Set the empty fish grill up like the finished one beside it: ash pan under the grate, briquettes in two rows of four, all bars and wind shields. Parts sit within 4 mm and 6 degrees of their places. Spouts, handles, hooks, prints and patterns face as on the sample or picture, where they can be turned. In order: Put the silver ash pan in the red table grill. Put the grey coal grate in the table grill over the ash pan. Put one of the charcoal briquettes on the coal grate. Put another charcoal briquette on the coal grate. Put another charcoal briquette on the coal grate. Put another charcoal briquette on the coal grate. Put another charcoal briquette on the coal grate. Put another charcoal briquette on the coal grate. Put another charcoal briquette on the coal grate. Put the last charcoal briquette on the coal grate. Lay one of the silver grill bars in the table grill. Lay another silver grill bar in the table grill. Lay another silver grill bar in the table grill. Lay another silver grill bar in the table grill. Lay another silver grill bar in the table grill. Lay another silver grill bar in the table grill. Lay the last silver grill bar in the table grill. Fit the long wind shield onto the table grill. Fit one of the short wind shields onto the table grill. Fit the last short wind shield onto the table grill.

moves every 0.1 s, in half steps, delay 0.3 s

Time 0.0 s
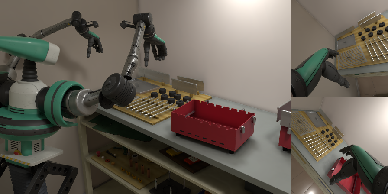C520 R504582595499600499546501589096t515488623i521606624m504606625r487607622l472604602e474585511 L428588673499600500454499411096t515512623i521394624m504394625r487393622l472396602e337571659

hold
Lm500502500
Li498500500m500519499r500511501l500502501
Li496500500m500544485r500542494l502524507
Li495500500m502555462r502563467l506554496
Lm502541456r503550448l507561468
Li498500500m502517469r502523457l505538455
Ll501511465
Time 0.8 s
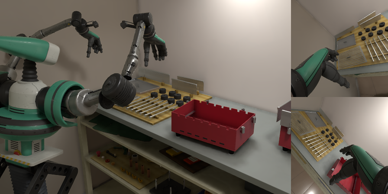C520 R504582595499600499545501589096t515488623i521606624m504606625r487607622l472604602e474585511 L428588673499600500454499411086t515512623i518395624m504428617r487423620l473411608e337571659

Lm500501494l500500486
Lm500500496r500500498l500498495
R499494499 L499492499r500500498l500499497
R498478496e509492502 L498478496r500500498e501484496
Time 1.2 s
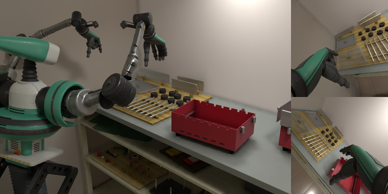C520 R504582595499600499545501589096t515488623i521606624m504606625r487607622l472604602e474585511 L428588672499600500454499411072t515512623i515395624m506456578r490461571l478462564e337571659

R497460495501500499500e511478502 L497460495501500499500r500500498l501500499e500466492
R497444495e507458498 L497444495l501500499e499454486
R496444496e499446499 L497444497r500500499e502454486
R499450499e497448497 L499448499r500499499e502456486
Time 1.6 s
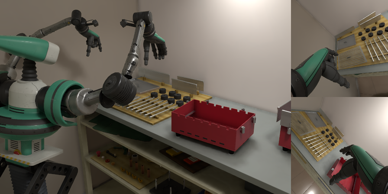C520 R504579595499600499545501589096t515488623i521606624m504606625r487607622l472604602e474585511 L428585672499600499454499411072t515512623i515394624m506456575r490461568l478461560e337570659

R500458503e498452496 L500458503e499458489
R503460503e498454496 L502462504r500499499e499460489
R503460503e498454496 L501462501e501460490
R501462501e498454496 L500462500e501462490
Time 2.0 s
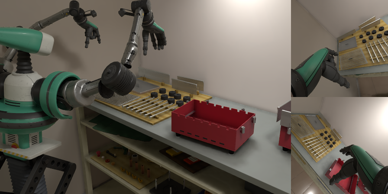C520 R504568594500600500546500589096t515488623i521606624m504606625r487607622l472604602e474575511 L427574671500600500454500411072t515512623i515394624m506456575r490460567l479461560e337561656

R500462503e498454496 L501462501e499460492
R500468503e503458497 L502470504e500462494
R502482504499500501500e504474498 L502484504499500501500e499474499
R502496504e504490501
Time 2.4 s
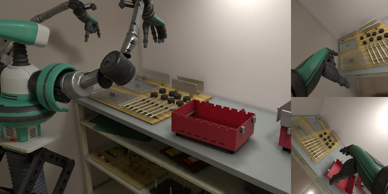C520 R504561594500600500546500589096t515488623i521606624m504606625r487607622l472604602e474565510 L428567672500600500454500411072t515512623i515394624m506456575r490460566l479461560e337553654

L500504503
hold
hold
hold
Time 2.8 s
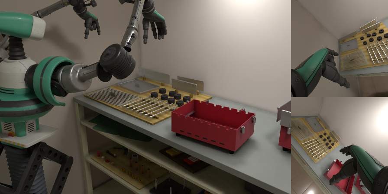C520 R504557595499600499546501589096t515488623i521606624m504606625r487607622l472604602e474559510 L428563672499600499454499411072t515512623i515394624m506456575r490460566l479461560e337547653

hold
L501500498500500497500
L507502495497498495500
L514506493491496492500e500500500
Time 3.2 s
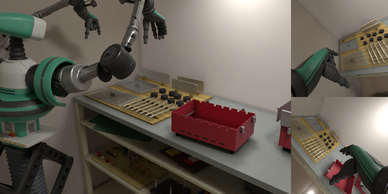C520 R504557595499600499546501589096t515488623i521606624m504606625r487607622l472604602e474560510 L428563673499600499454499411072t515512623i515394624m506456575r490460566l479461560e337548653

L522510487485494487500e501498498
L530514484480492480500e499502502
L536516481474488475500e502506504
L541516478467484471500e502506504
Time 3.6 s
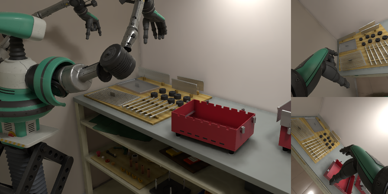C520 R504557595499600499546501589096t515488623i521606624m504606625r487607622l472604602e474560510 L429564672502600497455498411072t515512623i515394624m506456575r490460566l479461560e337548653

L548516473458480469500e500506503
L552514468451476465500e502506504
L556510467444470461500e500508506
L559504467437466460500e500508506
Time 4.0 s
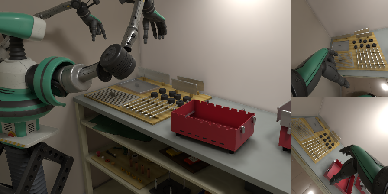C520 R504557595499600499546501589096t515488623i521606624m504606625r487607622l472604602e474560510 L438568666522595477463487408072t515512623i515394624m506456575r490460566l479461560e338549654

L559498469428460461500e502512507
L559490475418456463500e503510505
L557486484410452463500e501514508
L556478494401446464500e501514508
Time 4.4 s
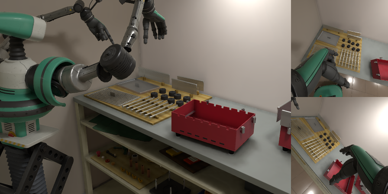C520 R504557595499600499546501589096t515488623i521606624m504606625r487607622l472604602e474560510 L451568659552570451475458413072t515512623i515394624m506456575r490460566l479461560e338550655

L553472507392442466500e498516509
L549468517380442466500e501516508
L544460526369442467500e501516508
L538458526361448471500e502516507
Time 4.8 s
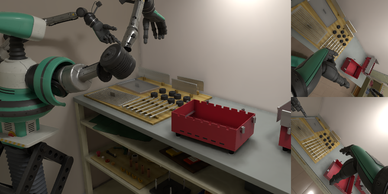C520 R505557595499600499546501589096t515488623i521606624m504606625r487607622l472604602e474559510 L464563656583519447485416448072t515512623i515394624m506456575r490460566l479461560e338553656

L531460522359456472500e502516507
L524466521364462473500e502516507
L517476523368464477500e505516507
L512490532370464481500e503516505
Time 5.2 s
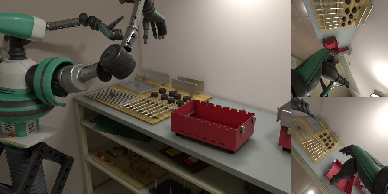C520 R504557595499600499546501589096t515488623i521606624m504606625r487607622l472604602e474560510 L474554662595469491472408527072t515512623i515394624m506456575r490460566l479461560e339556657

L507500546370462481500
L500498567374454480500
L489488591385446476500e511516502
L474476608401440476500e516514500
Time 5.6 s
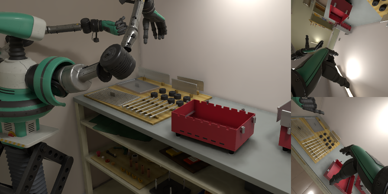C520 R504557595499600499546501589096t515488623i521606624m504606625r487607622l472604602e474560510 L477550670585474546447467578072t515512623i515394624m506456575r490460566l479461560e340558658

L460478612414438480500e516518500
L448484604423438485500e518512497
L440504589426442491500e515512498
L439522569428448497500e517510496
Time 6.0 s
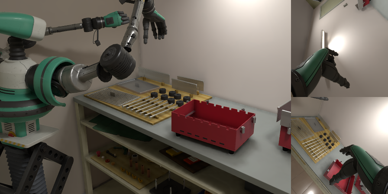C520 R505557595499600499546501589096t515488623i521606624m504606625r487607622l472604602e474560510 L473549690558513580421532552072t515512623i515394624m506456575r490460566l479461560e342561658

L441538549428456500500e514508496
L445546529431462503500e512504495
L450554514432466504500e512506495
L457556500432470504500e518510495
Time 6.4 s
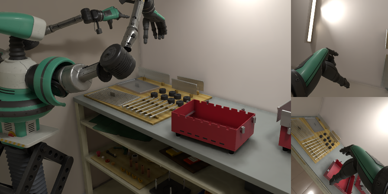C520 R504557595499600499546501589096t515488623i521606624m504606625r487607622l472604602e474560510 L461553706528555579413549497072t515512623i515394624m506456575r490460566l479461560e345563658

L464558490435472504500
L469554484441474504500
L476550479446476503500
L480540477453480502500
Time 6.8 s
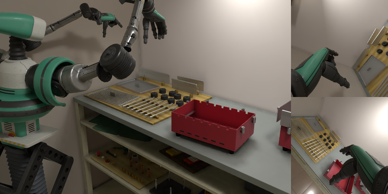C520 R504557595499600499546501589096t515488623i521606624m504606625r487607622l472604602e474560510 L451565708512587548417536457072t515512623i515394624m506456575r490460566l479461560e348565657

L483532480462484501500
L488524484472488502500
L492516488480492501500
L497508492490496502500
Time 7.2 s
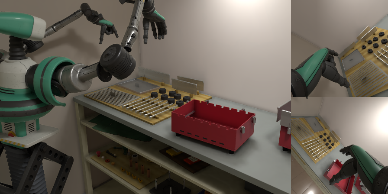C520 R505557595499600499546501589096t515488623i521606624m504606625r487607622l472604602e474560510 L446575702506599516425514435072t515512623i515394624m506456575r490460566l479461560e351566656

L498502499496498502500
hold
hold
hold
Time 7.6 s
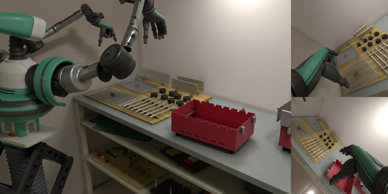C520 R504557595499600499546501589096t515488623i521606624m504606625r487607622l472604602e474560510 L444579700504600504429505430072t515512623i515394624m506456575r490460566l479461560e351567656

hold
E501500
E514506
E541516
E575530
E602540
E610544
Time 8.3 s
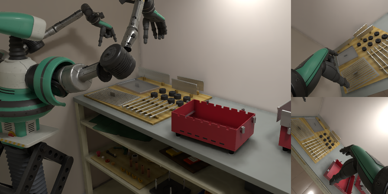C520 R504557595499600499546501589096t515488623i521606624m504606625r487607622l472604602e474559510 L444579700504600504429505430072t515512623i515394624m506456575r490460566l479461560e352567656

E597539
E566526
hold
hold
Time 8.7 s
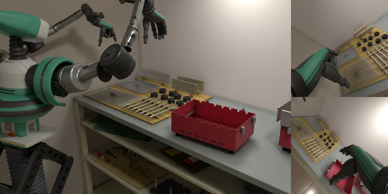C520 R504557595499600499546501589096t515488623i521606624m504606625r487607622l472604602e474559510 L444579700504600504429505430072t515512623i515394624m506456575r490460566l479461560e352567656

hold
hold
hold
hold
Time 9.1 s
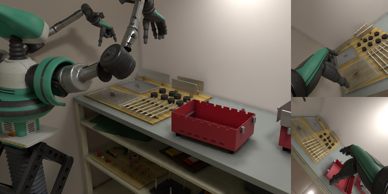C520 R504557595499600499546501589096t515488623i521606624m504606625r487607622l472604602e474560510 L444579700504600504429505430072t515512623i515394624m506456575r490460566l479461560e352567656

R490520501 Lt500498501i500502501
R481544499 Lt500493502i500507502
R473562499 L499500498t500488501i500512501
R471566502 Lt500487501i500512501
R465572508500498500500e550654577 Li499508498
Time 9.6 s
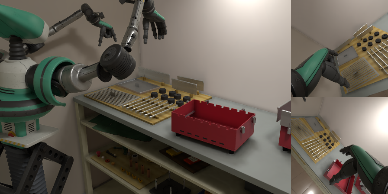C520 R504558595499600499546501589096t515488623i521606624m504606625r487607622l472604602e475561510 L444579700504600504429505430072t515512623i515395624m506456575r490460566l479461560e352567656

R461578509e535652580 Li499509490
R466578503500500500500e507616548 Li500511483
R472566497e491574513 Lt500500497i501510485
R480542495e491542498 Lt500495492i502509491
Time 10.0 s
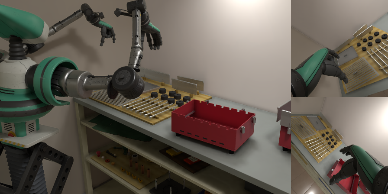C520 R498571595500600500545500589096t515488623i521606624m504606625r487607622l472604602e483584517 L444578699504600504429505430050t515498626i515410626m506456575r490460566l479461560e352567656

R489520497 Lt500490484i501510497
Lt500489484i501510499
R501500502 Lt501490489i501507500
Lt501490495i500505500
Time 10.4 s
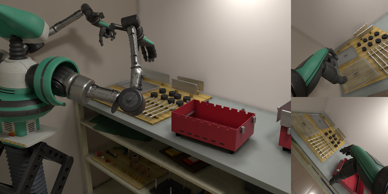C520 R492584596500600501545499589096t515488623i521606624m504606625r487607622l472604602e484603523 L444579700504600504429505430039t516494623i516424608m506456575r490460566l479461560e352567656

Lt501490498i500504500
Lt501490500 B503498493
Lt501492500i500502500 B510496480
Lt500502500i500502499 B518492464
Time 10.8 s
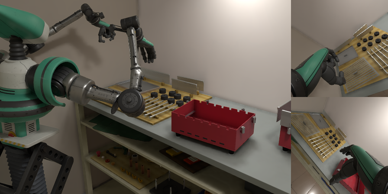C520 R492585596500600500545500589096t515488623i521606624m504606625r487607622l472604602e483603523 L444579700504600504429505430020t516480607i517434608m506456575r490460566l479461560e352567656

Lt500498498i501508497m500500497r500500498l500500498 B525488450
Lt501500500i500501500m500500499r500500499l500501500 B531484438
Lt501497500m500500501 B535482429
Lt500498501m500500502r500500501l500500501 B537481424
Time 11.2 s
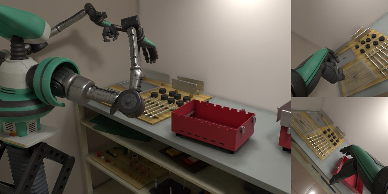C520 R494584592501600501548499588096t515488623i521606624m504606625r487607622l472604602e484603519 L450578698504600504426506433009t517471607i518436608m506456574r490460566l479461560e359567659

B538480422
Li500499500 B537481423
B534482429
B530485438
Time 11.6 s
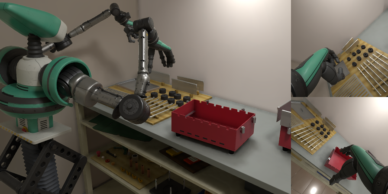C520 R512585574500600500565500576096t515488623i521606624m504606625r487607622l472604602e487603505 L491579687504600502414505449008t518470606i518438608m506457574r490460566l479461559e390567666

B525488450
B518491463
B510495480
hold
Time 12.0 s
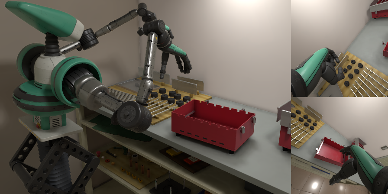C520 R525585553500600500579500561096t515488623i521606624m504606625r487607622l472604602e486603490 L527579667504600502406505467007t517469607i518437608m506456574r490460566l478461560e424567667

hold
R493496501
hold
hold
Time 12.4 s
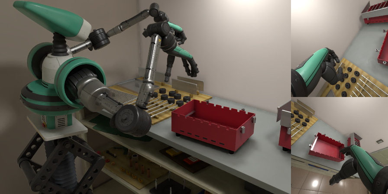C520 R529585544500600500583500556096t515488623i521606624m504606625r487607622l472604602e485603485 L538579658504600502404505474007t517469607i518437608m506456574r490460566l478461560e436567665

hold
hold
hold
hold
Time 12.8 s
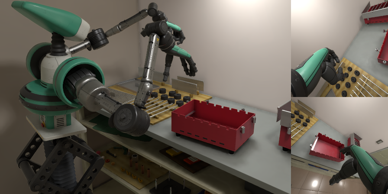C520 R528585545500600500583500556096t515488623i521606624m504606625r487607622l472604602e485603485 L537579659505600501404505474007t517469607i518437608m506456574r490460566l478461560e435567665

L484500527500498500500
L470500558500494500500
L454500587500492500500
L446500599500490500500
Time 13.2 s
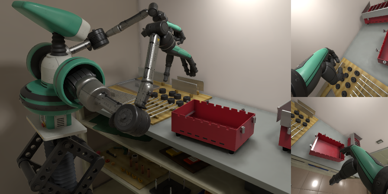C520 R528585545500600500583500556096t515488623i521606624m504606625r487607622l472604602e485603485 L537579658505600501404505474007t517469607i518437608m506456574r490460566l478461560e435567665

L441500606500488500500
L441498606500488500500e447510555
L443498604499488501500e446504548
L443500604499488501500
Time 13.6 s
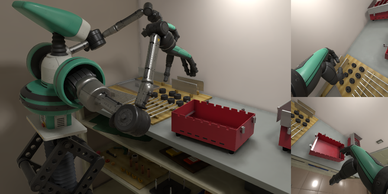C520 R528585545500600500583500556096t515488623i521606624m504606625r487607622l472604602e485603485 L530579673505600502405505469007t517469607i518437608m506456574r490460566l478461560e429570676

L441506606500490500500
L443510607501490501500
L443522604501488501500
L444536600500488500500
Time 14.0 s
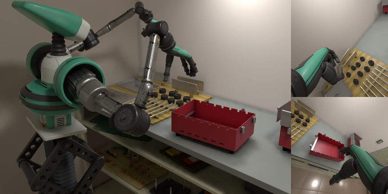C520 R528585544500600500583500556096t515488623i521606624m504606625r487607622l472604602e485603485 L519579692505600502408505462007t517469607i518437608m506456574r490460566l478461560e418572686

L449554593500488500500
L453566586500488500500e452528528
L459580578500488500500
L463590570500488500500
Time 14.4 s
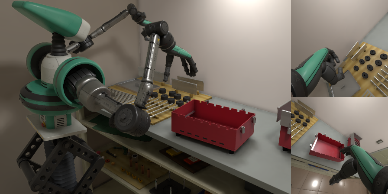C520 R528585544500600500583500556096t515488623i521606624m504606625r487607622l472604602e485603485 L507583716505600503411505454007t517469607i518437608m506456574r490460566l478461560e409576693

L466598562500488500500
L467600558500488500500
L467600558500490500500
L469600559500490500500
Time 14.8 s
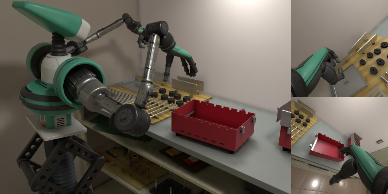C520 R528585545500600500583500556096t515488623i521606624m504606625r487607622l472604602e485603485 L498598732505600503416505447007t517469607i518437608m506456574r490460566l478461560e399583698

L469602559500488500500
L469602556501488501500
L469602556501488501500e482526498
L469600556501488499500
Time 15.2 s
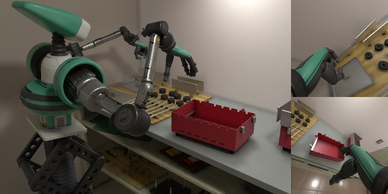C520 R528585545500600500583500556096t515488623i521606624m504606625r487607622l472604602e485603485 L492616742504600503419505441007t517469607i518437608m506456574r490460566l478461560e392592700

L471596554501488499500
L474592545500490500500
L486580528500494500500
L493564513
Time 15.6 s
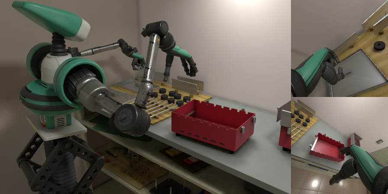C520 R528585545500600500583500556096t515488623i521606624m504606625r487607622l472604602e485603485 L485639756504600503425505434007t517469607i518437608m506456574r490460566l478461560e389598700

L499538504
L499518501
hold
hold
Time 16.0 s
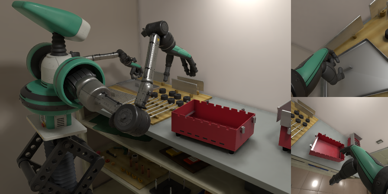C520 R528585545500600500583500556096t515488623i521606624m504606625r487607622l472604602e485603485 L482655762504600503428505430007t517469607i518437608m506456574r490460566l478461560e391604698

hold
hold
L501514493500498500500
L501528487
L501540487
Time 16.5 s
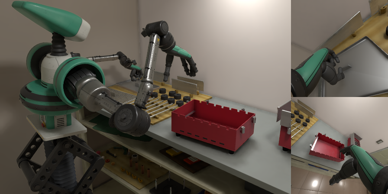C520 R528585545500600500583500556096t515488623i521606624m504606625r487607622l472604602e485603485 L482659762504600504429505430007t517469607i518437608m506456574r490460566l478461560e391604698

L500536494
L499524499
hold
L500500500501500499500
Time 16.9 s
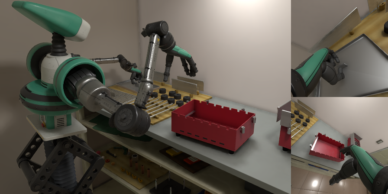C520 R528585544500600500583500556096t515488623i521606624m504606625r487607622l472604602e485603485 L482664760504600504429505430007t517469607i518437608m506456574r490460566l478461560e391606698

hold
hold
Lt500495500i500505500
hold
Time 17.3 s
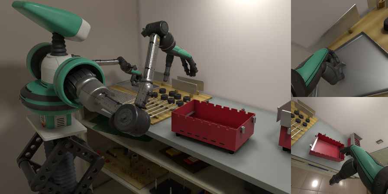C520 R528585545500600500583500556096t515488623i521606624m504606625r487607622l472604602e485603485 L482666760504600504429506430007t517469607i518437608m506456574r490460566l478461560e391608697

Li500505500
Li500505500
Lt500499500i501505500
Lt500499500i501505500
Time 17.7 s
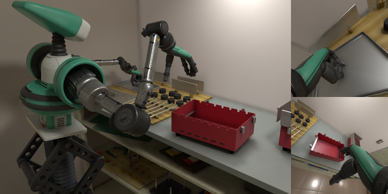C520 R528585545500600500583500556096t515488623i521606624m504606625r487607622l472604602e485603485 L482666760504600504429506430001t517465607i518441608m506457574r490460566l478461560e391608697

Lt500497500i501505500
Lt500500499i500502499
Lt501493495i501507495m500500498r500500498l500500498
Lt502486490i502512490m500500497r500500497l501500497
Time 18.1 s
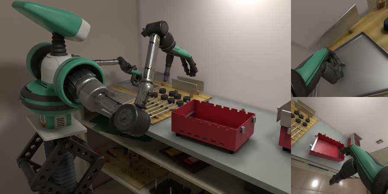C520 R528585544500600500583500556096t515488623i521606624m504606625r487607622l472604602e485603485 L482666760504600504429506430000t517464607i519446608m506457574r490460566l478461560e391608697

L499488499t502484489i503514489m500500497
L497472497m500500497r500500497l501499497
L493454493t502483490i503516489m500500497r500500497
L485444484m500500497l500500498
L482452484m500500497r500500497l500500498e466478511
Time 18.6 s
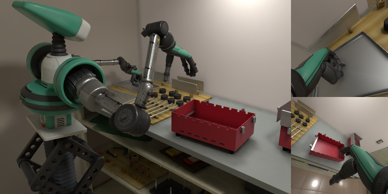C520 R528585545500600500583500556096t515488623i521606624m504606625r487607622l472604602e485603485 L482667760504600504429506430000t518462606i520448607m506456572r490460564l479461557e391608697

L490472490e482484507
Lt503483489i504517487m500500497r500499497l500499498
L501498499
Lm500500497r500499498l500499498
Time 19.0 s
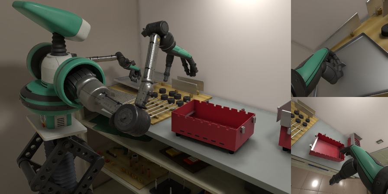C520 R528585545500600500583500556096t515488623i521606624m504606625r487607622l472604602e485603485 L480658759504600504429506430000t517462606i519448608m506456568r490460561l479460555e385604699

hold
hold
L499496499m500499499r500499499l500499499
L499496499
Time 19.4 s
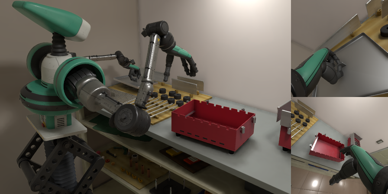C520 R528585545500600500583500556096t515488623i521606624m504606625r487607622l472604602e485603485 L479656758504600504429506430000t517462606i519448608m506456565r490459557l478459552e384603700

hold
Lr499499499
hold
hold
L503478492
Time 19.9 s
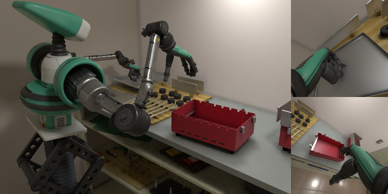C520 R528585545500600500583500556096t515488623i521606624m504606625r487607622l472604602e485603485 L479656758504600504429506430000t517462606i519448608m506455563r490457556l478458551e384603700

L509460480
L519444465500498500500
L523442449
L533436434500496500500
L537438424500496500500
L543440415500494500500
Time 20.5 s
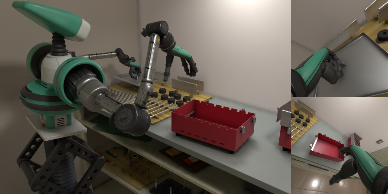C520 R528585545500600500583500556096t515488623i521606624m504606625r487607622l472604602e485603485 L480652756504600504429506430000t517462606i519448608m506455563r490457556l478458551e384602700

L544446411e528486497
L547454406500494500500e537486495
L546464404e541488493
L547476403499494501500e548494489
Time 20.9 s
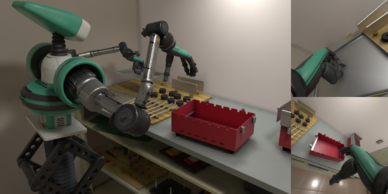C520 R528585545500600500583500556096t515488623i521606624m504606625r487607622l472604602e485603485 L488638740504600504432506427000t517462606i519448608m506455563r490457556l478458551e386599700

L549486401e552500485
L550492400500496500500e557502481
L547496403e555502479
L543498410500498500500e554502478
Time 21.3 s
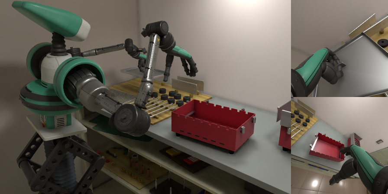C520 R528585545500600500583500556096t515488623i521606624m504606625r487607622l472604602e485603485 L497631721504600504434506425000t517462606i519448608m506455563r490457556l478458551e394597699

L536496422e548500478
L523496452
hold
hold
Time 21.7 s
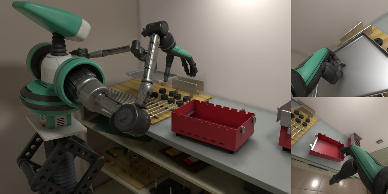C520 R528585545500600500583500556096t515488623i521606624m504606625r487607622l472604602e485603485 L507631701504600505436506423000t517462606i519448608m506455563r490457556l478458551e405598695

hold
hold
hold
hold
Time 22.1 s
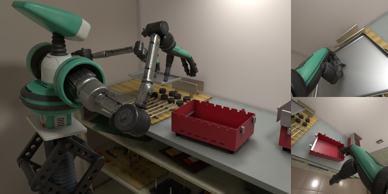C520 R528585545500600500583500556096t515488623i521606624m504606625r487607622l472604602e485603485 L510631695503600505436506423000t517462606i519448608m506455563r490457556l478458551e409598693

B500495500
B500487500
B499476500
B499467500
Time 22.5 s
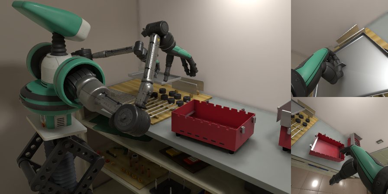C520 R528585545500600500583500556096t515488623i521606624m504606625r487607622l472604602e485603485 L510631695503600504436506423000t517462606i519448608m506455563r490457556l478458551e409598693

B499458500
B499452500
B498447500
B498445500
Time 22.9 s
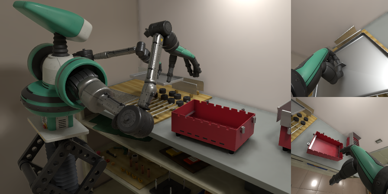C520 R531584540501600500583500556096t515488623i521606624m504606625r487607622l472604602e490603478 L512631691504600504436505423000t517462606i519448608m506455563r490457556l478458551e413598686

B498444500
B498444500
B499446500
B499451500
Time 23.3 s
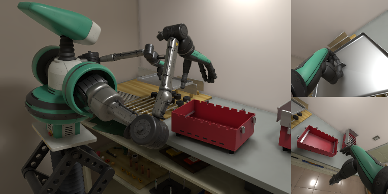C520 R543585520500600500583500556096t515488623i521606624m504606625r487607622l472604602e501603461 L525631671503600504436505423000t517462606i519448608m506455563r490457556l478458551e424598668

B499457500
B499465500
B499474500
B499484500
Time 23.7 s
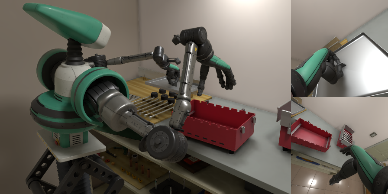C520 R555585501500600500583500556096t515488623i521606624m504606625r487607622l472604602e512603442 L537630652503600505436506423000t517462606i519448608m506455563r490457556l478458551e435598650

hold
hold
hold
Lt502483490i504517486
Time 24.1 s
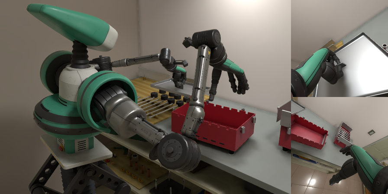C520 R561585491500600500583500556096t515488623i521606624m504606625r487607622l472604602e518603433 L543631642503600505436506423000t517462606i519448608m506455563r490457556l478458551e441598640

hold
hold
hold
hold
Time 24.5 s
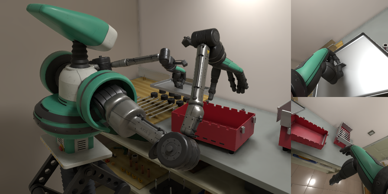C520 R561585492500600500583500556096t515488623i521606624m504606625r487607622l472604602e518603432 L542631643503600504436506423000t517462606i519448608m506455563r490457556l478458551e441598640

hold
hold
L503496494
L513496470
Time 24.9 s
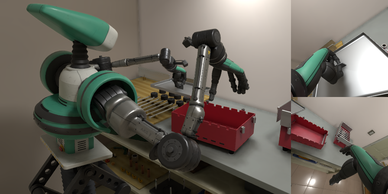C520 R561585492500600500583500556096t515488623i521606624m504606625r487607622l472604602e518603432 L542631643503600504436506423000t517462606i519448608m506455563r490457556l478458551e442598640

L526496444501500499500
L539498417501498499500
L546498404
L552498396501498499500e570494448
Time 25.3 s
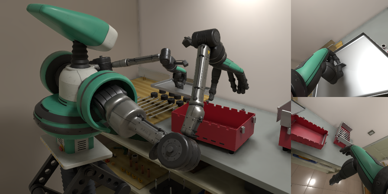C520 R561585492500600500583500556096t515488623i521606624m504606625r487607622l472604602e518603432 L543631642503600504436506423000t517462606i519448608m506455563r490457556l478458551e443598639

L552496393503496497500e568490441
L552496393503496497500e568492433
L552496393503496497500e568492424
L552498393501496499500e564490417
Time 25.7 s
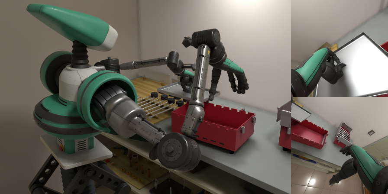C520 R561585492500600500583500556096t515488623i521606624m504606625r487607622l472604602e518603432 L552631623504600505437507423000t517462606i519448608m506455563r490457556l478458551e454598631

L550496394501496499500e560484410
L549496398503496497500e553468408
L544500406503496497500e544458408
L534506427503496497500e532472421
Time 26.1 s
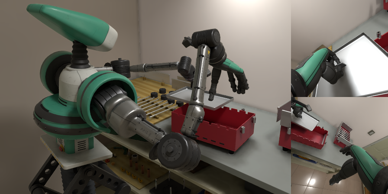C520 R561585492500600500583500556096t515488623i521606624m504606625r487607622l472604602e518603432 L563631601505600507440509421000t517462606i519448608m506455563r490457556l478458551e468596616

L522510451500496497500e522488442
L510512476
L504504490500498500500
L501500499500498500500
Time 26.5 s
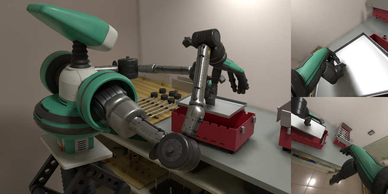C520 R561585492500600500583500556096t515488623i521606624m504606625r487607622l472604602e518603432 L572631583506599509442511419000t517462606i519448608m506455563r490457556l478458551e477590598

hold
hold
hold
hold
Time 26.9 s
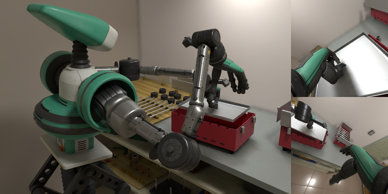C520 R561585492500600500583500556096t515488623i521606624m504606625r487607622l472604602e518603432 L573633579506599509444511418000t517462606i519448608m506455563r490457556l478458551e479590593

L497504497
L496510496
L494514494500500503500
L494514494
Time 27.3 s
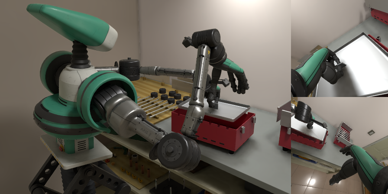C520 R561585492500600500583500556096t515488623i521606624m504606625r487607622l472604602e518603432 L573633579506599509444511418000t517462606i519448608m506455563r490457556l478458551e479590593

L496518496i504517485
L497518497
L499514501
L500506500
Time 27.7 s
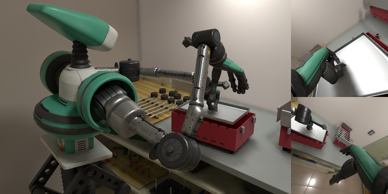C520 R561585492500600500583500556096t515488623i521606624m504606625r487607622l472604602e518603432 L573636578505599509444510418000t517462606i519448608m506455563r490457556l478458551e479592592

L500502500
hold
hold
hold
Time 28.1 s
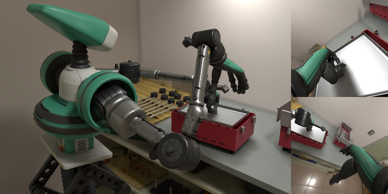C520 R561585492500600500583500556096t515488623i521606624m504606625r487607622l472604602e518603432 L572640578505599509444510418000t517462606i519448608m506455563r490457556l478458551e479593592

L499512501500498500500
L497526503
L499540501500498500500
L499542501
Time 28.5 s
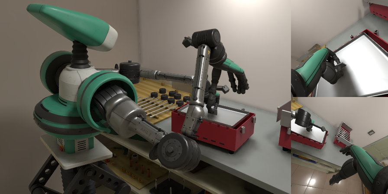C520 R561585492500600500583500556096t515488623i521606624m504606625r487607622l472604602e518603432 L572640578505599509444510418000t517462606i519448608m506455563r490457556l478458551e479593592

L499550499
L499552499
L499550499
L499544499
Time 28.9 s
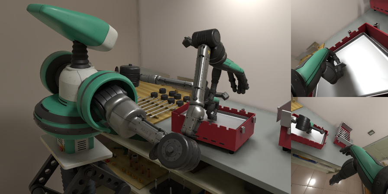C520 R561585492500600500583500556096t515488623i521606624m504606625r487607622l472604602e518603432 L572648578505599509445510417000t517462606i519448608m506455563r490457556l478458551e479597591

L499536499
L499528499
L500516500
L500506500
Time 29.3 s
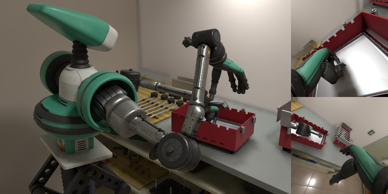C520 R561585492500600500583500556096t515488623i521606624m504606625r487607622l472604602e518603432 L572659578505599509445510417000t517462606i519448608m506455563r490457556l478458551e478602589

hold
hold
hold
L499502501t502488494i503514489
Lt501496498i501505497
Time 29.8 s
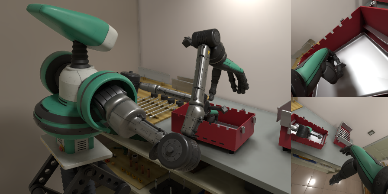C520 R561585492500600500583500556096t515488623i521606624m504606625r487607622l472604602e518603432 L572662578505599509445510417000t517462606i519448608m506455563r490457556l478458551e478604588

Lt500501500i500499500
hold
L500500500t500502500i500498500
Lt500503500i500497500
Lt500506500i499492500m500500502r500501502l500501501
Lt500507500i498491500m500501506r501503503l501503503
Lt500503500m500500506r500502506l500501504
Lm500500506r500501504l501502504
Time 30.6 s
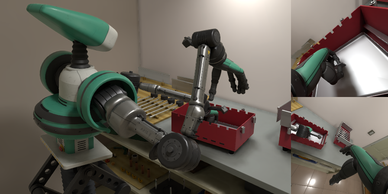C520 R561585492500600500583500556096t515488623i521606624m504606625r487607622l472604602e518603432 L572662578505599509445510417000t517465606i519446608m506455563r490457556l478458551e478604588

L500496500m500500505r500500503l501501505
L499478499m500500502r500499504l501501504e503484509
L499454499m500500502l500500503
L497428503m500500502r500500502l500500502
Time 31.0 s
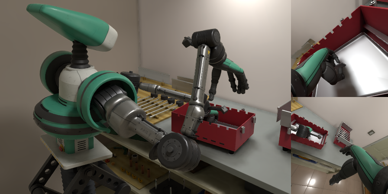C520 R561585492500600500583500556096t515488623i521606624m504606625r487607622l472604602e518603432 L572662578505599509445510417008t517470606i518437608m506456570r490460561l478461555e478604588

L491416511r500500502
L469424534
L443440562499500501500r500500501e467478606
L426456582e450484623
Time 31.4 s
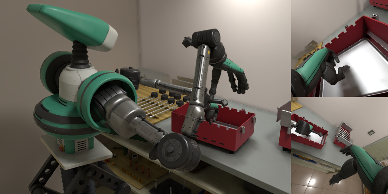C520 R561585492500600500583500556096t515488623i521606624m504606625r487607622l472604602e518603432 L572654578505599509445510417008t517469606i518436608m506456573r490459565l478461559e478600590

L420466587e440488616
L419472589497502503500e431494607
L420472587e424492597
L419474586e420492587
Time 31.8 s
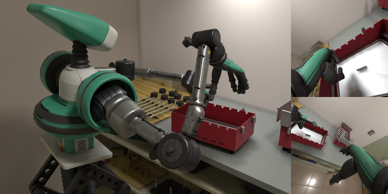C520 R561585492500600500583500556096t515488623i521606624m504606625r487607622l472604602e518603432 L561641590505600508445510417008t517469606i518436608m506456574r490460566l478461560e473595609

L417478587499500501500e413494580
L417482590497500503500e410494572
L417484590e408492563
L419486589
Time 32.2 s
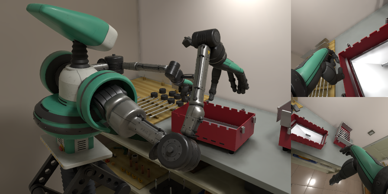C520 R561585492500600500583500556096t515488623i521606624m504606625r487607622l472604602e518603432 L545635608505600507444509418008t517469606i518436608m506456574r490460566l478461560e458594629

L417490587499502501500
L417494587497502503500
L419496589
L419498589e392490522
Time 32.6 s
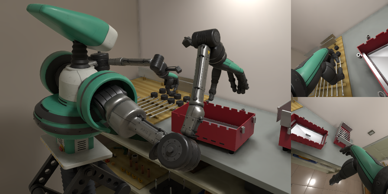C520 R561585492500600500583500556096t515488623i521606624m504606625r487607622l472604602e518603432 L528632626504600506444508418008t517469606i518436608m506456574r490460566l478461560e439593642

L417502590499500501500e392488513
L417502587e392488505
L417504587499502501500
L417508587
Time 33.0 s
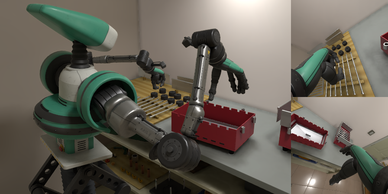C520 R561585492500600500583500556096t515488623i521606624m504606625r487607622l472604602e518603432 L512631643504600505443506418008t517469606i518436608m506456574r490460566l478461560e417592648

L419514589499500501500
L420516587499500501500
L420520587
L419524586499500501500
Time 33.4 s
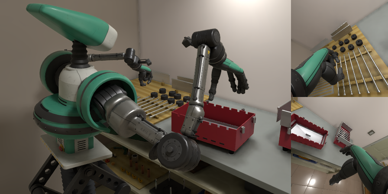C520 R561585492500600500583500556096t515488623i521606624m504606625r487607622l472604602e518603432 L497632659503600504442505419008t517469606i518436608m506456574r490460566l478461560e396590648

L420526584499502501500
L420528584499502501500
L420530584499500501500
L420530584499500501500
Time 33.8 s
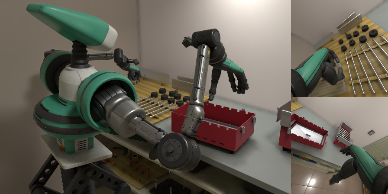C520 R561585492500600500583500556096t515488623i521606624m504606625r487607622l472604602e518603432 L479637679502600503442504419008t517469606i518436608m506456574r490460566l478461560e380588644

L422530586
L422530586499500501500
L422532583
L426534579499502501500
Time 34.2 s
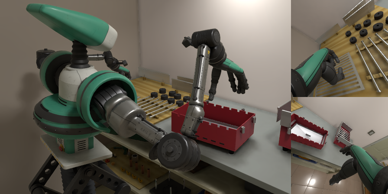C520 R561585492500600500583500556096t515488623i521606624m504606625r487607622l472604602e518603432 L463643696501600502441502419008t517469606i518436608m506456574r490460566l478461560e371586640

L433540569
L456546546
L477548522
L494534508
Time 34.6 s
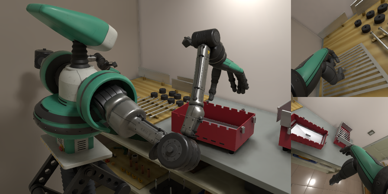C520 R561585492500600500583500556096t515488623i521606624m504606625r487607622l472604602e518603432 L448650712501600500440501420008t517469606i518436608m506456574r490460566l478461560e369586639

L497516503
L500504500
hold
hold
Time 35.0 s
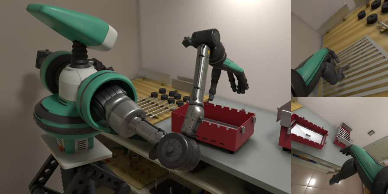C520 R561585492500600500583500556096t515488623i521606624m504606625r487607622l472604602e518603432 L444658717501600500440501420008t517469606i518436608m506456574r490460566l478461560e371587639

hold
hold
L503500500
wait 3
L500518500
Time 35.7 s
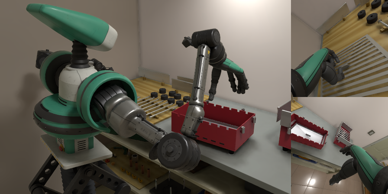C520 R561585492500600500583500556096t515488623i521606624m504606625r487607622l472604602e518603432 L444658717501600501440501420008t517469606i518436608m506456574r490460566l478461560e371587640

L500536500
L500542500
L499532501
L500518500
hold
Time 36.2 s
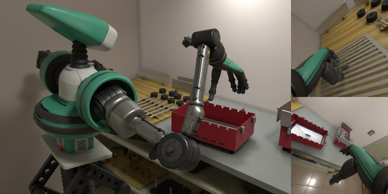C520 R561585492500600500583500556096t515488623i521606624m504606625r487607622l472604602e518603432 L444662717501600501440501420008t517469606i518436608m506456574r490460566l478461560e372588640

hold
hold
hold
L499500501
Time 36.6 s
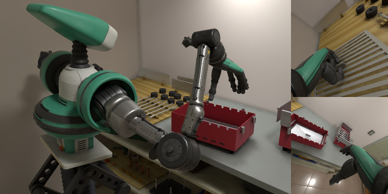C520 R561585492500600500583500556096t515488623i521606624m504606625r487607622l472604602e518603432 L444666717501600501440501420008t517469606i518436608m506456574r490460566l478461560e373589641

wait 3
Lt500495500i501506500
hold
Li501506499
Li500506499
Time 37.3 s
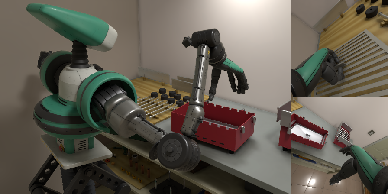C520 R561585492500600500583500556096t515488623i521606624m504606625r487607622l472604602e518603432 L444666718501600501440501420008t517469606i518437608m506456574r490460566l478461560e373589641

Lt500499500i500505500
Lt500499500i500505500
Lt500498500i500504500
Lt500497500i500501500
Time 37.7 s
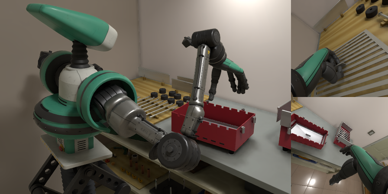C520 R561585492500600500583500556096t515488623i521606624m504606625r487607622l472604602e518603432 L444666718501600501440501420000t517464606i519444608m506456574r490460566l478461560e373589641

Lt501498498i501503497
Lt501491494i502510493m500500498r500500498l500499498
Lt502485490i503516489m500500497r500500497l501500497
Lt502484490i503517488m500500497r500500497l501499497
Lt502483490i503517488m500500497r500500497l501499497
Lm500500497r500500497
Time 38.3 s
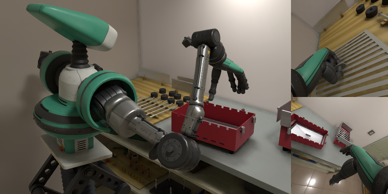C520 R561585492500600500583500556096t515488623i521606624m504606625r487607622l472604602e518603432 L444666718501600501440501420000t517463606i519447608m506456574r490460566l478461559e373589641

L500490500t503482489m500500497r500500497l500500498
L499476501i504517487m500500497r500500497l500500498
L499456501
L500438500m500500497r500499497l500499498
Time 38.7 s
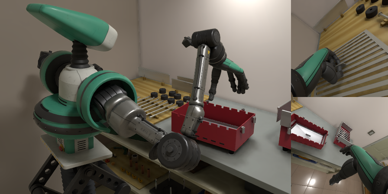C520 R561585492500600500583500556096t515488623i521606624m504606625r487607622l472604602e518603432 L444666718501600501440501420000t517463606i519448608m507456569r490459561l479460555e373589641

L503442497
L500456497i504518485m500500497l500499498
hold
Lm500499498r499499499
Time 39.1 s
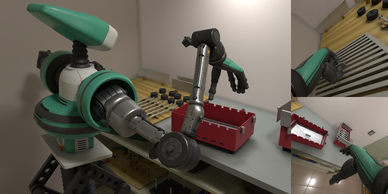C520 R561585492500600500583500556096t515488623i521606624m504606625r487607622l472604602e518603432 L444661718500600500440501420000t517462607i519448609m507456566r490459558l479460553e372588640

L501494499
L503490497
L509476489
L520460477
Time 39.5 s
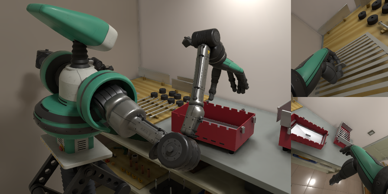C520 R561585492500600500583500556096t515488623i521606624m504606625r487607622l472604602e518603432 L444656718501600501440501420000t517462607i519448609m507456563r490458557l478459551e371587639

L536452459
L551454444501500499500
L564458428
L573456420
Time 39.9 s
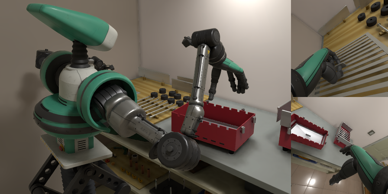C520 R561585492500600500583500556096t515488623i521606624m504606625r487607622l472604602e518603432 L445654716501600501440501420000t517462607i519448609m507455562r490458556l478459551e370586639

L577456416501498499500
L577456416
L575458417
L575458417499500499500
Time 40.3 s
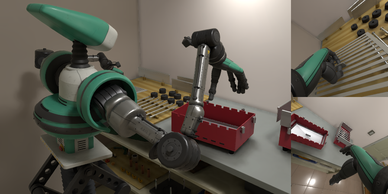C520 R561585492500600500583500556096t515488623i521606624m504606625r487607622l472604602e518603432 L455647705501600501440502420000t517462607i519448609m507455562r490458556l478459551e370586639

L577456416500500497500
L577458416
L577460416
L577464416500498500500e569510524
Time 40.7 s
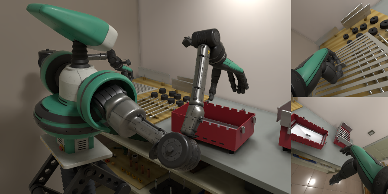C520 R561585492500600500583500556096t515488623i521606624m504606625r487607622l472604602e518603432 L471640689502600502441503419000t517462607i519448609m507455562r490458556l478459551e375587641

L577468413500498497500
L577472413
L578478411
L580482413501500499500
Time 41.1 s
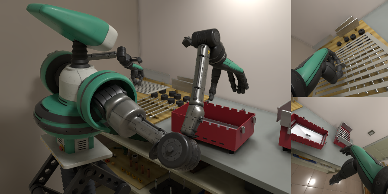C520 R561585492500600500583500556096t515488623i521606624m504606625r487607622l472604602e518603432 L488633670503600502442503419000t517462607i519448609m507455562r490458556l478459551e386590646

L580486413
L578490414
L578492411500498497500e603506488
L577492413e603502479
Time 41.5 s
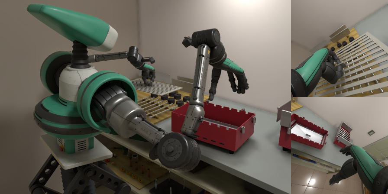C520 R561585492500600500583500556096t515488623i521606624m504606625r487607622l472604602e518603432 L504629653504600503442505419000t517462607i519448609m507455562r490458556l478459551e404593649

L578492411e602502472
L577492413501500499500e602502464
L578494411e601500457
L578492411e598498448
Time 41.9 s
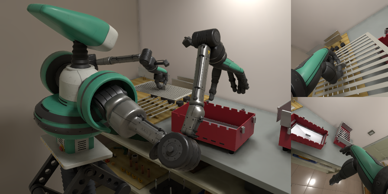C520 R561585492500600500583500556096t515488623i521606624m504606625r487607622l472604602e518603432 L518629637505600503443505418000t517462607i519448609m507455562r490458556l478459551e425595647

L577492413500500497500e594496441
L577492413e588494435
L577492413500498497500e585490427
L577492413e581486420
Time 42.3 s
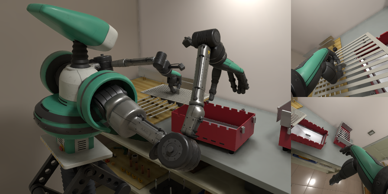C520 R561585492500600500583500556096t515488623i521606624m504606625r487607622l472604602e518603432 L536629618505600504443506418000t517462607i519448609m507455562r490458556l478459551e446596638

L577490413503500497500e574486413
L575492414e568488404
L573492417500500497500e560476401
L567496425500498497500e549460404
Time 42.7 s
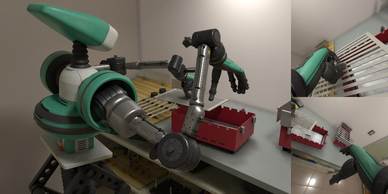C520 R561585492500600500583500556096t515488623i521606624m504606625r487607622l472604602e518603432 L552629600506600504444507417000t517462607i519448609m507455562r490458556l478459551e463594623

L551500444e534462421
L534506463e522480442
L517504483e510494468
L506500494e506500486
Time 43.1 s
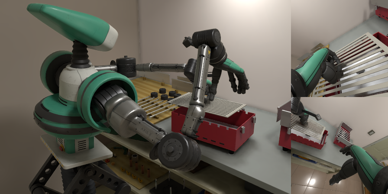C520 R561585492500600500583500556096t515488623i521606624m504606625r487607622l472604602e518603432 L567629584506600505444508417000t517462607i519448609m507455562r490458556l478459551e475590604

L500494500e500498497
L499494499e500498500
L499492499e500496500
Le500498500
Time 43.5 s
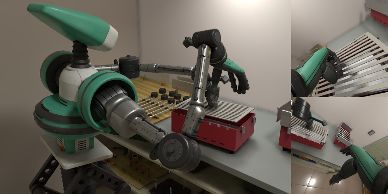C520 R561585492500600500583500556096t515488623i521606624m504606625r487607622l472604602e518603432 L572632578507600505445508417000t517462607i519448609m507455562r490458556l478459551e478588595

hold
Lt503483489i504518484r500499499
hold
hold
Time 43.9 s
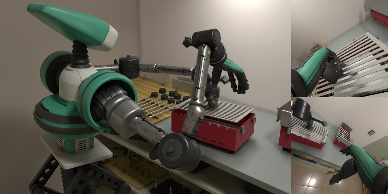C520 R561585492500600500583500556096t515488623i521606624m504606625r487607622l472604602e518603432 L573632578507600505445508417000t517462607i519448609m507455562r490458556l478459551e478588595

hold
L496490499
hold
hold
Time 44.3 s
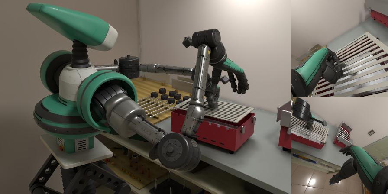C520 R561585492500600500583500556096t515488623i521606624m504606625r487607622l472604602e518603433 L573632578507600505445508417000t517462607i519448609m507455562r490457556l478459551e478588595

hold
L497496497497498500500
L497502497494498500500
L496506496493500501500
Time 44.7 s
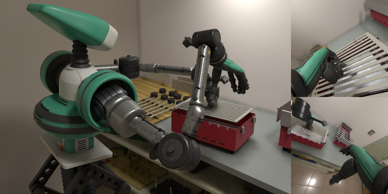C520 R561585492500600500583500556096t515488623i521606624m504606625r487607622l472604602e518603433 L572632578507600505445508417000t517462607i519448609m507455562r490457556l478459551e478588595

L496506496493500501500
L497506497
L497506500
L499504507
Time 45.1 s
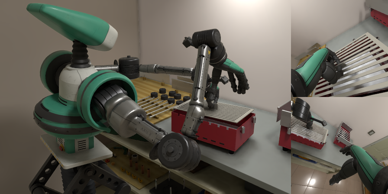C520 R561585492500600500583500556096t515488623i521606624m504606625r487607622l472604602e518603433 L572633578507600502445506417000t517462607i519448609m507455562r490457556l478459551e478589595

L500504511
L499506507504500499500
L499508499510500499500
L497504494510500499500
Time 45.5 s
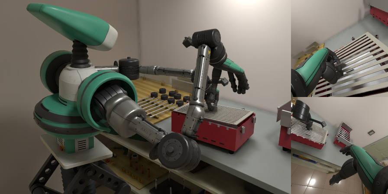C520 R561585492500600500583500556096t515488623i521606624m504606625r487607622l472604602e518603433 L572636578506600500445504416000t517462607i519448609m507455562r490457556l478459551e478590596

L497500494507500499500
hold
hold
hold
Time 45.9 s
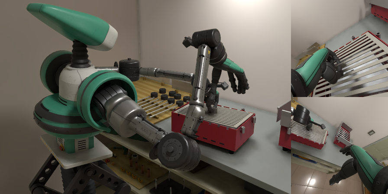C520 R561585492500600500583500556096t515488623i521606624m504606625r487607622l472604602e518603433 L572639579507600505445508417000t517462607i519448609m507455562r490457556l478459551e478591595

L497504503500502500500
L497518503503502500500
L496528501
L497526497
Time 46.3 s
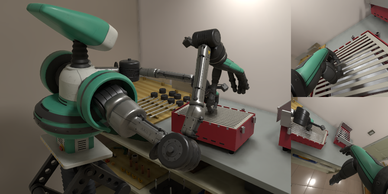C520 R561585492500600500583500556096t515488623i521606624m504606625r487607622l472604602e518603433 L572639578507600507445509417000t517462607i519448609m507455562r490457556l478459551e478592594

L497528500
L497528500e500510497
L497526500e499508499
L497518497e500508497
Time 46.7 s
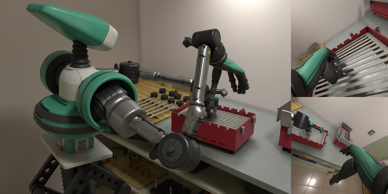C520 R561585492500600500583500556096t515488623i521606624m504606625r487607622l472604602e518603433 L572644579507599508445510417000t517462607i519448609m507455562r490457556l478459551e478595594

L499510499e499506499
L499500499e500502500
Le500498500
hold
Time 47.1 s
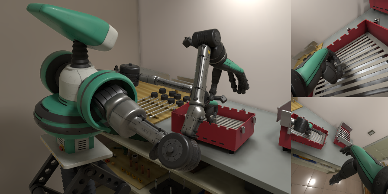C520 R561585492500600500583500556096t515488623i521606624m504606625r487607622l472604602e518603432 L572652579507599508445510417000t517462607i519448609m507455562r490457556l478459551e478597593

hold
L499500499t502491495i502510493
Lt500499500i500501500
Lt500501500i500499500
Lt500502500i500498500
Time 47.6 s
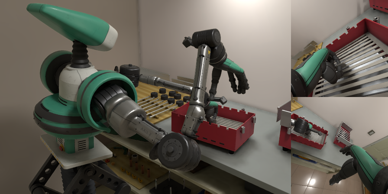C520 R561585492500600500583500556096t515488623i521606624m504606625r487607622l472604602e518603432 L572653579507599508445511417000t517462607i519448609m507455562r490457556l478459551e478598593

Lt500503500i500498500
L499500501t500503500i500497500
Lt500507499i499490499m500501504r500501504l500500502
Lt501505499m500501506r500501503l500501503
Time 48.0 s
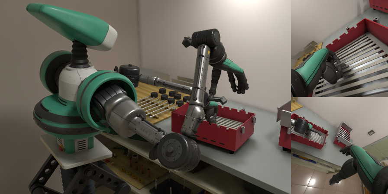C520 R561585492500600500583500556096t515488623i521606624m504606625r487607622l472604602e518603432 L572653579508599508445511417000t517464607i519447610m507455562r490457556l478459551e478598593

Lt501502500i499494499m500500507r500502507l501502506
Lm500500506r500501504
L500488500t500499500i500500499m500500505l500500503
L500468500m500501504r500500502l500500502
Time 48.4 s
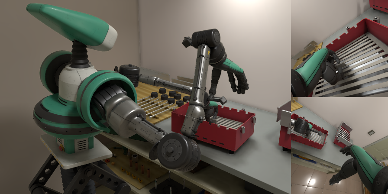C520 R561585492500600500583500556096t515488623i521606624m504606625r487607622l472604602e518603432 L572653579507599508445510417006t517469607i518440609m507456564r490458558l478459552e478598593

L499442501r500500502
L497424506r500500502
L493410516r500500502l501500501e497454525
L490402530e494448534
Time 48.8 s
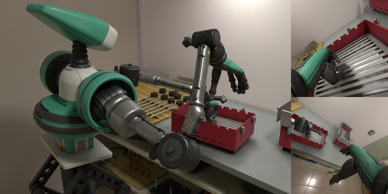C520 R561585492500600500583500556096t515488623i521606624m504606625r487607622l472604602e518603432 L572652579507599508445510417008t518469607i518437608m507456572r490459562l478460557e478597593

L487402541e487452541
L486412542e484460538
L488436534
L494470517
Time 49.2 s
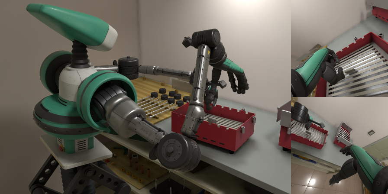C520 R561585492500600500583500556096t515488623i521606624m504606625r487607622l472604602e518603432 L571636581508599508445511417007t518469606i518437608m507457574r490459565l479461559e477588598

L499492504
hold
hold
hold
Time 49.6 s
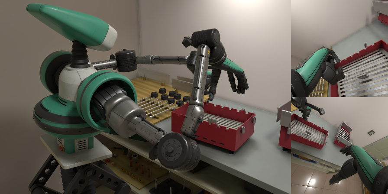C520 R561585492500600500583500556096t515488623i521606624m504606625r487607622l472604602e518603433 L569620588508599508445511417007t518469606i518437608m507457574r490459566l479460559e475582604

hold
L500502500
hold
hold
hold
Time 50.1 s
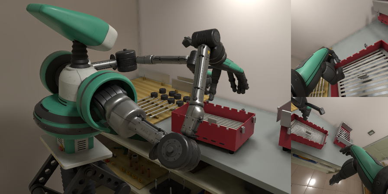C520 R561585492500600500583500556096t515488623i521606624m504606625r487607622l472604602e518603432 L569620588507599508445511417007t518469606i518437608m507457574r490459566l479460559e475582604

hold
Lt500503504i499496506m499500504
Lt500514514i500483516m499498521
Lt501529517i500467516m498478542
Lt498537512i506466509m500445545
Li505480501m501446528
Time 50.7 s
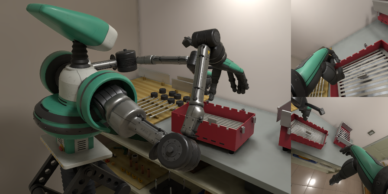C520 R561585492500600500583500556096t515488623i521606624m504606625r487607622l472604602e518603432 L569621588507599508445511417008t518470607i518436609m506457575r490459566l479460559e475583604

Li505493499m502460508
Lt499505498i502497499m501482499
Lt499503499m500492499
hold
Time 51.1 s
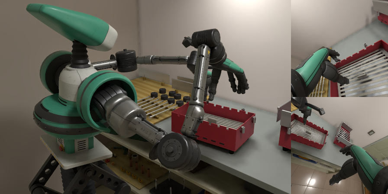C520 R561585492500600500583500556096t515488623i521606624m504606625r487607622l472604602e518603432 L569621588507599508445511417088t516507625i521397625m505411626r490459566l479460559e475583604

hold
hold
hold
L487500518500504500500t500490501i500505500m500506500
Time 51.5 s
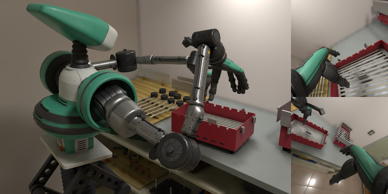C520 R561585492500600500583500556096t515488623i521606624m504606625r487607622l472604602e518603432 L569621588507599508445511417096t515512623i523397625m506394625r490459566l479460559e475583604

L474500539500508500500t500485501i500511500m500511500
L461500561500512500500t500485501i500510500m500513500
L453500572499516499500t500488500i501506498m500513500
L443500584499520501500t500494500i501507499m500512500e430502597
L439500592499522501500t500493500i500510500m500510500e417502596
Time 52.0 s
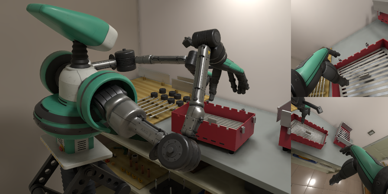C520 R561585491500600500583500556096t515488623i521606624m504606625r487607622l472604602e518603432 L567621592508599508442511419088t515503624i523402627m506399625r490459566l479460559e473583609

L436498594499524501500i500507500m500505500e412504587
L437498593500524500500t500499500i500501500m501500500e405508577
L441500586500520500500t500493500i500503500m500503500r500500499e412508562
L450500575500516500500t500499500i500502500m500502500r500500501e426506545
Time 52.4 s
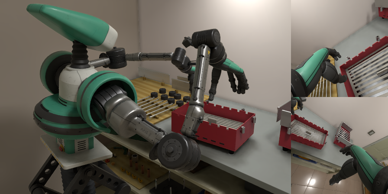C520 R561585492500600500583500556096t515488623i521606624m504606625r487607622l472604602e518603432 L556621608509599506432511427063t515492624i524413625m506415625r490459566l479460559e460584628

L469500545t500496500i500503500m500503500r500501500
L489500517t500502500i500501500m500500501r500500501
Lm500499500
Lm500499500
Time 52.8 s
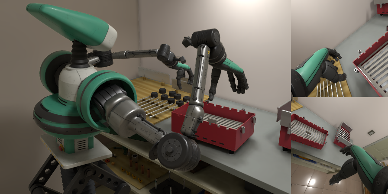C520 R561585492500600500583500556096t515488623i521606624m504606625r487607622l472604602e518603433 L545621625510599505423511437053t515486624i524418625m506418625r490459565l479460559e442586641

Li500499500
B503502496
L499498501 B510509485
B520519470
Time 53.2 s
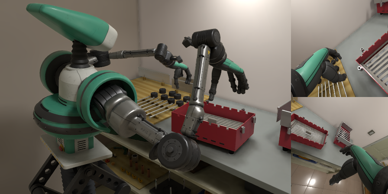C520 R561585492500600500583500556096t515488623i521606624m504606625r487607622l472604602e518603433 L543621627510599505422511438055t515488624i524419625m506418625r490460566l479460559e440586642

B528527457
B533530452
B532528454
B525522463
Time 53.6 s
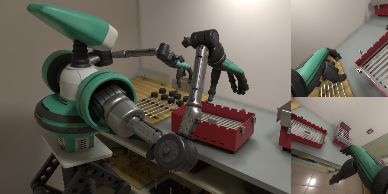C520 R560585490500600501584499554096t515488623i521606624m504606625r487607622l472604602e516603434 L546620626510599505420511440055t515488624i524418625m506418625r490460566l479460559e445586646

B514513477
hold
hold
hold
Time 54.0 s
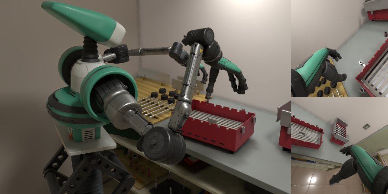C520 R561585493500600500591500542096t515488623i521606624m504606625r487607622l472604602e508603440 L565621630510599503413510452055t515488624i524418625m506418625r490460566l479460559e465586659

hold
hold
hold
hold
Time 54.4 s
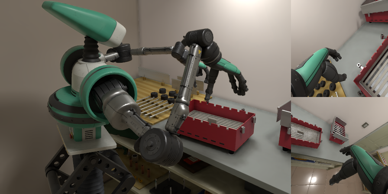C520 R559585490501600500592499540096t515488623i521606624m504606625r487607622l472604602e507603440 L566620627511599503412511453055t515488624i524418625m506418625r490460566l479460559e467586660

L498498496500502500500
hold
hold
L489500529502504501500
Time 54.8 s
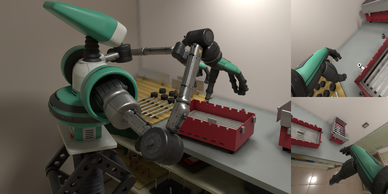C520 R560585491500600500592500540096t515488623i521606624m504606625r487607622l472604602e507603440 L567621628511599503412511453055t515488624i524418625m506418625r490460566l479460559e467586660

L476500559502510501500
L462500586503516502500
L455500598503518502500
L452498606505520503500e420498537
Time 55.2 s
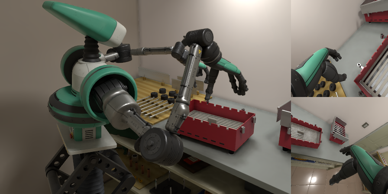C520 R560585491500600500592500540096t515488623i521606624m504606625r487607622l472604602e507603440 L566621627511599503412511454055t515488624i524418625m506418625r490460566l479460559e466586661

L454500607505522503500e422496531
L454500607505522503500e427498524
L454502607505520503500e430502519
L453504609505520503500e436502514
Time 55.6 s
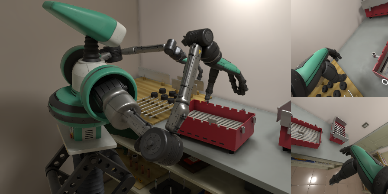C520 R560585491500600500592500540096t515488623i521606624m504606625r487607622l472604602e507603440 L559621645510599504407511464055t515488624i524418625m506418625r490460566l479460559e451587669

L452510606505522503500e441502510
L452514606506522502500
L454524604506522502500
L456530604506522502500
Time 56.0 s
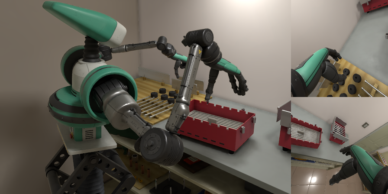C520 R560585491500600500592500540096t515488623i521606624m504606625r487607622l472604602e507603440 L549621669508599507402509481055t515488624i524418625m506418625r490460566l479460559e437587673

L456540601506522502500
L457546599506522502500
L457552597506522502500
L459554593507522500500
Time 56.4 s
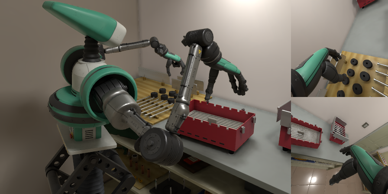C520 R560585491500600500592500540096t515488623i521606624m504606625r487607622l472604602e507603440 L539626691508599510400509496055t515488624i524418625m506418625r490460566l479460559e428588674

L460558592507522500500
L463560584507522500500
L468562573507520500500
L478560548504512501500
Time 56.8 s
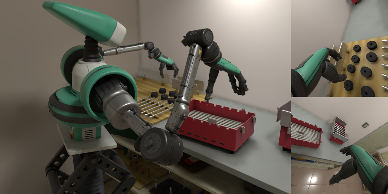C520 R560585491500600500592500540096t515488623i521606624m504606625r487607622l472604602e507603440 L532634708509599512401508509055t515488624i524418625m506418625r490460566l479460559e427592674

L488554524504506501500
L494536508e510508500
L498516503e504500501
L499504502500500500500e504496501
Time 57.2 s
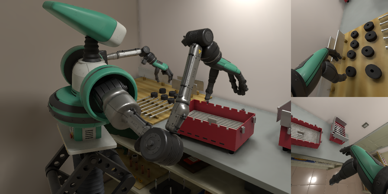C520 R560585491500600500592500540096t515488623i521606624m504606625r487607622l472604602e507603440 L525648725511598514403507524055t515488624i524418625m506418625r490460566l479460559e433597673

hold
hold
hold
L498522499500502500500
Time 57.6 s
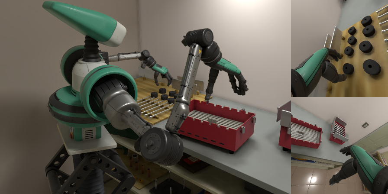C520 R560585491500600500592500540096t515488623i521606624m504606625r487607622l472604602e507603440 L524653726511598515403507525055t515488624i524418625m506418625r490460566l479460559e435598673

L497542500
L497550500500502500500
L499540502
L498522499
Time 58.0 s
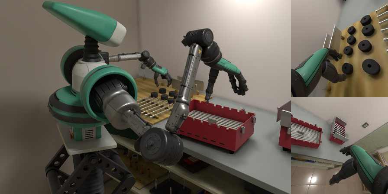C520 R560585491500600500592500540096t515488623i521606624m504606625r487607622l472604602e507603440 L524656726511598515404507526055t515488624i524418625m506418625r490460566l479460559e435598673

hold
hold
L500500500
hold
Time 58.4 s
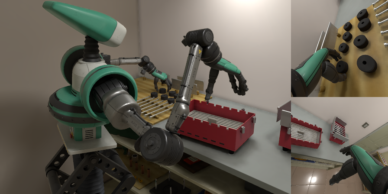C520 R560585491500600500592500540096t515488623i521606624m504606625r487607622l472604602e507603440 L524663727511598515404507526055t515488624i524418625m506418625r490460566l479460559e437601672

hold
Lt500495500i500505500m500505500
hold
Lt500495500i500505500m500505500
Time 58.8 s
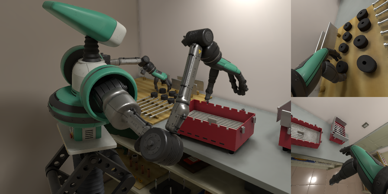C520 R560585491500600500592500540096t515488623i521606624m504606625r487607622l472604602e507603440 L524663727511598515404507526055t515488624i524418625m506418625r490460566l479460559e437601672

Lt500496500i500505500m500505500
Lt500496500i500505500m500505500
Lt500496500i500505500m500505500
Lt499500500i500505500m500505500
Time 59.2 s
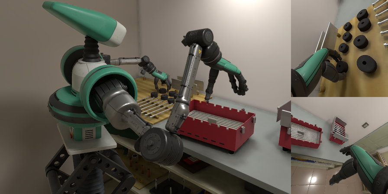C520 R560585491500600500592500540096t515488623i521606624m504606625r487607622l472604602e507603440 L524663727511598515404507526045t515483624i524423625m506423625r490460566l479460559e437601672

Lt500498500i500501500m500501500
Lt501490498i500502499m500503498r500500498l500500499
Lt502482497i499504499m500505498r500500497l500500497
L500490500t501481496i499507498m500508497
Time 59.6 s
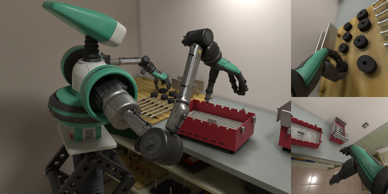C520 R560585491500600500592500540096t515488623i521606624m504606625r487607622l472604602e507603440 L524663727511598515404507526040t515483625i524428625m506428626r490460566l479460559e437601672

L500474500i499509499m500509498r500500497
L502456490m500510497r500500497l501499498
L508444471l501499498
L515442447500498500500r500500497l501499498
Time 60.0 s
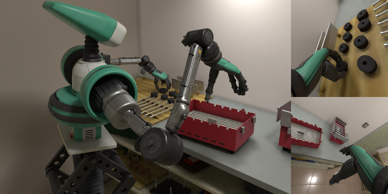C520 R560585491500600500592500540096t515488623i521606624m504606625r487607622l472604602e507603440 L524662727511598515404507526037t515479624i524428625m506427625r490460563l479460556e437601672

L520444426l500500498
L526446411500498500500r500499497l500500498
L529446403
L530446401500498500500t502483496m499509498r500499498l500499498e480476503
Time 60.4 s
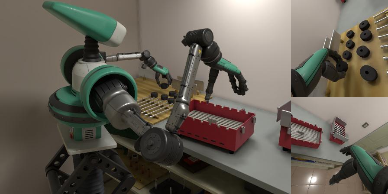C520 R560585491500600500592500540096t515488623i521606624m504606625r487607622l472604602e507603440 L526651719511598515404507525037t515480624i524428626m507428625r490460560l479459554e431597673

L530448401e489478502
L530450401498498499500e499484502
L531454400498498499500r499499499e509486501
L532460398e514492500
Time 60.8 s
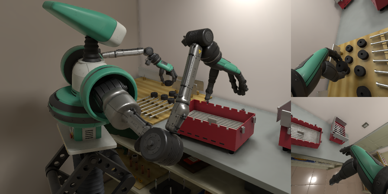C520 R560585491500600500592500540096t515488623i521606624m504606625r487607622l472604602e507603440 L531642703511598516403507525037t515480624i524428626m506428625r490459558l479459552e424593674

L533466394500498500500e520494499
L532474393499498502500
L533480391497498500500
L534486392498498499500
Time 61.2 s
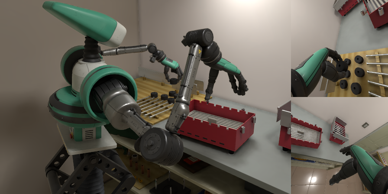C520 R560585491500600500592500540096t515488623i521606624m504606625r487607622l472604602e507603440 L538632680511598516403507523037t516479624i524428626m506428625r490458556l478458551e425590674

L534490392500498500500
L533496391500498500500
L534498389500498500500e560498488
L534500389e569496482
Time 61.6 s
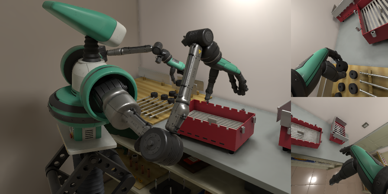C520 R560585491500600500592500540096t515488623i521606624m504606625r487607622l472604602e507603440 L544628658511598516403507522037t516479624i524428626m506428625r490458556l478458551e432590674

L533498391500498500500e572498477
L533500391t500483496i499509498r500499499e573502473
L534498389498498499500e577500466
L533498394e576500461
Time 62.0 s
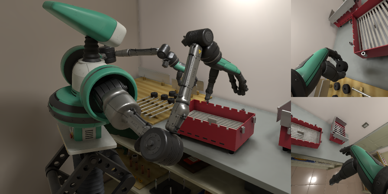C520 R560585491500600500592500540096t515488623i521606624m504606625r487607622l472604602e507603440 L551628636510598516402507521037t516479624i524428626m506428625r490458556l478458551e445590671

L530500399501498498500e570500459
L523510418501498498500
L515526444
L507530473
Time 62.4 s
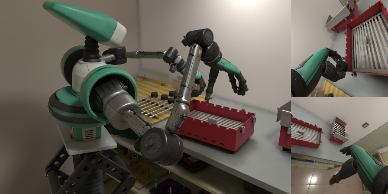C520 R560585491500600500592500540096t515488623i521606624m504606625r487607622l472604602e507603440 L557628614510598515402507519037t515480624i524428625m506428625r490457556l478458551e460590665

L502522490
L501508498
L501502498
hold
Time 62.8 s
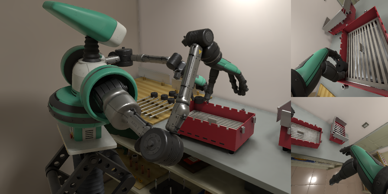C520 R560585491500600500592500540096t515488623i521606624m504606625r487607622l472604602e507603440 L560632604510598516402507518037t515480624i524428625m506428625r490457556l478458551e469592659

hold
hold
hold
L493514503497500500500
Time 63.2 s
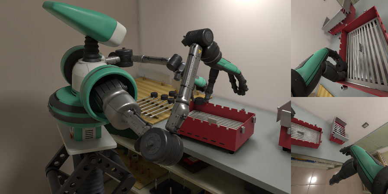C520 R560585491500600500592500540096t515488623i521606624m504606625r487607622l472604602e507603440 L561633603510598516402507518037t515480624i524428625m506428625r490457556l478458551e469592659

L490530503494500501500
L492544504
L496544502
L499544502
L500538500
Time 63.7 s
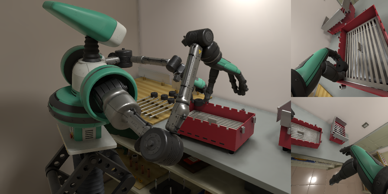C520 R560585491500600500592500540096t515488623i521606624m504606625r487607622l472604602e507603440 L560636604510599514402507518037t515480624i524428625m506428625r490457556l478458551e468594659

L500532500e501508498
L498526499e501504498
L500516500
L500508500
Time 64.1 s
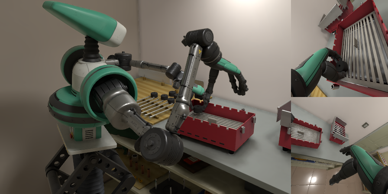C520 R560585491500600500592500540096t515488623i521606624m504606625r487607622l472604602e507603440 L559645604510599513402507518037t515480624i524428625m506428625r490457556l478458551e467598659

hold
hold
hold
Lt501491499i499504499m500505499
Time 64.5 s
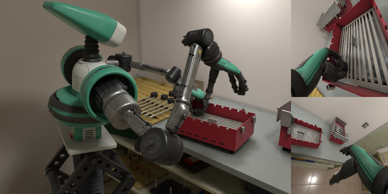C520 R560585491500600500592500540096t515488623i521606624m504606625r487607622l472604602e507603440 L559649604510599513402507518037t515480624i524428625m506428625r490457556l478458551e467599659

Lt500499500i500501500m500501500
Lt500501500i500499500m500499500
Lt500501500i500498500m500498500
Lt500501500i500498500m500498500
Lt500502500i500497500m500497500
Lt500507500i500492500m500492500r500501504l500500502
Lt500506500l500501503
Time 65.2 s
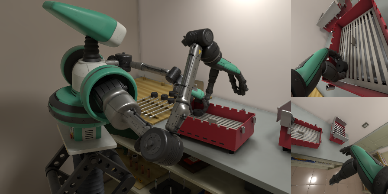C520 R560585491500600500592500540096t515488623i521606624m504606625r487607622l472604602e507603440 L559649604510599513402507518041t515482624i524426625m506425626r490457556l478458551e467599659

Lr500503504l501503504
Lr500501505l501502505
Lr500501505l500500503
Lr500500504l500500503
L500488500m500501500
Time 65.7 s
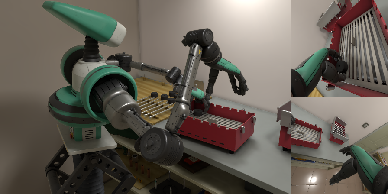C520 R560585491500600500592500540096t515488623i521606624m504606625r487607622l472604602e507603440 L559649604510599513402507518055t515488624i524419626m506418626r490459560l478460554e467599659

L498468499r500500502
L499444502r500500501l501500501
L497426505
L488418524
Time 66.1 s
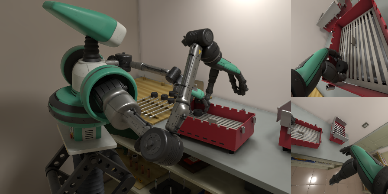C520 R560585491500600500592500540096t515488623i521606624m504606625r487607622l472604602e507603440 L559648604510599513402507518056t515488624i524418625m506418626r490460565l478461558e467599659

L473424552499498502500
L461440580496498502500e437472541
L455456595494498501500e419478546
L453472601494498501500e416486539
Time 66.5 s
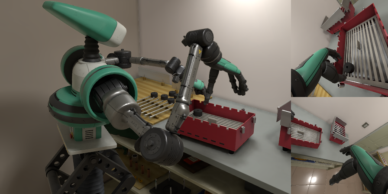C520 R560585491500600500592500540096t515488623i521606624m504606625r487607622l472604602e507603440 L558635605510599514402508518055t515488624i524418625m506418626r490460566l479461559e466594661

L452482603e413494534
L450490602496498502500e416496526
L449494604496498502500e411496523
L451496605496498502500
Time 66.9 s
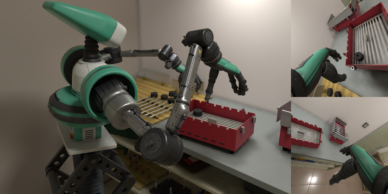C520 R560585491500600500592500540096t515488623i521606624m504606625r487607622l472604602e507603440 L550625623509599511402508516055t515488624i524418625m506418626r490460566l479461559e451589669

L451498605496498502500
L451498605496498502500
L449498604497498500500
L449500604497498500500
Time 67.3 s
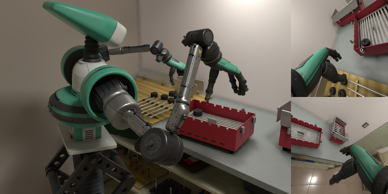C520 R560585491500600500592500540096t515488623i521606624m504606625r487607622l472604602e507603440 L540624644509599508401507515055t515488624i524418625m506418626r490460566l479461559e433589674

L451502605497498500500
L451508605496498502500
L451512605496498502500
L451522600496498502500
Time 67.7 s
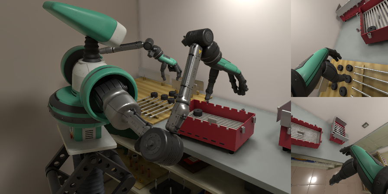C520 R560585491500600500592500540096t515488623i521606624m504606625r487607622l472604602e507603440 L530623665508599506401507514055t515488624i524418625m506418626r490460566l479461559e419588674

L453534599497498500500
L456550591497498500500
L460564584497498500500
L467574572496498502500
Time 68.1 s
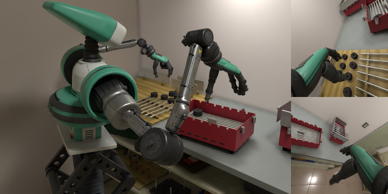C520 R560585491500600500592500540096t515488623i521606624m504606625r487607622l472604602e507603440 L520626686507600503401507512055t515488624i524418625m506418626r490460566l479461559e411588673

L472580561497498500500
L479576544497498500500
L487566525
L496546509
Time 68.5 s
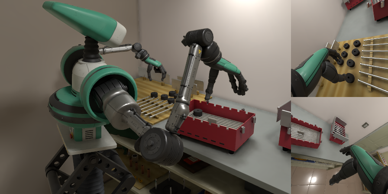C520 R560585491500600500592500540096t515488623i521606624m504606625r487607622l472604602e507603440 L512638703507600501401507510055t515488624i524418625m506418626r490460566l479461559e409589673

L499526502
hold
L498502499
hold
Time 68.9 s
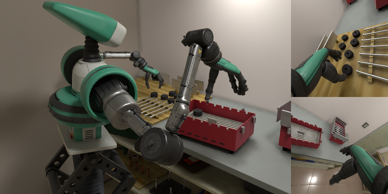C520 R560585491500600500592500540096t515488623i521606624m504606625r487607622l472604602e507603440 L509651709507600499401507510055t515488624i524418625m506418626r490460566l479461559e411592673

hold
hold
L500522500e506498502
L502544501498500499500
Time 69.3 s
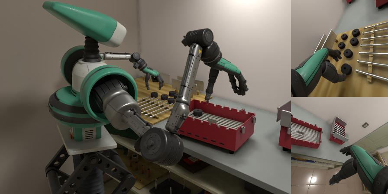C520 R560585491500600500592500540096t515488623i521606624m504606625r487607622l472604602e507603440 L509653709507600500401507509055t515488624i524418625m506418626r490460566l479461559e411592673

L502552501
L502542501
L499524502
hold
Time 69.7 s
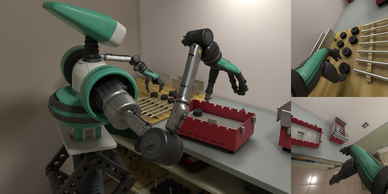C520 R560585491500600500592500540096t515488623i521606624m504606625r487607622l472604602e507603440 L509658709507600499401507509055t515488624i524418625m506418626r490460566l479461559e412592673

hold
hold
hold
Lt500497500i500503500m500503500
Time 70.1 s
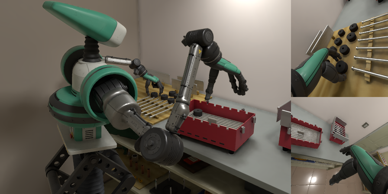C520 R560585491500600500592500540096t515488623i521606624m504606625r487607622l472604602e507603440 L509663710507600499401507509055t515488624i524418625m506418626r490460566l479461559e413594673

Lt500495500i500505500m500506500
Li500505500
Lt500495500i500505500m500506500
Lt500496500i500505500m500506500
Lt500496500i500505500m500506500
Lt500496500i500506500m500503500
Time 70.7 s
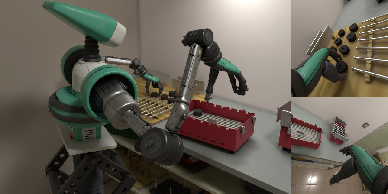C520 R560585491500600500592500540096t515488623i521606624m504606625r487607622l472604602e507603440 L509663710507600499401507509048t515485624i524422626m506423626r490460566l479461559e413594673

Lt500501500i500505500m500500499
Lt500498500i500501500m500503499
Lt501491498i499503499m500506498r500500499
Lt501483497i499505498m500508498r500500497l500500498
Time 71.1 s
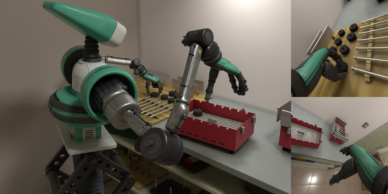C520 R560585491500600500592500540096t515488623i521606624m504606625r487607622l472604602e507603440 L509663710507600499401507509039t515482625i524428626m506428626r490460566l479461559e413594673

Lt502480496i499508498m500509497
L500496500r500500497l501500497
L501482498t501482496m500510497r500500497
L501464496l501499498
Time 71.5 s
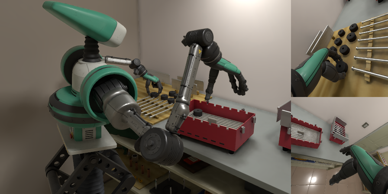C520 R560585491500600500592500540096t515488623i521606624m504606625r487607622l472604602e507603440 L509663710507600499401507509037t515481624i524429625m506429625r490460565l479461559e413594673

L507450480i499508498r500500497l500500498
L510442461
L519442435r500499497l500500498
L523444416500498500500
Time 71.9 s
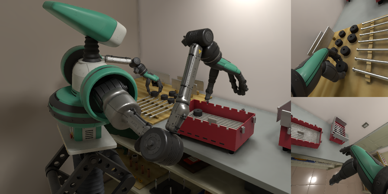C520 R560585491500600500592500540096t515488623i521606624m504606625r487607622l472604602e507603440 L510660709507600499401507509036t515481624i524429625m506429625r490460561l479461555e412593673

L526444404
L527444402500498500500r500499498l500499498
L527446402
L529448400500498500500
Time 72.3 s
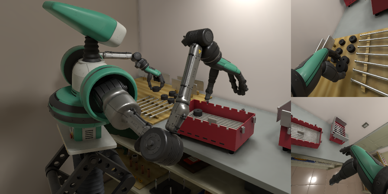C520 R560585491500600500592500540096t515488623i521606624m504606625r487607622l472604602e507603440 L512650700507600499401507509036t515481624i524430625m506429625r490460559l479460553e408590673

L528452397r499499499l500499499
L529458396
L530464394499498502500
L530468394e541500507
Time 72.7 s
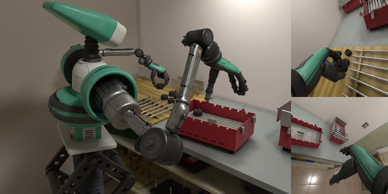C520 R560585491500600500592500540096t515488623i521606624m504606625r487607622l472604602e507603440 L517639680507600500401507508036t515481624i524430625m506429625r490459557l478459551e407588673

L530476391498498499500e550500506
L531484390e558500504
L529492389e569506502
L532494388500498500500e575506501
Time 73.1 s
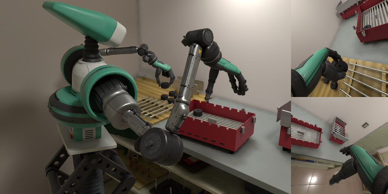C520 R560585491500600500592500540096t515488623i521606624m504606625r487607622l472604602e507603440 L523630659507600500400507507036t515481624i524430625m506429625r490458556l478459551e413589674

L532498388
L532498388
L529498389500498500500
L529500389
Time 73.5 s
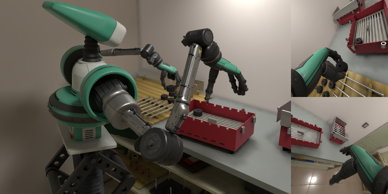C520 R560585491500600500592500540096t515488623i521606624m504606625r487607622l472604602e507603440 L530628634507600500400507506036t515481624i524430625m506429625r490458556l478458551e426589674

L532500388e602502466
L531500390498498499500e602498456
L528500395e592498452
L525504405
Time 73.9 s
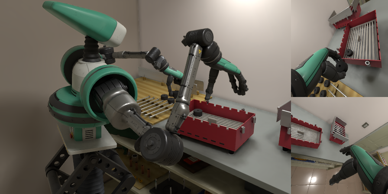C520 R560585491500600500592500540096t515488623i521606624m504606625r487607622l472604602e507603440 L536627612507600500400507505036t515481624i524430625m506429625r490458556l478458551e446592671

L519518431
L510530458
L505526482
L502514494501500498500
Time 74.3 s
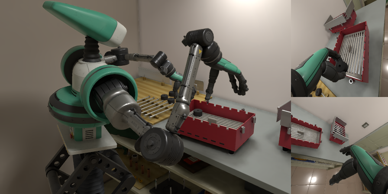C520 R560585491500600500592500540096t515488623i521606624m504606625r487607622l472604602e507603440 L542628590507600500400507504036t515481624i524430625m506429625r490458556l478458551e465591662

hold
L498500499
hold
hold
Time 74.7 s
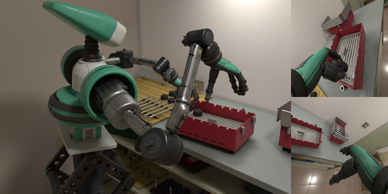C520 R560585491500600500592500540096t515488623i521606624m504606625r487607622l472604602e507603440 L544633585507600500400507504036t515481624i524430625m506429625r490458556l478458551e469594658

Lt500482497r500499500
hold
hold
L500516500
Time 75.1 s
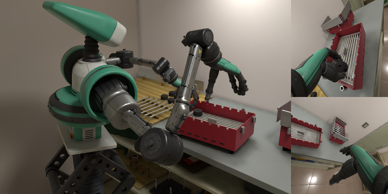C520 R560585491500600500592500540096t515488623i521606624m504606625r487607622l472604602e507603440 L544633584507600500400507504036t515481624i524430625m506429625r490458556l478458551e469594658

L500532503502500501500
L499544502
L499544502
L500544500
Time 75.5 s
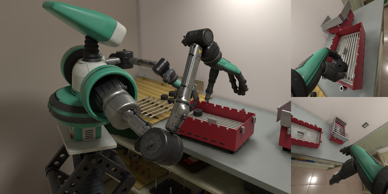C520 R560585491500600500592500540096t515488623i521606624m504606625r487607622l472604602e507603440 L544635584507600500400507504036t515481625i524430625m506429625r490457556l478458551e469594658

L500540500e498512499
L500534500
L498528499
L500518500
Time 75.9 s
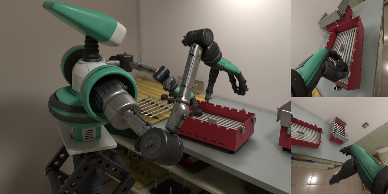C520 R560585491500600500592500540096t515488623i521606624m504606625r487607622l472604602e507603440 L544644585507600501400507504036t514481625i524430625m506429625r490457556l478458551e469599658

L500508500
hold
hold
Lt501491499i500504500m500505499
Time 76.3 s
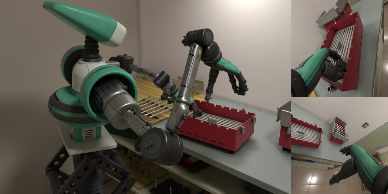C520 R560585491500600500592500540096t515488623i521606624m504606625r487607622l472604602e507603440 L544649585507600501400507504036t514481625i524430625m506429625r490457556l478458551e468601657

Lt500501500i500501500m500501500
Li500499500m500499500
Lt500501500i500498500m500498500
Lt500501500i500497500m500498500
Lt500502500i500497500m500497500
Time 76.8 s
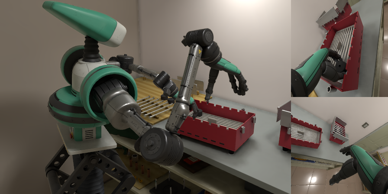C520 R560585491500600500592500540096t515488623i521606624m504606625r487607622l472604602e507603440 L544649585507600501400507504039t515483625i524429625m506429626r490457556l478458551e468601657

Lt500507500i500492500m500491500r500502503l500501503
Lt500505500i500492500r500503504
Lr500502506l501502506
Ll501501503
hold
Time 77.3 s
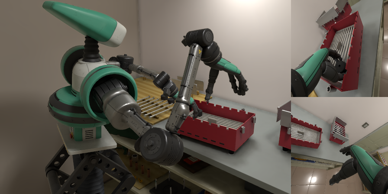C520 R560585491500600500592500540096t515488623i521606624m504606625r487607622l472604602e507603440 L544649585507600501400507504047t514485625i524424625m506424626r490458557l478459551e468601657

Lr500500502l500500502
L500488500r500500502l500500503
L500468500r500500502l500500502
L499444502r500500502l501500502
L499426504
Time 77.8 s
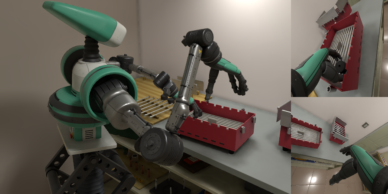C520 R560585491500600500592500540096t515488623i521606624m504606625r487607622l472604602e507603440 L544649585507600501400507504056t514489625i524419625m506418626r490460563l478461556e468601658

L494424525500502500500e486460517
L490430556500508500500
L485442587499510502500
L482454602499512502500
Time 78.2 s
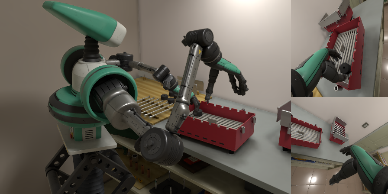C520 R560585491500600500592500540096t515488623i521606624m504606625r487607622l472604602e507603440 L544639585507600501400507503056t514489625i524419625m506418626r490460565l479461559e469597658

L481462607500512500500
L480468608500514500500
L480472608499514502500
L480474608499512502500
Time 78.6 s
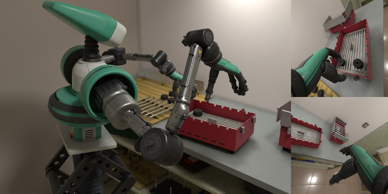C520 R560585491500600500592500540096t515488623i521606624m504606625r487607622l472604602e507603441 L541627600507600500401507510056t514489625i524419625m506418626r490460566l479461560e457591666

L480478608500512500500e428486515
L481484611500512500500
L481492611500512500500
L481502611500512503500
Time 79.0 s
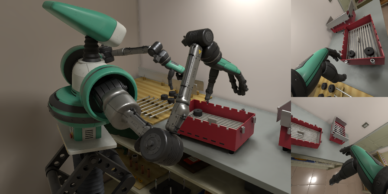C520 R560585491500600500592500540096t515488623i521606624m504606625r487607622l472604602e507603441 L537621622507600499402507519056t514489625i524419625m506418626r490460566l479461560e440589673

L481510611502514501500
L482522609500514500500
L481532607500512500500
L481542604500512500500
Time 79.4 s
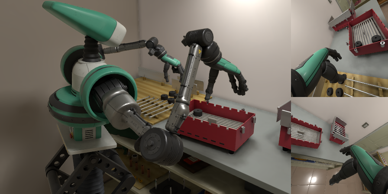C520 R560585491500600500592500540096t515488623i521606624m504606625r487607622l472604602e507603441 L533619644507600498404507527056t514489625i524419625m506418626r490460566l479461560e427588674

L481548599502514501500
L483554598502514501500
L483560593500512500500
L483562593500512500500e516512499
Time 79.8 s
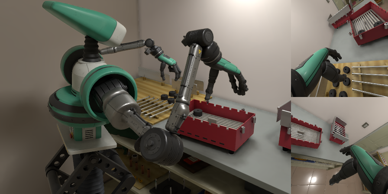C520 R560585491500600500592500540096t515488623i521606624m504606625r487607622l472604602e507603441 L530625666507600497407507535056t514489625i524419625m506418626r490460566l479461560e422590674

L485564587500512500500e526512498
L486564578502512501500
L489564558502510501500
L494558533
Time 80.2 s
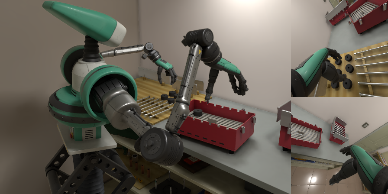C520 R560585491500600500592500540096t515488623i521606624m504606625r487607622l472604602e507603440 L526637685506600496410507543056t514489625i524419625m506418626r490460566l479461560e424593674

L498544513
L499524504
L499508502
hold
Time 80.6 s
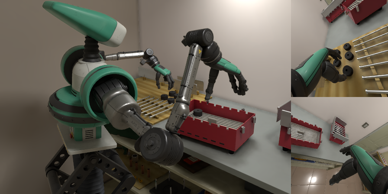C520 R560585491500600500592500540096t515488623i521606624m504606625r487607622l472604602e507603440 L524650697506600496413507549056t514489625i524419625m506418626r490460566l479461560e430597674

hold
hold
L500522500
L500542500500500497500
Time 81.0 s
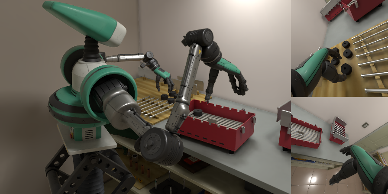C520 R560585491500600500592500540096t515488623i521606624m504606625r487607622l472604602e507603440 L524653698506600497413507549056t514489625i524419625m506418626r490460566l479461560e430598673

L501550498
L503540500
L502524501
hold
L500498500
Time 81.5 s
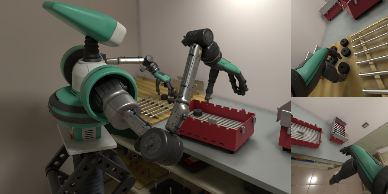C520 R560585491500600500592500540096t515488623i521606624m504606625r487607622l472604602e507603440 L524660698507600496413508549056t514489625i524419625m506418626r490460566l479461560e431600673

hold
hold
Lt501495500i500505500m500506500
hold
Lt500495500i500505500m500506500
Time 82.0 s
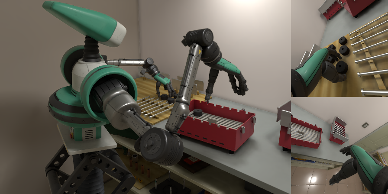C520 R560585491500600500592500540096t515488623i521606624m504606625r487607622l472604602e507603440 L525663698507600496413508549056t514489625i524419625m506418626r490460566l479461560e432601673

Lt500496500i500505500m500506500
Lt500496500i500505500m500506500
Lt500496500i500505500m500506500
Lt500500499i500505500m500503500
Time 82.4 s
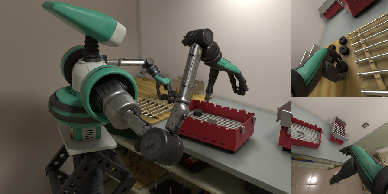C520 R560585491500600500592500540096t515488623i521606624m504606625r487607622l472604602e507603440 L525663698507600497413508549046t515484625i524423625m506424626r490460566l479461560e432601673

Lt500496499i499501500m500502499
Lt501489498i499503499m500505498r500500498l500500498
Lt501481497i499506498m500507497r500500497
L500490500t501481496i499508498m500508497l501500497
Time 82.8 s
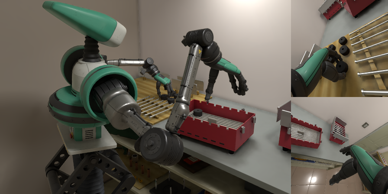C520 R560585491500600500592500540096t515488623i521606624m504606625r487607622l472604602e507603440 L525663698507600497413508549039t515483624i524429626m506429626r490460566l479461560e432601673

L500474497m500509497r500500497
L505456489500502500500i499509498r500500497l501499498
L511444474500506500500l500500498
L522440452500512500500r500500497l500500498
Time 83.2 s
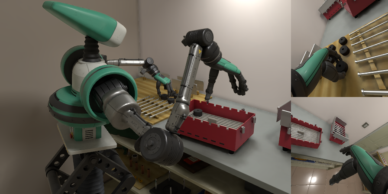C520 R560585491500600500592500540096t515488623i521606624m504606625r487607622l472604602e507603440 L525662698507600496413508549037t515480624i524429625m506429625r490460563l479461557e431601673

L533440433500514500500e506478502
L539442417499516502500r500499497l500499498
L540440411499516502500
L542444409499518502500
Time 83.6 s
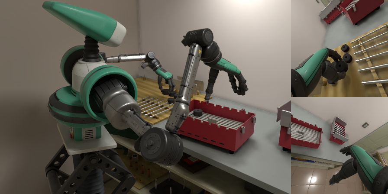C520 R560585491500600500592500540096t515488623i521606624m504606625r487607622l472604602e507603440 L527651691507600496416508553037t515480624i524429625m506429625r490460560l479460554e430598673

L542444409500518500500r500499498l500499498
L544450406500516500500
L545454405500516500500e543488491
L546462403500516500500r500498499e550488488
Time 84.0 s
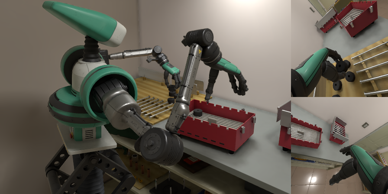C520 R560585491500600500592500540096t515488623i521606624m504606625r487607622l472604602e507603440 L535641676505600496422507562037t515480624i524429625m506429625r490459558l478459553e435595673

L546468400498518499500e555490485
L547478399498518499500e558498480
L548482397500518500500e562498475
L548490397500516500500e567498471
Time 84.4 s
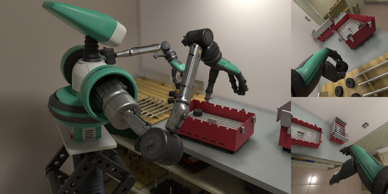C520 R560585491500600500592500540096t515488623i521606624m504606625r487607622l472604602e507603440 L545631654505600495430507571037t515480624i524429625m506429625r490457556l478459551e444593671

L548494397500516500500e566500466
L548498397500516500500e566498461
L546500396500518500500e569500453
L546502396500516500500e568498448
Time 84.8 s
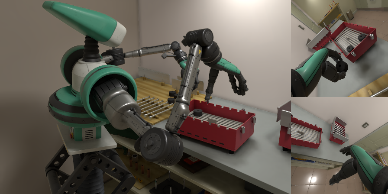C520 R560585491500600500592500540096t515488623i521606624m504606625r487607622l472604602e507603440 L554628633504600494440507579037t515480624i524429625m506429625r490457556l478459551e456592667

L548498397498516499500e569496441
L546500400500516497500e565494438
L542502405501516498500
L535510422500512500500
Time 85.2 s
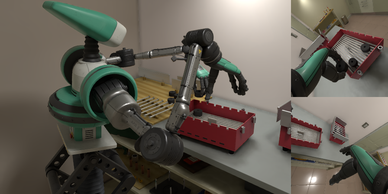C520 R560585491500600500592500540096t515488623i521606624m504606625r487607622l472604602e507603440 L564628612503600494449506586037t515480624i524429625m506429625r490457556l478459551e471592657

L524524448500508500500
L513530475
L504520491
L501508498
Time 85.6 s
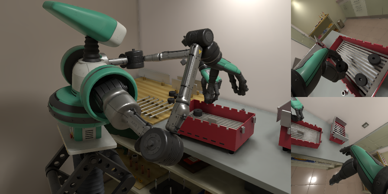C520 R560585491500600500592500540096t515488623i521606624m504606625r487607622l472604602e507603440 L572629594502600494458506591037t515480624i524429625m506429625r490457556l478459551e483591644

hold
hold
hold
L502514501498500499500
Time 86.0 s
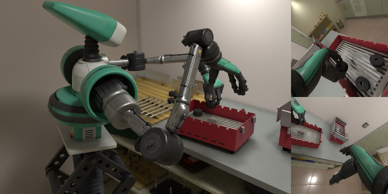C520 R560585491500600500592500540096t515488623i521606624m504606625r487607622l472604602e507603440 L573633592502600494459506591037t515480624i524429625m506429625r490457556l478459551e485593641

L502530504
L502544504
L502544501
L500542500
L498538499
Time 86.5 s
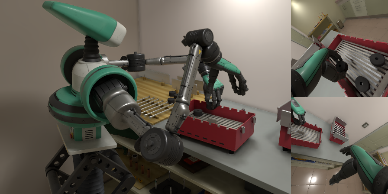C520 R560585491500600500592500540096t515488623i521606624m504606625r487607622l472604602e507603440 L573635592503600493459507591037t515480624i524429625m506429625r490457556l478459551e485595641

L500532500
L500526500
L500516500
L500508500
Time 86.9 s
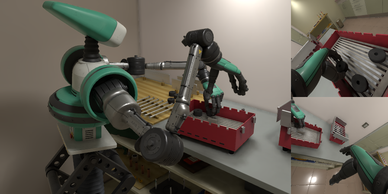C520 R560585491500600500592500540096t515488623i521606624m504606625r487607622l472604602e507603440 L573644593503600493459507591037t515480624i524429625m506429625r490457556l478459551e484599640

hold
hold
L498500499
hold
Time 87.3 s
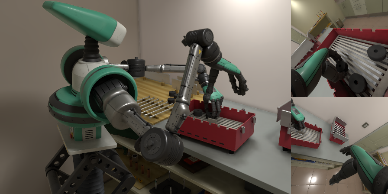C520 R560585491500600500592500540096t515488623i521606624m504606625r487607622l472604602e507603440 L574649593503600493459507591037t515480624i524429625m506429625r490457556l478459551e484601639

hold
Lt500491499i499504499m500505499
Lt500499500i500500501m500501500
Lt500501500i500499500m500499500
Lt500501500i500498500m500498500
Lt500502500m500498500
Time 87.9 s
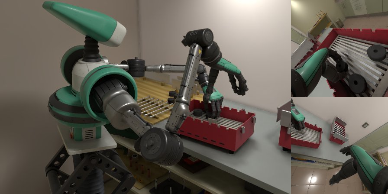C520 R560585491500600500592500540096t515488623i521606624m504606625r487607622l472604602e507603440 L573649593503600493459507591037t515481624i524429625m506429625r490457556l478459551e484601640

Lt500502500i500497500m500497500
Lt500507500i500493500m500491500r500502504l500500502
Lt500505500i500493500l500501503
Lr500502507l501502506
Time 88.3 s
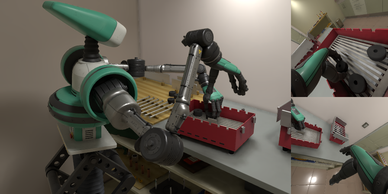C520 R560585491500600500592500540096t515488623i521606624m504606625r487607622l472604602e507603440 L573649593503600493459507591041t515483624i524426625m506427626r490457556l478459551e484601640

hold
Li500499500l500500503
Lr500500502l500500502
L500488500r500500502l500500502e500486503
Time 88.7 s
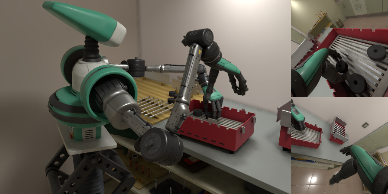C520 R560585491500600500592500540096t515488623i521606624m504606625r487607622l472604602e507603440 L573649593503600493459507591055t515488624i524419625m506418626r490459561l478460556e484601640

L500468500
L499444502r500500502
L497426505
L493426527500494500500
L483440562500482500500
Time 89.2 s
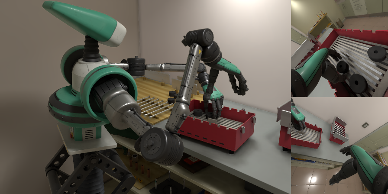C520 R560585491500600500592500540096t515488623i521606624m504606625r487607622l472604602e507603440 L574647593503600493459507591055t515489624i524419625m506418626r490459565l478461559e484599640

L474462592500472500500e449482569
L470476609500468500500e437486573
L469486610500468500500e435492564
L470490609500468500500e436496556
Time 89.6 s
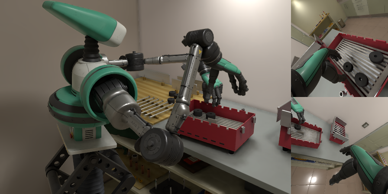C520 R560585491500600500592500540096t515488623i521606624m504606625r487607622l472604602e507603441 L573634596503600493456507590055t515489624i524419625m506418626r490459566l478460559e482594645

L471494607500468500500e439498548
L470496609500468500500e440496543
L470498609500468500500e442494537
L470500609502468501500
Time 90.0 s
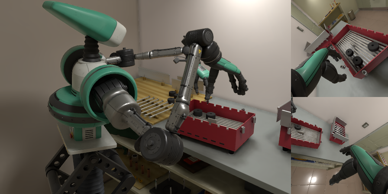C520 R560585491500600500592500540096t515488623i521606624m504606625r487607622l472604602e507603441 L567629617505600494438507578055t515489624i524419625m506418626r490459566l478460559e469592659

L470506609502468501500
L470514609500468500500
L471518607500470500500
L472524605500470500500
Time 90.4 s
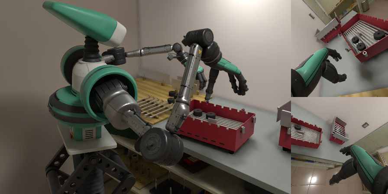C520 R560585491500600500592500540096t515488623i521606624m504606625r487607622l472604602e507603440 L561629642506600496420507560055t515489624i524419625m506418626r490459566l478460559e457591666

L472528605500468500500e464498514
L471534604500468500500
L472536603502468501500
L473538601502468501500
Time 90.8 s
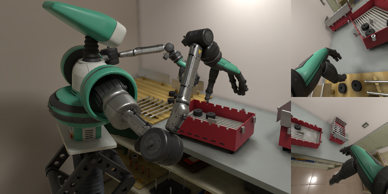C520 R560585491500600500592500540096t515488623i521606624m504606625r487607622l472604602e507603441 L555632661507600497410507544055t515489624i524419625m506418626r490459566l478460559e448593670

L474540596502470501500
L475544588501470498500
L480550567501478498500
L490550539501486498500
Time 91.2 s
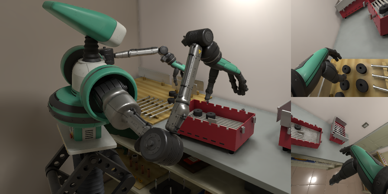C520 R560585491500600500592500540096t515488623i521606624m504606625r487607622l472604602e507603440 L549640685507600499402507520055t515489624i524419625m506418626r490459566l478460559e442593672

L497542515
L499526504
hold
L500502500
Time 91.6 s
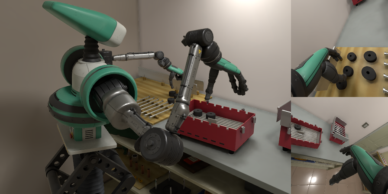C520 R560585491500600500592500540096t515488623i521606624m504606625r487607622l472604602e507603440 L545649699508600500400508504055t515489624i524419625m506418626r490459566l478460559e440597672

hold
hold
hold
L498522499499500502500
L498544499
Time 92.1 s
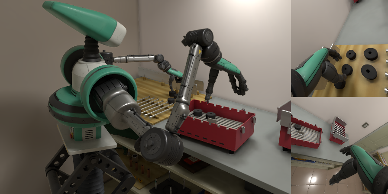C520 R560585491500600500592500540096t515488623i521606624m504606625r487607622l472604602e507603440 L545653699508600500400508504055t515489624i524419625m506418626r490459566l478460559e440598672

L497552498e507512497
L497542500
L497522500
hold
hold
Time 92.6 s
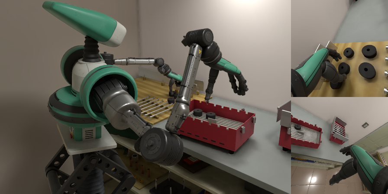C520 R560585491500600500592500540096t515488623i521606624m504606625r487607622l472604602e507603440 L545660699507600499400507504055t515489624i524419625m506418626r490459566l478460559e441600671

L500498500
hold
hold
Lt500497500i500503500m500503500
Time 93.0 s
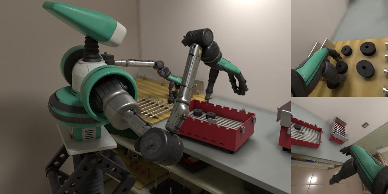C520 R560585491500600500592500540096t515488623i521606624m504606625r487607622l472604602e507603440 L545663699507600500400507503055t515489624i524419625m506418626r490459566l478460559e441601671

Lt500495500i500505500m500505500
Lt500495500i500505500m500505500
Lt500495500i500505500m500506500
L500500500t500496500i500505500m500506500
Lt500496500i500505500m500506500
Lt500496500i500505500m500506500
Lt500501500i500505500m500500499
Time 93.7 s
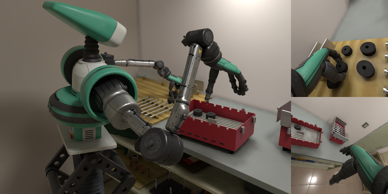C520 R560585491500600500592500540096t515488623i521606624m504606625r487607622l472604602e507603440 L545663699507600500400507503045t515484624i524424625m506424626r490459566l478460559e441601671

Lt500498500i499500500m500502499
Lt501491498i499502499m500505498r500500499
Lt501484497i499505499m500508498r500500497l501500497
Lt501486498m500507498
L500496500t500488498r500500497
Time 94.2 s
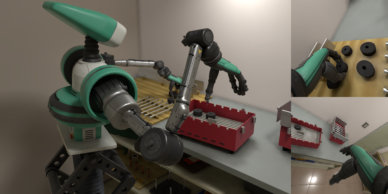C520 R560585491500600500592500540096t515488623i521606624m504606625r487607622l472604602e507603440 L545663699507600500400507503040t515483625i524429626m506428625r490459566l478460559e441601671

L500482500r500500497l500500498
L501466496l500500498
L502450480r500500497l500499498
L503444461
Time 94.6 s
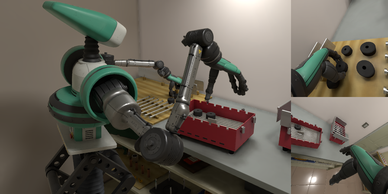C520 R560585491500600500592500540096t515488623i521606624m504606625r487607622l472604602e507603440 L545663699507600500400507503037t515481624i524429625m506429625r490459563l479460556e441601671

L506440436500502500500t501487498r499500497l500499498
L507444417500504500500t501485497i499507498m500508498l500499498
L511446405t501484497m500509498r500499498l500499498
L510448402500504500500t501482496i499508498r500499498l500499498e495476504
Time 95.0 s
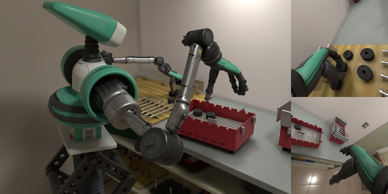C520 R560585491500600500592500540096t515488623i521606624m504606625r487607622l472604602e507603440 L545654695507600500400507503037t515481624i524429625m506429625r491460560l479460554e439597672

L511448400r500499499
L510448399500504500500r500499499
L511452398499504502500t501483497r500498499
L512456396499504502500
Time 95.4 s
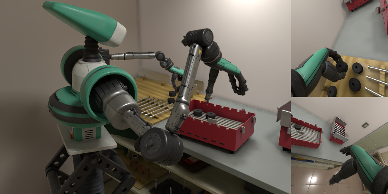C520 R560585491500600500592500540096t515488623i521606624m504606625r487607622l472604602e507603440 L547644680507600500400507505037t515481624i524430625m506429625r490459557l478459552e436593673

L512464393500504500500
L511468390e532486493
L511476390498504499500e539486490
L511482390
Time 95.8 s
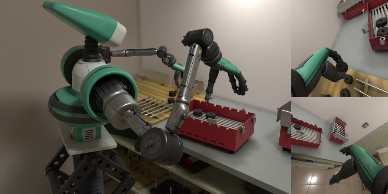C520 R560585491500600500592500540096t515488623i521606624m504606625r487607622l472604602e507603440 L549633657507600500401507508037t515481624i524430625m506429626r490457556l478458551e438590673

L512490389499504502500
L513494387500504500500
L513498387500504500500
L511500388500504500500e558494473
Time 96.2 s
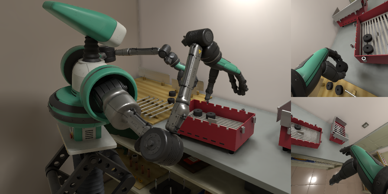C520 R560585491500600500592500540096t515488623i521606624m504606625r487607622l472604602e507603440 L551629635507600499401507511037t515481624i524430625m506429626r490457556l478458551e445588671

L511498388
L511498388500504500500
L511500388
L512500389498504499500
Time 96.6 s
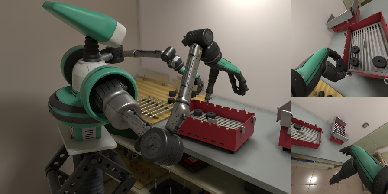C520 R560585491500600500592500540096t515488623i521606624m504606625r487607622l472604602e507603440 L554628612506600499401506513037t515481624i524430625m506429626r490457556l478458551e457588666

L513500394e561494448
L511504405501502498500
L507516431501502498500
L503530458
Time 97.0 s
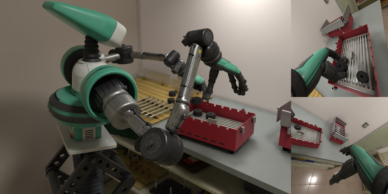C520 R560585491500600500592500540096t515488623i521606624m504606625r487607622l472604602e507603440 L556628589506600499401506515037t515481624i524430625m507429626r490457556l478458551e471588657

L500528483
L499514494
hold
L500500500
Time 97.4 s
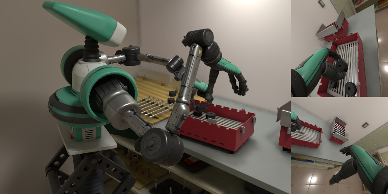C520 R560585491500600500592500540096t515488623i521606624m504606625r487607622l472604602e507603440 L558631574507600499402507517037t515481624i524430625m507429626r490457556l478458551e479588649

hold
hold
hold
L498514499502500501500
L497532498504500501500
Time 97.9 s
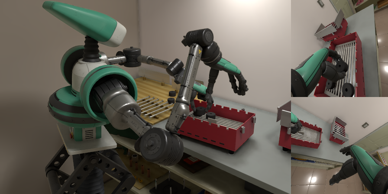C520 R560585491500600500592500540096t515488623i521606624m504606625r487607622l472604602e507603440 L558633574507600499402507517037t515481624i524430625m507429626r490457556l478458551e480589648

L497544498
L498544499
L500542500e498516499
L499538502e498512499
L500532500e498512499
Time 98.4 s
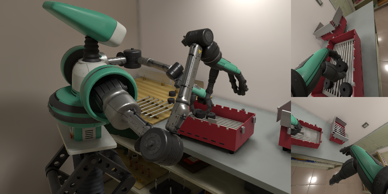C520 R560585491500600500592500540096t515488623i521606624m504606625r487607622l472604602e507603440 L557638573507600501402506517037t515481624i524430625m507429626r490457556l478458551e480592648

L498528499e500512500
L498516499
L500508500
hold
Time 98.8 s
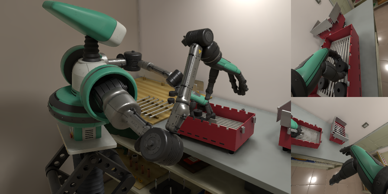C520 R560585491500600500592500540096t515488623i521606624m504606625r487607622l472604602e507603441 L557646573507600501402506517037t515481624i524430625m507429626r490457556l478458551e480595647

hold
hold
Lt500491499i500504500m500505499
Lt501500500i500501500m500501500
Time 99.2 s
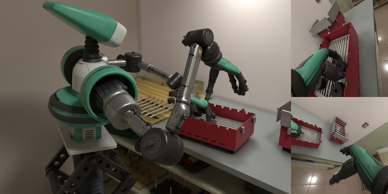C520 R560585491500600500592500540096t515488623i521606624m504606625r487607622l472604602e507603440 L557649573507600501402506517037t515481624i524430625m507429626r490457556l478458551e480596647

Lt500501500i500499500m500499500
Lt500501500i500498500m500498500
Lt500501500i500497500m500497500
Lt500502500i500497500m500497500
Lt500507500i500492500m500491500r500502504l500501503
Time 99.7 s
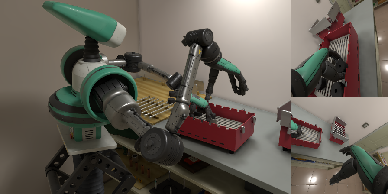C520 R560585491500600500592500540096t515488623i521606624m504606625r487607622l472604602e507603440 L557649573507600501402506517039t515482624i524429625m507428626r490457556l478458551e480596647

Lt500505500i500492500r500501504
Lm500495499r500502507l501502506
Ll500501503
Lr500500503l500500503
Lr500500502l500500502
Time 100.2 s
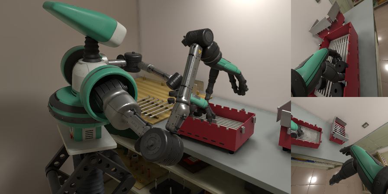C520 R560585491500600500592500540096t515488623i521606624m504606625r487607622l472604602e507603440 L557649573507600501402506517051t515487624i524422625m507421626r490458558l478459552e480596647

L500488500r500500502
L500468500
L498442503r500500502l500500501
L497424508
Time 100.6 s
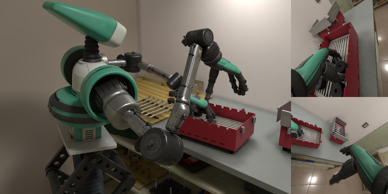C520 R560585491500600500592500540096t515488623i521606624m504606625r487607622l472604602e507603440 L557649573507600501402506517056t515489624i524418625m507418625r490459564l478460558e480596647

L494424533503504500500
L491442569504508501500l501501501e458468546
L486464600506512499500e436478563
L484478613506514499500e429486563
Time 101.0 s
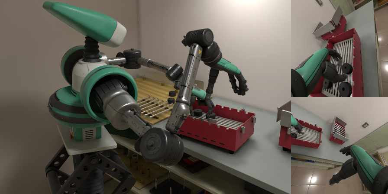C520 R560585491500600500592500540096t515488623i521606624m504606625r487607622l472604602e507603440 L557637574507600501402507517056t515489624i524418625m507418625r490459566l478460559e480592648

L482490617506514499500e424496559
L483492615506514499500e426498550
L483494615507514497500e426500543
L481498614507512497500e429500535
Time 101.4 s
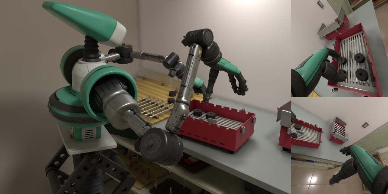C520 R560585491500600500592500540096t515488623i521606624m504606625r487607622l472604602e507603441 L555630591508600504403507524056t515489624i524418625m507418625r490459566l479461560e469587659

L480498615507512497500
L482498617507514497500
L483502615507514497500
L483504615507514497500
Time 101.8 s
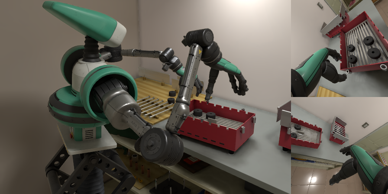C520 R560585491500600500592500540096t515488623i521606624m504606625r487607622l472604602e507603441 L551629617511599508406507535056t515489624i524418625m507418625r490459566l479461560e454587668

L483506615507514497500
L483508615507514497500
L481514614507512497500
L482518612507512497500e475502504
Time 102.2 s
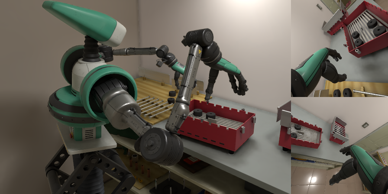C520 R560585491500600500592500540096t515488623i521606624m504606625r487607622l472604602e507603441 L548629641514598511410508544056t515489624i524418625m507418625r490459566l479461560e441588672

L482522612507514497500
L484524613505514496500
L482530612505514496500
L483532611506514495500
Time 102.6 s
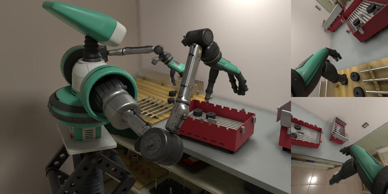C520 R560585491500600500592500540096t515488623i521606624m504606625r487607622l472604602e507603441 L544632664517598514415508552056t515489624i524418625m507418625r490459566l479461560e433589674

L482534609508514496500
L483532611508514496500
L484536606505514496500
L485540597505512496500e552512488
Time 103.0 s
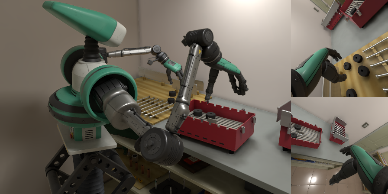C520 R560585491500600500592500540096t515488623i521606624m504606625r487607622l472604602e507603441 L541638687522596515420509560056t515489624i524418625m507418625r490459566l479461560e433592674

L489546575505510496500
L492548546
L496544519
L497524508
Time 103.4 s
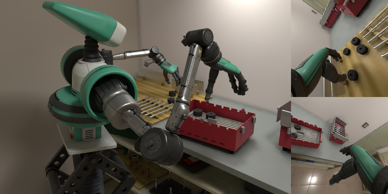C520 R560585491500600500592500540096t515488623i521606624m504606625r487607622l472604602e507603441 L538646707526595516426509567056t515489624i524418625m507418625r490459566l479461560e440596672

L500508503
L499502502
hold
hold
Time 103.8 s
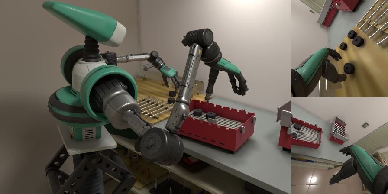C520 R560585491500600500592500540096t515488623i521606624m504606625r487607622l472604602e507603441 L538653711527595517427509568056t515489624i524418625m507418625r490459566l479461560e446599670

L499522502500504500500
L499544502501506498500
L500552500
L500540503
L499522502
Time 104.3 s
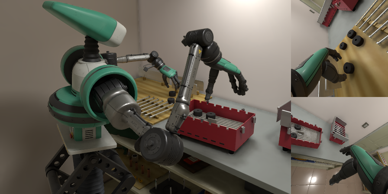C520 R560585491500600500592500540096t515488623i521606624m504606625r487607622l472604602e507603441 L537654712527595517428508569056t515489624i524418625m507418625r490459566l479461560e447599670

hold
hold
hold
hold
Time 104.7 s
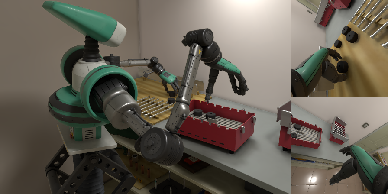C520 R560585491500600500592500540096t515488623i521606624m504606625r487607622l472604602e507603441 L538663712528595517429509570056t515489624i524418625m507418625r490459566l479461560e451603667

Lt500495500i499505500m500505500
hold
Lt500495500i500505500m500505500
Lt500496500i500505500m500505500
Lt500496500i500505500m500505500
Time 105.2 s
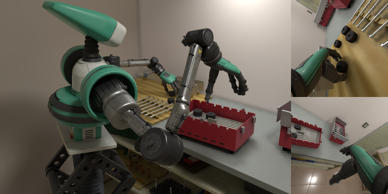C520 R560585491500600500592500540096t515488623i521606624m504606625r487607622l472604602e507603441 L537663712528595517429509570054t515488624i524419625m507419625r490459566l479461560e450603667

Lt500496500i500505500m500505500
Lt499500500i500505500m500505500
Lt500496500i500502500m500501500
Lt501489498i499504499m500503499r500500497l500500498
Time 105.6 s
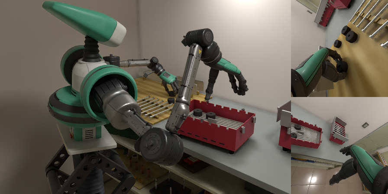C520 R560585491500600500592500540096t515488623i521606624m504606625r487607622l472604602e507603441 L537663712528595517429509570041t515482625i524426625m507426625r490459566l479461560e450603667

Lt502481496i499506498m500505498
L500490500t502482496i499507498m499507497l501500497
L501474498t501482496i499510498m499509497r500500497
L505456489l501499497
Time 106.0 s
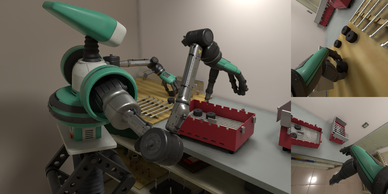C520 R560585491500600500592500540096t515488623i521606624m504606625r487607622l472604602e507603441 L537663712528595517429509570039t515482625i524428626m507428625r490459566l479461559e450603667

L511446471500498500500m500509498r500500497
L520442448500494500500r499500497l500500498e449474520
L527446426500492500500l500500498e453472518
L533448411500490500500r500499497l500500498
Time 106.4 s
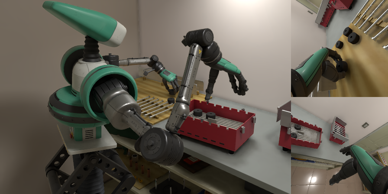C520 R560585491500600500592500540096t515488623i521606624m504606625r487607622l472604602e507603441 L538660712528595517429508570037t515480624i524428625m506428625r491459562l479461556e448601669

L535450405500490500500
L536450403500490500500r500499498l500499498
L537450402498490499500
L537450402498490499500e506474502
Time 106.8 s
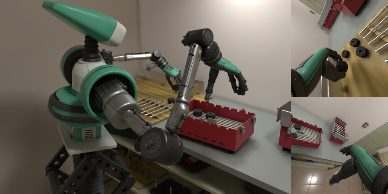C520 R560585491500600500592500540096t515488623i521606624m504606625r487607622l472604602e507603441 L543648698527595519426508566037t515480624i524428625m506428625r490459559l479460553e439596672

L537454402497490500500r500499499l500499499
L539458400498490499500
L540464398498490499500
L539470396500490500500
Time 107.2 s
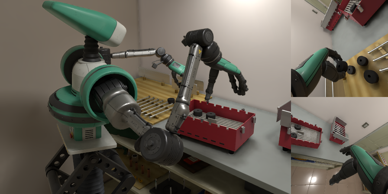C520 R560585491500600500592500540096t515488623i521606624m504606625r487607622l472604602e507603441 L549639681525595520422508562037t515480624i524428625m506428625r490459557l479459551e438592673

L540474394500490500500
L540482394500490500500e554482482
L540488394500490500500e561482477
L540494394500490500500e564486472
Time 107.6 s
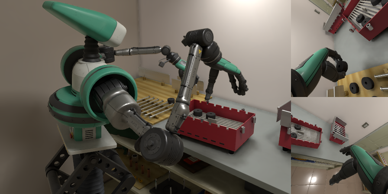C520 R560585491500600500592500540096t515488623i521606624m504606625r487607622l472604602e507603441 L557631661524595521418509556037t515480624i524428625m506428625r490458556l478458551e444589672

L540496391498490499500e565492467
L540498391498490499500e569492461
L540498394500490500500
L540500394500490500500
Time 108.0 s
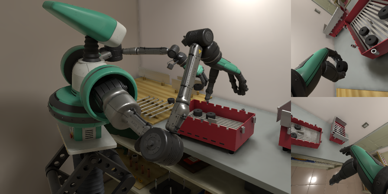C520 R560585491500600500592500540096t515488623i521606624m504606625r487607622l472604602e507603441 L566628637522595523414508550037t515480624i524428625m506428625r490458556l478458551e456586667

L542498392501490498500
L540498391500490497500
L540498391498490499500e567490425
L539500396500490500500
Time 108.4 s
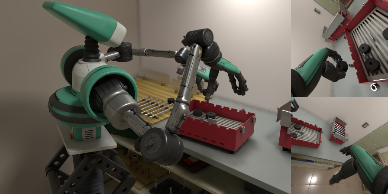C520 R560585491500600500592500540096t515488623i521606624m504606625r487607622l472604602e507603440 L574628615520595524410508543037t515480624i524428625m506428625r490458556l478458551e470584658

L536500403501490498500
L529510420501492498500
L520524448
L510530472
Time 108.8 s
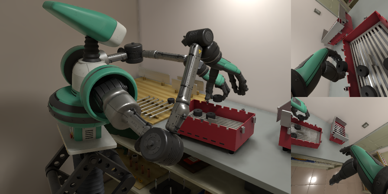C520 R560585491500600500592500540096t515488623i521606624m504606625r487607622l472604602e507603440 L582628593518595526407508537037t515480624i524428625m506428625r490458556l478458551e484583643

L504520491498500499500
L500508497
hold
L498500499
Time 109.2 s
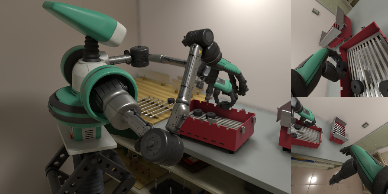C520 R560585491500600500592500540096t515488623i521606624m504606625r487607622l472604602e507603441 L586632581517595527406508533037t515480624i524428625m506428625r490458556l478458551e490585632

hold
hold
hold
L499514502
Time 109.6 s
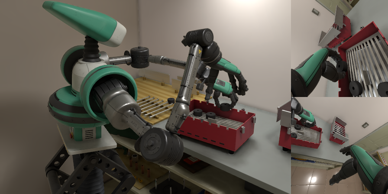C520 R560585491500600500592500540096t515488623i521606624m504606625r487607622l472604602e507603441 L587633581518595526406508533037t515480624i524428625m506428625r490458556l478458551e490586632

L499530504t500483496r499499499
L499544504e500514500
L499546502
L498544499
L498540499
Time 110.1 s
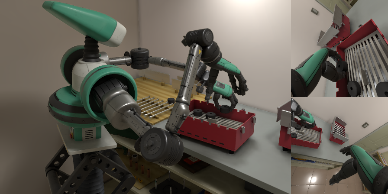C520 R560585491500600500592500540096t515488623i521606624m504606625r487607622l472604602e507603441 L586636581518595526406508534037t515480624i524428625m506428625r490457556l478458551e490587632

L500532500
L500528500
L500518500
hold
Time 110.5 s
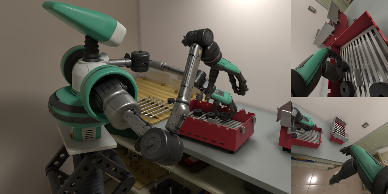C520 R560585491500600500592500540096t515488623i521606624m504606625r487607622l472604602e507603441 L586646581518595526406508534037t514480624i524428625m506428625r490457556l478458550e490591632

L499502502
hold
hold
hold
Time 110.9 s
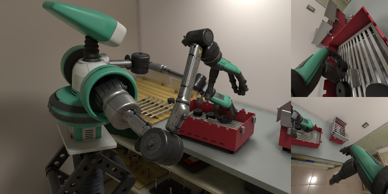C520 R560585491500600500592500540096t515488623i521606624m504606625r487607622l472604602e507603441 L587649581518595526406508533037t514480624i524428625m506428625r490457556l478458550e490593631

Lt501487498i499507499m500507498
Lt500495500i500502500m500502500
Lt500501500i500499500m500499500
L500500500t500501500
Lt500501500i500498500m500498500
Lt500502500i500497500m500498500
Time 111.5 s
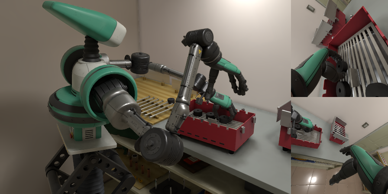C520 R560585491500600500592500540096t515488623i521606624m504606625r487607622l472604602e507603441 L586649581518595526406508533037t514480624i523428625m506428625r490457556l478458550e490593632

Lt501505500i500494500m500494500r500501501l500501501
Lt501506500i500492500m500492500r500501502l501503503
Lt501504500m500494500r500502506l500501504
Li500497500r500501504l500501503
Ll501500506
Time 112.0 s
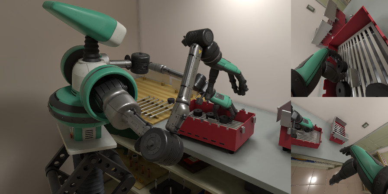C520 R560585491500600500592500540096t515488623i521606624m504606625r487607622l472604602e507603441 L586649581518595526406508533045t514484624i524424626m506424625r490457556l478459551e490593632

Lr500502503
L500496500r500502504
L500478500l500500502
L500456500r500500502
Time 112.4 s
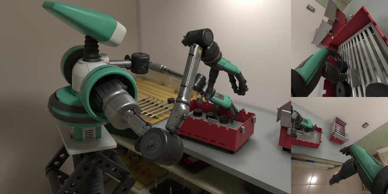C520 R560585491500600500592500540096t515488623i521606624m504606625r487607622l472604602e507603441 L586649581518595526406508533055t515488624i524418626m506418625r490459561l478461555e490593632

L498434503r500499501
L494424513499498502500r500499501e495460514
L480432542496498502500r500499501e481462541
L467450575493496503500
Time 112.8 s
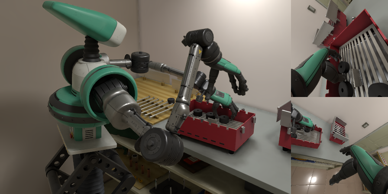C520 R560585491500600500592500540096t515488623i521606624m504606625r487607622l472604602e507603441 L587645581518595526406508534055t515488624i524418626m506418625r490461565l478461560e490592632

L457470597490496503500
L452480603489494505500
L451488605489494505500e434498576
L451494605491494506500e432498569
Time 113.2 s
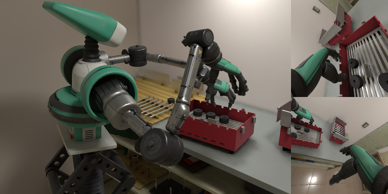C520 R560585491500600500592500540096t515488623i521606624m504606625r487607622l472604602e507603441 L583632589517596524406508532055t515488624i524418626m506418625r490460566l478461560e486585640

L452496603492496504500e429500563
L452500603492496504500e428506557
L452504603490496503500e426508550
L452512603489496505500e425510545
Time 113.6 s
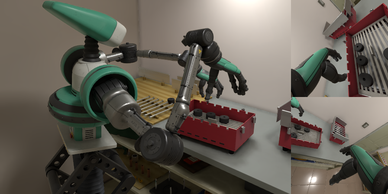C520 R560585491500600500592500540096t515488623i521606624m504606625r487607622l472604602e507603441 L573629609514597518404508528055t515488624i524418626m506418625r490460566l478461560e473585655

L452518603489496505500
L453526601490494503500
L455530598490494503500
L457536597490496503500
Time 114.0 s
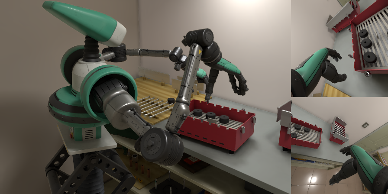C520 R560585491500600500592500540096t515488623i521606624m504606625r487607622l472604602e507603441 L564630630511599512403508525055t515488624i524418626m506418625r490460566l478461560e458586666

L455542595490496503500
L455544595490494503500e450510512
L459546586490496503500e460508508
L466550576493496503500
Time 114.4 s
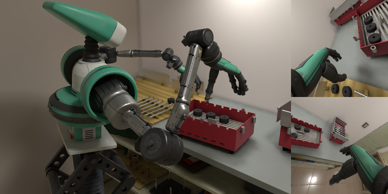C520 R560585491500600500592500540096t515488623i521606624m504606625r487607622l472604602e507603441 L555636650509599506402507521055t515488624i524418626m506418625r490460566l478461560e445590671

L478554548496498502500
L488548524
L497532505
L499516502
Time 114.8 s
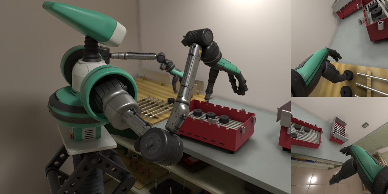C520 R560585491500600500592500540096t515488623i521606624m504606625r487607622l472604602e507603441 L547644665507600500402507518055t515488624i524418626m506418625r490460566l478461560e436592673

L500504500
hold
L500500500
hold
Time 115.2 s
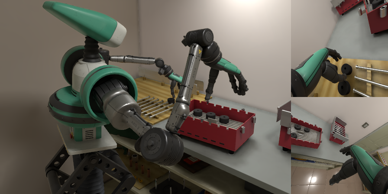C520 R560585491500600500592500540096t515488623i521606624m504606625r487607622l472604602e507603440 L545653670507600499402507517055t515488624i524418626m506418625r490460566l478461560e435595673

hold
L500522500498500499500
L500544500
L499552502
L500540503
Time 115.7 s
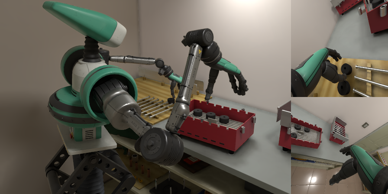C520 R560585491500600500592500540096t515488623i521606624m504606625r487607622l472604602e507603440 L545653670507600499402507517055t515488624i524418626m506418625r490460566l478461560e435595673

L500522500
hold
L500500500
hold
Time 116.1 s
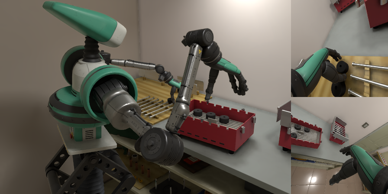C520 R560585491500600500592500540096t515488623i521606624m504606625r487607622l472604602e507603440 L545662671507600498402507517055t515488624i524418626m506418625r490460566l478461560e436598673

hold
Lt500495500i500505500m500505500
hold
Lt500495500i500505500m500505500
Lt500496500i500505500m500505500
Lt500496500i500505500m500505500
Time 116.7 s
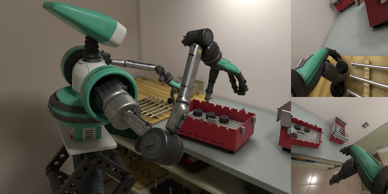C520 R560585491500600500592500540096t515488623i521606624m504606625r487607622l472604602e507603440 L545663671507600498402507517053t515487624i524419626m506419625r490460566l478461560e436598673

Lt500496500i500505500m500505500
Lt500499500i500506500m500505500
Lt500497499i500502499m500502499
Lt500490498i499503499m500504498r500500498l500500498
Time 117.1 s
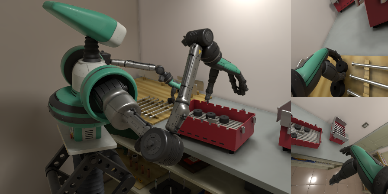C520 R560585491500600500592500540096t515488623i521606624m504606625r487607622l472604602e507603440 L545663671507600498402507517042t515482624i524426626m506425625r490460566l478461560e436598673

Lt501482497i499505499m500506498r500500497l501500497
L500490500t501481497i499508499m500507498r500500497
L498474499i499509498m500509497r500500497l501499497
L500452493i499510498r500500497
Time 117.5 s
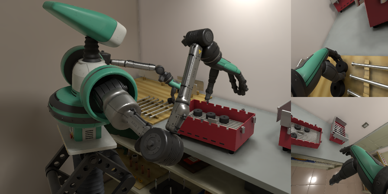C520 R560585491500600500592500540096t515488623i521606624m504606625r487607622l472604602e507603440 L545663671507600498402507517038t515481624i524428625m506428625r490460565l478461559e436598673

L504436481t501483496l500500498
L509424467i499509498m500509498r500500497l500500498e500470503
L513418450
L516416435500498500500r500499497l500499498
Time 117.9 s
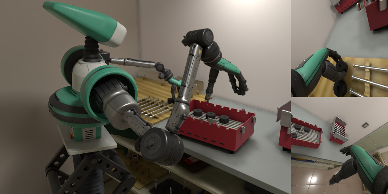C520 R560585491500600500592500540096t515488623i521606624m504606625r487607622l472604602e507603440 L545657670507600499402507517037t515480625i524429625m506428625r490460561l479460555e435597673

L518420422
L521428415
L524440407r500499499l500499498
L525456398e547480489
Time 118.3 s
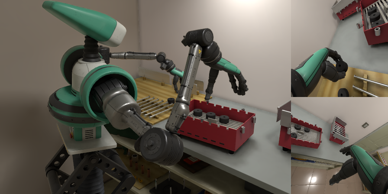C520 R560585491500600500592500540096t515488623i521606624m504606625r487607622l472604602e507603441 L548641659507600499402507516037t515480624i524429625m506428625r490460558l478459553e436591673

L526468394
L525480391r499499499
L527488389
L527496389
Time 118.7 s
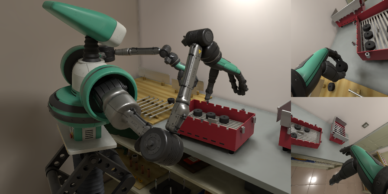C520 R560585491500600500592500540096t515488623i521606624m504606625r487607622l472604602e507603441 L553629640507600499402507516037t515480624i524429625m506428625r490458557l478458551e443588672

L528498390e569492465
L527500389e570490459
L528498387e572490453
L527500389e571494447
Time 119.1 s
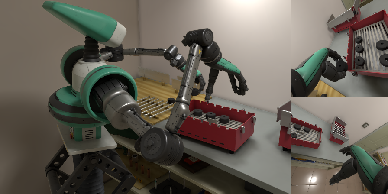C520 R560585491500600500592500540096t515488623i521606624m504606625r487607622l472604602e507603440 L558628618507600499402507516037t515480624i524429625m506428625r490458556l478458551e456586667

L527498389e570496442
L527498389e566496437
L527500389e564496430
L526498394e559494427
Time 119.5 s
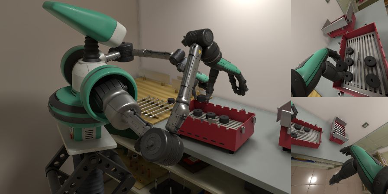C520 R560585491500600500592500540096t515488623i521606624m504606625r487607622l472604602e507603441 L563628595506600499402507516037t515480624i524429625m506428625r490458556l478458551e470585658

L524500400501500498500
L519512418
L512524445
L507530473
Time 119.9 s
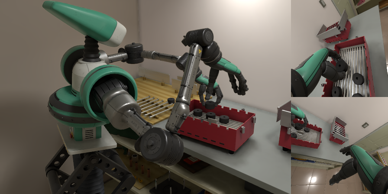C520 R560585491500600500592500540096t515488623i521606624m504606625r487607622l472604602e507603441 L569628573506600499402506516037t515480624i524429625m506428625r490458556l478458551e483583644

L502520490
L502508497
L500502497
hold
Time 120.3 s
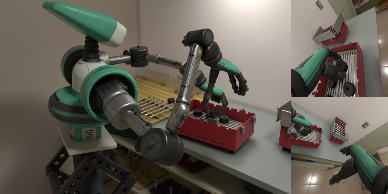C520 R560585491500600500592500540096t515488623i521606624m504606625r487607622l472604602e507603441 L571632563507600499402507516037t515480624i524429625m506428625r490458556l478458551e489585635

hold
hold
L497514500
L494530501
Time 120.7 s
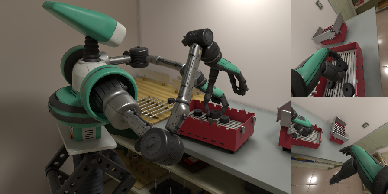C520 R560585491500600500592500540096t515488623i521606624m504606625r487607622l472604602e507603441 L571633562507600499402507516037t515480624i524429625m506428625r490458556l478458551e489586634

L496544502t502482496r500499500
L499546502e500516500
L500544500
L498540499
L498534499
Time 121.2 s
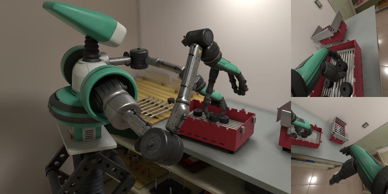C520 R560585491500600500592500540096t515488623i521606624m504606625r487607622l472604602e507603441 L571637562507600499402507516037t515480624i524429625m506428625r490458556l478458551e489589634

L500528500
L500516500
L500508500
hold
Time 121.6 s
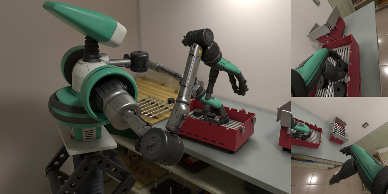C520 R560585491500600500592500540096t515488623i521606624m504606625r487607622l472604602e507603440 L570646563507600499402507516037t516480624i524429625m506428625r490457556l478458551e489592634

hold
hold
Lt501491499i499504500m500504499
Lt499500500i500501500m500501500
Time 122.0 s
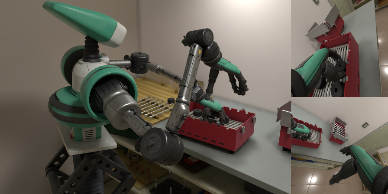C520 R560585491500600500592500540096t515488623i521606624m504606625r487607622l472604602e507603440 L571649562507600499402507516037t516480624i524429625m506428625r490457556l478458551e489593634

Lt500501500i500499500m500499500
Lt500501500i500498500m500498500
Lt500501500i500498500m500498500
Lt500502500i500497500m500497500
Lt500507500i500492500m500492500r500502503l500501503
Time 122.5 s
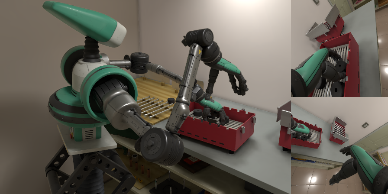C520 R560585491500600500592500540096t515488623i521606624m504606625r487607622l472604602e507603440 L571649562507600499402507516039t515482625i524428626m506428626r490457556l478458551e489593634

Lt500506500r500503504
Lt500504500r500502506l501502506
Ll501501503
Ll500499503
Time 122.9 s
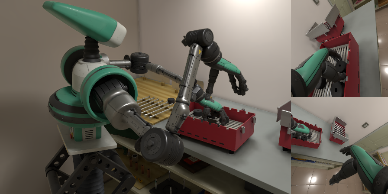C520 R560585491500600500592500540096t515488623i521606624m504606625r487607622l472604602e507603440 L571649562507600499402507516047t515485625i524424626m506423626r490458557l478459551e489593634

Lr500500502l500500502
L499488502r500500502
L499468502r500500502
L499444502r500500502l501500501
L498426506e498460506
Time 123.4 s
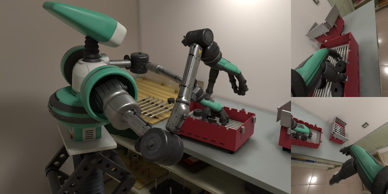C520 R560585491500600500592500540096t515488623i521606624m504606625r487607622l472604602e507603440 L571649563507600499402507516055t515489625i524419626m506418626r490460563l478460557e489593634

L496426529
L493440566503498500500l500501501
L488464597
L488476611504496498500
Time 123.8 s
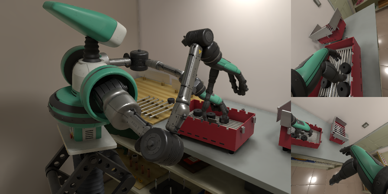C520 R560585491500600500592500540096t515488623i521606624m504606625r487607622l472604602e507603441 L570639563507600499402507516056t515489625i524419626m506418626r490460566l479460559e489589635

L487488616504496498500e448492566
L485492614506496499500e443490563
L487494613506496499500e443494557
L487494613e442498552
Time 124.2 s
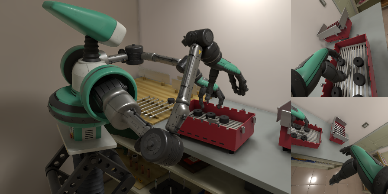C520 R560585491500600500592500540096t515488623i521606624m504606625r487607622l472604602e507603441 L569631577508600500401508515056t515489625i524419626m506418626r490460566l478461560e482585646

L487498613506498499500
L488500614506496499500
L488504614506496499500
L488506614504496498500
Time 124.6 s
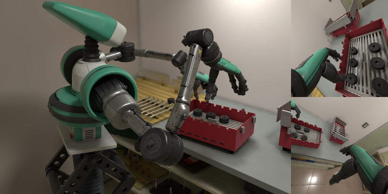C520 R560585491500600500592500540096t515488623i521606624m504606625r487607622l472604602e507603441 L566629603509599504401509513056t515489625i524419626m506418626r490460566l478461560e470584658

L487510613504498498500e448504529
L485516612504496498500e451502524
L487520613504496498500
L488524611506496499500
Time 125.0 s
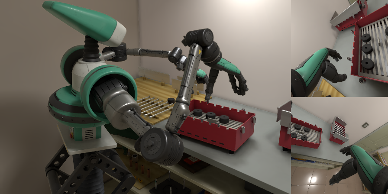C520 R560585491500600500592500540096t515488623i521606624m504606625r487607622l472604602e507603441 L564629626511599508401510511056t515489625i524419626m506418626r490460566l478461560e459585665

L486530610
L487532608504498498500
L487534608504496498500
L488534607506496499500e479508505
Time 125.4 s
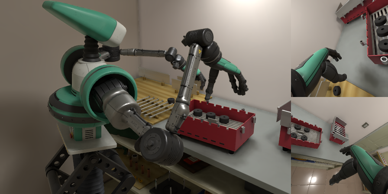C520 R560585491500600500592500540096t515488623i521606624m504606625r487607622l472604602e507603441 L562633646512599510401511509056t515489625i524419626m506418626r490460566l478461560e450587670

L487538601506496499500e488508504
L488542594504498498500e492512501
L491548572504498498500
L496548541
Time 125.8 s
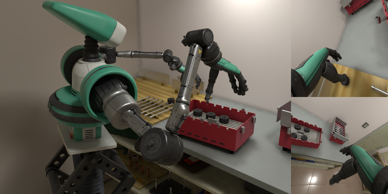C520 R560585491500600500592500540096t515488623i521606624m504606625r487607622l472604602e507603441 L559639668512598513401512507056t515489625i524419626m506418626r490460566l478461560e445590671

L498544516
L499526504
hold
hold
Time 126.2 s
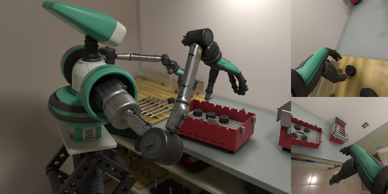C520 R560585491500600500592500540096t515488623i521606624m504606625r487607622l472604602e507603441 L558648685513598516401513506056t515489625i524419626m506418626r490460566l478461560e444593671

L500500500
hold
hold
hold
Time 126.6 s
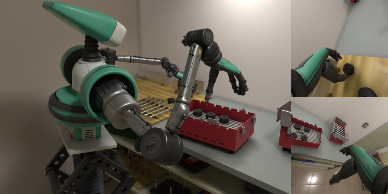C520 R560585491500600500592500540096t515488623i521606624m504606625r487607622l472604602e507603441 L557653687514598517401513506056t515489625i524419626m506418626r490460566l478461560e445594671

L498522499500502500500
L497544498500504500500
L497552498
L500540500
L500524500
hold
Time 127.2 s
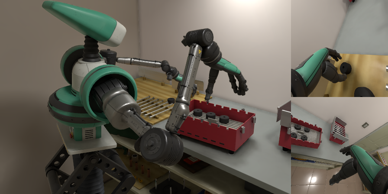C520 R560585491500600500592500540096t515488623i521606624m504606625r487607622l472604602e507603441 L557657686514598516401513507056t515489625i524419626m506418626r490460566l478461560e445596671

hold
hold
hold
Lt500497500i500503500m500503500
Lt500495500i500505500m500506500
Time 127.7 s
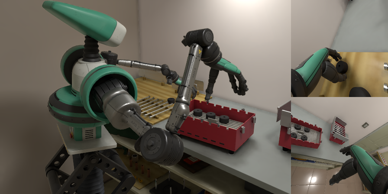C520 R560585491500600500592500540096t515488623i521606624m504606625r487607622l472604602e507603441 L557663686514598516401513507056t515489625i524419626m506418626r490460566l478461560e446598670

hold
Lt500496500i500506500m500506500
Lt500496500i500506500m500506500
Lt500496500i500506500m500506500
Lt500496500i500507500m500506500
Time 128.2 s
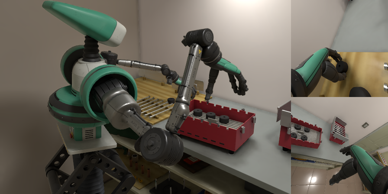C520 R560585491500600500592500540096t515488623i521606624m504606625r487607622l472604602e507603441 L557663686514598516401513507047t515485625i524423626m506423626r490460566l478461560e446598670

Lt500498499i500502499m500502499
Lt500491499i499504499m500504498r500500499l501500499
Lt501484497i499506498m500506497r500500497l501500497
L500496500t501480496i499508498m500508497
L501480498r500500497l501500497
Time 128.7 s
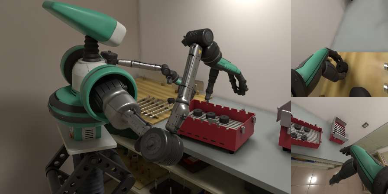C520 R560585491500600500592500540096t515488623i521606624m504606625r487607622l472604602e507603441 L557663686514598516401513507039t515483625i524430626m506429626r490460566l478461560e446598670

L502462494i499509498m500509497r500500497l501499497
L508446479
L514440456r500500497l500500498e502472504
L527436431501498498500r500499497l500500498
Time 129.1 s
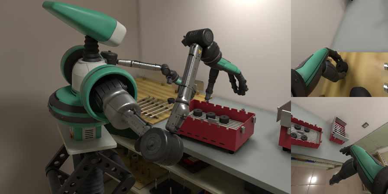C520 R560585491500600500592500540096t515488623i521606624m504606625r487607622l472604602e507603441 L557662686514598516401513507037t515481624i524430625m506429625r490460563l479461557e446598670

L532440413
L537440402500498500500
L536442400r500499498l500499499
L537444399500498500500e544476482
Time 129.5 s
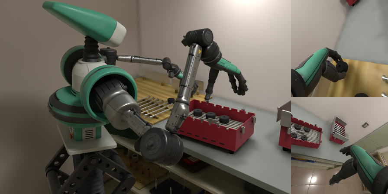C520 R560585491500600500592500540096t515488623i521606624m504606625r487607622l472604602e507603441 L560650679514598517401513507037t515481624i524430625m506429625r490460559l479461554e446593671

L537448399500496500500
L538452397m500509498r500499499l500499499
L540460394500498500500
L540466391500498500500e562484460
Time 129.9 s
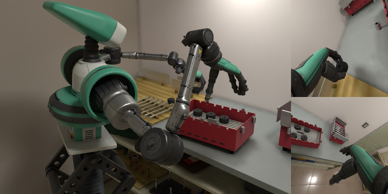C520 R560585491500600500592500540096t515488623i521606624m504606625r487607622l472604602e507603441 L567639659514598517401513506037t515481624i524430625m506429625r490459557l479460552e453589668

L541472389e564482454
L541480389500498500500e567486447
L541490387500498500500e566492441
L542492388501498498500e563494434
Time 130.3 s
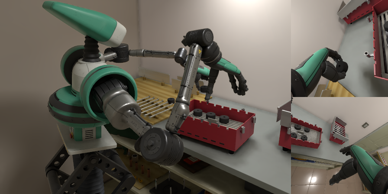C520 R560585491500600500592500540096t515488623i521606624m504606625r487607622l472604602e507603441 L575631637513598517401513504037t515481624i524430625m506429626r490458556l478459551e465586662

L541496387501498498500e561496428
L541498387e559498419
L541500387498498499500e558500411
L542500388498496499500e555500401
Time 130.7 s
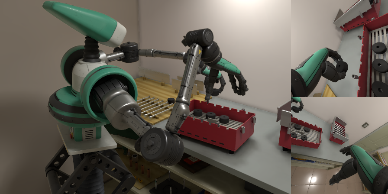C520 R560585491500600500592500540096t515488623i521606624m504606625r487607622l472604602e507603441 L583628615513598518401513502037t515481624i524430625m506429626r490458556l478459551e478583650

L541500389e546500396
L539500393501498498500
L535502402
L525516427t502482496r499499499
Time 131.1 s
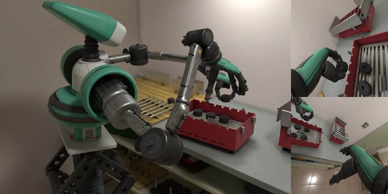C520 R560585491500600500592500540096t515488623i521606624m504606625r487607622l472604602e507603441 L592628592513598517401513500037t515481624i524430625m506429626r490458556l478459551e490583632

L515528457
L508526481
L505516493
hold
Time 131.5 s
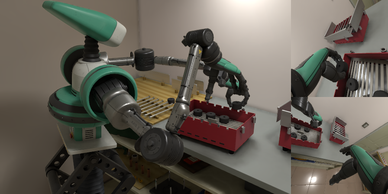C520 R560585491500600500592500540096t515488623i521606624m504606625r487607622l472604602e507603441 L598629572512598518401513499037t515481624i524430625m506429626r490458556l478459551e496584611

L500500500500498500500
hold
hold
hold
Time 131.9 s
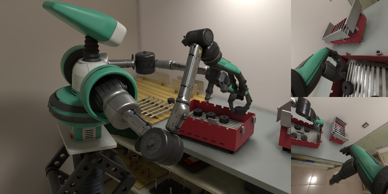C520 R560585491500600500592500540096t515488623i521606624m504606625r487607622l472604602e507603441 L600633570513598518401513499037t516481624i524430625m506429626r490457556l478458551e497587607

L502516504499500502500
L504532505500500503500
L502544504
L500544500
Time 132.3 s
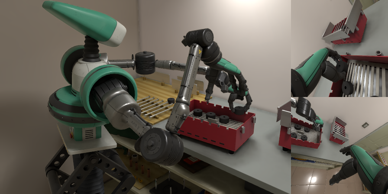C520 R560585491500600500592500540096t515488623i521606624m504606625r487607622l472604602e507603441 L600633570512598518401513499037t516481624i524430625m506429626r490457556l478458551e497587607

L498544499
L500542500
L500534500
L500528500
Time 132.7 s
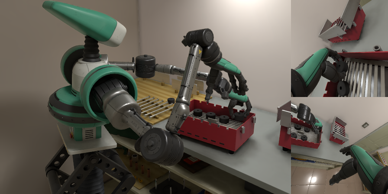C520 R560585491500600500592500540096t515488623i521606624m504606625r487607622l472604602e507603441 L600641570511598518401512498037t516481624i524430625m506429626r490457556l478458551e497590605

L500516500
L500510500
hold
hold
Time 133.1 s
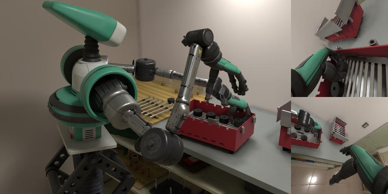C520 R560585491500600500592500540096t515488623i521606624m504606625r487607622l472604602e507603441 L600648570511598518401512499037t516481624i524430625m506429626r490457556l478458551e497594604

Lt501486498i499507499m500507498
Lt500495499i500502499m500502499
Lt500501500i500499500m500499500
Lt500501500i500499500m500499500
Lt500502500i500498500m500498500
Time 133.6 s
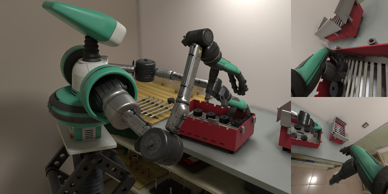C520 R560585491500600500592500540096t515488623i521606624m504606625r487607622l472604602e507603441 L600649570511598518401512498037t516481624i524430625m506429626r490457556l478458551e496595603

Lt500502500i500498500m500498500
Lt500505500i500493500m500493500r500501501l500501501
Lt500506500i499491500m500491500r500501502l500501504
Lt500503500r500502506l500501503
Lr500501504l501502505
L499496502l501500503
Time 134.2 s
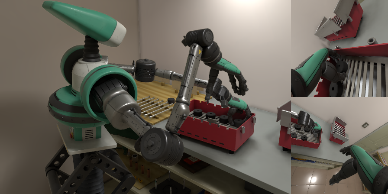C520 R560585491500600500592500540096t515488623i521606624m504606625r487607622l472604602e507603441 L600649570511598518401512498043t516484624i525427625m506426626r490457556l478459551e496595603

L499476502r500502503l500499503
L499454502r500502503l500500502
L497430505499500502500l500500502
L491422516r500500502
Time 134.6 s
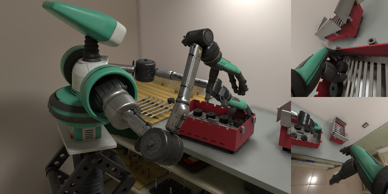C520 R560585491500600500592500540096t515488623i521606624m504606625r487607622l472604602e507603441 L600649570511598518401512498055t515488624i524418625m506418626r490459561l478461556e496595604

L472432546497502500500l501500501e494466581
L454454580496504502500r500499501e476474625
L441474601496506502500r500499501e461486639
L438484606493506503500r500499501l500501500e451494629
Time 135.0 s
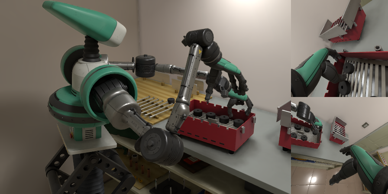C520 R560585491500600500592500540096t515488623i521606624m504606625r487607622l472604602e507603441 L600637571511598518401511499055t515488624i524418625m506418626r490461564l478460559e497589607

L436490604493506503500e442500618
L438494603495506504500e435502606
L439496601496506502500e432504594
L439500604496504502500e425506586
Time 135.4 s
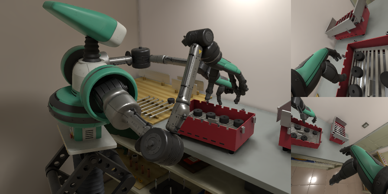C520 R560585491500600500592500540096t515488623i521606624m504606625r487607622l472604602e507603441 L589630589511598515401511502055t516488624i524418625m506418626r490460566l479460559e490586633

L438500606495504504500e420506578
L438504606495506504500e416506571
L439508604495506504500e416508561
L440508602495506504500e414506552
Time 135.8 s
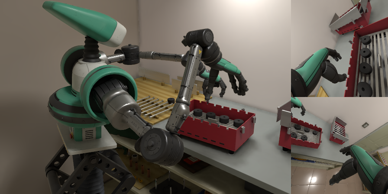C520 R560585491500600500592500540096t515488623i521606624m504606625r487607622l472604602e507603441 L577629609511599511401511505055t516488624i524418625m506418626r490460566l478461559e476586653

L439514601495504504500e415508545
L439518601496504502500e418508537
L439522601496506502500e417508532
L441524601495506504500
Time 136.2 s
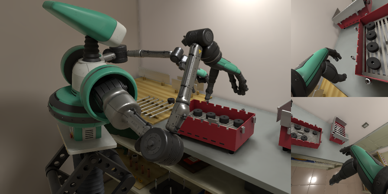C520 R560585491500600500592500540096t515488623i521606624m504606625r487607622l472604602e507603441 L565630630510599507401509509055t516488624i524418625m506418626r490460566l478461559e459588665

L440532599495506504500
L441532598495504504500
L441536598496504502500
L444536597496506502500
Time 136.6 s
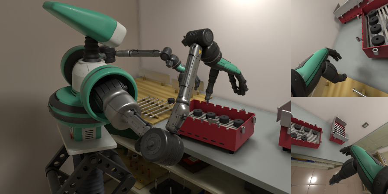C520 R560585491500600500592500540096t515488623i521606624m504606625r487607622l472604602e508604441 L553635650509600504401508512055t516488624i524418625m506418626r490460566l478461559e442590672

L447540590496506502500
L452544579496504502500
L468548553
L483548527499502502500e496504499
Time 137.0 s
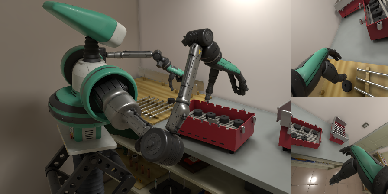C520 R560585491500600500592500540096t515488623i521606624m504606625r487607622l472604602e508603441 L541641670507600501401507515055t516488624i524418625m506418626r490460566l478461559e430592674

L495534507
L499518502
hold
hold
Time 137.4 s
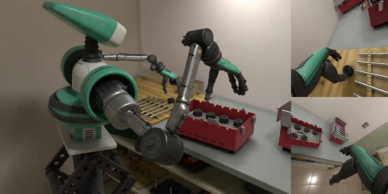C520 R560585491500600500592500540096t515488623i521606624m504606625r487607622l472604602e508603441 L534651682506600498402507517055t516488624i524418625m506418626r490460566l478461559e426594674

hold
L498522499501500498500
L498544499500500497500
L496552499
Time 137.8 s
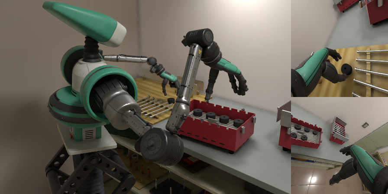C520 R560585491500600500592500540096t515488623i521606624m504606625r487607622l472604602e507603441 L534653682506600499402506517055t516488624i524418625m506418626r490460566l478461559e426594674

L497538500
L497522500
hold
hold
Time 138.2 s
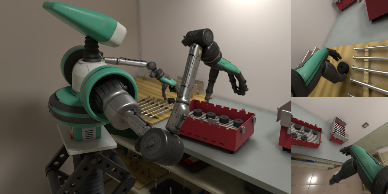C520 R560585491500600500592500540096t515488623i521606624m504606625r487607622l472604602e507603441 L533661682507600498402507517055t516488624i524418625m506418626r490460566l478461559e426596674

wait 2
L500500500t499497500i500503500m500503499
Lt499495500i500505500m500506499
Lt500495500i500505500m500505500
Lt500496500i500505500m500505500
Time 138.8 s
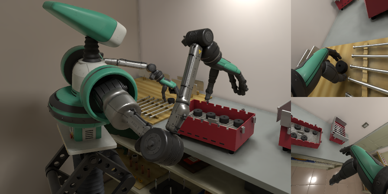C520 R560585491500600500592500540096t515488623i521606624m504606625r487607622l472604602e507603441 L533663682507600498402508517055t516488624i524418625m506418626r490460566l478461559e426597674

Lt500496500i500505500m500504500
Lt500496500i500505500m500505500
Lt500496500i500505500m500505500
Lt500501500i500501500m500500501
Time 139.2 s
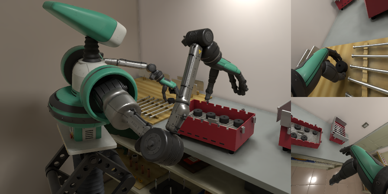C520 R560585491500600500592500540096t515488623i521606624m504606625r487607622l472604602e507603441 L533663682507600498402508517043t515483624i524425625m506424625r490460566l478461559e426597674

Lt500493499i500502499m500502499r500500499
Lt501486498i499505499m500505498r500500497l501499498
L500496500t502482496i499507498m500507497
L501482498i499508499r500500497l501499497
L501462496t501483496i499510498m500509497r500500497
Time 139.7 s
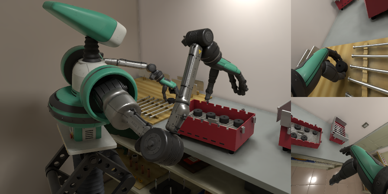C520 R560585491500600500592500540096t515488623i521606624m504606625r487607622l472604602e507603441 L533663682507600498402507517039t515481624i524428625m506427625r490460565l478461559e426597674

L504442488m500509498l501500498
L510428475500498500500r500500497l500500498
L518416457500496500500l500500498
L524412441500494500500
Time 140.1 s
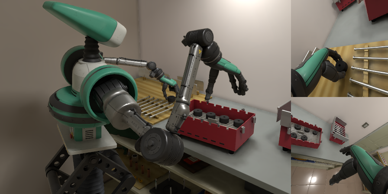C520 R560585491500600500592500540096t515488623i521606624m504606625r487607622l472604602e507603441 L533658681507600498402508517037t515479624i524428625m506427625r490460562l479460556e426596674

L529414427r500499497l500499498e519474501
L533424415500496500500
L536436408500494500500
L539450400r500499499l500499498
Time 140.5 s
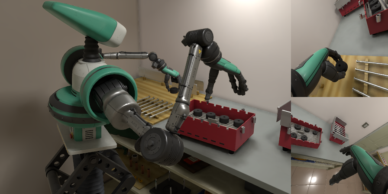C520 R560585491500600500592500540096t515488623i521606624m504606625r487607622l472604602e507603441 L536644674508600499401508515037t515479624i524428625m507427625r490460559l479460554e425592674

L542464395500496500500
L544476392500496500500
L544488392500494500500r500498499e573492483
L544494389500494500500e577490478
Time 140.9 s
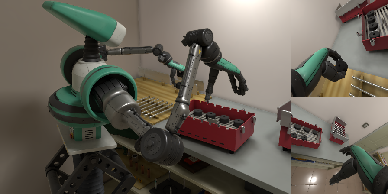C520 R560585491500600500592500540096t515488623i521606624m504606625r487607622l472604602e507603441 L543631656507600499401508512037t515479624i524428625m507427625r490459557l478459552e433589674

L543498391e577492474
L542500388500496500500
L543500391500494500500
L544500389
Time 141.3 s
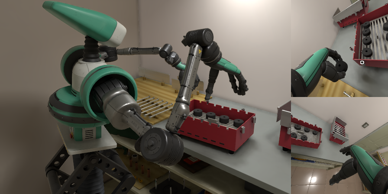C520 R560585491500600500592500540096t515488623i521606624m504606625r487607622l472604602e507603441 L553627631507600500401507508037t515479624i524428625m507427625r490457556l478458551e447587671

L543500391501496498500e584494444
L544500389501496498500e581492437
L544498389500494497500e579492429
L544498389e574496423
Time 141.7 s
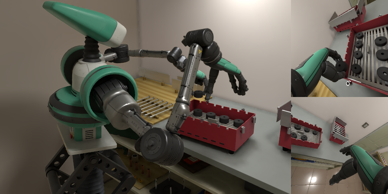C520 R560585491500600500592500540096t515488623i521606624m504606625r487607622l472604602e507603441 L561628612507600500400507505037t515479624i524428625m507427625r490457556l478458551e464587663

L543498391498496499500e569496416
L543498391500496500500e564496408
L541500389501494498500e559496402
L543500391501494498500e552496395
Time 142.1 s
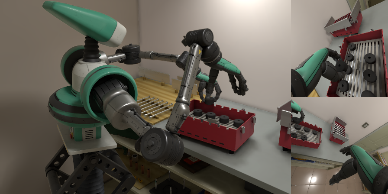C520 R560585491500600500592500540096t515488623i521606624m504606625r487607622l472604602e507603441 L570628589507600500400507502037t515479624i524428625m507427625r490457556l478458551e479586649

L542500395e544496392
L538502404498496499500
L527518431
L516528460500498497500
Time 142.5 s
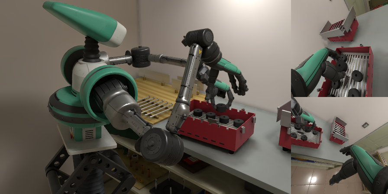C520 R560585491500600500592500540096t515488623i521606624m504606625r487607622l472604602e508603441 L579628564507600501400507498037t515479624i524428625m507427625r490457556l478458551e492585629

L507528483
L503514495
hold
L500500500
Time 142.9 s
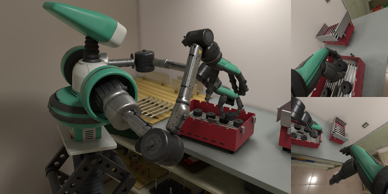C520 R560585491500600500592500540096t515488623i521606624m504606625r487607622l472604602e508603441 L584631552507600501400507496037t515479624i524428625m507427625r490457556l478458551e496586613

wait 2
L496514502499500502500
L493532503
L495544504
L497546500
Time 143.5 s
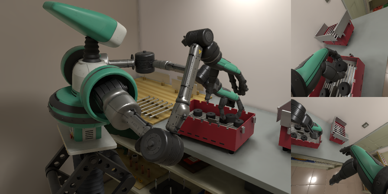C520 R560585491500600500592500540096t515488623i521606624m504606625r487607622l472604602e508603441 L585633551507600501400507496037t515479624i524428625m507427625r490457556l478458551e496587612

L499546502
L498542499e498514496
L500534500
L498526499
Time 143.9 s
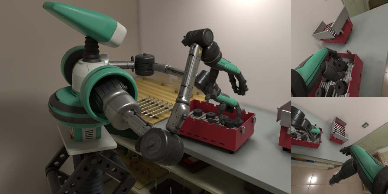C520 R560585491500600500592500540096t515488623i521606624m504606625r487607622l472604602e508603441 L584641551507600500400507496037t515479624i524428625m507427625r490457556l478458551e496591613

L498518499
L500508500
hold
hold
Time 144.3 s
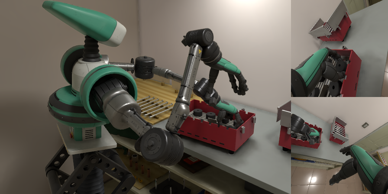C520 R560585491500600500592500540096t515488623i521606624m504606625r487607622l472604602e507603441 L584648551507600500400507496037t515479624i524428625m507427625r490457556l478458551e496594612

hold
Lt501492499i499505500m500505499
Lt501500500i500501500m500501500
Lt500501500i500499500m500499500
Lt500501500i500498500m500498500
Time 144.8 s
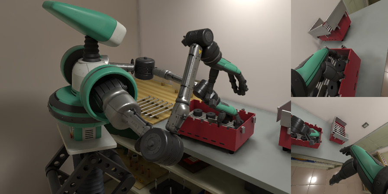C520 R560585491500600500592500540096t515488623i521606624m504606625r487607622l472604602e507603441 L584649551507600500400507496037t515479624i524428625m507427625r490457556l478458551e496594612

Lt500501500i500497500m500497500
Lt500502500i500497500m500497500
Lt500507500i500493500m500493500r500502504l500501503
L500500500t500506500
Li500495500r500502507l501502506
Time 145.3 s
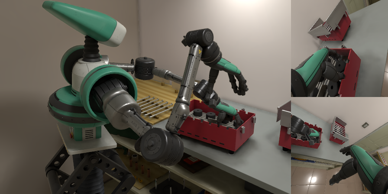C520 R560585491500600500592500540096t515488623i521606624m504606625r487607622l472604602e507603441 L584649551507600500400507496042t515482624i524425626m507425625r490457556l478458551e496594612

Ll500501503
hold
Lr500500502l500500502
L500488500r500500502
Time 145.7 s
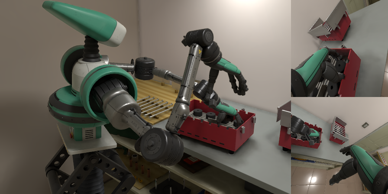C520 R560585491500600500592500540096t515488623i521606624m504606625r487607622l472604602e507603441 L584649551507600500400507496054t515488624i524419626m507418625r490459562l478460555e496595612

L500466500
L499440502r500500502l501500502
L498420503
L491406513e499452522
L482398526l500501501e495448535
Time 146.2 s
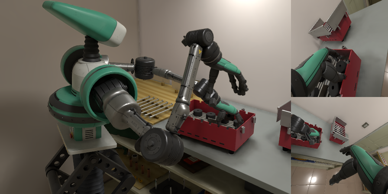C520 R560585491500600500592500540096t515488623i521606624m504606625r487607622l472604602e507603441 L584647551507600500400507496055t515488624i524418626m507418625r490459565l478460558e496594612

L475400536e489452546
L474408538e486458544
L478434528499500502500
L490464515
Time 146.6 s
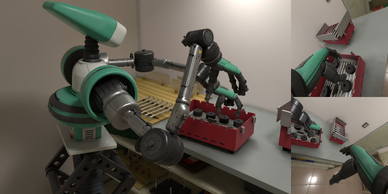C520 R560585491500600500592500540096t515488623i521606624m504606625r487607622l472604602e508604441 L582629554507600500400507496055t515488624i524418626m507418625r490459566l479461559e496585616

hold
L500500500
hold
hold
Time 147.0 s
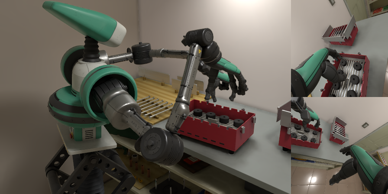C520 R560585491500600500592500540096t515488623i521606624m504606625r487607622l472604602e508603441 L578615559507600500400507496055t515488624i524418626m507418625r490460566l479461560e493579623

hold
L500500500t500503501i499496501m500499500
Lt500510501i499489501m499492501r500502512l501501504
Lt500518500i498485500m498484501r498491538l501499525
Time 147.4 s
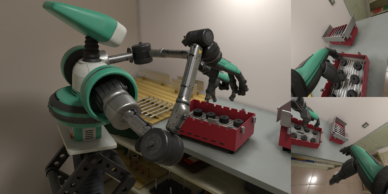C520 R560585491500600500592500540096t515488623i521606624m504606625r487607622l472604602e508603441 L578616559506600500400506496055t515488624i524418626m507418625r490460566l479461560e493579623

Lt500519498i498481498m498480500r496457553l497476545
Lt500514498i498487498m498484499r497439541l491442539
Lr499449516l492440517
Lr501474501l496460497
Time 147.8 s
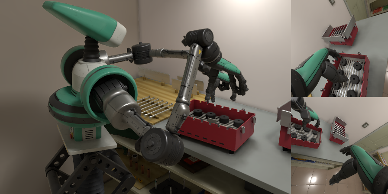C520 R560585491500600500592500540096t515488623i521606624m504606625r487607622l472604602e508603441 L578616559506600500400506496075t515498625i523407627m506410627r490462582l480463568e493579623

Lr501487498l500485494
L498500503t500498501i500502501m500502500r500500499l501502501
L487500518500504500500t500492501i500507501m500508500r500508499l501510504
L474500538500508500500t500487501i500511501m500511500r500510499l501510504
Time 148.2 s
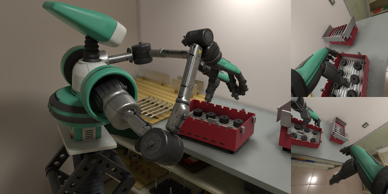C520 R560585491500600500592500540096t515488623i521606624m504606625r487607622l472604602e508603441 L578616559506600500400506496096t515512623i521395624m504394626r487400623l471402606e493579623

L459498559500516500500t500487501i500509500m500511500r500511500l500509503
L447498572500520500500i500506499m500511500r500512500l500509501
L439500584500524503500t500496499i500507499m500512500r500512500l500513501e441510601
L433500592500528503500t500497498i500510500m500512500r500512500l500512500e428510603
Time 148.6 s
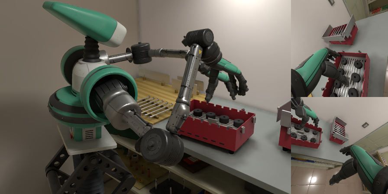C520 R560585491500600500592500540096t515488623i521606624m504606625r487607622l472604602e508603441 L576616563507600500400507499089t515506624i521403627m504401626r488404622l472408608e492580628

L432500597500530503500t500492499i500511500m500512500r500512500l500511500e419512597
L429502597499530502500t500490500i500511500m500512500r500512500l500511500e408516592
L429508597500528503500t500489500i500511500m500513500r500512500l500505500
L429512597500528503500t500489500i500512500m500511500r500505500l500504500
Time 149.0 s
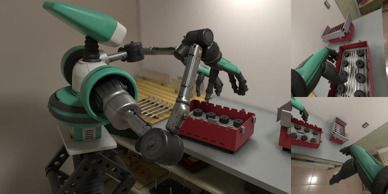C520 R560585491500600500592500540096t515488623i521606624m504606625r487607622l472604602e508604441 L564616579506600499401507515066t515496625i521413626m504416626r488419622l472422609e481582647

L432524597500530503500t500489500i500511500m500506500r500504500
L434532593499530502500t500489500i500506500m500504500
L436542592502530501500t500498499i500503499m500502499
L436550587502530501500t500493499i500506499m500503499
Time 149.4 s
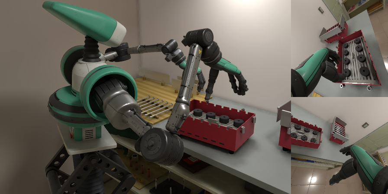C520 R560585491500600500592500540096t515488623i521606624m504606625r487607622l472604602e508604441 L550617598506600498406506534038t515483625i521428626m504432626r488433622l472431609e462586664

L440560582500530503500t500497500i500501500m500500499
L442566579499528502500t500494500i500502500m500501500
L445570579500528503500t500500501i500498500m500499500e430508509
L446572577502528501500t499500500
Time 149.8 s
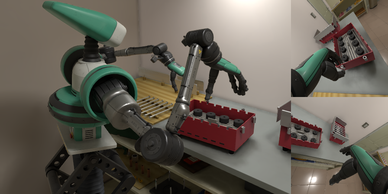C520 R560585491500600500592500540096t515488623i521606624m504606625r487607622l472604602e508604441 L537625616505600497415506552024t515475624i521435625m504436625r488434622l472432609e442591672

L452572569502528501500
L459572559500526500500
L472568539500518500500
L485558521502510501500
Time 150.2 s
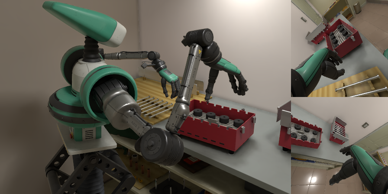C520 R560585491500600500592500540096t515488623i521606624m504606625r487607622l472604602e508604441 L526639632504600496427506568021t515471625i521436625m504436625r488434622l472432609e427593674

L494538505
L500518500
L500504500500500500500
L500500500
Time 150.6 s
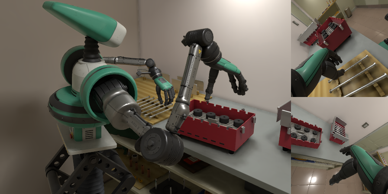C520 R560585491500600500592500540096t515488623i521606624m504606625r487607622l472604602e508604441 L520652641504600496436506577021t515471624i521435625m504435625r488434622l472432609e423596674

hold
hold
L500520500
L499538502500502500500
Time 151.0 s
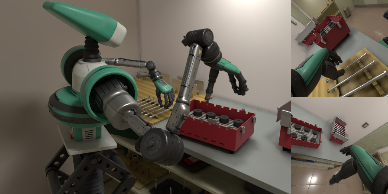C520 R560585491500600500592500540096t515488623i521606624m504606625r487607622l472604602e508603441 L520655641503600496437505577021t515471624i521435625m504435625r488434622l472432609e423597674

L499544502
L500534503
L500520500
hold
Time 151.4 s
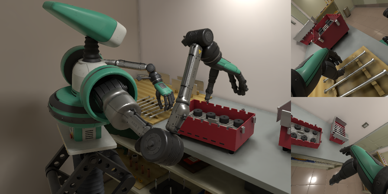C520 R560585491500600500592500540096t515488623i521606624m504606625r487607622l472604602e508603441 L520660641503600496437505578021t515471624i521435625m504435625r488434622l472432609e423598674

hold
hold
Lt500495500i500504500m500504500r500505500l500505500
hold
Li500504500m500504500r500505500l500506500
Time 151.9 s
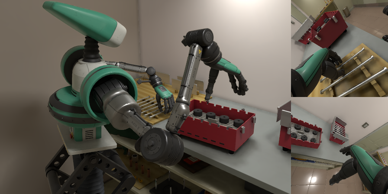C520 R560585491500600500592500540096t515488623i521606624m504606625r487607622l472604602e508603441 L520663641503600496437505578021t515471624i521435625m504435625r488434622l472432609e424599673

Lt500496500i500504500m500504500r500505500l500506500
Lt500496500i500504500m500504500r500505500l500506500
Lt500496500i500504500m500504500r500506500l501506500
Lt500498500i500505500m500504500r500506500l501505500
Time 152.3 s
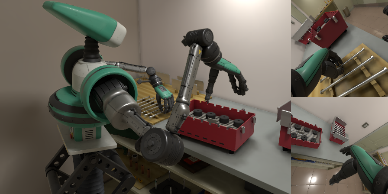C520 R560585491500600500592500540096t515488623i521606624m504606625r487607622l472604602e508603441 L520663641503600496437505578012t515466624i521439625m504440625r488440622l472438609e424599673

Lt500501500i500499500m500504500r500505500
Lt501496499i500501499m500499500r500501499l500501500
Lt501490497i500503498m500499499r500502499
Lt501488496i500505498m500500499
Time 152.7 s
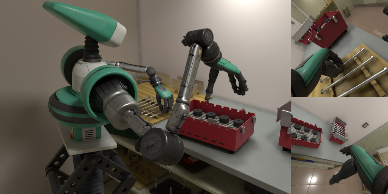C520 R560585491500600500592500540096t515488623i521606624m504606625r487607622l472604602e508603441 L520663641503600496437505578006t515465625i521443626m504444625r488446622l473446610e424599673

Lt501490497i500504499r500501499
Lr500502499
hold
L500490500
L500474500
L503454495
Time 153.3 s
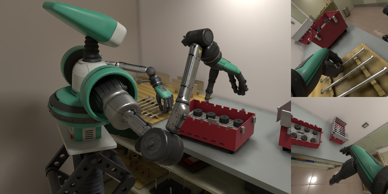C520 R560585491500600500592500540096t515488623i521606624m504606625r487607622l472604602e508603441 L520663641503600496437505578005t515463624i521443625m504443625r487446622l472446610e424599673

L510438485500498500500
L518428471t500492497i499506498e513482502
L528420456501496498500e526480501
L537418443e539484500
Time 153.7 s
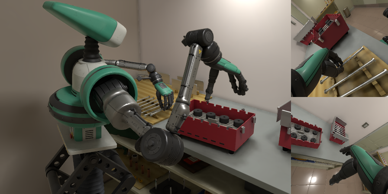C520 R560585491500600500592500540096t515488623i521606624m504606625r487607622l472604602e508603441 L520657641503600496437505578005t515463624i521442625m504443625r487446622l472446610e423598674

L543422432500496500500e553488498
L547430426
L551438421501496498500
L554454416
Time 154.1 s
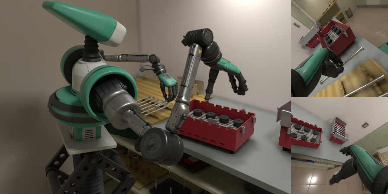C520 R560585491500600500592500540096t515488623i521606624m504606625r487607622l472604602e507603441 L526641632504600497436505576005t515463624i521442625m504443625r487446622l472446610e428595674

L558470411501496498500t499492498m500502499
L558484411e584494471
L555494414500496497500e579490468
L546504427
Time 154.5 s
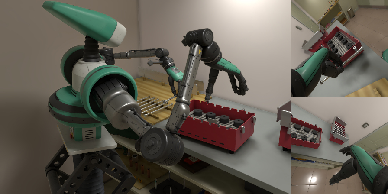C520 R560585491500600500592500540096t515488623i521606624m504606625r487607622l472604602e508603441 L536630615504600497434505575005t515463624i521442625m504443625r487446622l472446610e442593672

L532514447
L519514469
L510510485
hold
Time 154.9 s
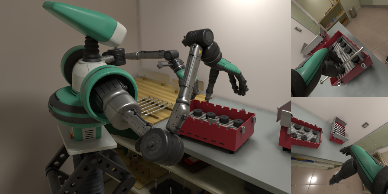C520 R560585491500600500592500540096t515488623i521606624m504606625r487607622l472604602e508604441 L547630599505600497432505574005t515463624i521443625m504444625r487446622l472446610e458592666

hold
L498500499
hold
hold
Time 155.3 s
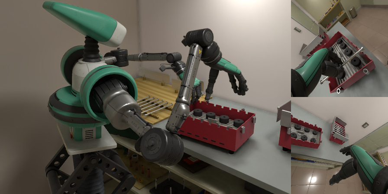C520 R560585491500600500592500540096t515488623i521606624m504606625r487607622l472604602e508603441 L549632596505600497432505573005t515463624i521443625m504444625r487446622l472446610e462593663

hold
L498506503499498502500
L497514505497498505500
L497518505
L499516502
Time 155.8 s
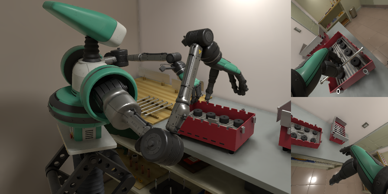C520 R560585491500600500592500540096t515488623i521606624m504606625r487607622l472604602e508603441 L549632596505600497432506573005t515463624i521443625m504444625r487446622l472446610e462593663

L498514499
L498516499
L498520499
L500520500
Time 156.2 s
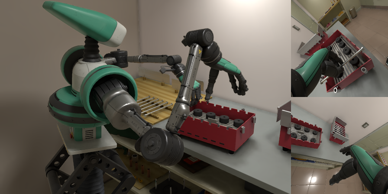C520 R560585491500600500592500540096t515488623i521606624m504606625r487607622l472604602e508604441 L548635597503600496432505573005t515463624i521443625m504444625r487446622l472446610e462595663

L500514500
L500508500
Lt498492498r501502499
hold
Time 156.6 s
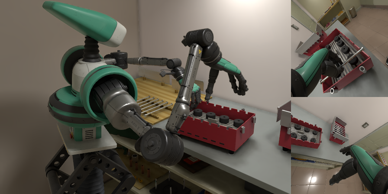C520 R560585491500600500592500540096t515488623i521606624m504606625r487607622l472604602e508604441 L548640597503600496432505573005t515463624i521443625m504444625r487446622l472446610e461597663

hold
Lt500496499i500503499m500501500r500501500
Lt501500500i500499500m500499500r499500500
Lt500501500r500499500l500499500
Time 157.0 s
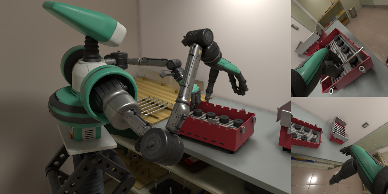C520 R560585491500600500592500540096t515488623i521606624m504606625r487607622l472604602e508603441 L548640596503600496432505573005t514463625i520443625m504444625r488447622l472446610e461597663

Lt500502500i500498500m500498500r500498500l500498500
Li500498500m500497500r500497500l500497500
Lt500503500i500497500m500497500r500497500l500496500
Lt500506499i500495500m500494500r500492500l500492500
Lr500491500
Ll501493500
Lm500498501l500495500
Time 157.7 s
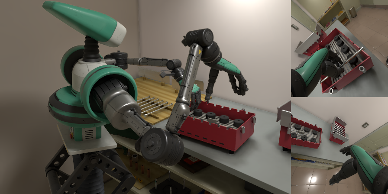C520 R560585491500600500592500540096t515488623i521606624m504606625r487607622l472604602e508604441 L548640596503600496432505573010t515466625i521440625m504441625r487444622l472444610e461597663

L500488500
L500466500
L491448513
L475444536498502499500
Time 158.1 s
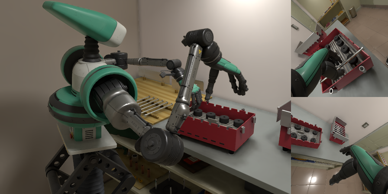C520 R560585491500600500592500540096t515488623i521606624m504606625r487607622l472604602e508604441 L548640596503600496432505573021t515471624i521436625m504436625r487435622l473435610e461597663

L457458565e444482531
L442474586500504500500e423486536
L434490598e409490536
L430498600499504502500
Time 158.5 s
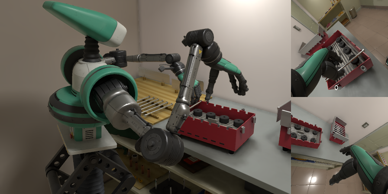C520 R560585491500600500592500540096t515488623i521606624m504606625r487607622l472604602e508603441 L546632599503600496432506573021t515471624i521436625m504435626r487434622l472433610e459594665

L431512598499504502500
L435528596
L438548591502504501500
L442560586502504501500
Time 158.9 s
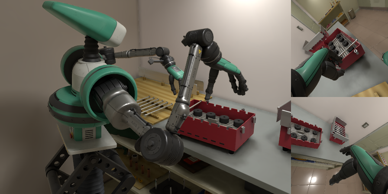C520 R560585491500600500592500540096t515488623i521606624m504606625r487607622l472604602e508604441 L536629615504600495433506574021t515471624i521436625m504435626r487434622l472433610e441592672

L445568579500504503500
L451572570499504502500
L462570554
L478566531
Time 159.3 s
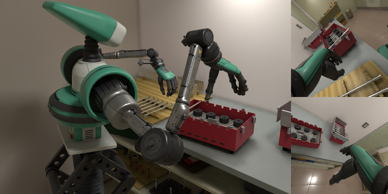C520 R560585491500600500592500540096t515488623i521606624m504606625r487607622l472604602e508604441 L522637636504600496435506576021t515471624i521436625m504435626r487434622l472433610e424593674

L491550513
L498528503
hold
L500502500
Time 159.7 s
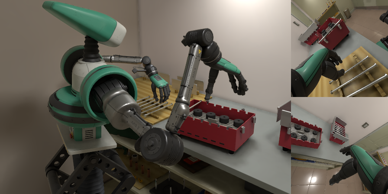C520 R560585491500600500592500540096t515488623i521606624m504606625r487607622l472604602e508604441 L514649647504600495437506577021t515471624i521436625m504435626r487434622l472433610e416594674

hold
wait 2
L500518500503502500500
L499536502
L499542502
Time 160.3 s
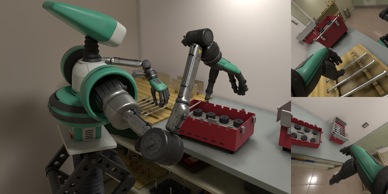C520 R560585491500600500592500540096t515488623i521606624m504606625r487607622l472604602e508604441 L513655648503600495437506577021t515471624i521436625m504435626r487434622l472433610e416595674

L499534502
L500518500
hold
L500500500
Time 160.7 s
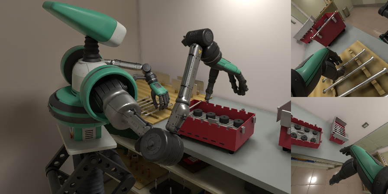C520 R560585491500600500592500540096t515488623i521606624m504606625r487607622l472604602e508604441 L513660648503600496437505578021t515471624i521436625m504435626r487434622l472433610e417597674

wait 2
L500498500t500496501i500505500m500506500r500506500l500506500
hold
Lt500495500i500505500m500506500r500506500l500506500
Lt500494500i500505500m500506500r500506500l500506500
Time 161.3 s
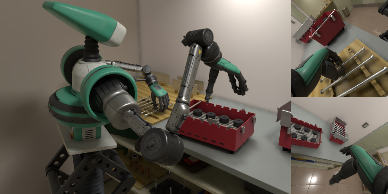C520 R560585491500600500592500540096t515488623i521606624m504606625r487607622l472604602e508604441 L513663648504600496437505578021t515471624i521436625m504435626r487435622l472433610e418597673

Lt500494500i500505500m500506500r500506500l500506500
Lt500495500i500506500m500506500r500506500l500506500
Lt500498499i500502499m501501499r500506500l500505499
Lt501493497i500503498m501502498
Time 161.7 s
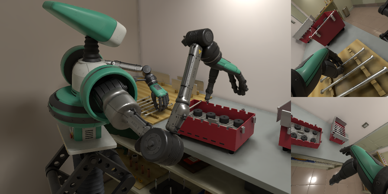C520 R560585491500600500592500540096t515488623i521606624m504606625r487607622l472604602e508604441 L513663648504600496437505578008t515465625i521442626m504443626r487443622l472441610e418597673

Lt501489496i500504498r501503499
hold
Lt501490497m500503499r501504498
Lr500503498
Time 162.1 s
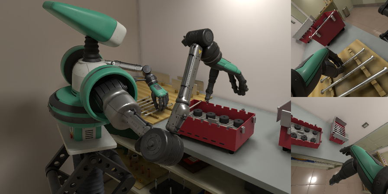C520 R560585491500600500592500540096t515488623i521606624m504606625r487607622l472604602e508604441 L513663648504600496437505578005t515464624i521444625m504445625r487447623l472448609e418597673

L500490500i500505498
L500472500e499486502
L505450493
L514436480
L528428461500498500500r501500500
L542422444
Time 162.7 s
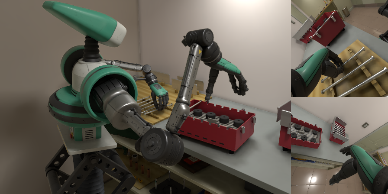C520 R560585491500600500592500540096t515488623i521606624m504606625r487607622l472604602e508604441 L513661648503600496438505578005t515464624i521444625m504445626r487447622l472448609e417597674

L550424432501498498500
L556428424501496498500
L558436418e571494496
L561444416501496498500e582490491
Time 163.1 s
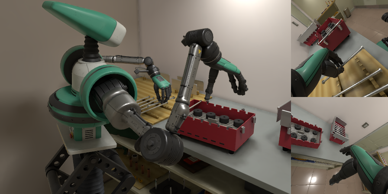C520 R560585491500600500592500540096t515488623i521606624m504606625r487607622l472604602e507604441 L517649643504600496437505577005t516464624i521444625m504445626r487448621l472448609e421595674

L564454413e588492486
L566466410e594496478
L568476406500498500500e594496471
L570486405500496497500e595498462
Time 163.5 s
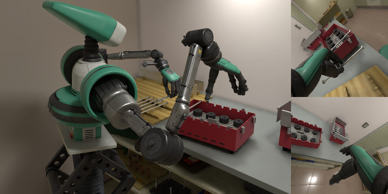C520 R560585491500600500592500540096t515488623i521606624m504606625r487607622l472604602e507603441 L530634626504600497435505576005t515464624i521444625m504445626r488448621l472448609e435594673

L567496405500496497500e588496459
L562500412501496498500
L555504426
L541514446500498497500
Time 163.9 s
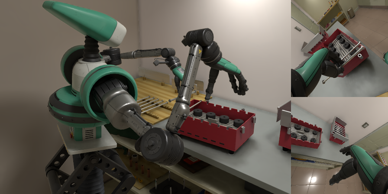C520 R560585491500600500592500540096t515488623i521606624m504606625r487607622l472604602e508603441 L543629607504600498434504575005t515464624i521444625m504445626r488448621l472448609e454593668

L525516468
L510512485
hold
hold
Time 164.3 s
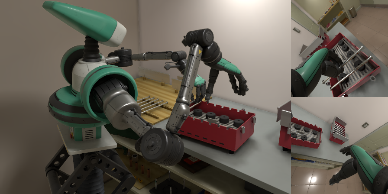C520 R560585491500600500592500540096t515488623i521606624m504606625r487607622l472604602e508603441 L555630591504600498433504574005t516464624i521444625m504445626r488448621l472448609e469593659

L500498500
hold
hold
hold
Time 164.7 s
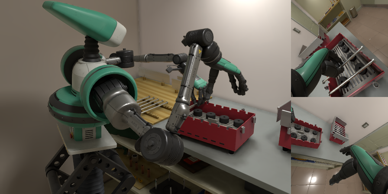C520 R560585491500600500592500540096t515488623i521606624m504606625r487607622l472604602e508604441 L556632589505600498432505573005t516464624i521444625m504445626r488448621l472448609e470593658

L500508503505498496500
L500516503510498492500
L500518500509498494500
L500514500
L500516500
L499518502
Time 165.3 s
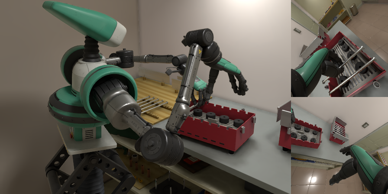C520 R560585491500600500592500540096t515488623i521606624m504606625r487607622l472604602e508604441 L556634590508600502432504573005t516464624i521444625m504445626r488448622l472448609e470593658

L499520502
L498520499
L498516499
L498508499
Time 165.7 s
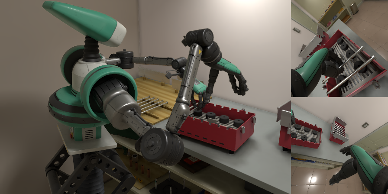C520 R560585491500600500592500540096t515488623i521606624m504606625r487607622l472604602e508604441 L556638590509600503431504573005t516464624i521444625m504445626r488448622l472448609e470595658

L500502500
hold
hold
Lt500495498i500502499m500501499
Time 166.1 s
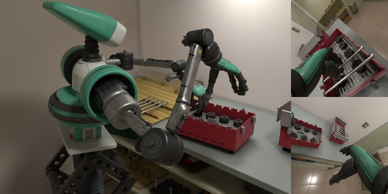C520 R560585491500600500592500540096t515488623i521606624m504606625r487607622l472604602e508604441 L556640590508600503431504573005t516464624i521444625m504445626r488448621l472448609e469596658

Lt500501500i500501500m500501500
Li500499500m500499500r500499500l500499500
Lt500501500i500498500m500498500r500498500l500498500
Lt500502500i500497500m500497500r500497500l500497500
Lt500503500i500497500m500497500r500496500l500496500
Lt500506500i500494500m500492500r500489500l500491500
Lt500504500r500491500l500492500
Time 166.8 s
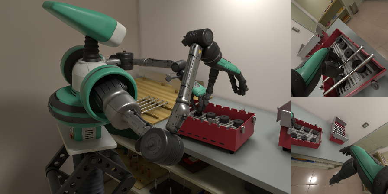C520 R560585491500600500592500540096t515488623i521606624m504606625r487607622l472604602e508604441 L556640590509600503431504573008t516466625i521442625m504444626r488447621l472447609e469596658

Lr500493500l500492500
Ll500494500
L500488500
L500468500e500482503
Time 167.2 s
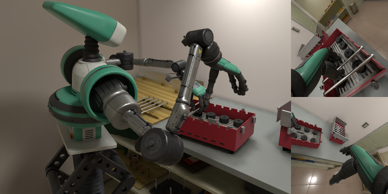C520 R560585491500600500592500540096t515488623i521606624m504606625r487607622l472604602e508604441 L556640590509600503431504573019t515471624i521437625m504437626r488438621l472438609e469596658

L492452511e493474510
L477446530
L458456553497502500500
L443472575496502502500
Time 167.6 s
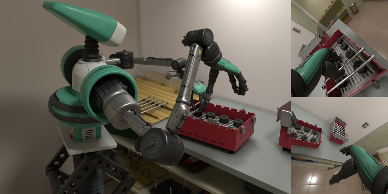C520 R560585491500600500592500540096t515488623i521606624m504606625r487607622l472604602e508604441 L556637590509600503432504573021t515471624i521436625m504435626r488435621l472433609e470595658

L433490588498502503500
L430496593498504503500
L428500591498504503500e409496536
L428504591498504503500e402494531
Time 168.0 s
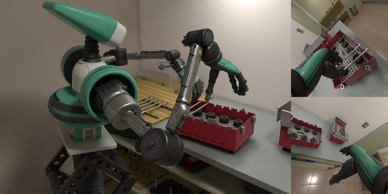C520 R560585491500600500592500540096t515488623i521606624m504606625r487607622l472604602e508604441 L549629599509600501432505573021t515471624i521436625m504435626r488435621l472433609e461592664

L430510590498502503500e409496522
L431518591497502505500e408500516
L432528589497504505500e413498509
L435538586498504503500
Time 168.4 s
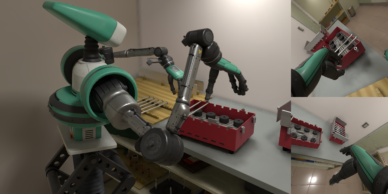C520 R560585491500600500592500540096t515488623i521606624m504606625r487607622l472604602e508604441 L533629620507600500434505575021t515472624i521436625m504435626r488435621l472433609e442592672

L437546583498504503500
L438554581
L442556576498502503500
L447560568498502503500
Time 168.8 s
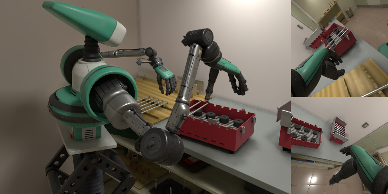C520 R560585491500600500592500540096t515488623i521606624m504606625r487607622l472604602e508604441 L522634635506600498435506576021t515472624i521436625m504435626r488435621l472433609e424591674

L462560551
L479558529
L491544513
L496524502
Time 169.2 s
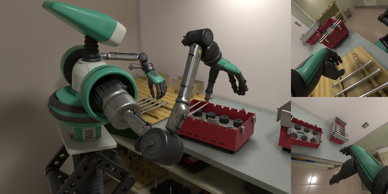C520 R560585491500600500592500540096t515488623i521606624m504606625r487607622l472604602e508604441 L509647652504600496436506577021t515472624i521436625m504435626r488435621l472433609e412591673

L500508500500502500500
L500502500
hold
hold
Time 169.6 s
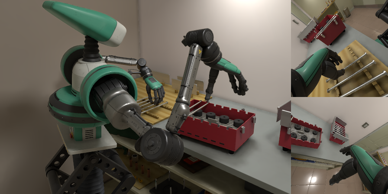C520 R560585491500600500592500540096t515488623i521606624m504606625r487607622l472604602e507604441 L507655655504600496436506577021t515472624i521436625m504435626r488435621l472433609e410592673

hold
L500518500
L500538500502500501500
L500544500
L502534501
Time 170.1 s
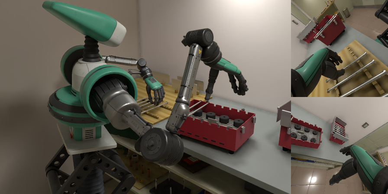C520 R560585491500600500592500540096t515488623i521606624m504606625r487607622l472604602e507604441 L507655655504600496437506577021t515472624i521436625m504435626r488435621l472433609e411592673

L500520503
hold
hold
hold
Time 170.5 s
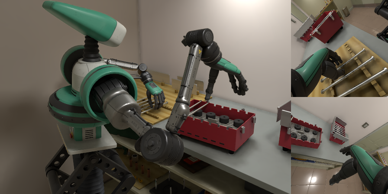C520 R560585491500600500592500540096t515488623i521606624m504606625r487607622l472604602e507604441 L507662655503600496437505577021t515472624i521436625m504435626r488435621l472433609e412594673

Lt500494500i500505500m500506500r500505500l501505500
hold
Lt500494500i500505500m500506500r500505500
Lt500495500i500505500m500506500r500505500l500504500
Lt499495500i500505500m500506500r500505500l500504500
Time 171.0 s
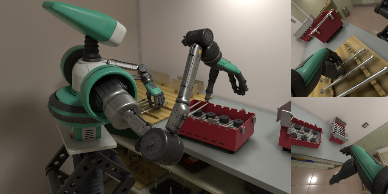C520 R560585491500600500592500540096t515488623i521606624m504606625r487607622l472604602e507604441 L507663655503600496437505577016t515469625i521438625m504438626r488437622l472435609e412594673

Lt499495500i500505500m500506500r500505500l500504500
Lt500497499i499502499m500501499r500506500l500506500
Lt501492497i499503498m500502498l500506500
Lt501490496i499504498r500501499
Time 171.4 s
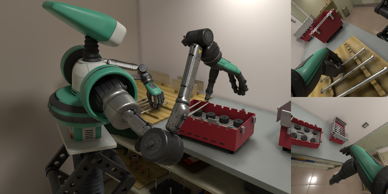C520 R560585491500600500592500540096t515488623i521606624m504606625r487607622l472604602e507604441 L507663655503600496437505577006t515464625i522443626m504444626r488444622l472440609e412594673

Lr500502499
Lt501490497i500505499m500504499l500502500
Lr500502499
L498488499r501503499
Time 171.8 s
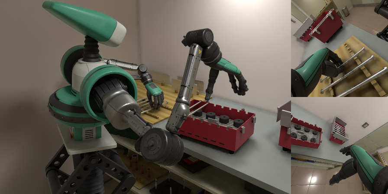C520 R560585491500600500592500540096t515488623i521606624m504606625r487607622l472604602e507604441 L507663655503600496437505578005t515464625i521443625m504445626r487446622l472446609e412594673

L500472500
L505454493
L514442483
L528436464500498500500
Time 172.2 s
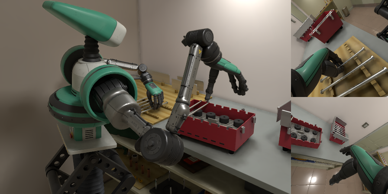C520 R560585491500600500592500540096t515488623i521606624m504606625r487607622l472604602e508604441 L507662655503600496437505578004t515463624i521444626m504445626r487446622l472448609e412594673

L542432447
L552434434500498500500e543496506
L558434428501498498500
L560440425
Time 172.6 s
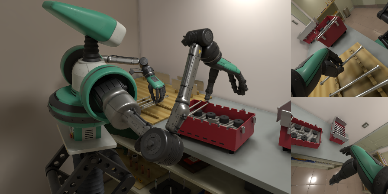C520 R560585491500600500592500540096t515488623i521606624m504606625r487607622l472604602e507604441 L511651650503600496436505577004t516463624i521443626m504446626r488447622l472448609e413593673

L561444423500498497500
L564452420500496497500
L565458418e586496489
L567468415500498500500t499491497r499500500e589494484
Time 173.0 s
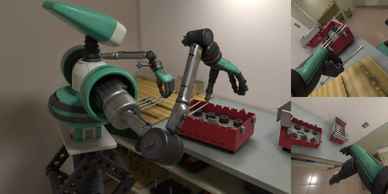C520 R560585491500600500592500540096t515488623i521606624m504606625r487607622l472604602e508604441 L522638636504600497436505577004t516463624i521443626m504446626r488447622l472448609e423593674

L568474413500498500500e591494478
L569482412501498498500e591496471
L569490412e587496466
L569494412500498497500
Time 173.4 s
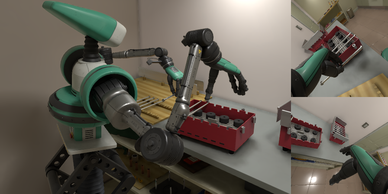C520 R560585491500600500592500540096t515488623i521606624m504606625r487607622l472604602e508603441 L534631621504600497435505575004t516463624i521443626m504446626r488447622l472448609e440592672

L569498412500496497500
L567498415r501502499
L564500420501498498500
L553506432501498498500
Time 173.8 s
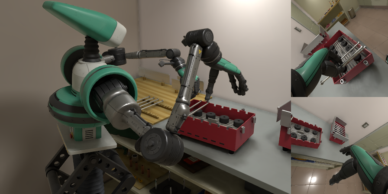C520 R560585491500600500592500540096t515488623i521606624m504606625r487607622l472604602e508604441 L548629604504600497434505575004t515463624i521443626m504446626r487447622l472448609e459592665

L539512452i500506498r500501500e542496461
L522514472
L511508488
L505504496
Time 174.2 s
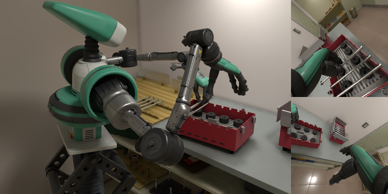C520 R560585491500600500592500540096t515488623i521606624m504606625r487607622l472604602e508603441 L561629586504600498432505573004t516463624i521443626m504446626r488447621l472448609e474592654

hold
hold
hold
L499508502500502500500
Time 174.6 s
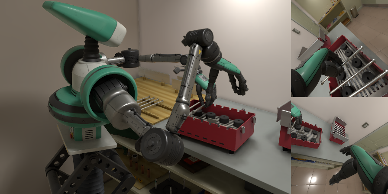C520 R560585491500600500592500540096t515488623i521606624m504606625r487607622l472604602e508604441 L564631583505600498432505573004t516463624i522444626m504446626r487447622l472448609e477591651

L498516503500504500500
L498518503
L499516502
L500518500
L500522500
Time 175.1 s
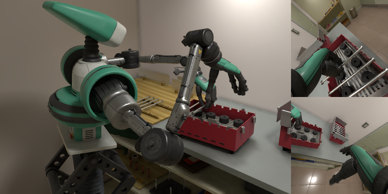C520 R560585491500600500592500540096t515488623i521606624m504606625r487607622l472604602e508604441 L564633583505600498433505574004t516463624i522444626m504446626r487447622l472448609e477593651

L500524500
L500524500
L498518499
L498510499
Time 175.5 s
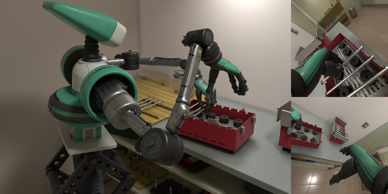C520 R560585491500600500592500540096t515488623i521606624m504606625r487607622l472604602e508604441 L564637584505600498433505574004t516463624i522444626m504446626r487447622l472448609e477595651

hold
L500500500
hold
hold
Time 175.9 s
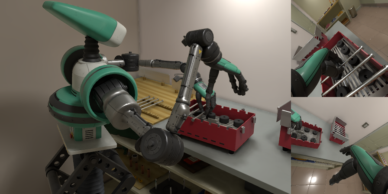C520 R560585491500600500592500540096t515488623i521606624m504606625r487607622l472604602e508604441 L564641583505600498433505574004t515463624i522444626m504446626r487447622l472448609e477596651

Lt499496499i499503499m500501499
Lt500501500i500499500m500500501r500500501
Lm500499500r500499500l500499500
Lt500501500i500498500m500498500r500498500l500498500
Lt500502500i500498500m500497500r500497499l500497500
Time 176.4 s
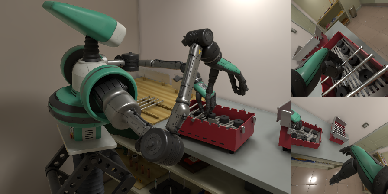C520 R560585491500600500592500540096t515488623i521606624m504606625r487607622l472604602e508604441 L564641583505600498433505574004t516463624i522444626m504446626r487447622l472448609e477596651

Lt500503500i500497500m500497500r500496500l500496500
Lt500507500i500493500m500491500r500489500l500491500
Lt500505500m500492499r500492500l500488500
Lr500493500
Li500499500
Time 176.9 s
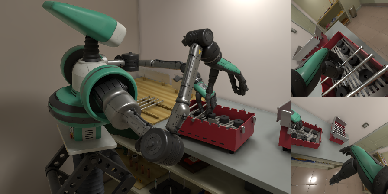C520 R560585491500600500592500540096t515488623i521606624m504606625r487607622l472604602e508604441 L564641583505600498433505574010t515466625i521441626m504442626r487444622l472445609e477596651

Lr500499500l500498500
Lm501500500
L500488500
L500466500
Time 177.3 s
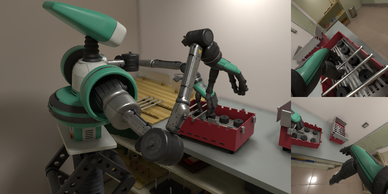C520 R560585491500600500592500540096t515488623i521606624m504606625r487607622l472604602e508604441 L564641583505600498433505574021t515471625i521435626m503435625r487435622l472434609e477596651

L489448512
L471444534e474474530
L451458559500502500500e451480549
L436474580e431490559
L427490590499502502500e415502562
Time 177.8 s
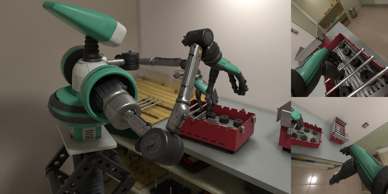C520 R560585491500600500592500540096t515488623i521606624m504606625r487607622l472604602e508604441 L563635584505600498433505574022t515471625i521435626m504435625r487435622l472433609e477594651

L423496595e408504558
L423500595e407502549
L423500595500502503500e404500543
L423504592e403500534
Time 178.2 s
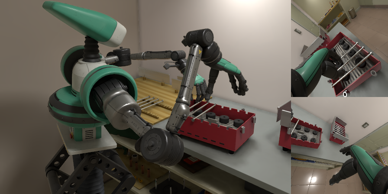C520 R560585491500600500592500540096t515488623i521606624m504606625r487607622l472604602e508604441 L552629598506600498434506575022t515471625i521435626m504435625r487435622l472433609e464592662

L423510592499502502500e400500527
L423516595499502502500e400498520
L424522594498504503500e406498512
L426528592e411496506
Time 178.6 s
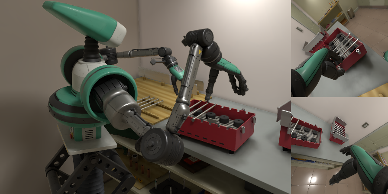C520 R560585491500600500592500540096t515488623i521606624m504606625r487607622l472604602e508604441 L537629617505600497435505575022t515471625i521435626m504435625r487435622l472433609e444592671

L428536589e417494500
L428544589500502503500e422492496
L431546588
L434550583
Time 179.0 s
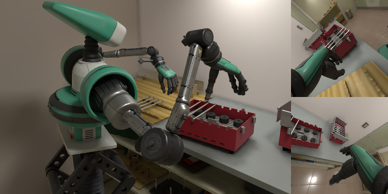C520 R560585491500600500592500540096t515488623i521606624m504606625r487607622l472604602e508603441 L522633636505600496436506577022t515471625i521435626m504435625r487435622l472433609e424592674

L440554575
L453556557499502502500
L470556535
L487546515
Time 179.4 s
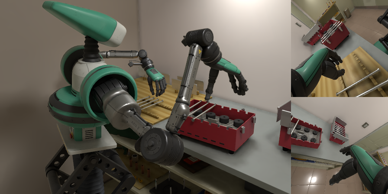C520 R560585491500600500592500540096t515488623i521606624m504606625r487607622l472604602e508604441 L508643653504600496437506577022t515471625i521435626m504435625r487435622l472433609e410590673

L497526505
L500508500
L500502500
hold
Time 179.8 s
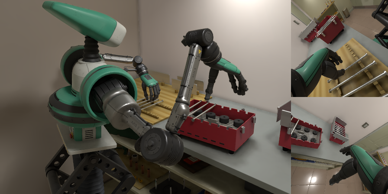C520 R560585491500600500592500540096t515488623i521606624m504606625r487607622l472604602e508604441 L501653662504600495437506578022t515471625i521435626m504435625r487435622l472433609e406590672

hold
hold
L500520500
L500538500
L500544500
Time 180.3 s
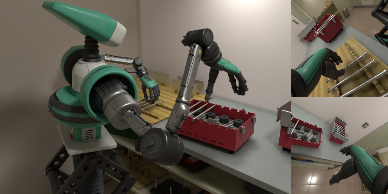C520 R560585491500600500592500540096t515488623i521606624m504606625r487607622l472604602e508604441 L501655662504600496437506578022t515471625i521435626m504435625r487435622l472433609e406590672

L500534500
L498520499
hold
hold
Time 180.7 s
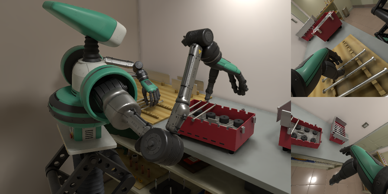C520 R560585491500600500592500540096t515488623i521606624m504606625r487607622l472604602e508604441 L501661662503600496437506578022t515471625i521435626m504435625r487435622l472433609e407591673

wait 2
L502500501
Lt500496500i500504500m500503500r500504500l500502500
Lt500494500i500506500m500505500r500506500l500505500
Li500507500m500505500r500506500
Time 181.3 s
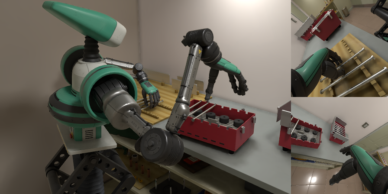C520 R560585491500600500592500540096t515488623i521606624m504606625r487607622l472604602e508604441 L501663662503600496437505578022t515471625i521435626m504435625r487435622l472433609e408592673

Lt500495500i500507500m500505500r500506500l500505500
Lt500495500i500507500m500505500r500506500l500504500
Lt500495500i500507500m500505500r500506500l501504500
Lt500500499i499502499m500505500r500506500l501505500
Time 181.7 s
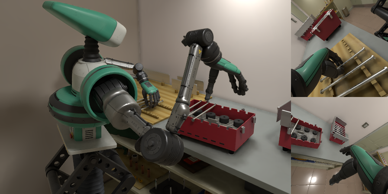C520 R560585491500600500592500540096t515488623i521606624m504606625r487607622l472604602e508604441 L501663662504600496437505578012t515467625i521440626m504439625r487440622l472437609e408592673

Lm500505499r500501499
Lt500495498i499506498m500501499r500502499l500506500
Lt500489498i500508498r501502499l500507500
Lt500486497i500509498m500501499r501501500
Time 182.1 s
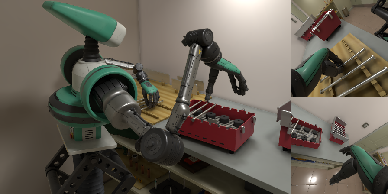C520 R560585491500600500592500540096t515488623i521606624m504606625r487607622l472604602e508604441 L501663662504600496437506578006t515465625i522445627m504444626r487446623l473442609e408592673

Lr501502499
L500496500t500489497i499509497
L498480499
L502462497r500502499
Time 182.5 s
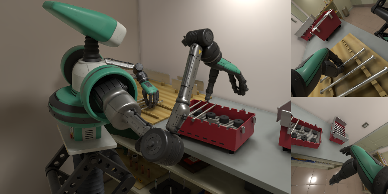C520 R560585491500600500592500540096t515488623i521606624m504606625r487607622l472604602e508604441 L501663662504600496437505578004t515464625i521445627m504445625r488446622l472450609e408592673

L513444485
L525438468
L542436447500498500500
L557438433
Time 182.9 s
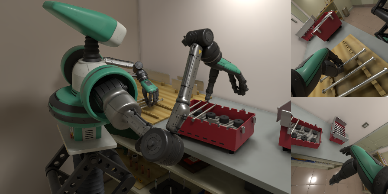C520 R560585491500600500592500540096t515488623i521606624m504606625r487607622l472604602e508604441 L501660662504600496437505577004t515464625i521446627m504445625r488446622l473451609e407591672

L566440424501498498500
L568442421501498498500e559502507
L568444418
L568448418500498500500
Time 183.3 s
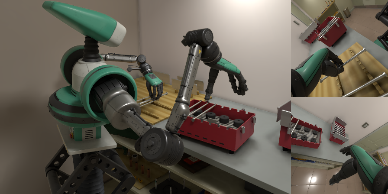C520 R560585491500600500592500540096t515488623i521606624m504606625r487607622l472604602e508604441 L507649654504600496436505577004t515464625i521446627m504445625r487446622l473451609e411592673

L569456416500498500500
L573462414501496498500
L574470413e594496485
L575476411e595494479
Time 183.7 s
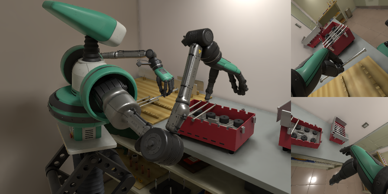C520 R560585491500600500592500540096t515488623i521606624m504606625r487607622l472604602e508604441 L521638638504600497436505577004t515464625i521446627m504445625r487446622l473451609e425592674

L575484411501498498500e596492472
L576492409
L576494409500498497500
L576498409500498497500
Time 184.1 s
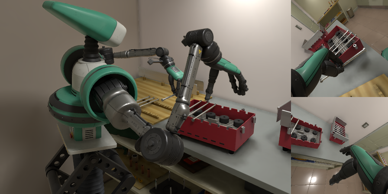C520 R560585491500600500592500540096t515488623i521606624m504606625r487607622l472604602e508604441 L537630619504600497434505575004t515464625i521446627m504445625r487446622l473451609e444592671

L576498409
L575500411501498498500t501488496e583492434
L573502414e576490431
L565502421501496498500e566492431
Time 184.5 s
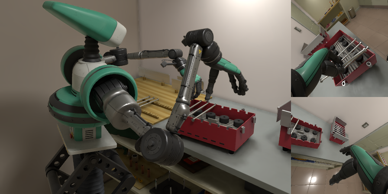C520 R560585491500600500592500540096t515488623i521606624m504606625r487607622l472604602e508603441 L552629600504600497433505575004t515464625i521446627m504445625r487446622l473451609e464592662

L550510440e546502445
L535514461e530504460
L520516482500500497500
L509508491
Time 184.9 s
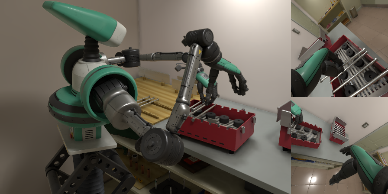C520 R560585491500600500592500540096t515488623i521606624m504606625r487607622l472604602e508604441 L567630583504600498432504574004t515464625i521446627m504445625r487446622l473451609e480591648

hold
hold
hold
L502506501496494502500
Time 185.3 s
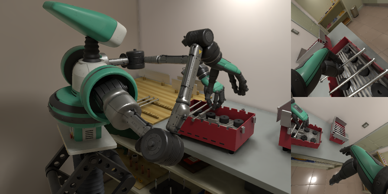C520 R560585491500600500592500540096t515488623i521606624m504606625r487607622l472604602e508604441 L572632577505600498432504573004t515464625i521446627m504445625r487446622l473451609e484591642

L500514503494488505500
L500518503495490504500
L502516501
L500516500
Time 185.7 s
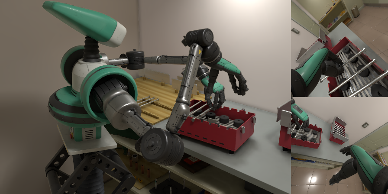C520 R560585491500600500592500540096t515488623i521606624m504606625r487607622l472604602e508604441 L572633577504600497430505571004t515464625i521446627m504445625r487446622l473451609e484592643

L500518500
L497522500
L499522502
L500516500
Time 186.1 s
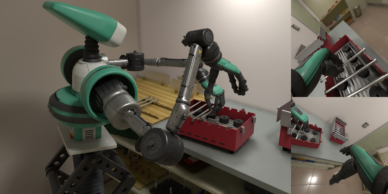C520 R560585491500600500592500540096t515488623i521606624m504606625r487607622l472604602e508604441 L572637577503600495428505569004t515464625i521446627m504445625r487446622l473451609e484594643

L500508500
hold
Lr500501500
hold
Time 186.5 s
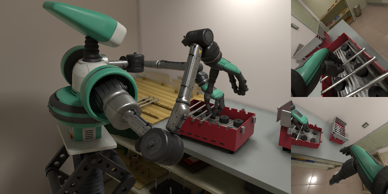C520 R560585491500600500592500540096t515488623i521606624m504606625r487607622l472604602e508604441 L572640577503600495428505569004t515464625i521446627m504445625r487446622l473451609e484596643

hold
L500500500t500494499i500504499m500501500r500501500
Lt500501500i500501500m500501500r500500499
Li500499500m500499500r500499500l500499500
Lt500501500i500497501m500498500r500498500l500498500
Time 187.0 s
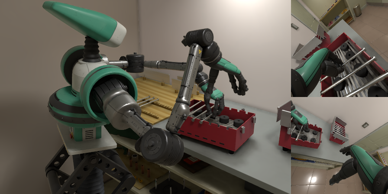C520 R560585491500600500592500540096t515488623i521606624m504606625r487607622l472604602e508604441 L572641577503600495428505569004t515464625i521446627m504445625r487446622l473451609e484596643

Lt500501500i500497500m500497500r500497500l500497500
Lt500502500i500494501m500496500r500496500l500496500
Lt500507499i500488499m500492500r500492500l500487501
Lt500506499i500485499r500491500l500488500
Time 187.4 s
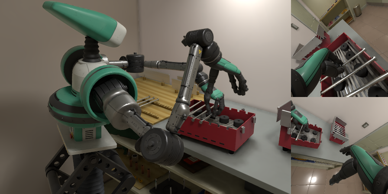C520 R560585491500600500592500540096t515488623i521606624m504606625r487607622l472604602e508604441 L572641577503600495428505569007t515467625i521446627m504444625r487446622l473450609e484596643

Lt500503499i500493497l500492500
Li500498499l500494500
Lt500499500i500502500
hold
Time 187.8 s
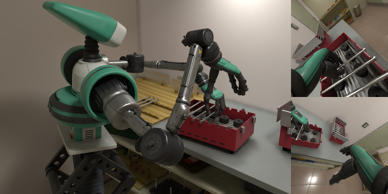C520 R560585491500600500592500540096t515488623i521606624m504606625r487607622l472604602e508604441 L572641577503600495428505569017t515471625i521439627m504438625r487439622l472441609e484596643

L500488500
L500468500
L490450510
L475444529e481472531
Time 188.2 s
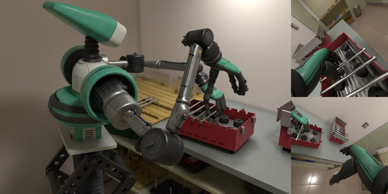C520 R560585491500600500592500540096t515488623i521606624m504606625r487607622l472604602e508604441 L572641577503600495428505569022t515472624i521435626m504436625r487434622l472433609e484596643

L455454554500502500500e460476553
L437474573
L426490585499504502500
L423496588
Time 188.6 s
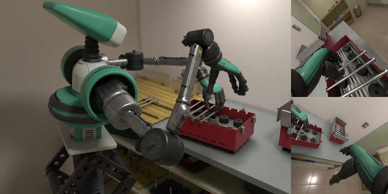C520 R560585491500600500592500540096t515488623i521606624m504606625r487607622l472604602e508604441 L571634578503600496428505569021t515472624i521435626m504436625r487434622l472433609e482592645

L423496588502504501500
L423500588502504501500e412502556
L422500590e409498549
L422502590499504502500e404498543
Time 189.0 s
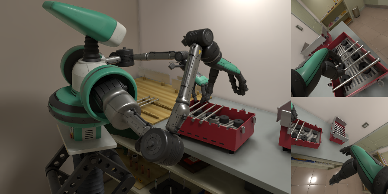C520 R560585491500600500592500540096t515488623i521606624m504606625r487607622l472604602e508604441 L557629595504600495429506571021t515472624i521435626m504436625r487434622l472433609e468592659

L422504590e405500534
L423506588500504503500e408498526
L423512588500504503500e405496521
L423516588502504501500
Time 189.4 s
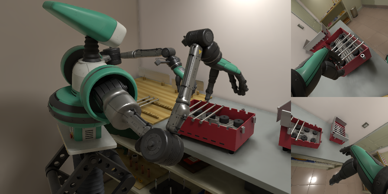C520 R560585491500600500592500540096t515488623i521606624m504606625r487607622l472604602e508604441 L543629611504600496430506572021t515472624i521435626m504436625r487434622l472433609e449592670

L425522589500504500500
L426526587500504500500
L426532585499504502500
L427534583500504503500
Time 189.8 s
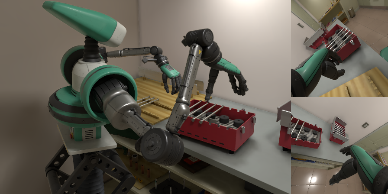C520 R560585491500600500592500540096t515488623i521606624m504606625r487607622l472604602e508604441 L528631628503600496432505573021t515472624i521435626m504436625r487434622l472433609e430591674

L429536584
L430540583502504501500
L432544579
L438546571500504500500
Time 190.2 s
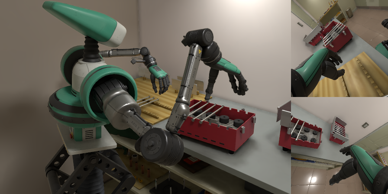C520 R560585491500600500592500540096t515488623i521606624m504606625r487607622l472604602e508604441 L511637648504600496434506575021t515472624i521435626m504436625r487434622l472433609e413590674

L451548556
L473552532
L488544514
L498526503
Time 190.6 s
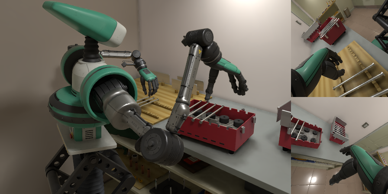C520 R560585491500600500592500540096t515488623i521606624m504606625r487607622l472604602e508604441 L499644662504600496436505576021t515472624i521435626m504436625r487434622l472433609e402588671

hold
L500502500
hold
hold
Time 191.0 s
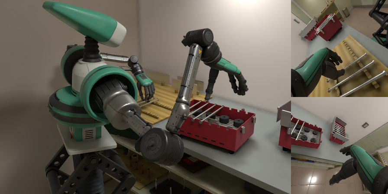C520 R560585491500600500592500540096t515488623i521606624m504606625r487607622l472604602e508604441 L494654668503600496436505577021t515472624i521435626m504436625r487434622l472433609e401588671

hold
L501520498
L503540500500502500500
L502548501
L502536501
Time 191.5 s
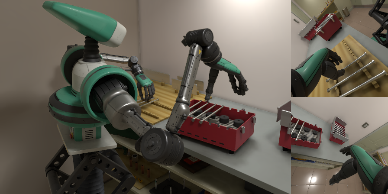C520 R560585491500600500592500540096t515488623i521606624m504606625r487607622l472604602e508604441 L494654668503600496436505577021t515472624i521435626m504436625r487434622l472433609e401588671

L500520500
hold
hold
hold
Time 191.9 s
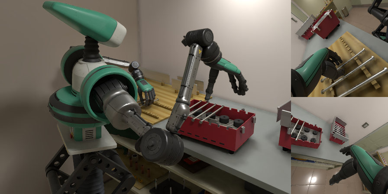C520 R560585491500600500592500540096t515488623i521606624m504606625r487607622l472604602e508604441 L495662669503600496437505578021t515472624i521435626m504436625r487434622l472433609e404590672

L500500500
Lt500494500i500506500m500505500r500506500l500506500
hold
Li500507500m500505500r500506500l500506500
Lt500495500i500507500m500505500r500506500l500506500
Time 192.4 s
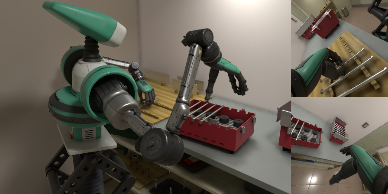C520 R560585491500600500592500540096t515488623i521606624m504606625r487607622l472604602e508604441 L494663668503600496437505578021t515472624i521435626m504436625r487434622l472433609e404590672

Lt500495500i500507500m500505500r500506500l500506500
Lt500495500i500507499m500505500r500506500l500506500
Lt500500499i500502499m500506500r500505500l500504500
Lt500495498i499505498m500501499r500507500l500506500
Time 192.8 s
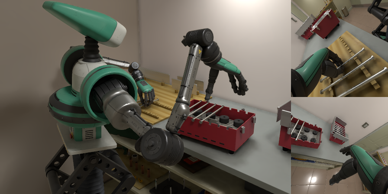C520 R560585491500600500592500540096t515488623i521606624m504606625r487607622l472604602e508604441 L494663668503600496437505578008t515465625i521443626m504442626r487442622l472440610e404590672

Lt500490497i499507498r500502499
Lt501487497i499508498m500500499r501503499
Lm500501499r501504498
Lt501489497m500502499r501503498
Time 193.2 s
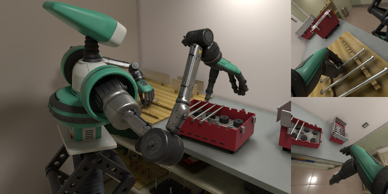C520 R560585491500600500592500540096t515488623i521606624m504606625r487607622l472604602e508604441 L495663668503600496437505578005t515466625i521445626m504446626r487447623l472447610e404590672

L500490500r501504498
L500472500
L507454493
L517444480r500502499
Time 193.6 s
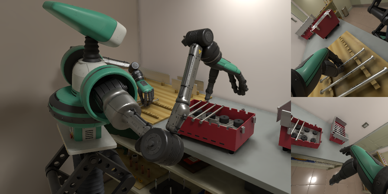C520 R560585491500600500592500540096t515488623i521606624m504606625r487607622l472604602e508604441 L495663668503600496437505578004t515464625i521446627m504445625r487447623l472450610e404590672

L535440461
L550442442500498500500
L562446429
L567448422e546506511
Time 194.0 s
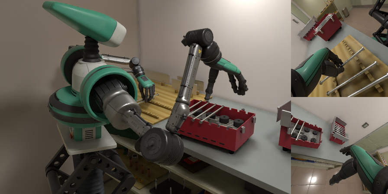C520 R560585491500600500592500540096t515488623i521606624m504606625r487607622l472604602e508604441 L496656667503600496437505578004t516464625i521445627m504446625r487449622l472450610e403589672

L568450421500498500500
L570448422501498498500
L568454421t499489496m500501500
L570456422500498497500
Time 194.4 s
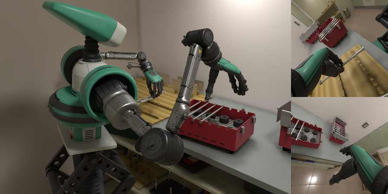C520 R560585491500600500592500540096t515488623i521606624m504606625r487607622l472604602e508604441 L507645654503600496436505577004t516464625i521445627m504446625r487448622l472450610e410591673

L569462419
L573466417501498498500e588500493
L574474415501498498500e592498487
L574480415e591496481
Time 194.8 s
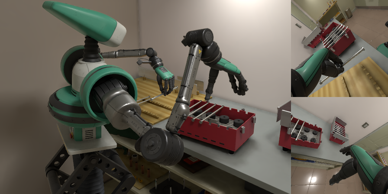C520 R560585491500600500592500540096t515488623i521606624m504606625r487607622l472604602e508604441 L523635636504600496435505576004t515464625i521445627m504446625r487448622l472450610e424592674

L573486414500498497500e592498474
L573492414e591496468
L575494414501498498500
L575498414
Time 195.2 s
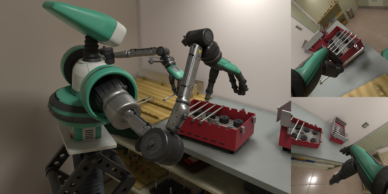C520 R560585491500600500592500540096t515488623i521606624m504606625r487607622l472604602e508603441 L536630621504600497435505576004t515464625i521445627m504446625r487448622l472450610e442592672

L575498414500498497500
L573500414500498497500
L574500415
L574500415501498498500e577488425
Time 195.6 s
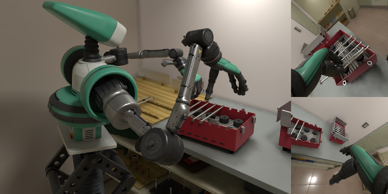C520 R560585491500600500592500540096t515488623i521606624m504606625r487607622l472604602e508604441 L553629601504600497434504575004t515464625i521445627m504446625r487448622l472450610e462591664

L573500417
L568498421500496497500
L556506434
L542512454
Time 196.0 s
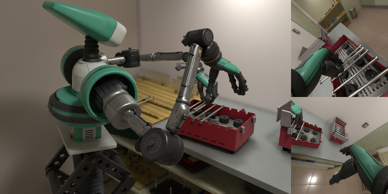C520 R560585491500600500592500540096t515488623i521606624m504606625r487607622l472604602e508604441 L568629584504600498433504574004t515464625i521445627m504446625r487448622l472450610e478591650

L526516474
L512510489
L505504496
hold
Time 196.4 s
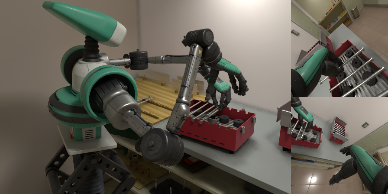C520 R560585491500600500592500540096t515488623i521606624m504606625r487607622l472604602e508604441 L578631571505600497432505573004t515464625i521445627m504446625r487448622l472450610e488590635

hold
hold
L499508502498500503500
L500516503494500505500
L500518503
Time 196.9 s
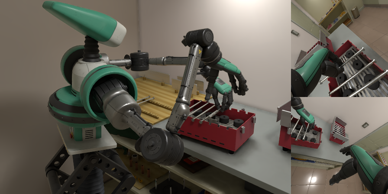C520 R560585491500600500592500540096t515488623i521606624m504606625r487607622l472604602e508604441 L579632570505600497432506573004t515464625i521445627m504446625r487448622l472450610e490591633

L499516502
L498516499
L498518499
L500520500
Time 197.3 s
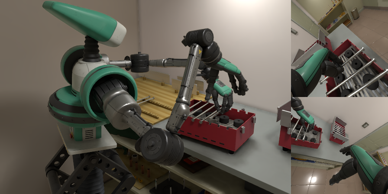C520 R560585491500600500592500540096t515488623i521606624m504606625r487607622l472604602e508604441 L580635571503600494432506573004t515464625i521445627m504446625r487448622l472450610e490593632

L500524500t499490497e500504500
L500518500
L500508500
L499502502
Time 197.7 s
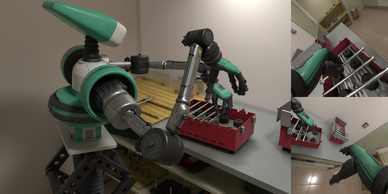C520 R560585491500600500592500540096t515488623i521606624m504606625r487607622l472604602e508604441 L579639571503600494432506573004t515464625i521445627m504446625r487448622l472450610e489595632

hold
hold
L500500500
hold
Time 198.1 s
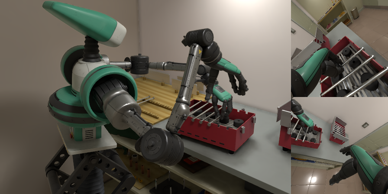C520 R560585491500600500592500540096t515488623i521606624m504606625r487607622l472604602e508604441 L579641571503600494432506573004t515464625i521445627m504446625r487448622l472450610e489595632

Lt499495499i500504499m500500499r500501500
Lt500499500i500499500m500499500r500500501
Lt500501500r500499500l500499500
Lt500501500i500498500m500498501r500498499l500498500
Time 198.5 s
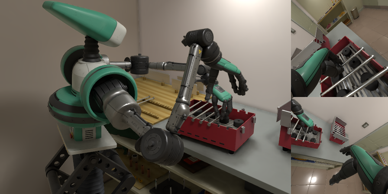C520 R560585491500600500592500540096t515488623i521606624m504606625r487607622l472604602e508604441 L579641571503600494432506573004t515464625i521445627m504446625r487448622l472450610e489595632

Lt500502500i500498500m500497500r500497500l500497500
Lt500503500i500497500m500497500r500497500l500496500
Lt500507500i500488500m500492500r500489500l500490500
Lt500505499i500490499r500489499l500488500
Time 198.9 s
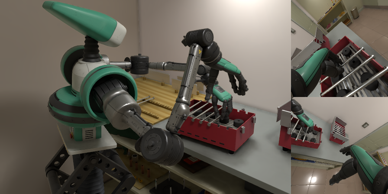C520 R560585491500600500592500540096t515488623i521606624m504606625r487607622l472604602e508604441 L579641571503600494432506573007t515466625i521444627m504444626r487447622l472449610e489595632

Li500495499l500492500
Lt500500499r501497500l501493500
hold
hold
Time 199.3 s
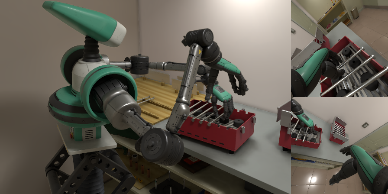C520 R560585491500600500592500540096t515488623i521606624m504606625r487607622l472604602e508604441 L579641571503600494432506573021t515471625i521435626m504437625r487437622l472440610e489595632

L500488500i500501500
L500466500
L489448512
L471444531
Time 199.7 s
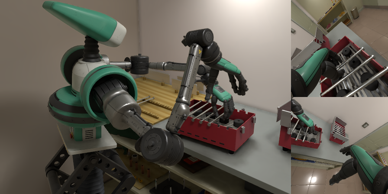C520 R560585491500600500592500540096t515488623i521606624m504606625r487607622l472604602e508604441 L579641571503600494432506573022t515471624i521434626m504436626r488434622l473433610e489595632

L450456558
L433474578e445492586
L422488590500502503500e428498591
L418496592e423502585
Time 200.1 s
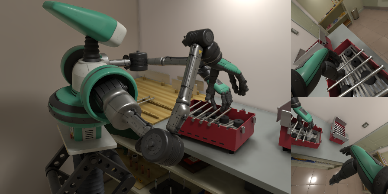C520 R560585491500600500592500540096t515488623i521606624m504606625r487607622l472604602e508604441 L576632574503600495432506573021t515471624i521435626m504435626r488434622l473433610e488592636

L418498592e416506578
L418500592500502500500e412506570
L418500592e407504562
L418500592500502503500e406502554
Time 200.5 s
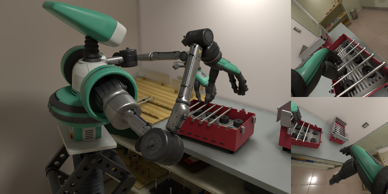C520 R560585491500600500592500540096t515488623i521606624m504606625r487607622l472604602e508604441 L561629592503600495432506573021t515471624i521435626m504435626r488434622l473433610e475591654

L418500592500502503500e405502545
L418502592500504503500e402500539
L418504592
L418510592
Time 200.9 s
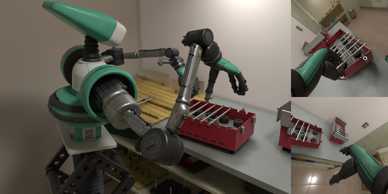C520 R560585491500600500592500540096t515488623i521606624m504606625r487607622l472604602e508604441 L545629610503600495433506574021t515471624i521435626m504435626r488434622l473433610e456592667

L418514592
L421518591499502502500
L422522590500504500500
L422526590
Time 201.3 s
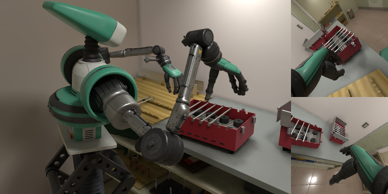C520 R560585491500600500592500540096t515488623i521606624m504606625r487607622l472604602e508604441 L529630629503600495434505575021t515471624i521435626m504435626r488434622l473433610e436592673

L421530588
L422534587500502503500
L423536585
L425536586
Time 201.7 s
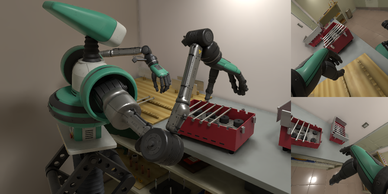C520 R560585491500600500592500540096t515488623i521606624m504606625r487607622l472604602e508604441 L513635647504600495435506576021t515471624i521435626m504435626r488434622l473433610e417591674

L427538583502502501500
L430542578
L446548560
L467552536
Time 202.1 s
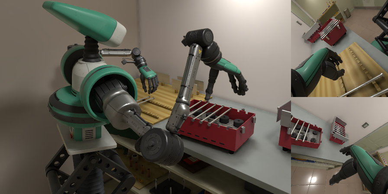C520 R560585491500600500592500540096t515488623i521606624m504606625r487607622l472604602e508604441 L497642664503600496436505576021t515471624i521435626m504435626r488434622l473433610e403587672

L487544515
L497526505
L500510500
L500502500
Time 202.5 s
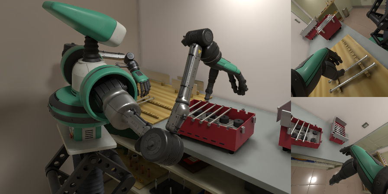C520 R560585491500600500592500540096t515488623i521606624m504606625r487607622l472604602e508604441 L488652675503600496436505577021t515471624i521435626m504435626r488434622l473433610e398586670

hold
L500500500
hold
hold
hold
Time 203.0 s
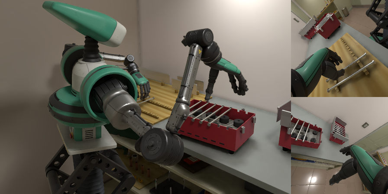C520 R560585491500600500592500540096t515488623i521606624m504606625r487607622l472604602e508604441 L488654675502600496436504577021t515471624i521435626m504435626r488434622l473433610e398586670

L500520500500502497500
L500542500
L502548501498502499500
L502538501
L500522500
hold
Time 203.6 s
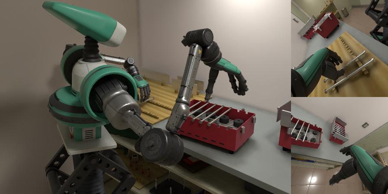C520 R560585491500600500592500540096t515488623i521606624m504606625r487607622l472604602e508604441 L488659675503600496437505578021t515471624i521435626m504435626r488434622l473433610e399587670

hold
hold
hold
hold
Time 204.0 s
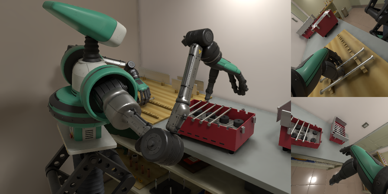C520 R560585491500600500592500540096t515488623i521606624m504606625r487607622l472604602e508604441 L488663675503600495437506578021t515471624i521435626m504435626r488434622l473433610e401588671

Lt500499501i500504500m500503500r500503500l500503500
Lt500496501i500506500m500506500r500505500l500505500
Li500507500r500505500l500505500
Lt500494500i500507500m500506500r500505500l500506500
Lt500494500i500507500m500506500r500505500l500506500
Lt500494499i500507499m500506499r500505500l500506500
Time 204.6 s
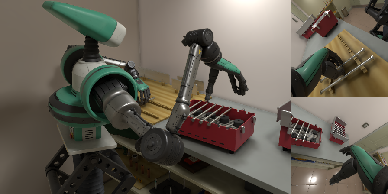C520 R560585491500600500592500540096t515488623i521606624m504606625r487607622l472604602e508604441 L488663675504600496437506578017t515470625i521439626m504438626r488437622l473436610e401588671

Lt500499500i500503499m500506500r500505500l500506500
Lt500494498i499505498m500501499r500509500l500507500
Lt501490496i499507497m500501498
Lt501489497r500502499
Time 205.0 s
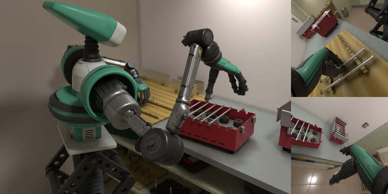C520 R560585491500600500592500540096t515488623i521606624m504606625r487607622l472604602e508604441 L488663675504600496437506578005t515465625i521445627m504445626r488444622l472444610e401588671

Lr500504498
L500498500
L500496500r501503498
L500480500r501504498
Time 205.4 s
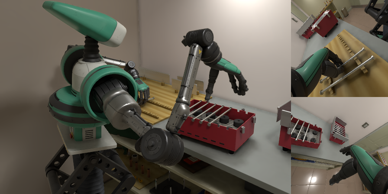C520 R560585491500600500592500540096t515488623i521606624m504606625r487607622l472604602e508604441 L488663675504600496437506578004t515465624i521446626m504445625r487447623l472450610e401588671

L502462497
L514446483r501502499
L529442466
L550442447500498500500
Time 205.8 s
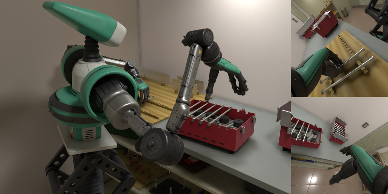C520 R560585491500600500592500540096t515488623i521606624m504606625r487607622l472604602e508604441 L488662675503600495437506578004t515465625i521446626m504445625r487448622l472450610e401588671

L564448430
L571452420501498498500
L573452417
L573452417e552510512
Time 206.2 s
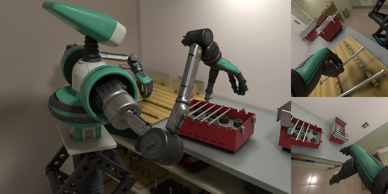C520 R560585491500600500592500540096t515488623i521606624m504606625r487607622l472604602e508604441 L493651669504600496437506578004t516464625i521445626m504446625r488448622l472450610e401587671

L573452417500498500500t499490497e565506512
L575454418
L573460417500498500500
L576464416500498497500
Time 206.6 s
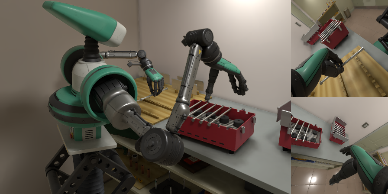C520 R560585491500600500592500540096t515488623i521606624m504606625r487607622l472604602e508604441 L510641651504600496436505577004t516464625i521445626m504446625r488448622l472450610e410590673

L577468415
L578474413501498498500m500500501r500502499
L577480412e599500481
L578486413501498498500e599496474
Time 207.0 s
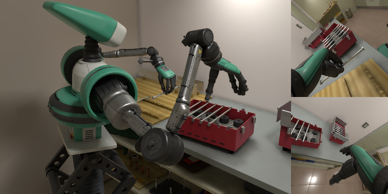C520 R560585491500600500592500540096t515488623i521606624m504606625r487607622l472604602e508604441 L525633634504600497435505576004t515464625i521445626m504446625r488448622l472450610e426592674

L579492412500498497500m500502499e596494467
L579496412
L579498412500498497500
L579500412
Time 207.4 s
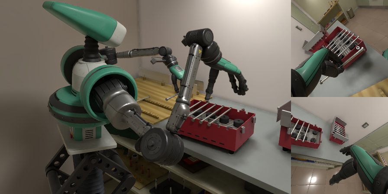C520 R560585491500600500592500540096t515488623i521606624m504606625r487607622l472604602e508604441 L539629619504600497435505576004t515464625i521445626m504445626r488448622l472450610e446592671

L579500412501498498500
L579498412501498498500e587488429
L578498413e577486425
L578498413500498497500
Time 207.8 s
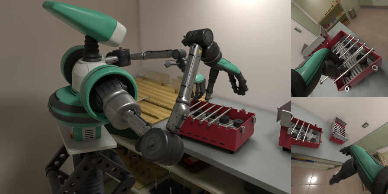C520 R560585491500600500592500540096t515488623i521606624m504606625r487607622l472604602e508604441 L557629598504600497434505575004t515464625i521445626m504446625r488448622l472450610e465592661

L578500413
L576502416501498498500
L570502425501498498500
L554508440
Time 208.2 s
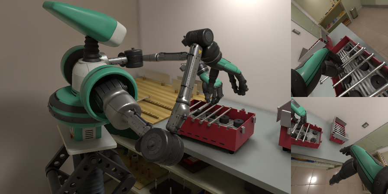C520 R560585491500600500592500540096t515488623i521606624m504606625r487607622l472604602e508604441 L573629580504600497433505574004t515464625i521445626m504446625r488448622l472450610e482590646

L538514460500498497500
L520514482e513496468
L509506494e504490488
L503500500e501488498
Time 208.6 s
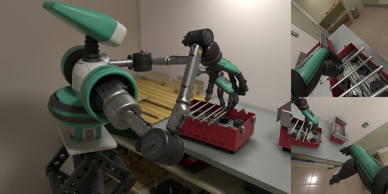C520 R560585491500600500592500540096t515488623i521606624m504606625r487607622l472604602e508604441 L585630566504600498432504574004t515464625i521445626m504446625r488448622l472450610e493590625

Le502492501
hold
hold
hold
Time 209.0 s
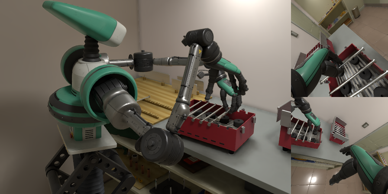C520 R560585491500600500592500540096t515488623i521606624m504606625r487607622l472604602e508604441 L587632564505600498432505573004t515464625i521445626m504446625r488448622l472450610e494588620

hold
L499508502499498502500
L500516503495498504500
L500518503
L499516502
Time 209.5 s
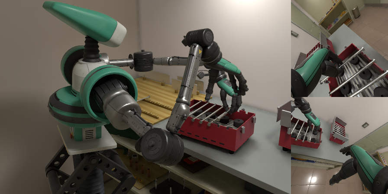C520 R560585491500600500592500540096t515488623i521606624m504606625r487607622l472604602e508604441 L587632564505600498432505573004t515464625i521445626m504446625r488448622l472450610e494588621

L498516499
L498520499
L500522500
L500524500
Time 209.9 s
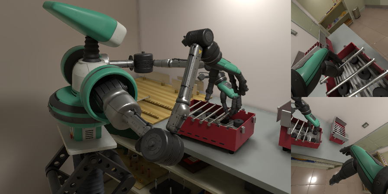C520 R560585491500600500592500540096t515488623i521606624m504606625r487607622l472604602e508604441 L587635564503600495431506572004t515464625i521445626m504446625r488448622l472450610e494590621

L500518500
hold
L499502502
hold
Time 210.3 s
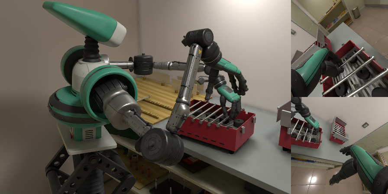C520 R560585491500600500592500540096t515488623i521606624m504606625r487607622l472604602e508604441 L587640564504600495431506572004t515464625i521445626m504446625r488448622l472450610e494593620

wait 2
L500500500t500495498i500503499m500500499r500501499
Lt500501500i500499500m500500501r500500501
Lm500499500r500499500l500499500
Lt500501500i500498500m500498500r500498500l500498500
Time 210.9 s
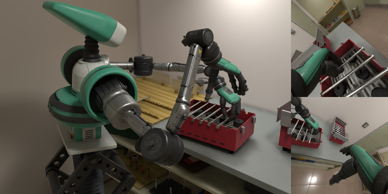C520 R560585491500600500592500540096t515488623i521606624m504606625r487607622l472604602e508604441 L587641564504600496431506572004t515464625i521446626m504446625r488448622l472450610e494593620

Lt500502500i500498500m500497500r500497500l500497500
Lt500503500i500497500m500496500r500497500l500496500
Lt500507500i500491500m500491500r500489500l500489500
Lt500505500i500492500l500489500
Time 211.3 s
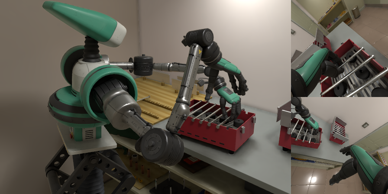C520 R560585491500600500592500540096t515488623i521606624m504606625r487607622l472604602e508604441 L587641564504600496431506572006t515466625i521444626m504445625r487447622l472450610e494593620

Lt500502500i500495500m500495500
Ll500493500
hold
hold
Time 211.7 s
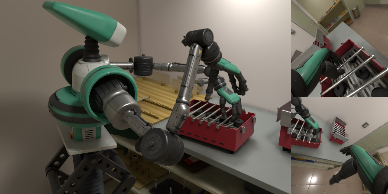C520 R560585491500600500592500540096t515488623i521606624m504606625r487607622l472604602e508604441 L587641564504600496431506572018t515471625i521438626m504438625r487439622l472442610e494593620

L500488500
L500466500
L490450510
L473444528e482470553
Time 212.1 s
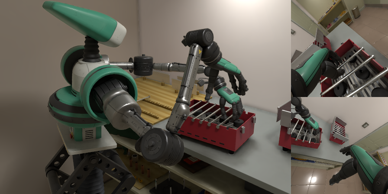C520 R560585491500600500592500540096t515488623i521606624m504606625r487607622l472604602e508604441 L587641564504600496431506572021t515471625i521435626m504435625r487435622l472433610e494593620

L452456554498500499500e472478585
L435472574497502498500e451490608
L423490585e438504613
L418496589496502499500e427506607
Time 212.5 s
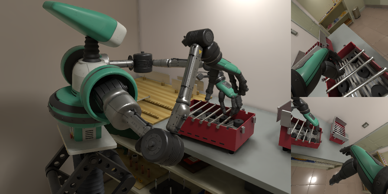C520 R560585491500600500592500540096t515488623i521606624m504606625r487607622l472604602e508604441 L585633566504600496431506572021t515471625i521435626m504435625r487435622l472433610e493590625

L418500589
L421498588497502500500
L419500587498502499500
L421500588497502498500
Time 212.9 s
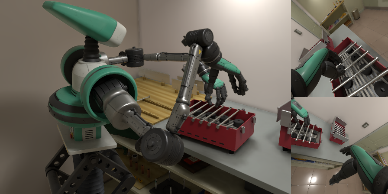C520 R560585491500600500592500540096t515488623i521606624m504606625r487607622l472604602e508604441 L571629582506600494432508573021t515471625i521435626m504435625r487435622l472433610e481589647

L420502590e404506560
L420500590497502500500e403500551
L418500589497504500500e398500544
L419502587496504499500e397502535
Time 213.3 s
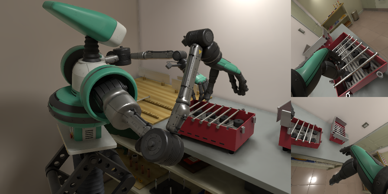C520 R560585491500600500592500540096t515488623i521606624m504606625r487607622l472604602e508604441 L555629600508599492433511573021t515471625i521435626m504435625r487435622l472433610e464591663

L421504588
L421508588497502500500
L421510588498502499500
L420514590497502498500
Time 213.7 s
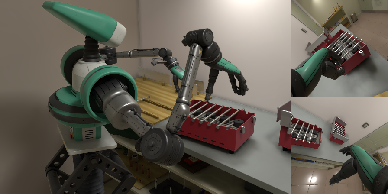C520 R560585491500600500592500540096t515488623i521606624m504606625r487607622l472604602e508604441 L540629617509599490434513574021t515471625i521435626m504435625r487435622l472433610e443591672

L419518587
L419520587497502500500
L423524585497502500500
L425528586497502498500
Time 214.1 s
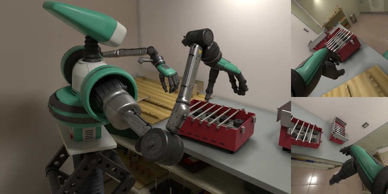C520 R560585491500600500592500540096t515488623i521606624m504606625r487607622l472604602e508604441 L524631635511599488435516574021t515471625i521435626m504435625r487435622l472433610e423591674

L423530585497502498500
L423532585
L423532585498502499500
L424532584497502498500
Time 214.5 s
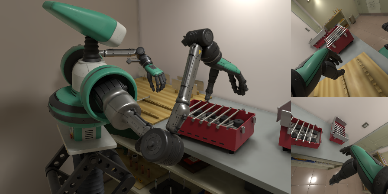C520 R560585491500600500592500540096t515488623i521606624m504606625r487607622l472604602e508604441 L508636652512598486436518575021t515471625i521435626m504435625r487435622l472433610e407589673

L426534580
L433538575497502500500
L447544558
L470548533
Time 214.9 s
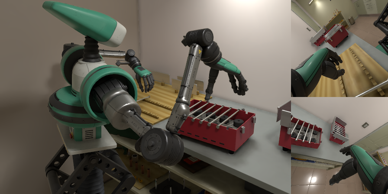C520 R560585491500600500592500540096t515488623i521606624m504606625r487607622l472604602e508604441 L495641667513598485437520575021t515471625i521435626m504435625r487435622l472433610e397585670

L488542514
L498526503500500500500
L499510502
hold
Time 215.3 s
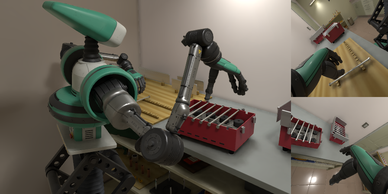C520 R560585491500600500592500540096t515488623i521606624m504606625r487607622l472604602e508604441 L482649681514598483438522575021t515471625i521435626m504435625r487435622l472433610e396585669

hold
hold
L500522500501502498500
L502542501
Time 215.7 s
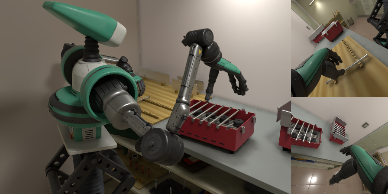C520 R560585491500600500592500540096t515488623i521606624m504606625r487607622l472604602e508604441 L481654682514597482438522575021t515471625i521435626m504435625r487435622l472433610e396586669

L500548503
L502536501
L499522502
hold
L500500500
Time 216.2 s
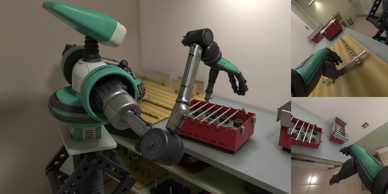C520 R560585491500600500592500540096t515488623i521606624m504606625r487607622l472604602e508604441 L482660682514597483439523576021t515471625i521435626m504435625r487435622l472433610e398587670

hold
hold
Lt500493499i500507499m500505500r500506500l500506500
hold
Lt500494500i500506500m500505500r500506500l500506500
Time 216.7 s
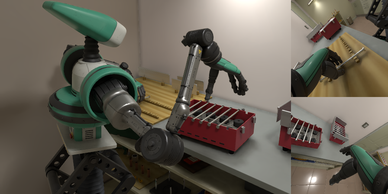C520 R560585491500600500592500540096t515488623i521606624m504606625r487607622l472604602e508604441 L482663682514597483439522576021t515471625i521435626m504435625r487435622l472433610e399588670

Lt500496500i500504500m500505500r500506499l500506500
Lt500497500i500505500m500505500r500506500l500506500
Lt500499500i500502500m500505500r500506500l500506500
Lt500501500i500500499m500505500r500505500l501505499
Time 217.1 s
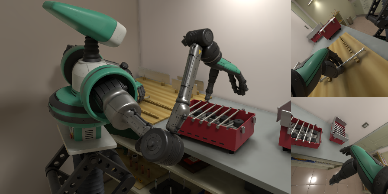C520 R560585491500600500592500540096t515488623i521606624m504606625r487607622l472604602e508604441 L482663682514597483439522576009t515465624i521441625m504440625r487441622l472438610e399588670

Lt500496499i500503499m500501499r500502499
Lt501491498i499505499r500502499l500502500
Lt501489497i499506499m500501499r501502499
hold
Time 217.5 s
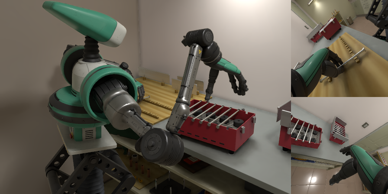C520 R560585491500600500592500540096t515488623i521606624m504606625r487607622l472604602e508604441 L482663682514597483439522576006t515465625i521443625m504445626r487446623l472446609e399588670

Li500506498m501503499l500501500
L500490500
L500474500
L507456493
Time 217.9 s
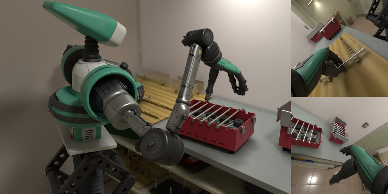C520 R560585491500600500592500540096t515488623i521606624m504606625r487607622l472604602e508604441 L482663682514597483439522576004t515463625i521444626m504444626r488446622l472448609e399588670

L519446477
L537444458
L555448439
L569452426500498500500
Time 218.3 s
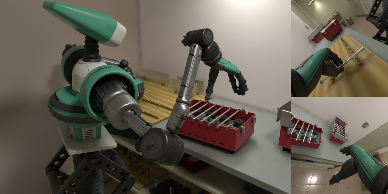C520 R560585491500600500592500540096t515488623i521606624m504606625r487607622l472604602e508604441 L483658682514597483439522576004t516464625i521444626m505445625r488447622l472448609e398587670

L574456420
L574458420500498497500
L574458420500498497500
L572458421
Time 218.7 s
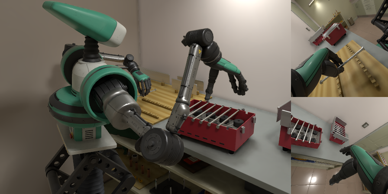C520 R560585491500600500592500540096t515488623i521606624m504606625r487607622l472604602e508604441 L494648669514598483438522575004t516464625i521444626m505445625r488447622l472448609e398586670

L572458419e550512513
L572460419501498498500e558508511
L575462418e564506510
L575468418e570508508
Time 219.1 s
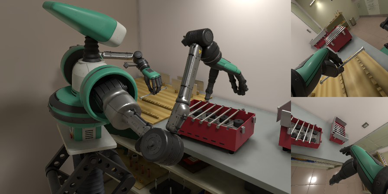C520 R560585491500600500592500540096t515488623i521606624m504606625r487607622l472604602e508604441 L508640653515597483438522575004t516464625i521444626m505445625r488447622l472448609e405589672

L576472416
L576476416500498497500
L577482415
L577486415501496498500e591502488
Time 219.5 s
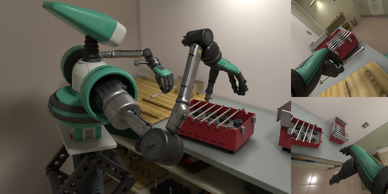C520 R560585491500600500592500540096t515488623i521606624m504606625r487607622l472604602e508604441 L523632636515598484437522575004t516464625i521444626m505445625r488447622l472448609e418591674

L577492415e596500482
L577494415e592496477
L577498415t499490497e596498467
L577498415501498498500e594496461
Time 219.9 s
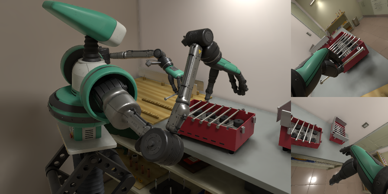C520 R560585491500600500592500540096t515488623i521606624m504606625r487607622l472604602e508604441 L539629619516598484436522574004t516464625i521444626m505445625r488447622l472448609e436593673

L577500415e591496454
L579500416500498497500e588496447
L579500416500498497500e587496439
L579500416e583494431
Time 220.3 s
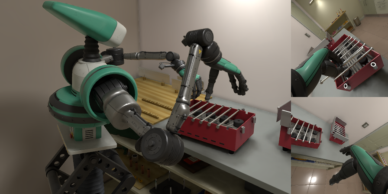C520 R560585491500600500592500540096t515488623i521606624m504606625r487607622l472604602e508604441 L555629601516598485436522573004t515464625i521444626m505445625r488447622l472448609e456592667

L577498415501498498500
L577500415
L579500416501496498500
L576500419
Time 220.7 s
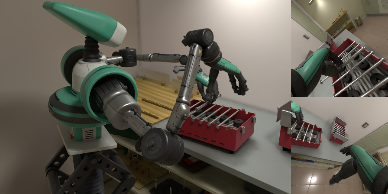C520 R560585491500600500592500540096t515488623i521606624m504606625r487607622l472604602e508604441 L570629584516598485435522573004t515464625i521444626m505445625r488447622l472448609e474591655

L573500424
L560506435
L543514452
L526516474
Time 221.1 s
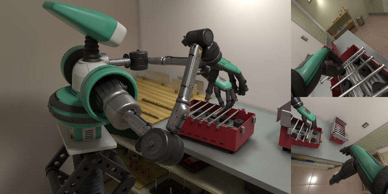C520 R560585491500600500592500540096t515488623i521606624m504606625r487607622l472604602e508604441 L584629569516598486434522572004t515464625i521444626m505445625r488447622l472448609e488591635

L514512490500498497500
hold
L502502501
hold
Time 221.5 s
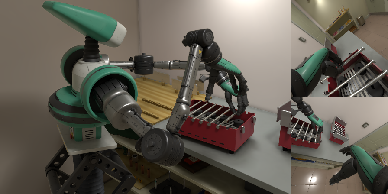C520 R560585491500600500592500540096t515488623i521606624m504606625r487607622l472604602e508604441 L594631558517598486434522572004t515464625i521444626m505445625r488447622l472448609e495592619

hold
hold
L502506504499500502500
L504514505498500503500
L502518504
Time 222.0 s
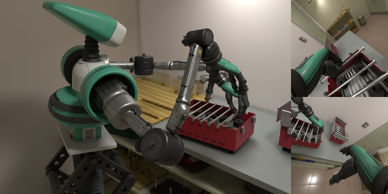C520 R560585491500600500592500540096t515488623i521606624m504606625r487607622l472604602e508604441 L594632558517597486434522571004t515464625i521444626m505445625r488447622l472448609e495592618

L500516500
L500516500
L499518502e500502500
L499522502
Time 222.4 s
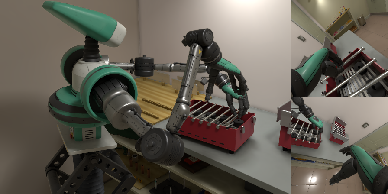C520 R560585491500600500592500540096t515488623i521606624m504606625r487607622l472604602e508604441 L595635558516598485433522571004t515464625i521444626m505445625r488447622l472448609e495594616

L499522502
L498518499
L500508500
L500502500
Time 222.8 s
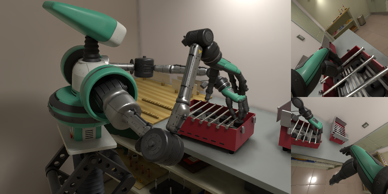C520 R560585491500600500592500540096t515488623i521606624m504606625r487607622l472604602e508604441 L595638558516597485433522571004t515464625i521444626m505445625r488447622l472448609e495595616

hold
hold
Lt500495499i500503499m500501500r500501500
Lt500501500i500501500m500500501r500501500
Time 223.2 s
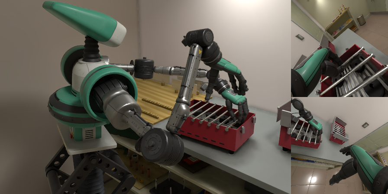C520 R560585491500600500592500540096t515488623i521606624m504606625r487607622l472604602e508604441 L595641558516597485433522571004t515464625i521444626m505445625r488447622l472448609e495596616

Li500499500m500499500r500499500l500499500
Lt500501500i500498500m500498500r500498500l500498500
Lt500502500i500497500m500497500r500497500l500497500
Lt500503500i500497500m500497500r500496500l500496500
Lt500506499i500494499m500493499r500490500l500490500
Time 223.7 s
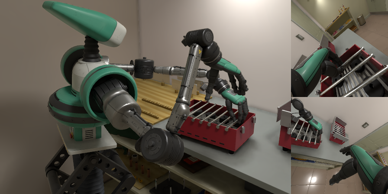C520 R560585491500600500592500540096t515488623i521606624m504606625r487607622l472604602e508604441 L595641558516597485433522571007t515465625i521443626m505445626r488447622l472448609e495596616

Lt500504499r500492499
hold
Ll500495500
L500490500
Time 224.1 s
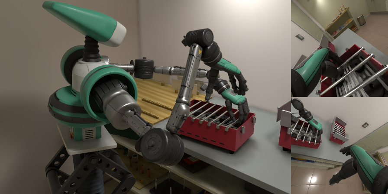C520 R560585491500600500592500540096t515488623i521606624m504606625r487607622l472604602e508604441 L595641558516598485433522571014t515468625i521439626m504440626r488441622l472443609e495596616

L500470500
L497450508
L491438520t500499500
L485436536
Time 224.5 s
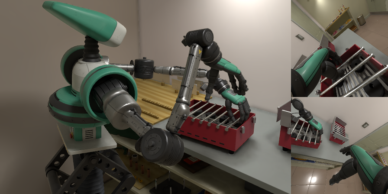C520 R560585491500600500592500540096t515488623i521606624m504606625r487607622l472604602e508604441 L595640558516598485433522571020t515471624i521436625m504436625r488436621l472434609e495596616

L480442549
L483458545
L490480525
hold
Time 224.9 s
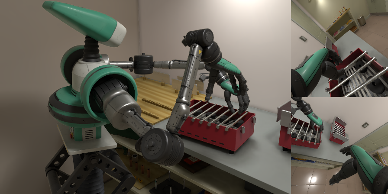C520 R560585491500600500592500540096t515488623i521606624m504606625r487607622l472604602e508604441 L593629562516597485433522571020t515470624i521436625m504436625r488436621l472434609e494591621

hold
hold
hold
Lt499505501i500494502m500498501r500501500
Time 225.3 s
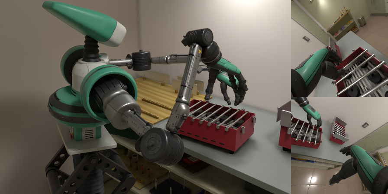C520 R560585491500600500592500540096t515488623i521606624m504606625r487607622l472604602e508604441 L591624568516597485433522571019t515470624i521436625m504436625r488436621l472434609e492589627

Lt499517503i501483503m500487503r501511493l502504498
Lt499531501i502469501m501474502r502524473l506519487
Lt500535498i502469498m501470501r502522458l508528468
Lt501526496m502471497r501510459l504520458
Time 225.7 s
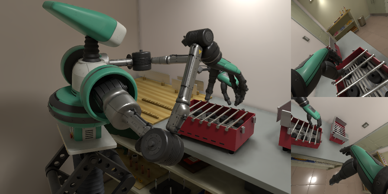C520 R560585491500600500592500540096t515488623i521606624m504606625r487607622l472604602e508604441 L591624568516598485433522571019t515470624i521436625m504436625r488436621l472434609e492589627

Li501488497l501507466
Lm501491498r500499488l500500485
Li500497499l500499495
Lr500500498
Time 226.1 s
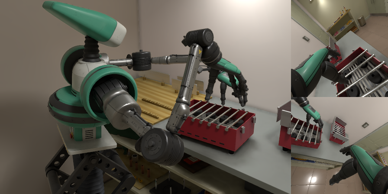C520 R560585491500600500592500540096t515488623i521606624m504606625r487607622l472604602e508604441 L591624568516598485433522571091t515507624i524400626m506403627r490461579l479462578e492589627

Lr500500498l500500498
hold
hold
L499498504t500498501i500501500m500501500e497494505
L491498520500496500500t500488502i500506501m500507500e489492526
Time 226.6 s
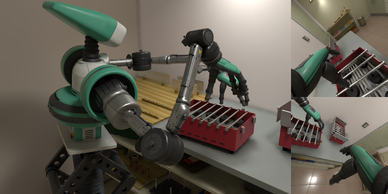C520 R560585491500600500592500540096t515488623i521606624m504606625r487607622l472604602e508604441 L591624568516598485433522571096t515512623i524394624m507394625r490460567l479461561e492589627

L481500538500490500500t500483501i500511501m500512500e477494550
L467502557500484500500i500514500m500512500e463494574
L461500570498480499500t500490500i500512500m500512500e454490583
L456498577498478499500t500489500i500512500m500512500
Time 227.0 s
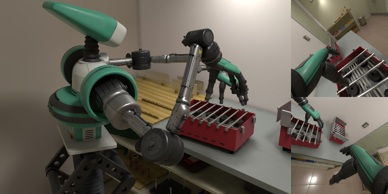C520 R560585491500600500592500540096t515488623i521606624m504606625r487607622l472604602e508604441 L591624569516598485433522571096t515509624i524397625m506396625r490460566l478461560e492588629

L461498570499480502500t500485500i500513500m500512500
L475500543t500488500i500512500m500512500
L490500518t500490500i500512500m500512500
L500500500500500500500t500492500i500511500m500512500
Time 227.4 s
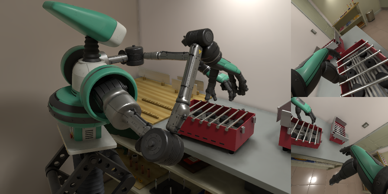C520 R560585491500600500592500540096t515488623i521606624m504606625r487607622l472604602e508604441 L582624584519597487423523560059t515489624i524415625m506414625r490460566l478461560e483587644

Lt500500499i500501500m500501500l500499499
Lt500494498i500503499m500503499r500499498l501499498
Lt500498500i500502500m500503500r500499500l501500500
Lt500499500i500502500m500502500 B499501499
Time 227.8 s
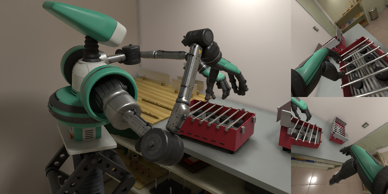C520 R560585491500600500592500540096t515488623i521606624m504606625r487607622l472604602e508604441 L580624588519597487421523557034t515477625i524429625m506428625r490460566l478461560e479586649

Lt500497500i500503500m500503500r500500499l500500499 B496506495
Lt500499500i500501500m500502500r500501500l500500501 B491513488
Lt500498500l500500499 B485522480
Lt500502501r500500501l500500501 B480529473
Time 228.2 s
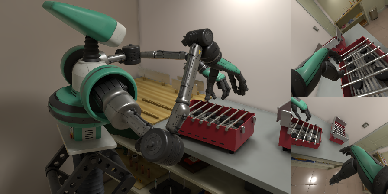C520 R560585491500600500592500540096t515488623i521606624m504606625r487607622l472604602e508604441 L580624588519597487421523557029t515475624i524432625m506431625r490459566l479461560e479586649

Lt500500501 B476536468
Lt500495499i500503499m500503499r500499499l500500499 B473541463
Lt500499500i500500501m500500501r500500501l501500500 B470545459
Lt500501500m500499500r500500501 B469547457
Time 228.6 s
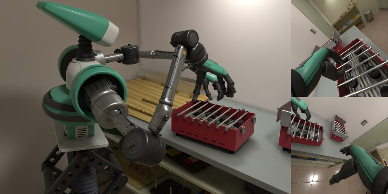C520 R547585490500600500594500534096t515488623i521606624m504606625r487607622l472604602e494604442 L573624585518597486425523562026t515474624i524433625m506433625r490460566l479461559e476586652

Li500499501r500500501l500500501 B469548457
B470547458
B471544460
B473540464
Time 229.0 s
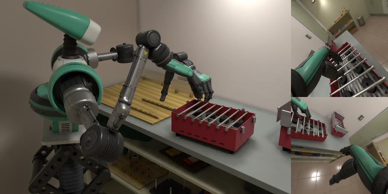C520 R525585490500600500597500525096t515488623i521606624m504606625r487607622l472604602e465604449 L561624582517597485431523569024t515472624i524433626m506433625r490460566l479461559e470586659

B477535469
B481528474
B486520481
B492512489
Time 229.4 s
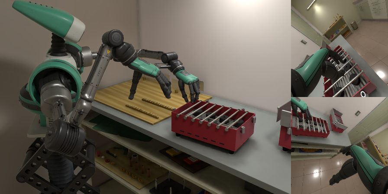C520 R497585494501600500599499513096t515488623i521606624m504606625r487607622l472604602e436604458 L544624580515597482440523577026t515473624i524433626m506433625r490460566l478461560e465586667

hold
hold
hold
hold
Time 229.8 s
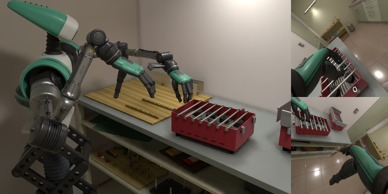C520 R487584496501600500600499508096t515488623i521606624m504606625r487607622l472604602e422604465 L538624580514597482444523580026t515473624i524433626m506433625r490460566l478461560e463586671

hold
hold
hold
hold
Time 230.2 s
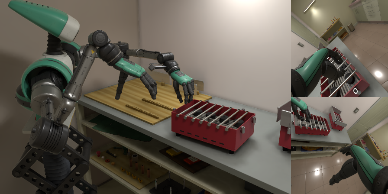C520 R488585495500600500600500508096t515488623i521606624m504606625r487607622l472604602e422604465 L539624580514597482444523580026t515473624i524433626m506432625r490460566l478461560e463586671

L495500530500494500500
L490500564502486501500
L485498596502478501500
L483498610501474502500e455486576
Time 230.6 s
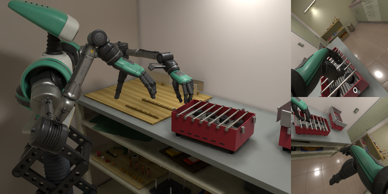C520 R488585495500600500600500508096t515488623i521606624m504606625r487607622l472604602e422604465 L539624580514597482444523580026t515473624i524433626m506432625r490460566l478461560e463586671

L483498618501472502500e446486580
L483500618501472502500e443490573
L481500617501472502500e438496570
L481500617503470505500e436494563
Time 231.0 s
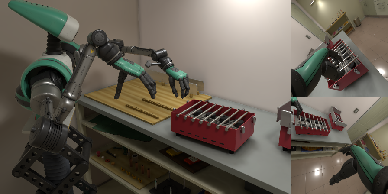C520 R488585495500600500600500508096t515488623i521606624m504606625r487607622l472604602e422604465 L536624600516598485432522570026t515473624i524433626m506432625r490460566l478461560e456585684

L482498620503470505500e436498556
L483498618501470502500e436498550
L483500618501472502500e432500547
L483498618501472502500e437496538
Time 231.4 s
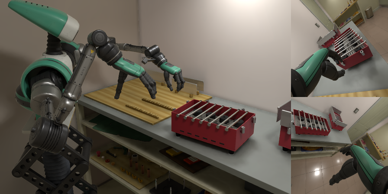C520 R488585495500600500600500508096t515488623i521606624m504606625r487607622l472604602e422604465 L532624623517598489419520555026t515473624i524433626m506432625r490460566l478461560e444583698

L482500620503470505500
L482500620503470505500
L482500620501470504500
L484500620501470502500
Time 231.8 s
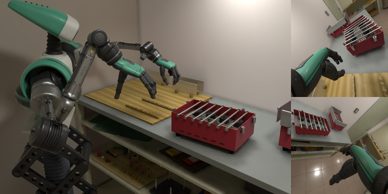C520 R488585495500600500600500508096t515488623i521606624m504606625r487607622l472604602e422604465 L529624645517598493410519540026t515473624i524433626m506432625r490460566l478461560e430583708

L484498618501470502500
L483500618501472502500
L483500618501472504500
L482500620501470502500
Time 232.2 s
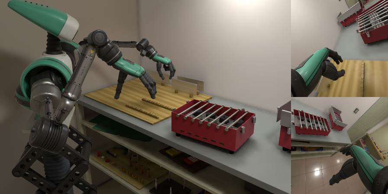C520 R488585495500600500600500508096t515488623i521606624m504606625r487607622l472604602e422604465 L526624669516599497403516520026t515473624i524433626m506432625r490460566l478461560e418584713

L482498620501470502500
L482500620499470502500
L483498618499470504500
L484498618499470504500
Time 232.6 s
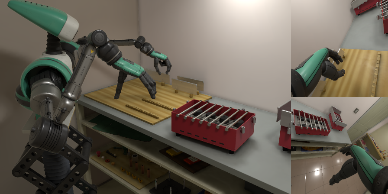C520 R488585495500600500600500508096t515488623i521606624m504606625r487607622l472604602e422604465 L522624696514599501401514497026t515473624i524433626m506432625r490460566l478461560e410585715

L484500618501470502500
L482502620501470502500
L482500620499470502500
L482502620499472502500
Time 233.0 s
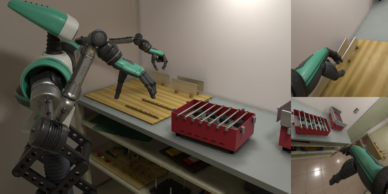C520 R488585495500600500600500508096t515488623i521606624m504606625r487607622l472604602e422604465 L519624720511599502403511477026t515473624i524433626m506432625r490460566l478461560e405585716

L483506618499472502500
Re501500498 L483510618501470502500e524494497
L484512618501470502500
L484514618499470502500
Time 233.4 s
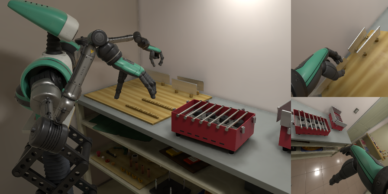C520 R488585495500600500600500508096t515488623i521606624m504606625r487607622l472604602e422604465 L515624745509600504410510458026t515473624i524433626m506432625r490460566l478461560e405585716

L485522610499472502500
L487530596499474502500
L491540566502482501500
L496546534502490501500
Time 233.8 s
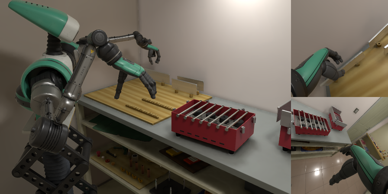C520 R488585495500600500600500508096t515488623i521606624m504606625r487607622l472604602e422604465 L512627766506600504419508442026t515473624i524433626m506432625r490460566l478461560e412585715

L501534513
L501516504
L502504501
hold
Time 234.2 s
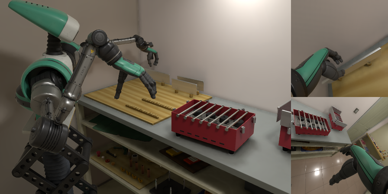C520 R488585495500600500600500508096t515488623i521606624m504606625r487607622l472604602e422604465 L510636781505600504427506431026t515473624i524433626m506432625r490460566l478461560e421586712

hold
L500500500
hold
hold
hold
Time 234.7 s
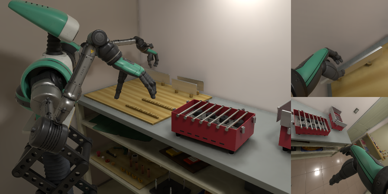C520 R488585495500600500600500508096t515488623i521606624m504606625r487607622l472604602e422604465 L510637781505600505427507432026t515473624i524433626m506432625r490460566l478461560e422587712

L500520500
L501538498
L501544498
L501534498
L500520500
hold
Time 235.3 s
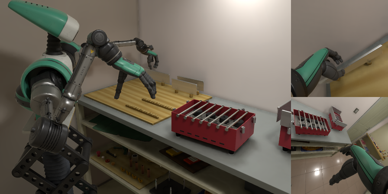C520 R488585495500600500600500508096t515488623i521606624m504606625r487607622l472604602e422604465 L510641781505600505427507432026t515473624i524433626m506432625r490460566l478461560e422589712

hold
hold
hold
Lt500497500i500505499m500502500
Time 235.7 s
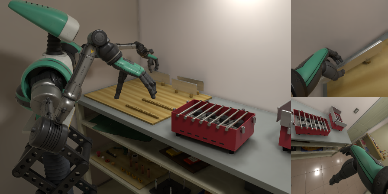C520 R488585495500600500600500508096t515488623i521606624m504606625r487607622l472604602e422604465 L510645781505600505427507432026t515473624i524433626m506432625r490460566l478461560e422590712

Lt500495500i500507499m500504500
Lm500504500
Lt500496500i500505500m500504500
Lt500496500i500504500m500504500
Lt500496500i500504500m500504500
Lt500496500i500505500m500504500
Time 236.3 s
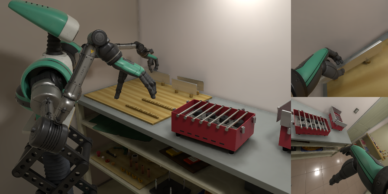C520 R488585495500600500600500508096t515488623i521606624m504606625r487607622l472604602e422604465 L510645781505600505427507432019t515470624i524438625m506435625r490460566l478461560e422590712

Lt500496500i500503500m500504500
Lt500501500i500499500m500504500
Lm500505500
Lt500497499i499502499m500500499
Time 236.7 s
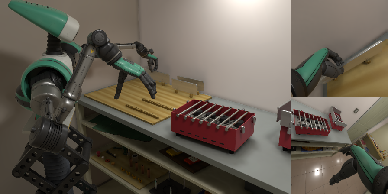C520 R488585495500600500600500508096t515488623i521606624m504606625r487607622l472604602e422604465 L510645781505600505427507432010t515466624i524443625m506440625r490460566l478461560e422590712

Lt500490498i499505499m500501499r500500499l501500499
Lt501484496i499508498m500503498r500500497l501500497
Lt501484495i499508497m499506497
Li498509497m499507497r500500497l501500497
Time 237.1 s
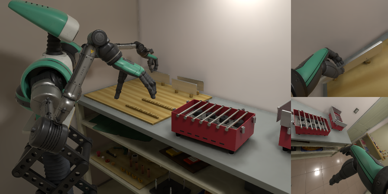C520 R488585495500600500600500508096t515488623i521606624m504606625r487607622l472604602e422604465 L510645781505600505427507432009t515467625i524442626m506444625r490460566l478461560e422590712

Lr500500497l501500497
L500496500r500500497
L500480500r500500497l500500498
L500460500r500500497l500500498
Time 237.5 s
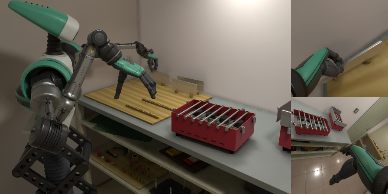C520 R488585495500600500600500508096t515488623i521606624m504606625r487607622l472604602e422604465 L510645781505600505427507431005t515464624i524444626m506443625r490460563l479461557e422590712

L502432494
L503414484501496498500r500499497l500499498
L511402464501492498500e479466507
L516400444500488500500e484466506
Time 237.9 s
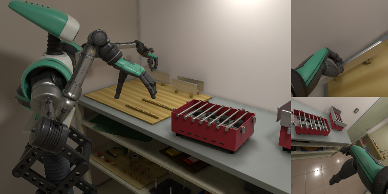C520 R488585496500600500600500508096t515488623i521606624m504606625r487607622l472604602e422604465 L510642781505600505427507431005t515464625i524444626m506443625r490460560l479461554e422589712

L523404428500486500500e491468504
L526418416499486502500t502485495r499499499l500499499
L533438401500486500500
L535462394500486500500
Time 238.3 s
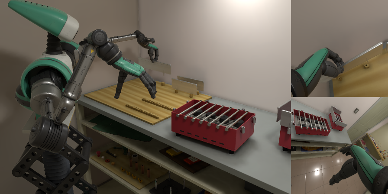C520 R488584495500600500600500508096t515488623i521606624m504606625r487607622l472604602e422603465 L512624775506600505431508428005t515464625i524444626m506443625r490459557l479460552e418583713

L534480395500488500500i498509497r500498499l500499500
L531490409500490500500
L519498443
hold
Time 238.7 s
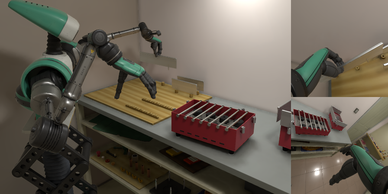C520 R488585495500600500600500508096t515488623i521606624m504606625r487607622l472604602e422604465 L518612756505600506438508422005t515464625i524444626m506443625r490458556l478459551e418580713

hold
hold
L498496499
hold
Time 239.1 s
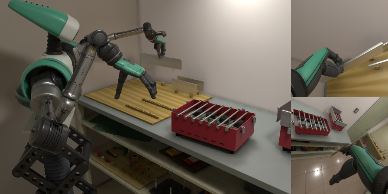C520 R488585495500600500600500508096t515488623i521606624m504606625r487607622l472604602e422604465 L522611744505600507442508419005t515464625i523444626m506443625r490457556l478458551e421580712

hold
L499494498
L499494498
hold
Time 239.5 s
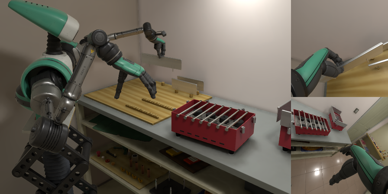C520 R488585495500600500600500508096t515488623i521606624m504606625r487607622l472604602e422604465 L522611744504600506442508419005t515464625i523444626m506443625r490457556l478458551e421580712

hold
B500500499
B505496491
B513489477
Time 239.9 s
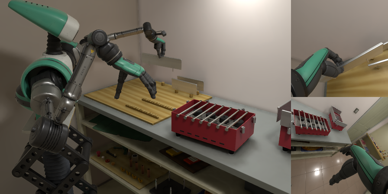C520 R488585495500600500600500508096t515488623i521606624m504606625r487607622l472604602e422604465 L522611744504600506442508419005t515464625i523444626m506443625r490457556l478458551e421580712

B522480460
B528472447
B534466437
B536464432
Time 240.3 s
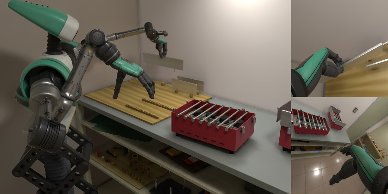C520 R486584494501600500600499507096t515488623i521606624m504606625r487607622l472604602e421604462 L525611742505600506441508420005t515464625i523444626m506443625r490457556l478458551e426580710

B535465432
B532469438
B527474448
B520482462
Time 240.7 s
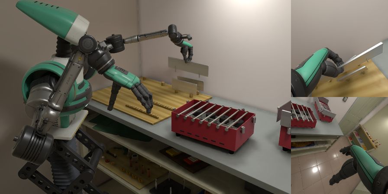C520 R485585469500600500600500491096t515488623i521606624m504606625r487607622l472604602e413604447 L560611708505600505429507430005t515464625i523444626m506443625r490457556l478458551e459580690

B510490479
hold
L493498511498500500500
hold
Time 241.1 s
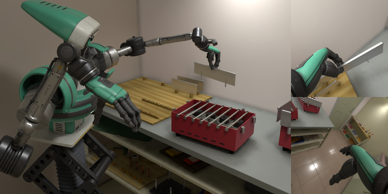C520 R476585441500600500597500474096t515488623i521606624m504606625r487607622l472604602e404604435 L592611663506600505418508443005t515464625i523444626m506443625r490457556l478458551e486579668

hold
hold
Lt503486495i498510496
hold
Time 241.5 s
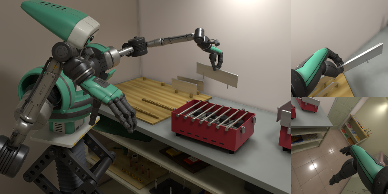C520 R474584441501600500596499473096t515488623i521606624m504606625r487607622l472604602e402604434 L593611662506600504417507444005t515464625i523444626m506443625r490457556l478458551e487579666

hold
hold
hold
E503500
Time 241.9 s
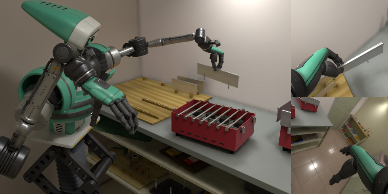C520 R475585440500600500596500473096t515488623i521606624m504606625r487607622l472604602e403604434 L593611660506600504417507444005t515464625i523445626m506443625r490457556l478458551e488579666

E521500
E551500
E581500
E597500
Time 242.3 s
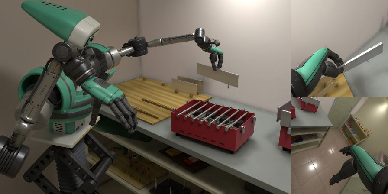C520 R475585440500600500596500473096t515488623i521606624m504606625r487607622l472604602e403604434 L593611661506600504417507444005t515465625i523445626m506444625r490457556l478458551e487579666

E589500
E561500
hold
Lm500505498
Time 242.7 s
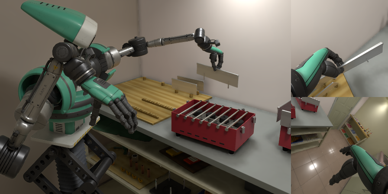C520 R475585440500600500596500473096t515488623i521606624m504606625r487607622l472604602e403604434 L593611661506600504417507444005t515465625i523445626m506444625r490457556l478458551e488579666

hold
hold
hold
hold
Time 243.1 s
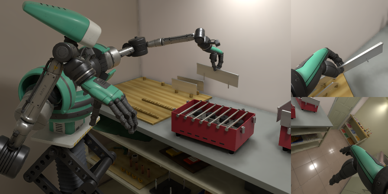C520 R475585440500600500596500473096t515488623i521606624m504606625r487607622l472604602e403604434 L593611661506600504417507444005t515465625i523445626m506444625r490457556l478458551e488579666

L498496469500496500500
L497496434500492500500
L498496402500488500500
L498496391500484500500
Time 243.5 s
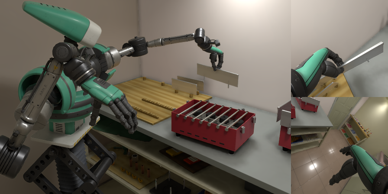C520 R475585440500600500596500473096t515488623i521606624m504606625r487607622l472604602e403604434 L593611661506600504417507444005t515465625i523445626m506444625r490457556l478458551e488579666

L497496382500484500500
L496496379500484500500e542484446
L496496379500482500500
L497494382500482500500
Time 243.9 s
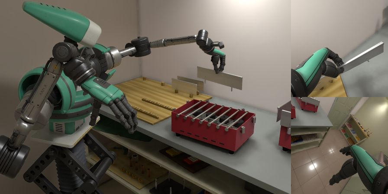C520 R475585440500600500596500473096t515488623i521606624m504606625r487607622l472604602e403604434 L593611645505600504422507438005t515465625i523445626m506444625r490457556l478458551e492579661

L496498386499482502500
L496500394497484501500
L497508419498490499500e526496442
L497512445500494500500e514496460
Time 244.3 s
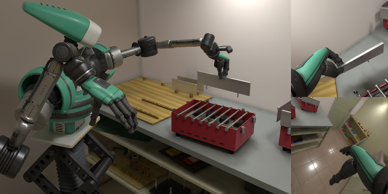C520 R475585440500600500596500473096t515488623i521606624m504606625r487607622l472604602e403604434 L592611621505600505430507429005t515465625i523445626m506444625r490457556l478458551e501576649

L498512473
L499504487
hold
hold
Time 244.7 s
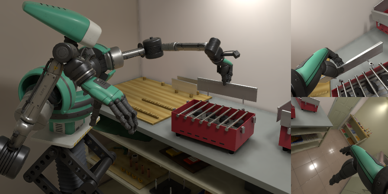C520 R475585440500600500596500473096t515488623i521606624m504606625r487607622l472604602e403604434 L592613604504600505436506424005t515465625i523445626m506444625r490457556l478458551e507576637

hold
hold
hold
L499498502
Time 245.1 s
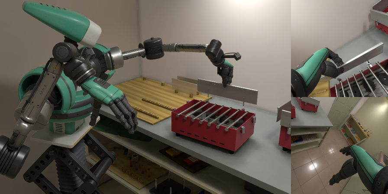C520 R475585440500600500596500473096t515488623i521606624m504606625r487607622l472604602e403604434 L592614602504600505436506423005t515465625i523445626m506444625r490457556l478458551e508576635

hold
hold
hold
L498502499500496500500
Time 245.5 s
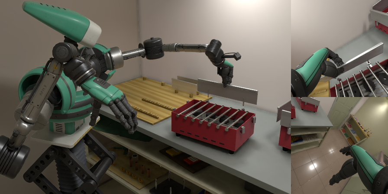C520 R475585440500600500596500473096t515488623i521606624m504606625r487607622l472604602e403604434 L592614602504600505436506423005t515465625i523445626m506444625r490457556l478458551e508576635

L498506499502492501500
L499512497
L501514498
L500518500
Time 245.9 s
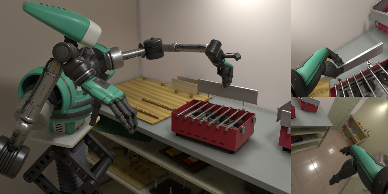C520 R475585440500600500596500473096t515488623i521606624m504606625r487607622l472604602e403604434 L592614602504600505436506423005t515465625i523445626m506444625r490457556l478458551e508576635

L499518502
L497522501
L498524499
L498518499
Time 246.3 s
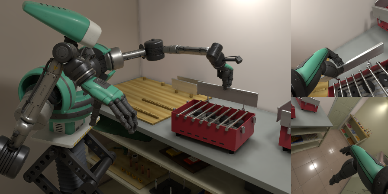C520 R475585440500600500596500473096t515488623i521606624m504606625r487607622l472604602e403604434 L592618601503600506439507421005t515465625i523445626m506444625r490457556l478458551e508578634

L500508500
hold
L498498499
hold
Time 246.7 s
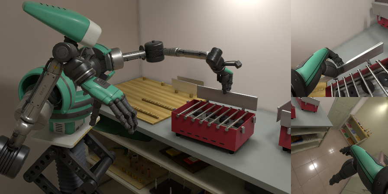C520 R475585440500600500596500473096t515488623i521606624m504606625r487607622l472604602e403604434 L592623602503600506439506421005t515465625i523445626m506444625r490457556l478458551e508580634

hold
hold
L500500500t501493498i499505498m500503499
Lt500501500i500501500m500501500
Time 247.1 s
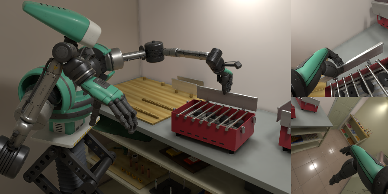C520 R475585440500600500596500473096t515488623i521606624m504606625r487607622l472604602e403604434 L592623601503600506439507421005t515465625i523445626m506444625r490457556l478458551e508580634

Li500499500m500499500
Lt500501500i500498500m500498500
Lt500501500i500497500m500497500
Lt500502500i500497500m500497500
Lt500507500i500491500m500492500r500502504l501502502
Li500491500m500492500r500501504l500501503
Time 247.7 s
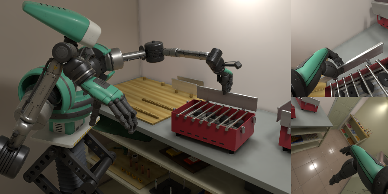C520 R475585440500600500596500473096t515488623i521606624m504606625r487607622l472604602e403604434 L592623601503600506439507421009t515467625i523443626m507442625r490457556l478458551e509580634

Lr500502507l501502505
Ll500501504
Lr500500503
Lr500500502l500500502
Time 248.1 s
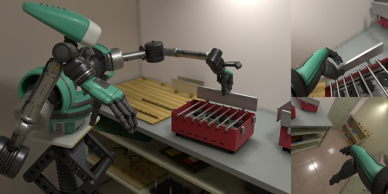C520 R475585440500600500596500473096t515488623i521606624m504606625r487607622l472604602e403604434 L592623601503600506439507421022t515472625i523435626m507435625r490458559l478459553e509580634

Lr500500502
Ll501500502
L500488500r500500502
L500468500
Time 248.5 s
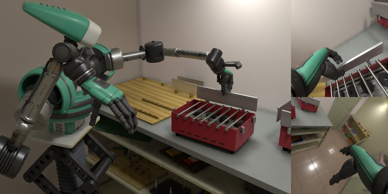C520 R475585440500600500596500473096t515488623i521606624m504606625r487607622l472604602e403604434 L592623601503600506439507421026t515474625i523433626m507433626r490459563l478460557e509580634

L495452513
L488448534
L478460562500502500500r500501500e477484555
L471480590499504502500e463492580
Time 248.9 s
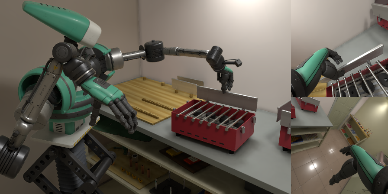C520 R475585440500600500596500473096t515488623i521606624m504606625r487607622l472604602e403604434 L592621601503600506439507421026t515474625i523433626m507433626r490459566l479461559e509579634

L466496607499504502500e451500592
L465500611500504500500
L465500609500504500500
L464500606500504500500
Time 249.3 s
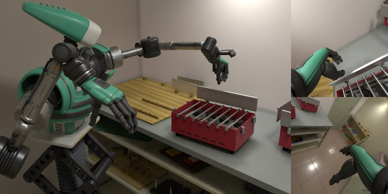C520 R475585440500600500596500473096t515488623i521606624m504606625r487607622l472604602e403604434 L587613615503600506438506422026t515474625i523433626m507433626r490460566l479460559e504576644

L464500608500504500500
L464500608500504500500
L465504609499504502500
L465506609499504502500
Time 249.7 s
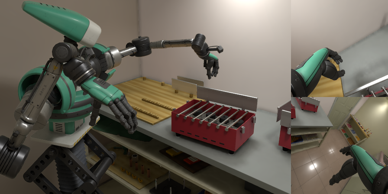C520 R475585440500600500596500473096t515488623i521606624m504606625r487607622l472604602e403604434 L580613637504600505435507424026t515474625i523433626m507433626r490460566l479460559e493578661

L465510609500504500500
L464514606501504498500
L464520606500504500500
L464524606500504500500
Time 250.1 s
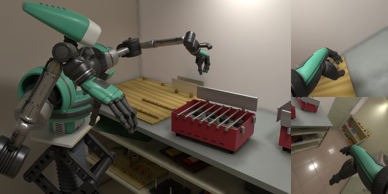C520 R475585440500600500596500473096t515488623i521606624m504606625r487607622l472604602e403604434 L573614659504600505433506426026t515474625i523433626m507433626r490460566l479460559e479582673

L467528605500504500500
L466530603500504500500
L466534603500504500500e447516517
Re498500499 L466536603500504500500e454518511
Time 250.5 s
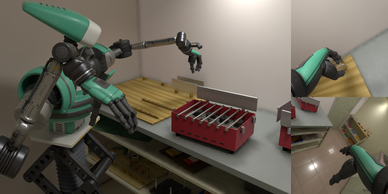C520 R475585440500600500596500473096t515488623i521606624m504606625r487607622l472604602e403604434 L566618681504600505431506428026t515474625i523433626m507433626r490460566l479460559e466585680

L467540599500504500500
L472542588501504498500
L476552568
L486550540500502500500
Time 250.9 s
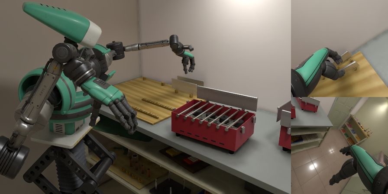C520 R475585440500600500596500473096t515488623i521606624m504606625r487607622l472604602e403604434 L560625702504600504429506430026t515474625i523433626m507433626r490460566l479460559e456588683

L496540516
L498524504
L500508500
L500502500
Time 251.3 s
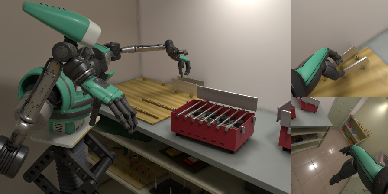C520 R474585440500600500596500473096t515488623i521606624m504606625r487607622l472604602e402604434 L556635714504600504428506431026t515474625i523433626m507433626r490460566l479460559e451589684

hold
hold
hold
hold
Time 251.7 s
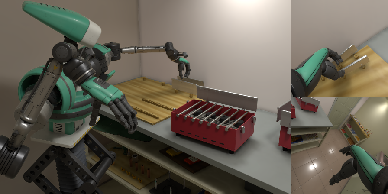C520 R475585440500600500596500473096t515488623i521606624m504606625r487607622l472604602e402604434 L556637714505600504428506431026t515474625i523433626m507433626r490460566l479460559e450589684

hold
L501500498
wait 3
L500518500501502498500
L498536499
L497542501
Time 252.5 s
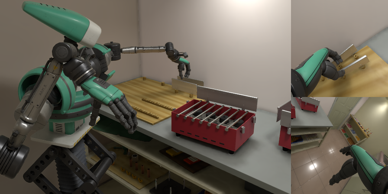C520 R475585440500600500596500473096t515488623i521606624m504606625r487607622l472604602e402604434 L556637714505600504428506431026t515474625i523433626m507433626r490460566l479460559e451589684

L499532502
L500518500
hold
hold
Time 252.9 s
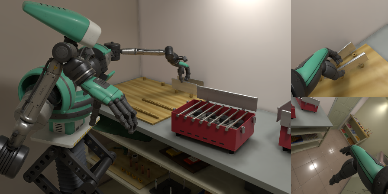C520 R475585440500600500596500473096t515488623i521606624m504606625r487607622l472604602e402604434 L556644714505600505427507432026t515474625i523433626m507433626r490460566l479460559e450589684

hold
Lt500493500i500506500m500506500
hold
Lt500493500i500507500m500506500
Lt500494500i500507500m500506500
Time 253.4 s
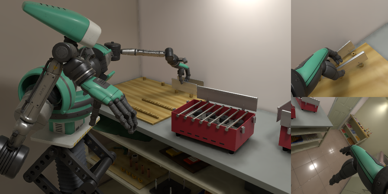C520 R475585440500600500596500473096t515488623i521606624m504606625r487607622l472604602e402604434 L556645714505600505427507432026t515474625i523433626m507433626r490460566l479460559e451589684

Lt500494500i500507500m500506500
Lt500494499i500507499m500506499
Lt500497499i500503499m500501499
Lt501492497i499504498m499503498r500500499
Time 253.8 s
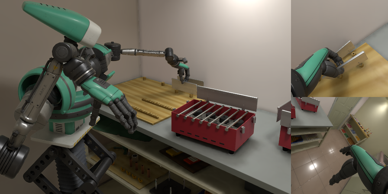C520 R475585440500600500596500473096t515488623i521606624m504606625r487607622l472604602e402604434 L556645714505600505427507432009t515465625i524442626m507441626r490460566l479460559e451589684

Lt501486495i499506497m499505497r500500497l500500498
Lt502483494i498509497m499507497
Lr500500497l501500497
Lr500500497
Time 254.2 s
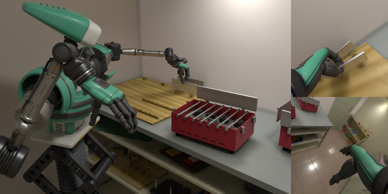C520 R475585440500600500596500473096t515488623i521606624m504606625r487607622l472604602e402604434 L556645714505600505427507432007t515465625i524443626m506443625r490460566l479460559e451589684

L500490500r500500497l501499498
L500472500r500500497l500500498
L500448500
L498428499500504500500r500499497l500500498
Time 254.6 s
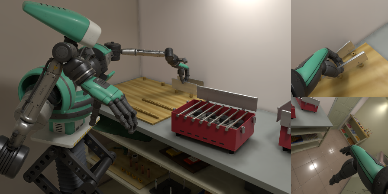C520 R475585440500600500596500473096t515488623i521606624m504606625r487607622l472604602e402604434 L556645714505600505427507432005t515464625i524444626m506443625r490460562l479460556e451589684

L498408499500508500500e495502502
L499392497500514500500e499502502
L500382500500518500500r499499498l500499498e507502499
L500378500500522500500
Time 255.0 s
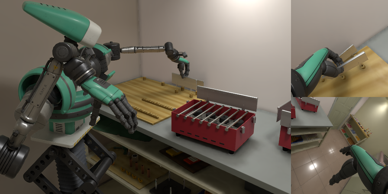C520 R475585440500600500596500473096t515488623i521606624m504606625r487607622l472604602e402604434 L556635714505600505426507433005t515464625i524444626m506443625r491460559l479460553e450588684

L500380500500522500500
L502378496500522500500r500498499l500499499
L504388484500520500500
L510406461500522500500
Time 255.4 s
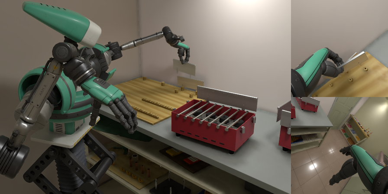C520 R475585440500600500596500473096t515488623i521606624m504606625r487607622l472604602e402604434 L556611714506600504418507443005t515464625i524444626m506443625r490459556l478459551e451588684

L519436432500522500500
L528468406502522501500
L533492388502520501500
L535500385500520500500
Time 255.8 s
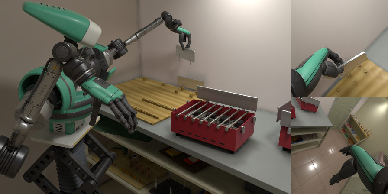C520 R475585440500600500596500473096t515488623i521606624m504606625r487607622l472604602e402604434 L557591709507600503410507457005t515464625i524444626m506443625r490457556l478458551e458585682

L535500385498522499500
L535498385498522499500
L535498385500522500500
L535498385500520500500
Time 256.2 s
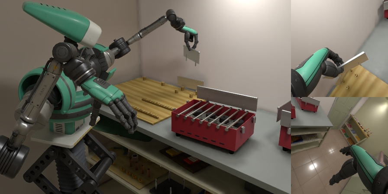C520 R475585440500600500596500473096t515488623i521606624m504606625r487607622l472604602e402604434 L563589690507600503406508468005t515464625i524444626m506443625r490457556l478458551e462584681

L533498384500520500500
L533498384500522500500e542484476
L527498409500518500500e534484480
L513496453e518490488
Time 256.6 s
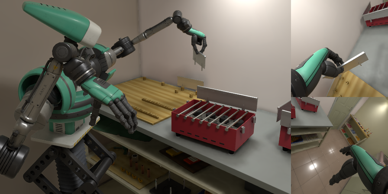C520 R475585440500600500596500473096t515488623i521606624m504606625r487607622l472604602e402604434 L570589667507600502402507483005t515464625i524444626m506443625r490457556l478458551e469582679

L502500490e504498495
L498498504498500499500
hold
hold
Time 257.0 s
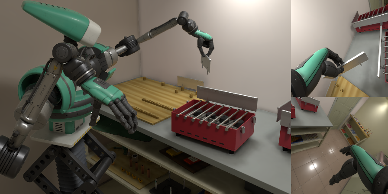C520 R475585440500600500596500473096t515488623i521606624m504606625r487607622l472604602e402604435 L575589648507600501400507494005t515464625i524444626m506443625r490457556l478458551e476579675

L512496455499508502500
L527494409499516502500
L535494380500522500500
L536496381500522500500
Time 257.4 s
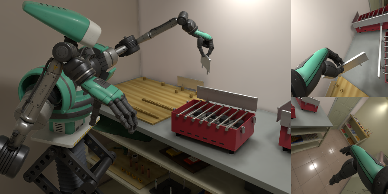C520 R475585440500600500596500473096t515488623i521606624m504606625r487607622l472604602e402604434 L575589649507600500400507494005t515464625i524444626m506443625r490457556l478458551e475579675

L535498385498522499500e552482452
L534498386498522499500e552480448
L532496386499522497500e552482443
L533496384501520498500e553484435
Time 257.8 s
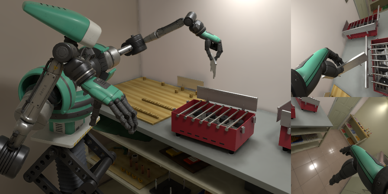C520 R475585440500600500596500473096t515488623i521606624m504606625r487607622l472604602e402604434 L582588626506600499401506509005t515464625i524444626m506443625r490457556l478458551e485577668

L533498384500520500500e548484431
L533498384500522500500t501485495i498510496
L532498386499522497500
L534496386499522497500
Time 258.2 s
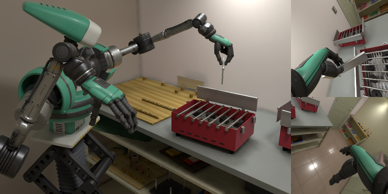C520 R475585440500600500596500473096t515488623i521606624m504606625r487607622l472604602e402604434 L589588603506600498403507523005t515464625i524444626m506443625r490457556l478458551e496573656

L534496386498520499500
L533496384500520500500
L533498384501520498500
L533502388501522498500
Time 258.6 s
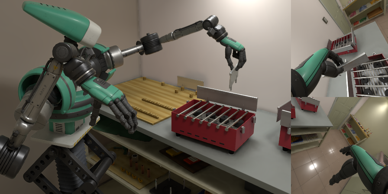C520 R475585440500600500596500473096t515488623i521606624m504606625r487607622l472604602e402604434 L596588579506600497408507538005t514464625i524445626m506443625r490457556l478458551e505571640

L527528409499522497500
L519560434499520497500
L510588470501520498500
L506596492500518500500
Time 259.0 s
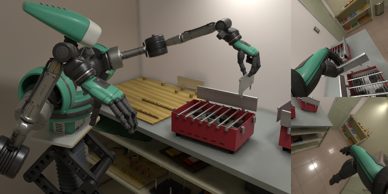C520 R475585440500600500596500473096t515488623i521606624m504606625r487607622l472604602e402604434 L603589556505600496414506551005t514464625i524445626m506443625r490457556l478458551e510569615

L503586503500512500500e507540525
L499564502498508499500
L497536501
L497514501t503484495i498508497m500507497
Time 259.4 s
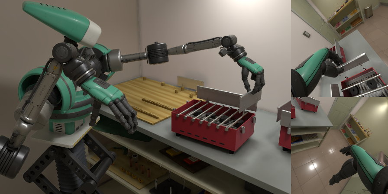C520 R475585440500600500596500473096t515488623i521606624m504606625r487607622l472604602e402604434 L604607550505600495422507562005t514464625i524445626m506443625r490457556l478458551e511576606

hold
hold
L499498502
hold
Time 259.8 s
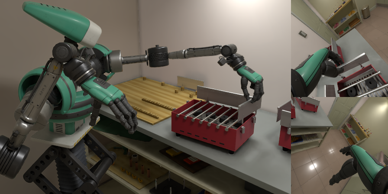C520 R475585440500600500596500473096t515488623i521606624m504606625r487607622l472604602e402604434 L604614550505600495423507564005t514464625i523445626m506443625r490457556l478458551e512581610

L500498500
hold
hold
L499502502503492499500
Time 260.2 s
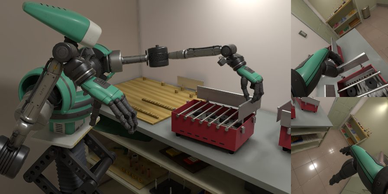C520 R475585440500600500596500473096t515488623i521606624m504606625r487607622l472604602e402604434 L604614550505600495423507564005t514464625i523445626m506443625r490457556l478458551e512581610

L499508502504486500500
L499512502504488500500
L500514500
L498518499
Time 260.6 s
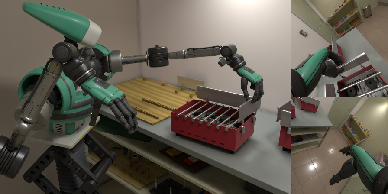C520 R475585440500600500596500473096t515488623i521606624m504606625r487607622l472604602e402604434 L604615550505600496421507561005t514464625i523445626m506443625r490457556l478458551e512581610

L497522501
L499524502
L499526502
L498518499
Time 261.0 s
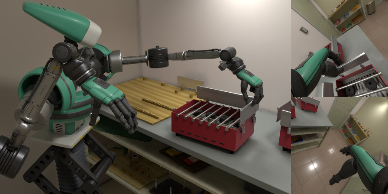C520 R475585440500600500596500473096t515488623i521606624m504606625r487607622l472604602e402604434 L605618550505600497419506559005t514464625i523445626m506443625r490457556l478458551e512582611

L498508499
hold
hold
hold
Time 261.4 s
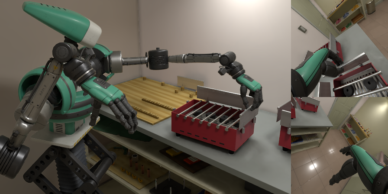C520 R475585440500600500596500473096t515488623i521606624m504606625r487607622l472604602e402604434 L604623550505600497419506559005t514464625i523445626m506443625r490457556l478458551e512584612

L500498500
L500500500t502492498i499504499m500503499
Lt499500500i500501500m500501500
Lt500501500i500499500m500499500
Lt500501500i500498500m500498500
Lt500501500i500497500m500497500
Lt500502500i500497500m500497500
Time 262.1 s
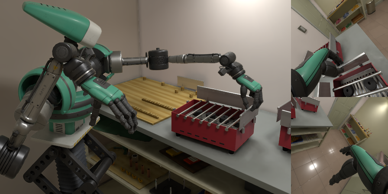C520 R475585440500600500596500473096t515488623i521606624m504606625r487607622l472604602e402604434 L605623550505600497419506559007t514465625i523444626m506443626r490457556l478458551e512584612

Lt501507499i500492499m500492499r500501504l500501503
Lt501508499i500491499
Lt501506500m500495500r500502507l501502506
Ll500501503
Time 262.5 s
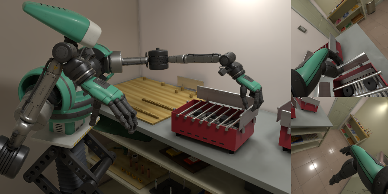C520 R475585440500600500596500473096t515488623i521606624m504606625r487607622l472604602e402604434 L604623550505600497419506559012t514467625i523441626m506440626r490457556l478458551e512584612

Lr500500504l500500503
Lt500499500r500500502l500500502
L500488500r500500502
L500466500
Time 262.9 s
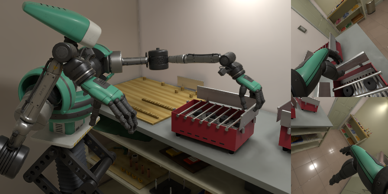C520 R475585440500600500596500473096t515488623i521606624m504606625r487607622l472604602e402604434 L604623550505600497419506559027t515474625i523432625m506433625r490459562l478460556e512584612

L496450514500498500500r500500502l501500501
L491448537500492500500
L486460570500484500500e491480579
L479480597500478500500l500501501
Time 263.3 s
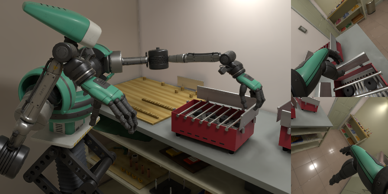C520 R475585440500600500596500473096t515488623i521606624m504606625r487607622l472604602e402604434 L605621550505600497419506559026t515474625i523432625m506433625r490459565l478460558e512583611

L477494614500474500500
L475502617499474502500
L476500616499474502500
L477500614500474500500
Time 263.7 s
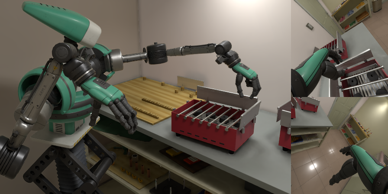C520 R475585440500600500596500473096t515488623i521606624m504606625r487607622l472604602e402604434 L602612562506600498414506551026t515474625i523432625m506433625r490459566l479460559e511580625

L476500616500472500500e458498580
L476500616500472500500e454496574
L476498616499472502500
L476498616499474502500
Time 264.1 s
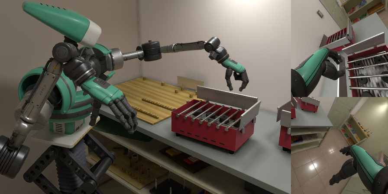C520 R475585440500600500596500473096t515488623i521606624m504606625r487607622l472604602e402604434 L597613586506600499406507534026t515474625i523432625m506433625r490459566l479461560e504581645

L476500616500474500500
L476500616500474500500
L475500613502472501500
L477498614502472501500
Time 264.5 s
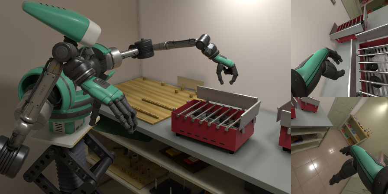C520 R475585440500600500596500473096t515488623i521606624m504606625r487607622l472604602e402604434 L593613606507600499402507517026t515474625i523432625m506433625r490459566l479461560e495581659

L477500614500472500500
L476502616499474502500
L476504616499474502500
L476506616500474500500
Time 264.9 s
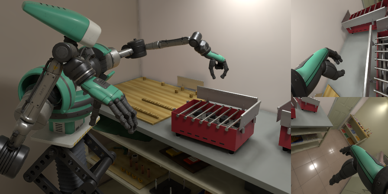C520 R475585440500600500596500473096t515488623i521606624m504606625r487607622l472604602e402604434 L588613632507600501400507496026t515474625i523432625m506433625r490459566l479461560e485583669

L476510616500472500500
L477514614500472500500
L477516614502472501500
L477520612503474499500
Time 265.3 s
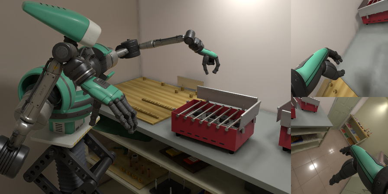C520 R475585440500600500596500473096t515488623i521606624m504606625r487607622l472604602e402604434 L583614656506600501403506478026t515474625i523432625m506433625r490459566l479461560e476584675

L475524611501474498500
L475528611500472500500
L475526611500472500500
L477528612500472500500
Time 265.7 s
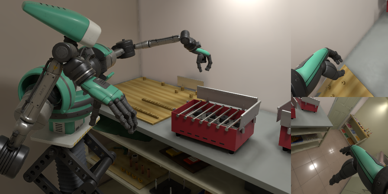C520 R475585440500600500596500473096t515488623i521606624m504606625r487607622l472604602e402604434 L578617679506600503409507459026t515474625i523432625m506433625r490459566l479461560e469585678

L477528612500472500500
L478530610502474501500
L478530606503474499500
L479536597503474499500
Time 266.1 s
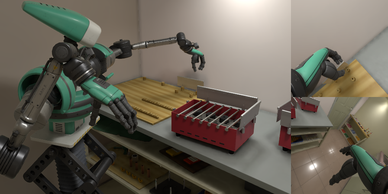C520 R475585440500600500596500473096t515488623i521606624m504606625r487607622l472604602e402604434 L574622701506600503418507443026t515474625i523432625m506433625r490459566l479461560e466585680

L484542576501480498500
L491548544500488500500
L497540518
L500524506
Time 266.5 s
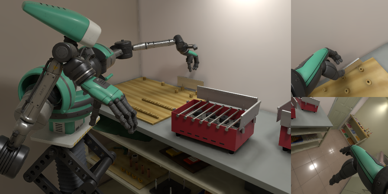C520 R475585440500600500596500473096t515488623i521606624m504606625r487607622l472604602e402604434 L569629723505600505430507429026t515474625i523432625m506433625r490459566l479461560e468586679

L499508502
hold
L500500500
hold
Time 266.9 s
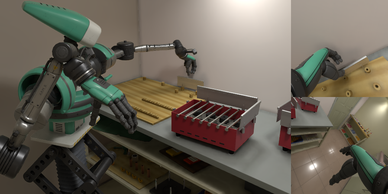C520 R475585440500600500596500473096t515488623i521606624m504606625r487607622l472604602e402604434 L568637729504600505434506425026t515474625i523432625m506433625r490459566l479461560e470587678

hold
L500500500
hold
L500504500
L498520499
L498538499503500499500
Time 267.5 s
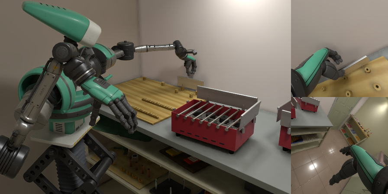C520 R475585440500600500596500473096t515488623i521606624m504606625r487607622l472604602e402604434 L568637729504600505434507425026t515474625i523432625m506433625r490459566l479461560e470587678

L498542499
L500536500
L500520500
hold
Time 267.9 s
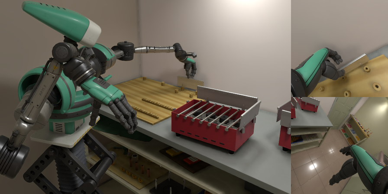C520 R475585440500600500596500473096t515488623i521606624m504606625r487607622l472604602e402604434 L568642729505600506434508425026t515474625i523432625m506433625r490459566l479461560e469588678

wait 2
Lt500494500i501504501m500505500
hold
Lt500494500i500505500m500506500
Lt500494500i500507500m500506500
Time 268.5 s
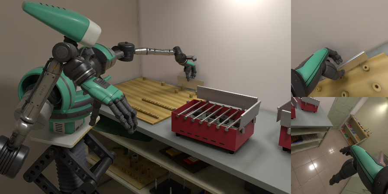C520 R475585440500600500596500473096t515488623i521606624m504606625r487607622l472604602e402604434 L568646729505600506434508425026t515474625i523432625m506433625r490459566l479461560e470588678

Lt500495500i500507500m500506500
Lt500494500i500506500m500506500
Lt500499499i500507499m500501499
Lt500497499i500503499m500502499
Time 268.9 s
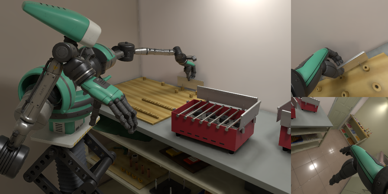C520 R475585440500600500596500473096t515488623i521606624m504606625r487607622l472604602e402604434 L568646729505600506434508425013t515466625i524438626m506440626r490459566l479461560e470588678

Lt501491497i499504498m500504498r500500499l500500499
Lt502484495i498505498m499506498r500500497l501500497
Lt502482494i498507498m499507497
Li498508497r500500497l501499497
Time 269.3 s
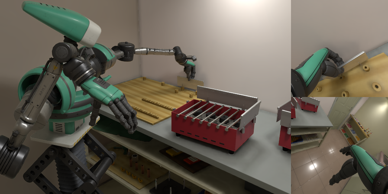C520 R475585440500600500596500473096t515488623i521606624m504606625r487607622l472604602e402604434 L568646729505600506434508425008t515466625i524444626m507443626r490459566l479461560e470588678

Lm500508497r500500497l501499497
Lr500500497
L500490500r500500497l500500498
L500474500
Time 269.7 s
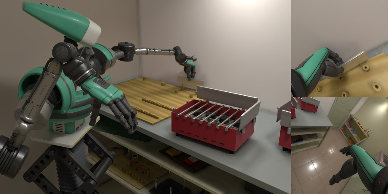C520 R475585440500600500596500473096t515488623i521606624m504606625r487607622l472604602e402604434 L568646729505600506434508425005t515463625i524443626m506443626r490459564l479461557e470588678

L500452496500502500500m499508496r500500497l500500498
L496434488500506500500
L490428468500514500500
L484432439498526499500r500499498l500499499
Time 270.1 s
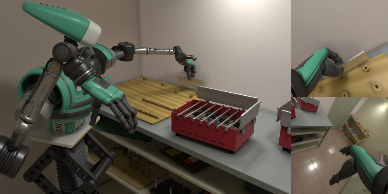C520 R475585440500600500596500473096t515488623i521606624m504606625r487607622l472604602e402604434 L568644729505600506434508425005t515464625i524444625m507443626r490460560l479460554e470588678

L480442414498534499500
L476448401498538499500
L476452397499540502500r499499499l500499499
L477454395499540502500
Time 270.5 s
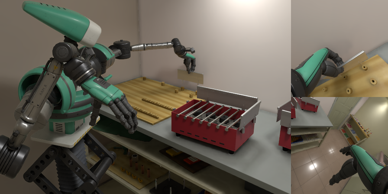C520 R475585440500600500596500473096t515488623i521606624m504606625r487607622l472604602e402604434 L566632723505600506427508432005t515464625i524444625m506444626r490459558l479460552e463585681

L477456393497540501500e460502507
L475458392497540501500
L475462392497540501500
L474470392497540501500
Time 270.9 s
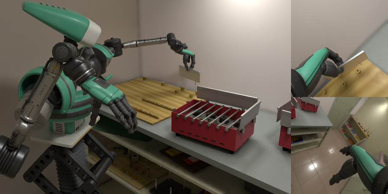C520 R475585440500600500596500473096t515488623i521606624m504606625r487607622l472604602e402604434 L562622703507600504412508453005t515464625i524444625m506444626r490458556l478458551e452583684

L474474390497540501500
L475480388497540501500
L476484386498540499500
L476490386498540499500
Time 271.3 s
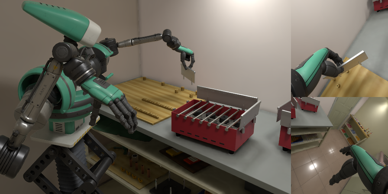C520 R475585440500600500596500473096t515488623i521606624m504606625r487607622l472604602e402604434 L557614682507600502403508479005t515464625i524444625m506444626r490458556l478458551e446583685

L474494385497540501500e509508499
L474498385499542502500
L474498385499540502500
L475498388497540501500
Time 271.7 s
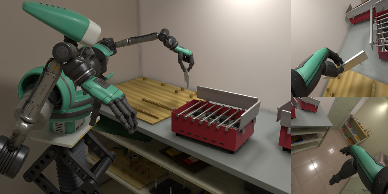C520 R475585440500600500596500473096t515488623i521606624m504606625r487607622l472604602e402604434 L552611659508600500400508506005t515464625i524444625m506444626r490458556l478458551e444583685

L476498386497540501500
L475498388498540499500
L474498390500538500500
L476498397499536502500
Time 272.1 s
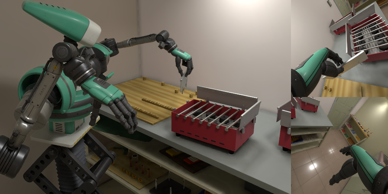C520 R475585440500600500596500473096t515488623i521606624m504606625r487607622l472604602e402604434 L547611639507600498405507530005t515464625i524444625m506444626r490458556l478458551e447584685

L480504414499530502500
L487512438498518499500
L491514464498508499500t501484495i499507498r500499500
L494508482
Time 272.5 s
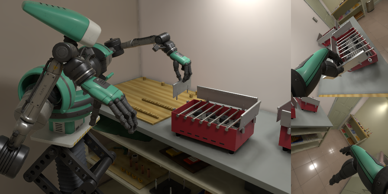C520 R475585440500600500596500473096t515488623i521606624m504606625r487607622l472604602e402604434 L541611614506600496418507557005t515464625i524444625m506444626r490458556l478458551e455583683

L499502493
L499500497
hold
L500498500500502500500
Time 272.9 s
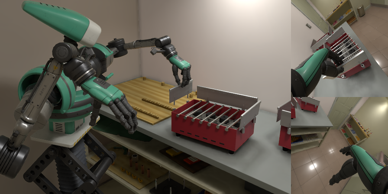C520 R475585440500600500596500473096t515488623i521606624m504606625r487607622l472604602e402604434 L539614605505600495423507564005t515464625i524444626m506444626r490458556l478458551e459584682

hold
hold
hold
L497502501500498500500
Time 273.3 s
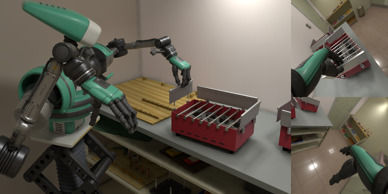C520 R475585440500600500596500473096t515488623i521606624m504606625r487607622l472604602e402604434 L539614605505600495423507564005t515464625i524444626m506444626r490457556l478458551e459584682

L497508501502498501500
L500512500
L500516500
L500518500
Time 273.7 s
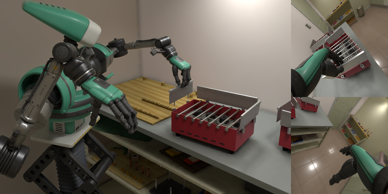C520 R475585440500600500596500473096t515488623i521606624m504606625r487607622l472604602e402604434 L539614605505600495423507564005t515464625i524444626m506444626r490457556l478458551e459584682

L498522499
L498524499
L500526500
L499518502
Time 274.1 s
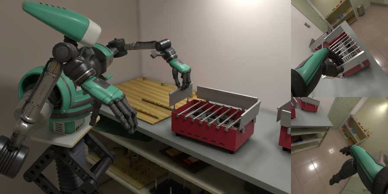C520 R475585440500600500596500473096t515488623i521606624m504606625r487607622l472604602e402604434 L539618605505600495423507564005t515464625i524444626m506444626r490457556l478458551e459584682

L500510500
hold
hold
hold
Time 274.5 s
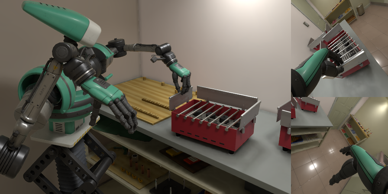C520 R475585440500600500596500473096t515488623i521606624m504606625r487607622l472604602e402604434 L539623605505600495423507564005t515464625i524444626m506444626r490457556l478458551e458584682

Lt500492498i499504499m500504499
Lt499500500i500501500m500501500
Lt500501500i500499500m500499500
Lt500501500i500498500m500498500
Lt500501500i500497500m500497500
Lt500502500i500497500m500497500
Lt500507499i500493499m500493499r500501502l500501503
Lt501508499i500492499m500492499r500502506
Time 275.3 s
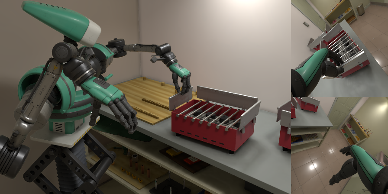C520 R475585440500600500596500473096t515488623i521606624m504606625r487607622l472604602e402604434 L539623605505600495423507564009t515466625i524442626m507442626r490457556l478458551e458584682

Lr500500505l501502506
Lt500503500r500501503l500501504
Lr500500502l500500503
Lr500500502l500500502
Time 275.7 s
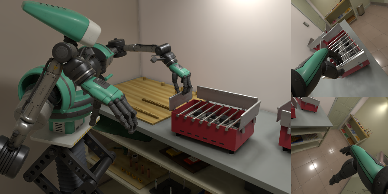C520 R475585440500600500596500473096t515488623i521606624m504606625r487607622l472604602e402604434 L539623605505600495423507564021t515471625i524436625m507435625r490459559l478459553e458584682

L500490500t500499500r500500502
L499472502r500500502
L495452496r500500502l501500501
L486438486r500500502
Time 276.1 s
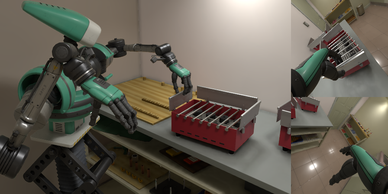C520 R475585440500600500596500473096t515488623i521606624m504606625r487607622l472604602e402604434 L539623605505600495423507564027t515475625i524432625m507432625r490459563l478460558e458584682

L469440470r500501501
L452446454r500501501l500501501
L441456443
L441464443
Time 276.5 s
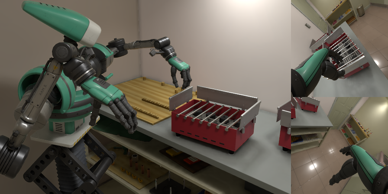C520 R475585440500600500596500473096t515488623i521606624m504606625r487607622l472604602e402604434 L537613603505600495423507564026t515474625i524432625m507432625r490459565l479460559e459583682

L455476457500500500500
L478488480
hold
hold
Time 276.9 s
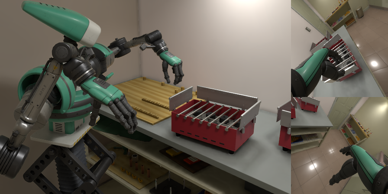C520 R474585440500600500596500473096t515488623i521606624m504606625r487607622l472604602e402604434 L526605593505600496423507564026t515474625i524432625m507432625r490460566l479461560e463583681

hold
hold
L522502488t500504500i499496500m500496500
L548504474
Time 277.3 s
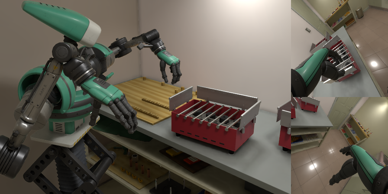C520 R475585440500600500596500473096t515488623i521606624m504606625r487607622l472604602e402604434 L524604591505600496423507564026t515474625i524432625m507432625r490460566l479461560e464583680

L572506463500498500500i500497500
L587506456e580500458
L597506449e586498445
L602504447501498498500e581496441
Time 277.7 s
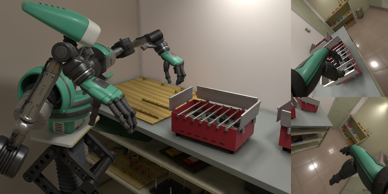C520 R474585440500600500596500473096t515488623i521606624m504606625r487607622l472604602e402604434 L528604589505600495423507564032t515476625i523430625m507429625r490460566l479461560e469583678

L605506446501496498500
L605504446
L605508446501498498500
L605506446501498498500
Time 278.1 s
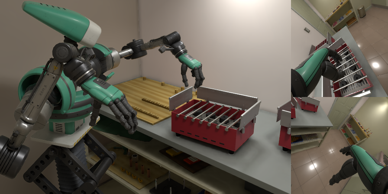C520 R475585440500600500596500473096t515488623i521606624m504606625r487607622l472604602e402604434 L550606578504600496422506562034t515477625i524429625m507428625r490460566l479461560e486583668

L605506446501496498500e555494415
L607506447e548490410
L607504447
L605506446500498496500
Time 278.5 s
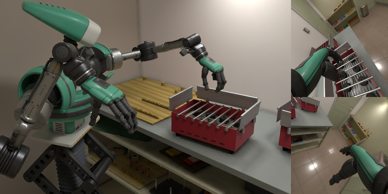C520 R475585440500600500596500473096t515488623i521606624m504606625r487607622l472604602e402604435 L568607569504600497421505561034t515478625i524429625m507428625r490460566l479461560e500583652

L602514447500496496500
L595526453
L568544467501498498500
L540558482
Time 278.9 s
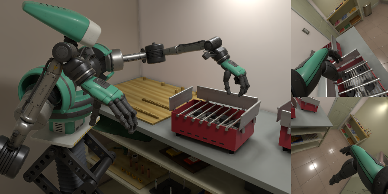C520 R475585440500600500596500473096t515488623i521606624m504606625r487607622l472604602e402604434 L589609558504600497420505560034t515478625i524429625m507428625r490460566l479461560e509582632

L518552494
L506538500
L500522504
L499512502
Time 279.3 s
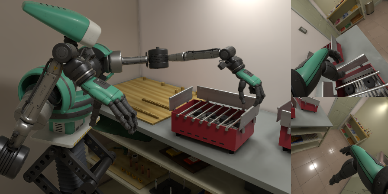C520 R475585440500600500596500473096t515488623i521606624m504606625r487607622l472604602e402604434 L604619550504600498419505559034t515478625i524429625m507428625r490460566l479461560e512583611

L500504500
hold
hold
hold
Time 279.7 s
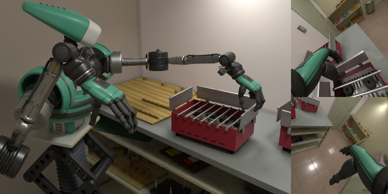C520 R475585440500600500596500473096t515488623i521606624m504606625r487607622l472604602e402604434 L604623551505600498419505559034t515478625i524429625m507428625r490460566l479461560e512586612

Lt500494500i500504500m500505500
hold
Lt500494500i500504500m500505500
Lt500495500i500504500m500505500
Lt500495500i500504500m500505500
Lt500495500i500504500m500505500
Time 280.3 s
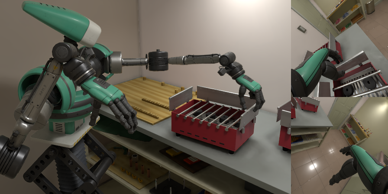C520 R475585440500600500596500473096t515488623i521606624m504606625r487607622l472604602e402604434 L604623550505600498419506559029t515475625i524431625m507431625r490460566l479461560e512586612

Lt500495500i500504500m500505500
Lt500495500i500505500m500505500
Lt500495500i500505500m500505500
Lt500499500i500505500m500501500
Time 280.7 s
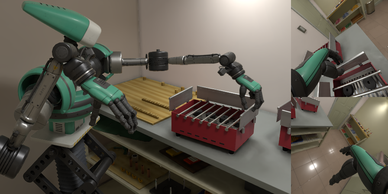C520 R475585440500600500596500473096t515488623i521606624m504606625r487607622l472604602e402604434 L604623550505600498419506559016t515467625i524436625m507438625r490460566l479461560e512586612

Li500505500
hold
Lt500492498i499501499m499504499
Lt501487496i499502498m499506498r500500497l501499498
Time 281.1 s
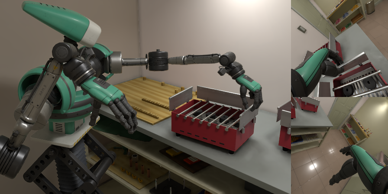C520 R475585440500600500596500473096t515488623i521606624m504606625r487607622l472604602e402604434 L604623550505600498419506559008t515464625i524442625m507441626r490460566l479461560e512586612

Lt501484495i499504498m499507497
Lt502486496i499505498r500500497l501500497
Lt501487496r500500497l501500497
Lr500500497
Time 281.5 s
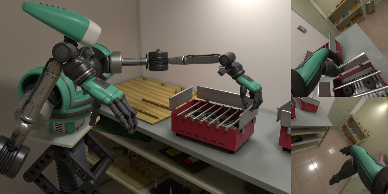C520 R475585440500600500596500473096t515488623i521606624m504606625r487607622l472604602e402604434 L604623550505600498419506559006t515464625i524443625m506442626r490460565l479461559e512586612

Lr500500497l500500498
Lr500500497l500500498
hold
Lt501491497i499504499m500505498l500500499
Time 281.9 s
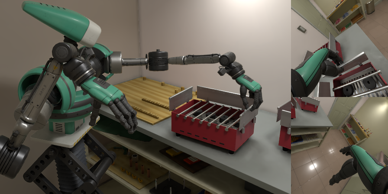C520 R475585440500600500596500473096t515488623i521606624m504606625r487607622l472604602e402604434 L604623550505600498419506559006t515463625i524443625m506442626r490460562l479461556e512586612

Lt500497499i500501499m500502499r500500501
Lt500501500i500499500m500499500l500500501
Lt500501500
Lt500502500i500498500m500498500
Lt500502500i500497500m500497500
Lt500506500i500494500m500495500r500500501l501500501
Lt500511499i500489500m500490499r500500503l500500502
Lr500499503l500500503
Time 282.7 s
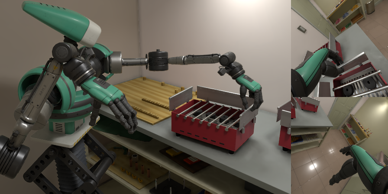C520 R475585440500600500596500473096t515488623i521606624m504606625r487607622l472604602e402604434 L604623550505600498419506559010t515465625i524441625m506440626r490460560l479461554e512586612

Li500495501m500495500r500499503l500500503
Li500499500r500500502
Lr500500502l500500502
Lr500500502
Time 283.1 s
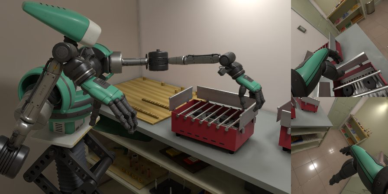C520 R475585440500600500596500473096t515488623i521606624m504606625r487607622l472604602e402604434 L604623550505600498419506559030t514475624i524430625m506430625r490460563l478461557e512586612

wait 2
L498480499
L496458498
L490438492
L481434483e497464501
L462436462
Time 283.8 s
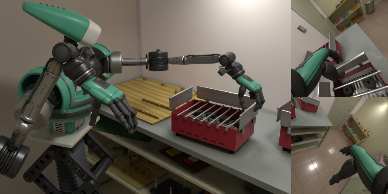C520 R475585440500600500596500473096t515488623i521606624m504606625r487607622l472604602e402604434 L604622550505600498419505559032t514477624i524430625m506430626r491460566l478461559e512586612

L445448449500498500500
L438458442
L445468449
L466482468
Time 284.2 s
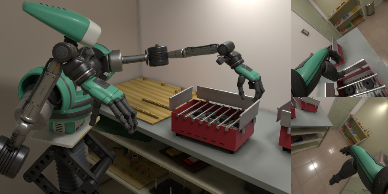C520 R475585440500600500596500473096t515488623i521606624m504606625r487607622l472604602e402604434 L602611548505600498419506559032t514477624i524430625m506430626r491460566l478461559e512580612

L486494488
hold
L502500501
hold
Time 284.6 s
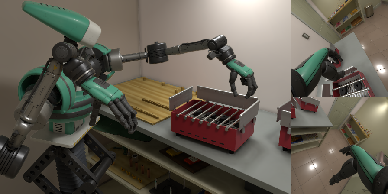C520 R474585440500600500596500473096t515488623i521606624m504606625r487607622l472604602e402604434 L590603537506600498419506558032t514477624i524430625m506430626r491460566l478461559e512577613

hold
hold
hold
hold
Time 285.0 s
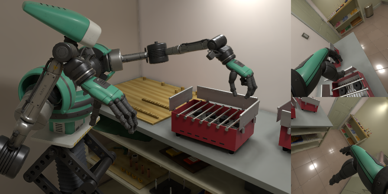C520 R475585440500600500596500473096t515488623i521606624m504606625r487607622l472604602e402604434 L590603537505600497419506558032t514477624i524430625m506430626r491460566l478461559e512577613

hold
hold
hold
hold
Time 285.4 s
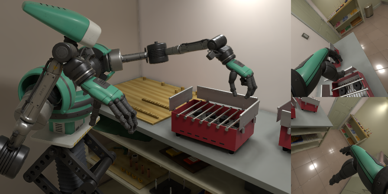C520 R475585440500600500596500473096t515488623i521606624m504606625r487607622l472604602e402604434 L589603537505600497419506558032t514477624i524430625m506430626r491460566l478461559e512577613

hold
hold
hold
hold
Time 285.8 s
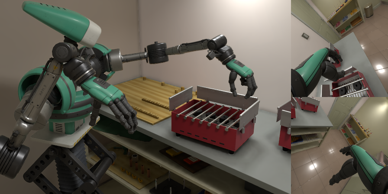C520 R475585440500600500596500473096t515488623i521606624m504606625r487607622l472604602e402604434 L589603537505600497419506558032t514477624i524430625m506430626r491460566l478461559e512577613

done
